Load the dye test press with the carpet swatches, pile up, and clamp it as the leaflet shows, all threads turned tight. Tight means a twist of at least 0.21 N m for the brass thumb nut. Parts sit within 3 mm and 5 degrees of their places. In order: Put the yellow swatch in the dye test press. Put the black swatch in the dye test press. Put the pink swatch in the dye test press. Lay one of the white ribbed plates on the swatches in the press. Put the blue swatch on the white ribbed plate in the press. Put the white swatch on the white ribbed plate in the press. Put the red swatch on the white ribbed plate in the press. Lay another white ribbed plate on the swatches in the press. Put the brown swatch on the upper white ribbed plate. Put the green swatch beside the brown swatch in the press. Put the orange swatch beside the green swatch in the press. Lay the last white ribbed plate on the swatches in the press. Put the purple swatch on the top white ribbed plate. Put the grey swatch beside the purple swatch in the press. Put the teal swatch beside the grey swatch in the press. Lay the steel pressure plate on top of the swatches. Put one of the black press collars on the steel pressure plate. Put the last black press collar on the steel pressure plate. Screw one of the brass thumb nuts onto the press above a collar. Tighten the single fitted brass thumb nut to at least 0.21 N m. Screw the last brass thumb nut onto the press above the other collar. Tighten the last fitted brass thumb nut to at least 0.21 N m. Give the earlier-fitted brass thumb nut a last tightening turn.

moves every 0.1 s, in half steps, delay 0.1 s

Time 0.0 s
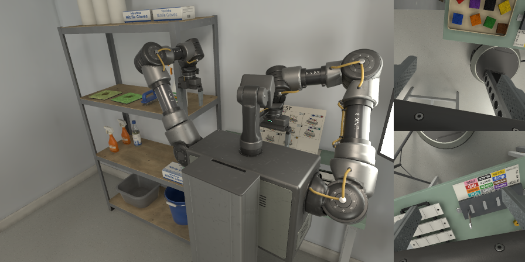C526 R568629479500600500422500563110e619550441 L489608562500600500578500437110e456541507

hold
R500496500 L500496500
R500488500e500488500 L500488500e500488500
R500476500e500476500 L500476498e498476500
R500464498e500464502 L500464498e498464500
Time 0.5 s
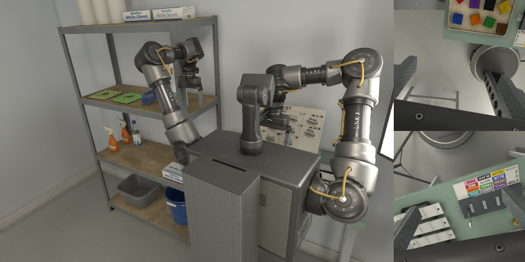C526 R568627479500600500422500563110e619549440 L489607562500600500578500437110e457540506

R500454498e500456498 L500454498e502456498
R500444498e498450494 L500444500e508450496
R502448500e498452496 L500448500e506452498
R502456500e500456500 L500454500e502456500
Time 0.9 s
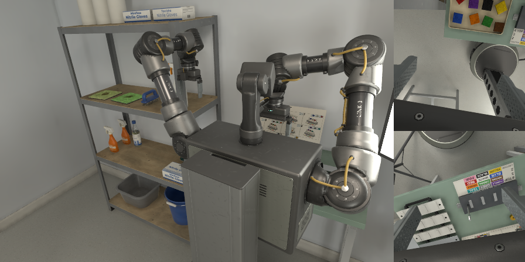C526 R568617479500600500422500563110e619541440 L489596562500600500578500437110e457531506

R500460500e500458502 L500458500e498458502
R498456500e500456500 L500456500e500456500
R500456500e500456500 L500456500e500456500
R500454500e500454500 L500454500e502454500
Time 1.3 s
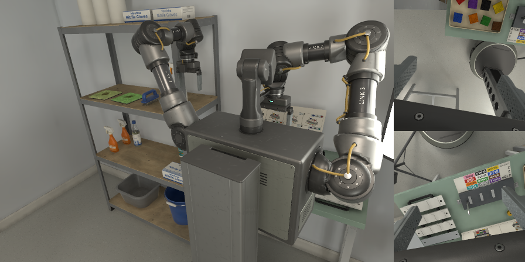C526 R568608479500600500422500563110e618532440 L489588562500600500578500437110e457522506

R500454498e500454500 L502454498e500456500
R500458498e500458502 L502458498e498458500
R500458500e502458500 L500460500e498458500
R500460500e500458502 L500460500e498458500
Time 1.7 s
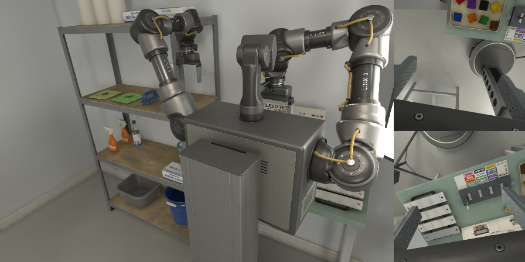C526 R568599479500600500422500563110e618522440 L489579562500600500578500437110e457513506

R500456500e500456500 L500456500e500456500
R502458500e500458500 L500456500e500458500
R502456500e500458500 L500456500e502458500
R500458500e500458500 L500456500e500458500
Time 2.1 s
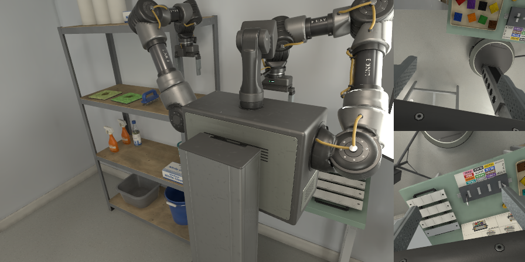C526 R568591479500600500422500563110e618514440 L489570562500600500578500437110e457504506

R500460498e500458502 L500460500e498458502
R500468498e502462506 L500468500e490462504
R500480500e504474506 L500482498e490474504
hold
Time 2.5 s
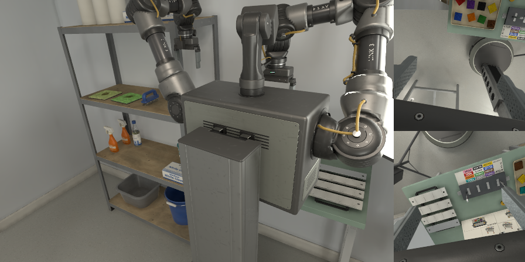C526 R568583479500600500422500563110e619505440 L489562562500600500578500437110e457496506

L500498500
hold
hold
hold
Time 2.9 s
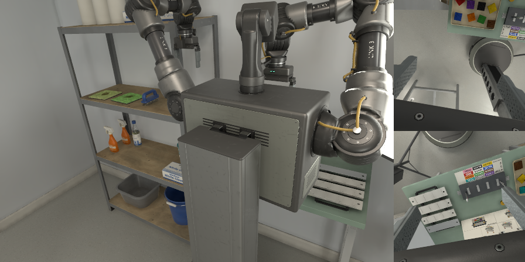C526 R568583479500600500422500563110e619504441 L489562562500600500578500437110e456495506

hold
B500500504
B500500511
B500500519
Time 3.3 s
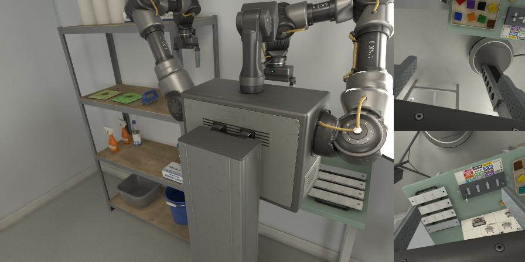C526 R568583479500600500422500563110e619504441 L488562562500600500578500438110e456495506

B500500526
L496500498 B500500532
B500500539
B500500545
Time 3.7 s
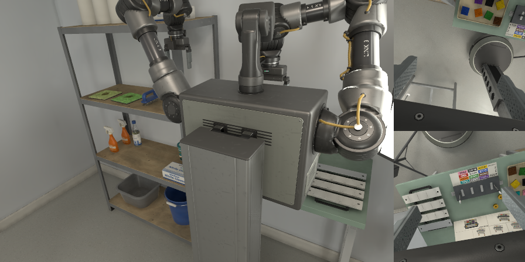C526 R562583482500600500417500556110e617504447 L477562558500600500583500444110e450494501

R498500500 B500500551
B500500557
L498500498 B500500562
B500500567
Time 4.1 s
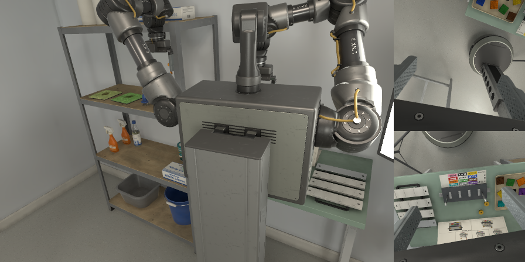C526 R551583486500600500410500543110e610504459 L455562549500600500590500457110e438495489

R498498498 B500500572
L498498498 B500500576
B500500579
B500500583
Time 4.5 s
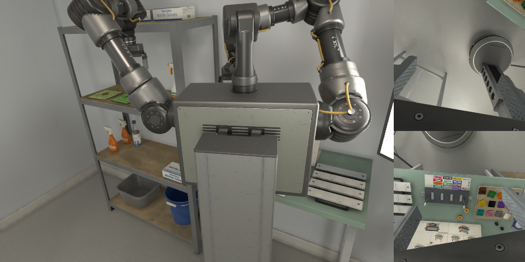C526 R535583489500600500403500524110e599504475 L428562531500600500597500476110e423495469

B500500585
B500500588
B500500588
B500500590
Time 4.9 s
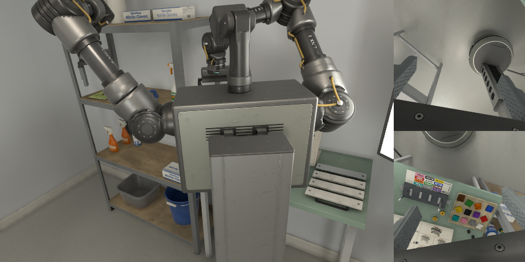C526 R515583489500600500400500499110e581504490 L401562503500600500600500501110e413495442

B500500591
B500500589
B500500588
B500500588
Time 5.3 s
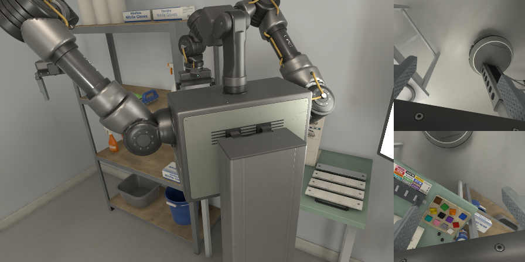C526 R496583483500600500403500474110e560504501 L382562467500600500597500526110e408495412

B500500585
B500500584
B500500581
B500500576
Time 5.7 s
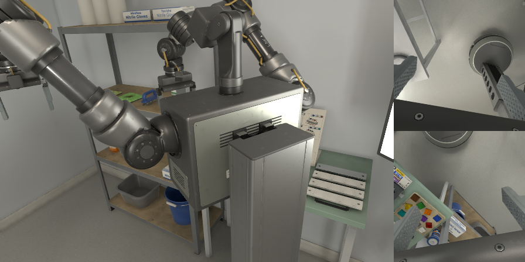C526 R479583473500600500413500451110e536504505 L373562430500600500587500549110e412495382

B500500573
B500500567
B500500564
B500500558
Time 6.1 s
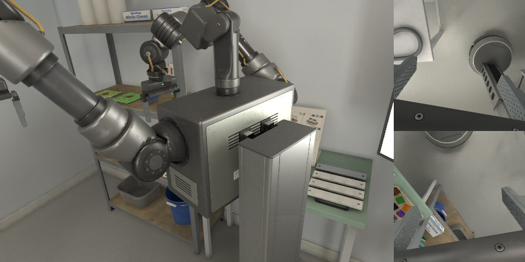C526 R468583461500600500424500435110e516504505 L372562398500600500576500566110e420495358

B500500552
L500500502 B500500546
R502500502 B500500540
B500500534
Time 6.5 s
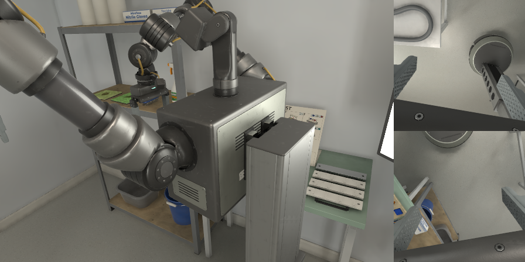C526 R461583452500600500435500424110e502504502 L376562375500600500565500576110e429495342

L502498504 B500500527
B500500519
B500500513
L500500504
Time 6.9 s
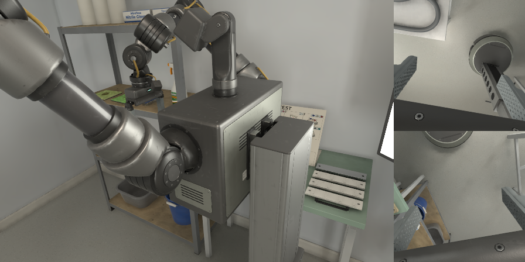C526 R458583447500600500440500420110e495504500 L379562365500600500560500580110e435495335

R500500504 B505500501
B514500499
B525500500
B536500500
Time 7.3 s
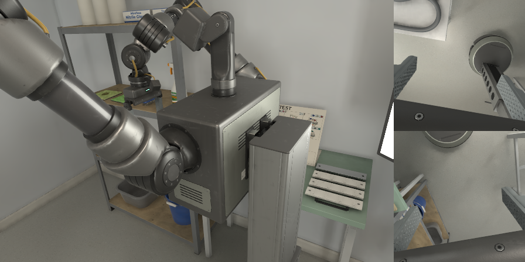C526 R456582448500600500441500419110e492504501 L377561365499600500559500581110e434495335

B545500499
B554500499
B561500500
B567500500
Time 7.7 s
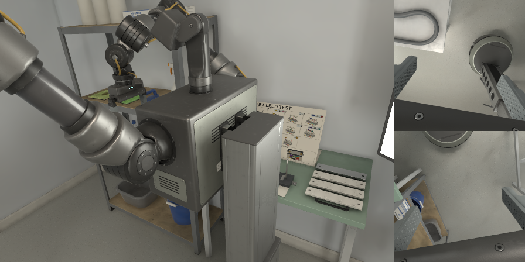C526 R440583460500600500441500419110e478504511 L360562378500600500559500581110e420495345

B570500500
B571500500
B571500500
B570500500
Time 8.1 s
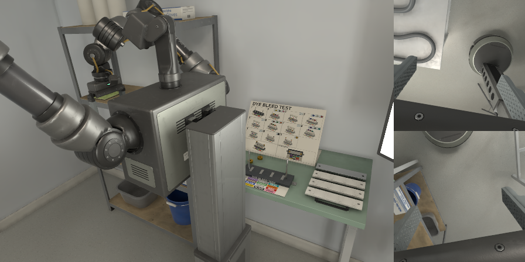C526 R416583478500600500441500419110e455504528 L337562395500600500559500581110e397495362

B566500500
B560500500
B552500500
R506498496 B544500500
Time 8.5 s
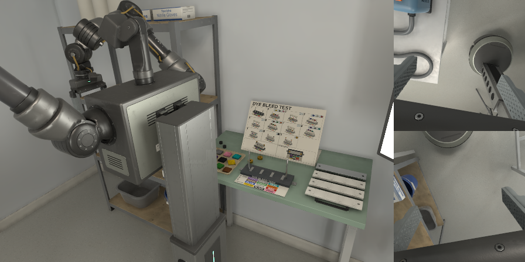C526 R395583494501600500441500419110e433504544 L315562411500600500559500581110e375495378

B535500500
B523500500
B512500500
B504500497
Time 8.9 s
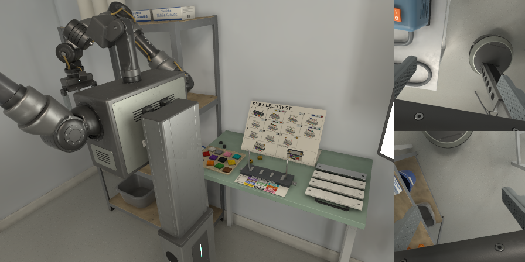C526 R384583501501600500441500419110e421504553 L305562419500600500559500581110e363494387

B500500491
B499500483
B499500473
R498502506 L496500508 B500500464
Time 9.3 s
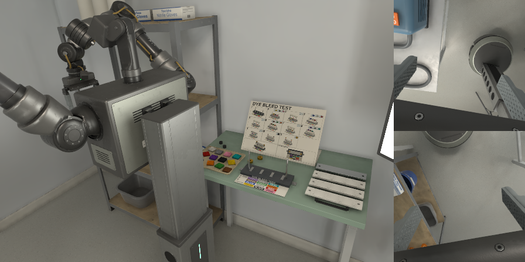C526 R386583502500600500438500421110e422504554 L304562422500600500562500579110e361494390

B500500456
B501500449
B500500441
R504498500 L504498500 B500500434
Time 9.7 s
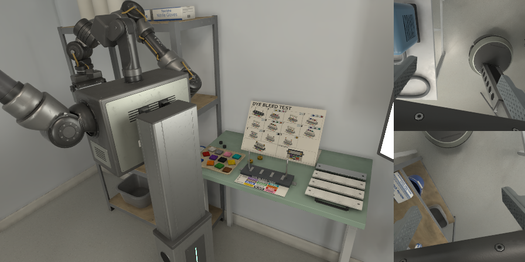C526 R391583512500600500429500430110e433504557 L299562443500600500571500570110e353494402

B500500430
B500500424
L500500504 B500500421
R502500502 B500500416
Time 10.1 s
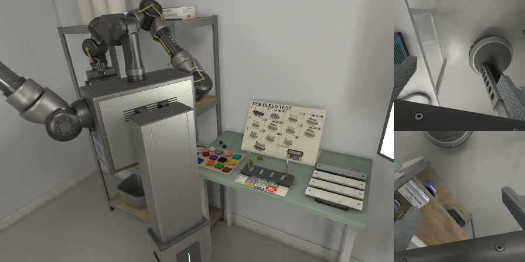C526 R403583524500600500416500446110e452504560 L299562476500600500584500554110e342494423

B500500414
B500500414
B500500413
B500500413
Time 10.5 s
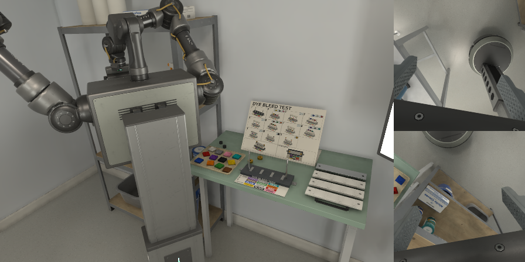C526 R419583535500600500405500468110e476504558 L306562514500600500595500532110e336494452

B500500414
B500500417
B500500420
B500500425
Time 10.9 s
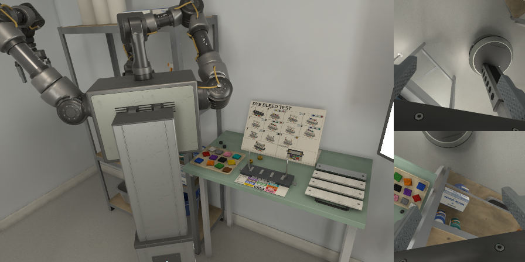C526 R437583542500600500400500492110e498504550 L322562548500600500600500508110e336494482

B500500430
B500500435
B500500443
L498500498 B500500449
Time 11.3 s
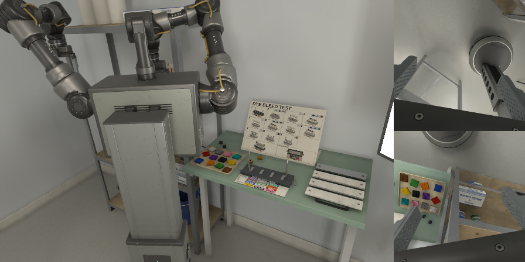C526 R453583543500600500401500512110e514504539 L342562573500600500599500488110e342494505

R498500500 B500500457
B500500465
L498500498 B500500475
R498500498 B500500483
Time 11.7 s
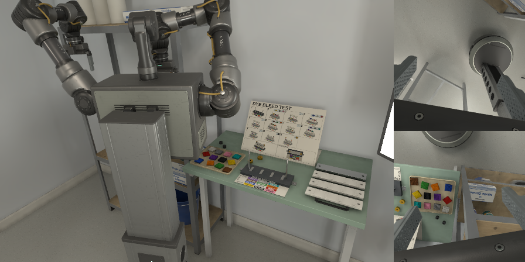C526 R462583543500600500403500524110e523504531 L355562585500600500597500476110e348494520

R496500498 L496500496
hold
hold
hold
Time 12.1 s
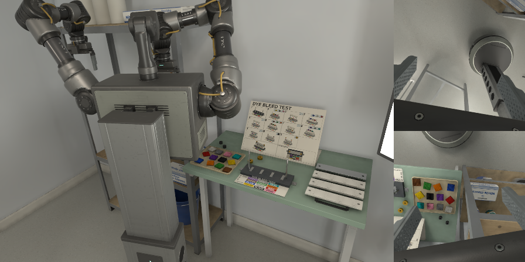C526 R463583543500600500403500526110e525504529 L357562587500600500597500474110e350495523

hold
hold
R514510498500504498500
R530524494498510494500
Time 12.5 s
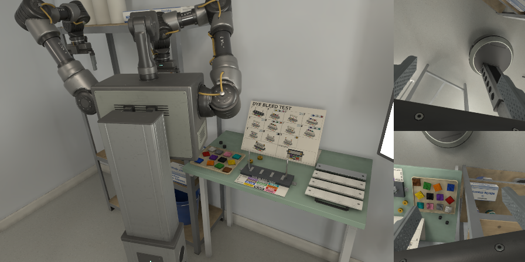C526 R463583543500600500403500526110e525504529 L357562587500600500597500474110e350495522

R552544489498520490500
R570558487498526488500
R582566487498530486500
R588570485496532486500e538522516
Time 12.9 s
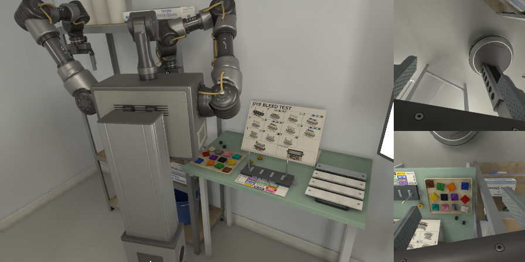C526 R474592541507600498408507539110e530507532 L357562587500600500597500474110e350495522

R588570483496534484500e534514508
R586570483496532484500e532522514
R582568481496532484500e534534522
R584570483498532484500
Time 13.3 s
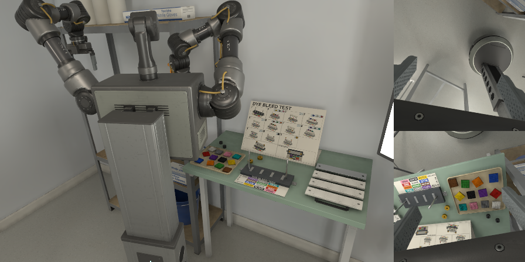C526 R492607537517598492421518559110e537512535 L357562587500600500597500474110e350495522

R584570485498532484500
R586570485496532486500
R586570483496532486500
R586570481498532484500
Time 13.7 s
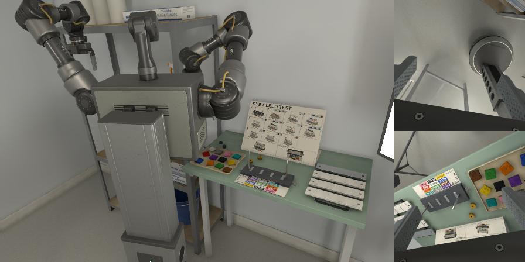C526 R509622534524596485439527575110e545522541 L357562587500600500597500474110e350495522

R584568481498532484500e528540514
R582568481498532484500e526534510
R580566483498530484500e532546512
R580568483496530484500e542562513
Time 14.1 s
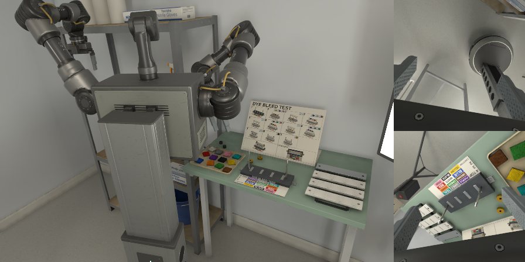C526 R526636530531592477461534586110e552531544 L357562587500600500597500474110e350494522

R578564485496530486500e546560507
R570558485498526488500e542554501
R552544487500520490500
R534528492502520490500
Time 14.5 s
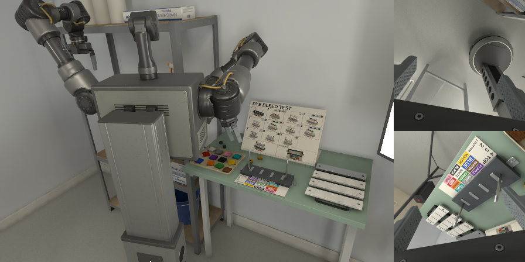C526 R542649527534589468482539590110e561544546 L357562587500600500597500474110e350495522

R516512498516546482500
R504504500530578470500
R500500500540598463500e498498500
R500500500542602461500
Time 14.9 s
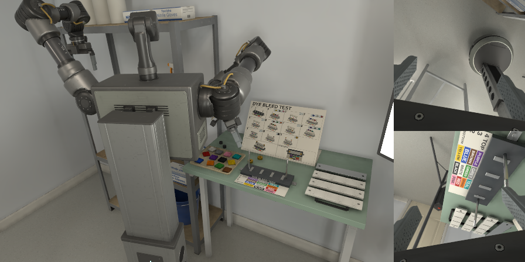C526 R545651526534588466525526593110e565548546 L357562587500600500597500474110e350495522

R500498500540602461500
R500500500540604461500
R500500500539604459500
R500500500540602461500e496498500
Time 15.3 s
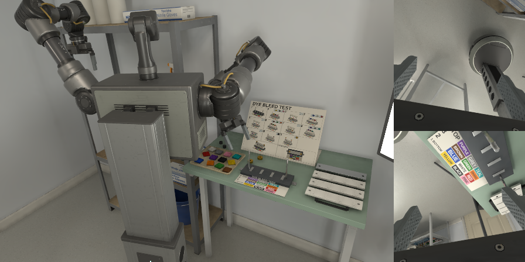C526 R545651526534588466584488554110e565548546 L357562587500600500597500474110e350494522

R498498500540602461500
R500498500542604461500
R500500500541604459500
R500500498539602459500e496498502
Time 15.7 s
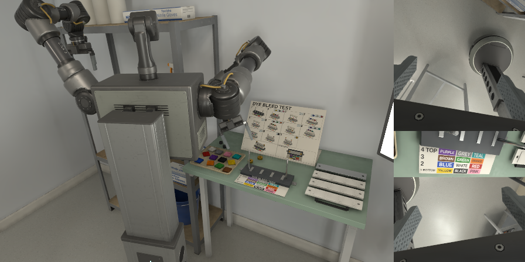C526 R545651526534588467588458479110e565548546 L357562587500600500597500474110e350495522

R500500500540602461500
R500500500540602461500
R500500500540602461500e502498500
R500500500540604461500
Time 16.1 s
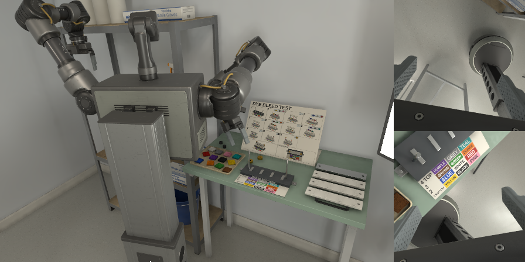C526 R545651526534588466537455419110e565548546 L357562587500600500597500474110e350495522

R500500500540602461500
R500500500540602461500e500500500
R500500500540602461500
R500500500538596464500
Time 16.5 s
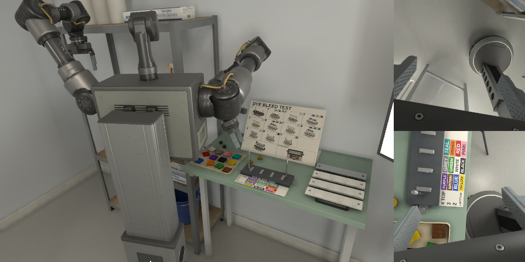C526 R545651526534588466461480410110e565548546 L357562587500600500597500474110e350495522

R500500498524564476500
R502500498510526490500
hold
R500500500
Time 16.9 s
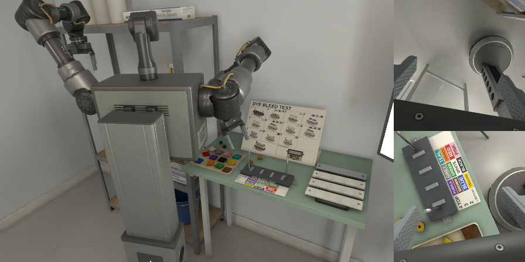C526 R545651526534588466429500429110e565548546 L357562587500600500597500474110e350495522

R500502500500498502460
R498510504502494504460
R498522508502490508460
R498538516506482514460e514522500
R496550524508476520460e524530496
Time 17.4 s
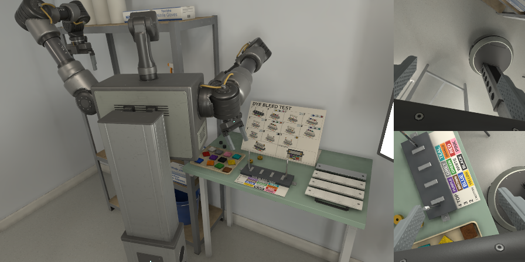C526 R544653527533589468432499426093e566550546 L357562587500600500597500474110e350495522

R494550532510472524470
R493544540510470526500e550542479
R491532552510470526500e556542473
R489524560510470526500
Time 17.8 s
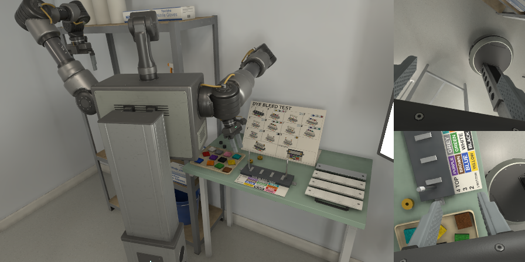C526 R543663533523595479448494415049e572557544 L357562587500600500597500474110e350495522

R489522562510472524500
R489526558510474522500e536534478
R489532552510474522500e542546473
R491538548510472524500e540550471
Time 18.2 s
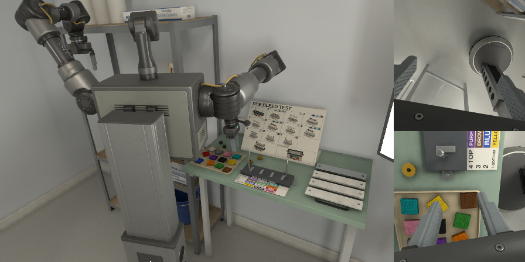C526 R541668546510599489467493406049e581564539 L357562587500600500597500474110e350495522

R493542548510470526500e532546474
R493544546510470526500e526542476
R492540538510472524500e522534480
R490536530510476520500
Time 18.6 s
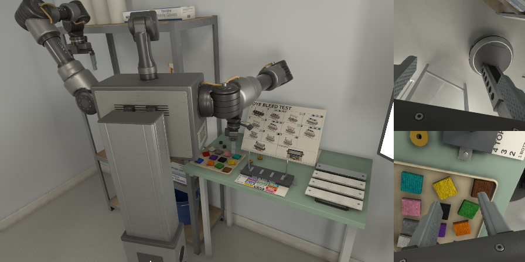C526 R539677556494600496488495401049e588573534 L357562587500600500597500474110e350494522

R492538524508484514500
R494544520504490508500
R498542514
R498534508
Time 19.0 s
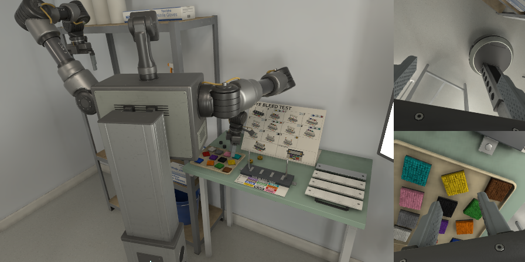C526 R538685561484599499501500400049e589580532 L357562587500600500597500474110e350495522

R500522502
hold
hold
hold
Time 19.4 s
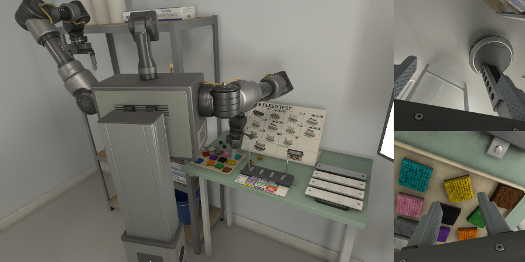C526 R538690562483599499501500400049e588584533 L357562587500600500597500474110e350495522

R500508500500500502500
R498520498
R498534498
R498540498
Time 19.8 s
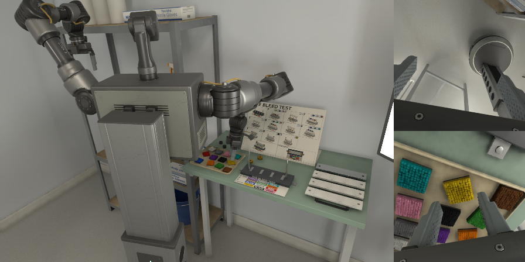C526 R538692562483598499501500400049e588585532 L357562587500600500597500474110e350495522

R500536498
R500524500
R500512500
hold
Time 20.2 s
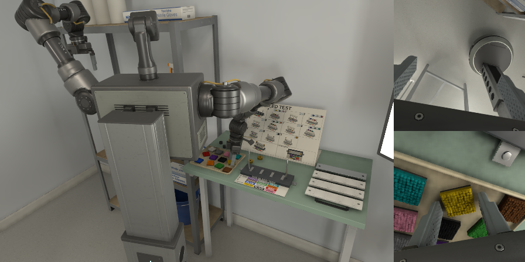C526 R537699562483598499501500400049e586590533 L357562587500600500597500474110e350495522

hold
R500498500500500500486
hold
hold
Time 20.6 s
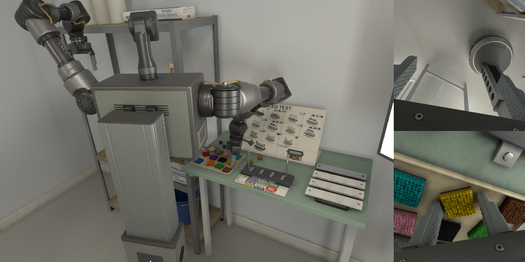C526 R537699562483598499501500400049e586591533 L357562587500600500597500474110e350495522

hold
R500498500
R500484498
R502466498
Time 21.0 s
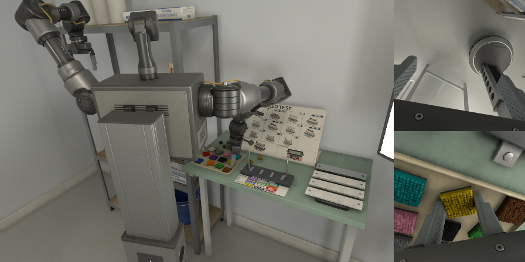C526 R537699562483598499501500400039e586590533 L357562587500600500597500474110e350495522

R506450496500502500500e514462494
R510438492500508500500e522450488
R520424482500518500500
R530412472500528500500
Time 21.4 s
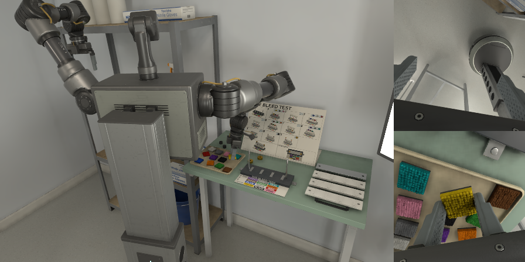C526 R539688560483599500498500400039e589583531 L357562587500600500597500474110e350494522

R540408465500534500500
R547414455498538500500
R559430445498538500500e559450415
R569448437498538500500
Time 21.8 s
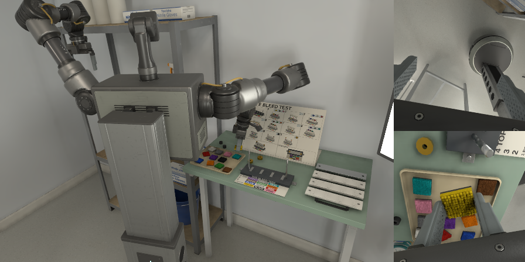C526 R547670553484599505473500404039e600572519 L357562587500600500597500474110e350495522

R575470433500536500500
R573492433500534500500
R561518443500528500500
R544542461498518500500
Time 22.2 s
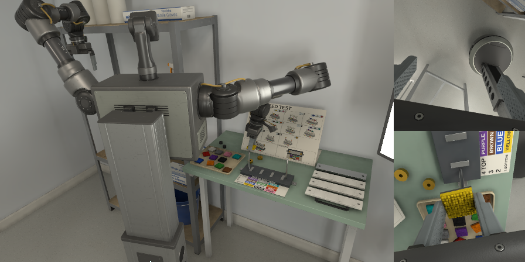C526 R562665539485599509450500413039e611568498 L357562587500600500597500474110e350495522

R526572478498508500500
R512590492
R504590498
R500572500
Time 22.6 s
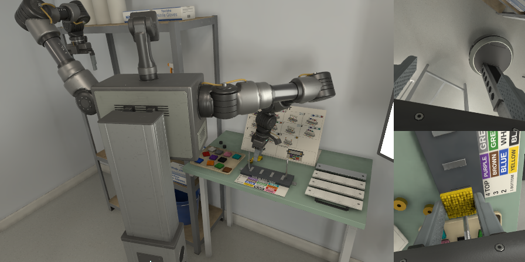C526 R567680535485599508445499416039e613576492 L357562587500600500597500474110e350495522

R500552498
R500538498
R500520500
hold
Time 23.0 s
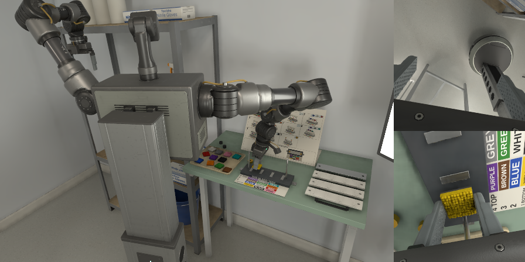C526 R567691534485599509445499416039e612583494 L357562587500600500597500474110e350495522

hold
hold
R498510500
R498520500
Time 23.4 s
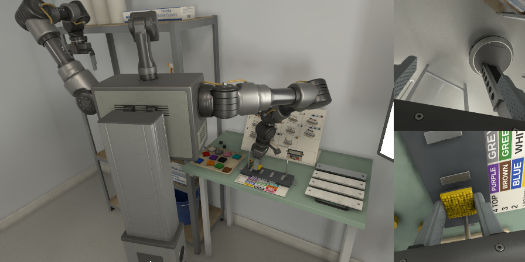C526 R567691535486599509445499416039e612584494 L357562587500600500597500474110e350495522

R498526498
R500522500502502500510
R498514500502502500508
hold
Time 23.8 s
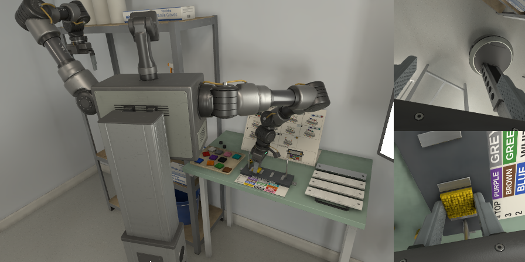C526 R566696535485598510445500417040e611587495 L357562587500600500597500474110e350495522

hold
R500496500
R500482500
R500462500
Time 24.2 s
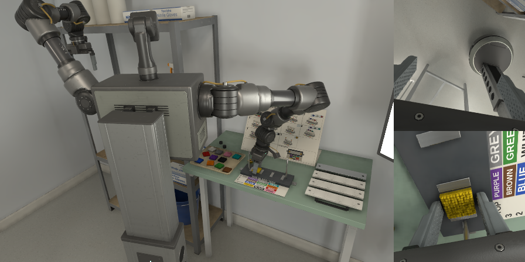C526 R566695535486598510445500417047e611587495 L357562587500600500597500474110e350495522

R500430500
R500404500
R496390504
R488392508498500498500
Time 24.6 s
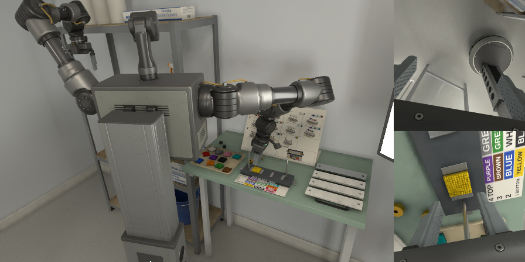C526 R566680535486598510444500417047e613581492 L357562587500600500597500474110e350495522

R466414528496500496500e483446550
R443442551494500492500
R427478567492500490500
R419504573490500488500
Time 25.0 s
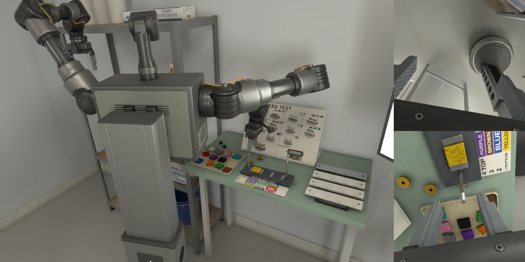C526 R559665542489599508444501417047e611570499 L357562586500600500597500474110e350494522

R417522573490500488500
R419532571492500488500
R425544565494500488500
R427552563494502490500e397528595
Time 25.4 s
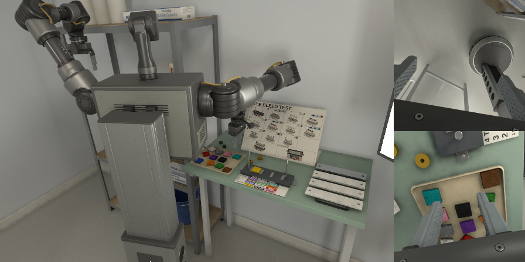C526 R542670557498600501444499417047e594571527 L357562587500600500597500474110e350494522

R435556557494502490500
R441558553494500488500
R453556541496500490500
R468550528
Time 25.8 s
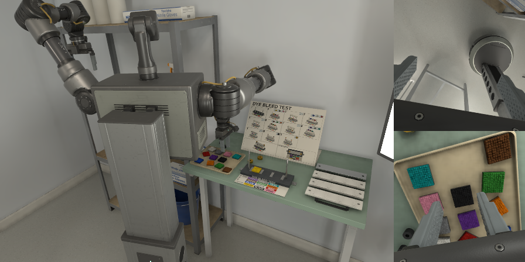C526 R529681568505600496444500417047e572578545 L357562587500600500597500474110e350494522

R484542514
R494534506
R500520502
hold
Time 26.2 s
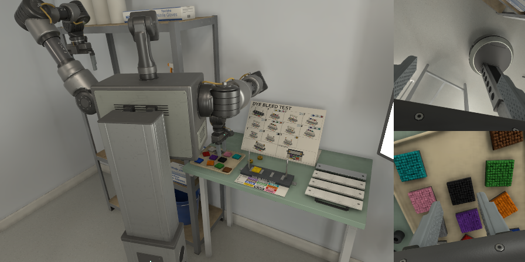C526 R526690571506600496443500418047e564585549 L357562587500600500597500474110e350494522

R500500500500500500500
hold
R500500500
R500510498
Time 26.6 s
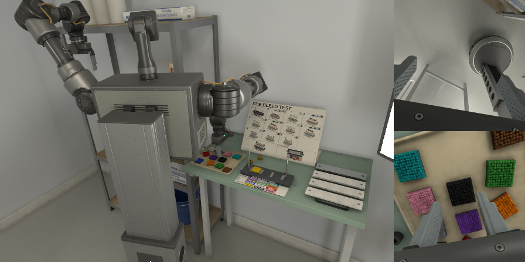C526 R526690571506600495443500418047e564586549 L357562587500600500597500474110e350494522

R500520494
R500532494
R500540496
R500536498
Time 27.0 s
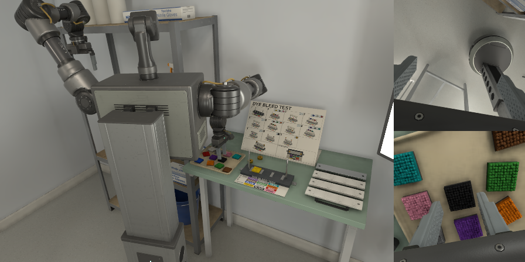C526 R526695570506600495443500418047e564589549 L357562587500600500597500474110e350494522

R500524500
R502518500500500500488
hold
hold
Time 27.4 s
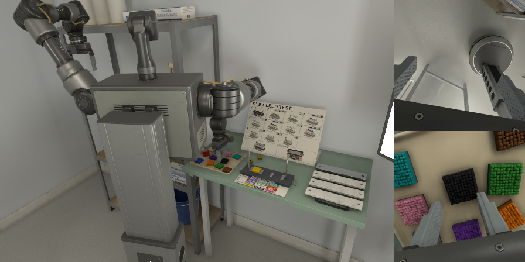C526 R525697570506600495443499418047e563592549 L357562586500600500597500474110e350494522

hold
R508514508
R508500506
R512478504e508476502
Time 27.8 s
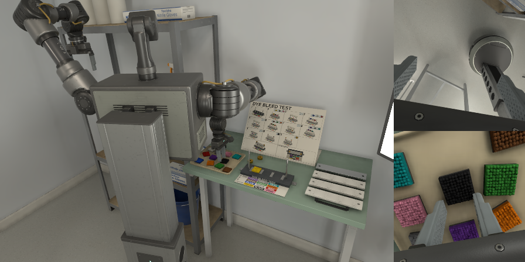C526 R525697569505600493444498417037e563592548 L357562586500600500597500474110e350494522

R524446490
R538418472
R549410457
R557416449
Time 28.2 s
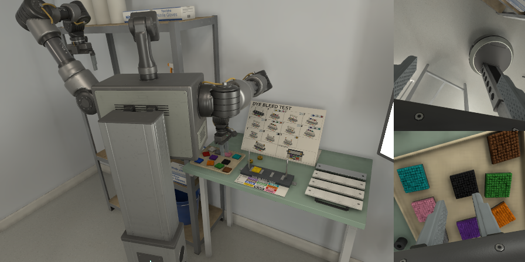C526 R531686566506600495443500418036e569584547 L357562587500600500597500474110e350495522

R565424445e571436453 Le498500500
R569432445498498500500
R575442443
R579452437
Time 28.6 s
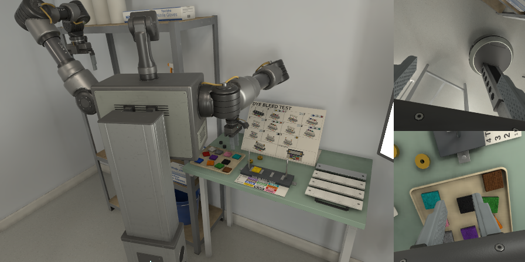C526 R544670555506600496444500417036e584571537 L357562587500600500597500474110e350495522

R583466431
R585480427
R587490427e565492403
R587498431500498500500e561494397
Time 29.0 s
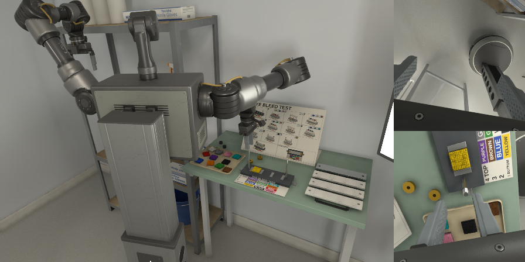C526 R561664541506600495444500417036e600566519 L357562587500600500597500474110e350495522

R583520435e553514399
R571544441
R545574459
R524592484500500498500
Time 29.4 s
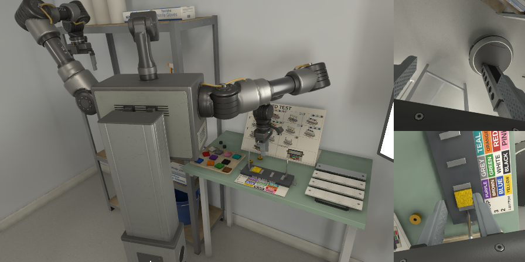C526 R576670528506600496445500416036e611569499 L357562587500600500597500474110e350495522

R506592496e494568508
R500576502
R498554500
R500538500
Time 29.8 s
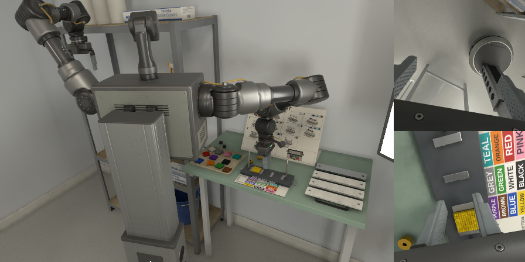C526 R578687528507600495445500416036e611581498 L357562587500600500597500474110e350495522

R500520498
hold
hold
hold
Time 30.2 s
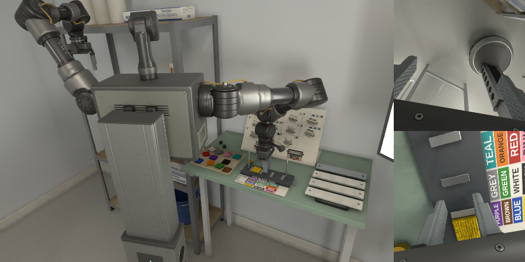C526 R578691527507600496445500416036e610584499 L357562587500600500597500474110e350495522

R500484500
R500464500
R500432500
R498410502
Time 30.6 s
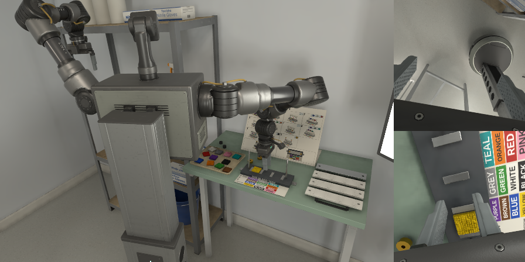C526 R578686527507600496445500416036e611582498 L357562587500600500597500474110e350495522

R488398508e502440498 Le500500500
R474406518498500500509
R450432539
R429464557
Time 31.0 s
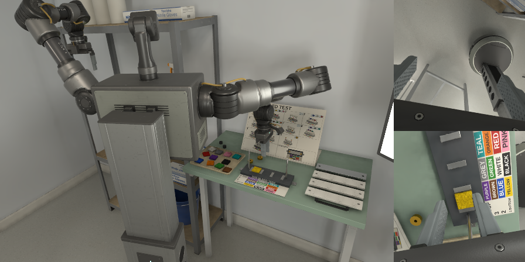C526 R575667530507600496445500416036e611571497 L357562586500600500597500474110e350495522

R415488567500502500500
R411500569500502500500e437494607
R413504565e429484603
R413502565e419480599
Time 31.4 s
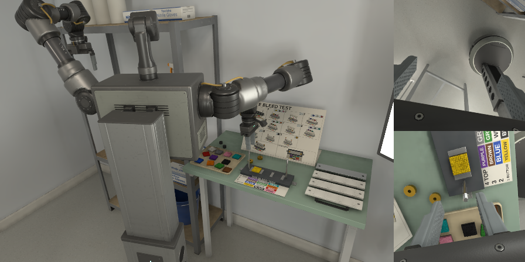C526 R558664543507600495444500417045e601569517 L357562587500600500597500474110e350495522

R415504565e417488589
R415508565500502500500e419502579
R417526563e421518571
R425546557
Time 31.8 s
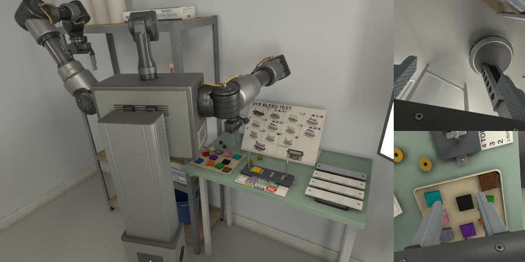C526 R540666557507600495444500417045e585566536 L357562587500600500597500474110e350495522

R447568541
R470582524
R488582510
R496566504
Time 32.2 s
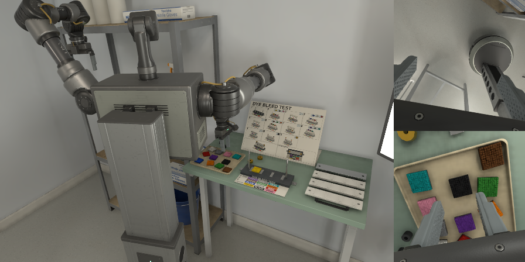C526 R530680564507600495444500417045e572576545 L357562587500600500597500474110e350495522

R500550500
R500536500
R500520500
hold
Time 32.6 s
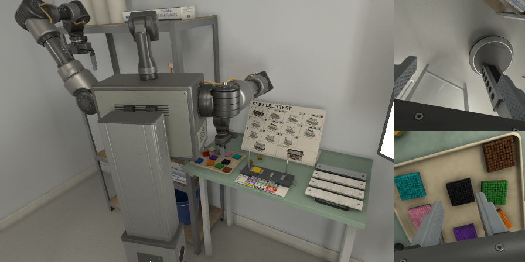C526 R530690565507600495444500417045e570585546 L357562587500600500597500474110e350495522

hold
hold
hold
hold
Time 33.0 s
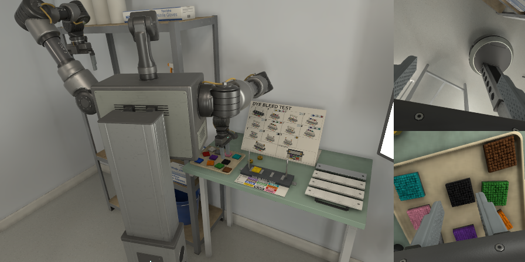C526 R530690564507600495444500417045e570586546 L357562587500600500597500474110e350495522

R500510498500498500500
R502520498500496500500
R502534498
R502540500
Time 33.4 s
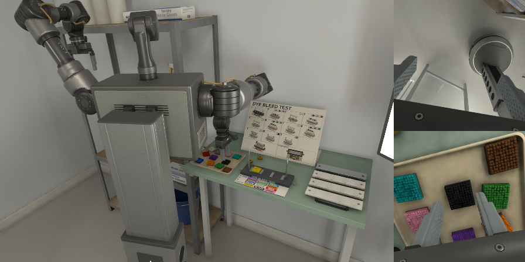C526 R530693564507600495445500417045e569587546 L357562587500600500597500474110e350495522

R500536498
R500526500
R500512500
hold
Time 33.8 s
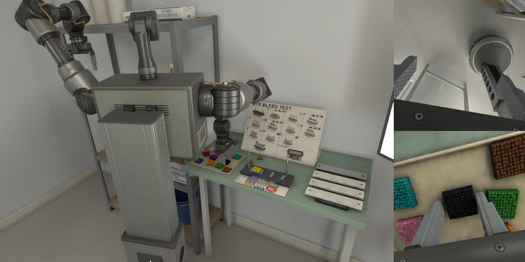C526 R530699564507600495445500416045e568592546 L357562587500600500597500474110e350495522

hold
R500500500500498502491
hold
R500500500500500500500
hold
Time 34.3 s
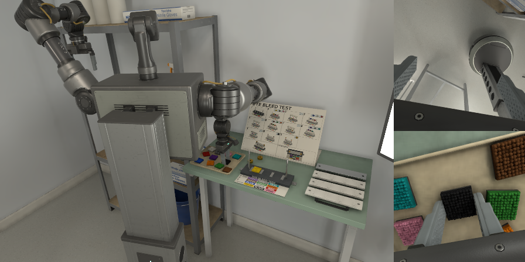C526 R530699564506600495446499416039e568593545 L357562587500600500597500474110e350495522

R500490500
R500472500500500500495
R502444500
R504414498
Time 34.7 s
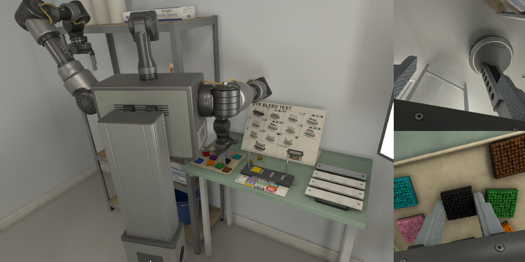C526 R530697564507600495445500416039e569591545 L357562587500600500597500474110e350495522

R508394494
R516386486
R532400474e546420475
R553418457
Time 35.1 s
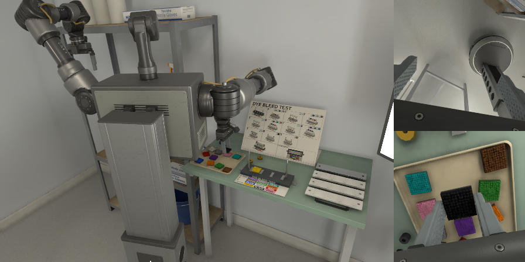C526 R532677563507600496445500416039e575578544 L357562587500600500597500474110e350495522

R575444443
R587470433
R593488429
R593496429500502500500
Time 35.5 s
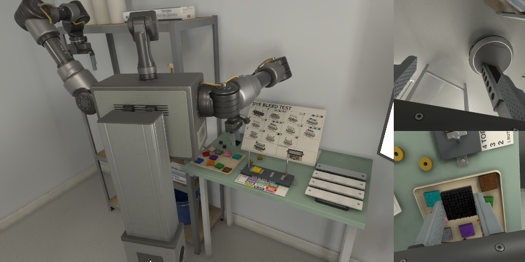C526 R545665553507600496445500416039e589568532 L357562587500600500597500474110e350495522

R593496429e577494399
R591496429e571494393
R587506429e561504393
R583526435e549516401
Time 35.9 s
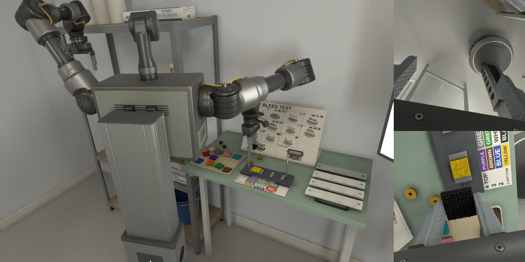C526 R564664538506600496445500417039e604567512 L357562587500600500597500474110e350495522

R565558447e533536428
R540586471
R516598490
R504586500
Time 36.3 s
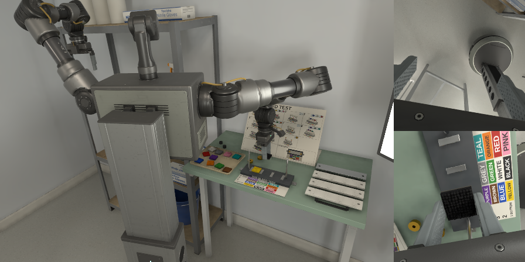C526 R577674527506600495445500417039e612573497 L357562586500600500597500474110e349494522

R498566502
R498548500
R498530498
hold
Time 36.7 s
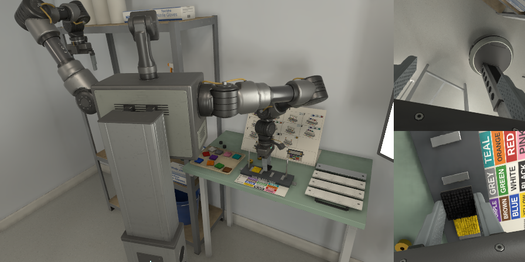C526 R578689527507600495445500417039e610583499 L357562587500600500597500474110e349494522

R500502502
hold
hold
hold
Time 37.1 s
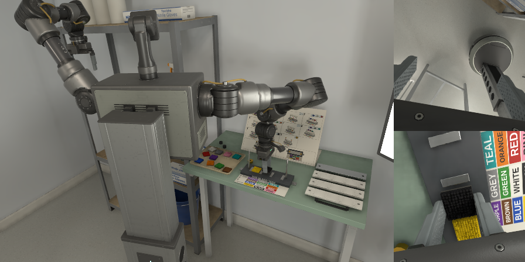C526 R578691527506600496445500417039e610584499 L357562587500600500597500474110e349494522

R500510498
R500520498
R500526500
R502522500500500500510e498520498
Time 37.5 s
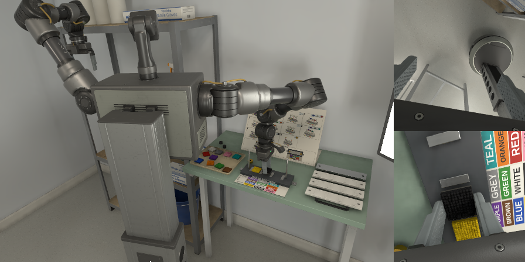C526 R578693527506600496445500417039e610585500 L357562587500600500597500474110e349494522

R500512500500500500508e500518494
R500504498
hold
R500498498
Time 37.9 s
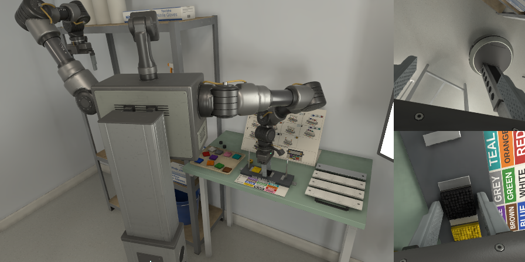C526 R578696527506600495445500417047e609588499 L357562587500600500597500474110e350495522

R500482500
R500460500
R500428502
R500402500
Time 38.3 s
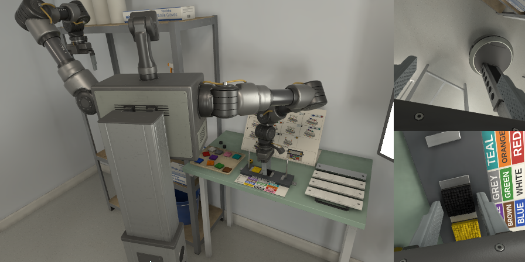C526 R578692527506600495445500417047e610586498 L357562587500600500597500474110e350495522

R496388504
R488390514e502436502 Le500500502
R469416540e483446544
R449446569498498500500e463446586
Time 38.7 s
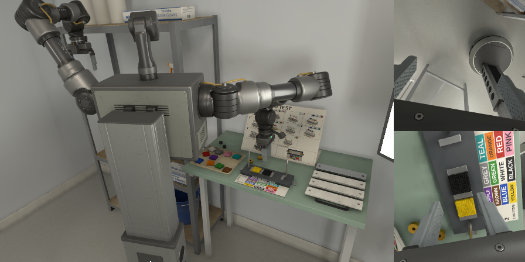C526 R577671528506600496445500417047e612575495 L357562586500600500597500474110e350495522

R435478587e445462611
R431496595
R429512591500498500500
R429518589
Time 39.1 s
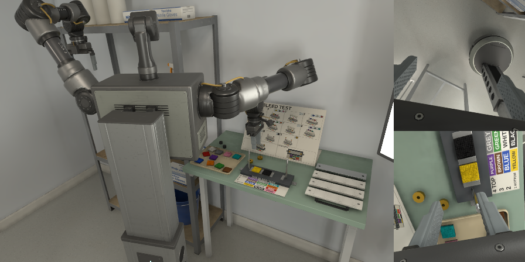C526 R565665544507600495445499416047e603567515 L357562587500600500597500474110e350495522

R431526587500498500500
R433534589500498500500
R435544587e421530577
R437550585502498500500e419534567
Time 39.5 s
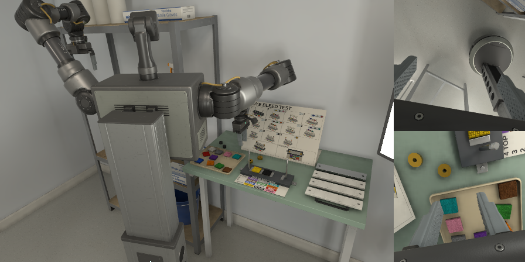C526 R551670562507600495447499415047e588571533 L357562587500600500597500474110e350495522

R439552581e417540561
R445552573502498500500e423550549
R457550557502498500500
R470550538
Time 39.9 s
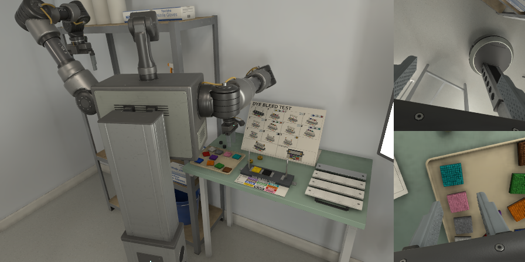C526 R539680579507600495448499415047e571579546 L357562587500600500597500474110e350495522

R484544522
R494536510
R500520504
R502508500
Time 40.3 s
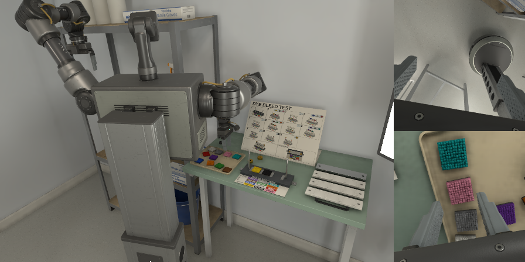C526 R534689585507600495448499415047e563587549 L357562587500600500597500474110e350495522

hold
hold
R500508496500502500500
R502520494500504500500
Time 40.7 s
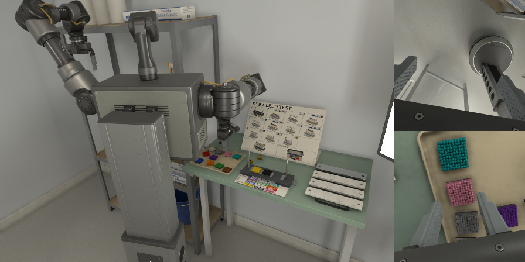C526 R535690585507600495448500415047e563588549 L357562587500600500597500474110e350495522

R502534494
R502540498
R500534500
R500524500
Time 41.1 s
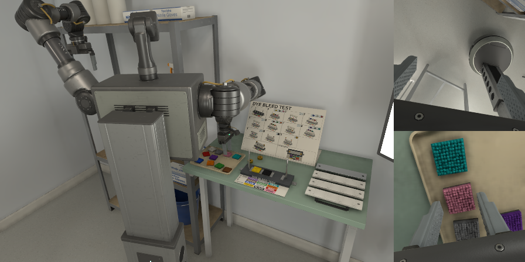C526 R535696584507600495446500416047e562592549 L357562587500600500597500474110e350495522

R498512500
hold
R500500500
R500500500500500500488
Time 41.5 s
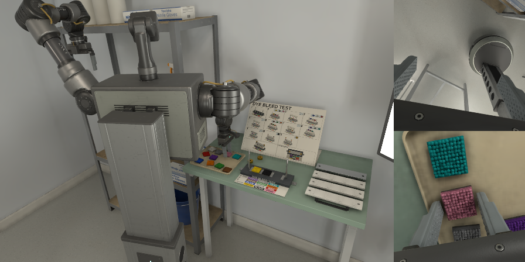C526 R535699584507600495447500415047e561594549 L357562587500600500597500474110e350495522

hold
hold
hold
R502496498
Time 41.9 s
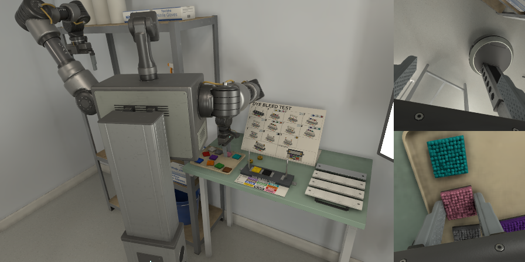C526 R535699584507600495447500415039e561594549 L357562587500600500597500474110e350495522

R502482498
R504462496500500500495
R518440478
R537426458e568440473
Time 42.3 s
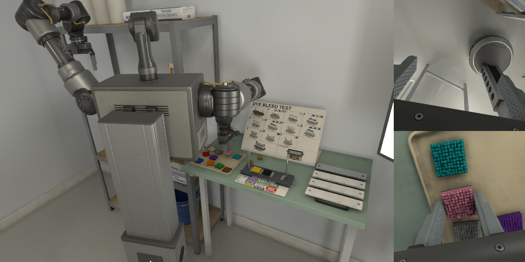C526 R535694583507600495447500415039e563592549 L357562587500600500597500474110e350495522

R553420439e585438459
R559426431e585440449
R563430427500502502500e585448443
R563432427e581448439
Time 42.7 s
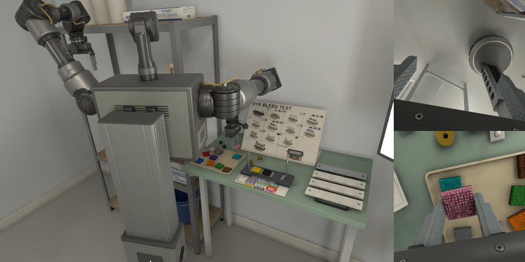C526 R546679571507600496447500415039e578580541 L357562587500600500597500474110e350495523

R565442423
R567448421
R571464415
R575472415
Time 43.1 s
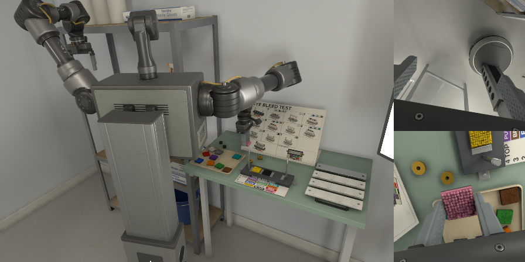C526 R559667556506600496446500416039e594571527 L357562587500600500597500474110e349494523

R577484413498502500500
R577492411
R575496411e549496393
R575498413
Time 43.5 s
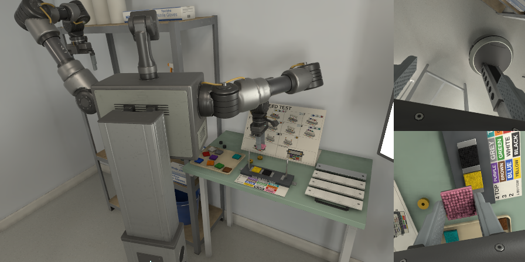C526 R574664538506600496445500416039e608569506 L357562587500600500597500474110e349494523

R571516417
R563538425
R543572449
R522594478
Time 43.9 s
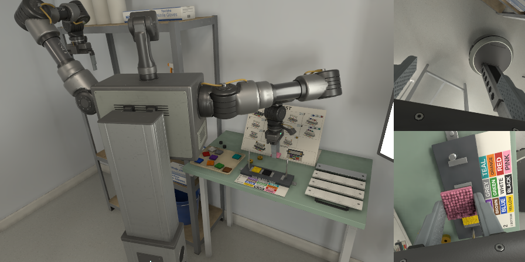C526 R588669521506600496445500416039e615572484 L357562586500600500597500474110e350495523

R506594494
R500578502e494532522
R498556502e492524522
R500538500e494516516
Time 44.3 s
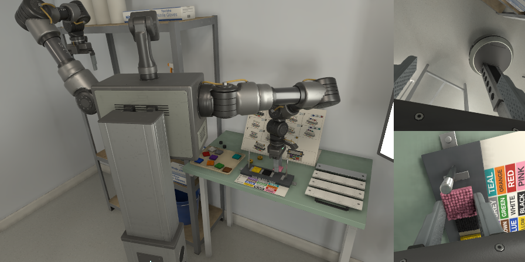C526 R589687520506600495445499416039e615580484 L357562587500600500597500474110e349495522

R500520498
hold
hold
hold
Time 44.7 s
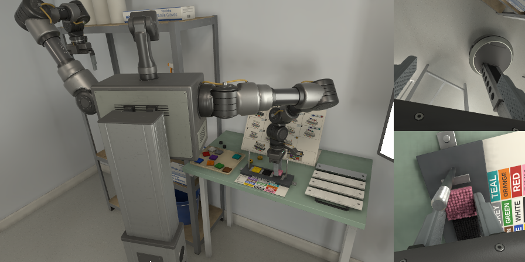C526 R589691520506600496445500416039e614582486 L357562587500600500597500474110e349495523

hold
hold
R498512500500502498500
R498522500e496518508
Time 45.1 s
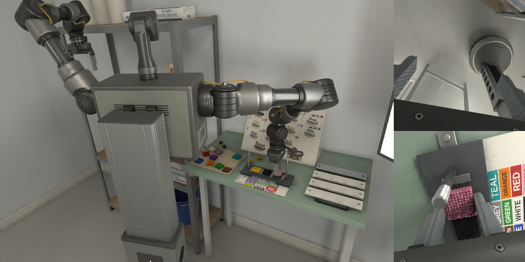C526 R589691520506600496445500416039e614582486 L357562587500600500597500474110e349495523

R500526500e496526502
R500522500500500500510e498524496
R500514500500500500508e498512500
hold
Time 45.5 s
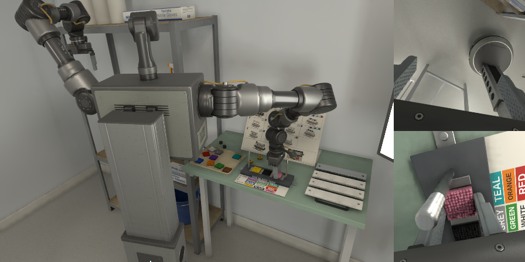C526 R589696520507600495444500417039e614586487 L357562587500600500597500474110e350495522

hold
R500498500
R500482500
R500464500
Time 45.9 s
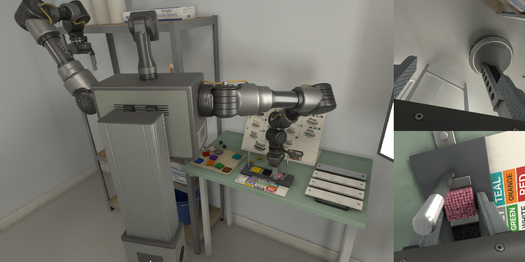C526 R589696520507600495445500417047e613587487 L357562587500600500597500474110e349495523

R498434500
R498410500
R500394498
R508396492500500500515
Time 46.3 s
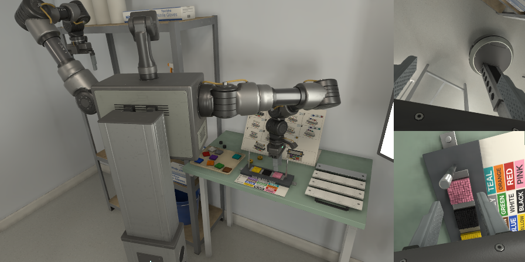C526 R589681520507600496445500417047e615581483 L357562587500600500597500474110e349495523

R528412476
R549434455500500502500
R569466437500500504500
R577496427502500504500
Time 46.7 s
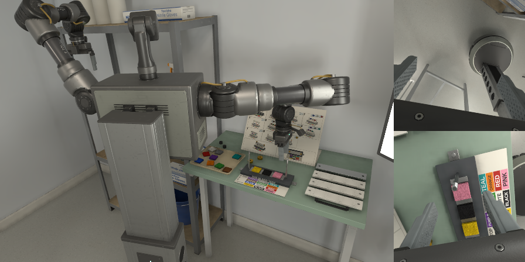C526 R596665514506600496445500417062e617574470 L357562587500600500597500474110e349495523

R581514425
R579522427502500502500
R577526431
R577532431502500502500e481512426
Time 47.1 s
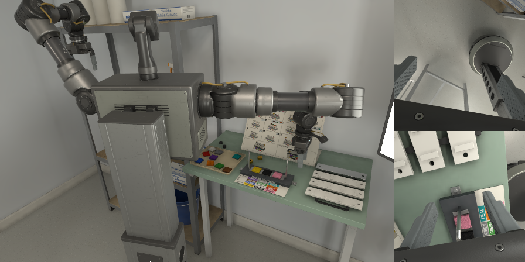C526 R612668499503600498445500417062e616576448 L357562587500600500597500474110e349495523

R575536431502500502500e481514438
R575540431502500504500e485512452
R571542435502500502500e488506464
R565542439502500502500
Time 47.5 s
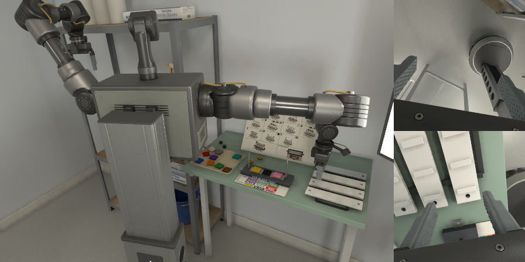C526 R627675485501600499445499417062e612578435 L357562587500600500597500474110e350495523

R549540455
R534540470
R520536484
R510530492
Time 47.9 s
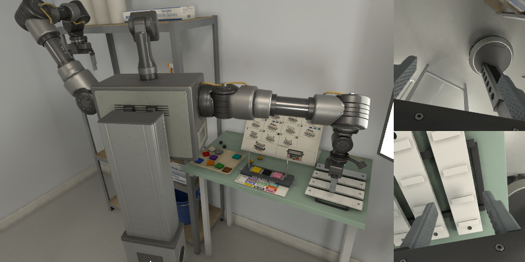C526 R636684476500600500445500417062e612578433 L357562587500600500597500474110e350495522

R504518498
hold
hold
hold
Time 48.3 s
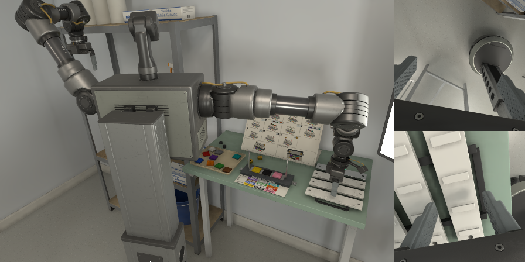C526 R637687476500600500445500417062e612578435 L357562587500600500597500474110e350495522

hold
R498508502
R498516502
R498528502e510496524
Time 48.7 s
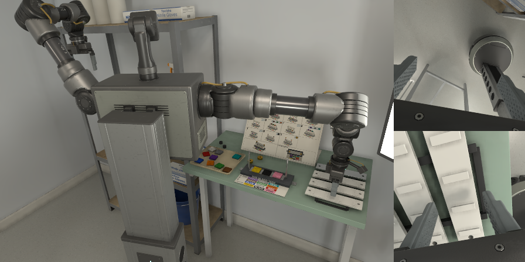C526 R637688476500600500445500417062e612578436 L357562587500600500597500474110e350495523

R500536502e510496534
R498542500
R498538502
R500530500
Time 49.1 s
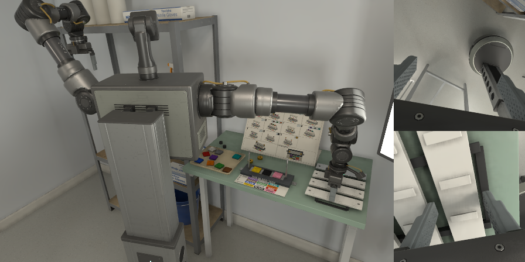C526 R637696476500600499445500417062e614578442 L357562587500600500597500474110e349495523

R500520500
hold
hold
hold
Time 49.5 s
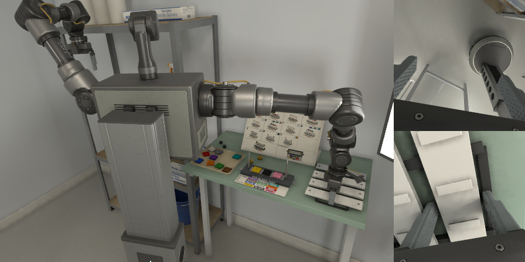C526 R637699476500600500445500417062e615580446 L357562587500600500597500474110e349495523

R500500500500500500482
hold
hold
hold
hold
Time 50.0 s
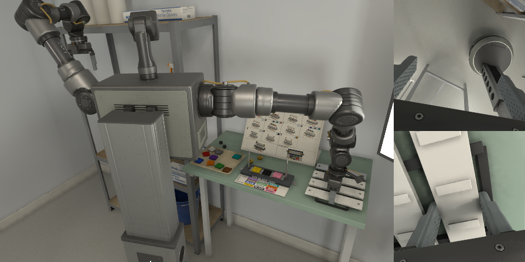C526 R637699476500600500445500417052e615580446 L357562587500600500597500474110e349495523

hold
R500490500
R498472500500500500490
R490446506
R476420520
R460406533
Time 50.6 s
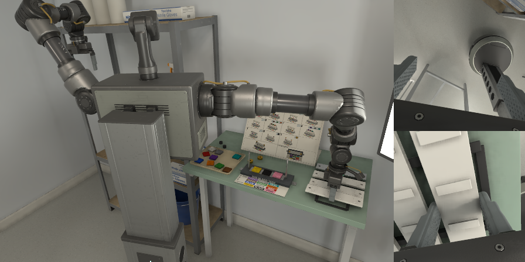C526 R636694477500600500445500417051e614578441 L357562587500600500597500474110e349495523

R451406541
R443414549500500502500
R435422557
R429438563
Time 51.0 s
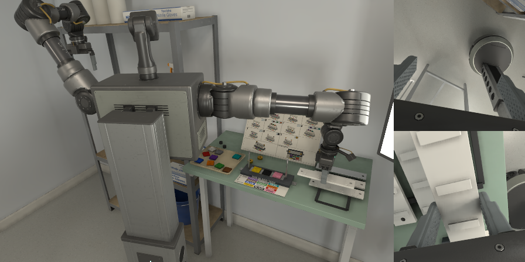C526 R627675485501600500445500417051e612576434 L357562587500600500597500474110e349495523

R421454569
R415470575
R411484577
R409492577
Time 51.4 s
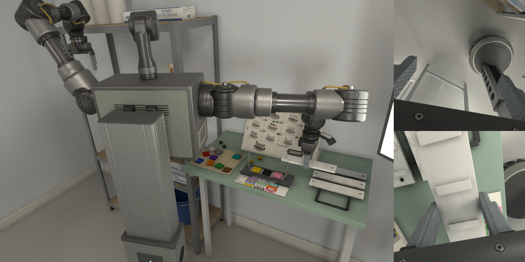C526 R612665498500600500445500417051e614575442 L357562587500600500597500474110e349495523

R411496577
R413498575
R411498575
R419500567e495500608
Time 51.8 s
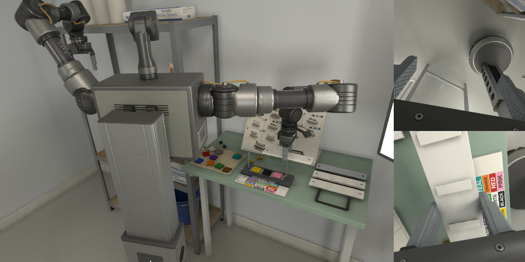C526 R594664514500600500445500417051e617576462 L357562587500600500597500474110e349495523

R431502557e491490596
R453508541e489488574
R470518524
R486518512
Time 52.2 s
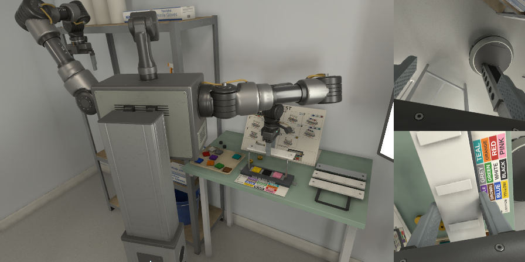C526 R580665526500600500445500417051e615575483 L357562587500600500597500474110e350495522

hold
R500502500
hold
hold
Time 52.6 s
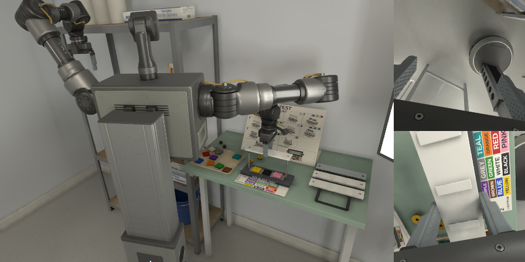C526 R578667527500600500445500417051e615576486 L357562587500600500597500474110e350495522

R498500500
R498506500
R498510500500498500500
R500510502
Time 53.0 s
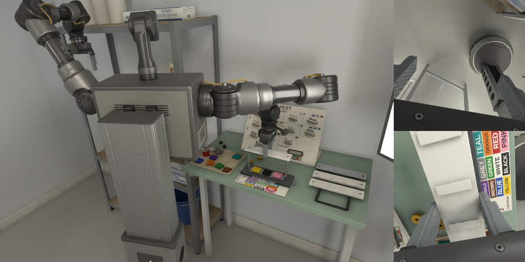C526 R578668527500600500445500417051e615577486 L357562587500600500597500474110e350495522

R500508502
R500508500
R498506498
R498504500
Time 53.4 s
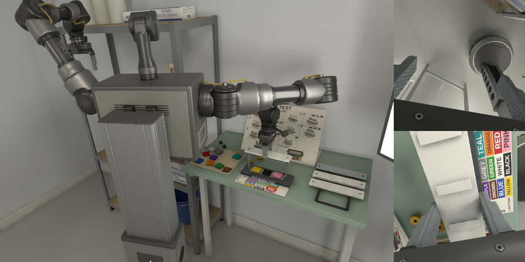C526 R578670528500600500445500416051e615578487 L357562587500600500597500474110e350495522

R500502500
hold
hold
R500510500
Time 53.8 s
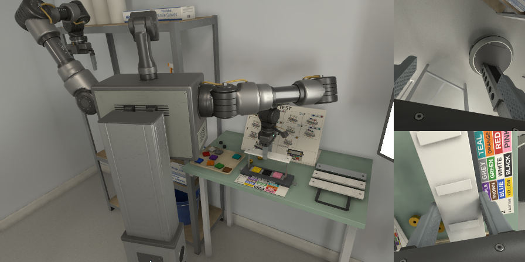C526 R577671528500600500445500416051e614578487 L357562587500600500597500474110e350495522

R500524500
R500546500
R500562500
R500572500
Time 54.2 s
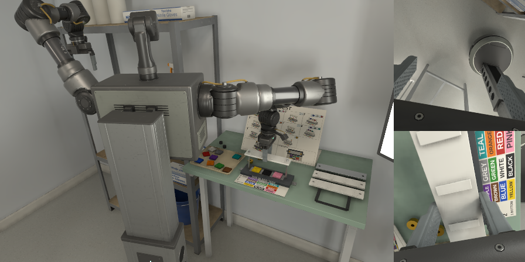C526 R578676528500600500445500416052e614581488 L357562587500600500597500474110e350495522

R500570498
R500556498
R500542500e494518510
R500530500e496510508
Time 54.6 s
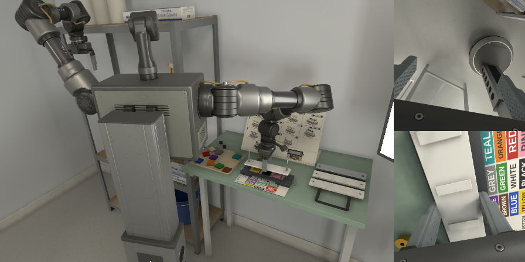C526 R578690527500600499445499416051e613588490 L357562587500600500597500474110e350495522

R500522500502502500511
R500512500
R500504500500500500500
hold
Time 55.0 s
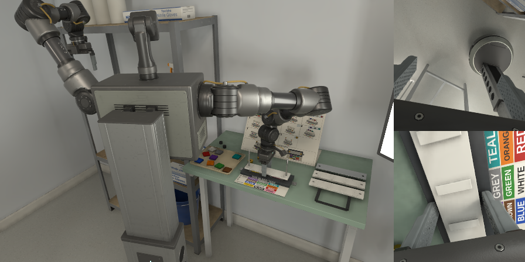C526 R578695528500600500445500417062e612590491 L357562587500600500597500474110e349495523

R500496500
R500480500
R500460500
R500430500
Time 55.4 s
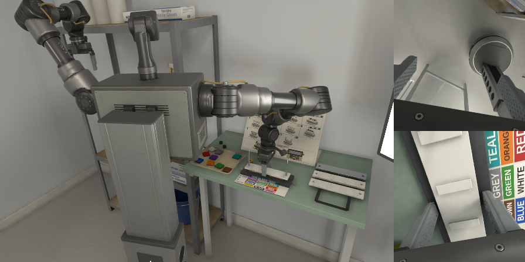C526 R578693528500600500445500416062e612589491 L357562587500600500597500474110e349495523

R498406500
R494390502
R482394508500500500486e504448502
R452420525500502502500e493448542
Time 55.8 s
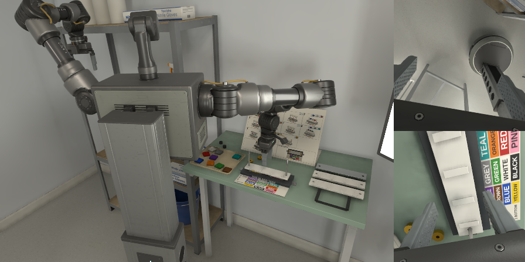C526 R577676528500600500445500416062e614581487 L357562587500600500597500474110e349495523

R425448541500502504500e477458582
R405478551502502504500e465480602
R397496555502502504500e455496609
R397506555502502506500e447506605
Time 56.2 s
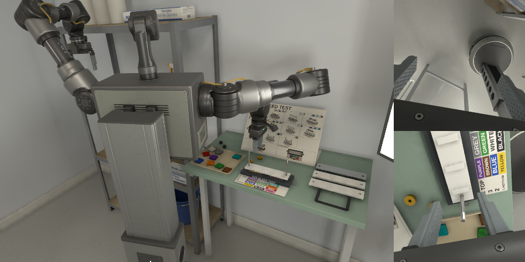C526 R564664535498600502444500417048e610573500 L357562587500600500597500474110e349494523

R399508555502502506500e441508601
R401516551504502506500
R399520549504502504500
R401524551504502506500
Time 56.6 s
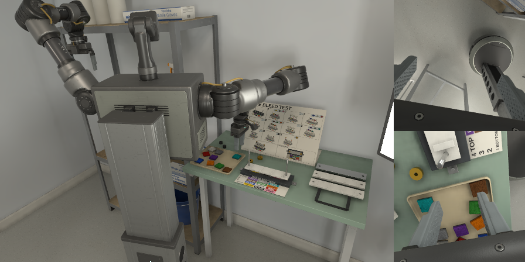C526 R543666546495600504443500418048e598575522 L357562587500600500597500474110e350495522

R401530553504502506500
R403534553504502506500e423530567
R403534551504502504500
R405534551504502504500
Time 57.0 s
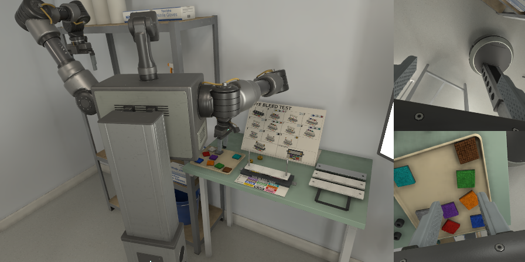C526 R523672557492599506441500419048e583581537 L357562587500600500597500474110e350495522

R405536549504502506500
R409534549504504506500
R417534545506504506500
R434536535
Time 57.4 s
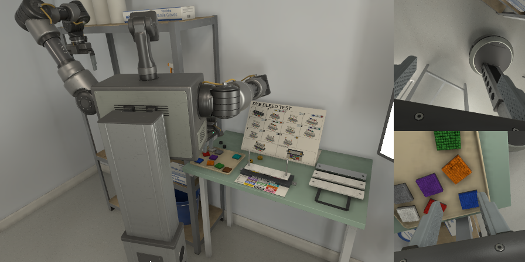C526 R503679567488599508440499420048e566589547 L357562587500600500597500474110e350495522

R452540525
R474536514
R488534506
R498520502
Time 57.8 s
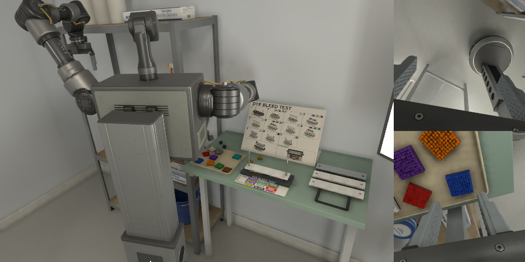C526 R492687573487599510439500421048e556596551 L357562587500600500597500474110e350495522

hold
hold
hold
R502508496
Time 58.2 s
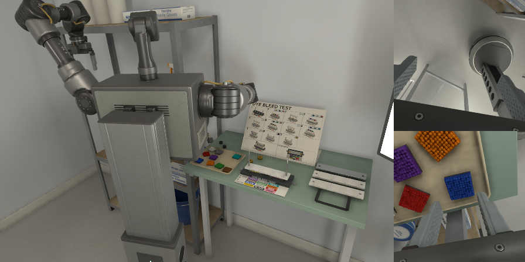C526 R492690573487599510439500421048e555598551 L357562587500600500597500474110e350495522

R502520492
R502534492
R500540496
R500536500500500502500
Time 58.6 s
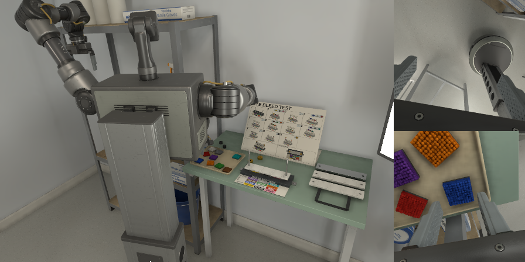C526 R492693572487599510439500421048e555600550 L357562587500600500597500474110e350495522

R500526500
R502512500
R500504500
hold
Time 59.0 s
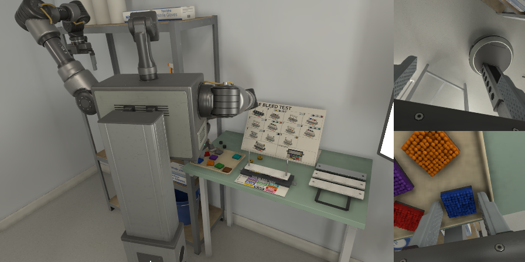C526 R492699572486599510439500421048e555604548 L357562587500600500597500474110e350495522

R500500498500500500487
hold
hold
hold
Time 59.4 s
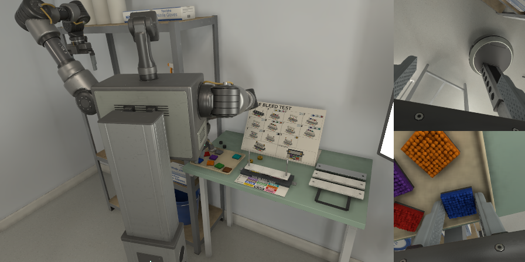C526 R492699572486599510439500421040e555604548 L357562587500600500597500474110e350495522

R500496500
R502480500
R508462496500500500495
R532446484500498500500
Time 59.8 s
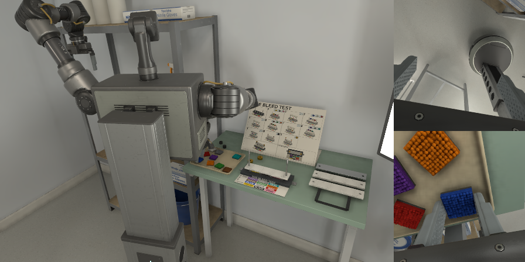C526 R493697572486599510439500421039e555604549 L357562587500600500597500474110e350495522

R562438469
R585438459500498500500
R595444453e593450459
R597448451498498500500
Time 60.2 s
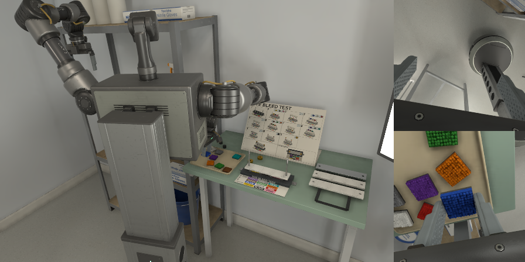C526 R505685566486598511440500420039e568596545 L357562587500600500597500474110e350495523

R595448451498496500500
R595450453
R595452453500496500500
R597454451
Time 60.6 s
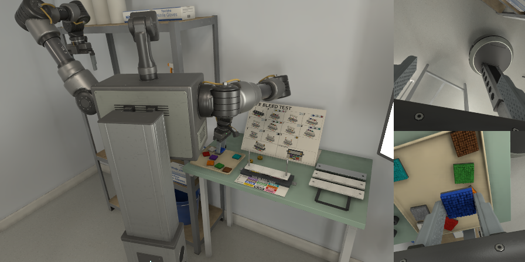C526 R525674556486598510442500419039e587586533 L357562587500600500597500474110e350495523

R599458449500496500500e575460407
R603464449e571464397
R603474451e565474389
R605486449498498500500e558486381
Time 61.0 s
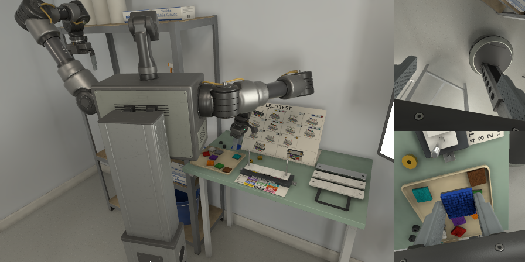C526 R546666545486598510444500417039e604579513 L357562587500600500597500474110e349495523

R599500449e547496385
R583536457500498498500e531514410
R562572469e515530444
R532584486
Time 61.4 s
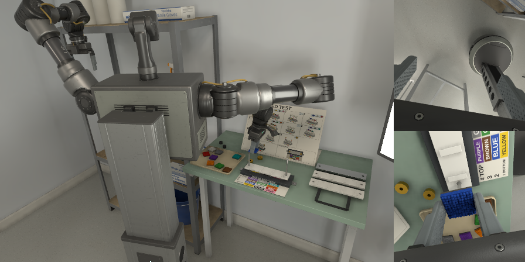C526 R564669536486599509445500417039e613578491 L357562586500600500597500474110e349495523

R512578496500500500500
R500560502
R498542502
R498522500
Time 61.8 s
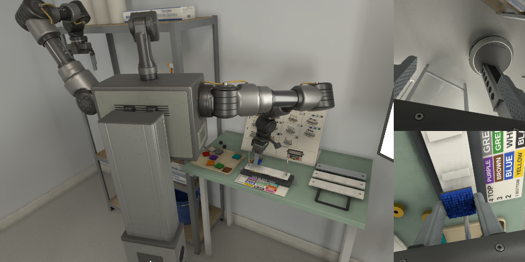C526 R567684535486599509445500416039e613585489 L357562587500600500597500474110e350495522

R500508498
hold
hold
R500510500
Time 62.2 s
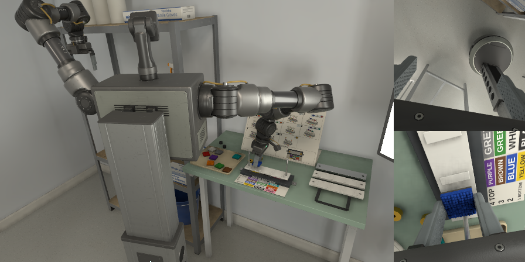C526 R567686535486599509445500417039e613587489 L357562587500600500597500474110e350495523

R500520500
R500526498
R500522500500500500510
R500514500500500500508
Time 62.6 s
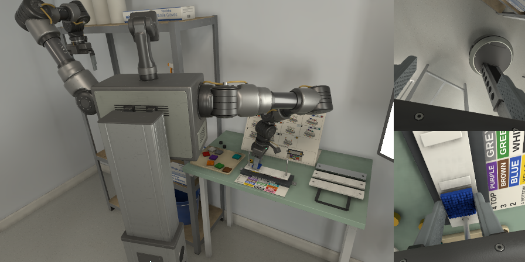C526 R567690535486599509445500417039e613589490 L357562587500600500597500474110e350495523

hold
hold
R500496500
R500480500
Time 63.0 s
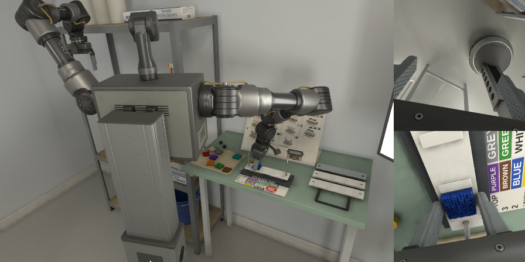C526 R567691535486599509445500417047e612590490 L357562587500600500597500474110e350495523

R500458500
R498426500
R498402500500500500496e508446490
R492400508500498500500
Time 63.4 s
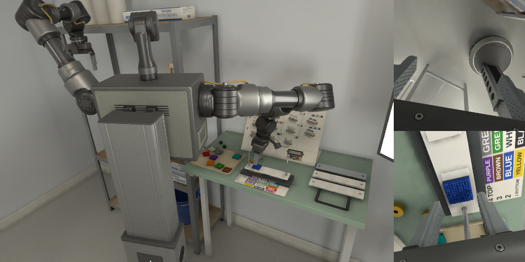C526 R567680535486599510445500417047e613586488 L357562587500600500597500474110e350495523

R484416518500494498500
R474444532498484498500
R467470544498472496500
R455490561500464496500
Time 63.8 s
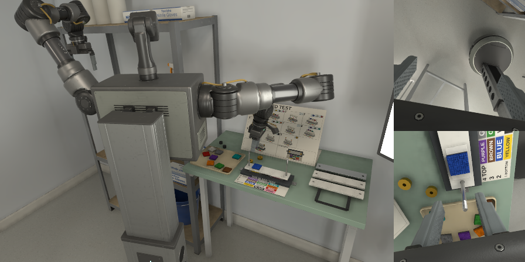C526 R563665539486599508451500413043e613577491 L357562586500600500597500474110e350495523

R445502571500460494500
R437512575500462494500
R435514577502464494500e439500605
R445516567502464496500
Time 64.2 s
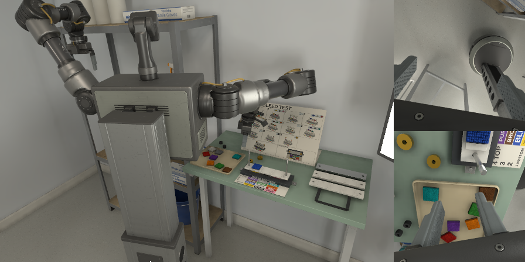C526 R552666554488599505476502403043e605577511 L357562587500600500597500474110e350495522

R455514557502462496500
R459518553500460496500
R457520557502460494500
R451524561502460494500
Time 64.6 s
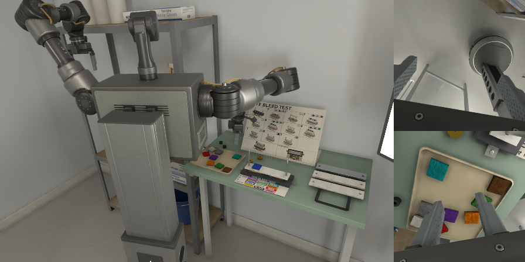C526 R542669566490599502504502400043e594577527 L357562587500600500597500474110e350495523

R447526563502460494500
R445526567502460494500
R447526567502462494500
R447526567502462496500
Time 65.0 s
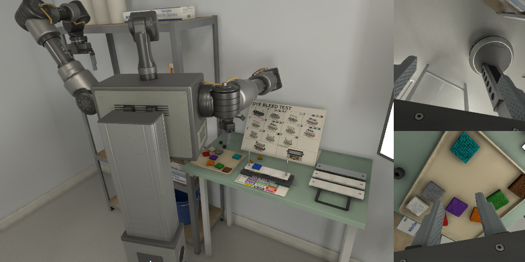C526 R531675579494600500532502405043e579580541 L357562587500600500597500474110e350495522

R447526567502460496500
R449526567502460494500e403504547
R451524563502460494500
R459520551502462494500
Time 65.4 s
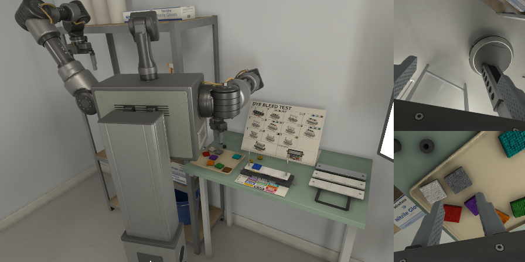C526 R521680593497600499557501418043e560582551 L357562587500600500597500474110e350495522

R472516534502468496500
R478522528502480498500
R480530526502490498500
R484538520
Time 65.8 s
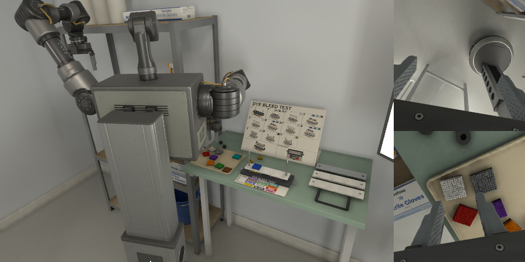C526 R514685600499600500572500430043e546584556 L357562587500600500597500474110e350495522

R490534512
R496522504500500500500
hold
R502500500
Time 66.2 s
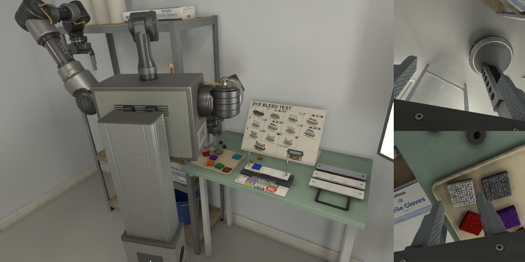C526 R513690603500600500573500431043e539589557 L357562587500600500597500474110e350495522

hold
hold
R504486504500500500527
R508470510
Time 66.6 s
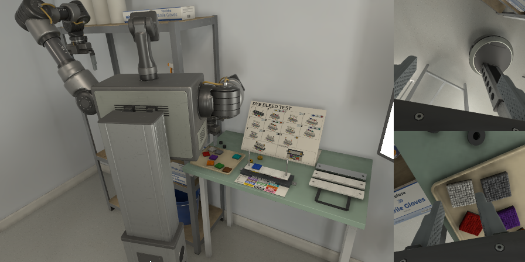C526 R513690603500600500573500431043e539589557 L357562587500600500597500474110e350495522

R516446518
R522428522
R526412526
R528410528
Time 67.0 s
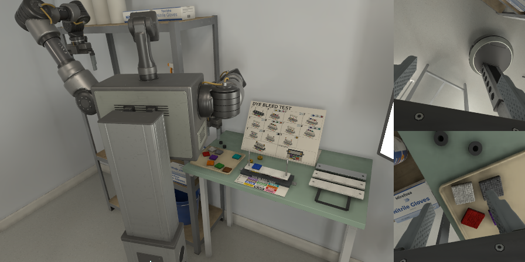C526 R516678607500600500573500431070e541583557 L357562587500600500597500474110e350495523

R526414528
R522426524
R514446516
R510464510
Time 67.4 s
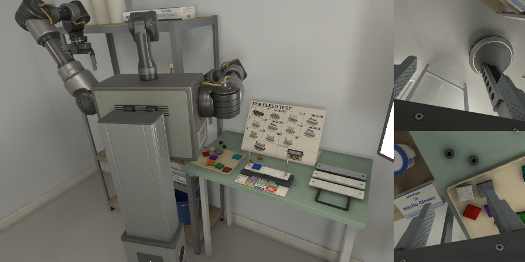C526 R521662612500600500573500431070e542572558 L357562587500600500597500474110e350495523

R506484504
hold
hold
hold
R496514494500500500474
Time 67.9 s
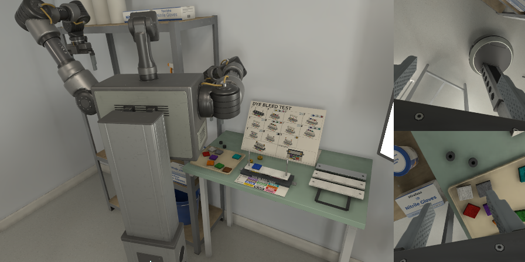C526 R522659613500600500573500431070e541569558 L357562587500600500597500474110e350495522

R488532488
R480558476
R472578468
R470590464500502500500e500550498
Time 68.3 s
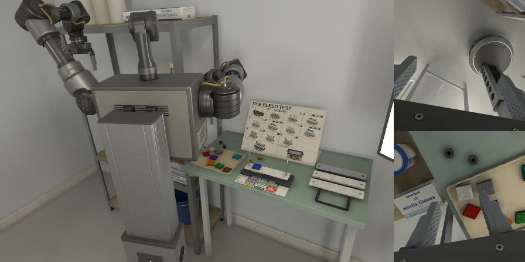C526 R520665610500600500573500431045e542573558 L357562587500600500597500474110e350495522

R470590464
R474578470
R482564478
R490546488
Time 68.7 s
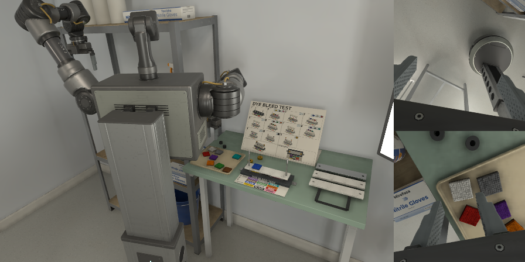C526 R514683603500600500572500431044e541583557 L357562587500600500597500474110e349495523

R496534492
R498518498
R500506500
hold
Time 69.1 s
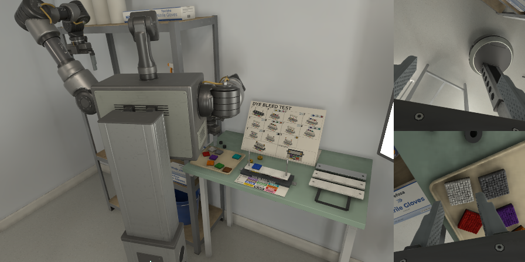C526 R513690602500600500572500431044e540589557 L357562587500600500597500474110e349495523

hold
R500510500
R500520500
R500534498
R500540500
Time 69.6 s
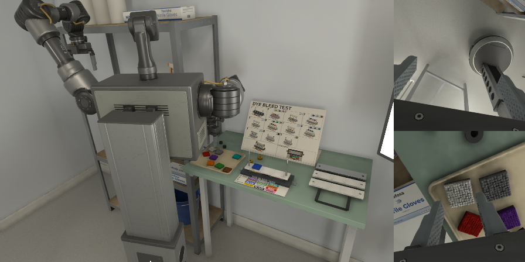C526 R513692602500600500572500431044e539590557 L357562587500600500597500474110e349495523

R500538498
R500524500
R500512500
hold
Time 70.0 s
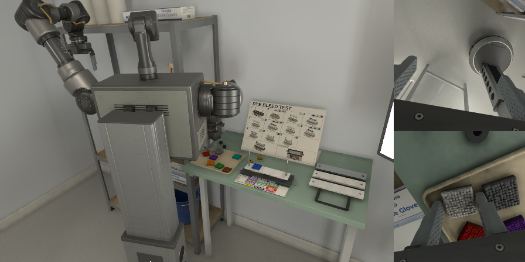C526 R513699602500600500572500431044e536596556 L357562587500600500597500474110e349495523

hold
R500498500500500502491
hold
hold
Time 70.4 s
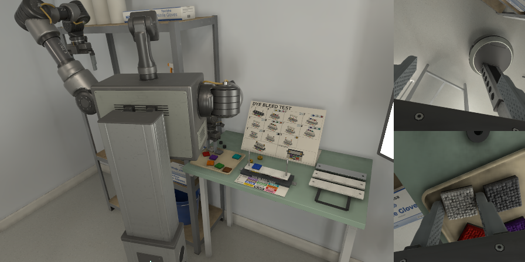C526 R512700601500600500572500431041e536596556 L357562587500600500597500474110e349495523

hold
R500496500
R502482500500500500495
R504464498
R510456490500504500500
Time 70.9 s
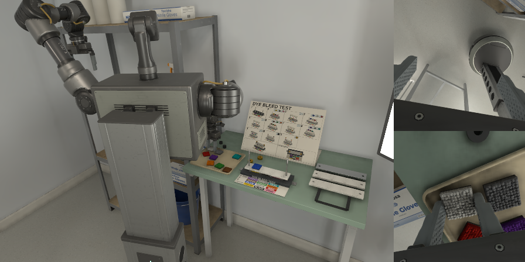C526 R513698602499600500572500431039e537595556 L357562587500600500597500474110e349495523

R518458478500508500500
R530464466500518500500
R543466451498528500500
R555462439498536500500
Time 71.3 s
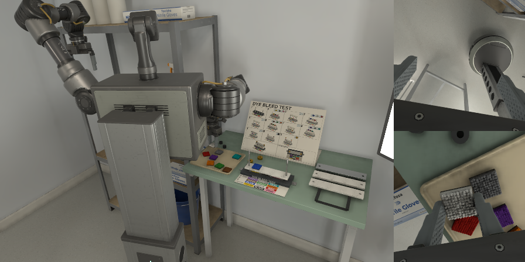C526 R516690598500600500568500426039e547589555 L357562587500600500597500474110e349495523

R561460431498540500500e598470465
R565458427500540500500
R563458425500540500500
R563456427498540500500
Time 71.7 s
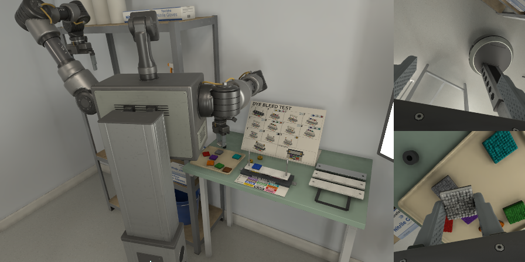C526 R528682585500600500545500411039e567583548 L357562587500600500597500474110e350495523

R563456427498540500500
R563460429498540500500
R563462429498540500500
R559466433498540502500e565470439
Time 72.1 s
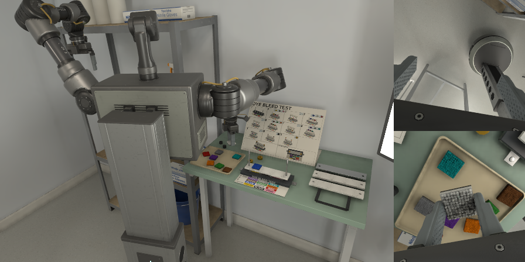C526 R541673570500600500519500402039e584579536 L357562587500600500597500474110e350495523

R559470433498540500500e557458441
R563474427498540500500e559460431
R569478421500538500500
R571486419500538500500
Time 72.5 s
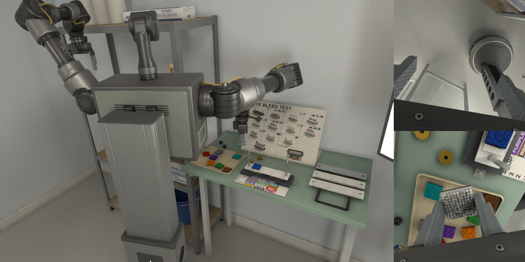C526 R553667556500600500490500400039e597572523 L357562587500600500597500474110e350495523

R573490417498540500500
R571496419498540500500
R565498427498538500500
R551506443500534500500
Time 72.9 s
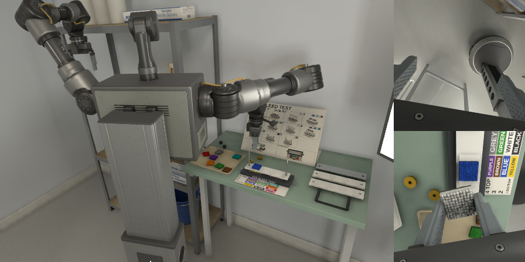C526 R568664539500600500463500407039e609571502 L357562587500600500597500474110e350495523

R537516460500530500500
R528546470
R522572476
R514582484
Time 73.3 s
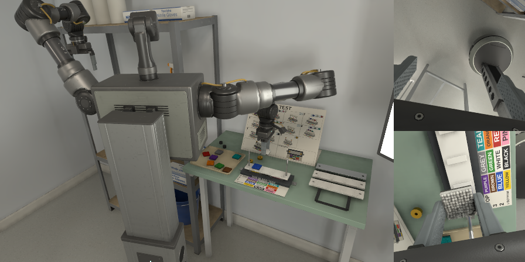C526 R576668529499600500445500416039e614574489 L357562587500600500597500474110e350495523

R506574494
R502558498
R500540500
R498520500500502500500
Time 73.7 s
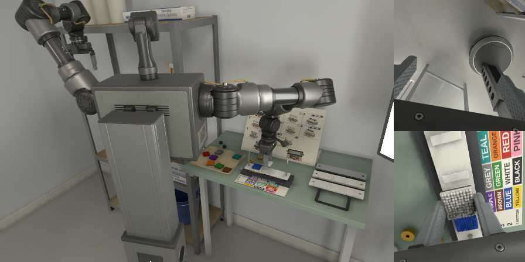C526 R578683527499600500445499416039e614582489 L357562587500600500597500474110e350495522

hold
R500500500
hold
R500502500
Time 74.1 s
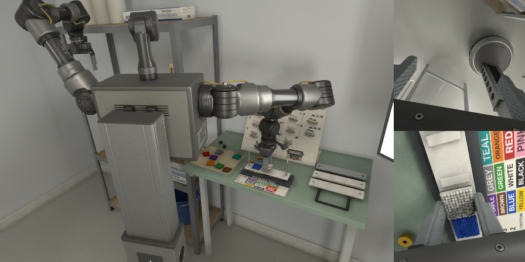C526 R578686527499600500445499417039e613584490 L357562587500600500597500474110e350495523

R498510502
R498520502
R498526502
R500524500502500498510
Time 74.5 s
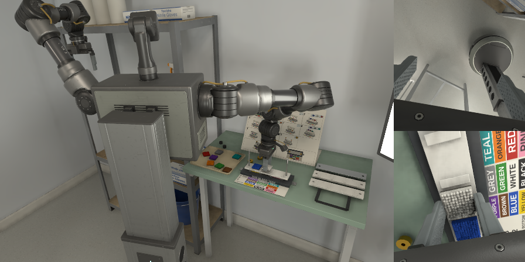C526 R578689527500600499445499417039e613585490 L357562587500600500597500474110e350495523

R500514500502500498508
hold
R500502500
R500496502
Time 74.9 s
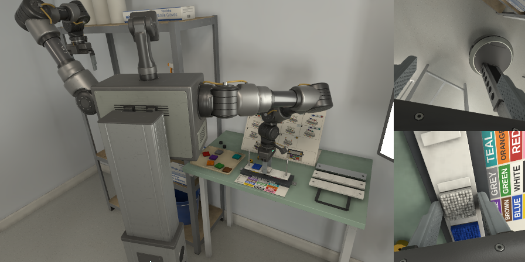C526 R578691527500600500445500417047e612587491 L357562587500600500597500474110e350495523

R500482502
R500462500
R500430500e510458486
R496404500e508446488
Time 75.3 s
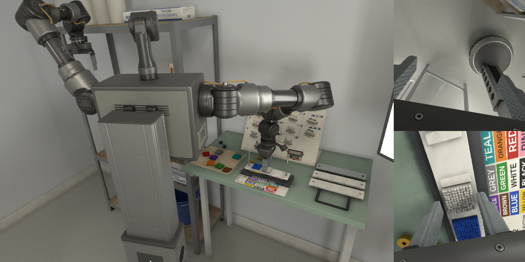C526 R578686528500600500445500417047e613585490 L357562587500600500597500474110e350495523

R486394508498498500500e504446500
R470402522498494500500e496454524
R447436545498486500500e483466564
R425470563498476500500e463478602
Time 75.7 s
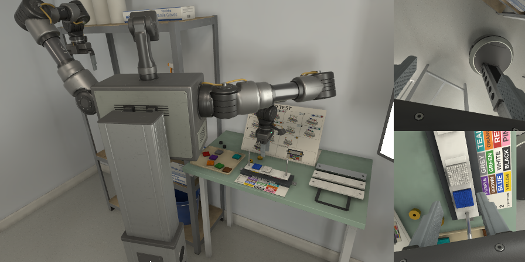C526 R574666530500600501447501415047e614575490 L357562586500600500597500474110e350495523

R413494571498472500500
R409502573500474500500e441488617
R409508571500476500500e433486613
R411512571500476500500e425492607
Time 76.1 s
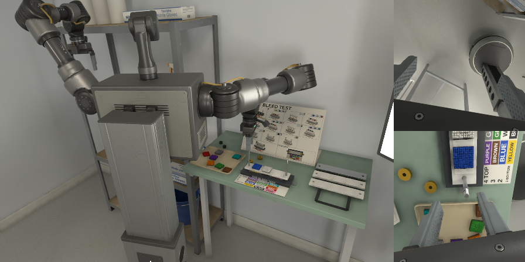C526 R556665545500600500463500407047e604571512 L357562587500600500597500474110e350495523

R413518569500476500500e423508595
R413522571502474502500e419514585
R415528569500474502500
R417532569500474500500
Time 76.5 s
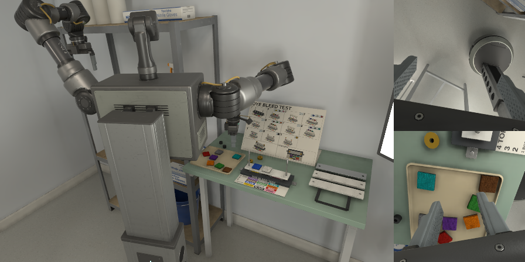C526 R539669559500600500480500402047e588572533 L357562587500600500597500474110e349495523

R415536569502474500500
R415536567502474500500
R417534567502476500500
R419534567502476500500
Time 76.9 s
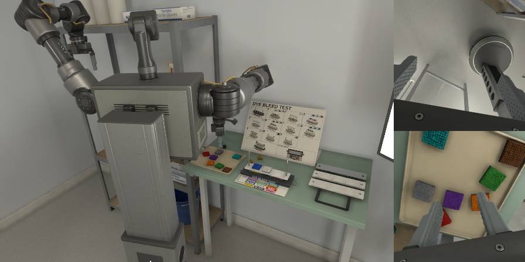C526 R521676573500600499499499400047e570577546 L357562587500600500597500474110e349495523

R427532561502474500500
R437532551500476500500
R452534539500484500500
R464536528
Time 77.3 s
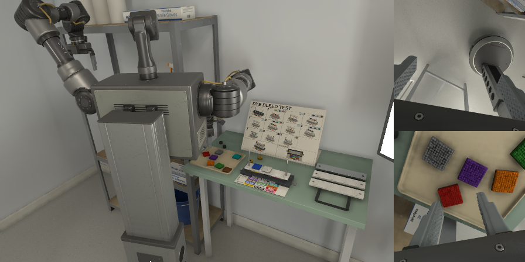C526 R507683585500600499516499401047e552583554 L357562587500600500597500474110e349494523

R478534518502498500500
R490532508
R498520502
hold
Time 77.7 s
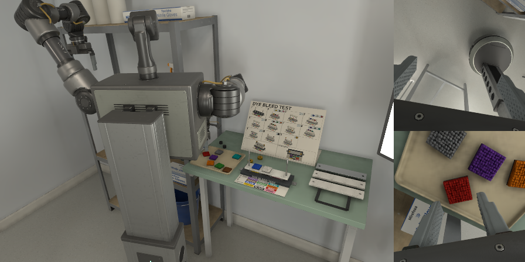C526 R503690588500600500517499402047e543588556 L357562587500600500597500474110e349495523

hold
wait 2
R502510502
R504522502
R502534500500498502500
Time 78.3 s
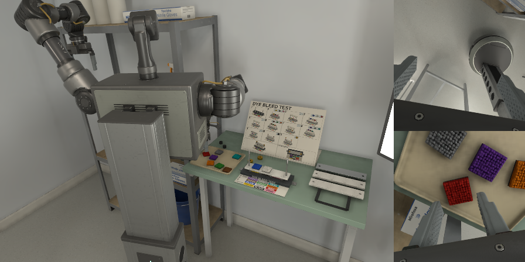C526 R503691589500600500517500401047e543589556 L357562587500600500597500474110e349495523

R502540500
R500536500
R500524500
R500512500
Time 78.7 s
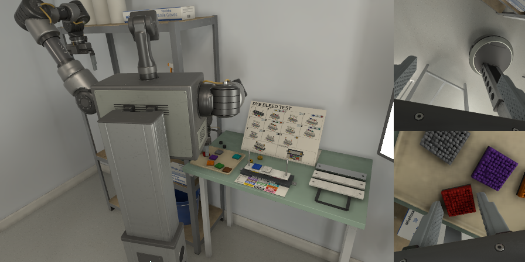C526 R503698589499600500518500402047e542595555 L357562587500600500597500474110e349495523

hold
hold
R500500500500500500488
hold
hold
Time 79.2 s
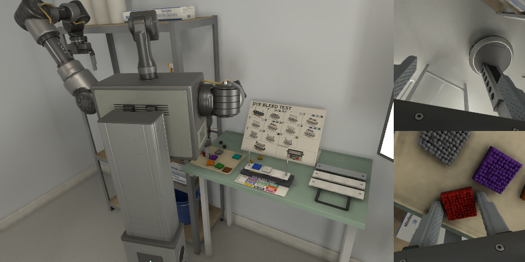C526 R503700589500600500518500402047e541596555 L357562587500600500597500474110e349495523

hold
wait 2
R500496498500500500495
R502480498
R506462496
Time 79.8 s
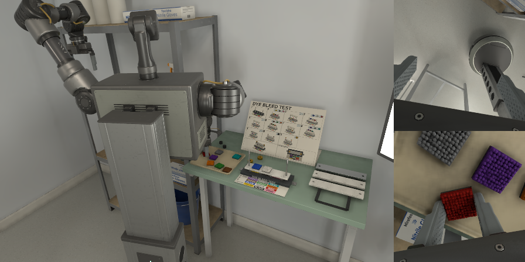C526 R503699589500600500518500402039e541596555 L357562587500600500597500474110e349495523

R518452488500504500500
R532450474500510500500
R555448455500516500500
R573450441500520500500e596460473
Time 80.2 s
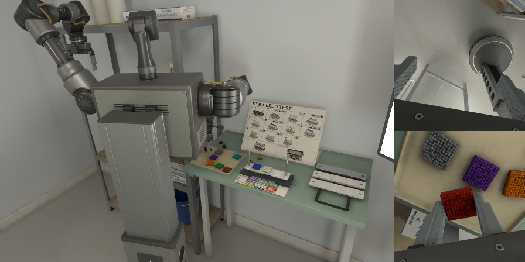C526 R508690585500600501514501401039e548590554 L357562587500600500597500474110e349495523

R583450435498522500500
R583450435498522500500
R583450435498522500500
R583450433498522500500
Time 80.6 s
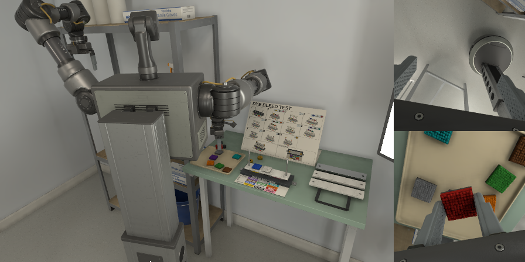C526 R524679572500600501498501400039e568582547 L357562587500600500597500474110e349495523

R583452433498522500500
R585454433498522500500e585462431
R587460431498522500500e583466423
R589468429498522500500e579470415
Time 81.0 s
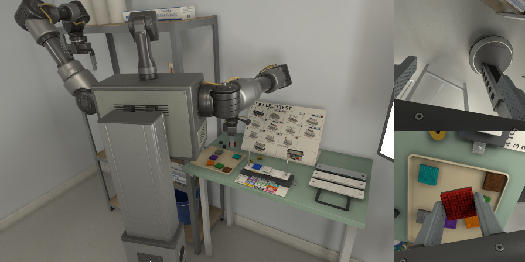C526 R541669559500600500483500401039e587575534 L357562587500600500597500474110e349495523

R591476427500522500500
R589482429500522500500
R589490427498522500500
R593496427498522500500
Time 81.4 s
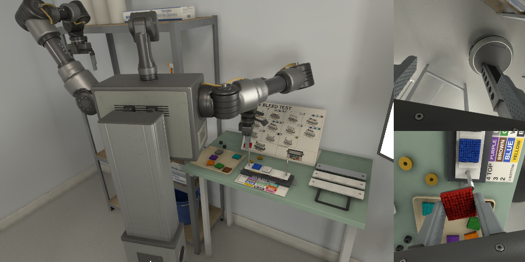C526 R559665544500600500468500405039e603571515 L357562587500600500597500474110e350495523

R591498427500522500500
R591498429500522500500
R585504433500524498500e531500390
R577514439500524498500
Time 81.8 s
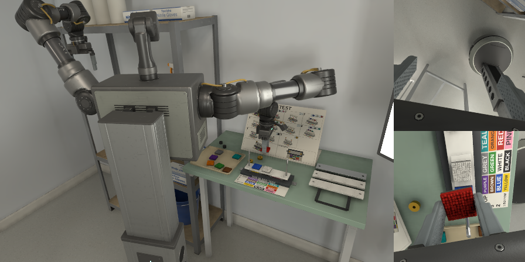C526 R578664529499600500453500412039e614572490 L357562587500600500597500474110e350495523

R559544453500516498500
R542576467
R524586484
R510576496500500500500
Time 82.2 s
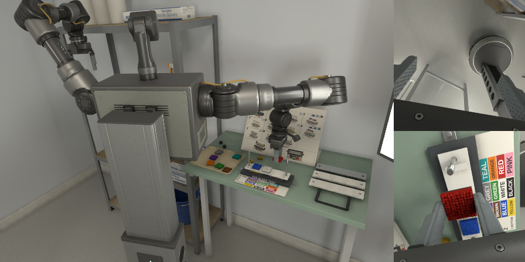C526 R589675520500600500445500416039e617575475 L357562586500600500597500474110e349495523

R500556500
R498540500
R498520500
hold
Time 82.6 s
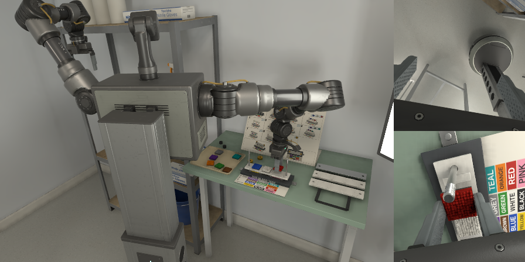C526 R590686520500600500445500416039e616581478 L357562587500600500597500474110e349495523

R500500500
hold
R500502500
R500510500
R500520498
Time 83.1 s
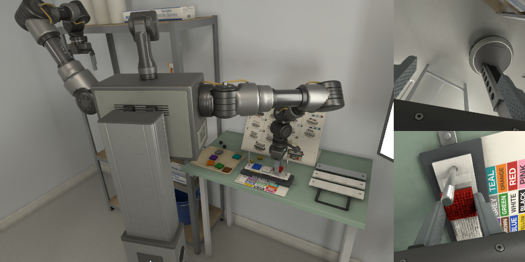C526 R589687520500600500445500416039e616581478 L357562587500600500597500474110e349495523

R500524498
R498522498500500500510
R498512502500500500508
hold
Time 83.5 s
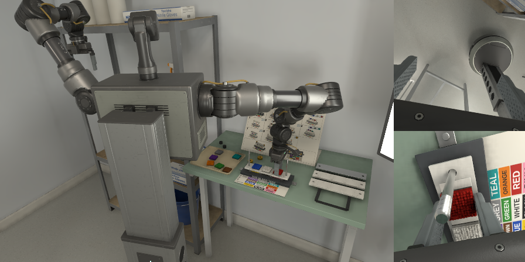C526 R589691520500600500445500416045e616583479 L357562587500600500597500474110e349495523

R500502500
R500498498
R500482498
R500460500e504474492
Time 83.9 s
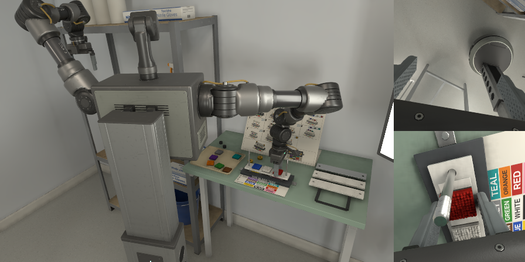C526 R589691520500600500445500416047e615583480 L357562587500600500597500474110e349495523

R500428502e506466480
R502404500500500500515e508462466
R516396492e507464450
R534404482e507468440
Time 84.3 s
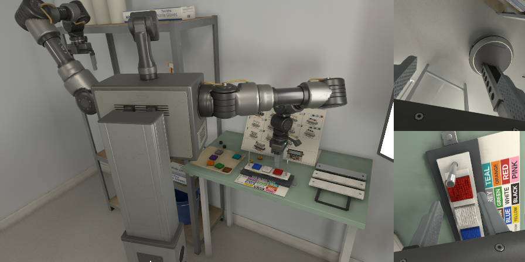C526 R590676520500600500445500416054e616578475 L357562587500600500597500474110e350495523

R564438469
R587476457
R603504449
R605516449
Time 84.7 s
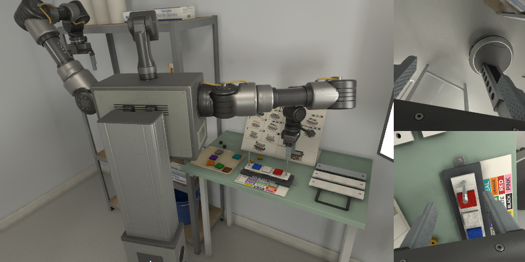C526 R603665513500600500445500417062e617574461 L357562587500600500597500474110e349495523

R603526451
R599530453
R597538453
R595542453
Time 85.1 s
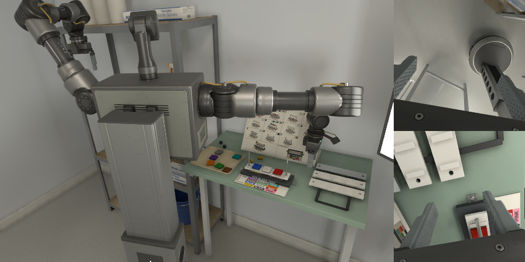C526 R624670503499600500445500416062e616576450 L357562587500600500597500474110e349495523

R593544455
R587544459
R570544467
R550544475
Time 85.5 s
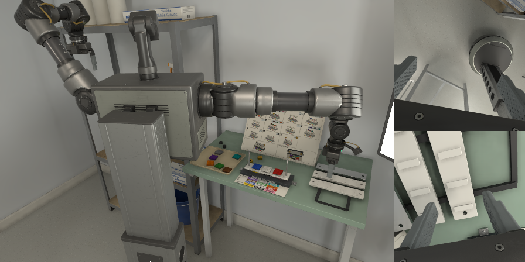C526 R642679494499600500445499417062e616577449 L357562587500600500597500474110e349495523

R526540488
R512534494
R502520500
R500508500
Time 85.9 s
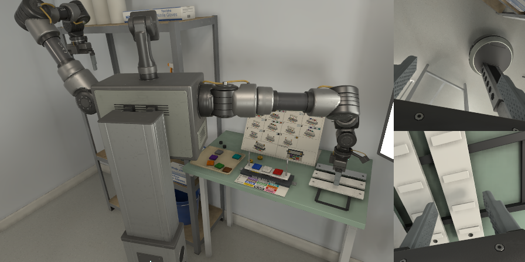C526 R647687491500600500445500417062e616579454 L357562587500600500597500474110e349495523

hold
hold
R498512500
R498528502
R498542502
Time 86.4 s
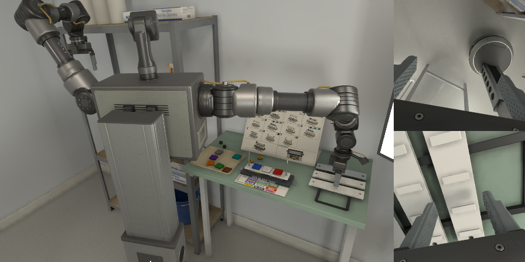C526 R647689491500600500445500417062e616579455 L357562587500600500597500474110e349495523

R500548502
R500542500
R498532500
R498516500
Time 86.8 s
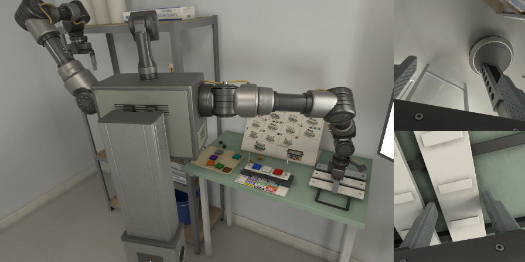C526 R647698492500600500445500417062e617583460 L357562587500600500597500474110e349495523

hold
hold
R500500500500500500482
hold
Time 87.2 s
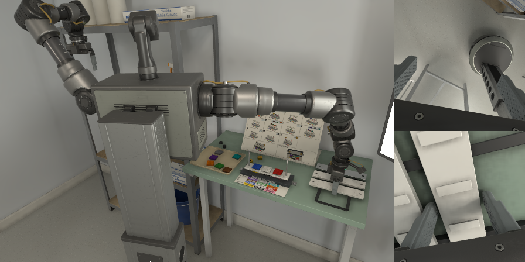C526 R647699492500600500445500417062e616584461 L357562587500600500597500474110e349495523

hold
hold
R500496500
R500482500
R496460502500500500490
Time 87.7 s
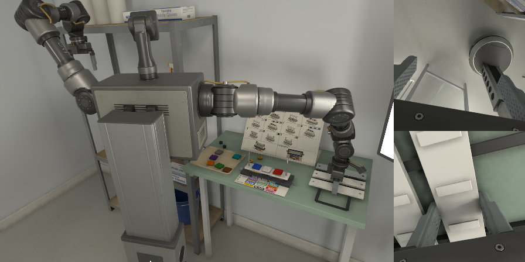C526 R647699492500600500445500417052e616584461 L357562587500600500597500474110e349495523

R480432508
R462412518
R448404527
R438408531
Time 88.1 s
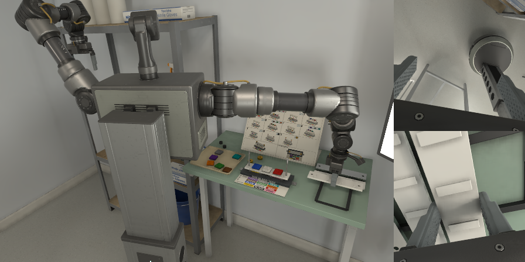C526 R644687494500600500445500417051e616579453 L357562587500600500597500474110e349495523

R426416537
R421430541
R411444547
R403462549
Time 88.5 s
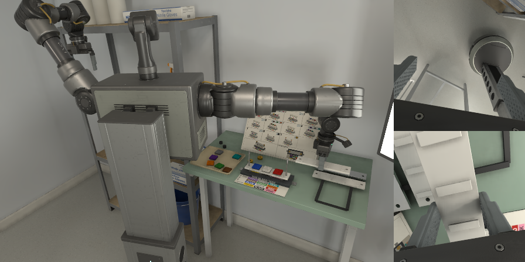C526 R630670501500600500445500417051e616576447 L357562587500600500597500474110e349495523

R397478553
R395490553
R393496555
R395498553e503496580 Le500502500
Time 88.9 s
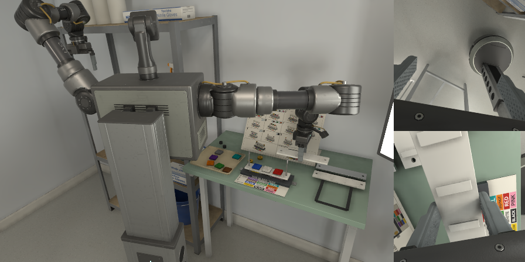C526 R610664511501600500445500417051e617575455 L357562587500600500597500474110e349495523

R397496551e501492590
R401496549
R413502543
R428508535e489500580
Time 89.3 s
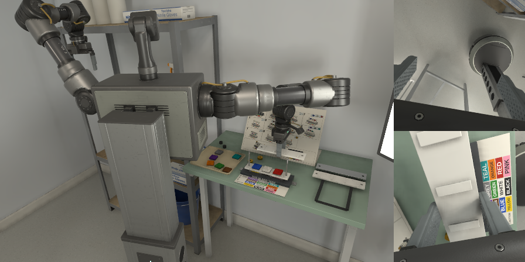C526 R589664522500600500445500417051e617575473 L357562587500600500597500474110e349495523

R454516523e491494556
R474520514
R490514504
hold
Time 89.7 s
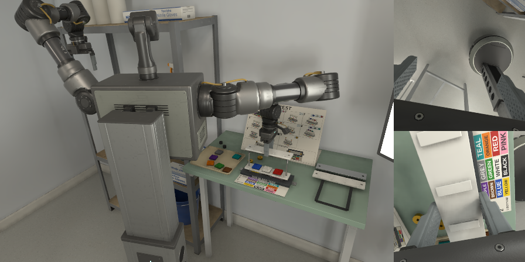C526 R578667527500600500445500416051e615574486 L357562587500600500597500474110e349495523

hold
hold
R498500500
R498504502
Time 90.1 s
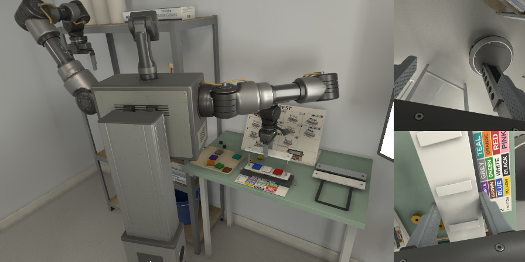C526 R578668527500600500445500417051e615575486 L357562587500600500597500474110e349495523

R500508502
R500510500
R500510500
R500508500
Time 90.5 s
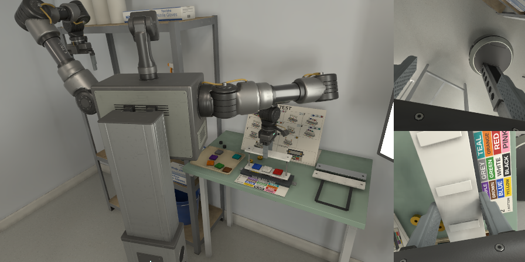C526 R578669527500600500445500416051e615576487 L357562587500600500597500474110e349495523

R500508500
hold
hold
hold
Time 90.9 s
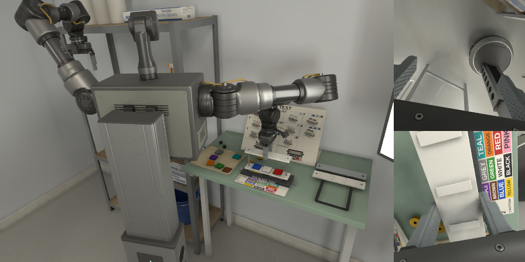C526 R578671527500600500445500416051e614576487 L357562587500600500597500474110e349495523

R500508498
R500520498
R500538500
R500550500
R502556500
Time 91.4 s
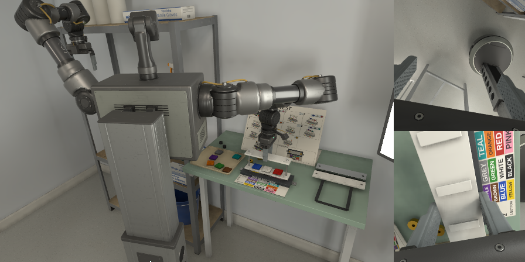C526 R578675527500600500445500416051e614579488 L357562587500600500597500474110e349495523

R502554500
R500544500
R500534498502500498500
R500524500
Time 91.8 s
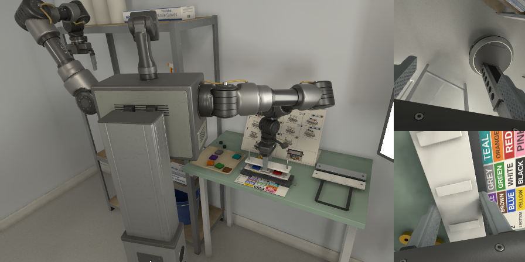C526 R578686527500600500445499416051e613584490 L357562587500600500597500474110e349495523

R500518500500500500511
hold
R500504500
Re500494504
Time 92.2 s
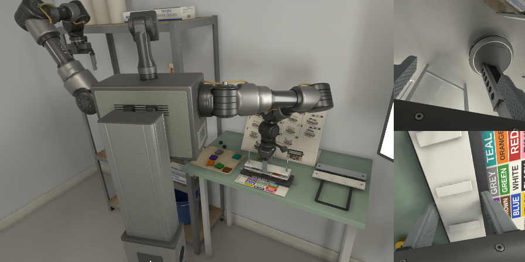C526 R578690527500600500445500416063e613586490 L357562587500600500597500474110e349495523

R500496500
R498480500
R498458498
R500426500
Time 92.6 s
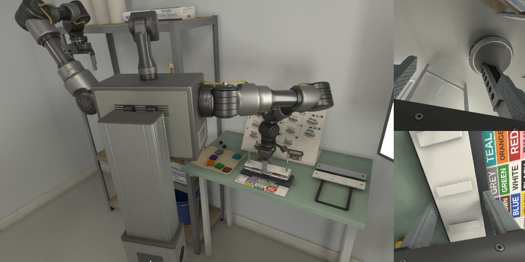C526 R578689527500600500445500416062e613585491 L357562587500600500597500474110e349495523

R496402500500500500486
R474398508
R446412517e491454544
R418448529500498500500e471456588 Le498500500
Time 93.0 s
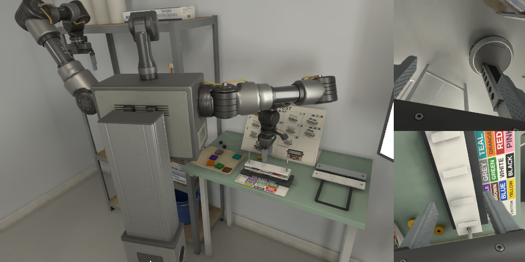C526 R576671528500600501445501416059e614577488 L357562587500600500597500474110e349495523

R398480537498496500500e454472619
R388502539e440490631
R388512539
R392528535500498500500
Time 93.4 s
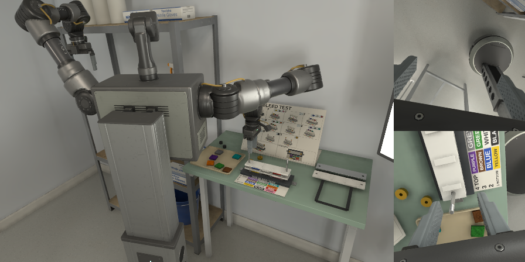C526 R557665535501600500446500416048e606571509 L357562587500600500597500474110e350495523

R400546533500496500500
R412566529500496502500
R432578523
R454578517e454560535
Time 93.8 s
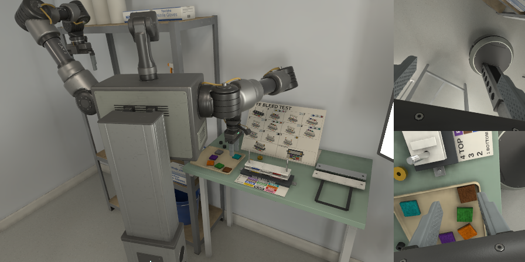C526 R537673542501600500448500415048e590579531 L357562587500600500597500474110e350495523

R472568510502498500500
R486554504
R494540498
R500520500
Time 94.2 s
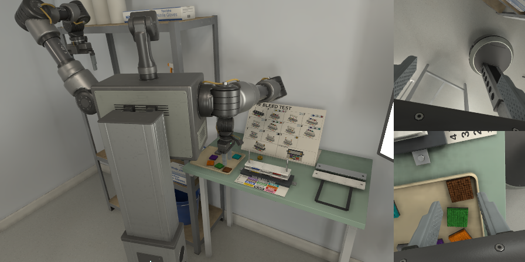C526 R530688544501600500449500414048e583590536 L357562587500600500597500474110e349495523

hold
hold
R500500500
hold
R500508500
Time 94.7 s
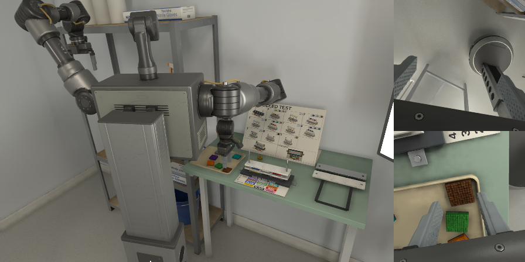C526 R530690544500600500449500414048e582592536 L357562587500600500597500474110e349495523

R500516498
R500528498
R500534500
R500530500
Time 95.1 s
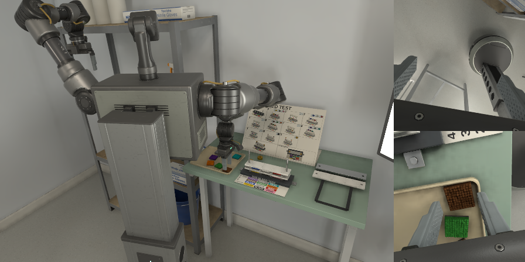C526 R530695544501600500449500414048e582595535 L357562587500600500597500474110e349495523

R500520500
R500510500
hold
hold
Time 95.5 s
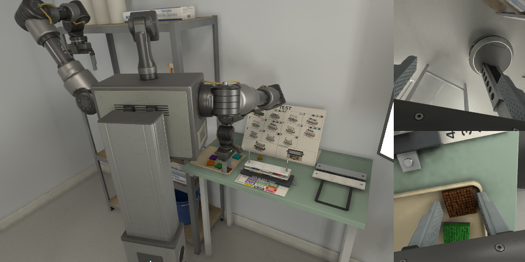C526 R530698544500600500449500414048e582598535 L357562587500600500597500474110e349495523

R500502500500500500487
hold
hold
hold
R500502500
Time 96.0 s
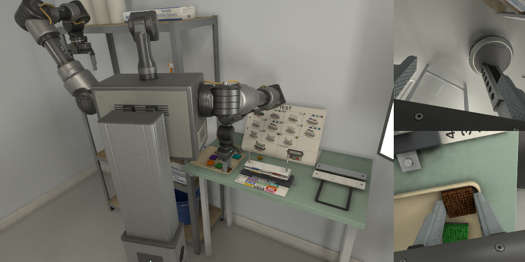C526 R530698544500600500449500414039e582598535 L357562587500600500597500474110e349495523

hold
R500498500500500500495
R500484500
R502464500
R512434496500502500500e516446502
R524410494
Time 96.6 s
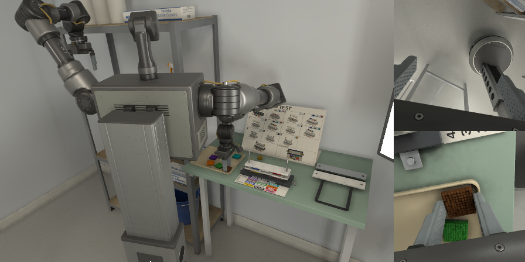C526 R530695544500600500449500414039e582596535 L357562587500600500597500474110e349495523

R540400489500502500500
R550402487498502500500
R566416481498504500500
R580430479
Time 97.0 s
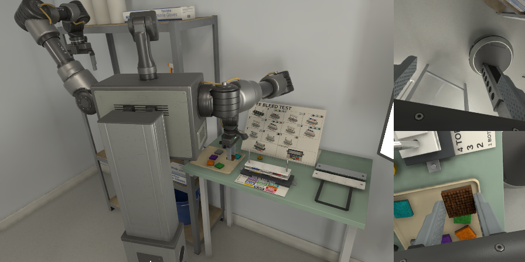C526 R537676542500600500448500415039e590581531 L357562587500600500597500474110e349495523

R594452477500502500500e573452407
R602472475500502500500
R600504475500504500500
R586536479
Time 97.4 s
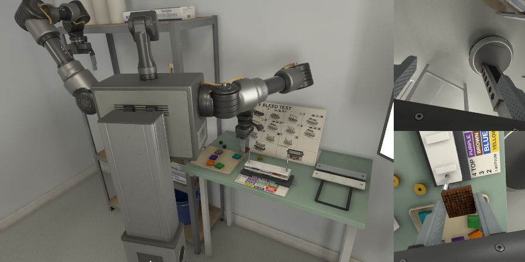C526 R555665538500600500446500416039e604571513 L357562587500600500597500474110e349495523

R554558487
R522564496
R502554500
R498538502
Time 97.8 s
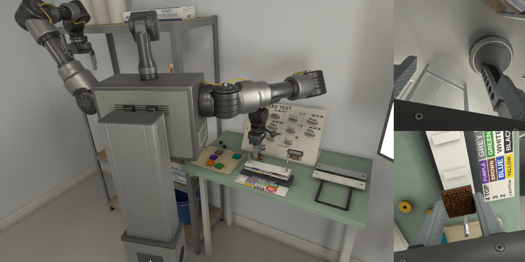C526 R567675535500600500445500416039e609577502 L357562586500600500597500474110e349495523

R498520500
hold
hold
hold
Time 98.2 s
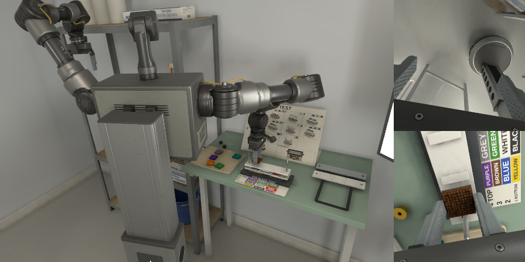C526 R567680535500600500445500416039e609581503 L357562587500600500597500474110e349495523

R500510502
R500520502
R500524500
R500520500500500500510
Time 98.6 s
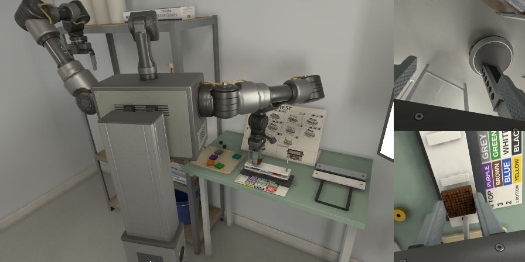C526 R567682535500600500445500416039e609582503 L357562587500600500597500474110e349495523

R500512498500500500508
hold
hold
R500498500
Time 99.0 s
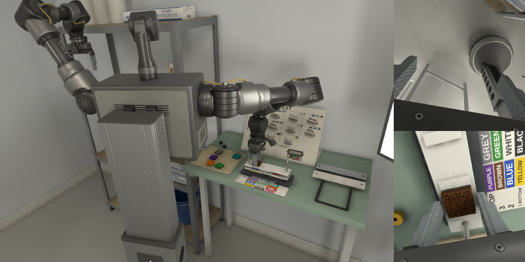C526 R567685535500600500445500416047e608584503 L357562587500600500597500474110e349495523

R500484500
R500464500e500472502
R498434502
R490414504
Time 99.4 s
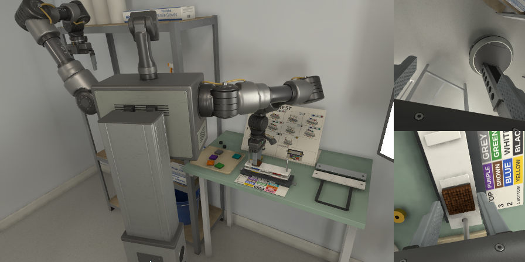C526 R567681535500600500445500417047e609581503 L357562587500600500597500474110e349495523

R464416514498504500500
R438436527498508500500
R414470537498510500500
R405500543500510500500e437498601
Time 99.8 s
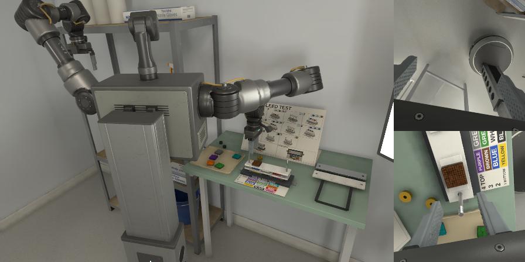C526 R560666537500600500443500418047e607572508 L357562586500600500597500474110e349495523

R403522543500512500500
R405534541500512500500
R408546537500512500500
R414552535500512500500
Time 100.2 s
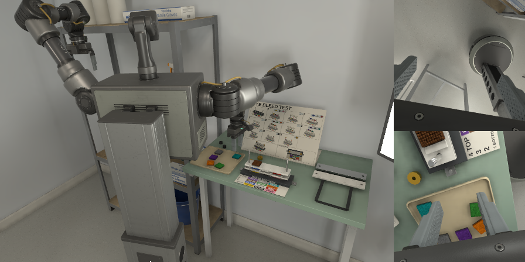C526 R541668546500600500436500423047e593574528 L357562587500600500597500474110e349495523

R424558533500512500500
R432562529500512502500e435548545
R450558521502508502500
R466552514502504500500
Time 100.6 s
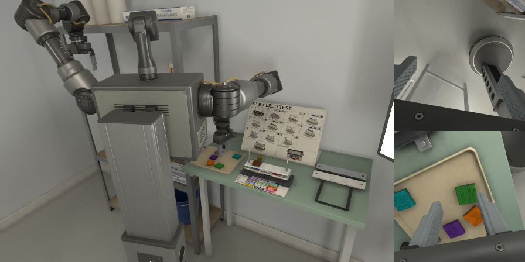C526 R525680553500600499430500429047e578584541 L357562587500600500597500474110e349495523

R482542508
R492534502
R500518500
R500506500
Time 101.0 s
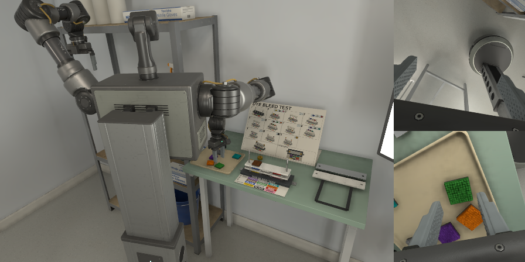C526 R520689555500600500429500430047e572591544 L357562587500600500597500474110e349495523

hold
hold
R500510500
R502522502
R502534502
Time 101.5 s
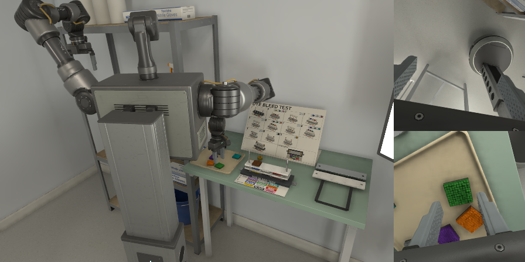C526 R520691555500600500429500430047e572593543 L357562587500600500597500474110e349495523

R502540500
R500536500
R500526500500498502500
hold
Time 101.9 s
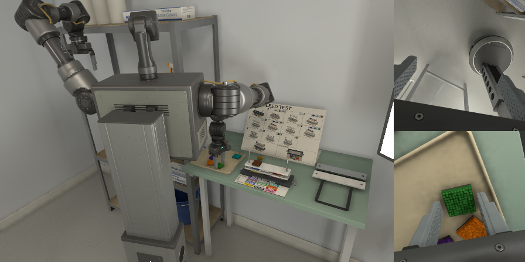C526 R520698555500600500429500430047e571598542 L357562587500600500597500474110e349495523

R500504500500500500500
hold
R500500500500500500488
hold
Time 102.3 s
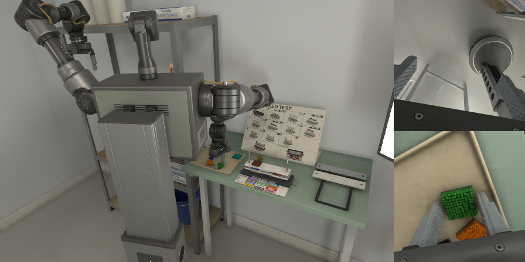C526 R520700556500600500429500429047e571599542 L357562587500600500597500474110e349495523

hold
hold
hold
R500500498500500500495
R500490498
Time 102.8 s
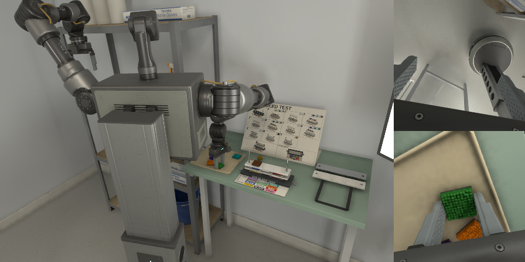C526 R520700556500600500429499429039e571599542 L357562587500600500597500474110e349495523

R500474498
R512450496e516460502
R530426486500496500500e534440494
R548414477500494500500e552430479
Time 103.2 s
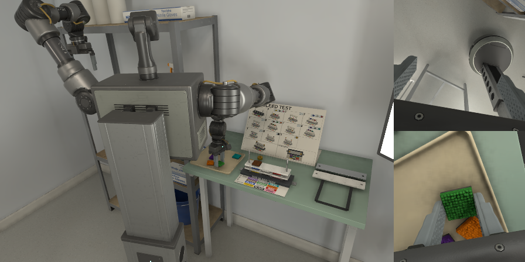C526 R521695555500600500429500429039e573595542 L357562587500600500597500474110e349495523

R560412471500492500500
R568418467498492500500
R576424463498492500500
R582434461498490500500
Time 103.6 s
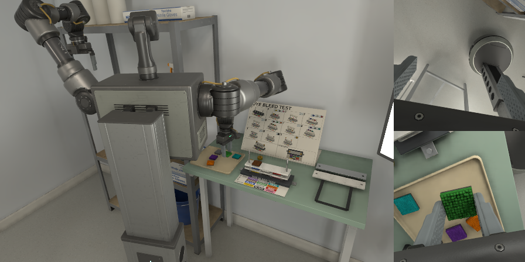C526 R532677550500600500433500426039e585581536 L357562587500600500597500474110e349495523

R589446457500490500500
R593462453500490500500e573464405
R597478453500492498500
R601488451498492498500
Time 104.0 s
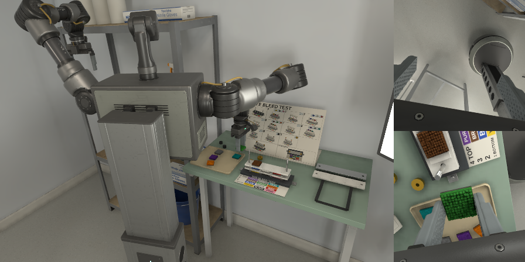C526 R550666541499600500438500421039e601572518 L357562587500600500597500474110e349495523

R603496451500492500500
R595512455500492500500
R584538461500492498500
R560558471
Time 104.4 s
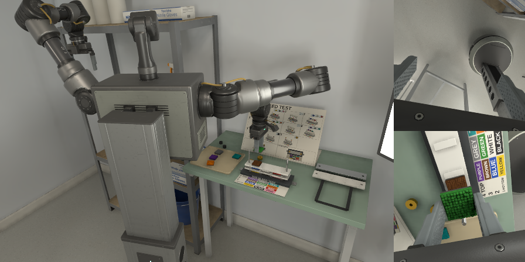C526 R570665531499600500443499418039e612572495 L357562587500600500597500474110e349495523

R530568486e504530484
R508560498e498524506
R500548500
R498530500
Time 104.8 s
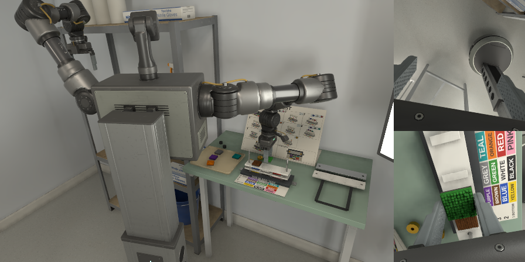C526 R578677527500600499445500417039e614577489 L357562587500600500597500474110e349495523

hold
hold
hold
hold
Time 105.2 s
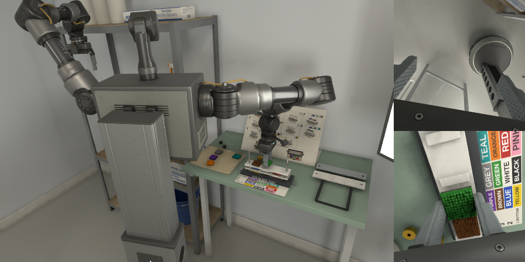C526 R578681527500600500445500417039e614580490 L357562587500600500597500474110e349495523

R500510502
R500520500
R500526500
R500522498500498502510
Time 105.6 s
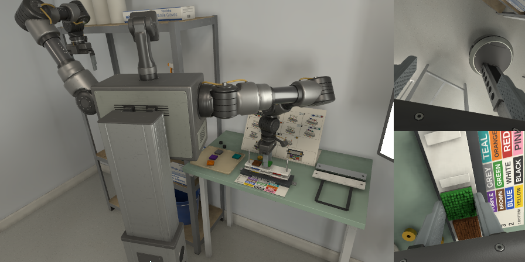C526 R578683527500600500445500417039e613581491 L357562587500600500597500474110e349495523

R500512500500498502508
R500504500500500500500
hold
R498498500
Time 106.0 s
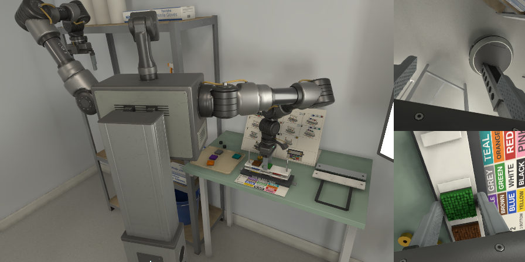C526 R578686527500600499445499416047e613582491 L357562587500600500597500474110e349495523

R500484500
R500462500
R498430500
R492408504
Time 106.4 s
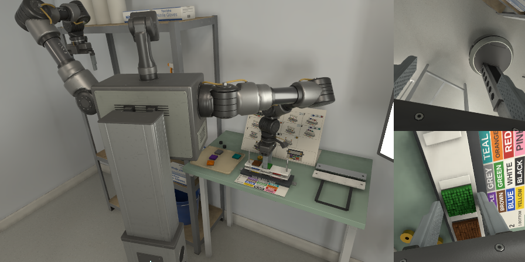C526 R578683527500600500445500416047e613581490 L357562587500600500597500474110e349495523

R468410516500496500500e496450520 Le498500500
R440430531500490500500
R417460545500486500500
R403488551498484500500
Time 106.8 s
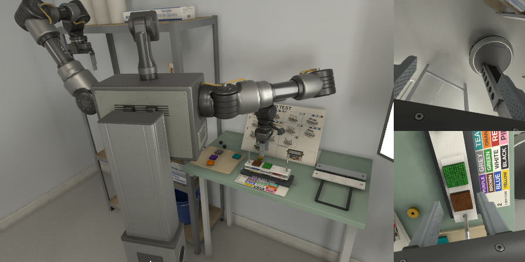C526 R572666530500600500448500415047e613572494 L357562586500600500597500474110e349495523

R399504553498484500500
R399510553500484500500e431504617
R401514551500484500500e427504609
R401520549500482500500e423514601
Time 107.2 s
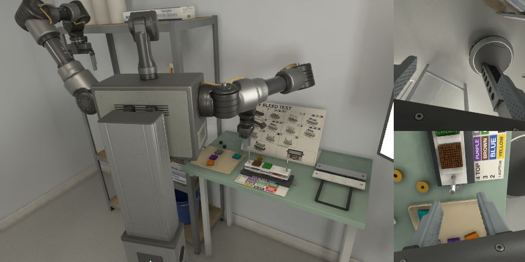C526 R552665541500600500457500410047e601571517 L357562587500600500597500474110e349495523

R403528549500482502500e417524589
R405538549500484502500
R409544547502484500500
R411548547502484500500
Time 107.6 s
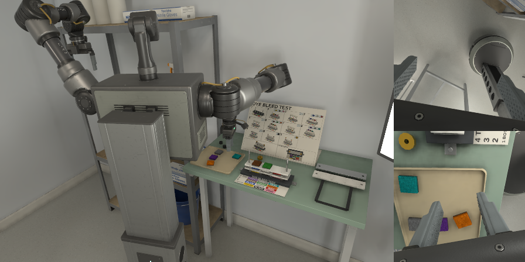C526 R532671551500600499469499405047e585576536 L357562587500600500597500474110e349495523

R413548543500482500500
R421548541500484500500
R436546531502488500500
R458544523502494502500e452528519
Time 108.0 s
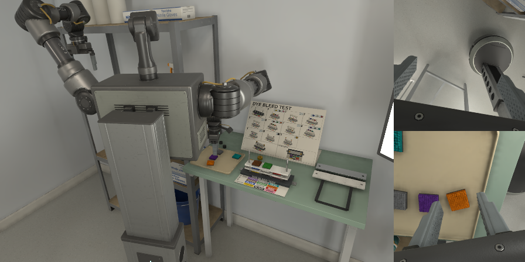C526 R514681561500600499480499402047e567584548 L357562587500600500597500474110e349495523

R478540512e472524508
R492534506
R498520500
hold
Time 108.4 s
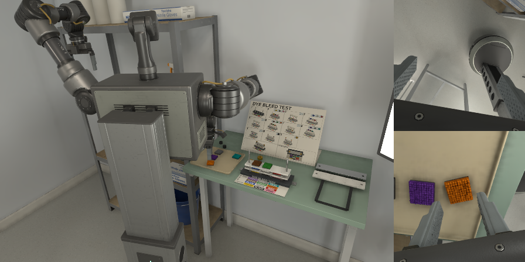C526 R508689564500600499483499401047e560590550 L357562587500600500597500474110e349495523

hold
hold
R500500500
R500502500
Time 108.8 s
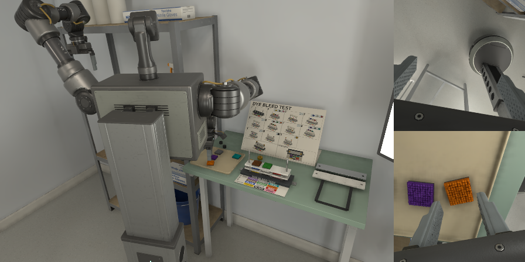C526 R508690564499600500483500402047e560591550 L357562587500600500597500474110e349495523

R502510500
R502522500
R500534500500500498500
R500542500
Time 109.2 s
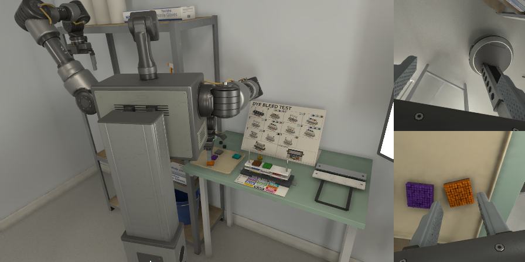C526 R508692564499600500483500402047e559592550 L357562587500600500597500474110e349495523

R500536500
R502526500
R500512500
R500504498
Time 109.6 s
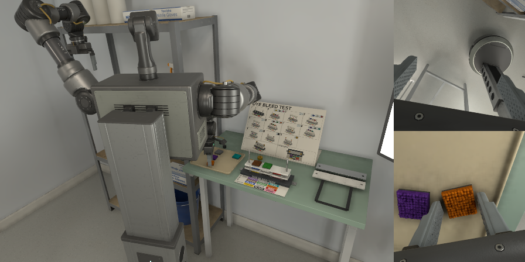C526 R508699564500600500483500402047e558597550 L357562587500600500597500474110e349495523

hold
R500500500500500500488
hold
hold
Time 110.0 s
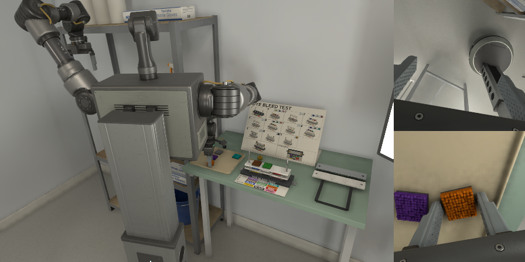C526 R508700564500600500483500402041e558598549 L357562587500600500597500474110e349495523

hold
R500490500
R502472498500500500495
R516450492500502500500
R538434480500506500500
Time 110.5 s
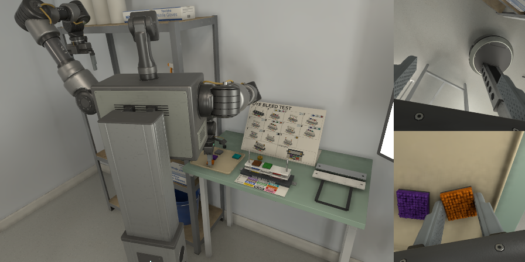C526 R508697564500600500483500401039e558596550 L357562587500600500597500474110e349495523

R562426467500510500500e570444477
R575428459500512500500e580440467
R583434455498512500500e585440457
R585434455498514500500
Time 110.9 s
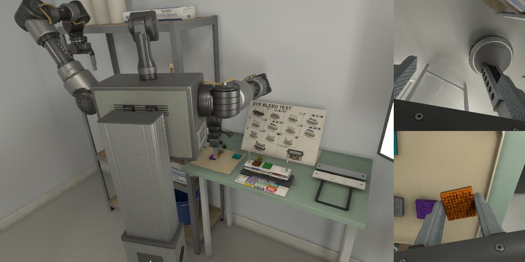C526 R519683558500600501477501403039e571586545 L357562587500600500597500474110e349495523

R585438453498514500500
R585442453500514500500
R589454451500512500500
R595464449500514500500
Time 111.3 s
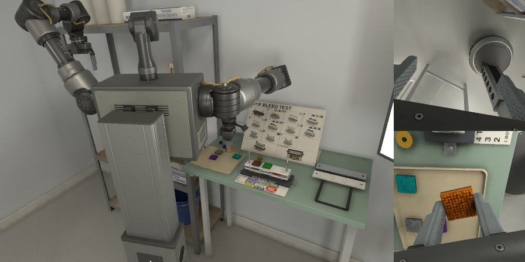C526 R536671549500600500468500405039e589575533 L357562587500600500597500474110e349495523

R599474447498514500500
R599484447498514500500e567484395
R601492447498514500500e563488387
R599496447500514498500e557494383
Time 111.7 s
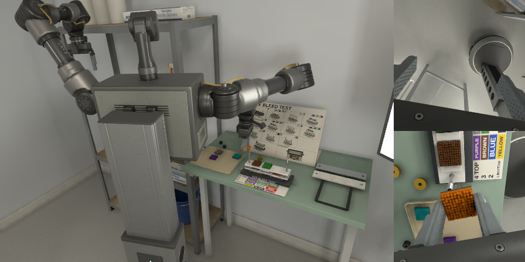C526 R556665538500600500459500409039e605571512 L357562587500600500597500474110e349495523

R601496447500514498500 Le502494498
R601498447500514498500
R595512449500512500500
R583536455500510500500
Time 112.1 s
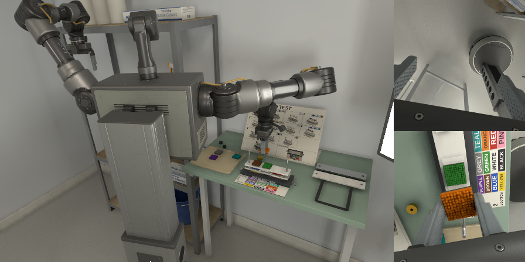C526 R577664527500600500450500414039e614571487 L357562587500600500597500474110e350495522

R560558467500508500500
R532568484500504498500
R510562496
R500548502e498512518
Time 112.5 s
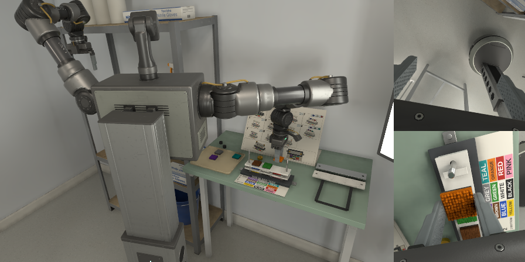C526 R589674520499600500445499416039e617576474 L357562586500600500597500474110e350494522

R498530502
hold
hold
hold
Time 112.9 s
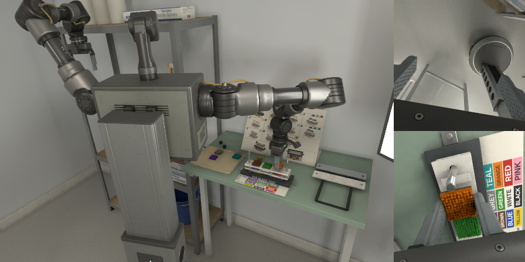C526 R589681520500600500445500416039e616578477 L357562587500600500597500474110e350495522

hold
R498510500
R498522500
R498526498
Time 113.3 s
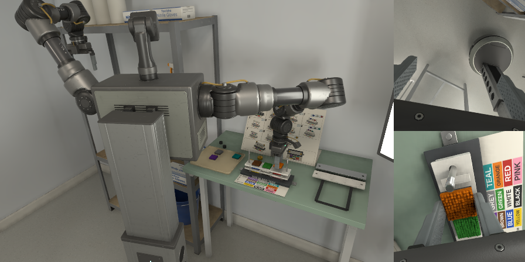C526 R589682520500600500445500416039e616578477 L357562587500600500597500474110e350495522

R500524498500500500510
R500514500500500500508
hold
hold
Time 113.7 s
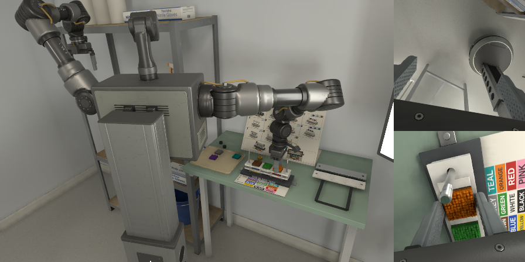C526 R589686520500600499445500416049e616580479 L357562587500600500597500474110e350495522

R500496500
R500482500
R500462500
R502430500
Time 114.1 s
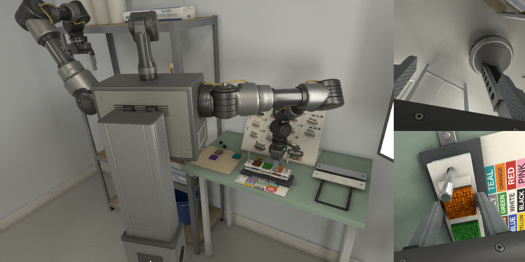C526 R589685520500600500445500416047e616580479 L357562587500600500597500474110e350495522

R510406498500500500515
R536410492
R566432485
R594466481
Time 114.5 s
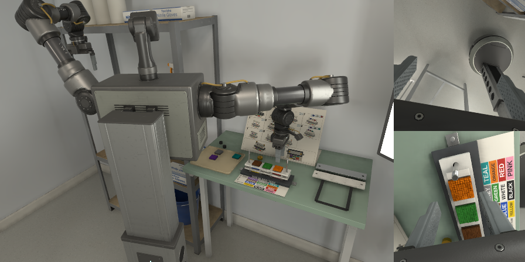C526 R592669520500600500445500416061e617574471 L357562587500600500597500474110e350495522

R610496481
R616516479
R612522481
R608528481
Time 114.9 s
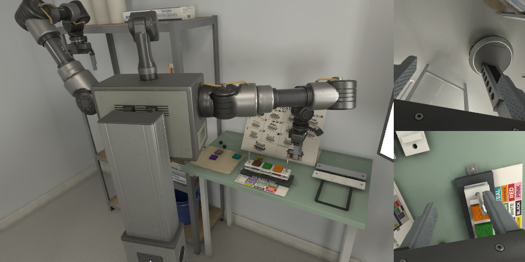C526 R613666515499600500445499416062e617574460 L357562587500600500597500474110e350495522

R608532481e502502504
R608538479e500500516
R608540481
R604540481
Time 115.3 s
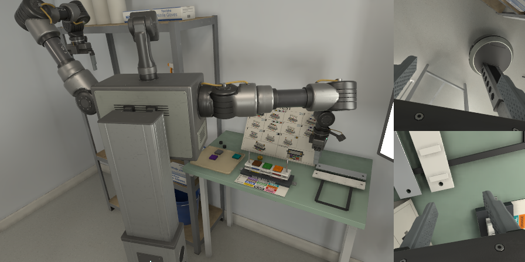C526 R634672511499600500445499416062e617575461 L357562587500600500597500474110e350495522

R596540483
R576542487
R552542491
R530540494
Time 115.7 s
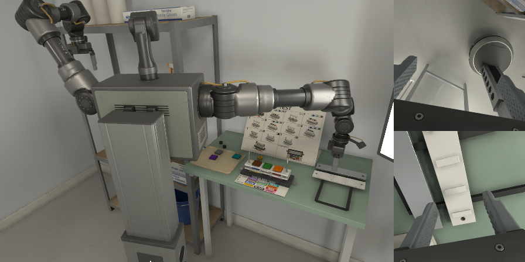C526 R653680508499600500445499416062e617578470 L357562587500600500597500474110e350495522

R514534498
R504520500
hold
hold
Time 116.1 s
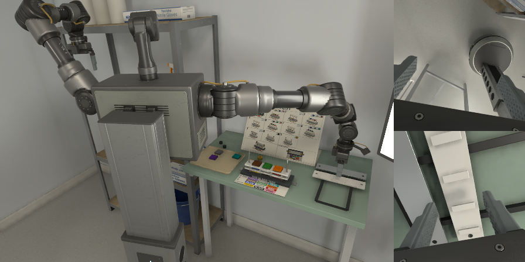C526 R657687507500600500445499416062e616583475 L357562587500600500597500474110e350495522

hold
R498512502
R498528502500502500500
R498544502
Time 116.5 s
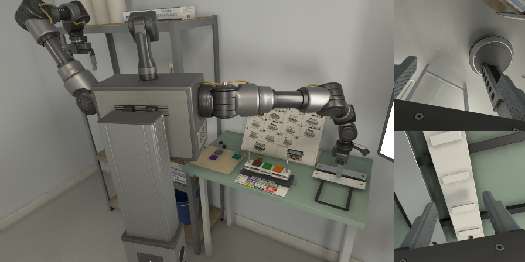C526 R657689507500600500445500416062e616583475 L357562587500600500597500474110e350495522

R500550502
R500544500
R498530500
R498516500
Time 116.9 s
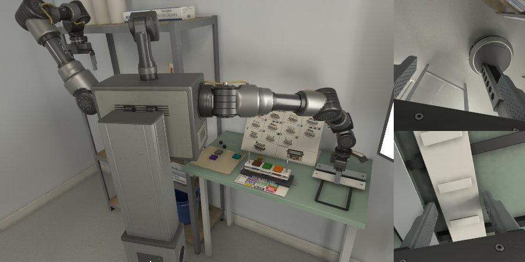C526 R657698507500600499444499417062e615589479 L357562587500600500597500474110e350495522

hold
hold
R500500498500500500482
hold
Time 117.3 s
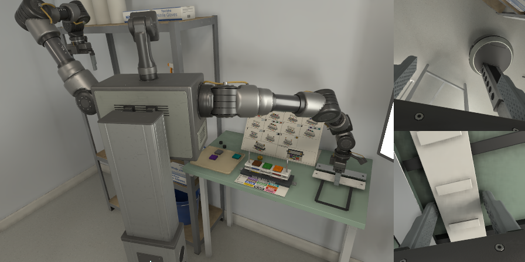C526 R657699507500600500445500417062e614591480 L357562587500600500597500474110e350495522

hold
R500498500
R500496500
R500480500
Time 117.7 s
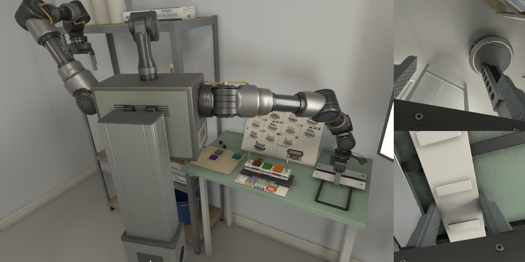C526 R657699507500600500445500417052e614591480 L357562587500600500597500474110e350495522

R494460502500500500490
R474434506
R450414513
R432408517
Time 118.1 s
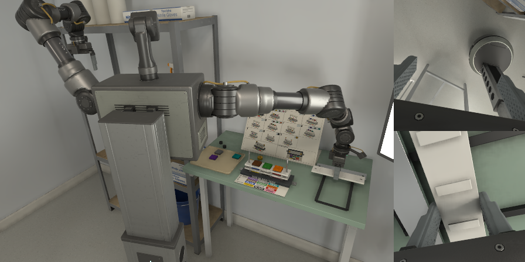C526 R654690508500600500444500417052e616585476 L357562587500600500597500474110e350495522

R422412519
R414420521
R408430523
R400444525
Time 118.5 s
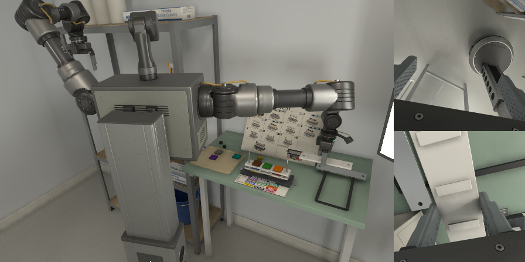C526 R638672512501600500445500417051e617576463 L357562587500600500597500474110e350495522

R394458527
R386472529
R382484530
R382494530e503492540
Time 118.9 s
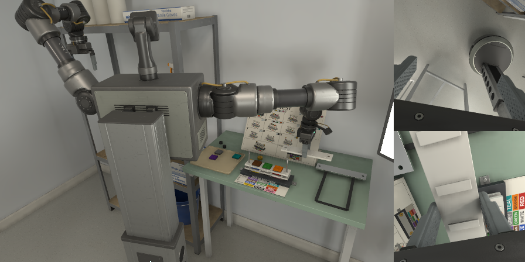C526 R617665518501600500445500417051e617575461 L357562587500600500597500474110e350495522

R382498530500500502500e499492554
R382498530e497490564
R384498527e493496576
R402500525
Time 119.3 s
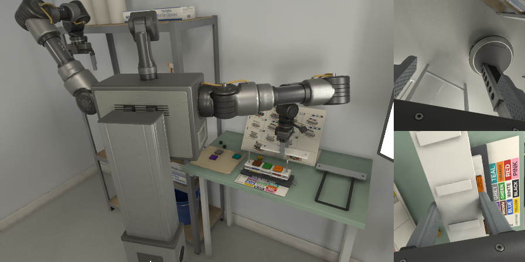C526 R593664523501600500445500417051e617573471 L357562587500600500597500474110e350495522

R420506519
R446516513
R468522506
R488516502
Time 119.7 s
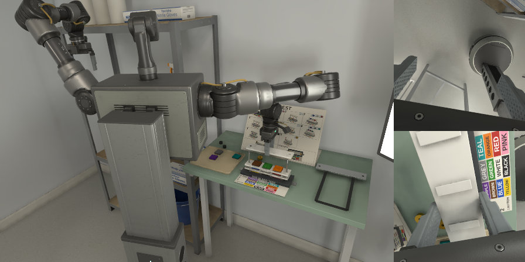C526 R579666527500600500445500417051e615574484 L357562587500600500597500474110e350495522

R496506500
hold
hold
hold
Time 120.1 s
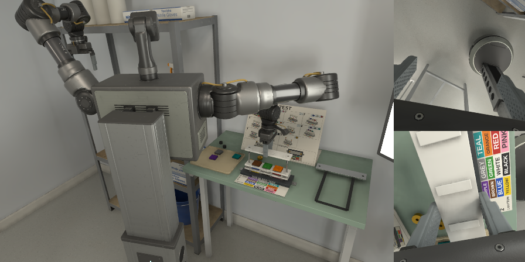C526 R578667527500600500445500417051e615575486 L357562587500600500597500474110e350495522

R500504502
R498508502
R498510500
R498508500
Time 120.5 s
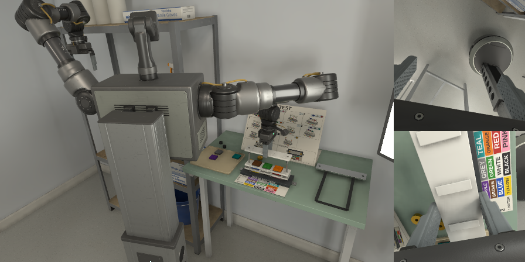C526 R578669528500600500445500417051e615575487 L357562587500600500597500474110e350495522

R500508500
R500508500
R500506500
hold
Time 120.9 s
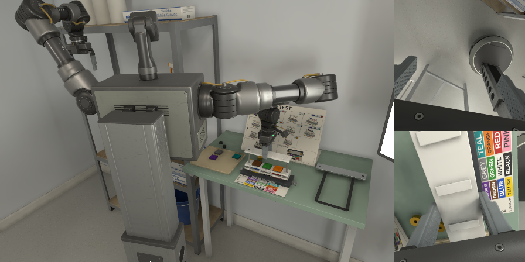C526 R578671528500600500445500417051e614576487 L357562587500600500597500474110e350495522

hold
hold
R500508498
R500522498
R500538498
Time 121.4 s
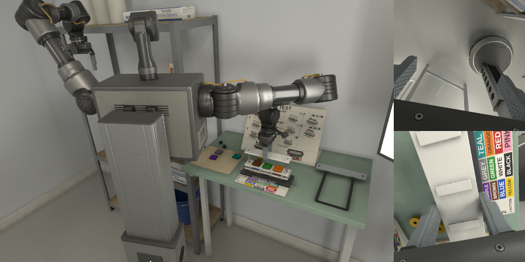C526 R578672527500600500445500417051e614577487 L357562587500600500597500474110e350495522

R502548500
R502548500
R500538500
R498526500
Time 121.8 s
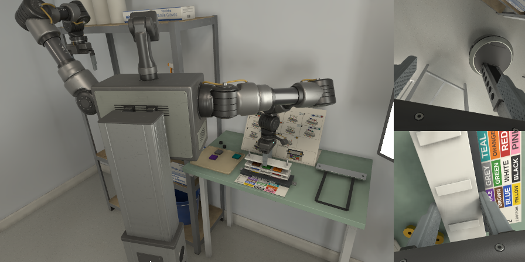C526 R578681528500600500445500417051e614581489 L357562587500600500597500474110e350495522

R498520500500500500511
hold
R502504500
hold
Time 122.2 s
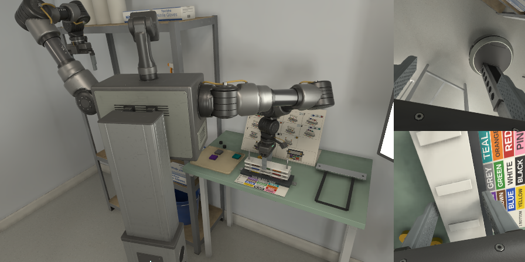C526 R578685528500600500445500417062e613584490 L357562587500600500597500474110e350495522

R500498498
R500482498e504484496
R498460500e506472494
R496428504
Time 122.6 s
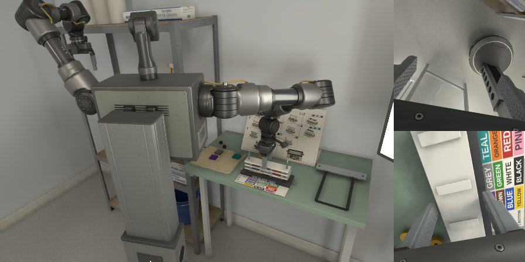C526 R578683527500600500445500417062e613583489 L357562587500600500597500474110e350495522

R488408508500498500486
R464416528
R437440549500498500500e475458578 Le500500502
R419470565e455464615
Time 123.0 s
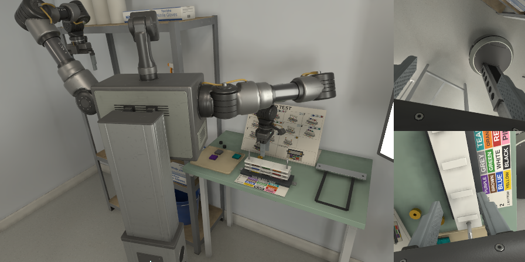C526 R573666531500600501445500416048e614575490 L357562586500600500597500474110e350495522

R413492571498498500500e446476621
R409506573498498500500
R409512569500496500500
R411516567
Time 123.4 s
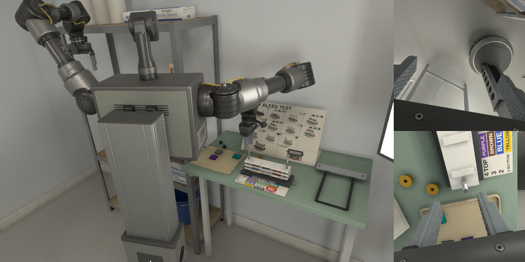C526 R555665546500600499446500416048e603570514 L357562587500600500597500474110e350495522

R413522567
R413532567500498500500
R415538567e419526575
R415544567500498500500e415530569
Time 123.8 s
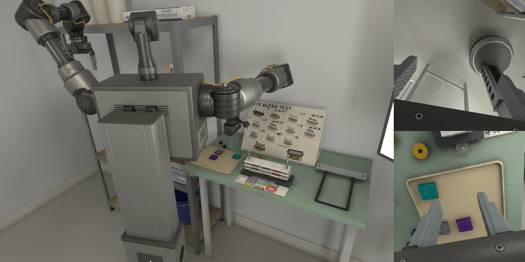C526 R538670559500600499448500415048e588575533 L357562587500600500597500474110e350495522

R417546565502498502500e413536561
R423546561502496500500e417534551
R429544555
R445544543
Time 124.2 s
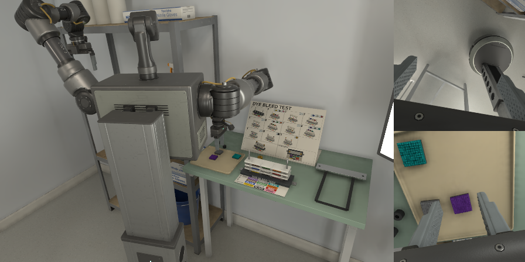C526 R521680573500600500450500414048e570581546 L357562587500600500597500474110e350495522

R460542533
R478540518e474540504
R490534508e488536498
R498522502e496518498
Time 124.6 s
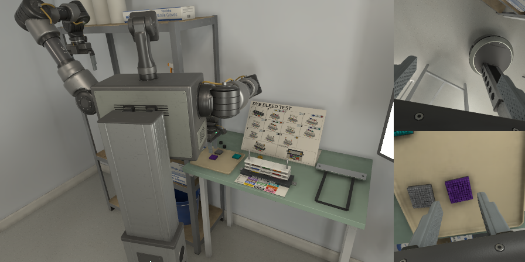C526 R513688578500600500450500414048e559589551 L357562587500600500597500474110e350495522

R500508500
hold
hold
R502510500
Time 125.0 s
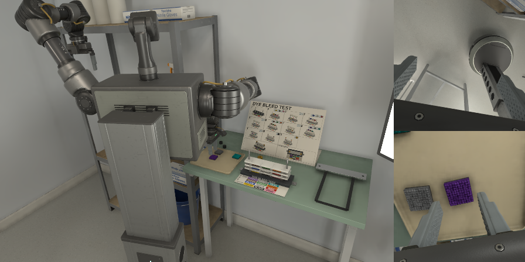C526 R513690578500600500450500414048e558591551 L357562587500600500597500474110e350495522

R502520500
R502534500
R500540500500498502500
R500536500
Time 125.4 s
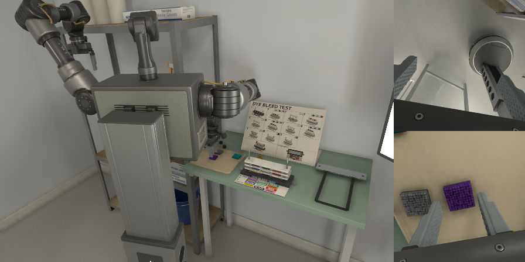C526 R514695579500600500450500414048e557594551 L357562587500600500597500474110e350495522

R500526500
R500512500
hold
hold
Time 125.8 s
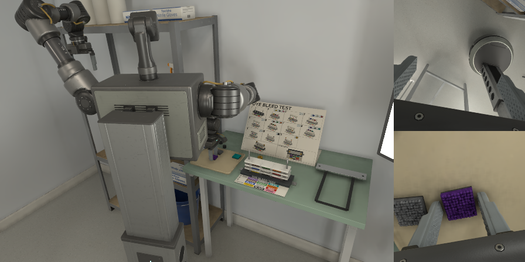C526 R513700578500600500451500413048e556598550 L357562587500600500597500474110e350495522

R500500500500500500487
hold
hold
hold
R500496500
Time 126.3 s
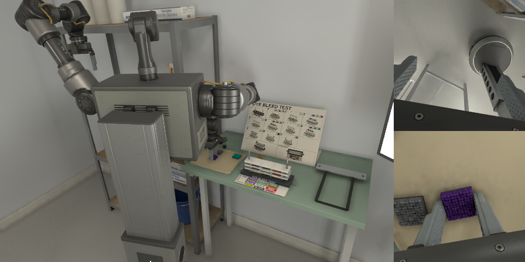C526 R513700579500600500451500413039e556598550 L357562587500600500597500474110e350495522

R502482498500500500495
R506466496
R522446482500502500500
R542432465
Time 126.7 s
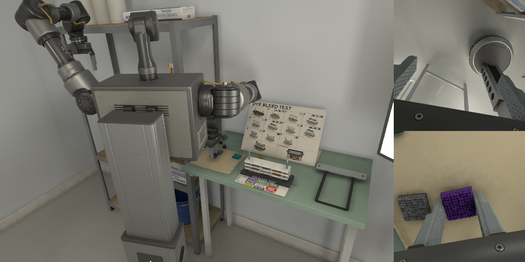C526 R514695578500600500450500413039e558596550 L357562587500600500597500474110e350495522

R559430451500502500500e574448473
R569436445e578448465
R573440441498502500500
R573440441
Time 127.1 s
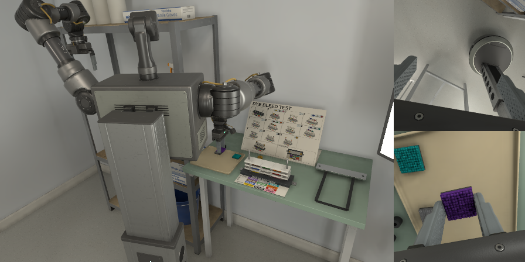C526 R526681568500600501449500414039e572586545 L357562587500600500597500474110e350495522

R573442441498504500500
R573446439
R577452437
R581462433500502500500e575466417
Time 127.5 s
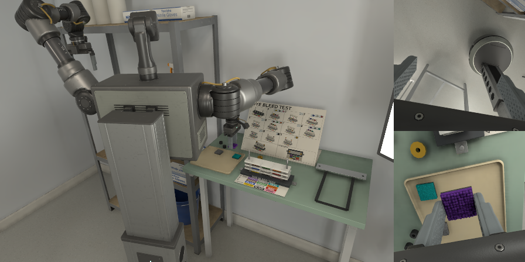C526 R541670556500600500448500415039e589577533 L357562587500600500597500474110e350495522

R583472433
R583480433500504500500
R581496433
R577514437
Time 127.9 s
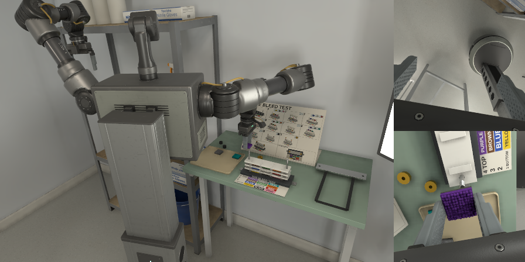C526 R558664542499600501446500416039e603572514 L357562587500600500597500474110e350495522

R551538457
R524554482
R504552498
R500538502e492518510
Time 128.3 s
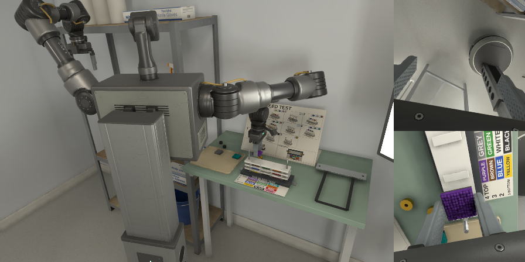C526 R567672535500600500446500416039e610576501 L357562586500600500597500474110e350495522

R500520502
R500506500500502500500
R500500498
hold
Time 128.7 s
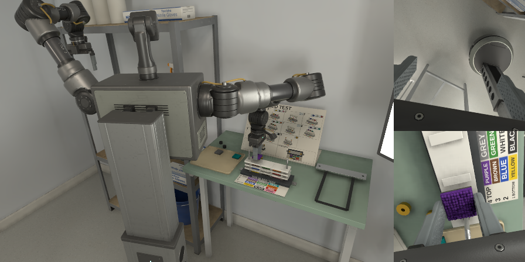C526 R567676535500600500445500416039e609579502 L357562587500600500597500474110e350495522

R500502500
R498510500
R498520500
R500524500
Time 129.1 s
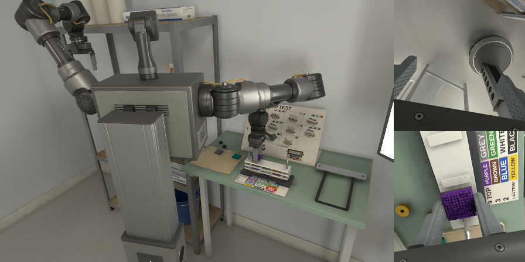C526 R567677535500600500445500417039e609579502 L357562587500600500597500474110e350495522

R500522500500500500510
R500514498500500500508
hold
hold
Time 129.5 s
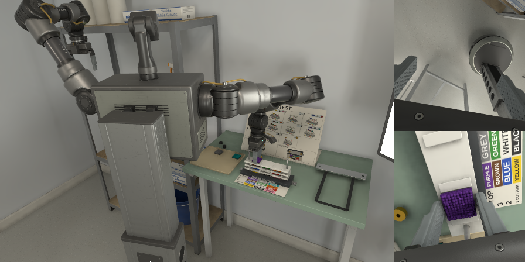C526 R567681535500600500445500416047e609582503 L357562587500600500597500474110e350495522

R500496500
R500482500
R498462502
R492434508
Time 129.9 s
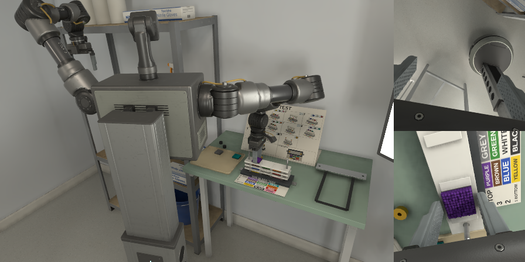C526 R567679535500600500445500417047e609581502 L357562587500600500597500474110e350495522

R482416522
R463430548e477454550
R443464571500502500500e457472583
R433494587e441490599
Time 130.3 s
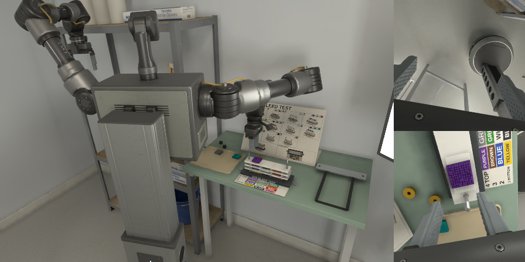C526 R562665541500600500445500417047e608573506 L357562586500600500597500474110e350495523

R431512591498502500500
R431524589500502500500
R431528585500504500500
R433534583
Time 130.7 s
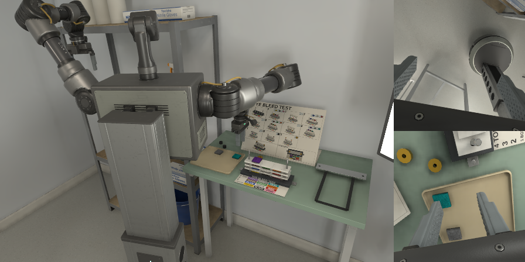C526 R548668560500600499443499418047e595573526 L357562587500600500597500474110e350495522

R433538583502504500500
R435542583
R435542585502502500500
R439542581502502500500e413528553
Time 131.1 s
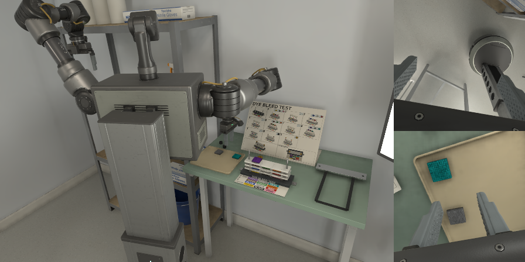C526 R534676576500600499441499419047e579580541 L357562587500600500597500474110e350495522

R445542571e415526545
R459542557502502500500
R470542538
R484540522
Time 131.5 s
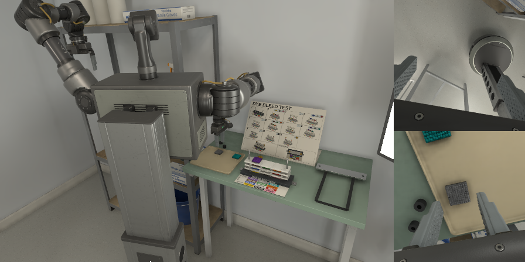C526 R524684590500600499440499420047e561586550 L357562587500600500597500474110e349494522

R494534510
R500520504
hold
R500500500
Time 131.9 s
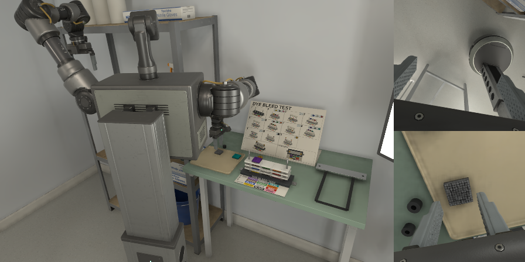C526 R522690592500600500440500420047e556591552 L357562587500600500597500474110e349494522

hold
R502502500
R502510500
R502520498
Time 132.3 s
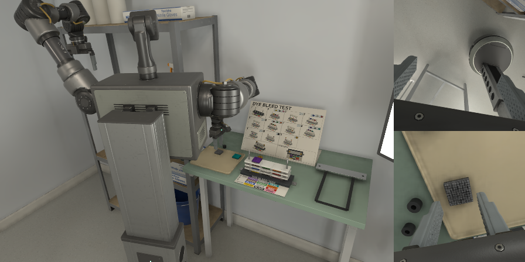C526 R522690592500600500440500420047e556591552 L357562587500600500597500474110e349494523

R500534498
R500540498
R500536500500502500500
R500524500
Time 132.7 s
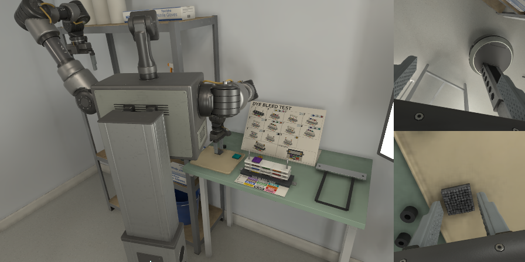C526 R522697592500600500440500420047e555595551 L357562587500600500597500474110e349494523

R500512500
hold
R500500500
R500500500500500500488
hold
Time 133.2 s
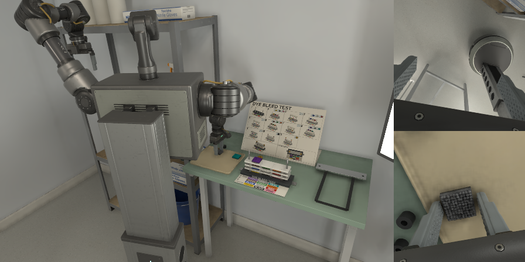C526 R522700592500600500439500420047e553597551 L357562587500600500597500474110e349494523

hold
hold
R500496500
R500482498500500500495
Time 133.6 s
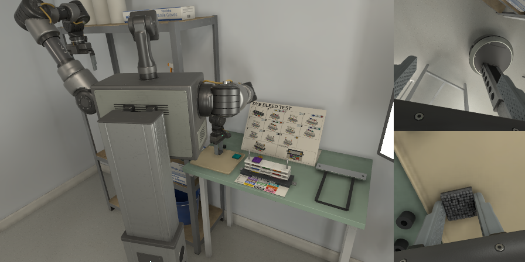C526 R522700592500600500439500420039e553597551 L357562587500600500597500474110e349494523

R504464494
R522444476500498500500
R541434453e574448481
R557432437
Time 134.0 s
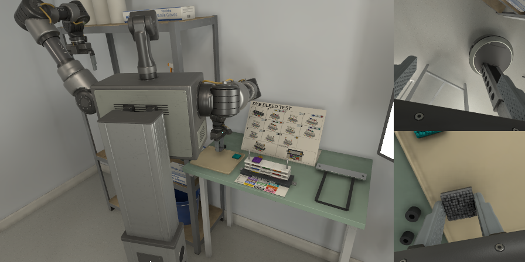C526 R525691589500600500440500420039e558593550 L357562587500600500597500474110e349494523

R563438427498498500500
R567440423
R565444423498498500500
R565444423498498500500
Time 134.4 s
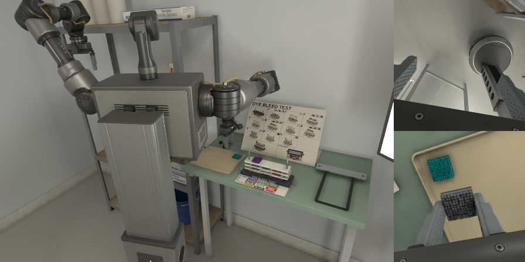C526 R537678575500600500441500419039e577583542 L357562587500600500597500474110e349495523

R565448423498498500500e577454433
R569452421500496500500
R571460417
R573470415498498500500
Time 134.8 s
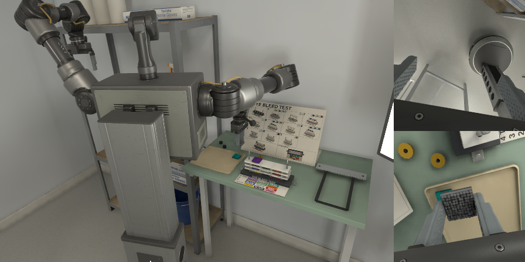C526 R551668559500600501443501418039e593574528 L357562587500600500597500474110e349494523

R573480415498498500500
R575488415
R575494415498498500500
R575502415498498500500
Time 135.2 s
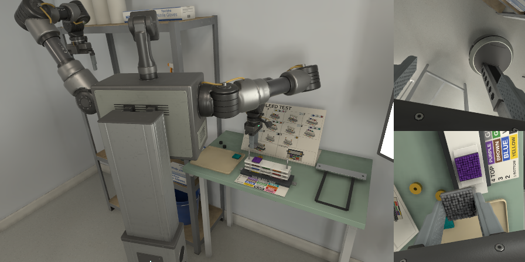C526 R566664541500600500444500417039e607572508 L357562587500600500597500474110e349494523

R569514419
R547536443500498500500
R524554474e506522476
R506554496
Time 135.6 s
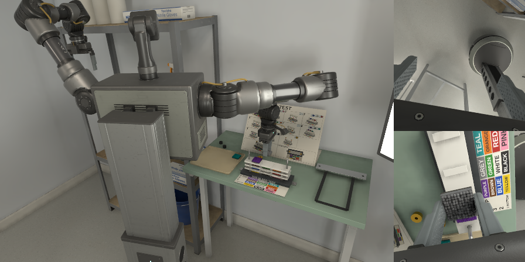C526 R578669527500600500445500416039e614574488 L357562586500600500597500474110e349494523

R500540502
R498520502
hold
hold
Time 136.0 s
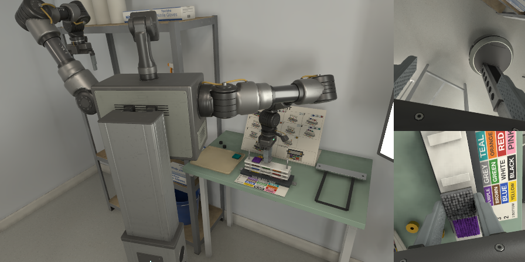C526 R578676527500600499445499416039e614578488 L357562587500600500597500474110e350495522

hold
R500512500
R500522502
R502526500
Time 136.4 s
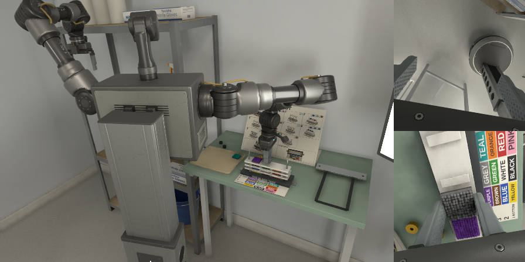C526 R578677527500600500445500416039e614578488 L357562587500600500597500474110e350495522

R502522500500500498510
R500514498500500498508
hold
hold
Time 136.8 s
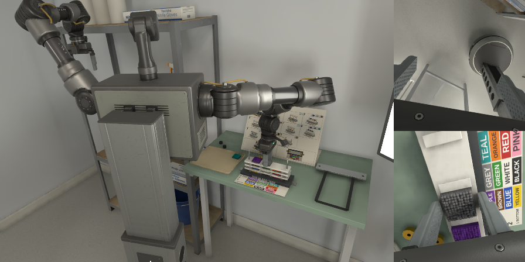C526 R578681527501600499445500416049e614581490 L357562587500600500597500474110e350495522

R500496500
R500482500
R500464502
R494436510
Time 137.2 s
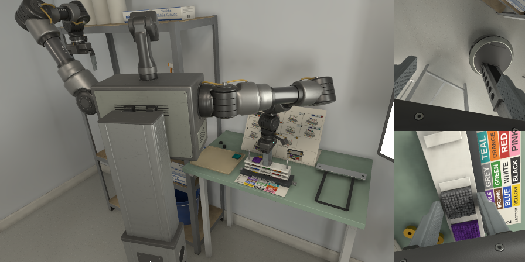C526 R578679527501600499445500416047e614580489 L357562587500600500597500474110e350495522

R484416522
R467430548500502500500e487460548
R449460577e471470588
R439488593500504500500e457484609
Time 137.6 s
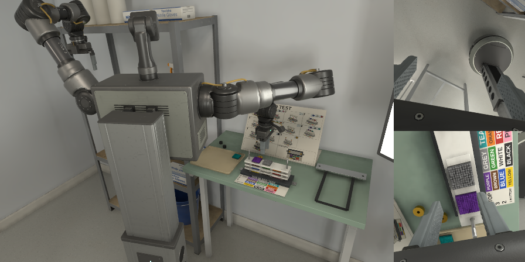C526 R574665534500600500444500417047e613573492 L357562586500600500597500474110e350495523

R439504597
R439520595
R441528591500502500500
R443540585500504500500
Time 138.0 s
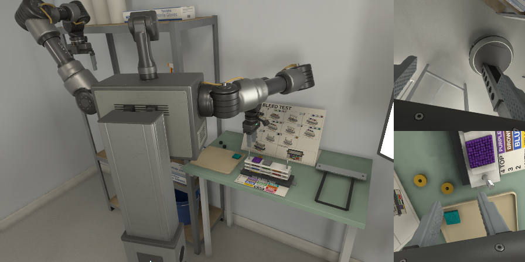C526 R561667553500600500443500418047e603572514 L357562587500600500597500474110e350495522

R447550581
R453562575502502500500
R459566567502502500500
R469564550e451540541
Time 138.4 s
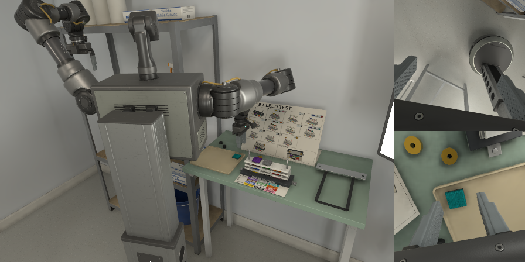C526 R551678570501600499441500419047e590579531 L357562587500600500597500474110e350495522

R478556532e462532528
R490544516502502500500
R496536506
R500520502
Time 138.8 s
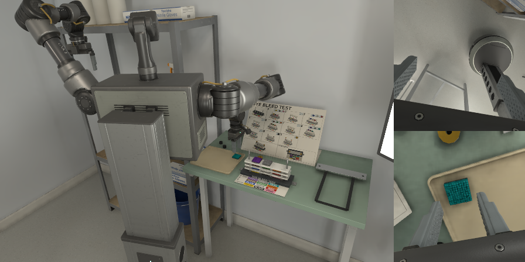C526 R547688576500600500440500420047e582587538 L357562587500600500597500474110e350495522

hold
hold
hold
R500508502500498500500
R500520504
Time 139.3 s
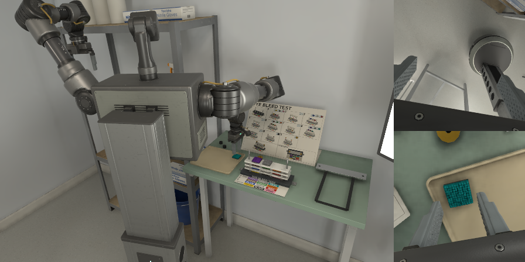C526 R547690576500600500440500420047e581589538 L357562587500600500597500474110e350495522

R500534502
R500540502
R500536500
R500526500
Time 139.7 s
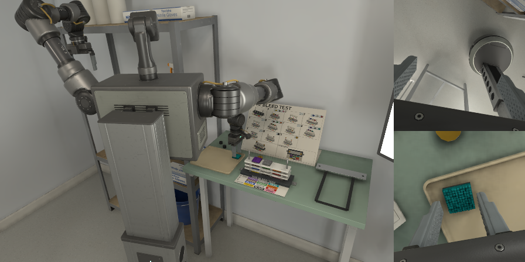C526 R547696577500600500441500419047e579593538 L357562587500600500597500474110e350495522

hold
R500504500
hold
R500500500500500500488
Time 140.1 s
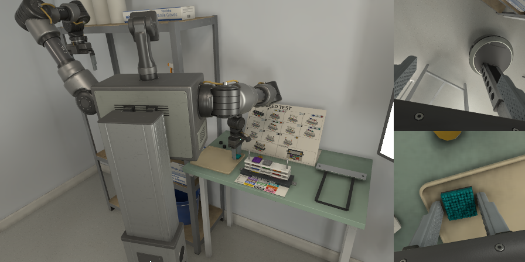C526 R547700577500600500441500419047e578595538 L357562587500600500597500474110e350495522

hold
hold
hold
R500490498
R500472498500500502495
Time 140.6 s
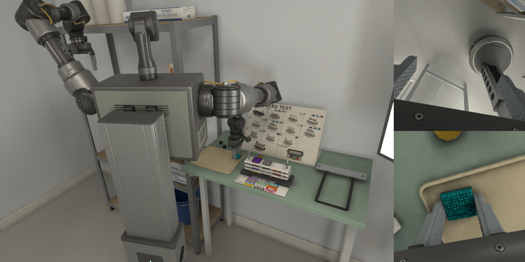C526 R547700577500600500441500419039e578595538 L357562587500600500597500474110e350495522

R508448490
R522426472500498500500e542446477
R535412456e556432465
R543408443498498500500
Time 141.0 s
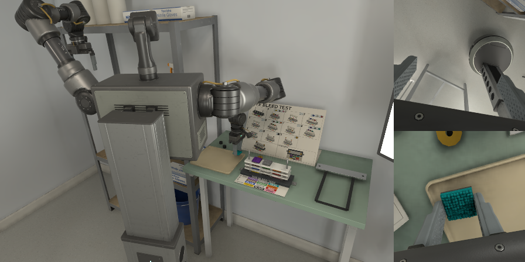C526 R549690574500600500441500419039e583589536 L357562587500600500597500474110e350495522

R549416433
R553422429498498500500
R557434425
R561448419500498500500
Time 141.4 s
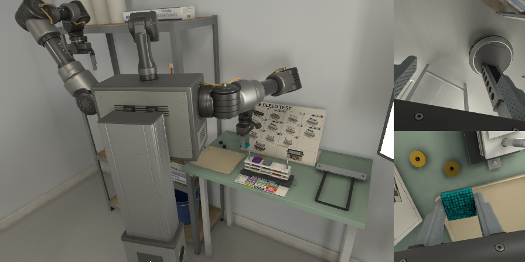C526 R558673562500600500442500418039e596576524 L357562587500600500597500474110e350495522

R565464411
R569478409498498500500
R571488407498498500500e549490391
R571494409
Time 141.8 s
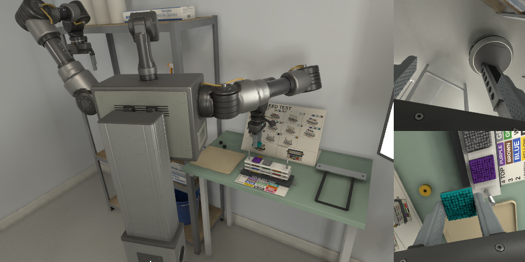C526 R571665545500600500443500418039e609572504 L357562587500600500597500474110e350495522

R569500409500498500500
R569508407
R555524425500498500500
R533548456
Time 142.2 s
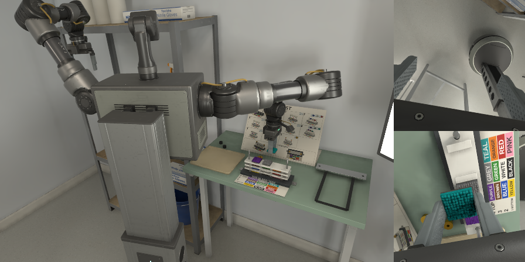C526 R585664526500600500444500417039e616572480 L357562587500600500597500474110e349495523

R514558484
R502548498
R498530502
R498514502
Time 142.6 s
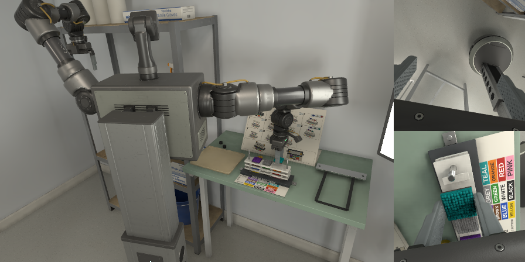C526 R589674520500600500445500417039e617576474 L357562587500600500597500474110e349495522

R500502500
hold
hold
hold
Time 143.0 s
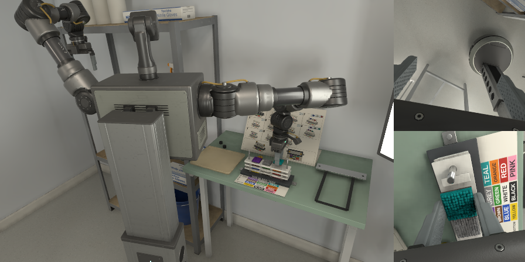C526 R589676520500600500445500417039e617577474 L357562587500600500597500474110e349495522

hold
hold
hold
R500500500
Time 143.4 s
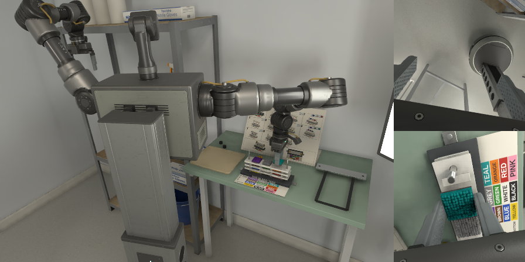C526 R589676520500600500445500417039e617577474 L357562587500600500597500474110e349495522

hold
hold
R498510500
R498522500
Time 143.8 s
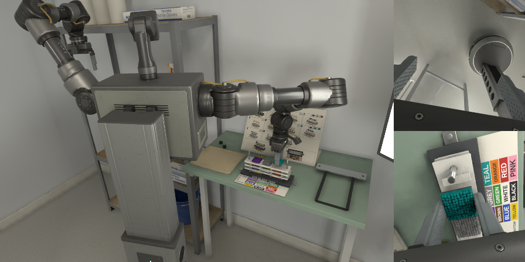C526 R589676520500600500445500417039e617577475 L357562587500600500597500474110e349495522

R500526498
R500522498500500500510
R500514498500500500508
hold
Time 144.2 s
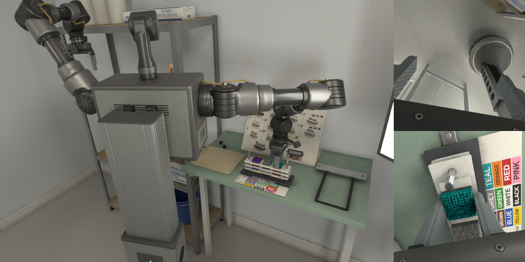C526 R589681520500600500445500417040e616579476 L357562587500600500597500474110e349495522

R500500500
R500496500
R500482500
R502464500e502478494
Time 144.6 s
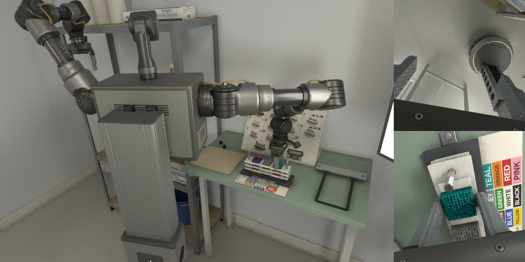C526 R589681520500600500445500416047e616579476 L357562587500600500597500474110e349495522

R508434502e502472484
R522416504498500498515e504470474
R554432505496500494500e500476478
R588464507494500490500e500482490
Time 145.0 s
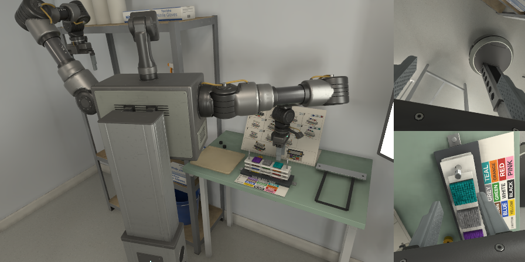C526 R592667521501600500445500416047e617574472 L357562587500600500597500474110e350495523

R608494509492500488500
R614510511492500488500
R614522511492500488500
R612526511492500486500
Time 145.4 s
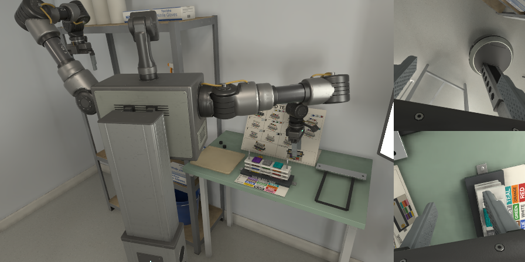C526 R614666522508600494445500416062e617572472 L357562587500600500597500474110e350495522

R610530509492500486500
R608534509492500486500
R608536509492500486500
R610536511492500484500e487516562
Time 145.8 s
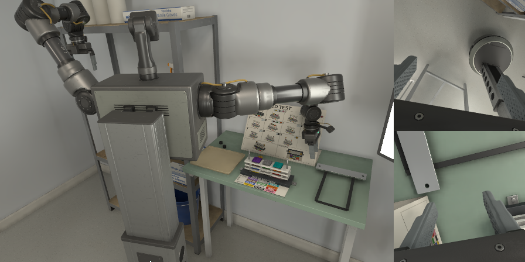C526 R636672524516598489445499417062e616575479 L357562587500600500597500474110e350495522

R606536511492500484500
R596534511492498484500
R574538507
R552540505498500494500
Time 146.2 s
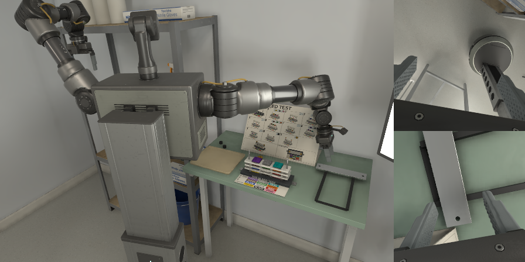C526 R656679526525595483445499416062e613579492 L357562587500600500597500474110e349494522

R530540502
R514534502
R504520500
R500508500
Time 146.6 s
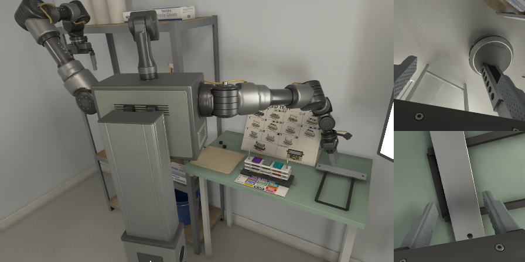C526 R662687526526595482445499417062e609587500 L357562587500600500597500474110e349495522

hold
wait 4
R502500498
hold
hold
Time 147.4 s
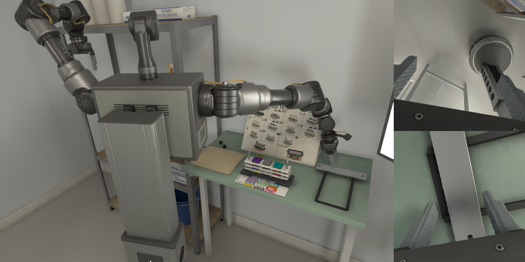C526 R662687526526595483445500417062e609588500 L357562587500600500597500474110e349494522

hold
R510502494
R520506486
R526516482
R526528482
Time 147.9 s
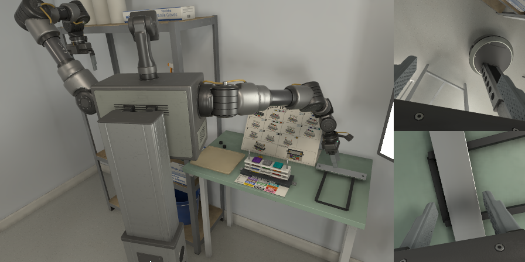C526 R664688525526595482445500417062e609589500 L357562587500600500597500474110e349494522

R518540490
R508546496
R500540500
R500530500
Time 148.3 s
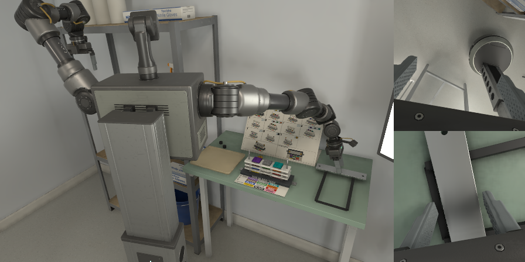C526 R667695522526595482445500417062e605597504 L357562587500600500597500474110e349494522

R500514500
hold
hold
R500500498500498500482
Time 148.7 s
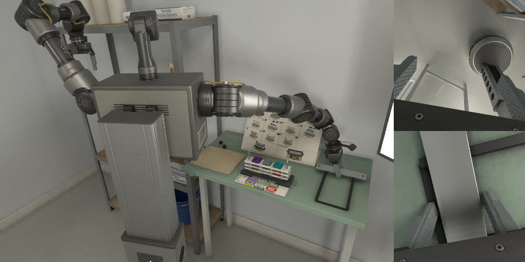C526 R667699523526595482445500417062e603602506 L357562587500600500597500474110e349494522

hold
R500500500
hold
hold
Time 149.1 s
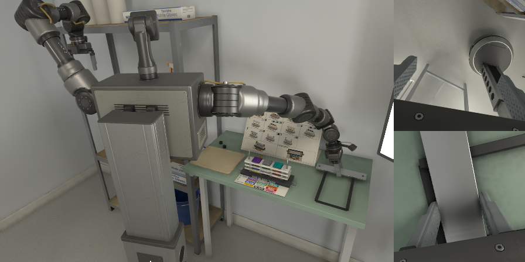C526 R667699522526595483445500416052e603601505 L357562587500600500597500474110e349495522

hold
R500498500
R500482500500500500490
R496466494
R482444476500502500500e549432431
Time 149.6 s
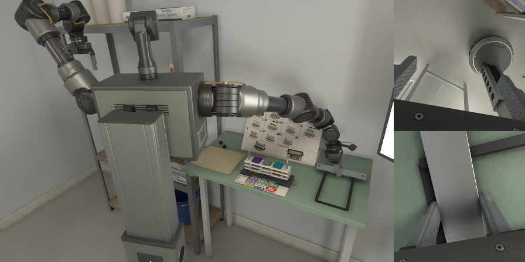C526 R667699522526595483446500416052e604601505 L357562587500600500597500474110e349495522

R461428458e559424397
R445422445e552426377
R433430433e538436379
R427438429500500500500
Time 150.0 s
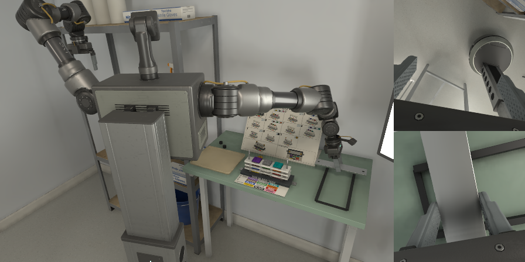C526 R661687516526595482445500416052e614586486 L358562587500600500597500474110e350495523

R425440433
R419438449
R412436465
R406444497
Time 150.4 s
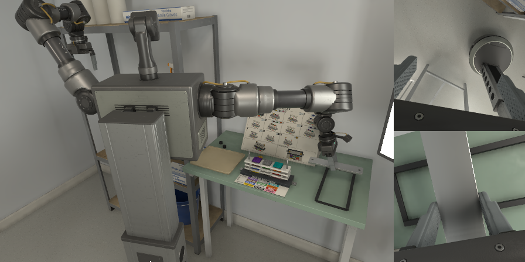C526 R646675503527595483445500416052e617578464 L358562587500600500597500474110e350495522

R400454525e502484520
R395468545e501474556 Le496500500
R395480549e499468576 Le500502500
R395486547e493470588
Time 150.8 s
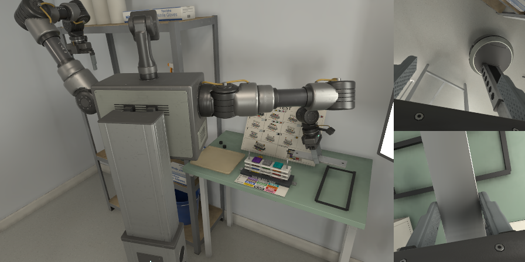C526 R627666505527595483445500416052e617574465 L357562586500600500597500474110e349494523

R395490543e489472594
R393492543e481470606
R391494545e472466618
R393494545e462472621
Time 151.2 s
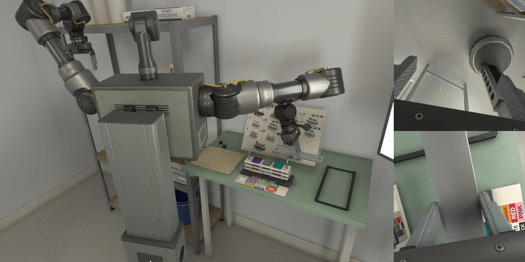C526 R606664515527595483445500416052e615569484 L358562587500600500597500475110e350495523

R395494545e450466625
R406498539e447474611
R422502533e451488591
R448510519e467504558
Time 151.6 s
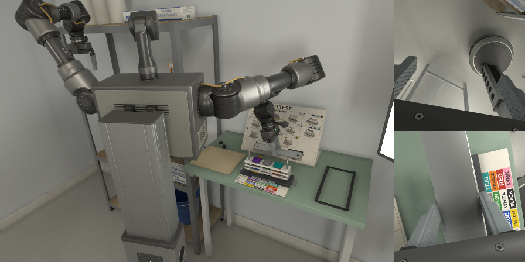C526 R586664524527595483445500416052e606563508 L357562587500600500597500474110e349494523

R468516512e476514538
R486514504e490508518
Re494506508
hold
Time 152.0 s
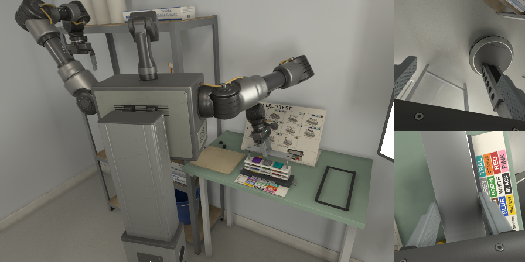C526 R578667527526595482445500416052e601565517 L357562587500600500597500474110e350495523

hold
hold
hold
hold
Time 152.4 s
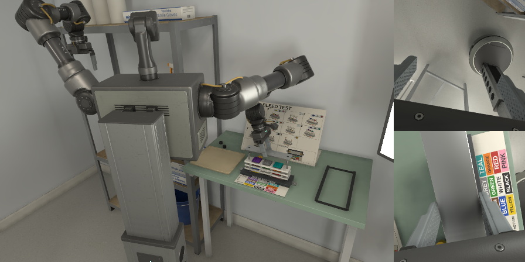C526 R578667527526595482445500416052e601565517 L357562587500600500597500474110e350495523

hold
R498494498
hold
hold
hold
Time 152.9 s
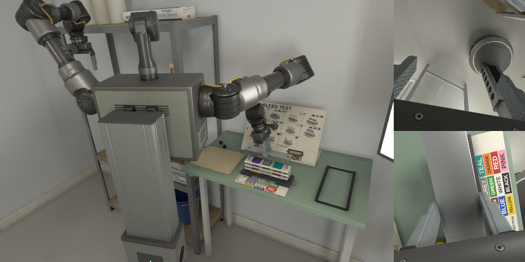C526 R578667527526595482445500416052e601565517 L357562587500600500597500474110e350495523

R500498500
R500502502498500498500
R500506502498500496500
R498506502498500496500
R498504500
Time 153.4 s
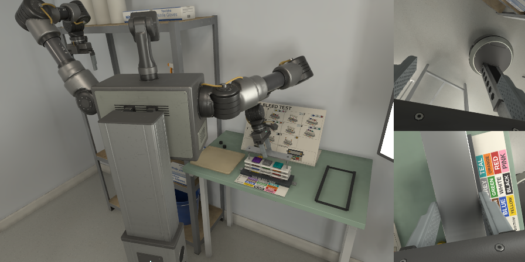C526 R578669527527594481445499416052e600566518 L357562587500600500597500474110e350495523

R498502498
R500504498
hold
R498500500
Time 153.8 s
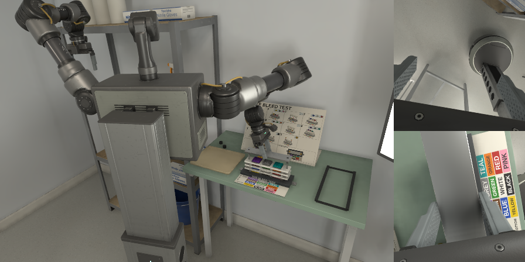C526 R578670527528594481445500416052e600568519 L357562587500600500597500474110e350495523

R498496500
hold
hold
R498506500
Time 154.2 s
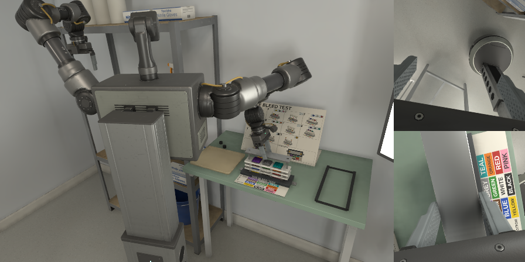C526 R578671527528594481445500416052e600568519 L357562587500600500597500474110e350495523

R500518500
R500528500
R498530500e492520512
R498526500500500498500e492520514
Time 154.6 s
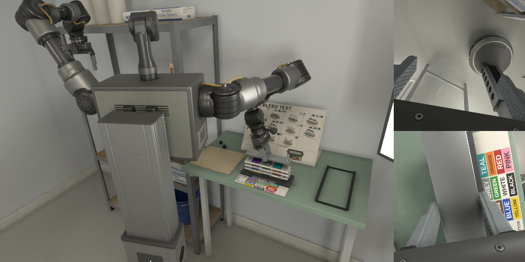C526 R578675527528594481445500416052e600571520 L357562587500600500597500474110e350495523

R500522500500500498510e494514510
R498512500
hold
hold
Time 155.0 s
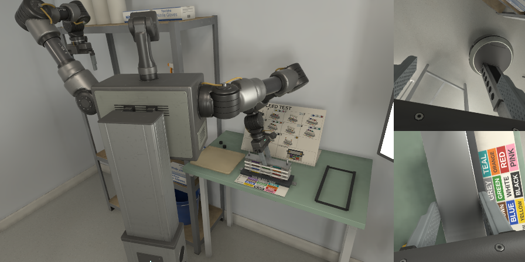C526 R578679527529594481445500416053e598574521 L357562587500600500597500474110e350495523

R502498498
R502482498
R498460500
R492436510
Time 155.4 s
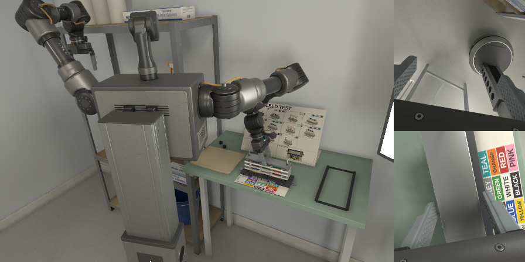C526 R578679527529594481445500416062e599573521 L357562587500600500597500474110e350495523

R486426522500498500473
R482440532500490502500
R479466540500478502500
R471490554500470504500e468484536
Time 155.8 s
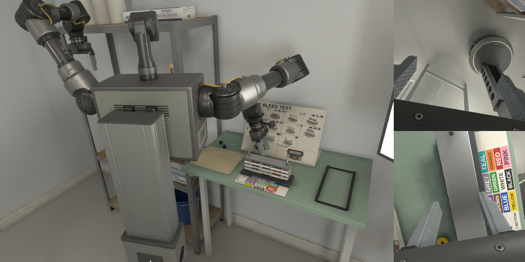C526 R576665531529594482447500415044e598564521 L357562587500600500597500474110e350495523

R461498575500464504500
R453504589498460504500
R447508595498458504500
R449512591500462504500
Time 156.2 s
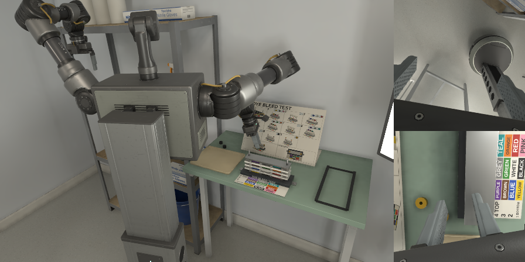C526 R569664545530595489469498405035e590562531 L357562587500600500597500474110e349495523

R453516583502464504500
R459518577500464504500
R461520573500462506500
R459522577500460506500e454510533
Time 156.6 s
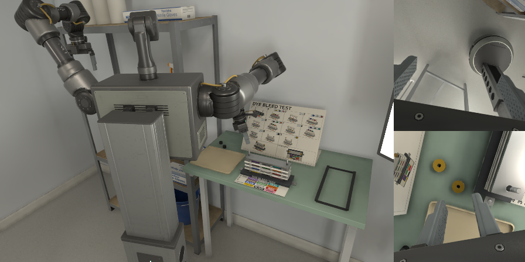C526 R559668562529596496496497400035e579565540 L357562587500600500597500474110e349495523

R457526581502460504500
R453528583502460504500
R453528583500460504500e452532529
R453528587500460506500e456538527
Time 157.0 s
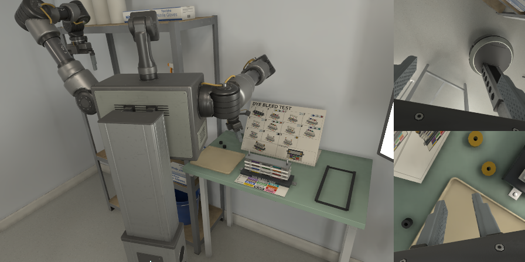C526 R550673578526597503523497403035e570568547 L357562587500600500597500474110e350495523

R455530583500460506500e452538527
R455530585502460506500e446532525
R455530581502460504500e448544521
R463524564500462504500e460536513
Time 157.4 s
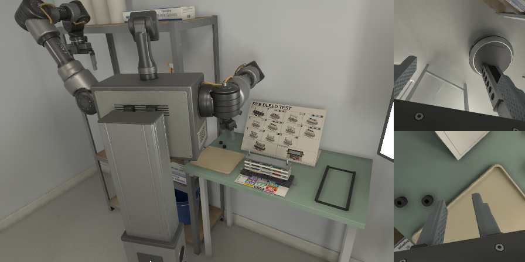C526 R541679596520598509550498413035e559575552 L357562587500600500597500474110e350495523

R475520544500466504500
R480524536502478502500
R482532530502490502500
R486536522
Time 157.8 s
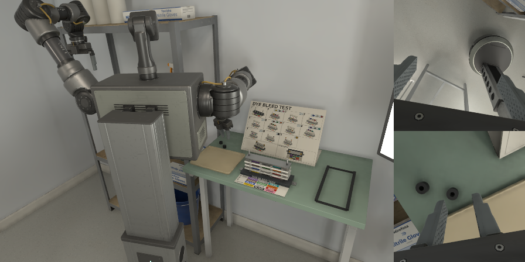C526 R535684607515598513568499427035e551581555 L357562587500600500597500474110e349495523

R494532514500500500500
R498522506
hold
hold
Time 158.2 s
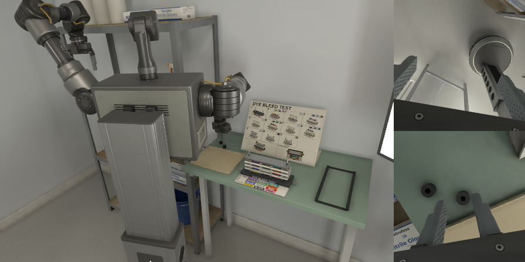C526 R533690610515598513569500428035e545587556 L357562587500600500597500474110e349495523

hold
hold
R500510496
R498522494
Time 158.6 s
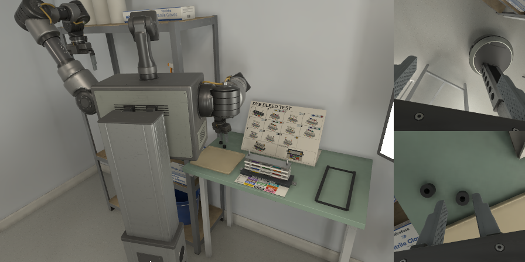C526 R533690610515598514569500428035e545587556 L357562587500600500597500474110e349495523

R500534492
R500540496
R502538498
R500528500
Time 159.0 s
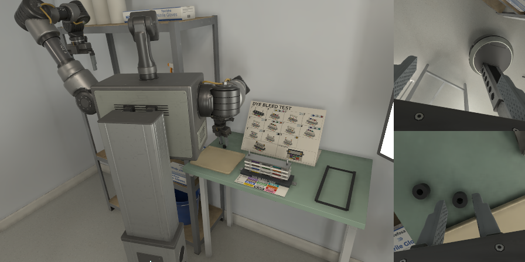C526 R532696609514598513569500428035e544592555 L357562587500600500597500474110e349495523

hold
hold
hold
R500500498500500500482
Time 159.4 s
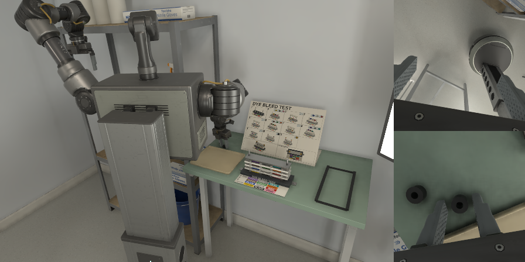C526 R532700609515598513569500428035e543595555 L357562587500600500597500474110e349495523

hold
hold
hold
hold
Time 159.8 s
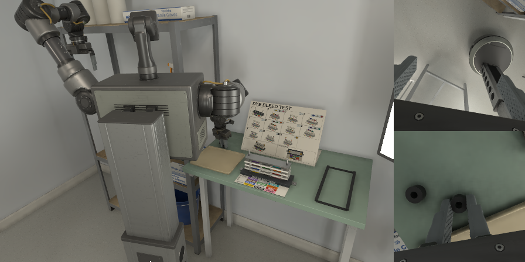C526 R532700609515598513569500428020e543595555 L357562587500600500597500474110e349495523

hold
R500492500500500500496
R502476500e516488498
R504462494500498500500e530476498
R508456484500496500500e542466495
R510460476500490500500
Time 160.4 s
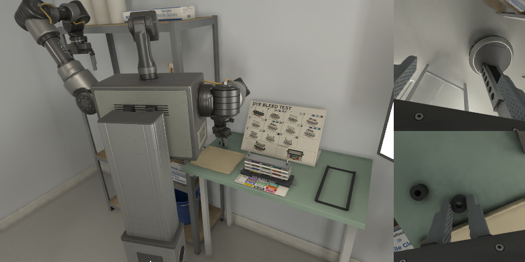C526 R533696609515598514569500428020e546593555 L357562587500600500597500474110e349495523

R514470468500480500500
R515476458500470500500
R519472448500464500500
R523470438498462500500
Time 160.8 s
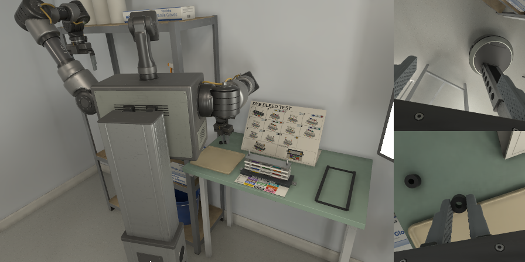C526 R535689603513598516578500438020e557585552 L357562587500600500597500474110e349495523

R525468436498462502500
R525468436498462502500
R525468436500462500500
R523468436500462500500
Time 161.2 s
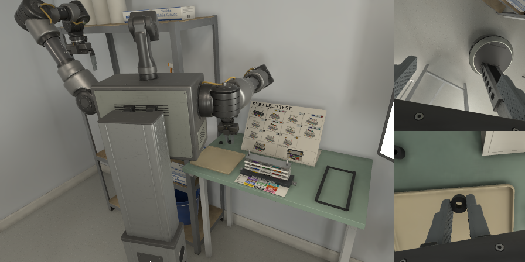C526 R540683590508598518592500461020e572577546 L357562587500600500597500474110e349495523

R523468436498462500500
R523468436498462500500e561482451
R523468436500462500500e565488441
R525470438500462500500e557484445
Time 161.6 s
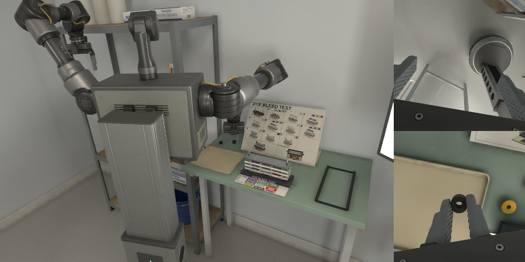C526 R544676577503598520599500487020e584571536 L357562587500600500597500474110e349495523

R523470440500462500500
R519474444498462500500
R517480450498462500500
R517480454498466500500
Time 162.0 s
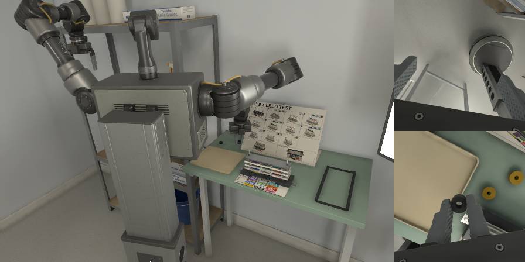C526 R549670564497598520599500514020e595568525 L357562587500600500597500474110e349494523

R517482454500472500500e537504448
R521482444500472500500e541510437
R529482428500468500500
R527484430500468500500
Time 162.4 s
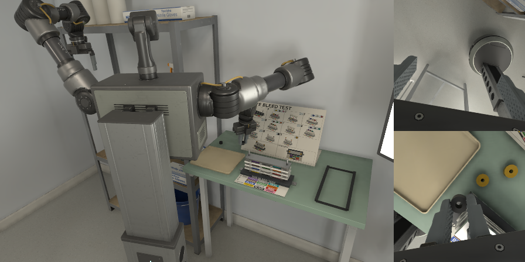C526 R553666554493598519593500536020e603567514 L357562587500600500597500474110e349495523

R521492444500470500500
R512500464498478500500
R510508476498488500500
R506510486
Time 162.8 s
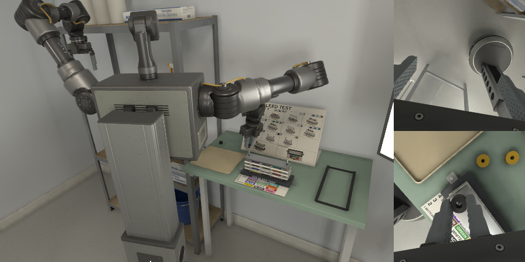C526 R557664542489598517584500555020e610568501 L357562586500600500597500474110e349495523

hold
hold
R500500498
hold
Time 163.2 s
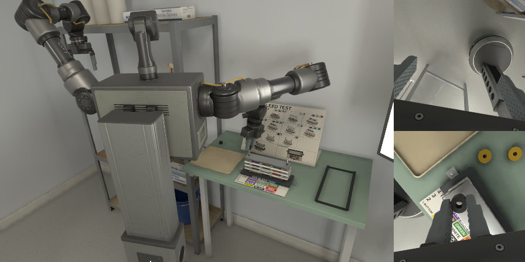C526 R558665541489598516583500556020e611569499 L357562587500600500597500474110e349495523

hold
hold
hold
R502500502
hold
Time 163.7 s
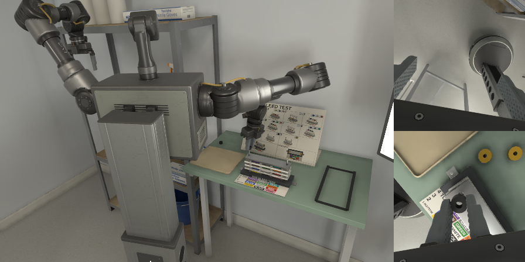C526 R558665540489598516583500556020e611569499 L357562587500600500597500474110e349495523

R500500500
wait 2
R500504498
R500510496
R500512496
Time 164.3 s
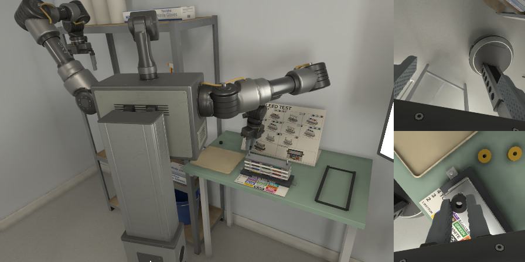C526 R558666541489598516583500556020e611569499 L357562587500600500597500474110e349495523

R500510498
R500508500
R498508500
R500508500
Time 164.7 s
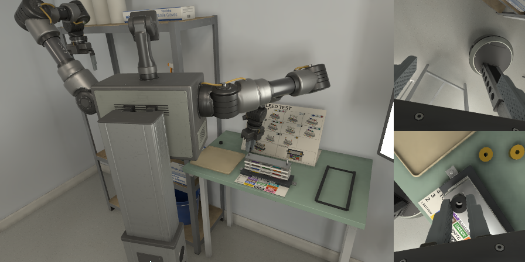C526 R558668540489598516583500556020e611570499 L357562587500600500597500474110e349495523

hold
hold
hold
R500508500
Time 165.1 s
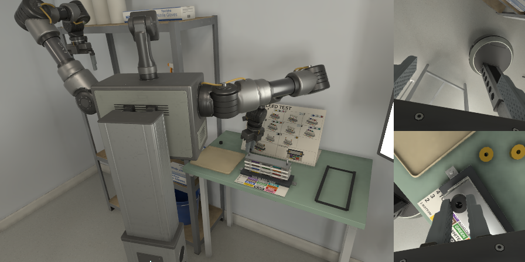C526 R558669540489598516583500556020e611571499 L357562587500600500597500474110e349495523

R500516500
R500524500
R500528500
R500524500
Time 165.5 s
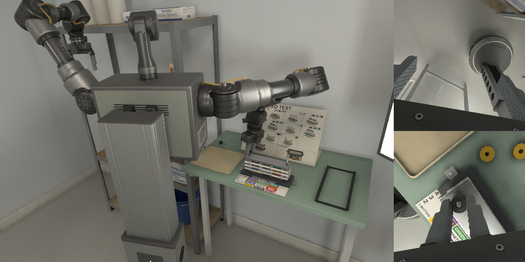C526 R558673540489598516583500556020e610573500 L357562587500600500597500474110e349495523

R500518500502500500514
hold
R498504498
hold
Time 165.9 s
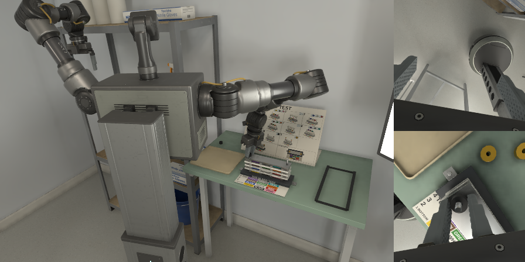C526 R558676540489598517583500556031e610576500 L357562587500600500597500474110e349495523

R500498500
R500482502
R498464506
R490446524500504500500
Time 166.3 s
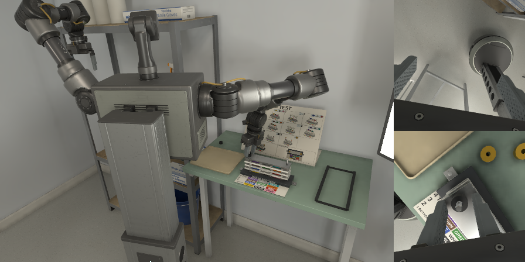C526 R558674540489598517583500556034e610575500 L357562587500600500597500474110e349495523

R481440550502510502500
R471464578502512502500
R465496596504514500500
R461518605504518500500
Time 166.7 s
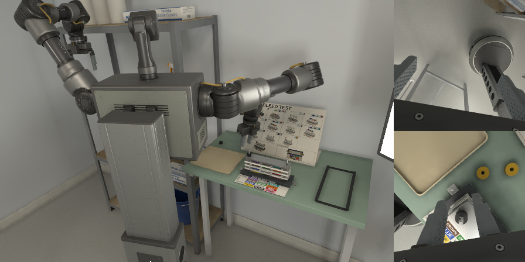C526 R554665552489598519586500550034e608569506 L357562586500600500597500474110e349495523

R461522605506522502500
R461524603506522502500
R463526602508522502500e443520573
R463528600508520502500e441522567
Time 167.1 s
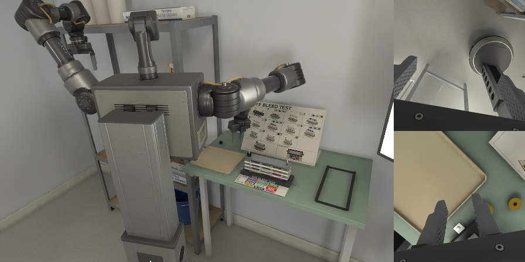C526 R546670573492597523593499537034e597572523 L357562587500600500597500474110e349495523

R463528602506520502500e435526565
R461528603506520502500e433528561
R463528604506520502500
R463528602506520502500
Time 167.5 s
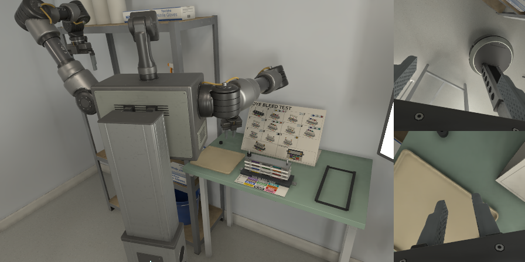C526 R538675594494596528597499524034e584577537 L357562587500600500597500474110e349495522

R463528602506520502500
R467526592508520502500
R471528582508520500500
R481530566506514500500
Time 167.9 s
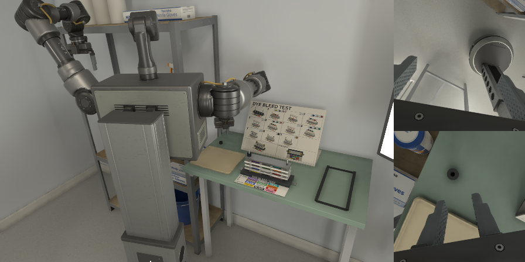C526 R531681614496594533600500510034e568584547 L357562587500600500597500474110e349495522

R485534548
R492534528502502500500
R498532512
R502520502
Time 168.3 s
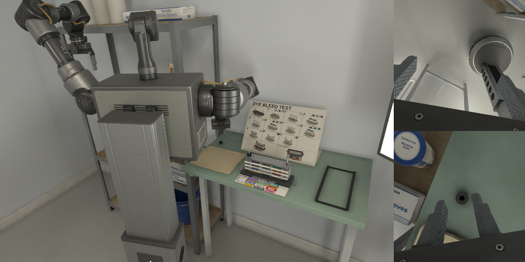C526 R528688623498594534600500505034e556591552 L357562587500600500597500474110e349495523

R502508500
hold
hold
R500510500
R500522500
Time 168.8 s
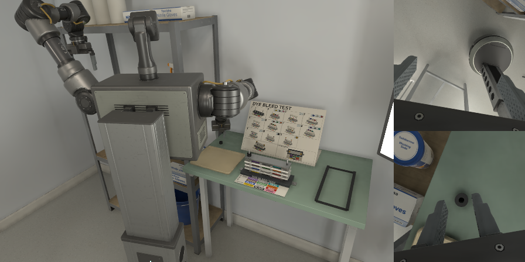C526 R528690623498594534600500505034e554593552 L357562587500600500597500474110e349495523

R500536498
R500542500
R500538500
R500528500
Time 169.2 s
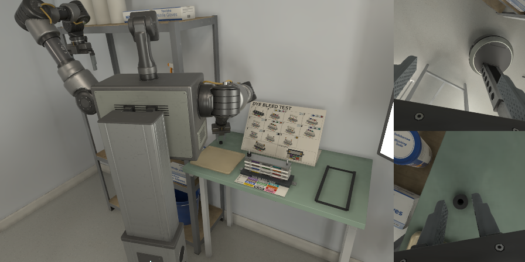C526 R528696623498594534600500505034e552598552 L357562587500600500597500474110e349495523

hold
R500504498
hold
R500500500500500500483
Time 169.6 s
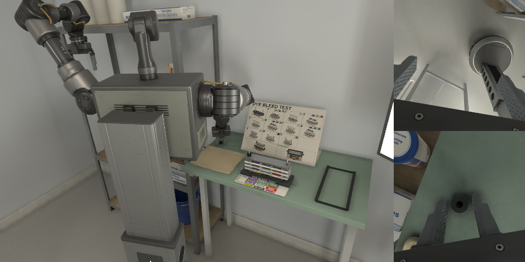C526 R528700623498594534600500505034e550601551 L357562587500600500597500474110e349495523

hold
hold
hold
hold
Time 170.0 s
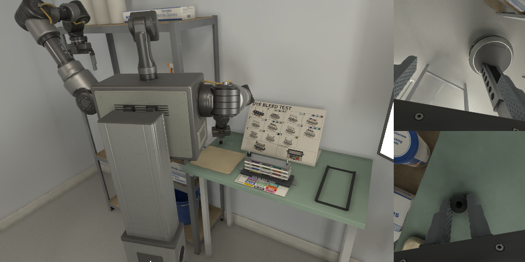C526 R528700623498594534600500505021e550601551 L357562587500600500597500474110e349495523

hold
R502490498500500500495
R502474498
R508458488500498500500
R520452468500496500500
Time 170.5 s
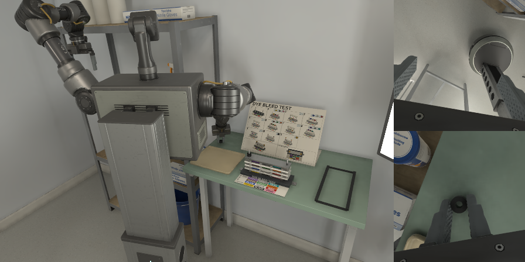C526 R528697623498594534600500505021e552599551 L357562587500600500597500474110e349495523

R537454446500492500500
R551462425498488500500
R559468413498486500500e601456451
R559470409500484500500e599458443
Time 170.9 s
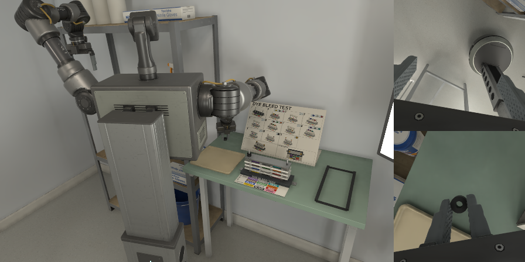C526 R536688611497594534599499511021e568591546 L357562587500600500597500474110e349495523

R559470409500484502500
R559470407498486500500
R559468409498486500500
R561470407498484500500
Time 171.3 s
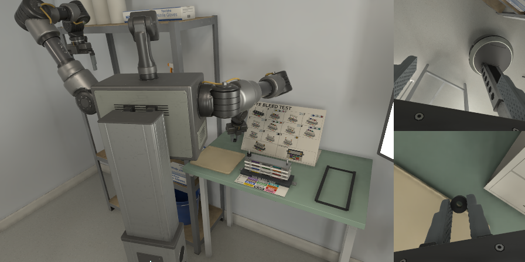C526 R547681592493594534598499522021e587583533 L357562587500600500597500474110e349495523

R561470407498484502500
R561468409500486500500
R559470409500486500500
R559470409500486500500e557474397
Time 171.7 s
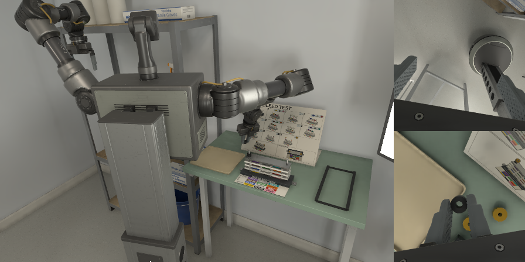C526 R560675574489594533595499532021e603577515 L357562587500600500597500474110e349495523

R559470407498484500500e549474393
R559470409498484500500
R561472409498484500500
R561476409500484500500
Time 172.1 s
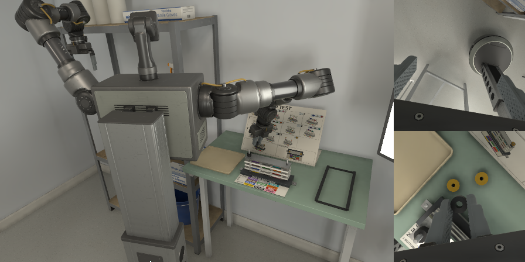C526 R572669555486594531591500542021e613573493 L357562587500600500597500475110e350495523

R561480407500486500500
R561486405500486500500
R561490405498486500500
R561492407498486500500
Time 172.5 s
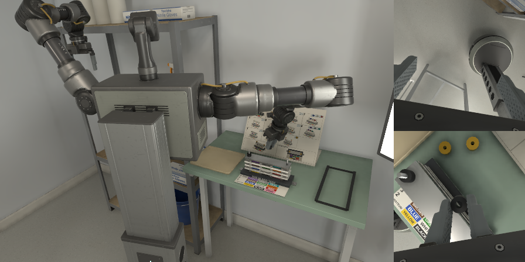C526 R584665536483594530586500551021e617573466 L357562587500600500597500474110e350495523

R559496413498488500500
R553498421500486500500
R539502439500488500500
R527506458
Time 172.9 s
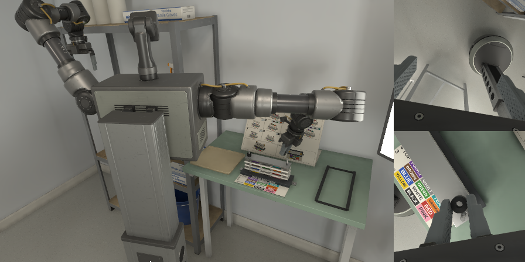C526 R595664518479594528580500559021e615577444 L357562587500600500597500474110e350495523

R516508476
R506504492
hold
hold
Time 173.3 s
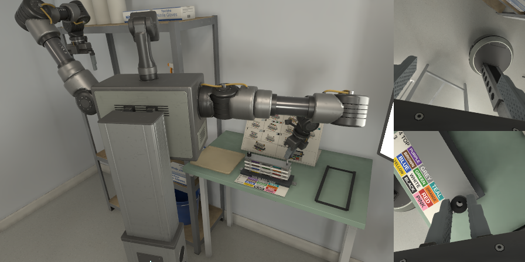C526 R598665514479594527580500561021e613578438 L357562587500600500597500474110e350495523

hold
R500502500
R498508500
R498510500
R498510500
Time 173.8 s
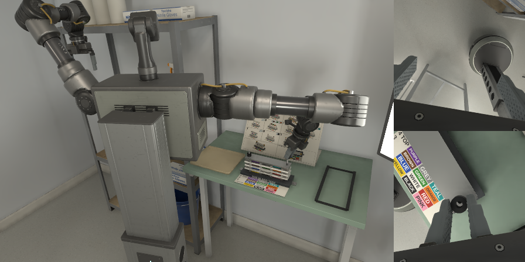C526 R598665514479594527580500561021e613578438 L357562587500600500597500474110e350495523

R500510500
R500510500
R500508498
hold
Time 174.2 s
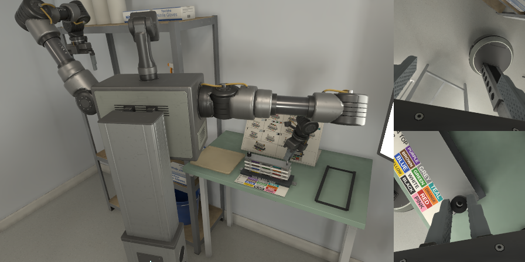C526 R598668514479594527580500561021e613578439 L357562587500600500597500474110e350495523

R500502500
R500500500500500498500
R500500500
hold
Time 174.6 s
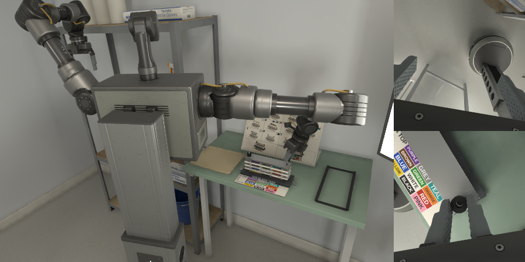C526 R598668514479594527580500561021e613578439 L357562587500600500597500474110e350495523

hold
R500506500
R500514500
R500522500
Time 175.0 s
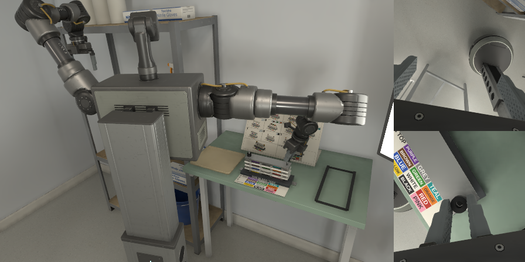C526 R598669514480594527580500561021e613578439 L357562587500600500597500474110e350495523

R500528500
R500526500
R500520500500502502513
R500512500
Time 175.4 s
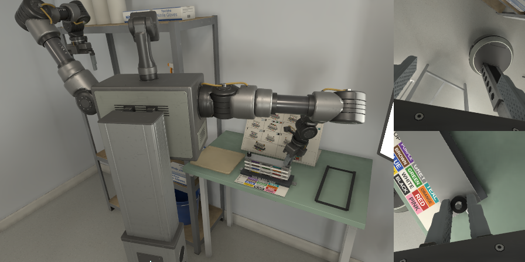C526 R598674514480594527580500561021e614578441 L357562587500600500597500474110e350495523

R500506500500500500500
hold
hold
R498486500
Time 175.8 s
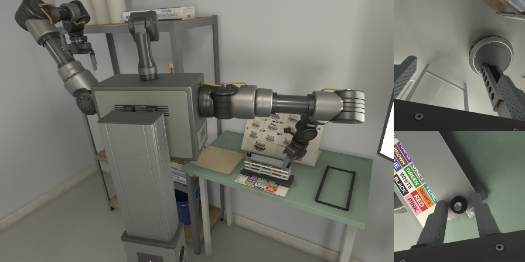C526 R598675514479594527580500560034e614578442 L357562587500600500597500474110e350495523

R498466502500500500508
R490450514
R476444530498502500500
R461458553492508496500
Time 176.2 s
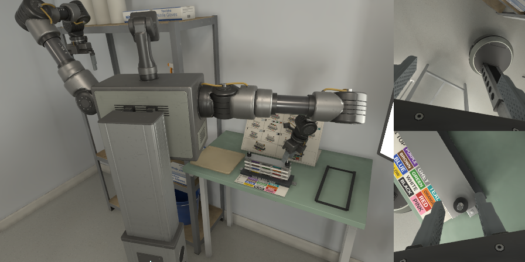C526 R596668516479594527580500560042e614578441 L357562587500600500597500474110e350495523

R449478573486516494500
R441496589484518492500
R435502595484518492500
R433506593484518492500
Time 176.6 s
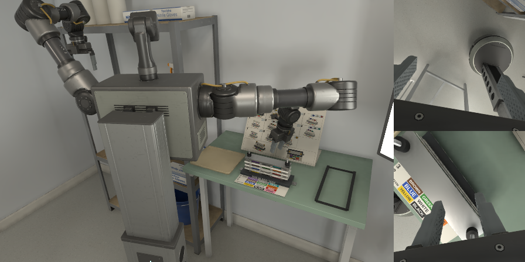C526 R586664531486597520586502552042e617574460 L357562587500600500597500474110e350495522

R433510591484520492500
R435522589484520492500e456494669
R437538587484520492500e444502661
R445560575484520492500e434520643
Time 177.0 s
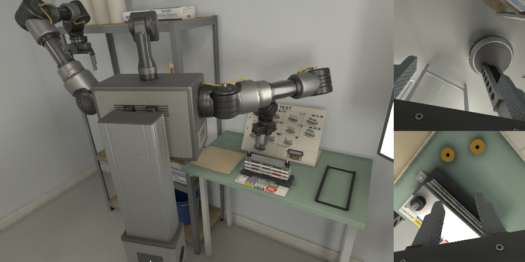C526 R573668549493599510592502539042e612572495 L357562587500600500597500474110e350495523

R455578563486518492500
R469582544490514492500
R480570526494510494500
R492556512
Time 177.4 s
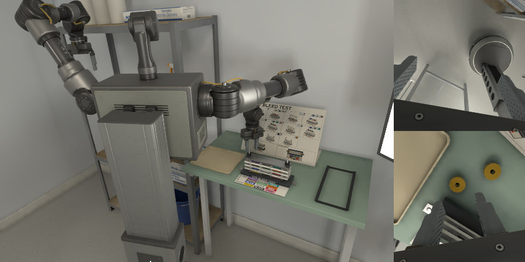C526 R564683562499600501596500528042e599579520 L357562587500600500597500474110e349495522

R496544504500502500500
R500528502
R500512502500500500500
hold
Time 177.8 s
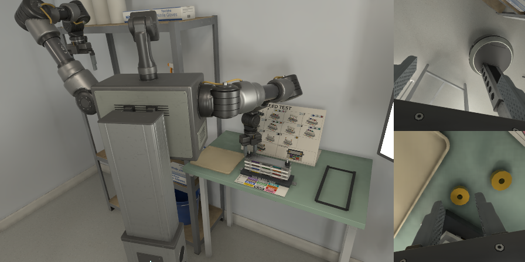C526 R563691563500600500596500526042e595585524 L357562587500600500597500474110e350495523

hold
R500498498
hold
R500502498
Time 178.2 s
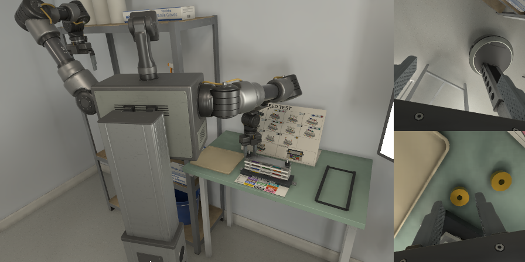C526 R563691563500600500596500526042e595586524 L357562587500600500597500474110e349495523

R500512496
R500524492
R500536494
R500540498
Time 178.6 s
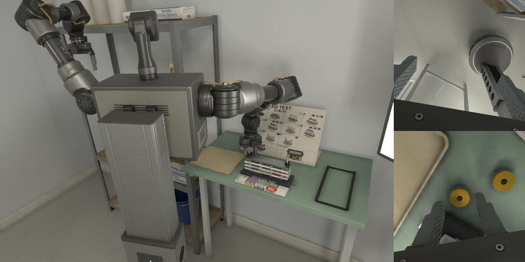C526 R563694561500600500596500526042e595587524 L357562587500600500597500474110e349495523

R500534500
R500524498
R500512500
hold
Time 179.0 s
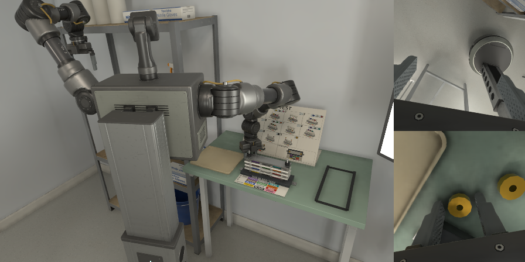C526 R563700561500600500596500526042e593592525 L357562587500600500597500474110e349495523

hold
R500498500500500500478
hold
hold
hold
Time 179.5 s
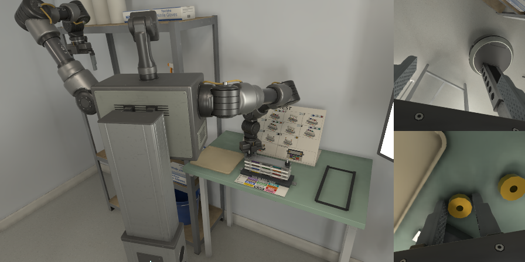C526 R563700562500600500596500526029e593592525 L357562587500600500597500474110e349495523

R500496498
R500482498
R500464500
R500450498500498500500
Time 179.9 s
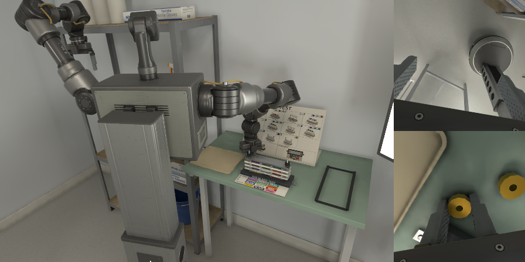C526 R563699561500600500596500527029e594591524 L357562587500600500597500474110e349495523

R498442494500492500500e512454496
R496436488500480500500e516450490
R496430484500472500500e516450488
R496422478498466500500e516446486
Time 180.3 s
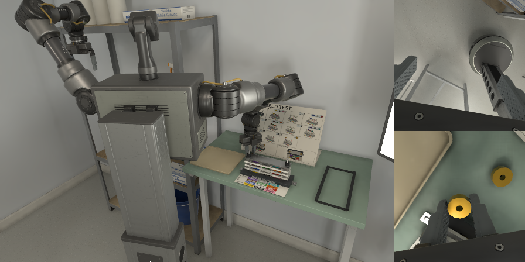C526 R563688560500600500595500532029e596583523 L357562587500600500597500474110e349495523

R496422476498464500500
R494428474500464500500
R492440466500464500500
R487448450498466500500
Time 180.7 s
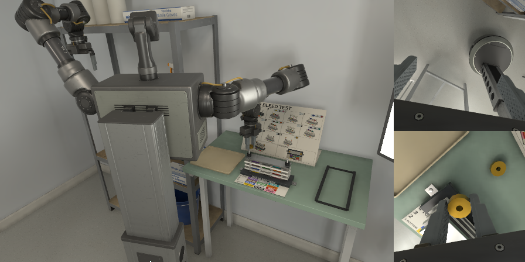C526 R562673556500600500584500555029e600573519 L357562587500600500597500474110e350495523

R485458442498468500500
R485474444500470500500
R489494456500476500500
R492508468
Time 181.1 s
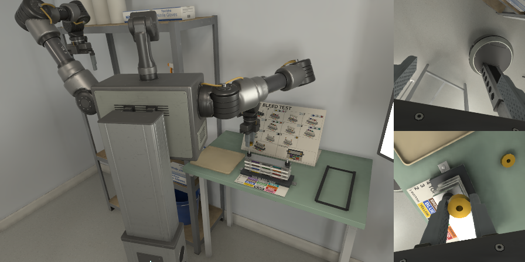C526 R559664545500600500569500572029e603567514 L357562587500600500597500474110e350495523

R494512480
R496508490
hold
R500500498
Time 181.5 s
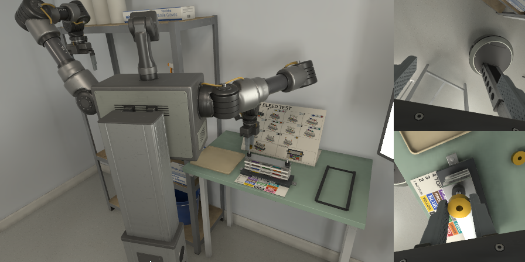C526 R558666541500600500565500576029e604569513 L357562587500600500597500474110e350495523

hold
hold
hold
R500504500
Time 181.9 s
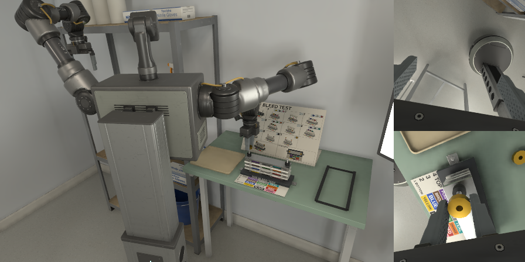C526 R558666540500600500565500576029e604569512 L357562587500600500597500474110e350495523

R500508500
R500512500500498500500
R500510500
R500508500
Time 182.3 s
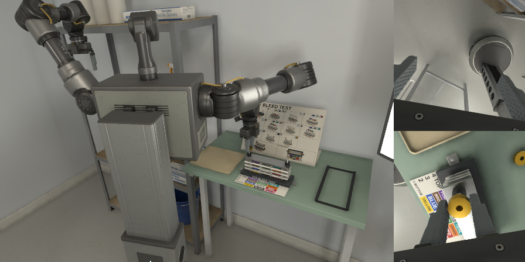C526 R558668540500600500564500577029e604570513 L357562587500600500597500474110e350495523

R500508500
R500510498
R500512498
R500512500
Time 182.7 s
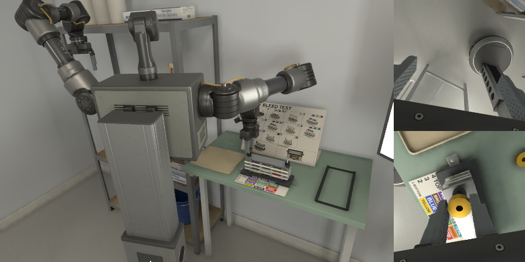C526 R558669540500600500564500577029e604571513 L357562587500600500597500474110e350495523

R500510500e496500506
R500510498
R500508498
R500498500
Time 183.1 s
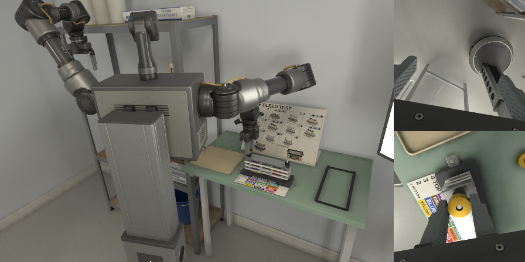C526 R558671540500600500564500577029e604572514 L357562587500600500597500474110e350495523

hold
hold
hold
hold
hold
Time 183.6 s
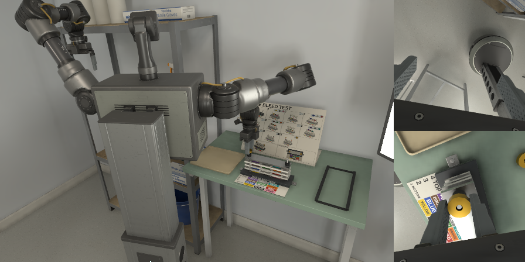C526 R558671540500600500564500577029e604572514 L357562587500600500597500474110e350495523

R500500498498544500500
R500500498498588500500
R500500498500608500500
R500500498500610500500e502502496 Le500500500
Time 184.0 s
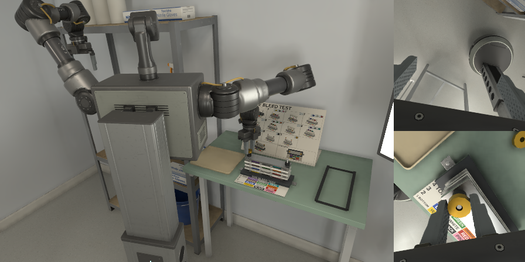C526 R558671540500600500588500547029e604573514 L357562587500600500597500474110e350495523

R500500498500612500500
R500500498500612500500
R500500498500612502500e504500498
R500500498500612500500
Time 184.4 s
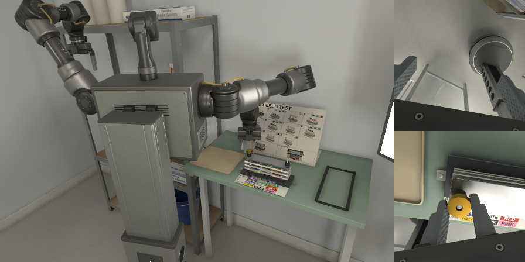C526 R558671540500600500596500471029e604574513 L357562587500600500597500474110e350495523

R502500498500612500500
R502500498500612500500
R502500498500610500500
R502500498500612500500e500500500
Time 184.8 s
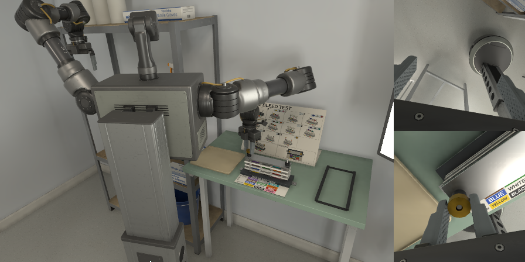C526 R558671540500600500547500412029e604575513 L357562587500600500597500474110e350495523

R502500498500612500500
R502500498500612500500
R502500498500610500500
R502500498500610500500e500502500
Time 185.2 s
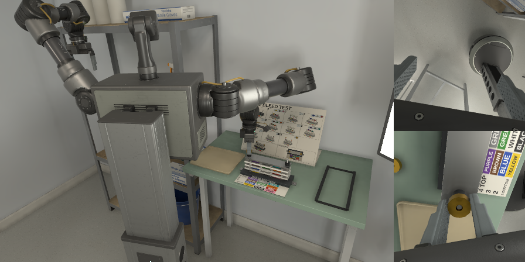C526 R558671540500600500471500404029e604575512 L357562587500600500597500474110e349495523

R502500498500612500500
R502500498500612500500
R502500498500610500500
R502500498500610500500e502500498
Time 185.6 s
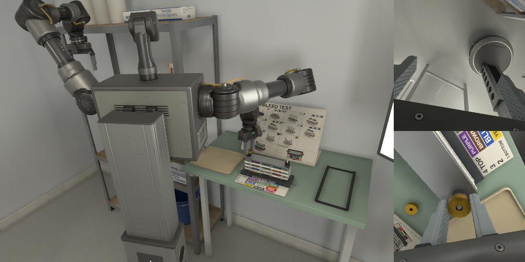C526 R558672540500600500412500453029e604576512 L357562587500600500597500474110e350495523

R502500498500610500500
R500500498500604500500
R500500498500568502500
hold
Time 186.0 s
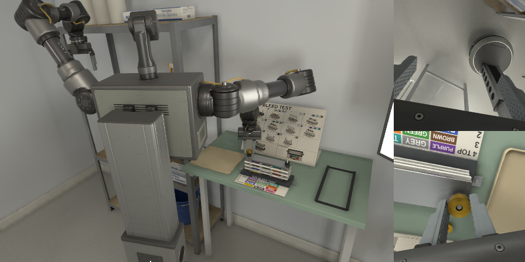C526 R558672540500600500403500524029e604577512 L357562587500600500597500474110e349495523

hold
R500500498500500500500
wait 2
R500500498500500500510
hold
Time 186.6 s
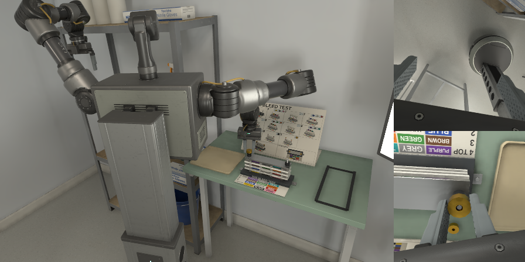C526 R558672540500600500404500529029e605577512 L357562587500600500597500474110e349495523

hold
hold
R500500500500492500500
R500500500500456500500
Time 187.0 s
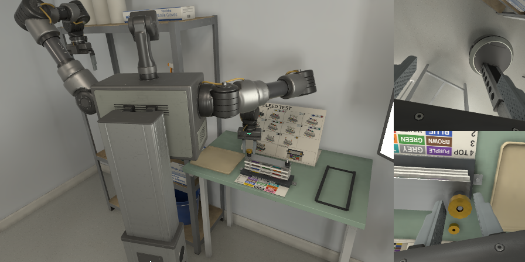C526 R558672540500600500404500529039e605577512 L357562587500600500597500474110e349495523

R500500500500416500500e500492502
R500498500500394500500
R500498500500388500500
R500500500500390500500
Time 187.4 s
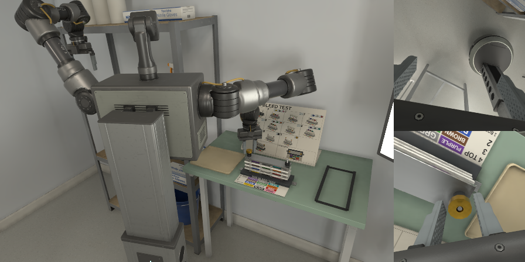C526 R558672540500600500402500481039e605577512 L357562587500600500597500474110e349495523

R500500500500390500500e500492502
R500500500500388500500
R500500500500388500500
R500500500500390500500
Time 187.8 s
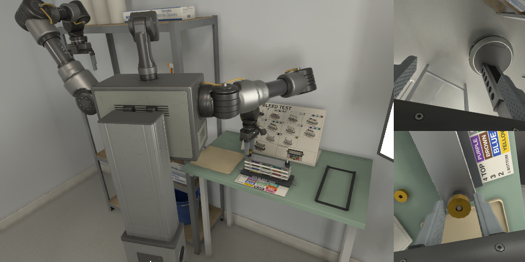C526 R558672540500600500444500417039e604576512 L357562587500600500597500474110e350495523

R500500500502388500500e500492500
R500500500502388500500
R500498500500388500500
R500500498500390500500
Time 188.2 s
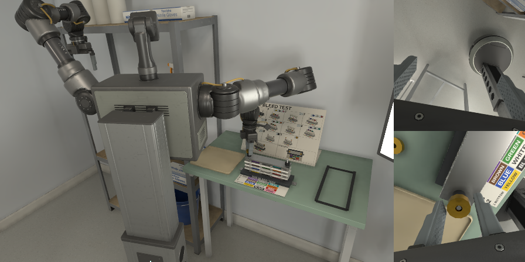C526 R558672540500600500519500402039e604575512 L357562587500600500597500474110e350495523

R500500500500388500500e500492502
R500500500500388500500
R500498500500388500500
R500500500502390500500
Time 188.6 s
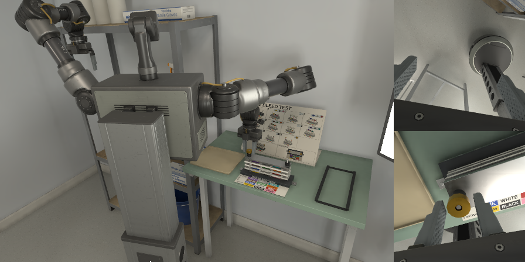C526 R558672540500600499583500444039e604574513 L357562587500600500597500474110e350495523

R500500500502390500500e500494502
R500500500500388500500
R500498500500388500500
R500500500500390500500
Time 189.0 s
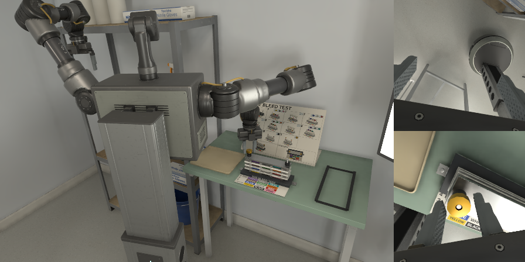C526 R558671540500600500598500519039e604573513 L357562587500600500597500474110e349495523

R500500500500390500500e498496504
R500500500500388500500
R500500500500388500500
R500500498500388500500e498494504
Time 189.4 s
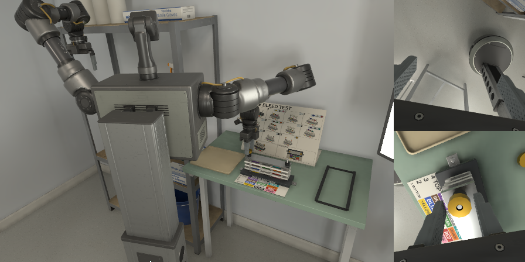C526 R558671540500600499556501583039e604572514 L357562587500600500597500474110e349495523

R500500498500390500500
R500500500502388500500
R500500500500396500500e502494498
R500500500500432500500
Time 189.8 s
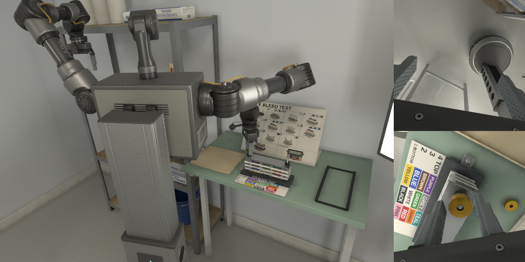C526 R558672540500600500481500598039e603572514 L357562587500600500597500474110e349494523

R500500500500472500500
hold
R500500500500500500461
hold
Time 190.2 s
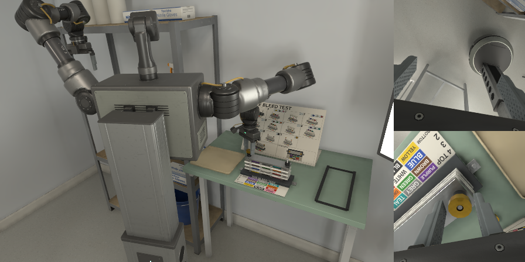C526 R558672540500600500452500588039e603571514 L357562587500600500597500474110e350495523

hold
hold
hold
hold
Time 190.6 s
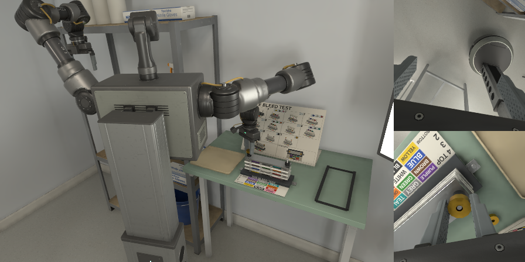C526 R558672540500600500452500588029e603571514 L357562587500600500597500474110e350495523

R500500498500508500500
R500500498500544500500
R500500498500584500500
R500500498500606500500e502500498 Le500500502
R500500498500610502500
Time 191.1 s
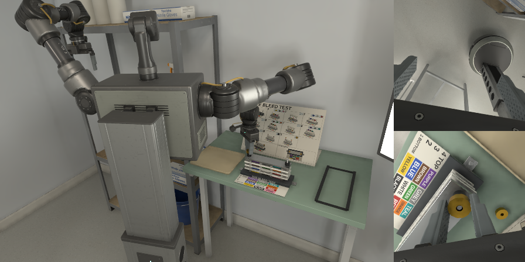C526 R558672540500600500480500598029e603572514 L357562587500600500597500474110e350495523

R500500498500612502500
R500500498500612500500
R500500498498612500500e500500502 Le500500502
R500500498498610500500
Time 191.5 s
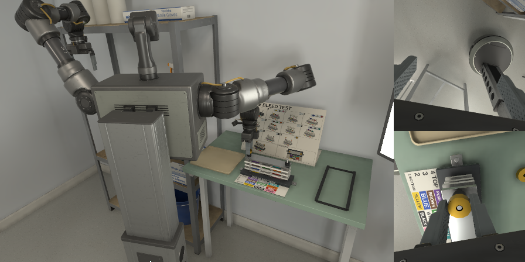C526 R558672540500600500555500583029e604573513 L357562587500600500597500474110e349495523

R500500498498612500500
R500500498500612500500
R500500498500612500500e502502498 Le500500502
R500500498500612500500
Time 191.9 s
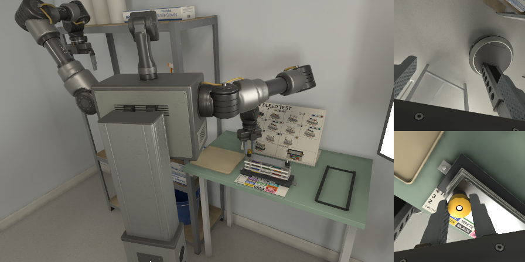C526 R558672540500600500598500520029e604574513 L357562587500600500597500474110e349495523

R500500498500612500500
R500500498500612500500e502502498 Le500500500
R500500498500612502500
R500500498500612500500
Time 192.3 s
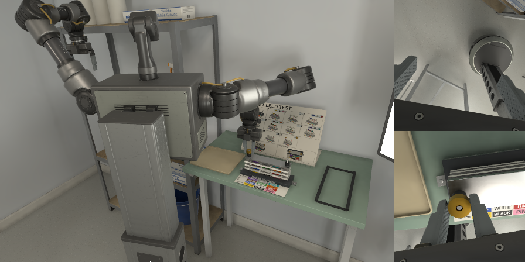C526 R558672540500600500583500445029e604574513 L357562587500600500597500474110e349495523

R500500498500612500500e502504498
R500500498500612500500
R500500498500612500500
R500500498500612500500e504500498
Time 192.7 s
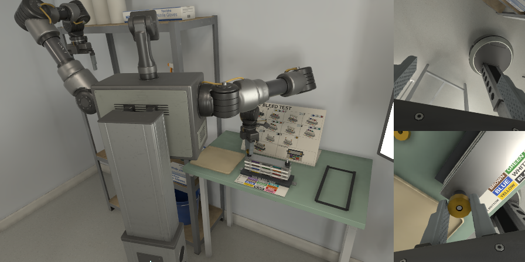C526 R558672540500600500520500402029e604575513 L357562587500600500597500474110e349495523

R500500498500612502500
R500500498500612500500
R500500498500612500500
R500500498500612500500e502498500
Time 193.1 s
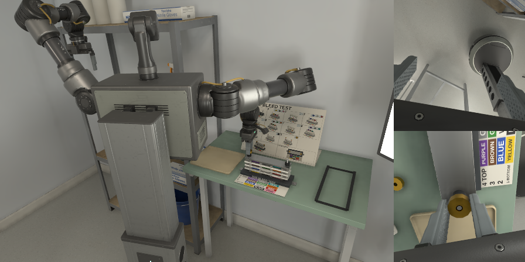C526 R558672540500600500445500416029e604576512 L357562587500600500597500474110e349495523

R500500498500612500500
R500500498500612500500
R500500498500612502500
R500500498500606502500
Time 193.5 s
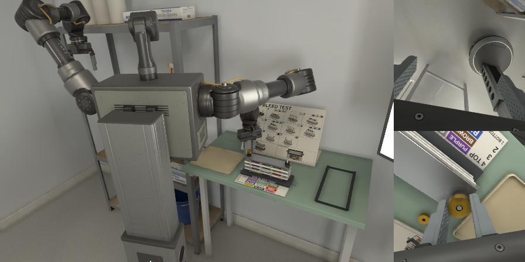C526 R558672540500600500402500480028e604577512 L357562587500600500597500474110e349495523

R500500498500568500500
R500500498500526500500
hold
hold
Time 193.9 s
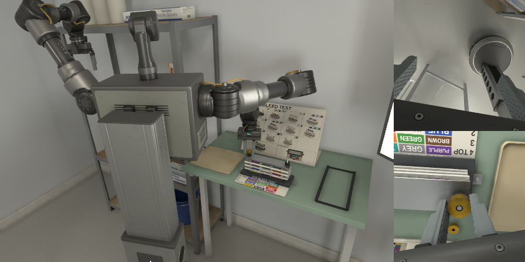C526 R558672540500600500404500529028e605578512 L357562587500600500597500474110e349495523

R500500498500500500511
hold
hold
hold
R500500500500492500500
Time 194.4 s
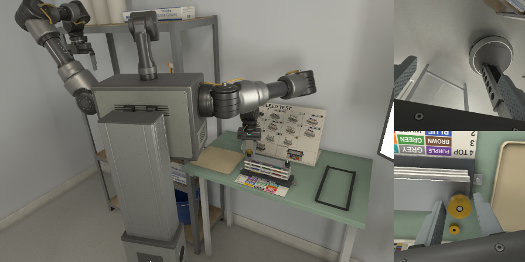C526 R558672540500600500405500530039e605578511 L357562587500600500597500474110e349495523

R500500500500456500500e500490502
R500500502500416500500
R500498502500394500500
R500500500500388500500
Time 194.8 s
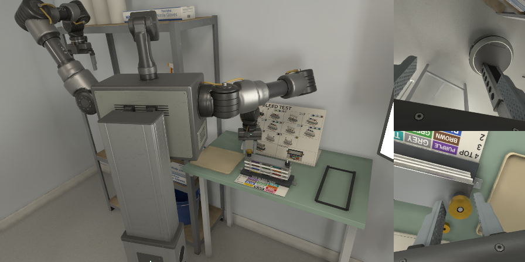C526 R558672540500600500400500501039e605577512 L357562587500600500597500474110e349495523

R500500498500388500500e498496502
R500500500500390500500
R500498500500388500500
R500498500500388500500e498494502
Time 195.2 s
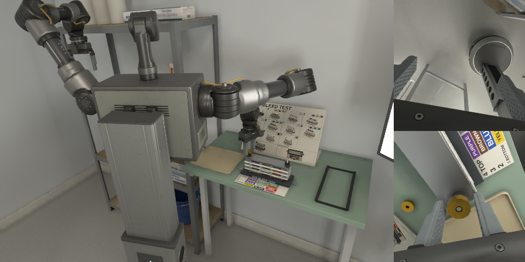C526 R558672540500600500428500430039e605576512 L357562587500600500597500474110e349495523

R500500500500388500500
R500500500500388500500
R500500500500388500500e500492502
R500500500502390500500
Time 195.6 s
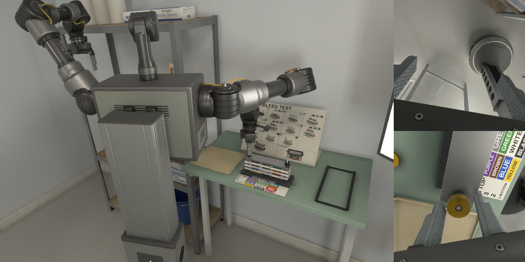C526 R558672540500600499499499400039e604576512 L357562587500600500597500474110e349495523

R500500500502390500500
R500500498500388500500
R500500500500388500500e500492502
R500500500500388500500
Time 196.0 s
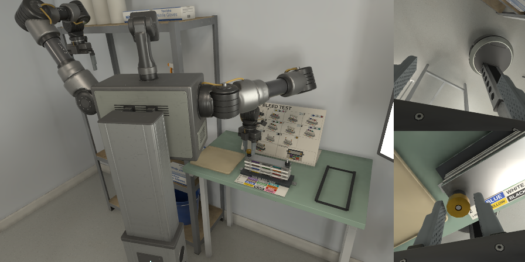C526 R558672540500600500569500428039e604575513 L357562587500600500597500474110e349495523

R500500500502390500500
R500500500502388500500
R500500500500390500500e498492504
R500500500500388500500
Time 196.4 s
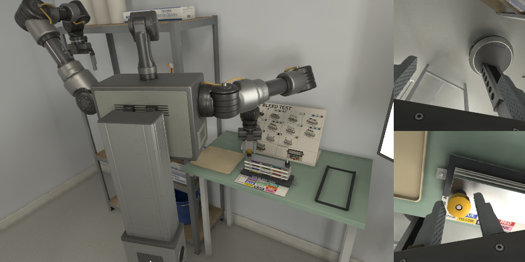C526 R558672540500600500600500498039e604574513 L357562587500600500597500474110e349495523

R500498502500388500500
R500498500500390500500
R500500500500390500500e498492504
R500500498502388500500
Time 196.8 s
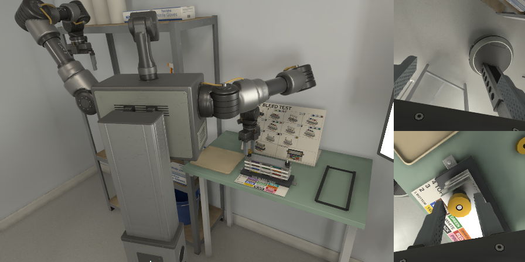C526 R558672540500600500572501570039e604573513 L357562587500600500597500474110e349495523

R500500500502388500500
R500500500500388500500
R500500500500388500500e494492508
R500500500500396500500
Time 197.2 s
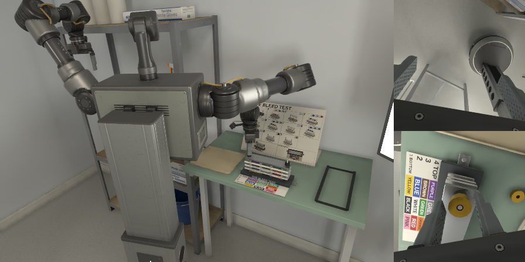C526 R558672540500600500501500600039e604572514 L357562587500600500597500474110e349495523

R500498500500434500500
R500500498500474500500
hold
R500500500500500500461
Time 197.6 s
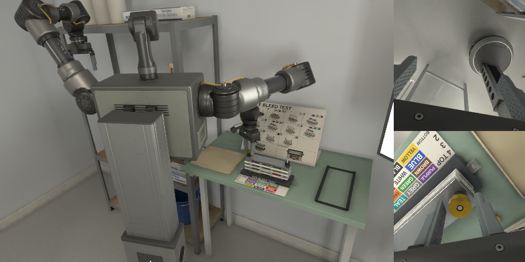C526 R558672540500600500453500589039e603571514 L357562587500600500597500474110e349495523

R500500500
hold
hold
R502500498500508500500
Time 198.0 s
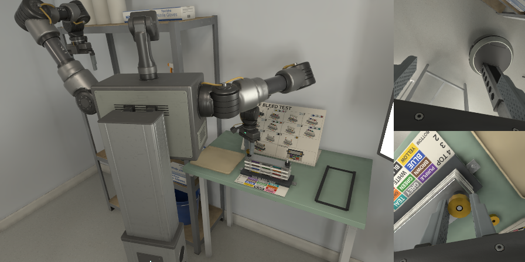C526 R558672540500600500453500588029e603571514 L357562587500600500597500474110e349495523

R502500498500544500500
R502500498500584500500
R502500498500606500500
R502500498500612500500e498502502
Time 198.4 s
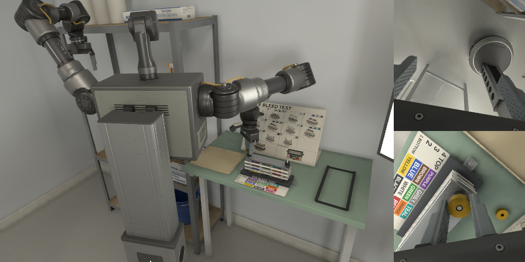C526 R558672540500600500480500598028e603572514 L357562587500600500597500474110e349495523

R502500498498612500500
R502500498498614500500
R500500498500612500500
R500500498500612500500e500504500
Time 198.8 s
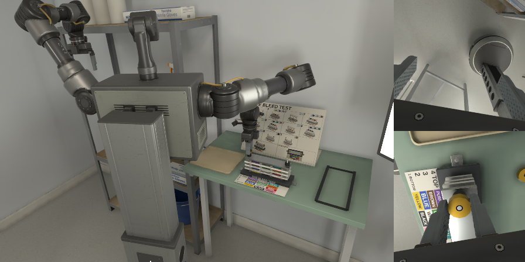C526 R558672540500600500555500584028e604572514 L357562587500600500597500474110e349495523

R500500498500614500500
R500500498498614500500
R500500496498612500500e502504500
R500500496500612500500
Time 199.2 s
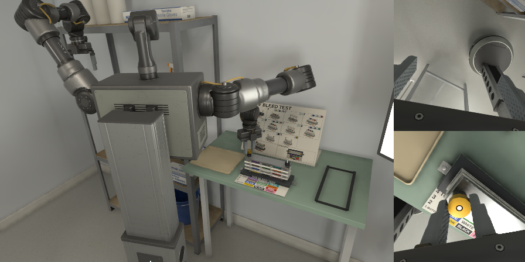C526 R558672541500600500598500520028e604574513 L357562587500600500597500474110e349495523

R500500496500612500500
R500500498500610500500e502502500
R500500498500612502500
R500500498500612502500
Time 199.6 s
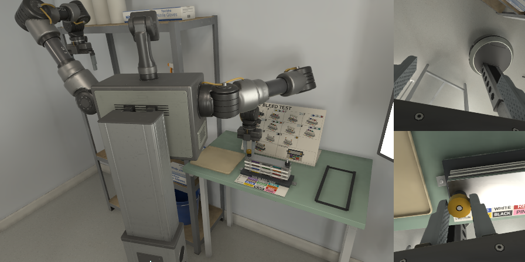C526 R558672540500600500583500445028e604574513 L357562587500600500597500474110e349495523

R500500498500612500500e500504500
R500500498500612500500
R500500498500612500500
R500500498500612502500e500500498
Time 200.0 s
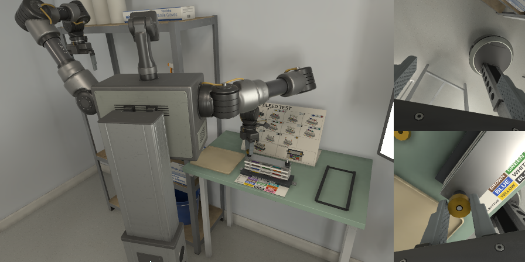C526 R558672540500600500520500402028e604575513 L357562587500600500597500474110e349495523

R500500498500612502500
R500500498500612500500
R500500498498610500500
R500500498498612500500
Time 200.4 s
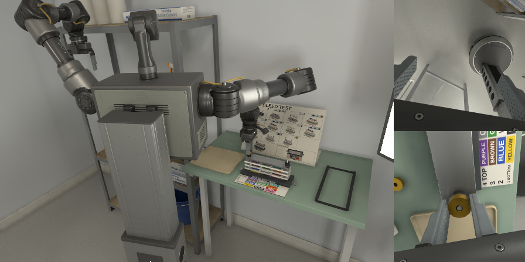C526 R558672540500600500445500417028e604576512 L357562587500600500597500474110e349495523

R500500498500612500500e500504500
R500500498500610502500
R500500498500610502500
R500500498500604500500e500502500
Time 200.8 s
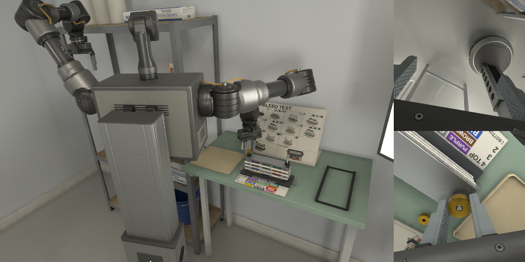C526 R558672540500600500402500480028e605577512 L357562587500600500597500474110e349495523

R500500498500568500500
R500500498500528500500
hold
hold
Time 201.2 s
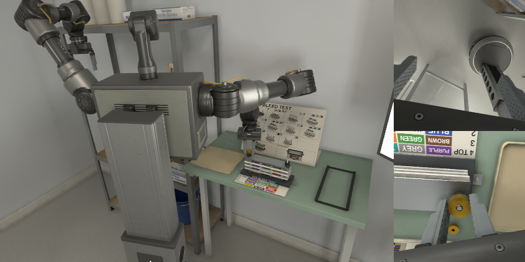C526 R558672540500600500404500529028e605577512 L357562587500600500597500474110e349495523

R500500498500498500511
hold
hold
hold
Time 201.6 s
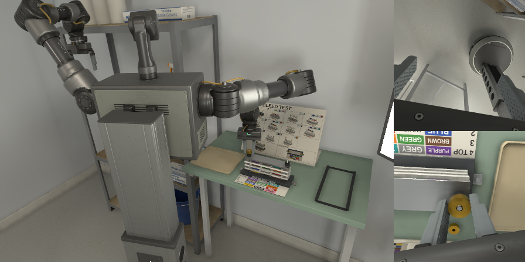C526 R558672540500600500404500530036e605577512 L357562587500600500597500474110e349495523

R500500500500492500500
R500500502500456500500
R500500502500416500500
R500500500500394500500e498490504
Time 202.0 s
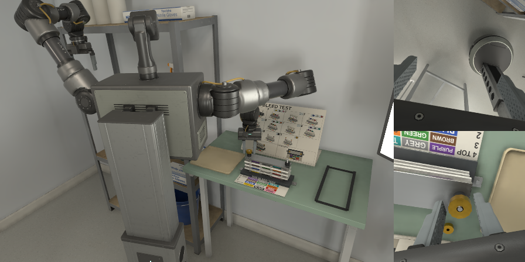C526 R558672540500600500401500510039e605578512 L357562587500600500597500474110e349495523

R500500500500390500500
R500500500500388500500
R500500500500390500500
R500500498500388500500
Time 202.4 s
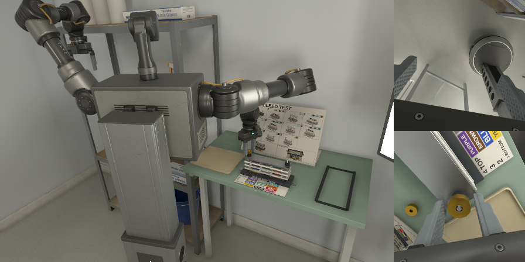C526 R558672540500600500422500437039e604576512 L357562587500600500597500474110e349495523

R500500500500390500500e498490504
R500500500500388500500
R500498500500388500500
R500498500500388500500
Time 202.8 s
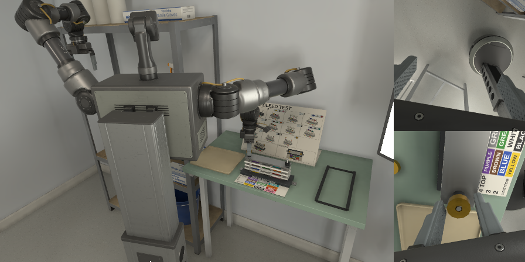C526 R558672540500600500489499401039e604575513 L357562587500600500597500474110e349495523

R500500500502390500500
R500500500502390500500e500494500
R500500500500388500500
R500500500500388500500
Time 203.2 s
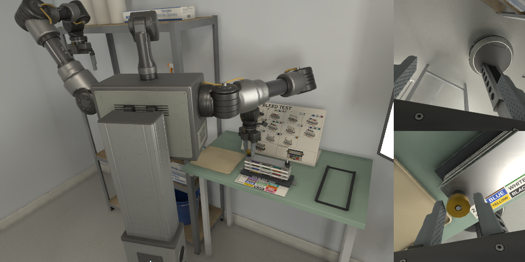C526 R558672540500600500562500422039e604575513 L357562587500600500597500474110e349495523

R500500498500388500500
R500500500502388500500e500490502
R500500500500390500500
R500500500500388500500
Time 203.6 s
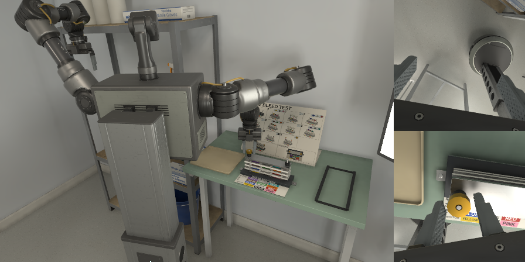C526 R558672540500600500599500489039e604574513 L357562587500600500597500474110e349495523

R500500500500388500500
R500500500502388500500
R500500500500388500500e498492504
R500500500500388500500
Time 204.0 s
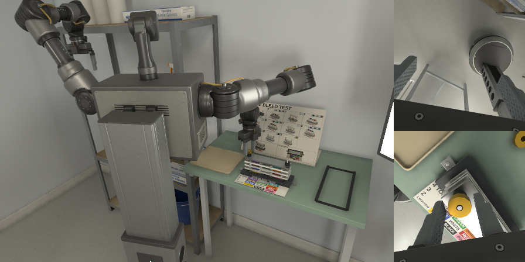C526 R558672540500600500578500563039e604574513 L357562587500600500597500474110e349495523

R500498500500390500500
R500500500500388500500
R500500500500388500500e498490504
R500500500500388500500
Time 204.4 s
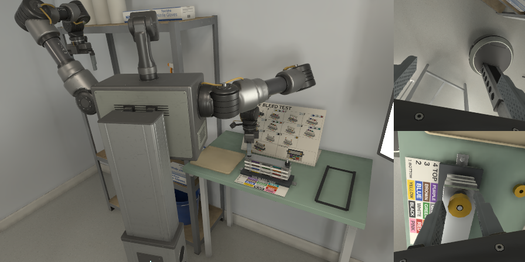C526 R558672540500600500511500599039e603572514 L357562587500600500597500474110e349495523

R500498500500396500500
R500500500500432500500
R500500500500472500500
hold
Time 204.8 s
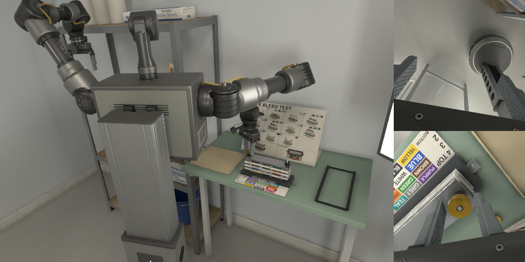C526 R558672540500600500453500588039e603571515 L357562587500600500597500474110e349495523

R502500498500500500461
hold
R500500500
hold
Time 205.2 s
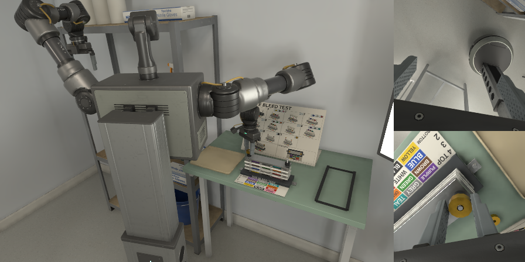C526 R558672540500600500453500588029e603571514 L357562587500600500597500474110e349495523

hold
hold
R500500498500508500500
R500500498500544500500
R500500498500584500500
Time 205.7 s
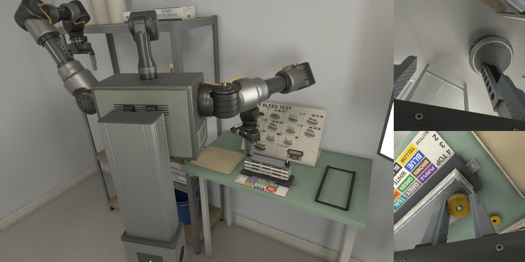C526 R558672540500600500457500590028e603571514 L357562587500600500597500474110e349495523

R500500498500606500500e500502498 Le500502500
R500500498500612500500
R500500498500612500500
R500500498500612500500
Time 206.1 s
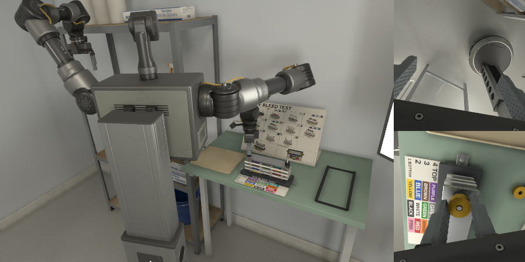C526 R558672540500600500529500596028e603572514 L357562587500600500597500474110e349495523

R500500498500612500500e500500498 Le502500500
R500500498500610500500
R500500498500612500500
R500500498500612500500
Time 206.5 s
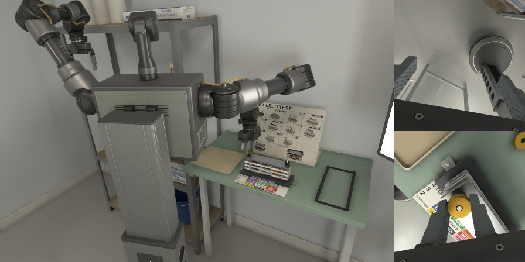C526 R558672540500600500588500548028e603573514 L357562587500600500597500474110e349495523

R500500498500612500500e502502500
R500500498500610502500
R500500498500610500500
R500500498500610500500
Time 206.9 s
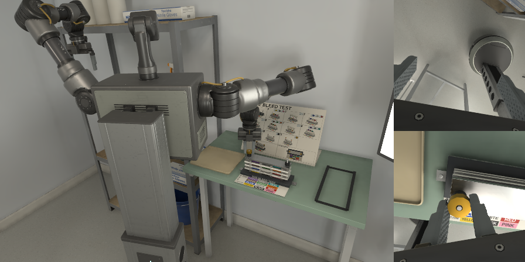C526 R558672540500600500596500471028e604574513 L357562587500600500597500474110e349495523

R500500498500612500500e498502502
R500500498500612500500
R500500498500610500500
R500500498500612502500
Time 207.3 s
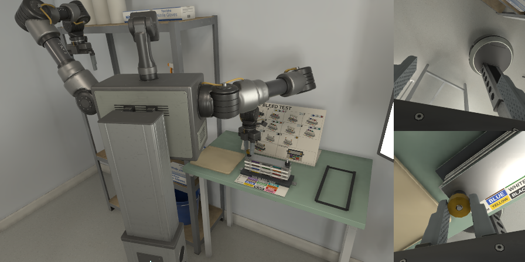C526 R558672540500600500548500412028e604575513 L357562587500600500597500474110e349495523

R500500498500612502500e500502498
R500500498500612500500
R502500498498612500500
R500500498498610500500
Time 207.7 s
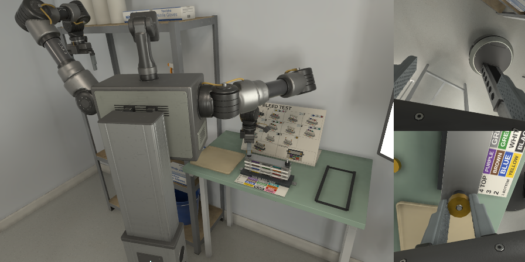C526 R558672540500600500472500404027e604576513 L357562587500600500597500474110e349495523

R500500498500612500500e500502500
R500500498500612500500
R500500498500610500500
R500500498500612502500e502502496
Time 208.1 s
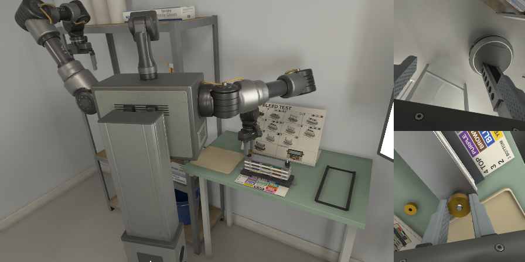C526 R558672541500600500412500452027e604577512 L357562587500600500597500474110e349495523

R500500498500612502500
R500500498500604502500
R500500498500568502500
hold
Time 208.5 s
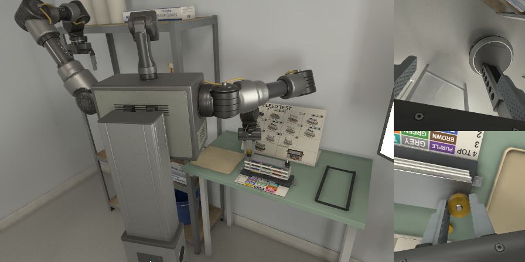C526 R558672541500600500403500524027e604578512 L357562587500600500597500474110e349495523

hold
hold
R500500498500500502512
hold
hold
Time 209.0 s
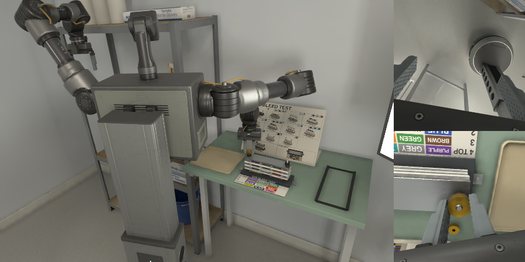C526 R558672540500600500404500530031e604578512 L357562587500600500597500474110e349495523

hold
R500500500500474500500
R500500500500432500500e496496504
R498500500500398500500
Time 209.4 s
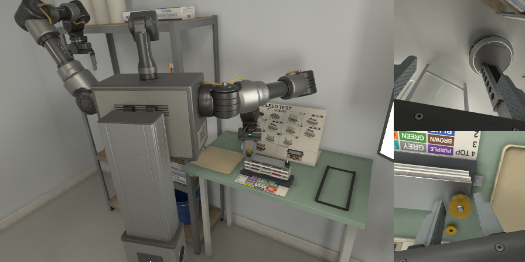C526 R558672540500600500402500518039e605578511 L357562587500600500597500474110e349495523

R498498500500384500500
R500498500500382500500e500492502
R500500500500382500500
R500500500500384500500
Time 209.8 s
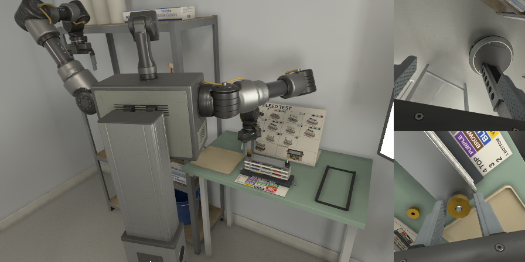C526 R558672540500600500419499441039e604577512 L357562587500600500597500474110e349495523

R500500500500384500500e500494502
R502500500502384500500
R500500500502384500500
R500500500500384500500e500492502
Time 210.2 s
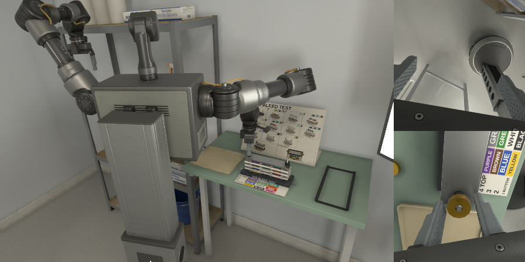C526 R558672540500600500488500401039e604576512 L357562587500600500597500474110e349495523

R500500500500384500500
R500500500500384500500
R500500500500382500500
R500490500500408500500e498486504
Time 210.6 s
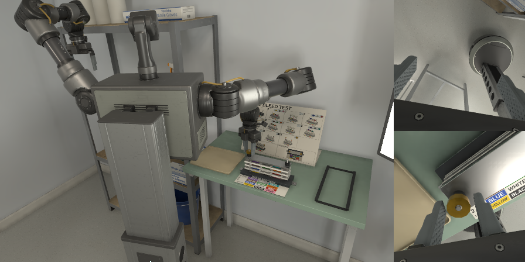C526 R558672540500600499564500423039e604575513 L357562587500600500597500474110e349495523

R502476502502450500500
R506464508502484500503
R512460516500494500500
R520472528500486500500
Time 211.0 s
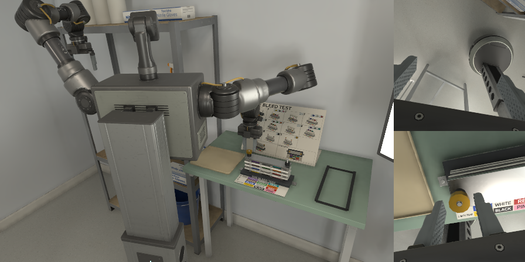C526 R559667541500600500586500448042e604572512 L357562587500600500597500474110e349495523

R531488544500474500500
R541506555500468500500
R545522561500464500500
R543536557500464500500
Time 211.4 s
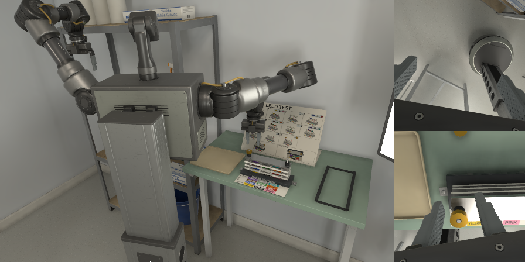C526 R565666550499600500594500465042e604569512 L357562587500600500597500474110e349495523

R537542552500462498500
R533548546500462498500
R531552544502464500500
R528550538502466500500e482518526
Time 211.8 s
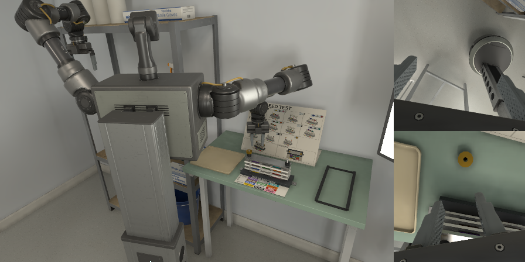C526 R573675561500600499600500491042e602573517 L357562587500600500597500474110e349495523

R522542530502468500500e484516522
R516538524502474500500
R512542518
R510544512500496500500
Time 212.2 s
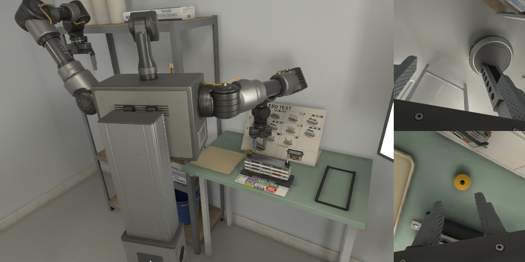C526 R577684567499600500599501511042e598578521 L357562587500600500597500474110e349495523

R506538508
R502528504
hold
hold
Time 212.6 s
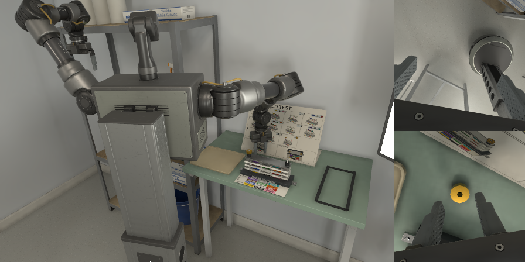C526 R578691568499600499599501511042e596583524 L357562587500600500597500474110e349495523

hold
hold
hold
R500510500
R500522500
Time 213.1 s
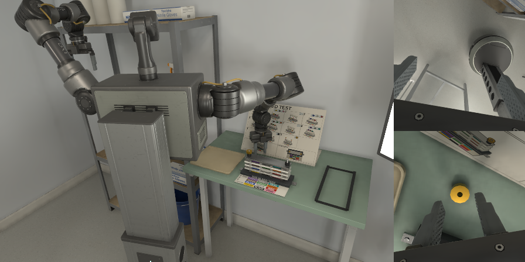C526 R578691568499600500599501511042e596583524 L357562587500600500597500474110e349495523

R500536498500498498500
R500542500
R500538500
R500526500
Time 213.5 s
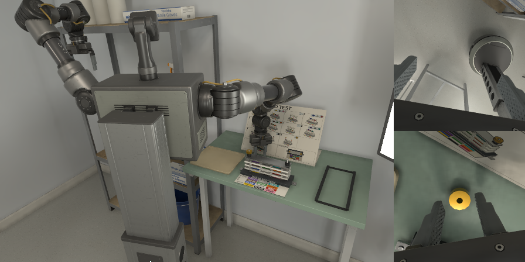C526 R578697568500600500599500512042e594587525 L357562587500600500597500474110e349495523

R500512500
hold
hold
R500500498500500500478
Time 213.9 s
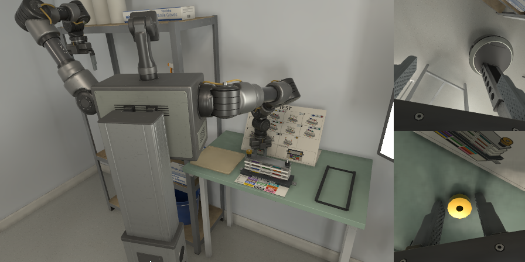C526 R578701568500600500599500512042e593590525 L357562587500600500597500474110e349495523

hold
R500500500
hold
R500496500
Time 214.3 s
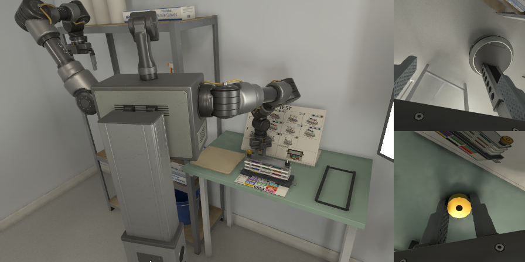C526 R578701568500600500599500512029e593590525 L357562587500600500597500474110e349495523

R500482500
R502464498
R504454490502498500500
R508448478500492500500
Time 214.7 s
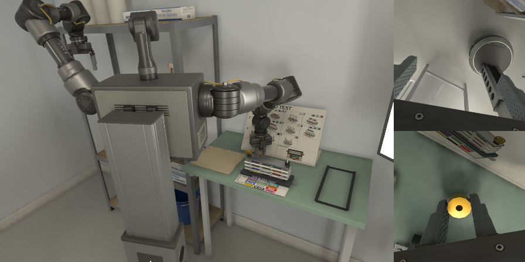C526 R579696568500600500599500512029e595588525 L357562587500600500597500474110e349495523

R515444458500480500500
R521438440500470502500
R527432424500464502500e553458423
R529428420498462500500e549458415
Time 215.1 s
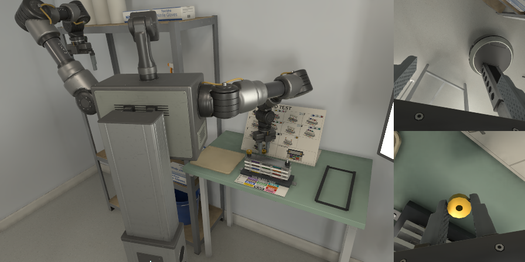C526 R582684559500600501596500527029e602579516 L357562587500600500597500474110e349495523

R531432418498462500500
R529436420498460500500
R531446416498462500500
R533454412500464500500
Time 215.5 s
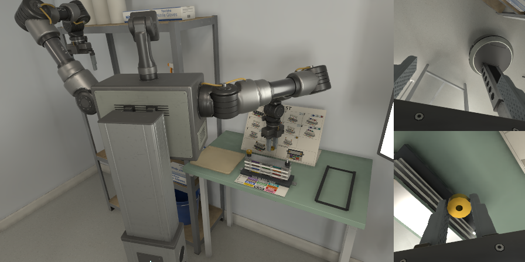C526 R588670542500600500585500553029e611571498 L357562587500600500597500474110e349495523

R537468404500464500500
R537478402500464500500
R531488414498466500500
R523496434498470500500
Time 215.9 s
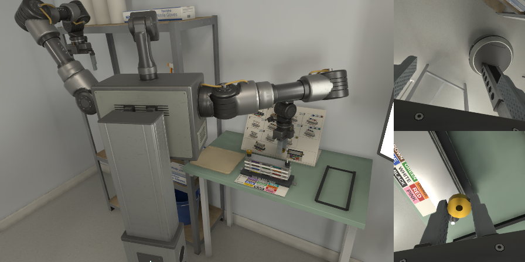C526 R595664523500600501569500572029e617570475 L357562587500600500597500474110e349495523

R515506456498482500500
R512512472
R506510488
hold
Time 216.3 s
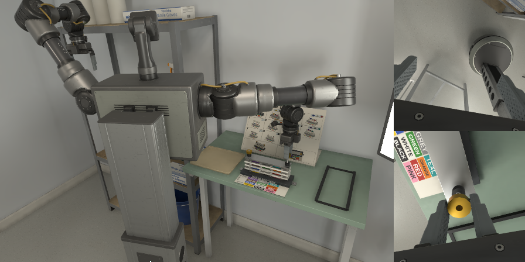C526 R598666514500600500561500579029e617572463 L357562587500600500597500474110e349495523

hold
R500500498
hold
R498504500
R498508500
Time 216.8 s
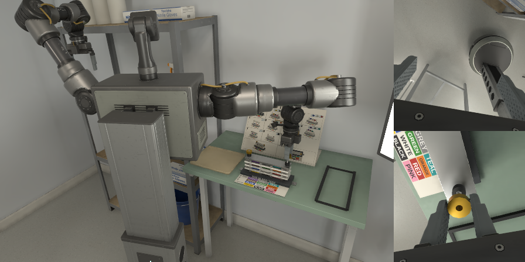C526 R598666514500600500561500579029e617572462 L357562587500600500597500474110e349495523

R500510500
R500510500
R500510500
R500510498
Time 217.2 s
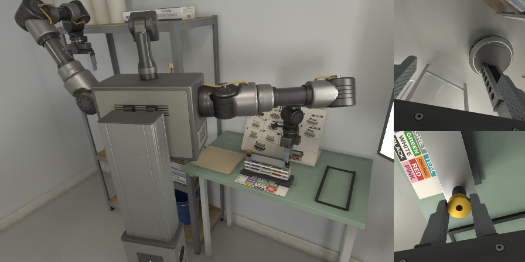C526 R598668514500600500561501579029e617573463 L357562587500600500597500474110e349495523

R500510498
R500510500
R500510500500500498500
R500510500
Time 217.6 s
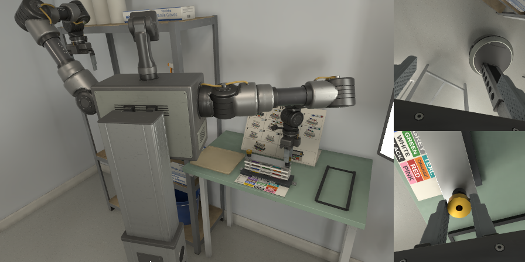C526 R598670514500600500561500579029e617573463 L357562587500600500597500474110e349495523

R500510498
R500508500
R500500500
hold
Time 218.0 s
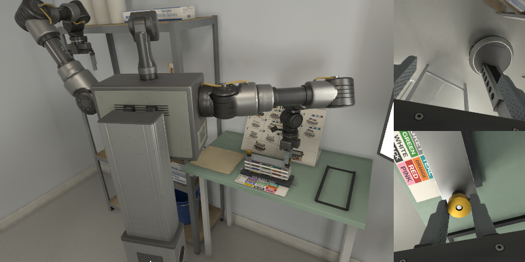C526 R598672514500600500561500579029e617574464 L357562587500600500597500474110e349495523

hold
hold
hold
hold
R500500498500542500500
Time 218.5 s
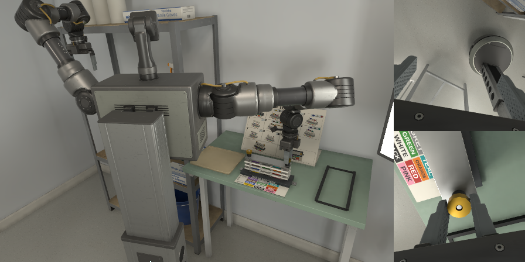C526 R598672514500600500561500579029e617574464 L357562587500600500597500474110e349495523

R500500498500584500500
R500500498500608500500
R500500498500610500500
R500500500502610500500
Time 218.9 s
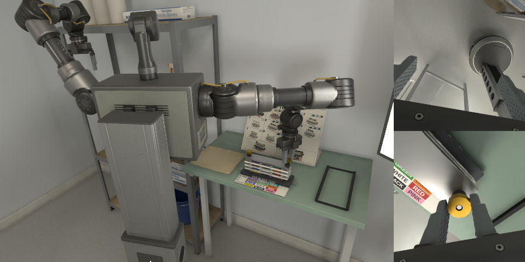C526 R598672514500600500594500534029e617574464 L357562587500600500597500474110e349495523

R500500500502608500500e502498498
R502500500502608500500
R502500500500610500500
R502500500500608502500
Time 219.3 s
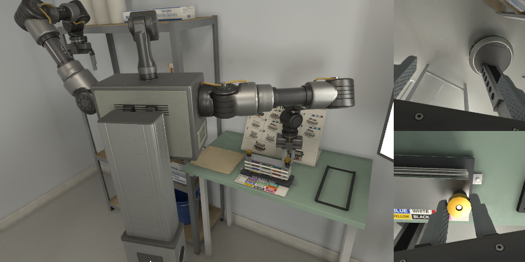C526 R598672514500600500592500460029e617574464 L357562587500600500597500474110e349495523

R502500500500610502500
R502500498500610500500
R502500498500610500500e502496502
R502500498500610500500
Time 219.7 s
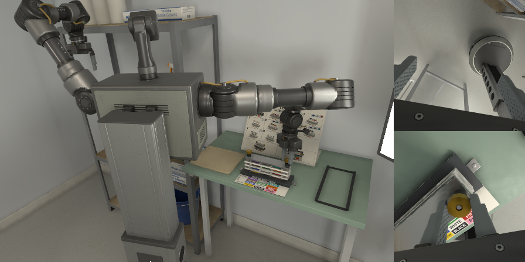C526 R598672514500600500538500407029e617575464 L357562587500600500597500474110e349495523

R502500498500608500500
R504500498500608500500
R504500498500608500500
R502500498500610500500
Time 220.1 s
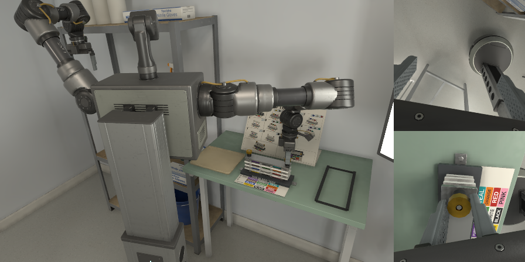C526 R598672514500600500463500407029e617575464 L357562587500600500597500474110e349495523

R502500496500608500500
R502500496500608500500e502496500
R502500496500610500500
R502500496500608500500
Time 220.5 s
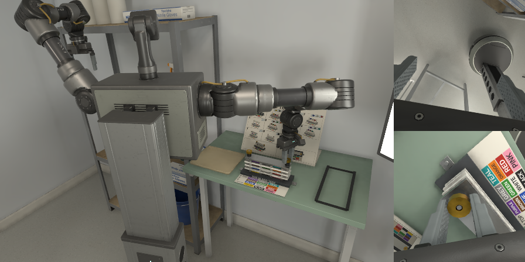C526 R598672514500600500409500459029e617575463 L357562587500600500597500474110e349495523

R502500496500608500500
R502500496500610500500
R502500496500608500500
R500500496500610500500
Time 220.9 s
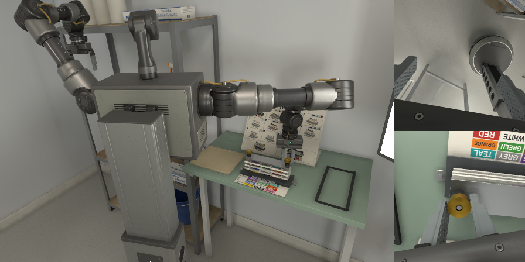C526 R598672514500600500406500533029e617575463 L357562587500600500597500474110e349495523

R500500496500602500500e502496502
R500500496500566502500
R500500496500526502500
hold
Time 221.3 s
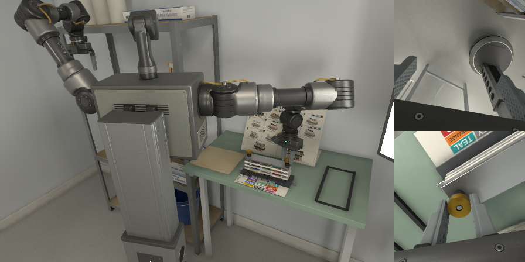C526 R598672514500600500439500579029e617575464 L357562587500600500597500474110e349495523

R500500496500500500500
hold
hold
R500500496500500500510
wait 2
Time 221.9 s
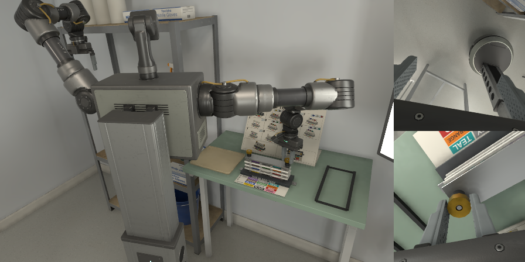C526 R598672514500600500440500580030e617575464 L357562587500600500597500474110e349495523

hold
R500500500500492500500
R500500502500456500500
R500498502500416500500
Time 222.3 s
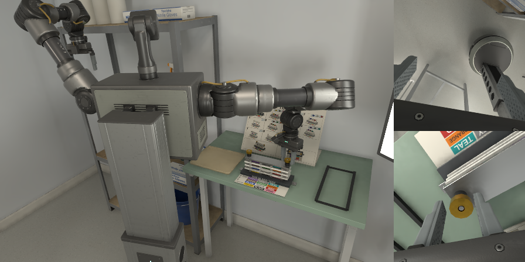C526 R598672513500600500439500579039e617575463 L357562587500600500597500474110e349495523

R500498500498392500500
R500500498498388500500
R498500500500388500500
R500500500500388500500e502496502
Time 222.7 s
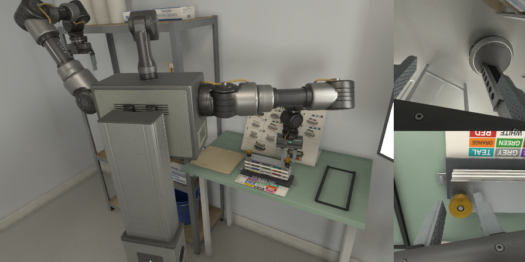C526 R598672514500600500403500524039e617576463 L357562587500600500597500474110e349495523

R500500500500390500500
R500500500500390500500
R500500500500390500500
R500500500500388498500
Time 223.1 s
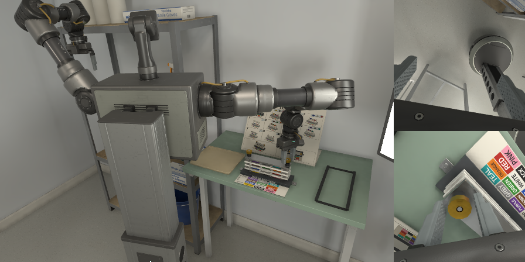C526 R598672514500600500414500449039e617575463 L357562587500600500597500474110e349495523

R500500500500388498500e502496504
R498500500500388500500
R500498500500388500500
R500500498500388500500
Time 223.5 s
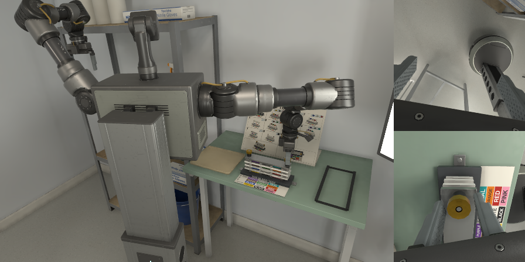C526 R598672514500600500476500403039e617575464 L357562587500600500597500474110e349495523

R500500500500390500500
R500500500500388500500e502494504
R500500500500388500500
R500500500500390500500
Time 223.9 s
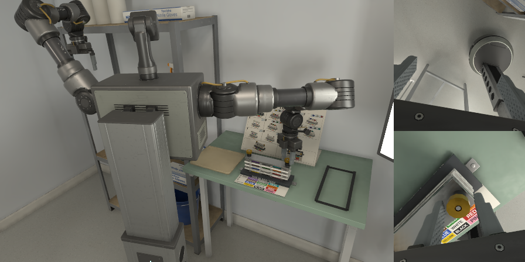C526 R598672514500600500552500415039e617575464 L357562587500600500597500474110e349495523

R500500500500390500500
R500498500500390500500
R500500498500390500500
R500500498500388500500e502496502
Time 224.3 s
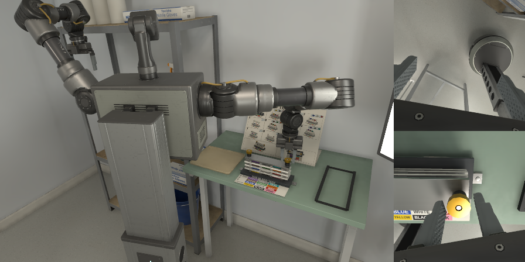C526 R598672514500600500597500476039e617575464 L357562587500600500597500474110e349495523

R500500500500388500500
R500498502500388500500
R500500500500388500500
R500500500500396500500
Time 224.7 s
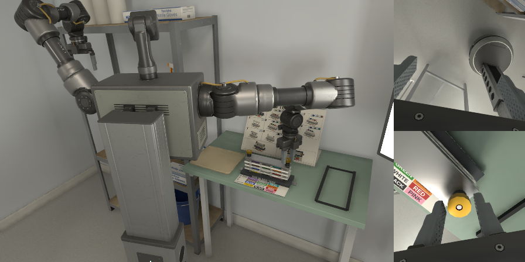C526 R598672514500600500586500552039e617574464 L357562587500600500597500474110e349495523

R500500500500434500500
R500500500500472500500
hold
R500500500500500500461
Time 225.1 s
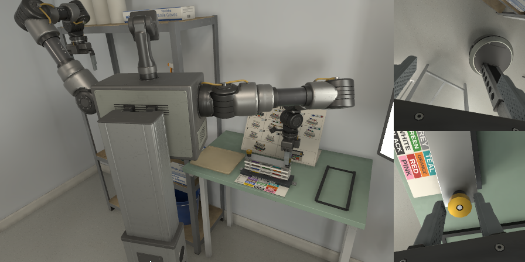C526 R598672514500600500550500586039e617575464 L357562587500600500597500474110e349495523

hold
hold
hold
R498500498500508500500
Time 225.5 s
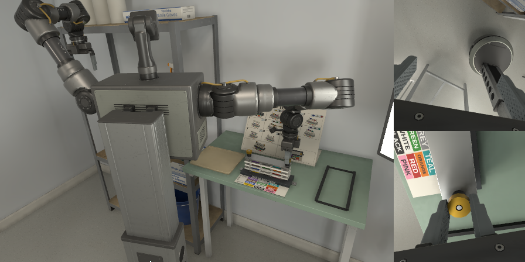C526 R598672514500600500550500586027e617575464 L357562587500600500597500474110e349495523

R498500498500544500500
R498500498500584500500
R498500498500606500500
R500500498500612500500
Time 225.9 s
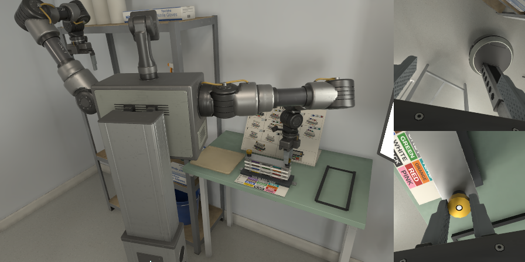C526 R598672514500600500573500569027e617575464 L357562587500600500597500474110e349495523

R500500498500612500500e502498500
R500500498500610500500
R500500498500610500500
R500500498500612500500
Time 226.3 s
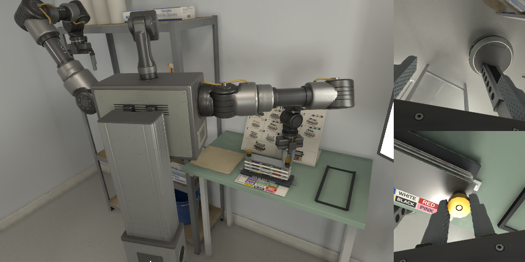C526 R598672514500600500600500497027e617575464 L357562587500600500597500474110e349495523

R500500498500612500500
R500500498502612500500e502498500
R502500498502612500500
R502500498500614500500
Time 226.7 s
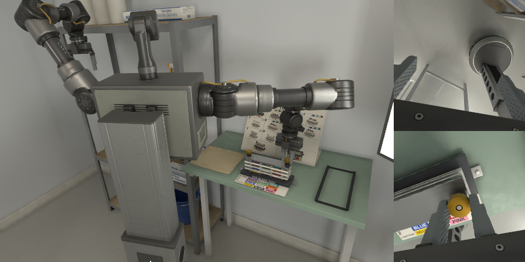C526 R598672514500600500569500427027e617575464 L357562587500600500597500474110e349495523

R502500498500612500500
R502500498500610500500
R502500498500612500500
R502500498500614500500e502498498
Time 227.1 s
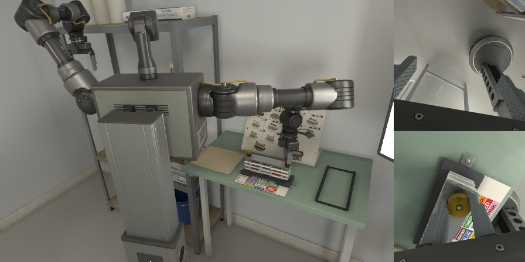C526 R598672514500600500497500400027e617576464 L357562587500600500597500475110e349495523

R502500496502612500500
R502500496502612500500
R502500496500612500500
R502500496500612500500e502498502
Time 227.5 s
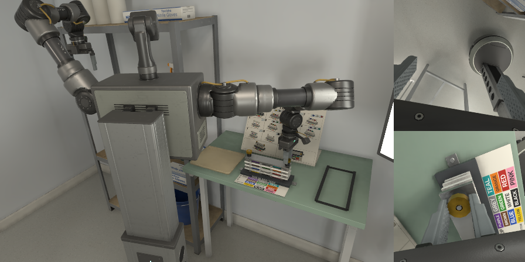C526 R598672514500600500427500432027e617576463 L357562587500600500597500474110e349495523

R502500496500612500500
R500500496500612500500
R500500496500612500500
R500500496500612500500
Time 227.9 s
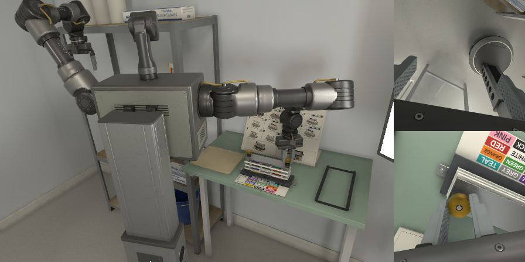C526 R598672514500600500400500504027e617576464 L357562587500600500597500474110e349495523

R500500496502612500500
R500500496502604500500e502496498
R500500496500568502500
R500500496500528502500
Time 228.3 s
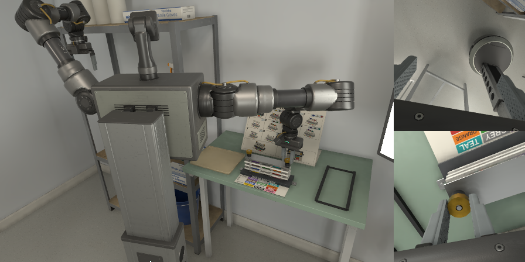C526 R598672514501600500431500572027e617576464 L357562587500600500597500474110e349495523

hold
hold
R498500496500498500512
hold
hold
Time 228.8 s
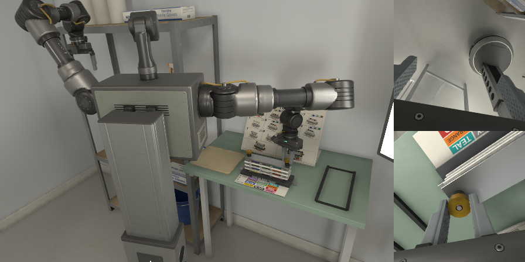C526 R598672514501600500441500581027e617576464 L357562587500600500597500474110e349495523

hold
R500498500500492500500
R500500500500456500500
R500500502500416500500
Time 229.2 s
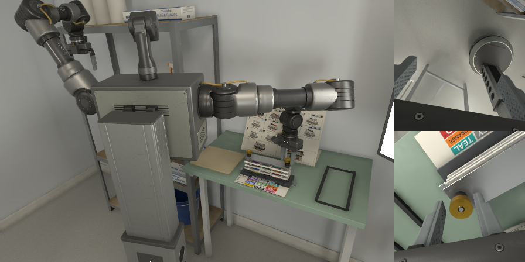C526 R598672513500600500439500579039e617576463 L357562587500600500597500474110e349495523

R500500500500394500500
R500498500500390500500
R500500500500388500500
R500500500500390500500e502494504
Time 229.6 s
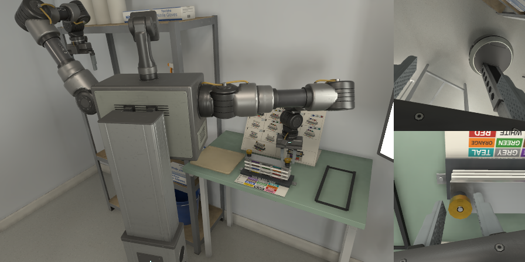C526 R598672514500600500403500525039e617576463 L357562587500600500597500474110e349495523

R500500500500390500500
R500498502500388500500
R500500498500388498500
R500500500500388498500
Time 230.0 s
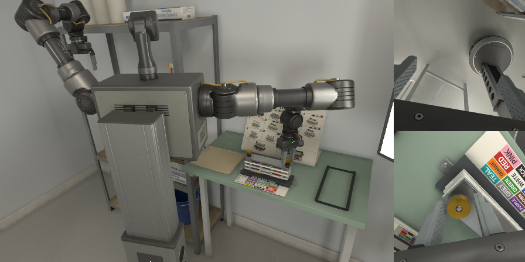C526 R598672514500600500414500449039e617575463 L357562587500600500597500474110e349495523

R500500500500390500500
R500500500500388500500
R500500498500390500500e502494504
R500500500500388498500
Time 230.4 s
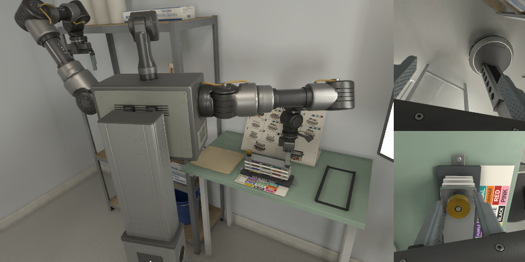C526 R598672514500600500475500403039e617576463 L357562587500600500597500474110e349495523

R500498502500388500500
R500500498500388500500
R500500498500390500500
R500500498500388498500
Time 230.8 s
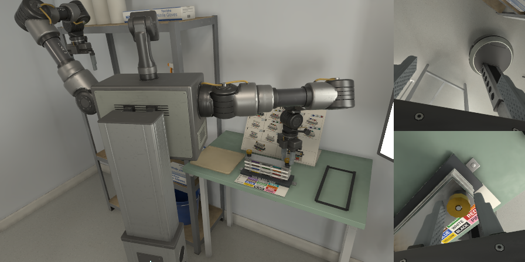C526 R598672514500600500551500414039e617575463 L357562587500600500597500474110e349495523

R500500500500388498500
R500500502500388500500
R500500502500390500500e502496502
R500500500500390500500
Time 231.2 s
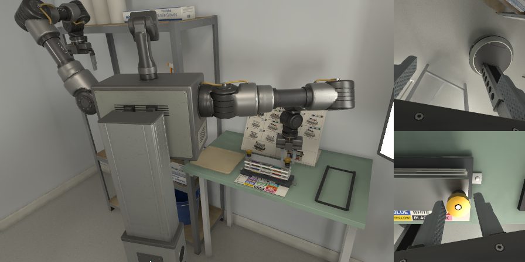C526 R598672514500600500597500475039e617576463 L357562587500600500597500474110e349495523

R500500500500388500500
R500500498500390500500
R500500498500390500500
R500500498500390500500e502496504
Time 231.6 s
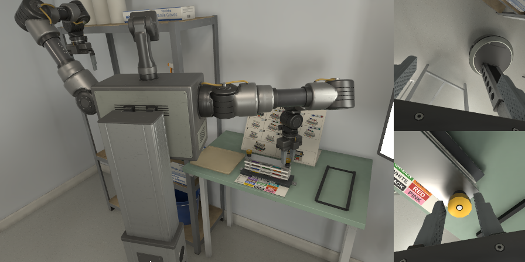C526 R598672514500600500586500551039e617575463 L357562587500600500597500474110e349495523

R500500500500388500500
R500498502500396500500
R498500500500432500500
hold
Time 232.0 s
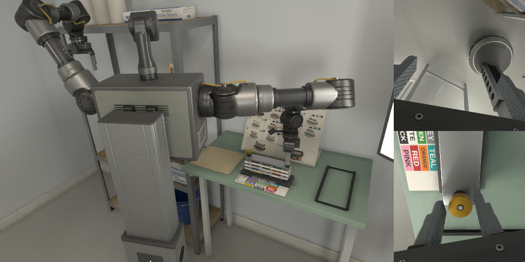C526 R598672514500600500527500596039e617575463 L357562587500600500597500474110e349495523

R500500500
R502498500500500500461
hold
R500500500
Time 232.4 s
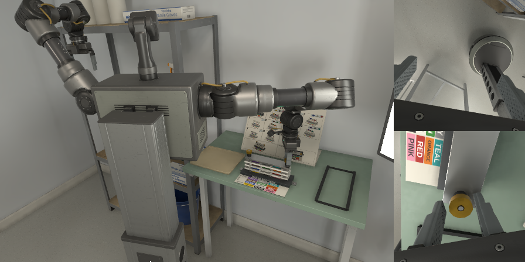C526 R598672514500600500515500599039e617575463 L357562587500600500597500474110e349495523

hold
hold
hold
R498500496500508500500
R498502496500544500500
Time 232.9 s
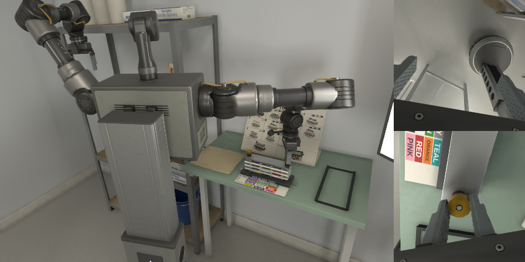C526 R598672514500600500515500599027e617575463 L357562587500600500597500474110e349495523

R498502496498584500500
R498502496500606500500e502498504
R498502496500612500500
R498502496500612500500
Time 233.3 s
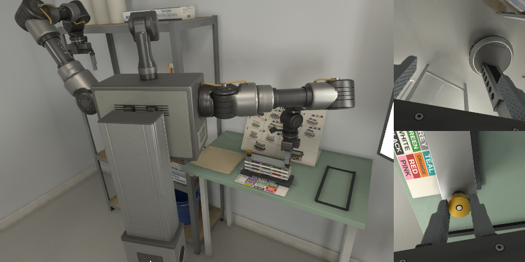C526 R598672514500600500559500581027e617575463 L357562587500600500597500474110e349495523

R498502496500612500500
R500502496500614502500
R500502496500612502500
R500502498500612502500e502498502
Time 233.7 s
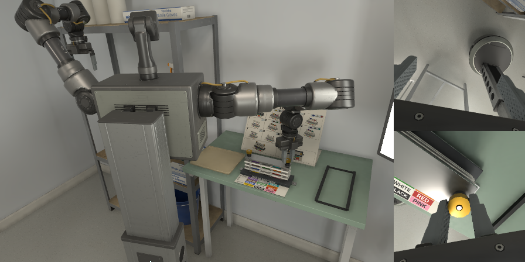C526 R598672514500600500599500516027e617575463 L357562587500600500597500474110e349495523

R500502498500612502500
R500502498500614502500
R500502496500612502500
R500502496500610502500
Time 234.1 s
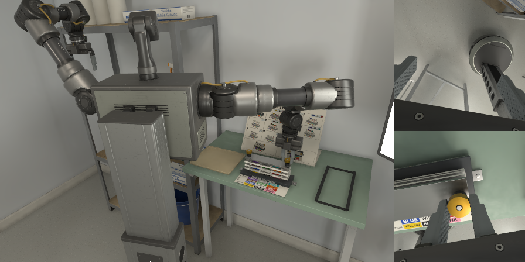C526 R598672514500600500581500441027e617575464 L357562587500600500597500474110e349495523

R500502496500610502500
R500502496500612502500e502498502
R500502496500612502500
R500502496500612500500
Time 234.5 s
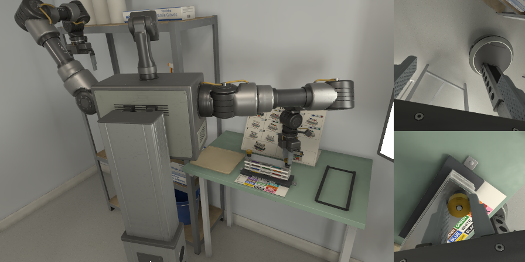C526 R598672514500600500516500401027e617575464 L357562587500600500597500474110e349495523

R500502496500610500500
R500502496500612500500
R500502496500614500500
R500502496500612500500e502498498
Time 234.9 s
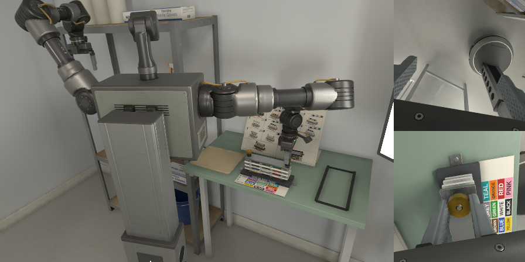C526 R598672514500600500442500419027e617576464 L357562587500600500597500474110e349495523

R500502496502610500500
R500502496502610500500
R500502494500612500500
R500502494500612502500
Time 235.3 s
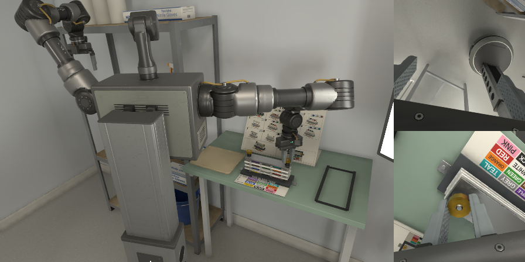C526 R598672514500600500401500483027e617576464 L357562587500600500597500474110e349495523

R500502494500612502500e502498498
R500502494500610502500
R500502496500606502500
R498500496500568502500
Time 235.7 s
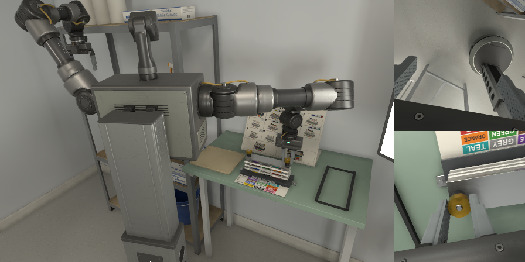C526 R598672514501600500419500558027e617576464 L357562587500600500597500474110e349495523

R498500496500528502500
hold
hold
R500500498500500500500
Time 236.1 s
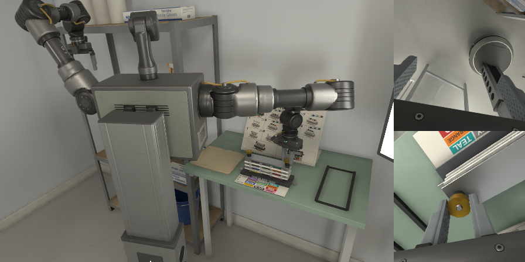C526 R598672514500600500440500580027e617576464 L357562587500600500597500474110e349495523

hold
hold
hold
R500500500500500500500
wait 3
R500500500500500500512
hold
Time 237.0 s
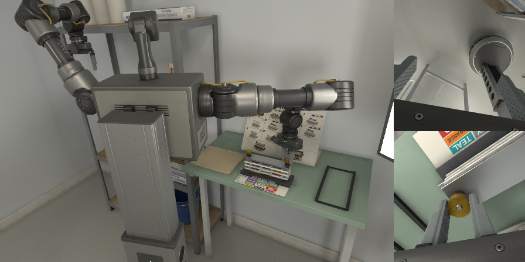C526 R598672514500600500441500581027e617576464 L357562587500600500597500474110e349495523

hold
hold
hold
R500500498500470500500
R498500496500428500500
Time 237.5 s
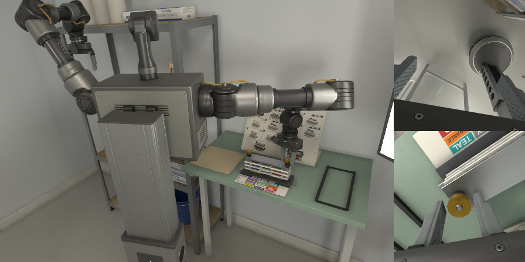C526 R598672514500600500441500581039e617576464 L357562587500600500597500474110e349495523

R498500496500398500500
R500500498500390500500
R500500500500388500500
R500500500500390500500
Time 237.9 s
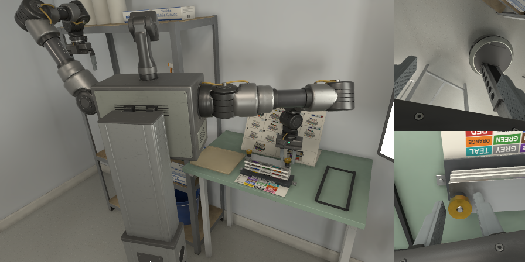C526 R598672514500600500405500532039e617576463 L357562587500600500597500474110e349495523

R500500500500388500500e502494502
R500500500500390500500
R500500500500388498500
R500500500500388498500
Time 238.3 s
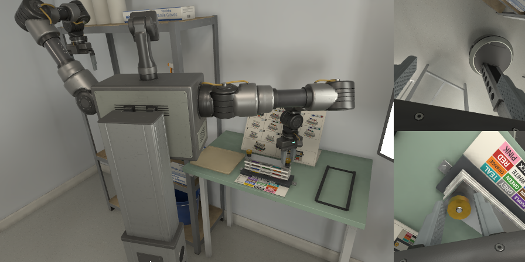C526 R598672514500600500410500456039e617576463 L357562587500600500597500474110e349495523

R500498500500388500500
R500500500500390500500
R500500498500388500500
R500500500500388498500e502494504
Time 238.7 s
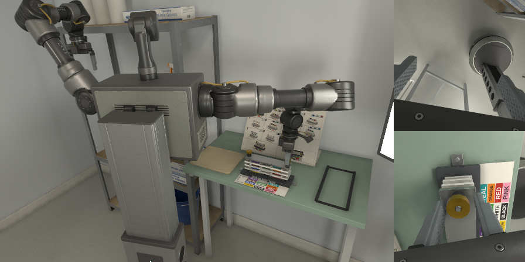C526 R598672513500600500468500405039e617576463 L357562587500600500597500474110e349495523

R500500500500388498500
R500500502500390500500
R498500500500388500500
R500500500500388500500
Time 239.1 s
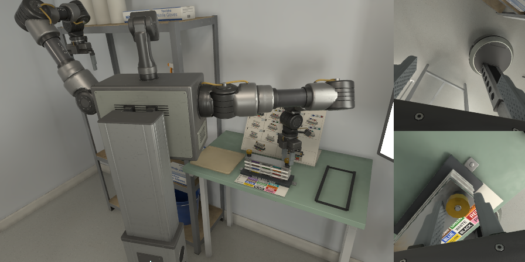C526 R598673514500600500544500410039e617576463 L357562587500600500597500474110e349495523

R500500498500388500500
R500500500500388500500
R500498500500388498500e502494504
R500500500500390498500
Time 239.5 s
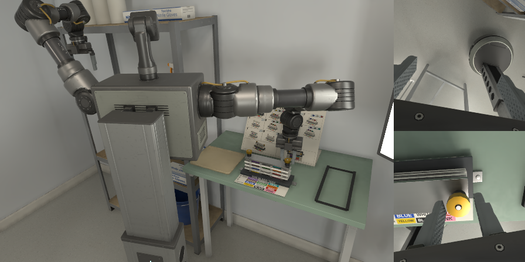C526 R598673514500600500595500468039e617576463 L357562587500600500597500474110e349495523

R500498500500390500500
R500500498500390500500
R500500498500388500500
R500500500500388500500
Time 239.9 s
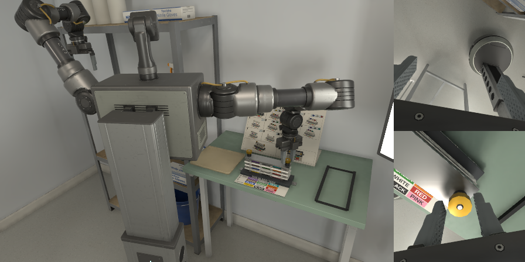C526 R598672513500600500590500544039e617576463 L357562587500600500597500474110e349495523

R500500500500388500500e502494506
R500500500500388500500
R500500500500416500500
R500500500500458500500
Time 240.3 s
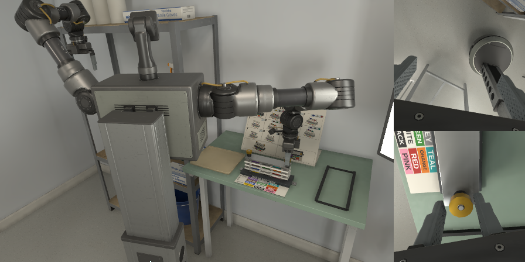C526 R598672513500600500532500595039e617575463 L357562587500600500597500474110e349495523

hold
R500500500500500500461
hold
hold
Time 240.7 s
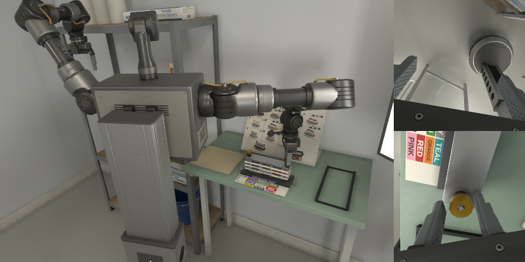C526 R598673513500600500514500599039e617575463 L357562587500600500597500474110e349495523

hold
hold
R498500496498528500500
R498500496498570500500
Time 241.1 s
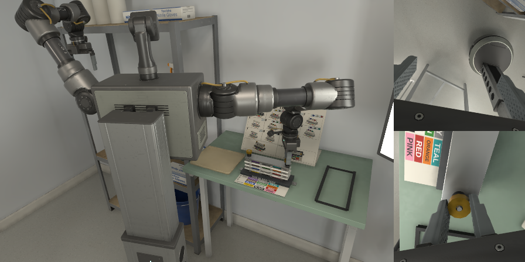C526 R598673514500600500514500599027e617575464 L357562587500600500597500474110e349495523

R498500496500600500500
R498500496500610500500
R498500496500614500500
R498500496500612502500
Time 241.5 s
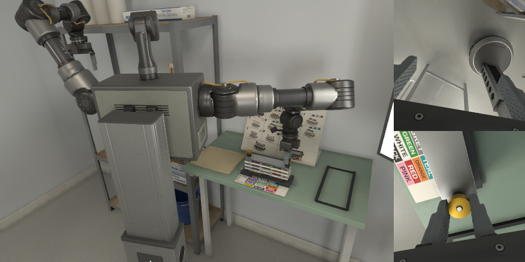C526 R598673514500600500567500574027e617576463 L357562587500600500597500474110e349495523

R500500496500612502500e502496502
R500500496500614502500
R500500496500614500500
R500500496500614502500
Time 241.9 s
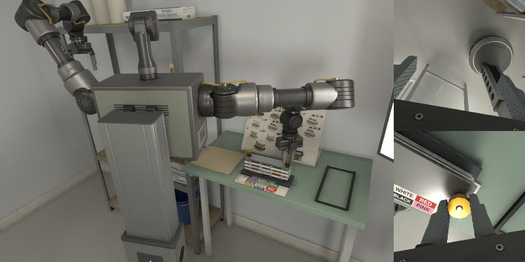C526 R598673514500600500600500506027e617575464 L357562587500600500597500474110e349495523

R500500496500614502500
R500500496500614502500
R500500496500614502500
R500500496500612502500e502498498
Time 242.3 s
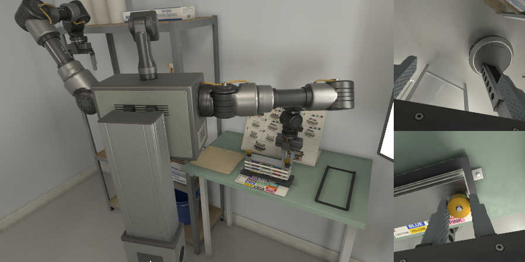C526 R598673514500600500574500433027e617576463 L357562587500600500597500474110e349495523

R500500496500614502500
R500500496500612502500
R500500496500614500500
R500500496500614500500
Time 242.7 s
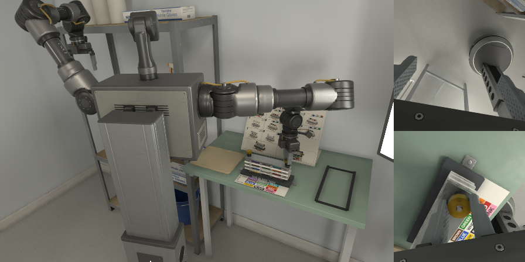C526 R598673514500600500506500400027e617576464 L357562587500600500597500474110e349495523

R500500496500612500500
R500500496500614500500e502496500
R500500496500614500500
R500500496500612500500
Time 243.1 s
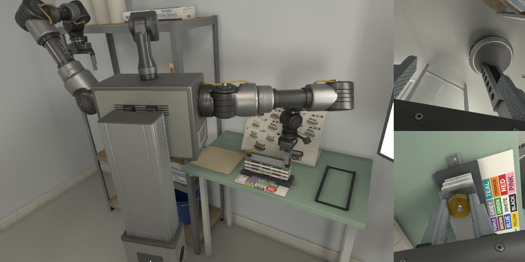C526 R598673514500600500433500426027e617576464 L357562587500600500597500474110e349495523

R500500496502612500500
R500500496502612500500
R500500496500614500500
R500500496500614500500e502498498
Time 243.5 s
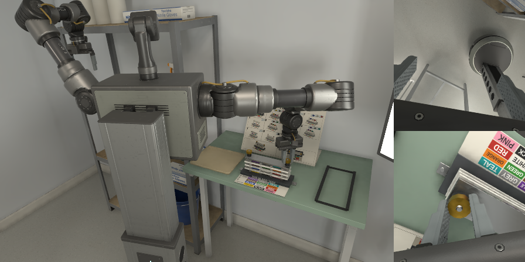C526 R598673514500600500400500494027e617577463 L357562587500600500597500474110e349495523

R500500496500614502500
R500500496500612502500
R498500496500586500500
R498500496500544500500
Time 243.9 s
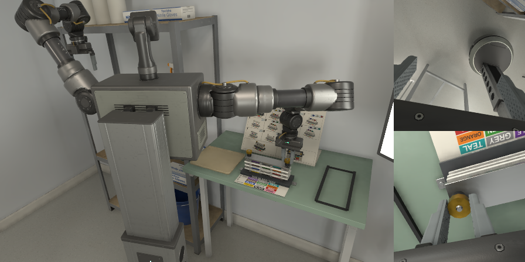C526 R598673514500600500425500566027e617577464 L357562587500600500597500474110e349495523

hold
hold
R498498498
hold
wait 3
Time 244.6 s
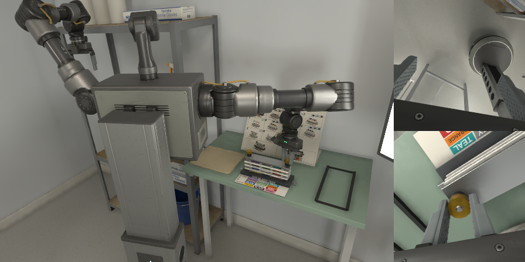C526 R598673514500600500439501579027e617577464 L357562587500600500597500474110e349495523

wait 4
R498498500500500500512
hold
hold
R500500500
R500500500500488500500
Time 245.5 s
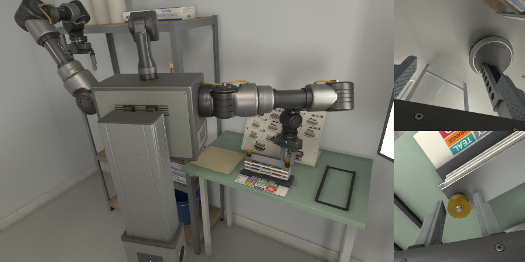C526 R598673514500600500439500579039e617577464 L357562587500600500597500474110e349495523

R500500496500450500500
R500500496500412500500
R500500496500392500500
R500500498500388500500
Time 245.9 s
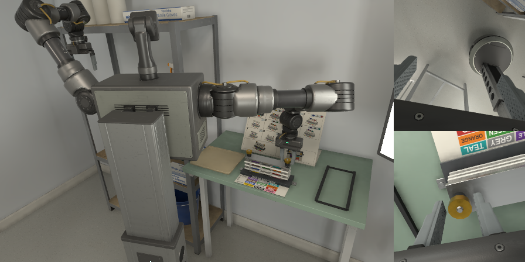C526 R598673514500600500412500548039e617577463 L357562587500600500597500474110e349495523

R500500500500388500500
R500500500500388500500
R500500500500388500500e502492504
R500500500500388500500
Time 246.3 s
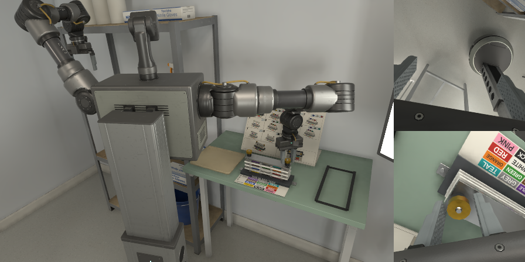C526 R598673513500600500404500472039e617577462 L357562587500600500597500474110e349495523

R500498502500388498500
R500500500500388498500
R500500500500390500500
R500500498500390500500
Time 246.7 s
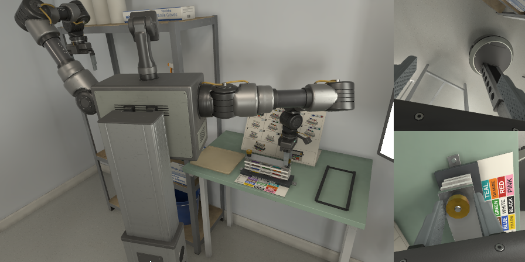C526 R598673514500600500452500412039e617577463 L357562587500600500597500474110e349495523

R500500500500390500500
R500500500500388500500
R500500500500388498500
R500500500500388498500e502494502
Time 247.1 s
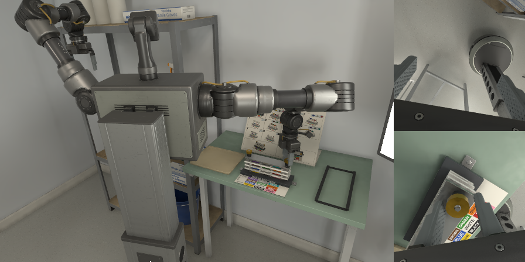C526 R598673513500600500528500404039e617577463 L357562587500600500597500474110e349495523

R500500500500388500500
R500498500500388500500
R500500498500390500500
R500500500500388500500
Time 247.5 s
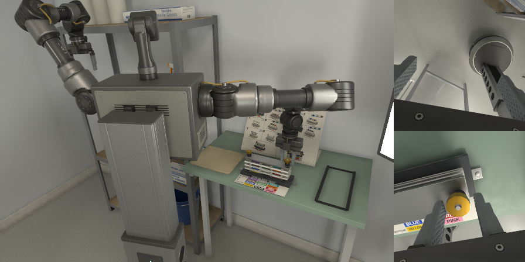C526 R598673513500600500588500452039e617576463 L357562587500600500597500474110e349495523

R500500500500388500500
R500500500500388500500
R500500500500390500500e502494502
R500500500500390500500
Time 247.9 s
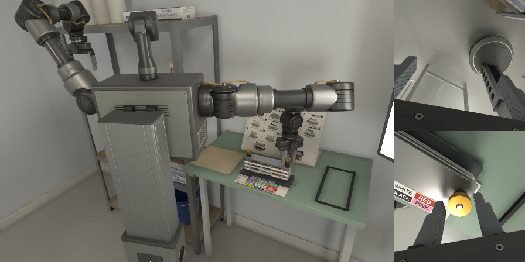C526 R598673513500600500596500528039e617577463 L357562587500600500597500474110e349495523

R500498502500388498500
R500500500500390498500
R500500500500390500500
R500500498500402500500
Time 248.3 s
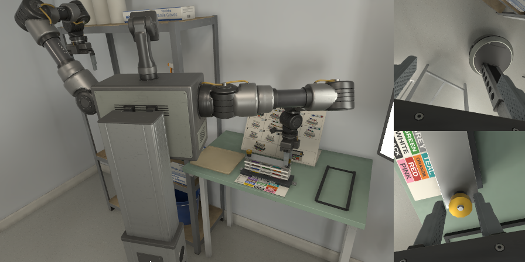C526 R598673514500600500548500588039e617576463 L357562587500600500597500474110e349495523

R500500498500440500500
R500500500
hold
R500500502500500500461
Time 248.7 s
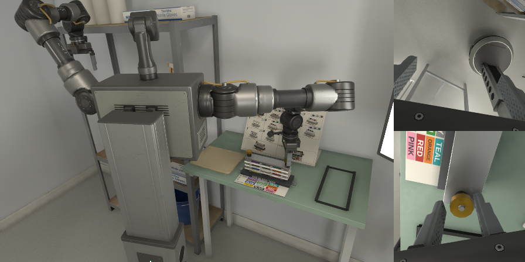C526 R598673513500600500514500599039e617576463 L357562587500600500597500474110e349495523

hold
hold
hold
hold
hold
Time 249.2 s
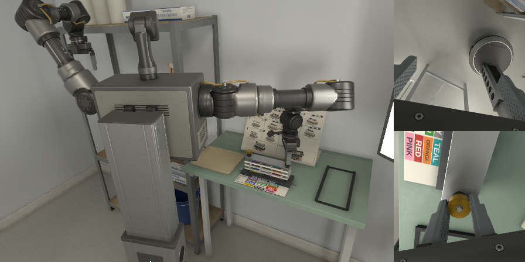C526 R598673514500600501513499599027e617576463 L357562587500600500597500474110e349495523

R498500496498514500500
R498500496498554500500
R498500496500592502500e502494502
R498500496500610502500
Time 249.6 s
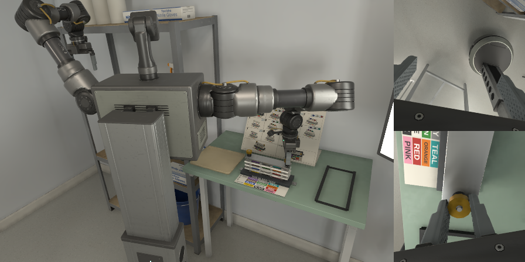C526 R598673514500600500528499596027e617577463 L357562587500600500597500474110e349495523

R498500496500614502500
R498500496500616502500
R498500496500618502500
R500500496500618502500
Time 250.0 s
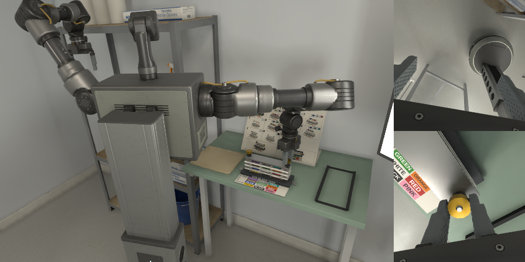C526 R598673514500600500587499549027e617576463 L357562587500600500597500474110e349495523

R500500496500614502500
R500500496500614502500
R500500496500616502500
R500500496500618502500e502496500
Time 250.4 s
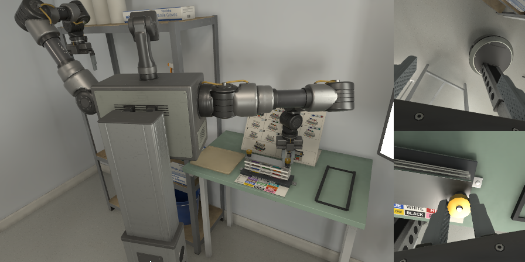C526 R598673514501600500596500472027e617577463 L357562587500600500597500474110e349495523

R500500496500616502500
R500500496500614502500
R500500496500616502500
R500500496500616502500
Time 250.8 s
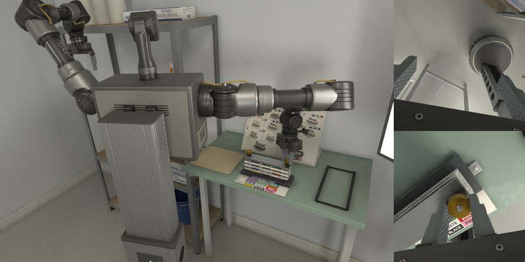C526 R598673514501600500546500411027e617577463 L357562587500600500597500474110e349495523

R500500496500616502500
R500500496500616500500
R500500496500612500500e502496498
R500500494500598500500
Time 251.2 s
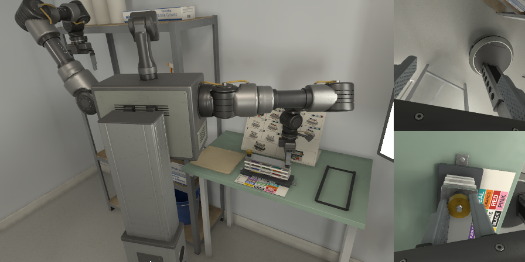C526 R598673514500600500468500405027e617577463 L357562587500600500597500474110e349495523

R500500494500586500500
R500500494500572500500
R500500494500560500500
R500500494500552500500
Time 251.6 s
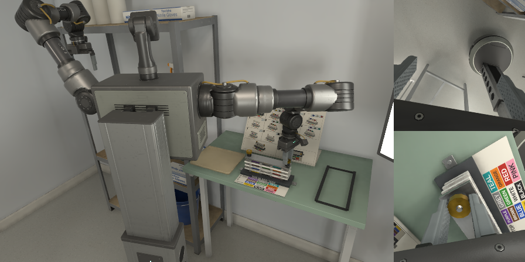C526 R598673514500600500420500440027e617577463 L357562587500600500597500474110e349495523

R500498494500542500500
R500498494500524500500
R500498494500510500500
hold
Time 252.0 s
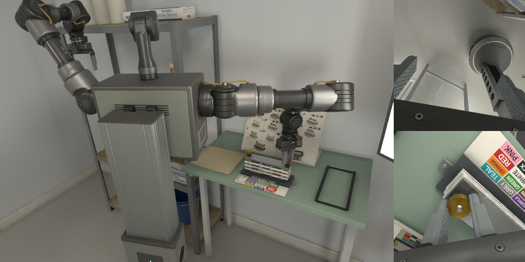C526 R598673514500600500407500464027e617577463 L357562587500600500597500474110e349495523

hold
R500498494500524500500
R500498494500546500500
R500498494500556500500
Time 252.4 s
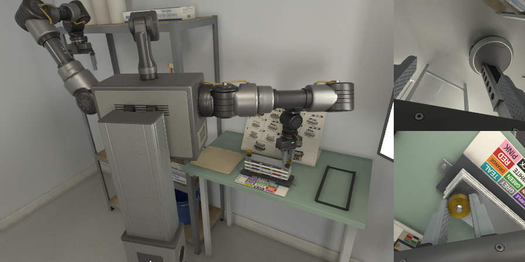C526 R598673514500600500405500470027e617577463 L357562587500600500597500474110e349495523

R500500494500558500500
R500500494500558500500
R500500494500558500500e502494498
R500500494500558500500
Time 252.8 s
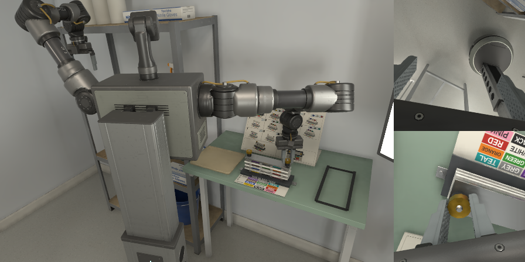C526 R598673514500600500400500508027e617578463 L357562587500600500597500474110e349495523

R500500494500558500500
R500500494500560500500
R500500494500560500500
R498500494500560500500
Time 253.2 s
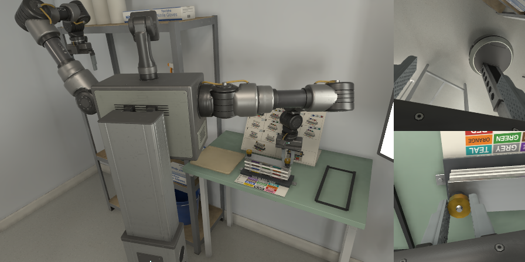C526 R598673514500600500411500545027e617577463 L357562587500600500597500474110e349495523

R498498494500556500500
R498498494500544502500
R498498494500532502500
R498498494500524500500
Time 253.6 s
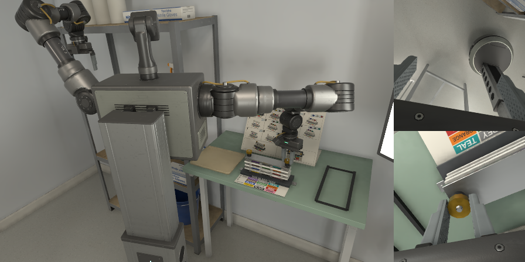C526 R598673514500600500433500574027e617577463 L357562587500600500597500474110e349495523

R498498494500520500500
R498498494500520500500
R498498494500520500500
hold
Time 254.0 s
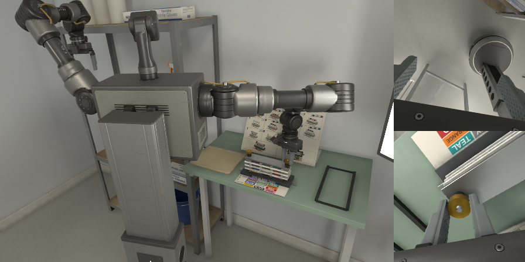C526 R598673514500600500443500583027e617578463 L357562587500600500597500474110e349495523

hold
R498498494500504502500
hold
hold
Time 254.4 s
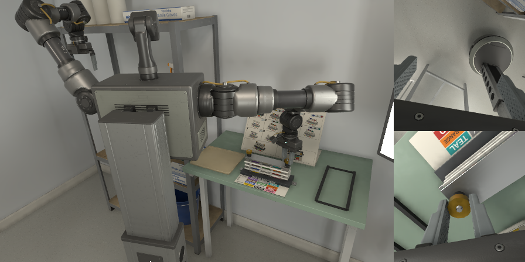C526 R598673514500600500448500585027e617578463 L357562587500600500597500474110e349495523

R500498498500500500500
hold
hold
hold
R500500500
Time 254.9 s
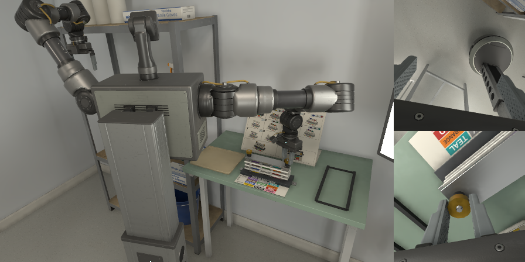C526 R598673514500600500448500586027e617578463 L357562587500600500597500474110e349495523

hold
hold
hold
R500500500500500500512
hold
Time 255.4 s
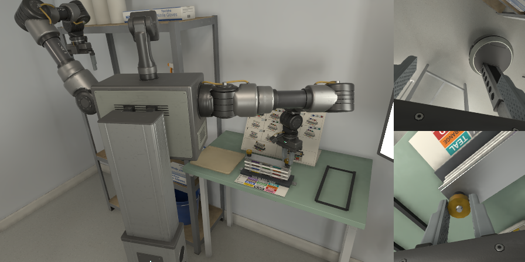C526 R598673514500600500448500586027e617578463 L357562587500600500597500474110e349495523

hold
hold
hold
R500500498500474500500
R500498496498432500500
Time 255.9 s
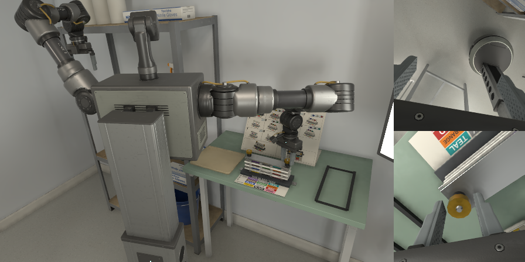C526 R598673514500600500448500586039e617578463 L357562587500600500597500474110e349495523

R498498496498402500500
R498500498500390500500
R500500498500390500500
R500500498500388500500
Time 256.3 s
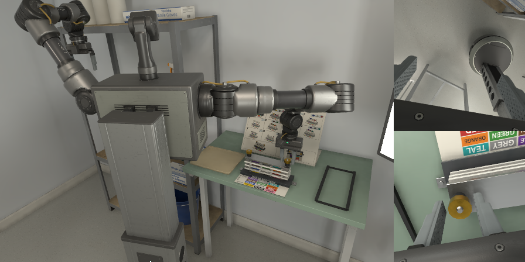C526 R598673514500600500409500542039e617578463 L357562587500600500597500474110e349495523

R500500500500388500500
R500500500500390500500e502492504
R500500500500416498500
R500498502500458498500
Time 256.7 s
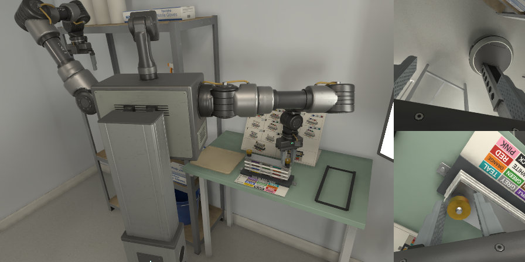C526 R598673513500600500406500466039e617578463 L357562587500600500597500474110e349495523

R500500500500488500500
R500500500500500500461
hold
hold
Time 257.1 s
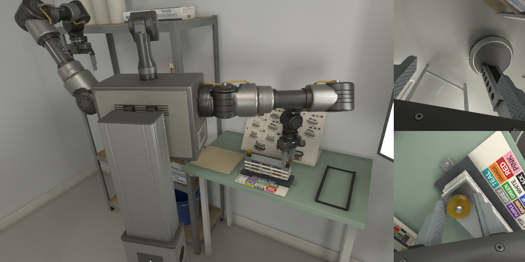C526 R598673514500600500414500449039e617577463 L357562587500600500597500474110e349495523

hold
hold
R498500498500514502500
R498500498500538502500
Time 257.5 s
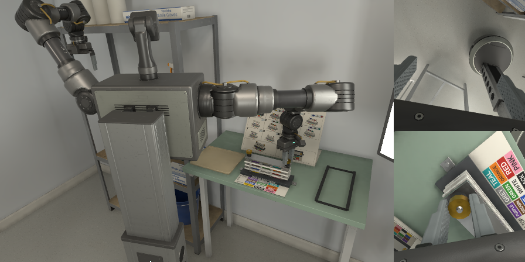C526 R598673514501600500414501449027e617577463 L357562587500600500597500474110e349495523

R498500498500552502500
R498500498500552502500
R498500498500536500500
R498500498500520500500
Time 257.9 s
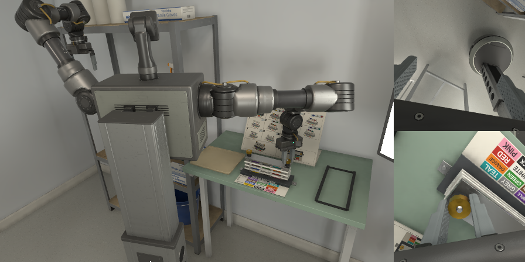C526 R598673514500600500403500474028e617577463 L357562587500600500597500474110e349495523

R498500498
hold
R498500498500502500515
hold
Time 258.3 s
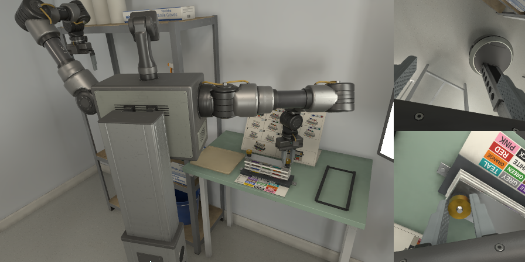C526 R598673514500600500402500481028e617577463 L357562587500600500597500474110e349495523

hold
hold
hold
R502500500500472500500
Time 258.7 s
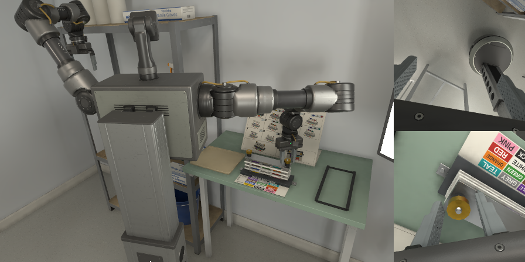C526 R598673513500600500402500482043e617577463 L357562587500600500597500474110e349495523

R500500500500428500500
R500500500500396500500
R500500500498384500500
R500498500500384500500
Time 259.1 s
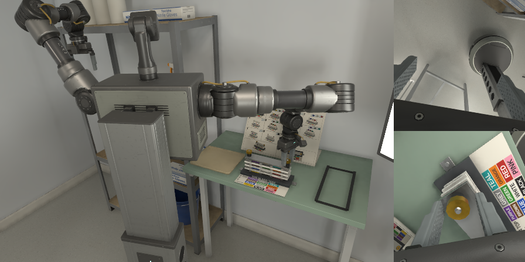C526 R598673513500600500424500435043e617578462 L357562587500600500597500474110e349495523

R500498500500382500500
R500500500500384500500e502492502
R500500500500384498500
R500500500500384498500
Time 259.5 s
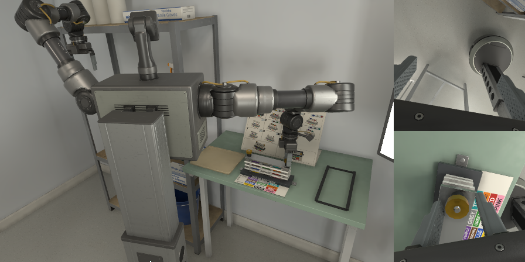C526 R598673513500600500495500400043e617577463 L357562587500600500597500474110e349495523

R498500498500382500500
R500500500500384500500
R500500500500382500500
R500500500500384500500
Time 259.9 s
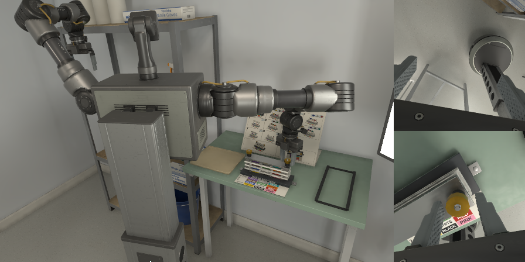C526 R598673513500600500570500429043e617577463 L357562587500600500597500474110e349495523

R500500500500384500500
R500500500500384500500
R500500500500382500500e502494502
R500498500500382500500
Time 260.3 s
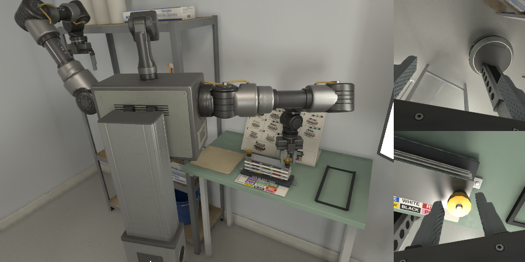C526 R598673513500600500600500503043e617578463 L357562587500600500597500474110e349495523

R500498500500382500500
R500500500500382500500
R500500500500384500500
R500500500500382500500
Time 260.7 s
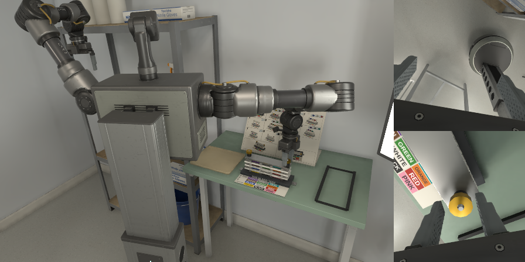C526 R598673513500600500565500576043e617577463 L357562587500600500597500474110e349495523

R500500500500384500500
R498490500500410500500
R494476504500454500500e502488502
R484468510
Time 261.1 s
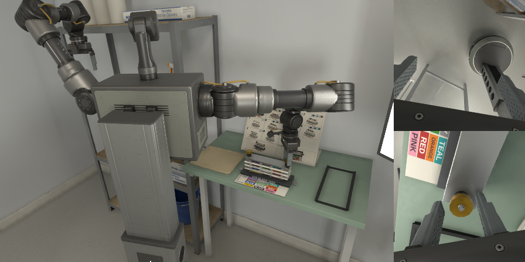C526 R598672513500600500502500600043e617577463 L357562587500600500597500474110e349495523

R470468520500494500500
R456478529500488500500
R442488539500478500500
R429496549500470500500
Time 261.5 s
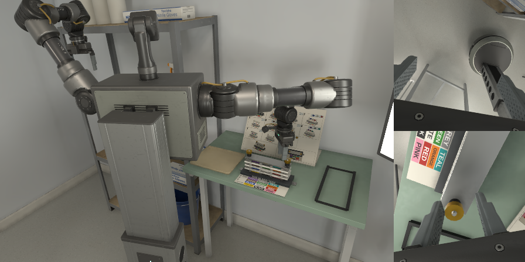C526 R591666518500600500494500600043e617575467 L357562587500600500597500474110e349495523

R417498557500468500500
R409500561500468500500e478494618
R409500561500470500500
R419500553500470502500e467492606
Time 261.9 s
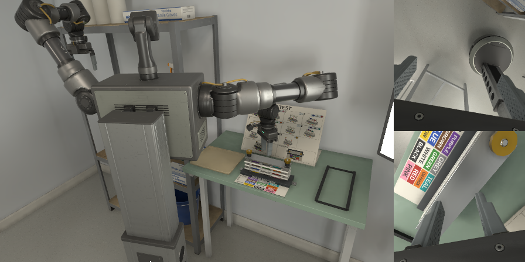C526 R574666530500600500472500596043e614575488 L357562587500600500597500474110e349495523

R435502541500470502500e465486584
R450510533500476500500e469490570
R458518529500488500500e471502558
R470526518
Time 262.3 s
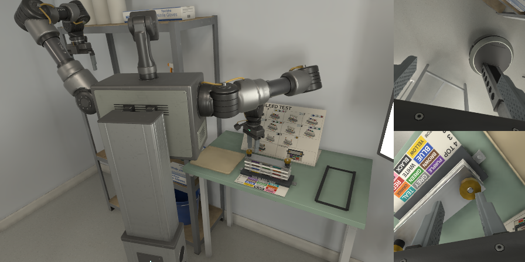C526 R561667538500600500455500589043e607572507 L357562587500600500597500474110e349495523

R484528512
R494522504
hold
hold
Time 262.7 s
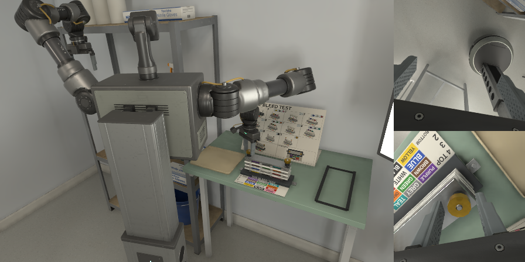C526 R558672540500600499454501589043e604576513 L357562587500600500597500474110e349495523

hold
R500500500500498500460
R500500500500498500460
R500500500500500500460
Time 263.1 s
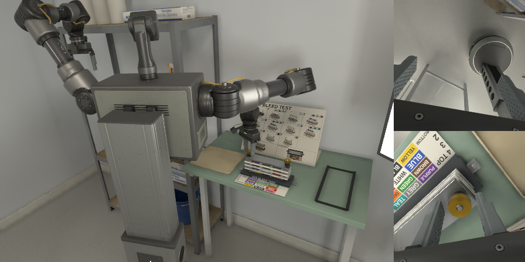C526 R558672540500600500454500589043e604576513 L357562587500600500597500474110e349495523

R500500500500500500462
hold
hold
hold
R500500500500528500500
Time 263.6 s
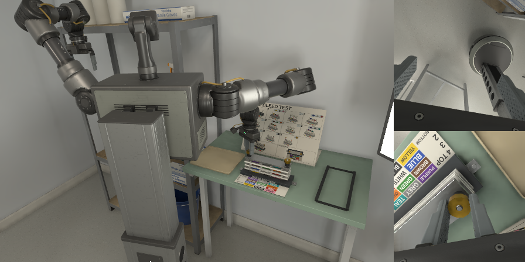C526 R558672540500600500454500589027e604576513 L357562587500600500597500474110e349495523

R500500500500570500500
R500500500500600500500
R500500500500608500500e500502500
R500500500500610500500
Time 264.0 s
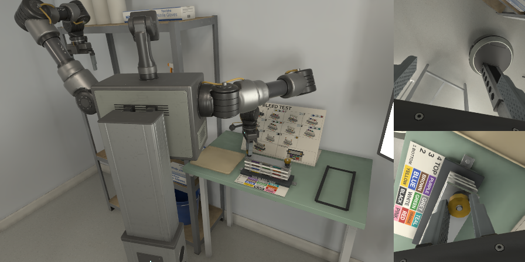C526 R558672540500600500501500600027e604577512 L357562587500600500597500474110e349495523

R500500500500612500500
R500500500500612500500
R500500500500612500500e502502498
R500500500500612500500
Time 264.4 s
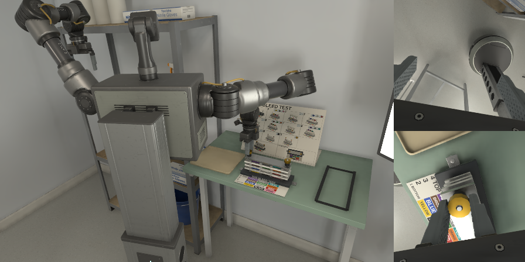C526 R558672540500600500571500571027e605578512 L357562587500600500597500474110e349495523

R500500500500612500500
R500500500500612500500
R500500500500612500500e500502500
R500500500500612500500
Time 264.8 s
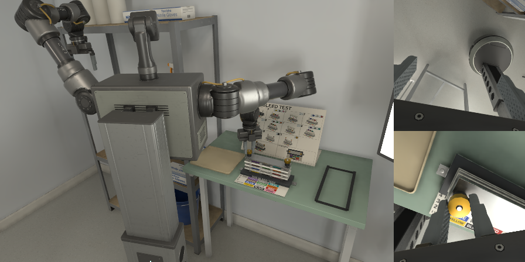C526 R558672540500600500600500501027e605579511 L357562587500600500597500474110e349495523

R500500500500612500500
R500500500500612500500e500502500
R500500500500612500500
R500500500500612500500
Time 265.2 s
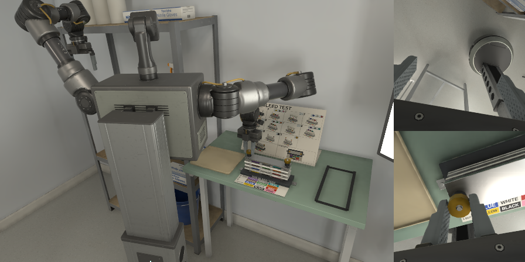C526 R558672540500600500572500431027e605579511 L357562587500600500597500474110e349495523

R500500500500612500500
R500500500500612500500e500500500
R500500500500612500500e498484506
R500500500500604500500
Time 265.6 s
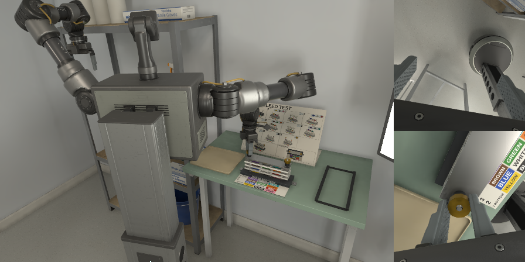C526 R558672540500600500503500400027e605580511 L357562587500600500597500474110e349495523

R500500500500594500500e496490506
R500500500500580500500
R500500500500566500500
R500500500500556500500
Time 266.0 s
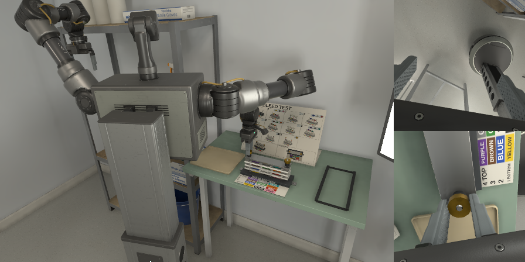C526 R558672540500600500446500416028e604578512 L357562587500600500597500474110e349495523

R500500500500550500500
R500500498500536500500
hold
R500500498500506500500
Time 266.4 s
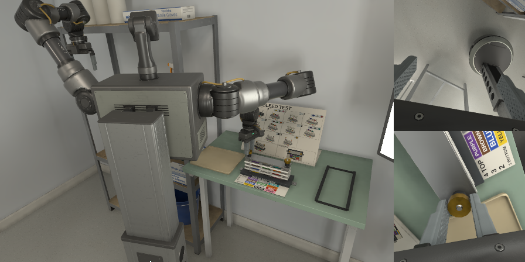C526 R558672540500600500424500435029e605578512 L357562587500600500597500474110e349495523

hold
hold
R500500500500520500500
R500500500500550500500
R500500500500564500500
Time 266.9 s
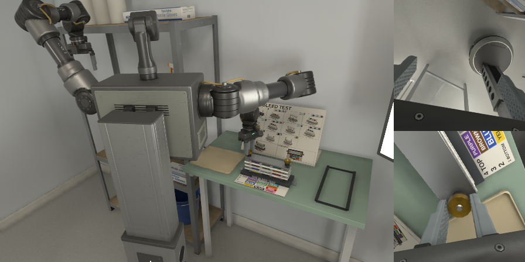C526 R558672540500600500418500443029e605579512 L357562587500600500597500474110e349495523

R500500500500560500500e502496500
R500500500500540500500
R500500500500518500500
R500500500500506500500
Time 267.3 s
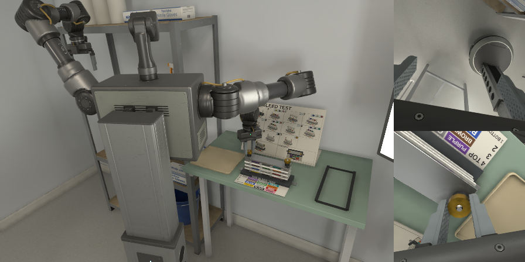C526 R558672540500600500403500475028e605579512 L357562587500600500597500474110e349495523

hold
R500500500500502500522
hold
hold
hold
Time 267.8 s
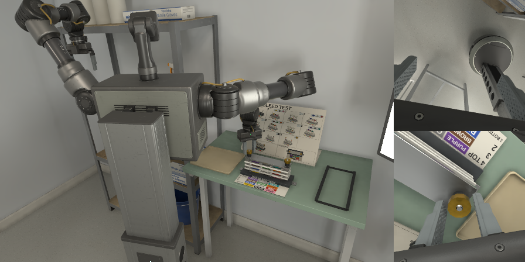C526 R558672540500600500403500475044e605579512 L357562587500600500597500474110e349495523

hold
R500488498
R500472498500500500540
R500442500500500500540e504446496
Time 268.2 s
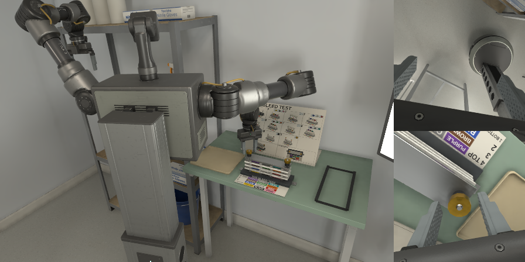C526 R558671540500600500403500476050e605578512 L357562587500600500597500474110e349495523

R500412502500500500540e502416496
R500396502500500500540e498404492
R498396498500500500540e494402486
R500412498498500500529e494422486
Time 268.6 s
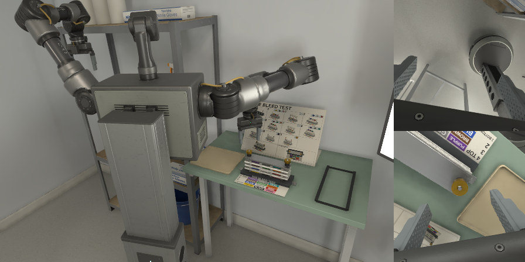C526 R558654541500600500403500476088e605564510 L357562587500600500597500474110e349495523

R500440498498500500500e494452490
R500470500e498478494
hold
hold
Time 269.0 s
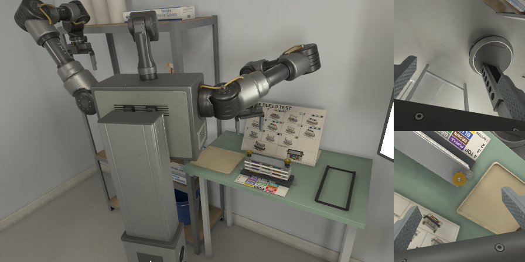C526 R558642540500600500403500476110e604552508 L357562587500600500597500474110e349495523

R500500500
hold
hold
hold
hold
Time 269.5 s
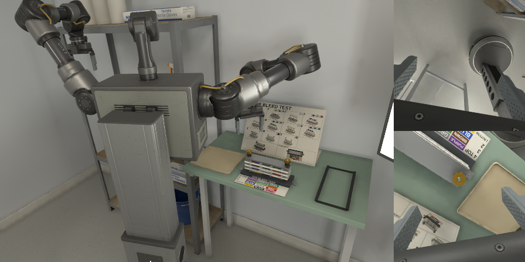C526 R558642540500600500403500476110e604552508 L357562587500600500597500474110e349495523

hold
hold
hold
hold
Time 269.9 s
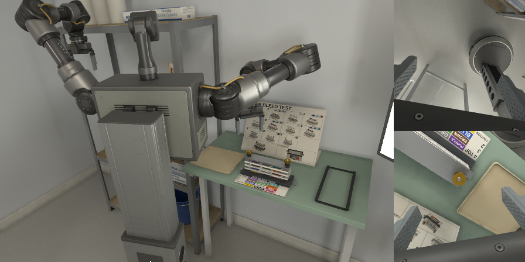C526 R558643540500600500403500476110e604552508 L357562587500600500597500474110e349495523

hold
hold
hold
hold
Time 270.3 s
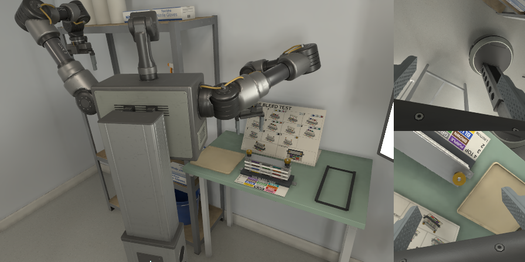C526 R558642540500600500403500476110e604552508 L357562587500600500597500474110e349495523

done
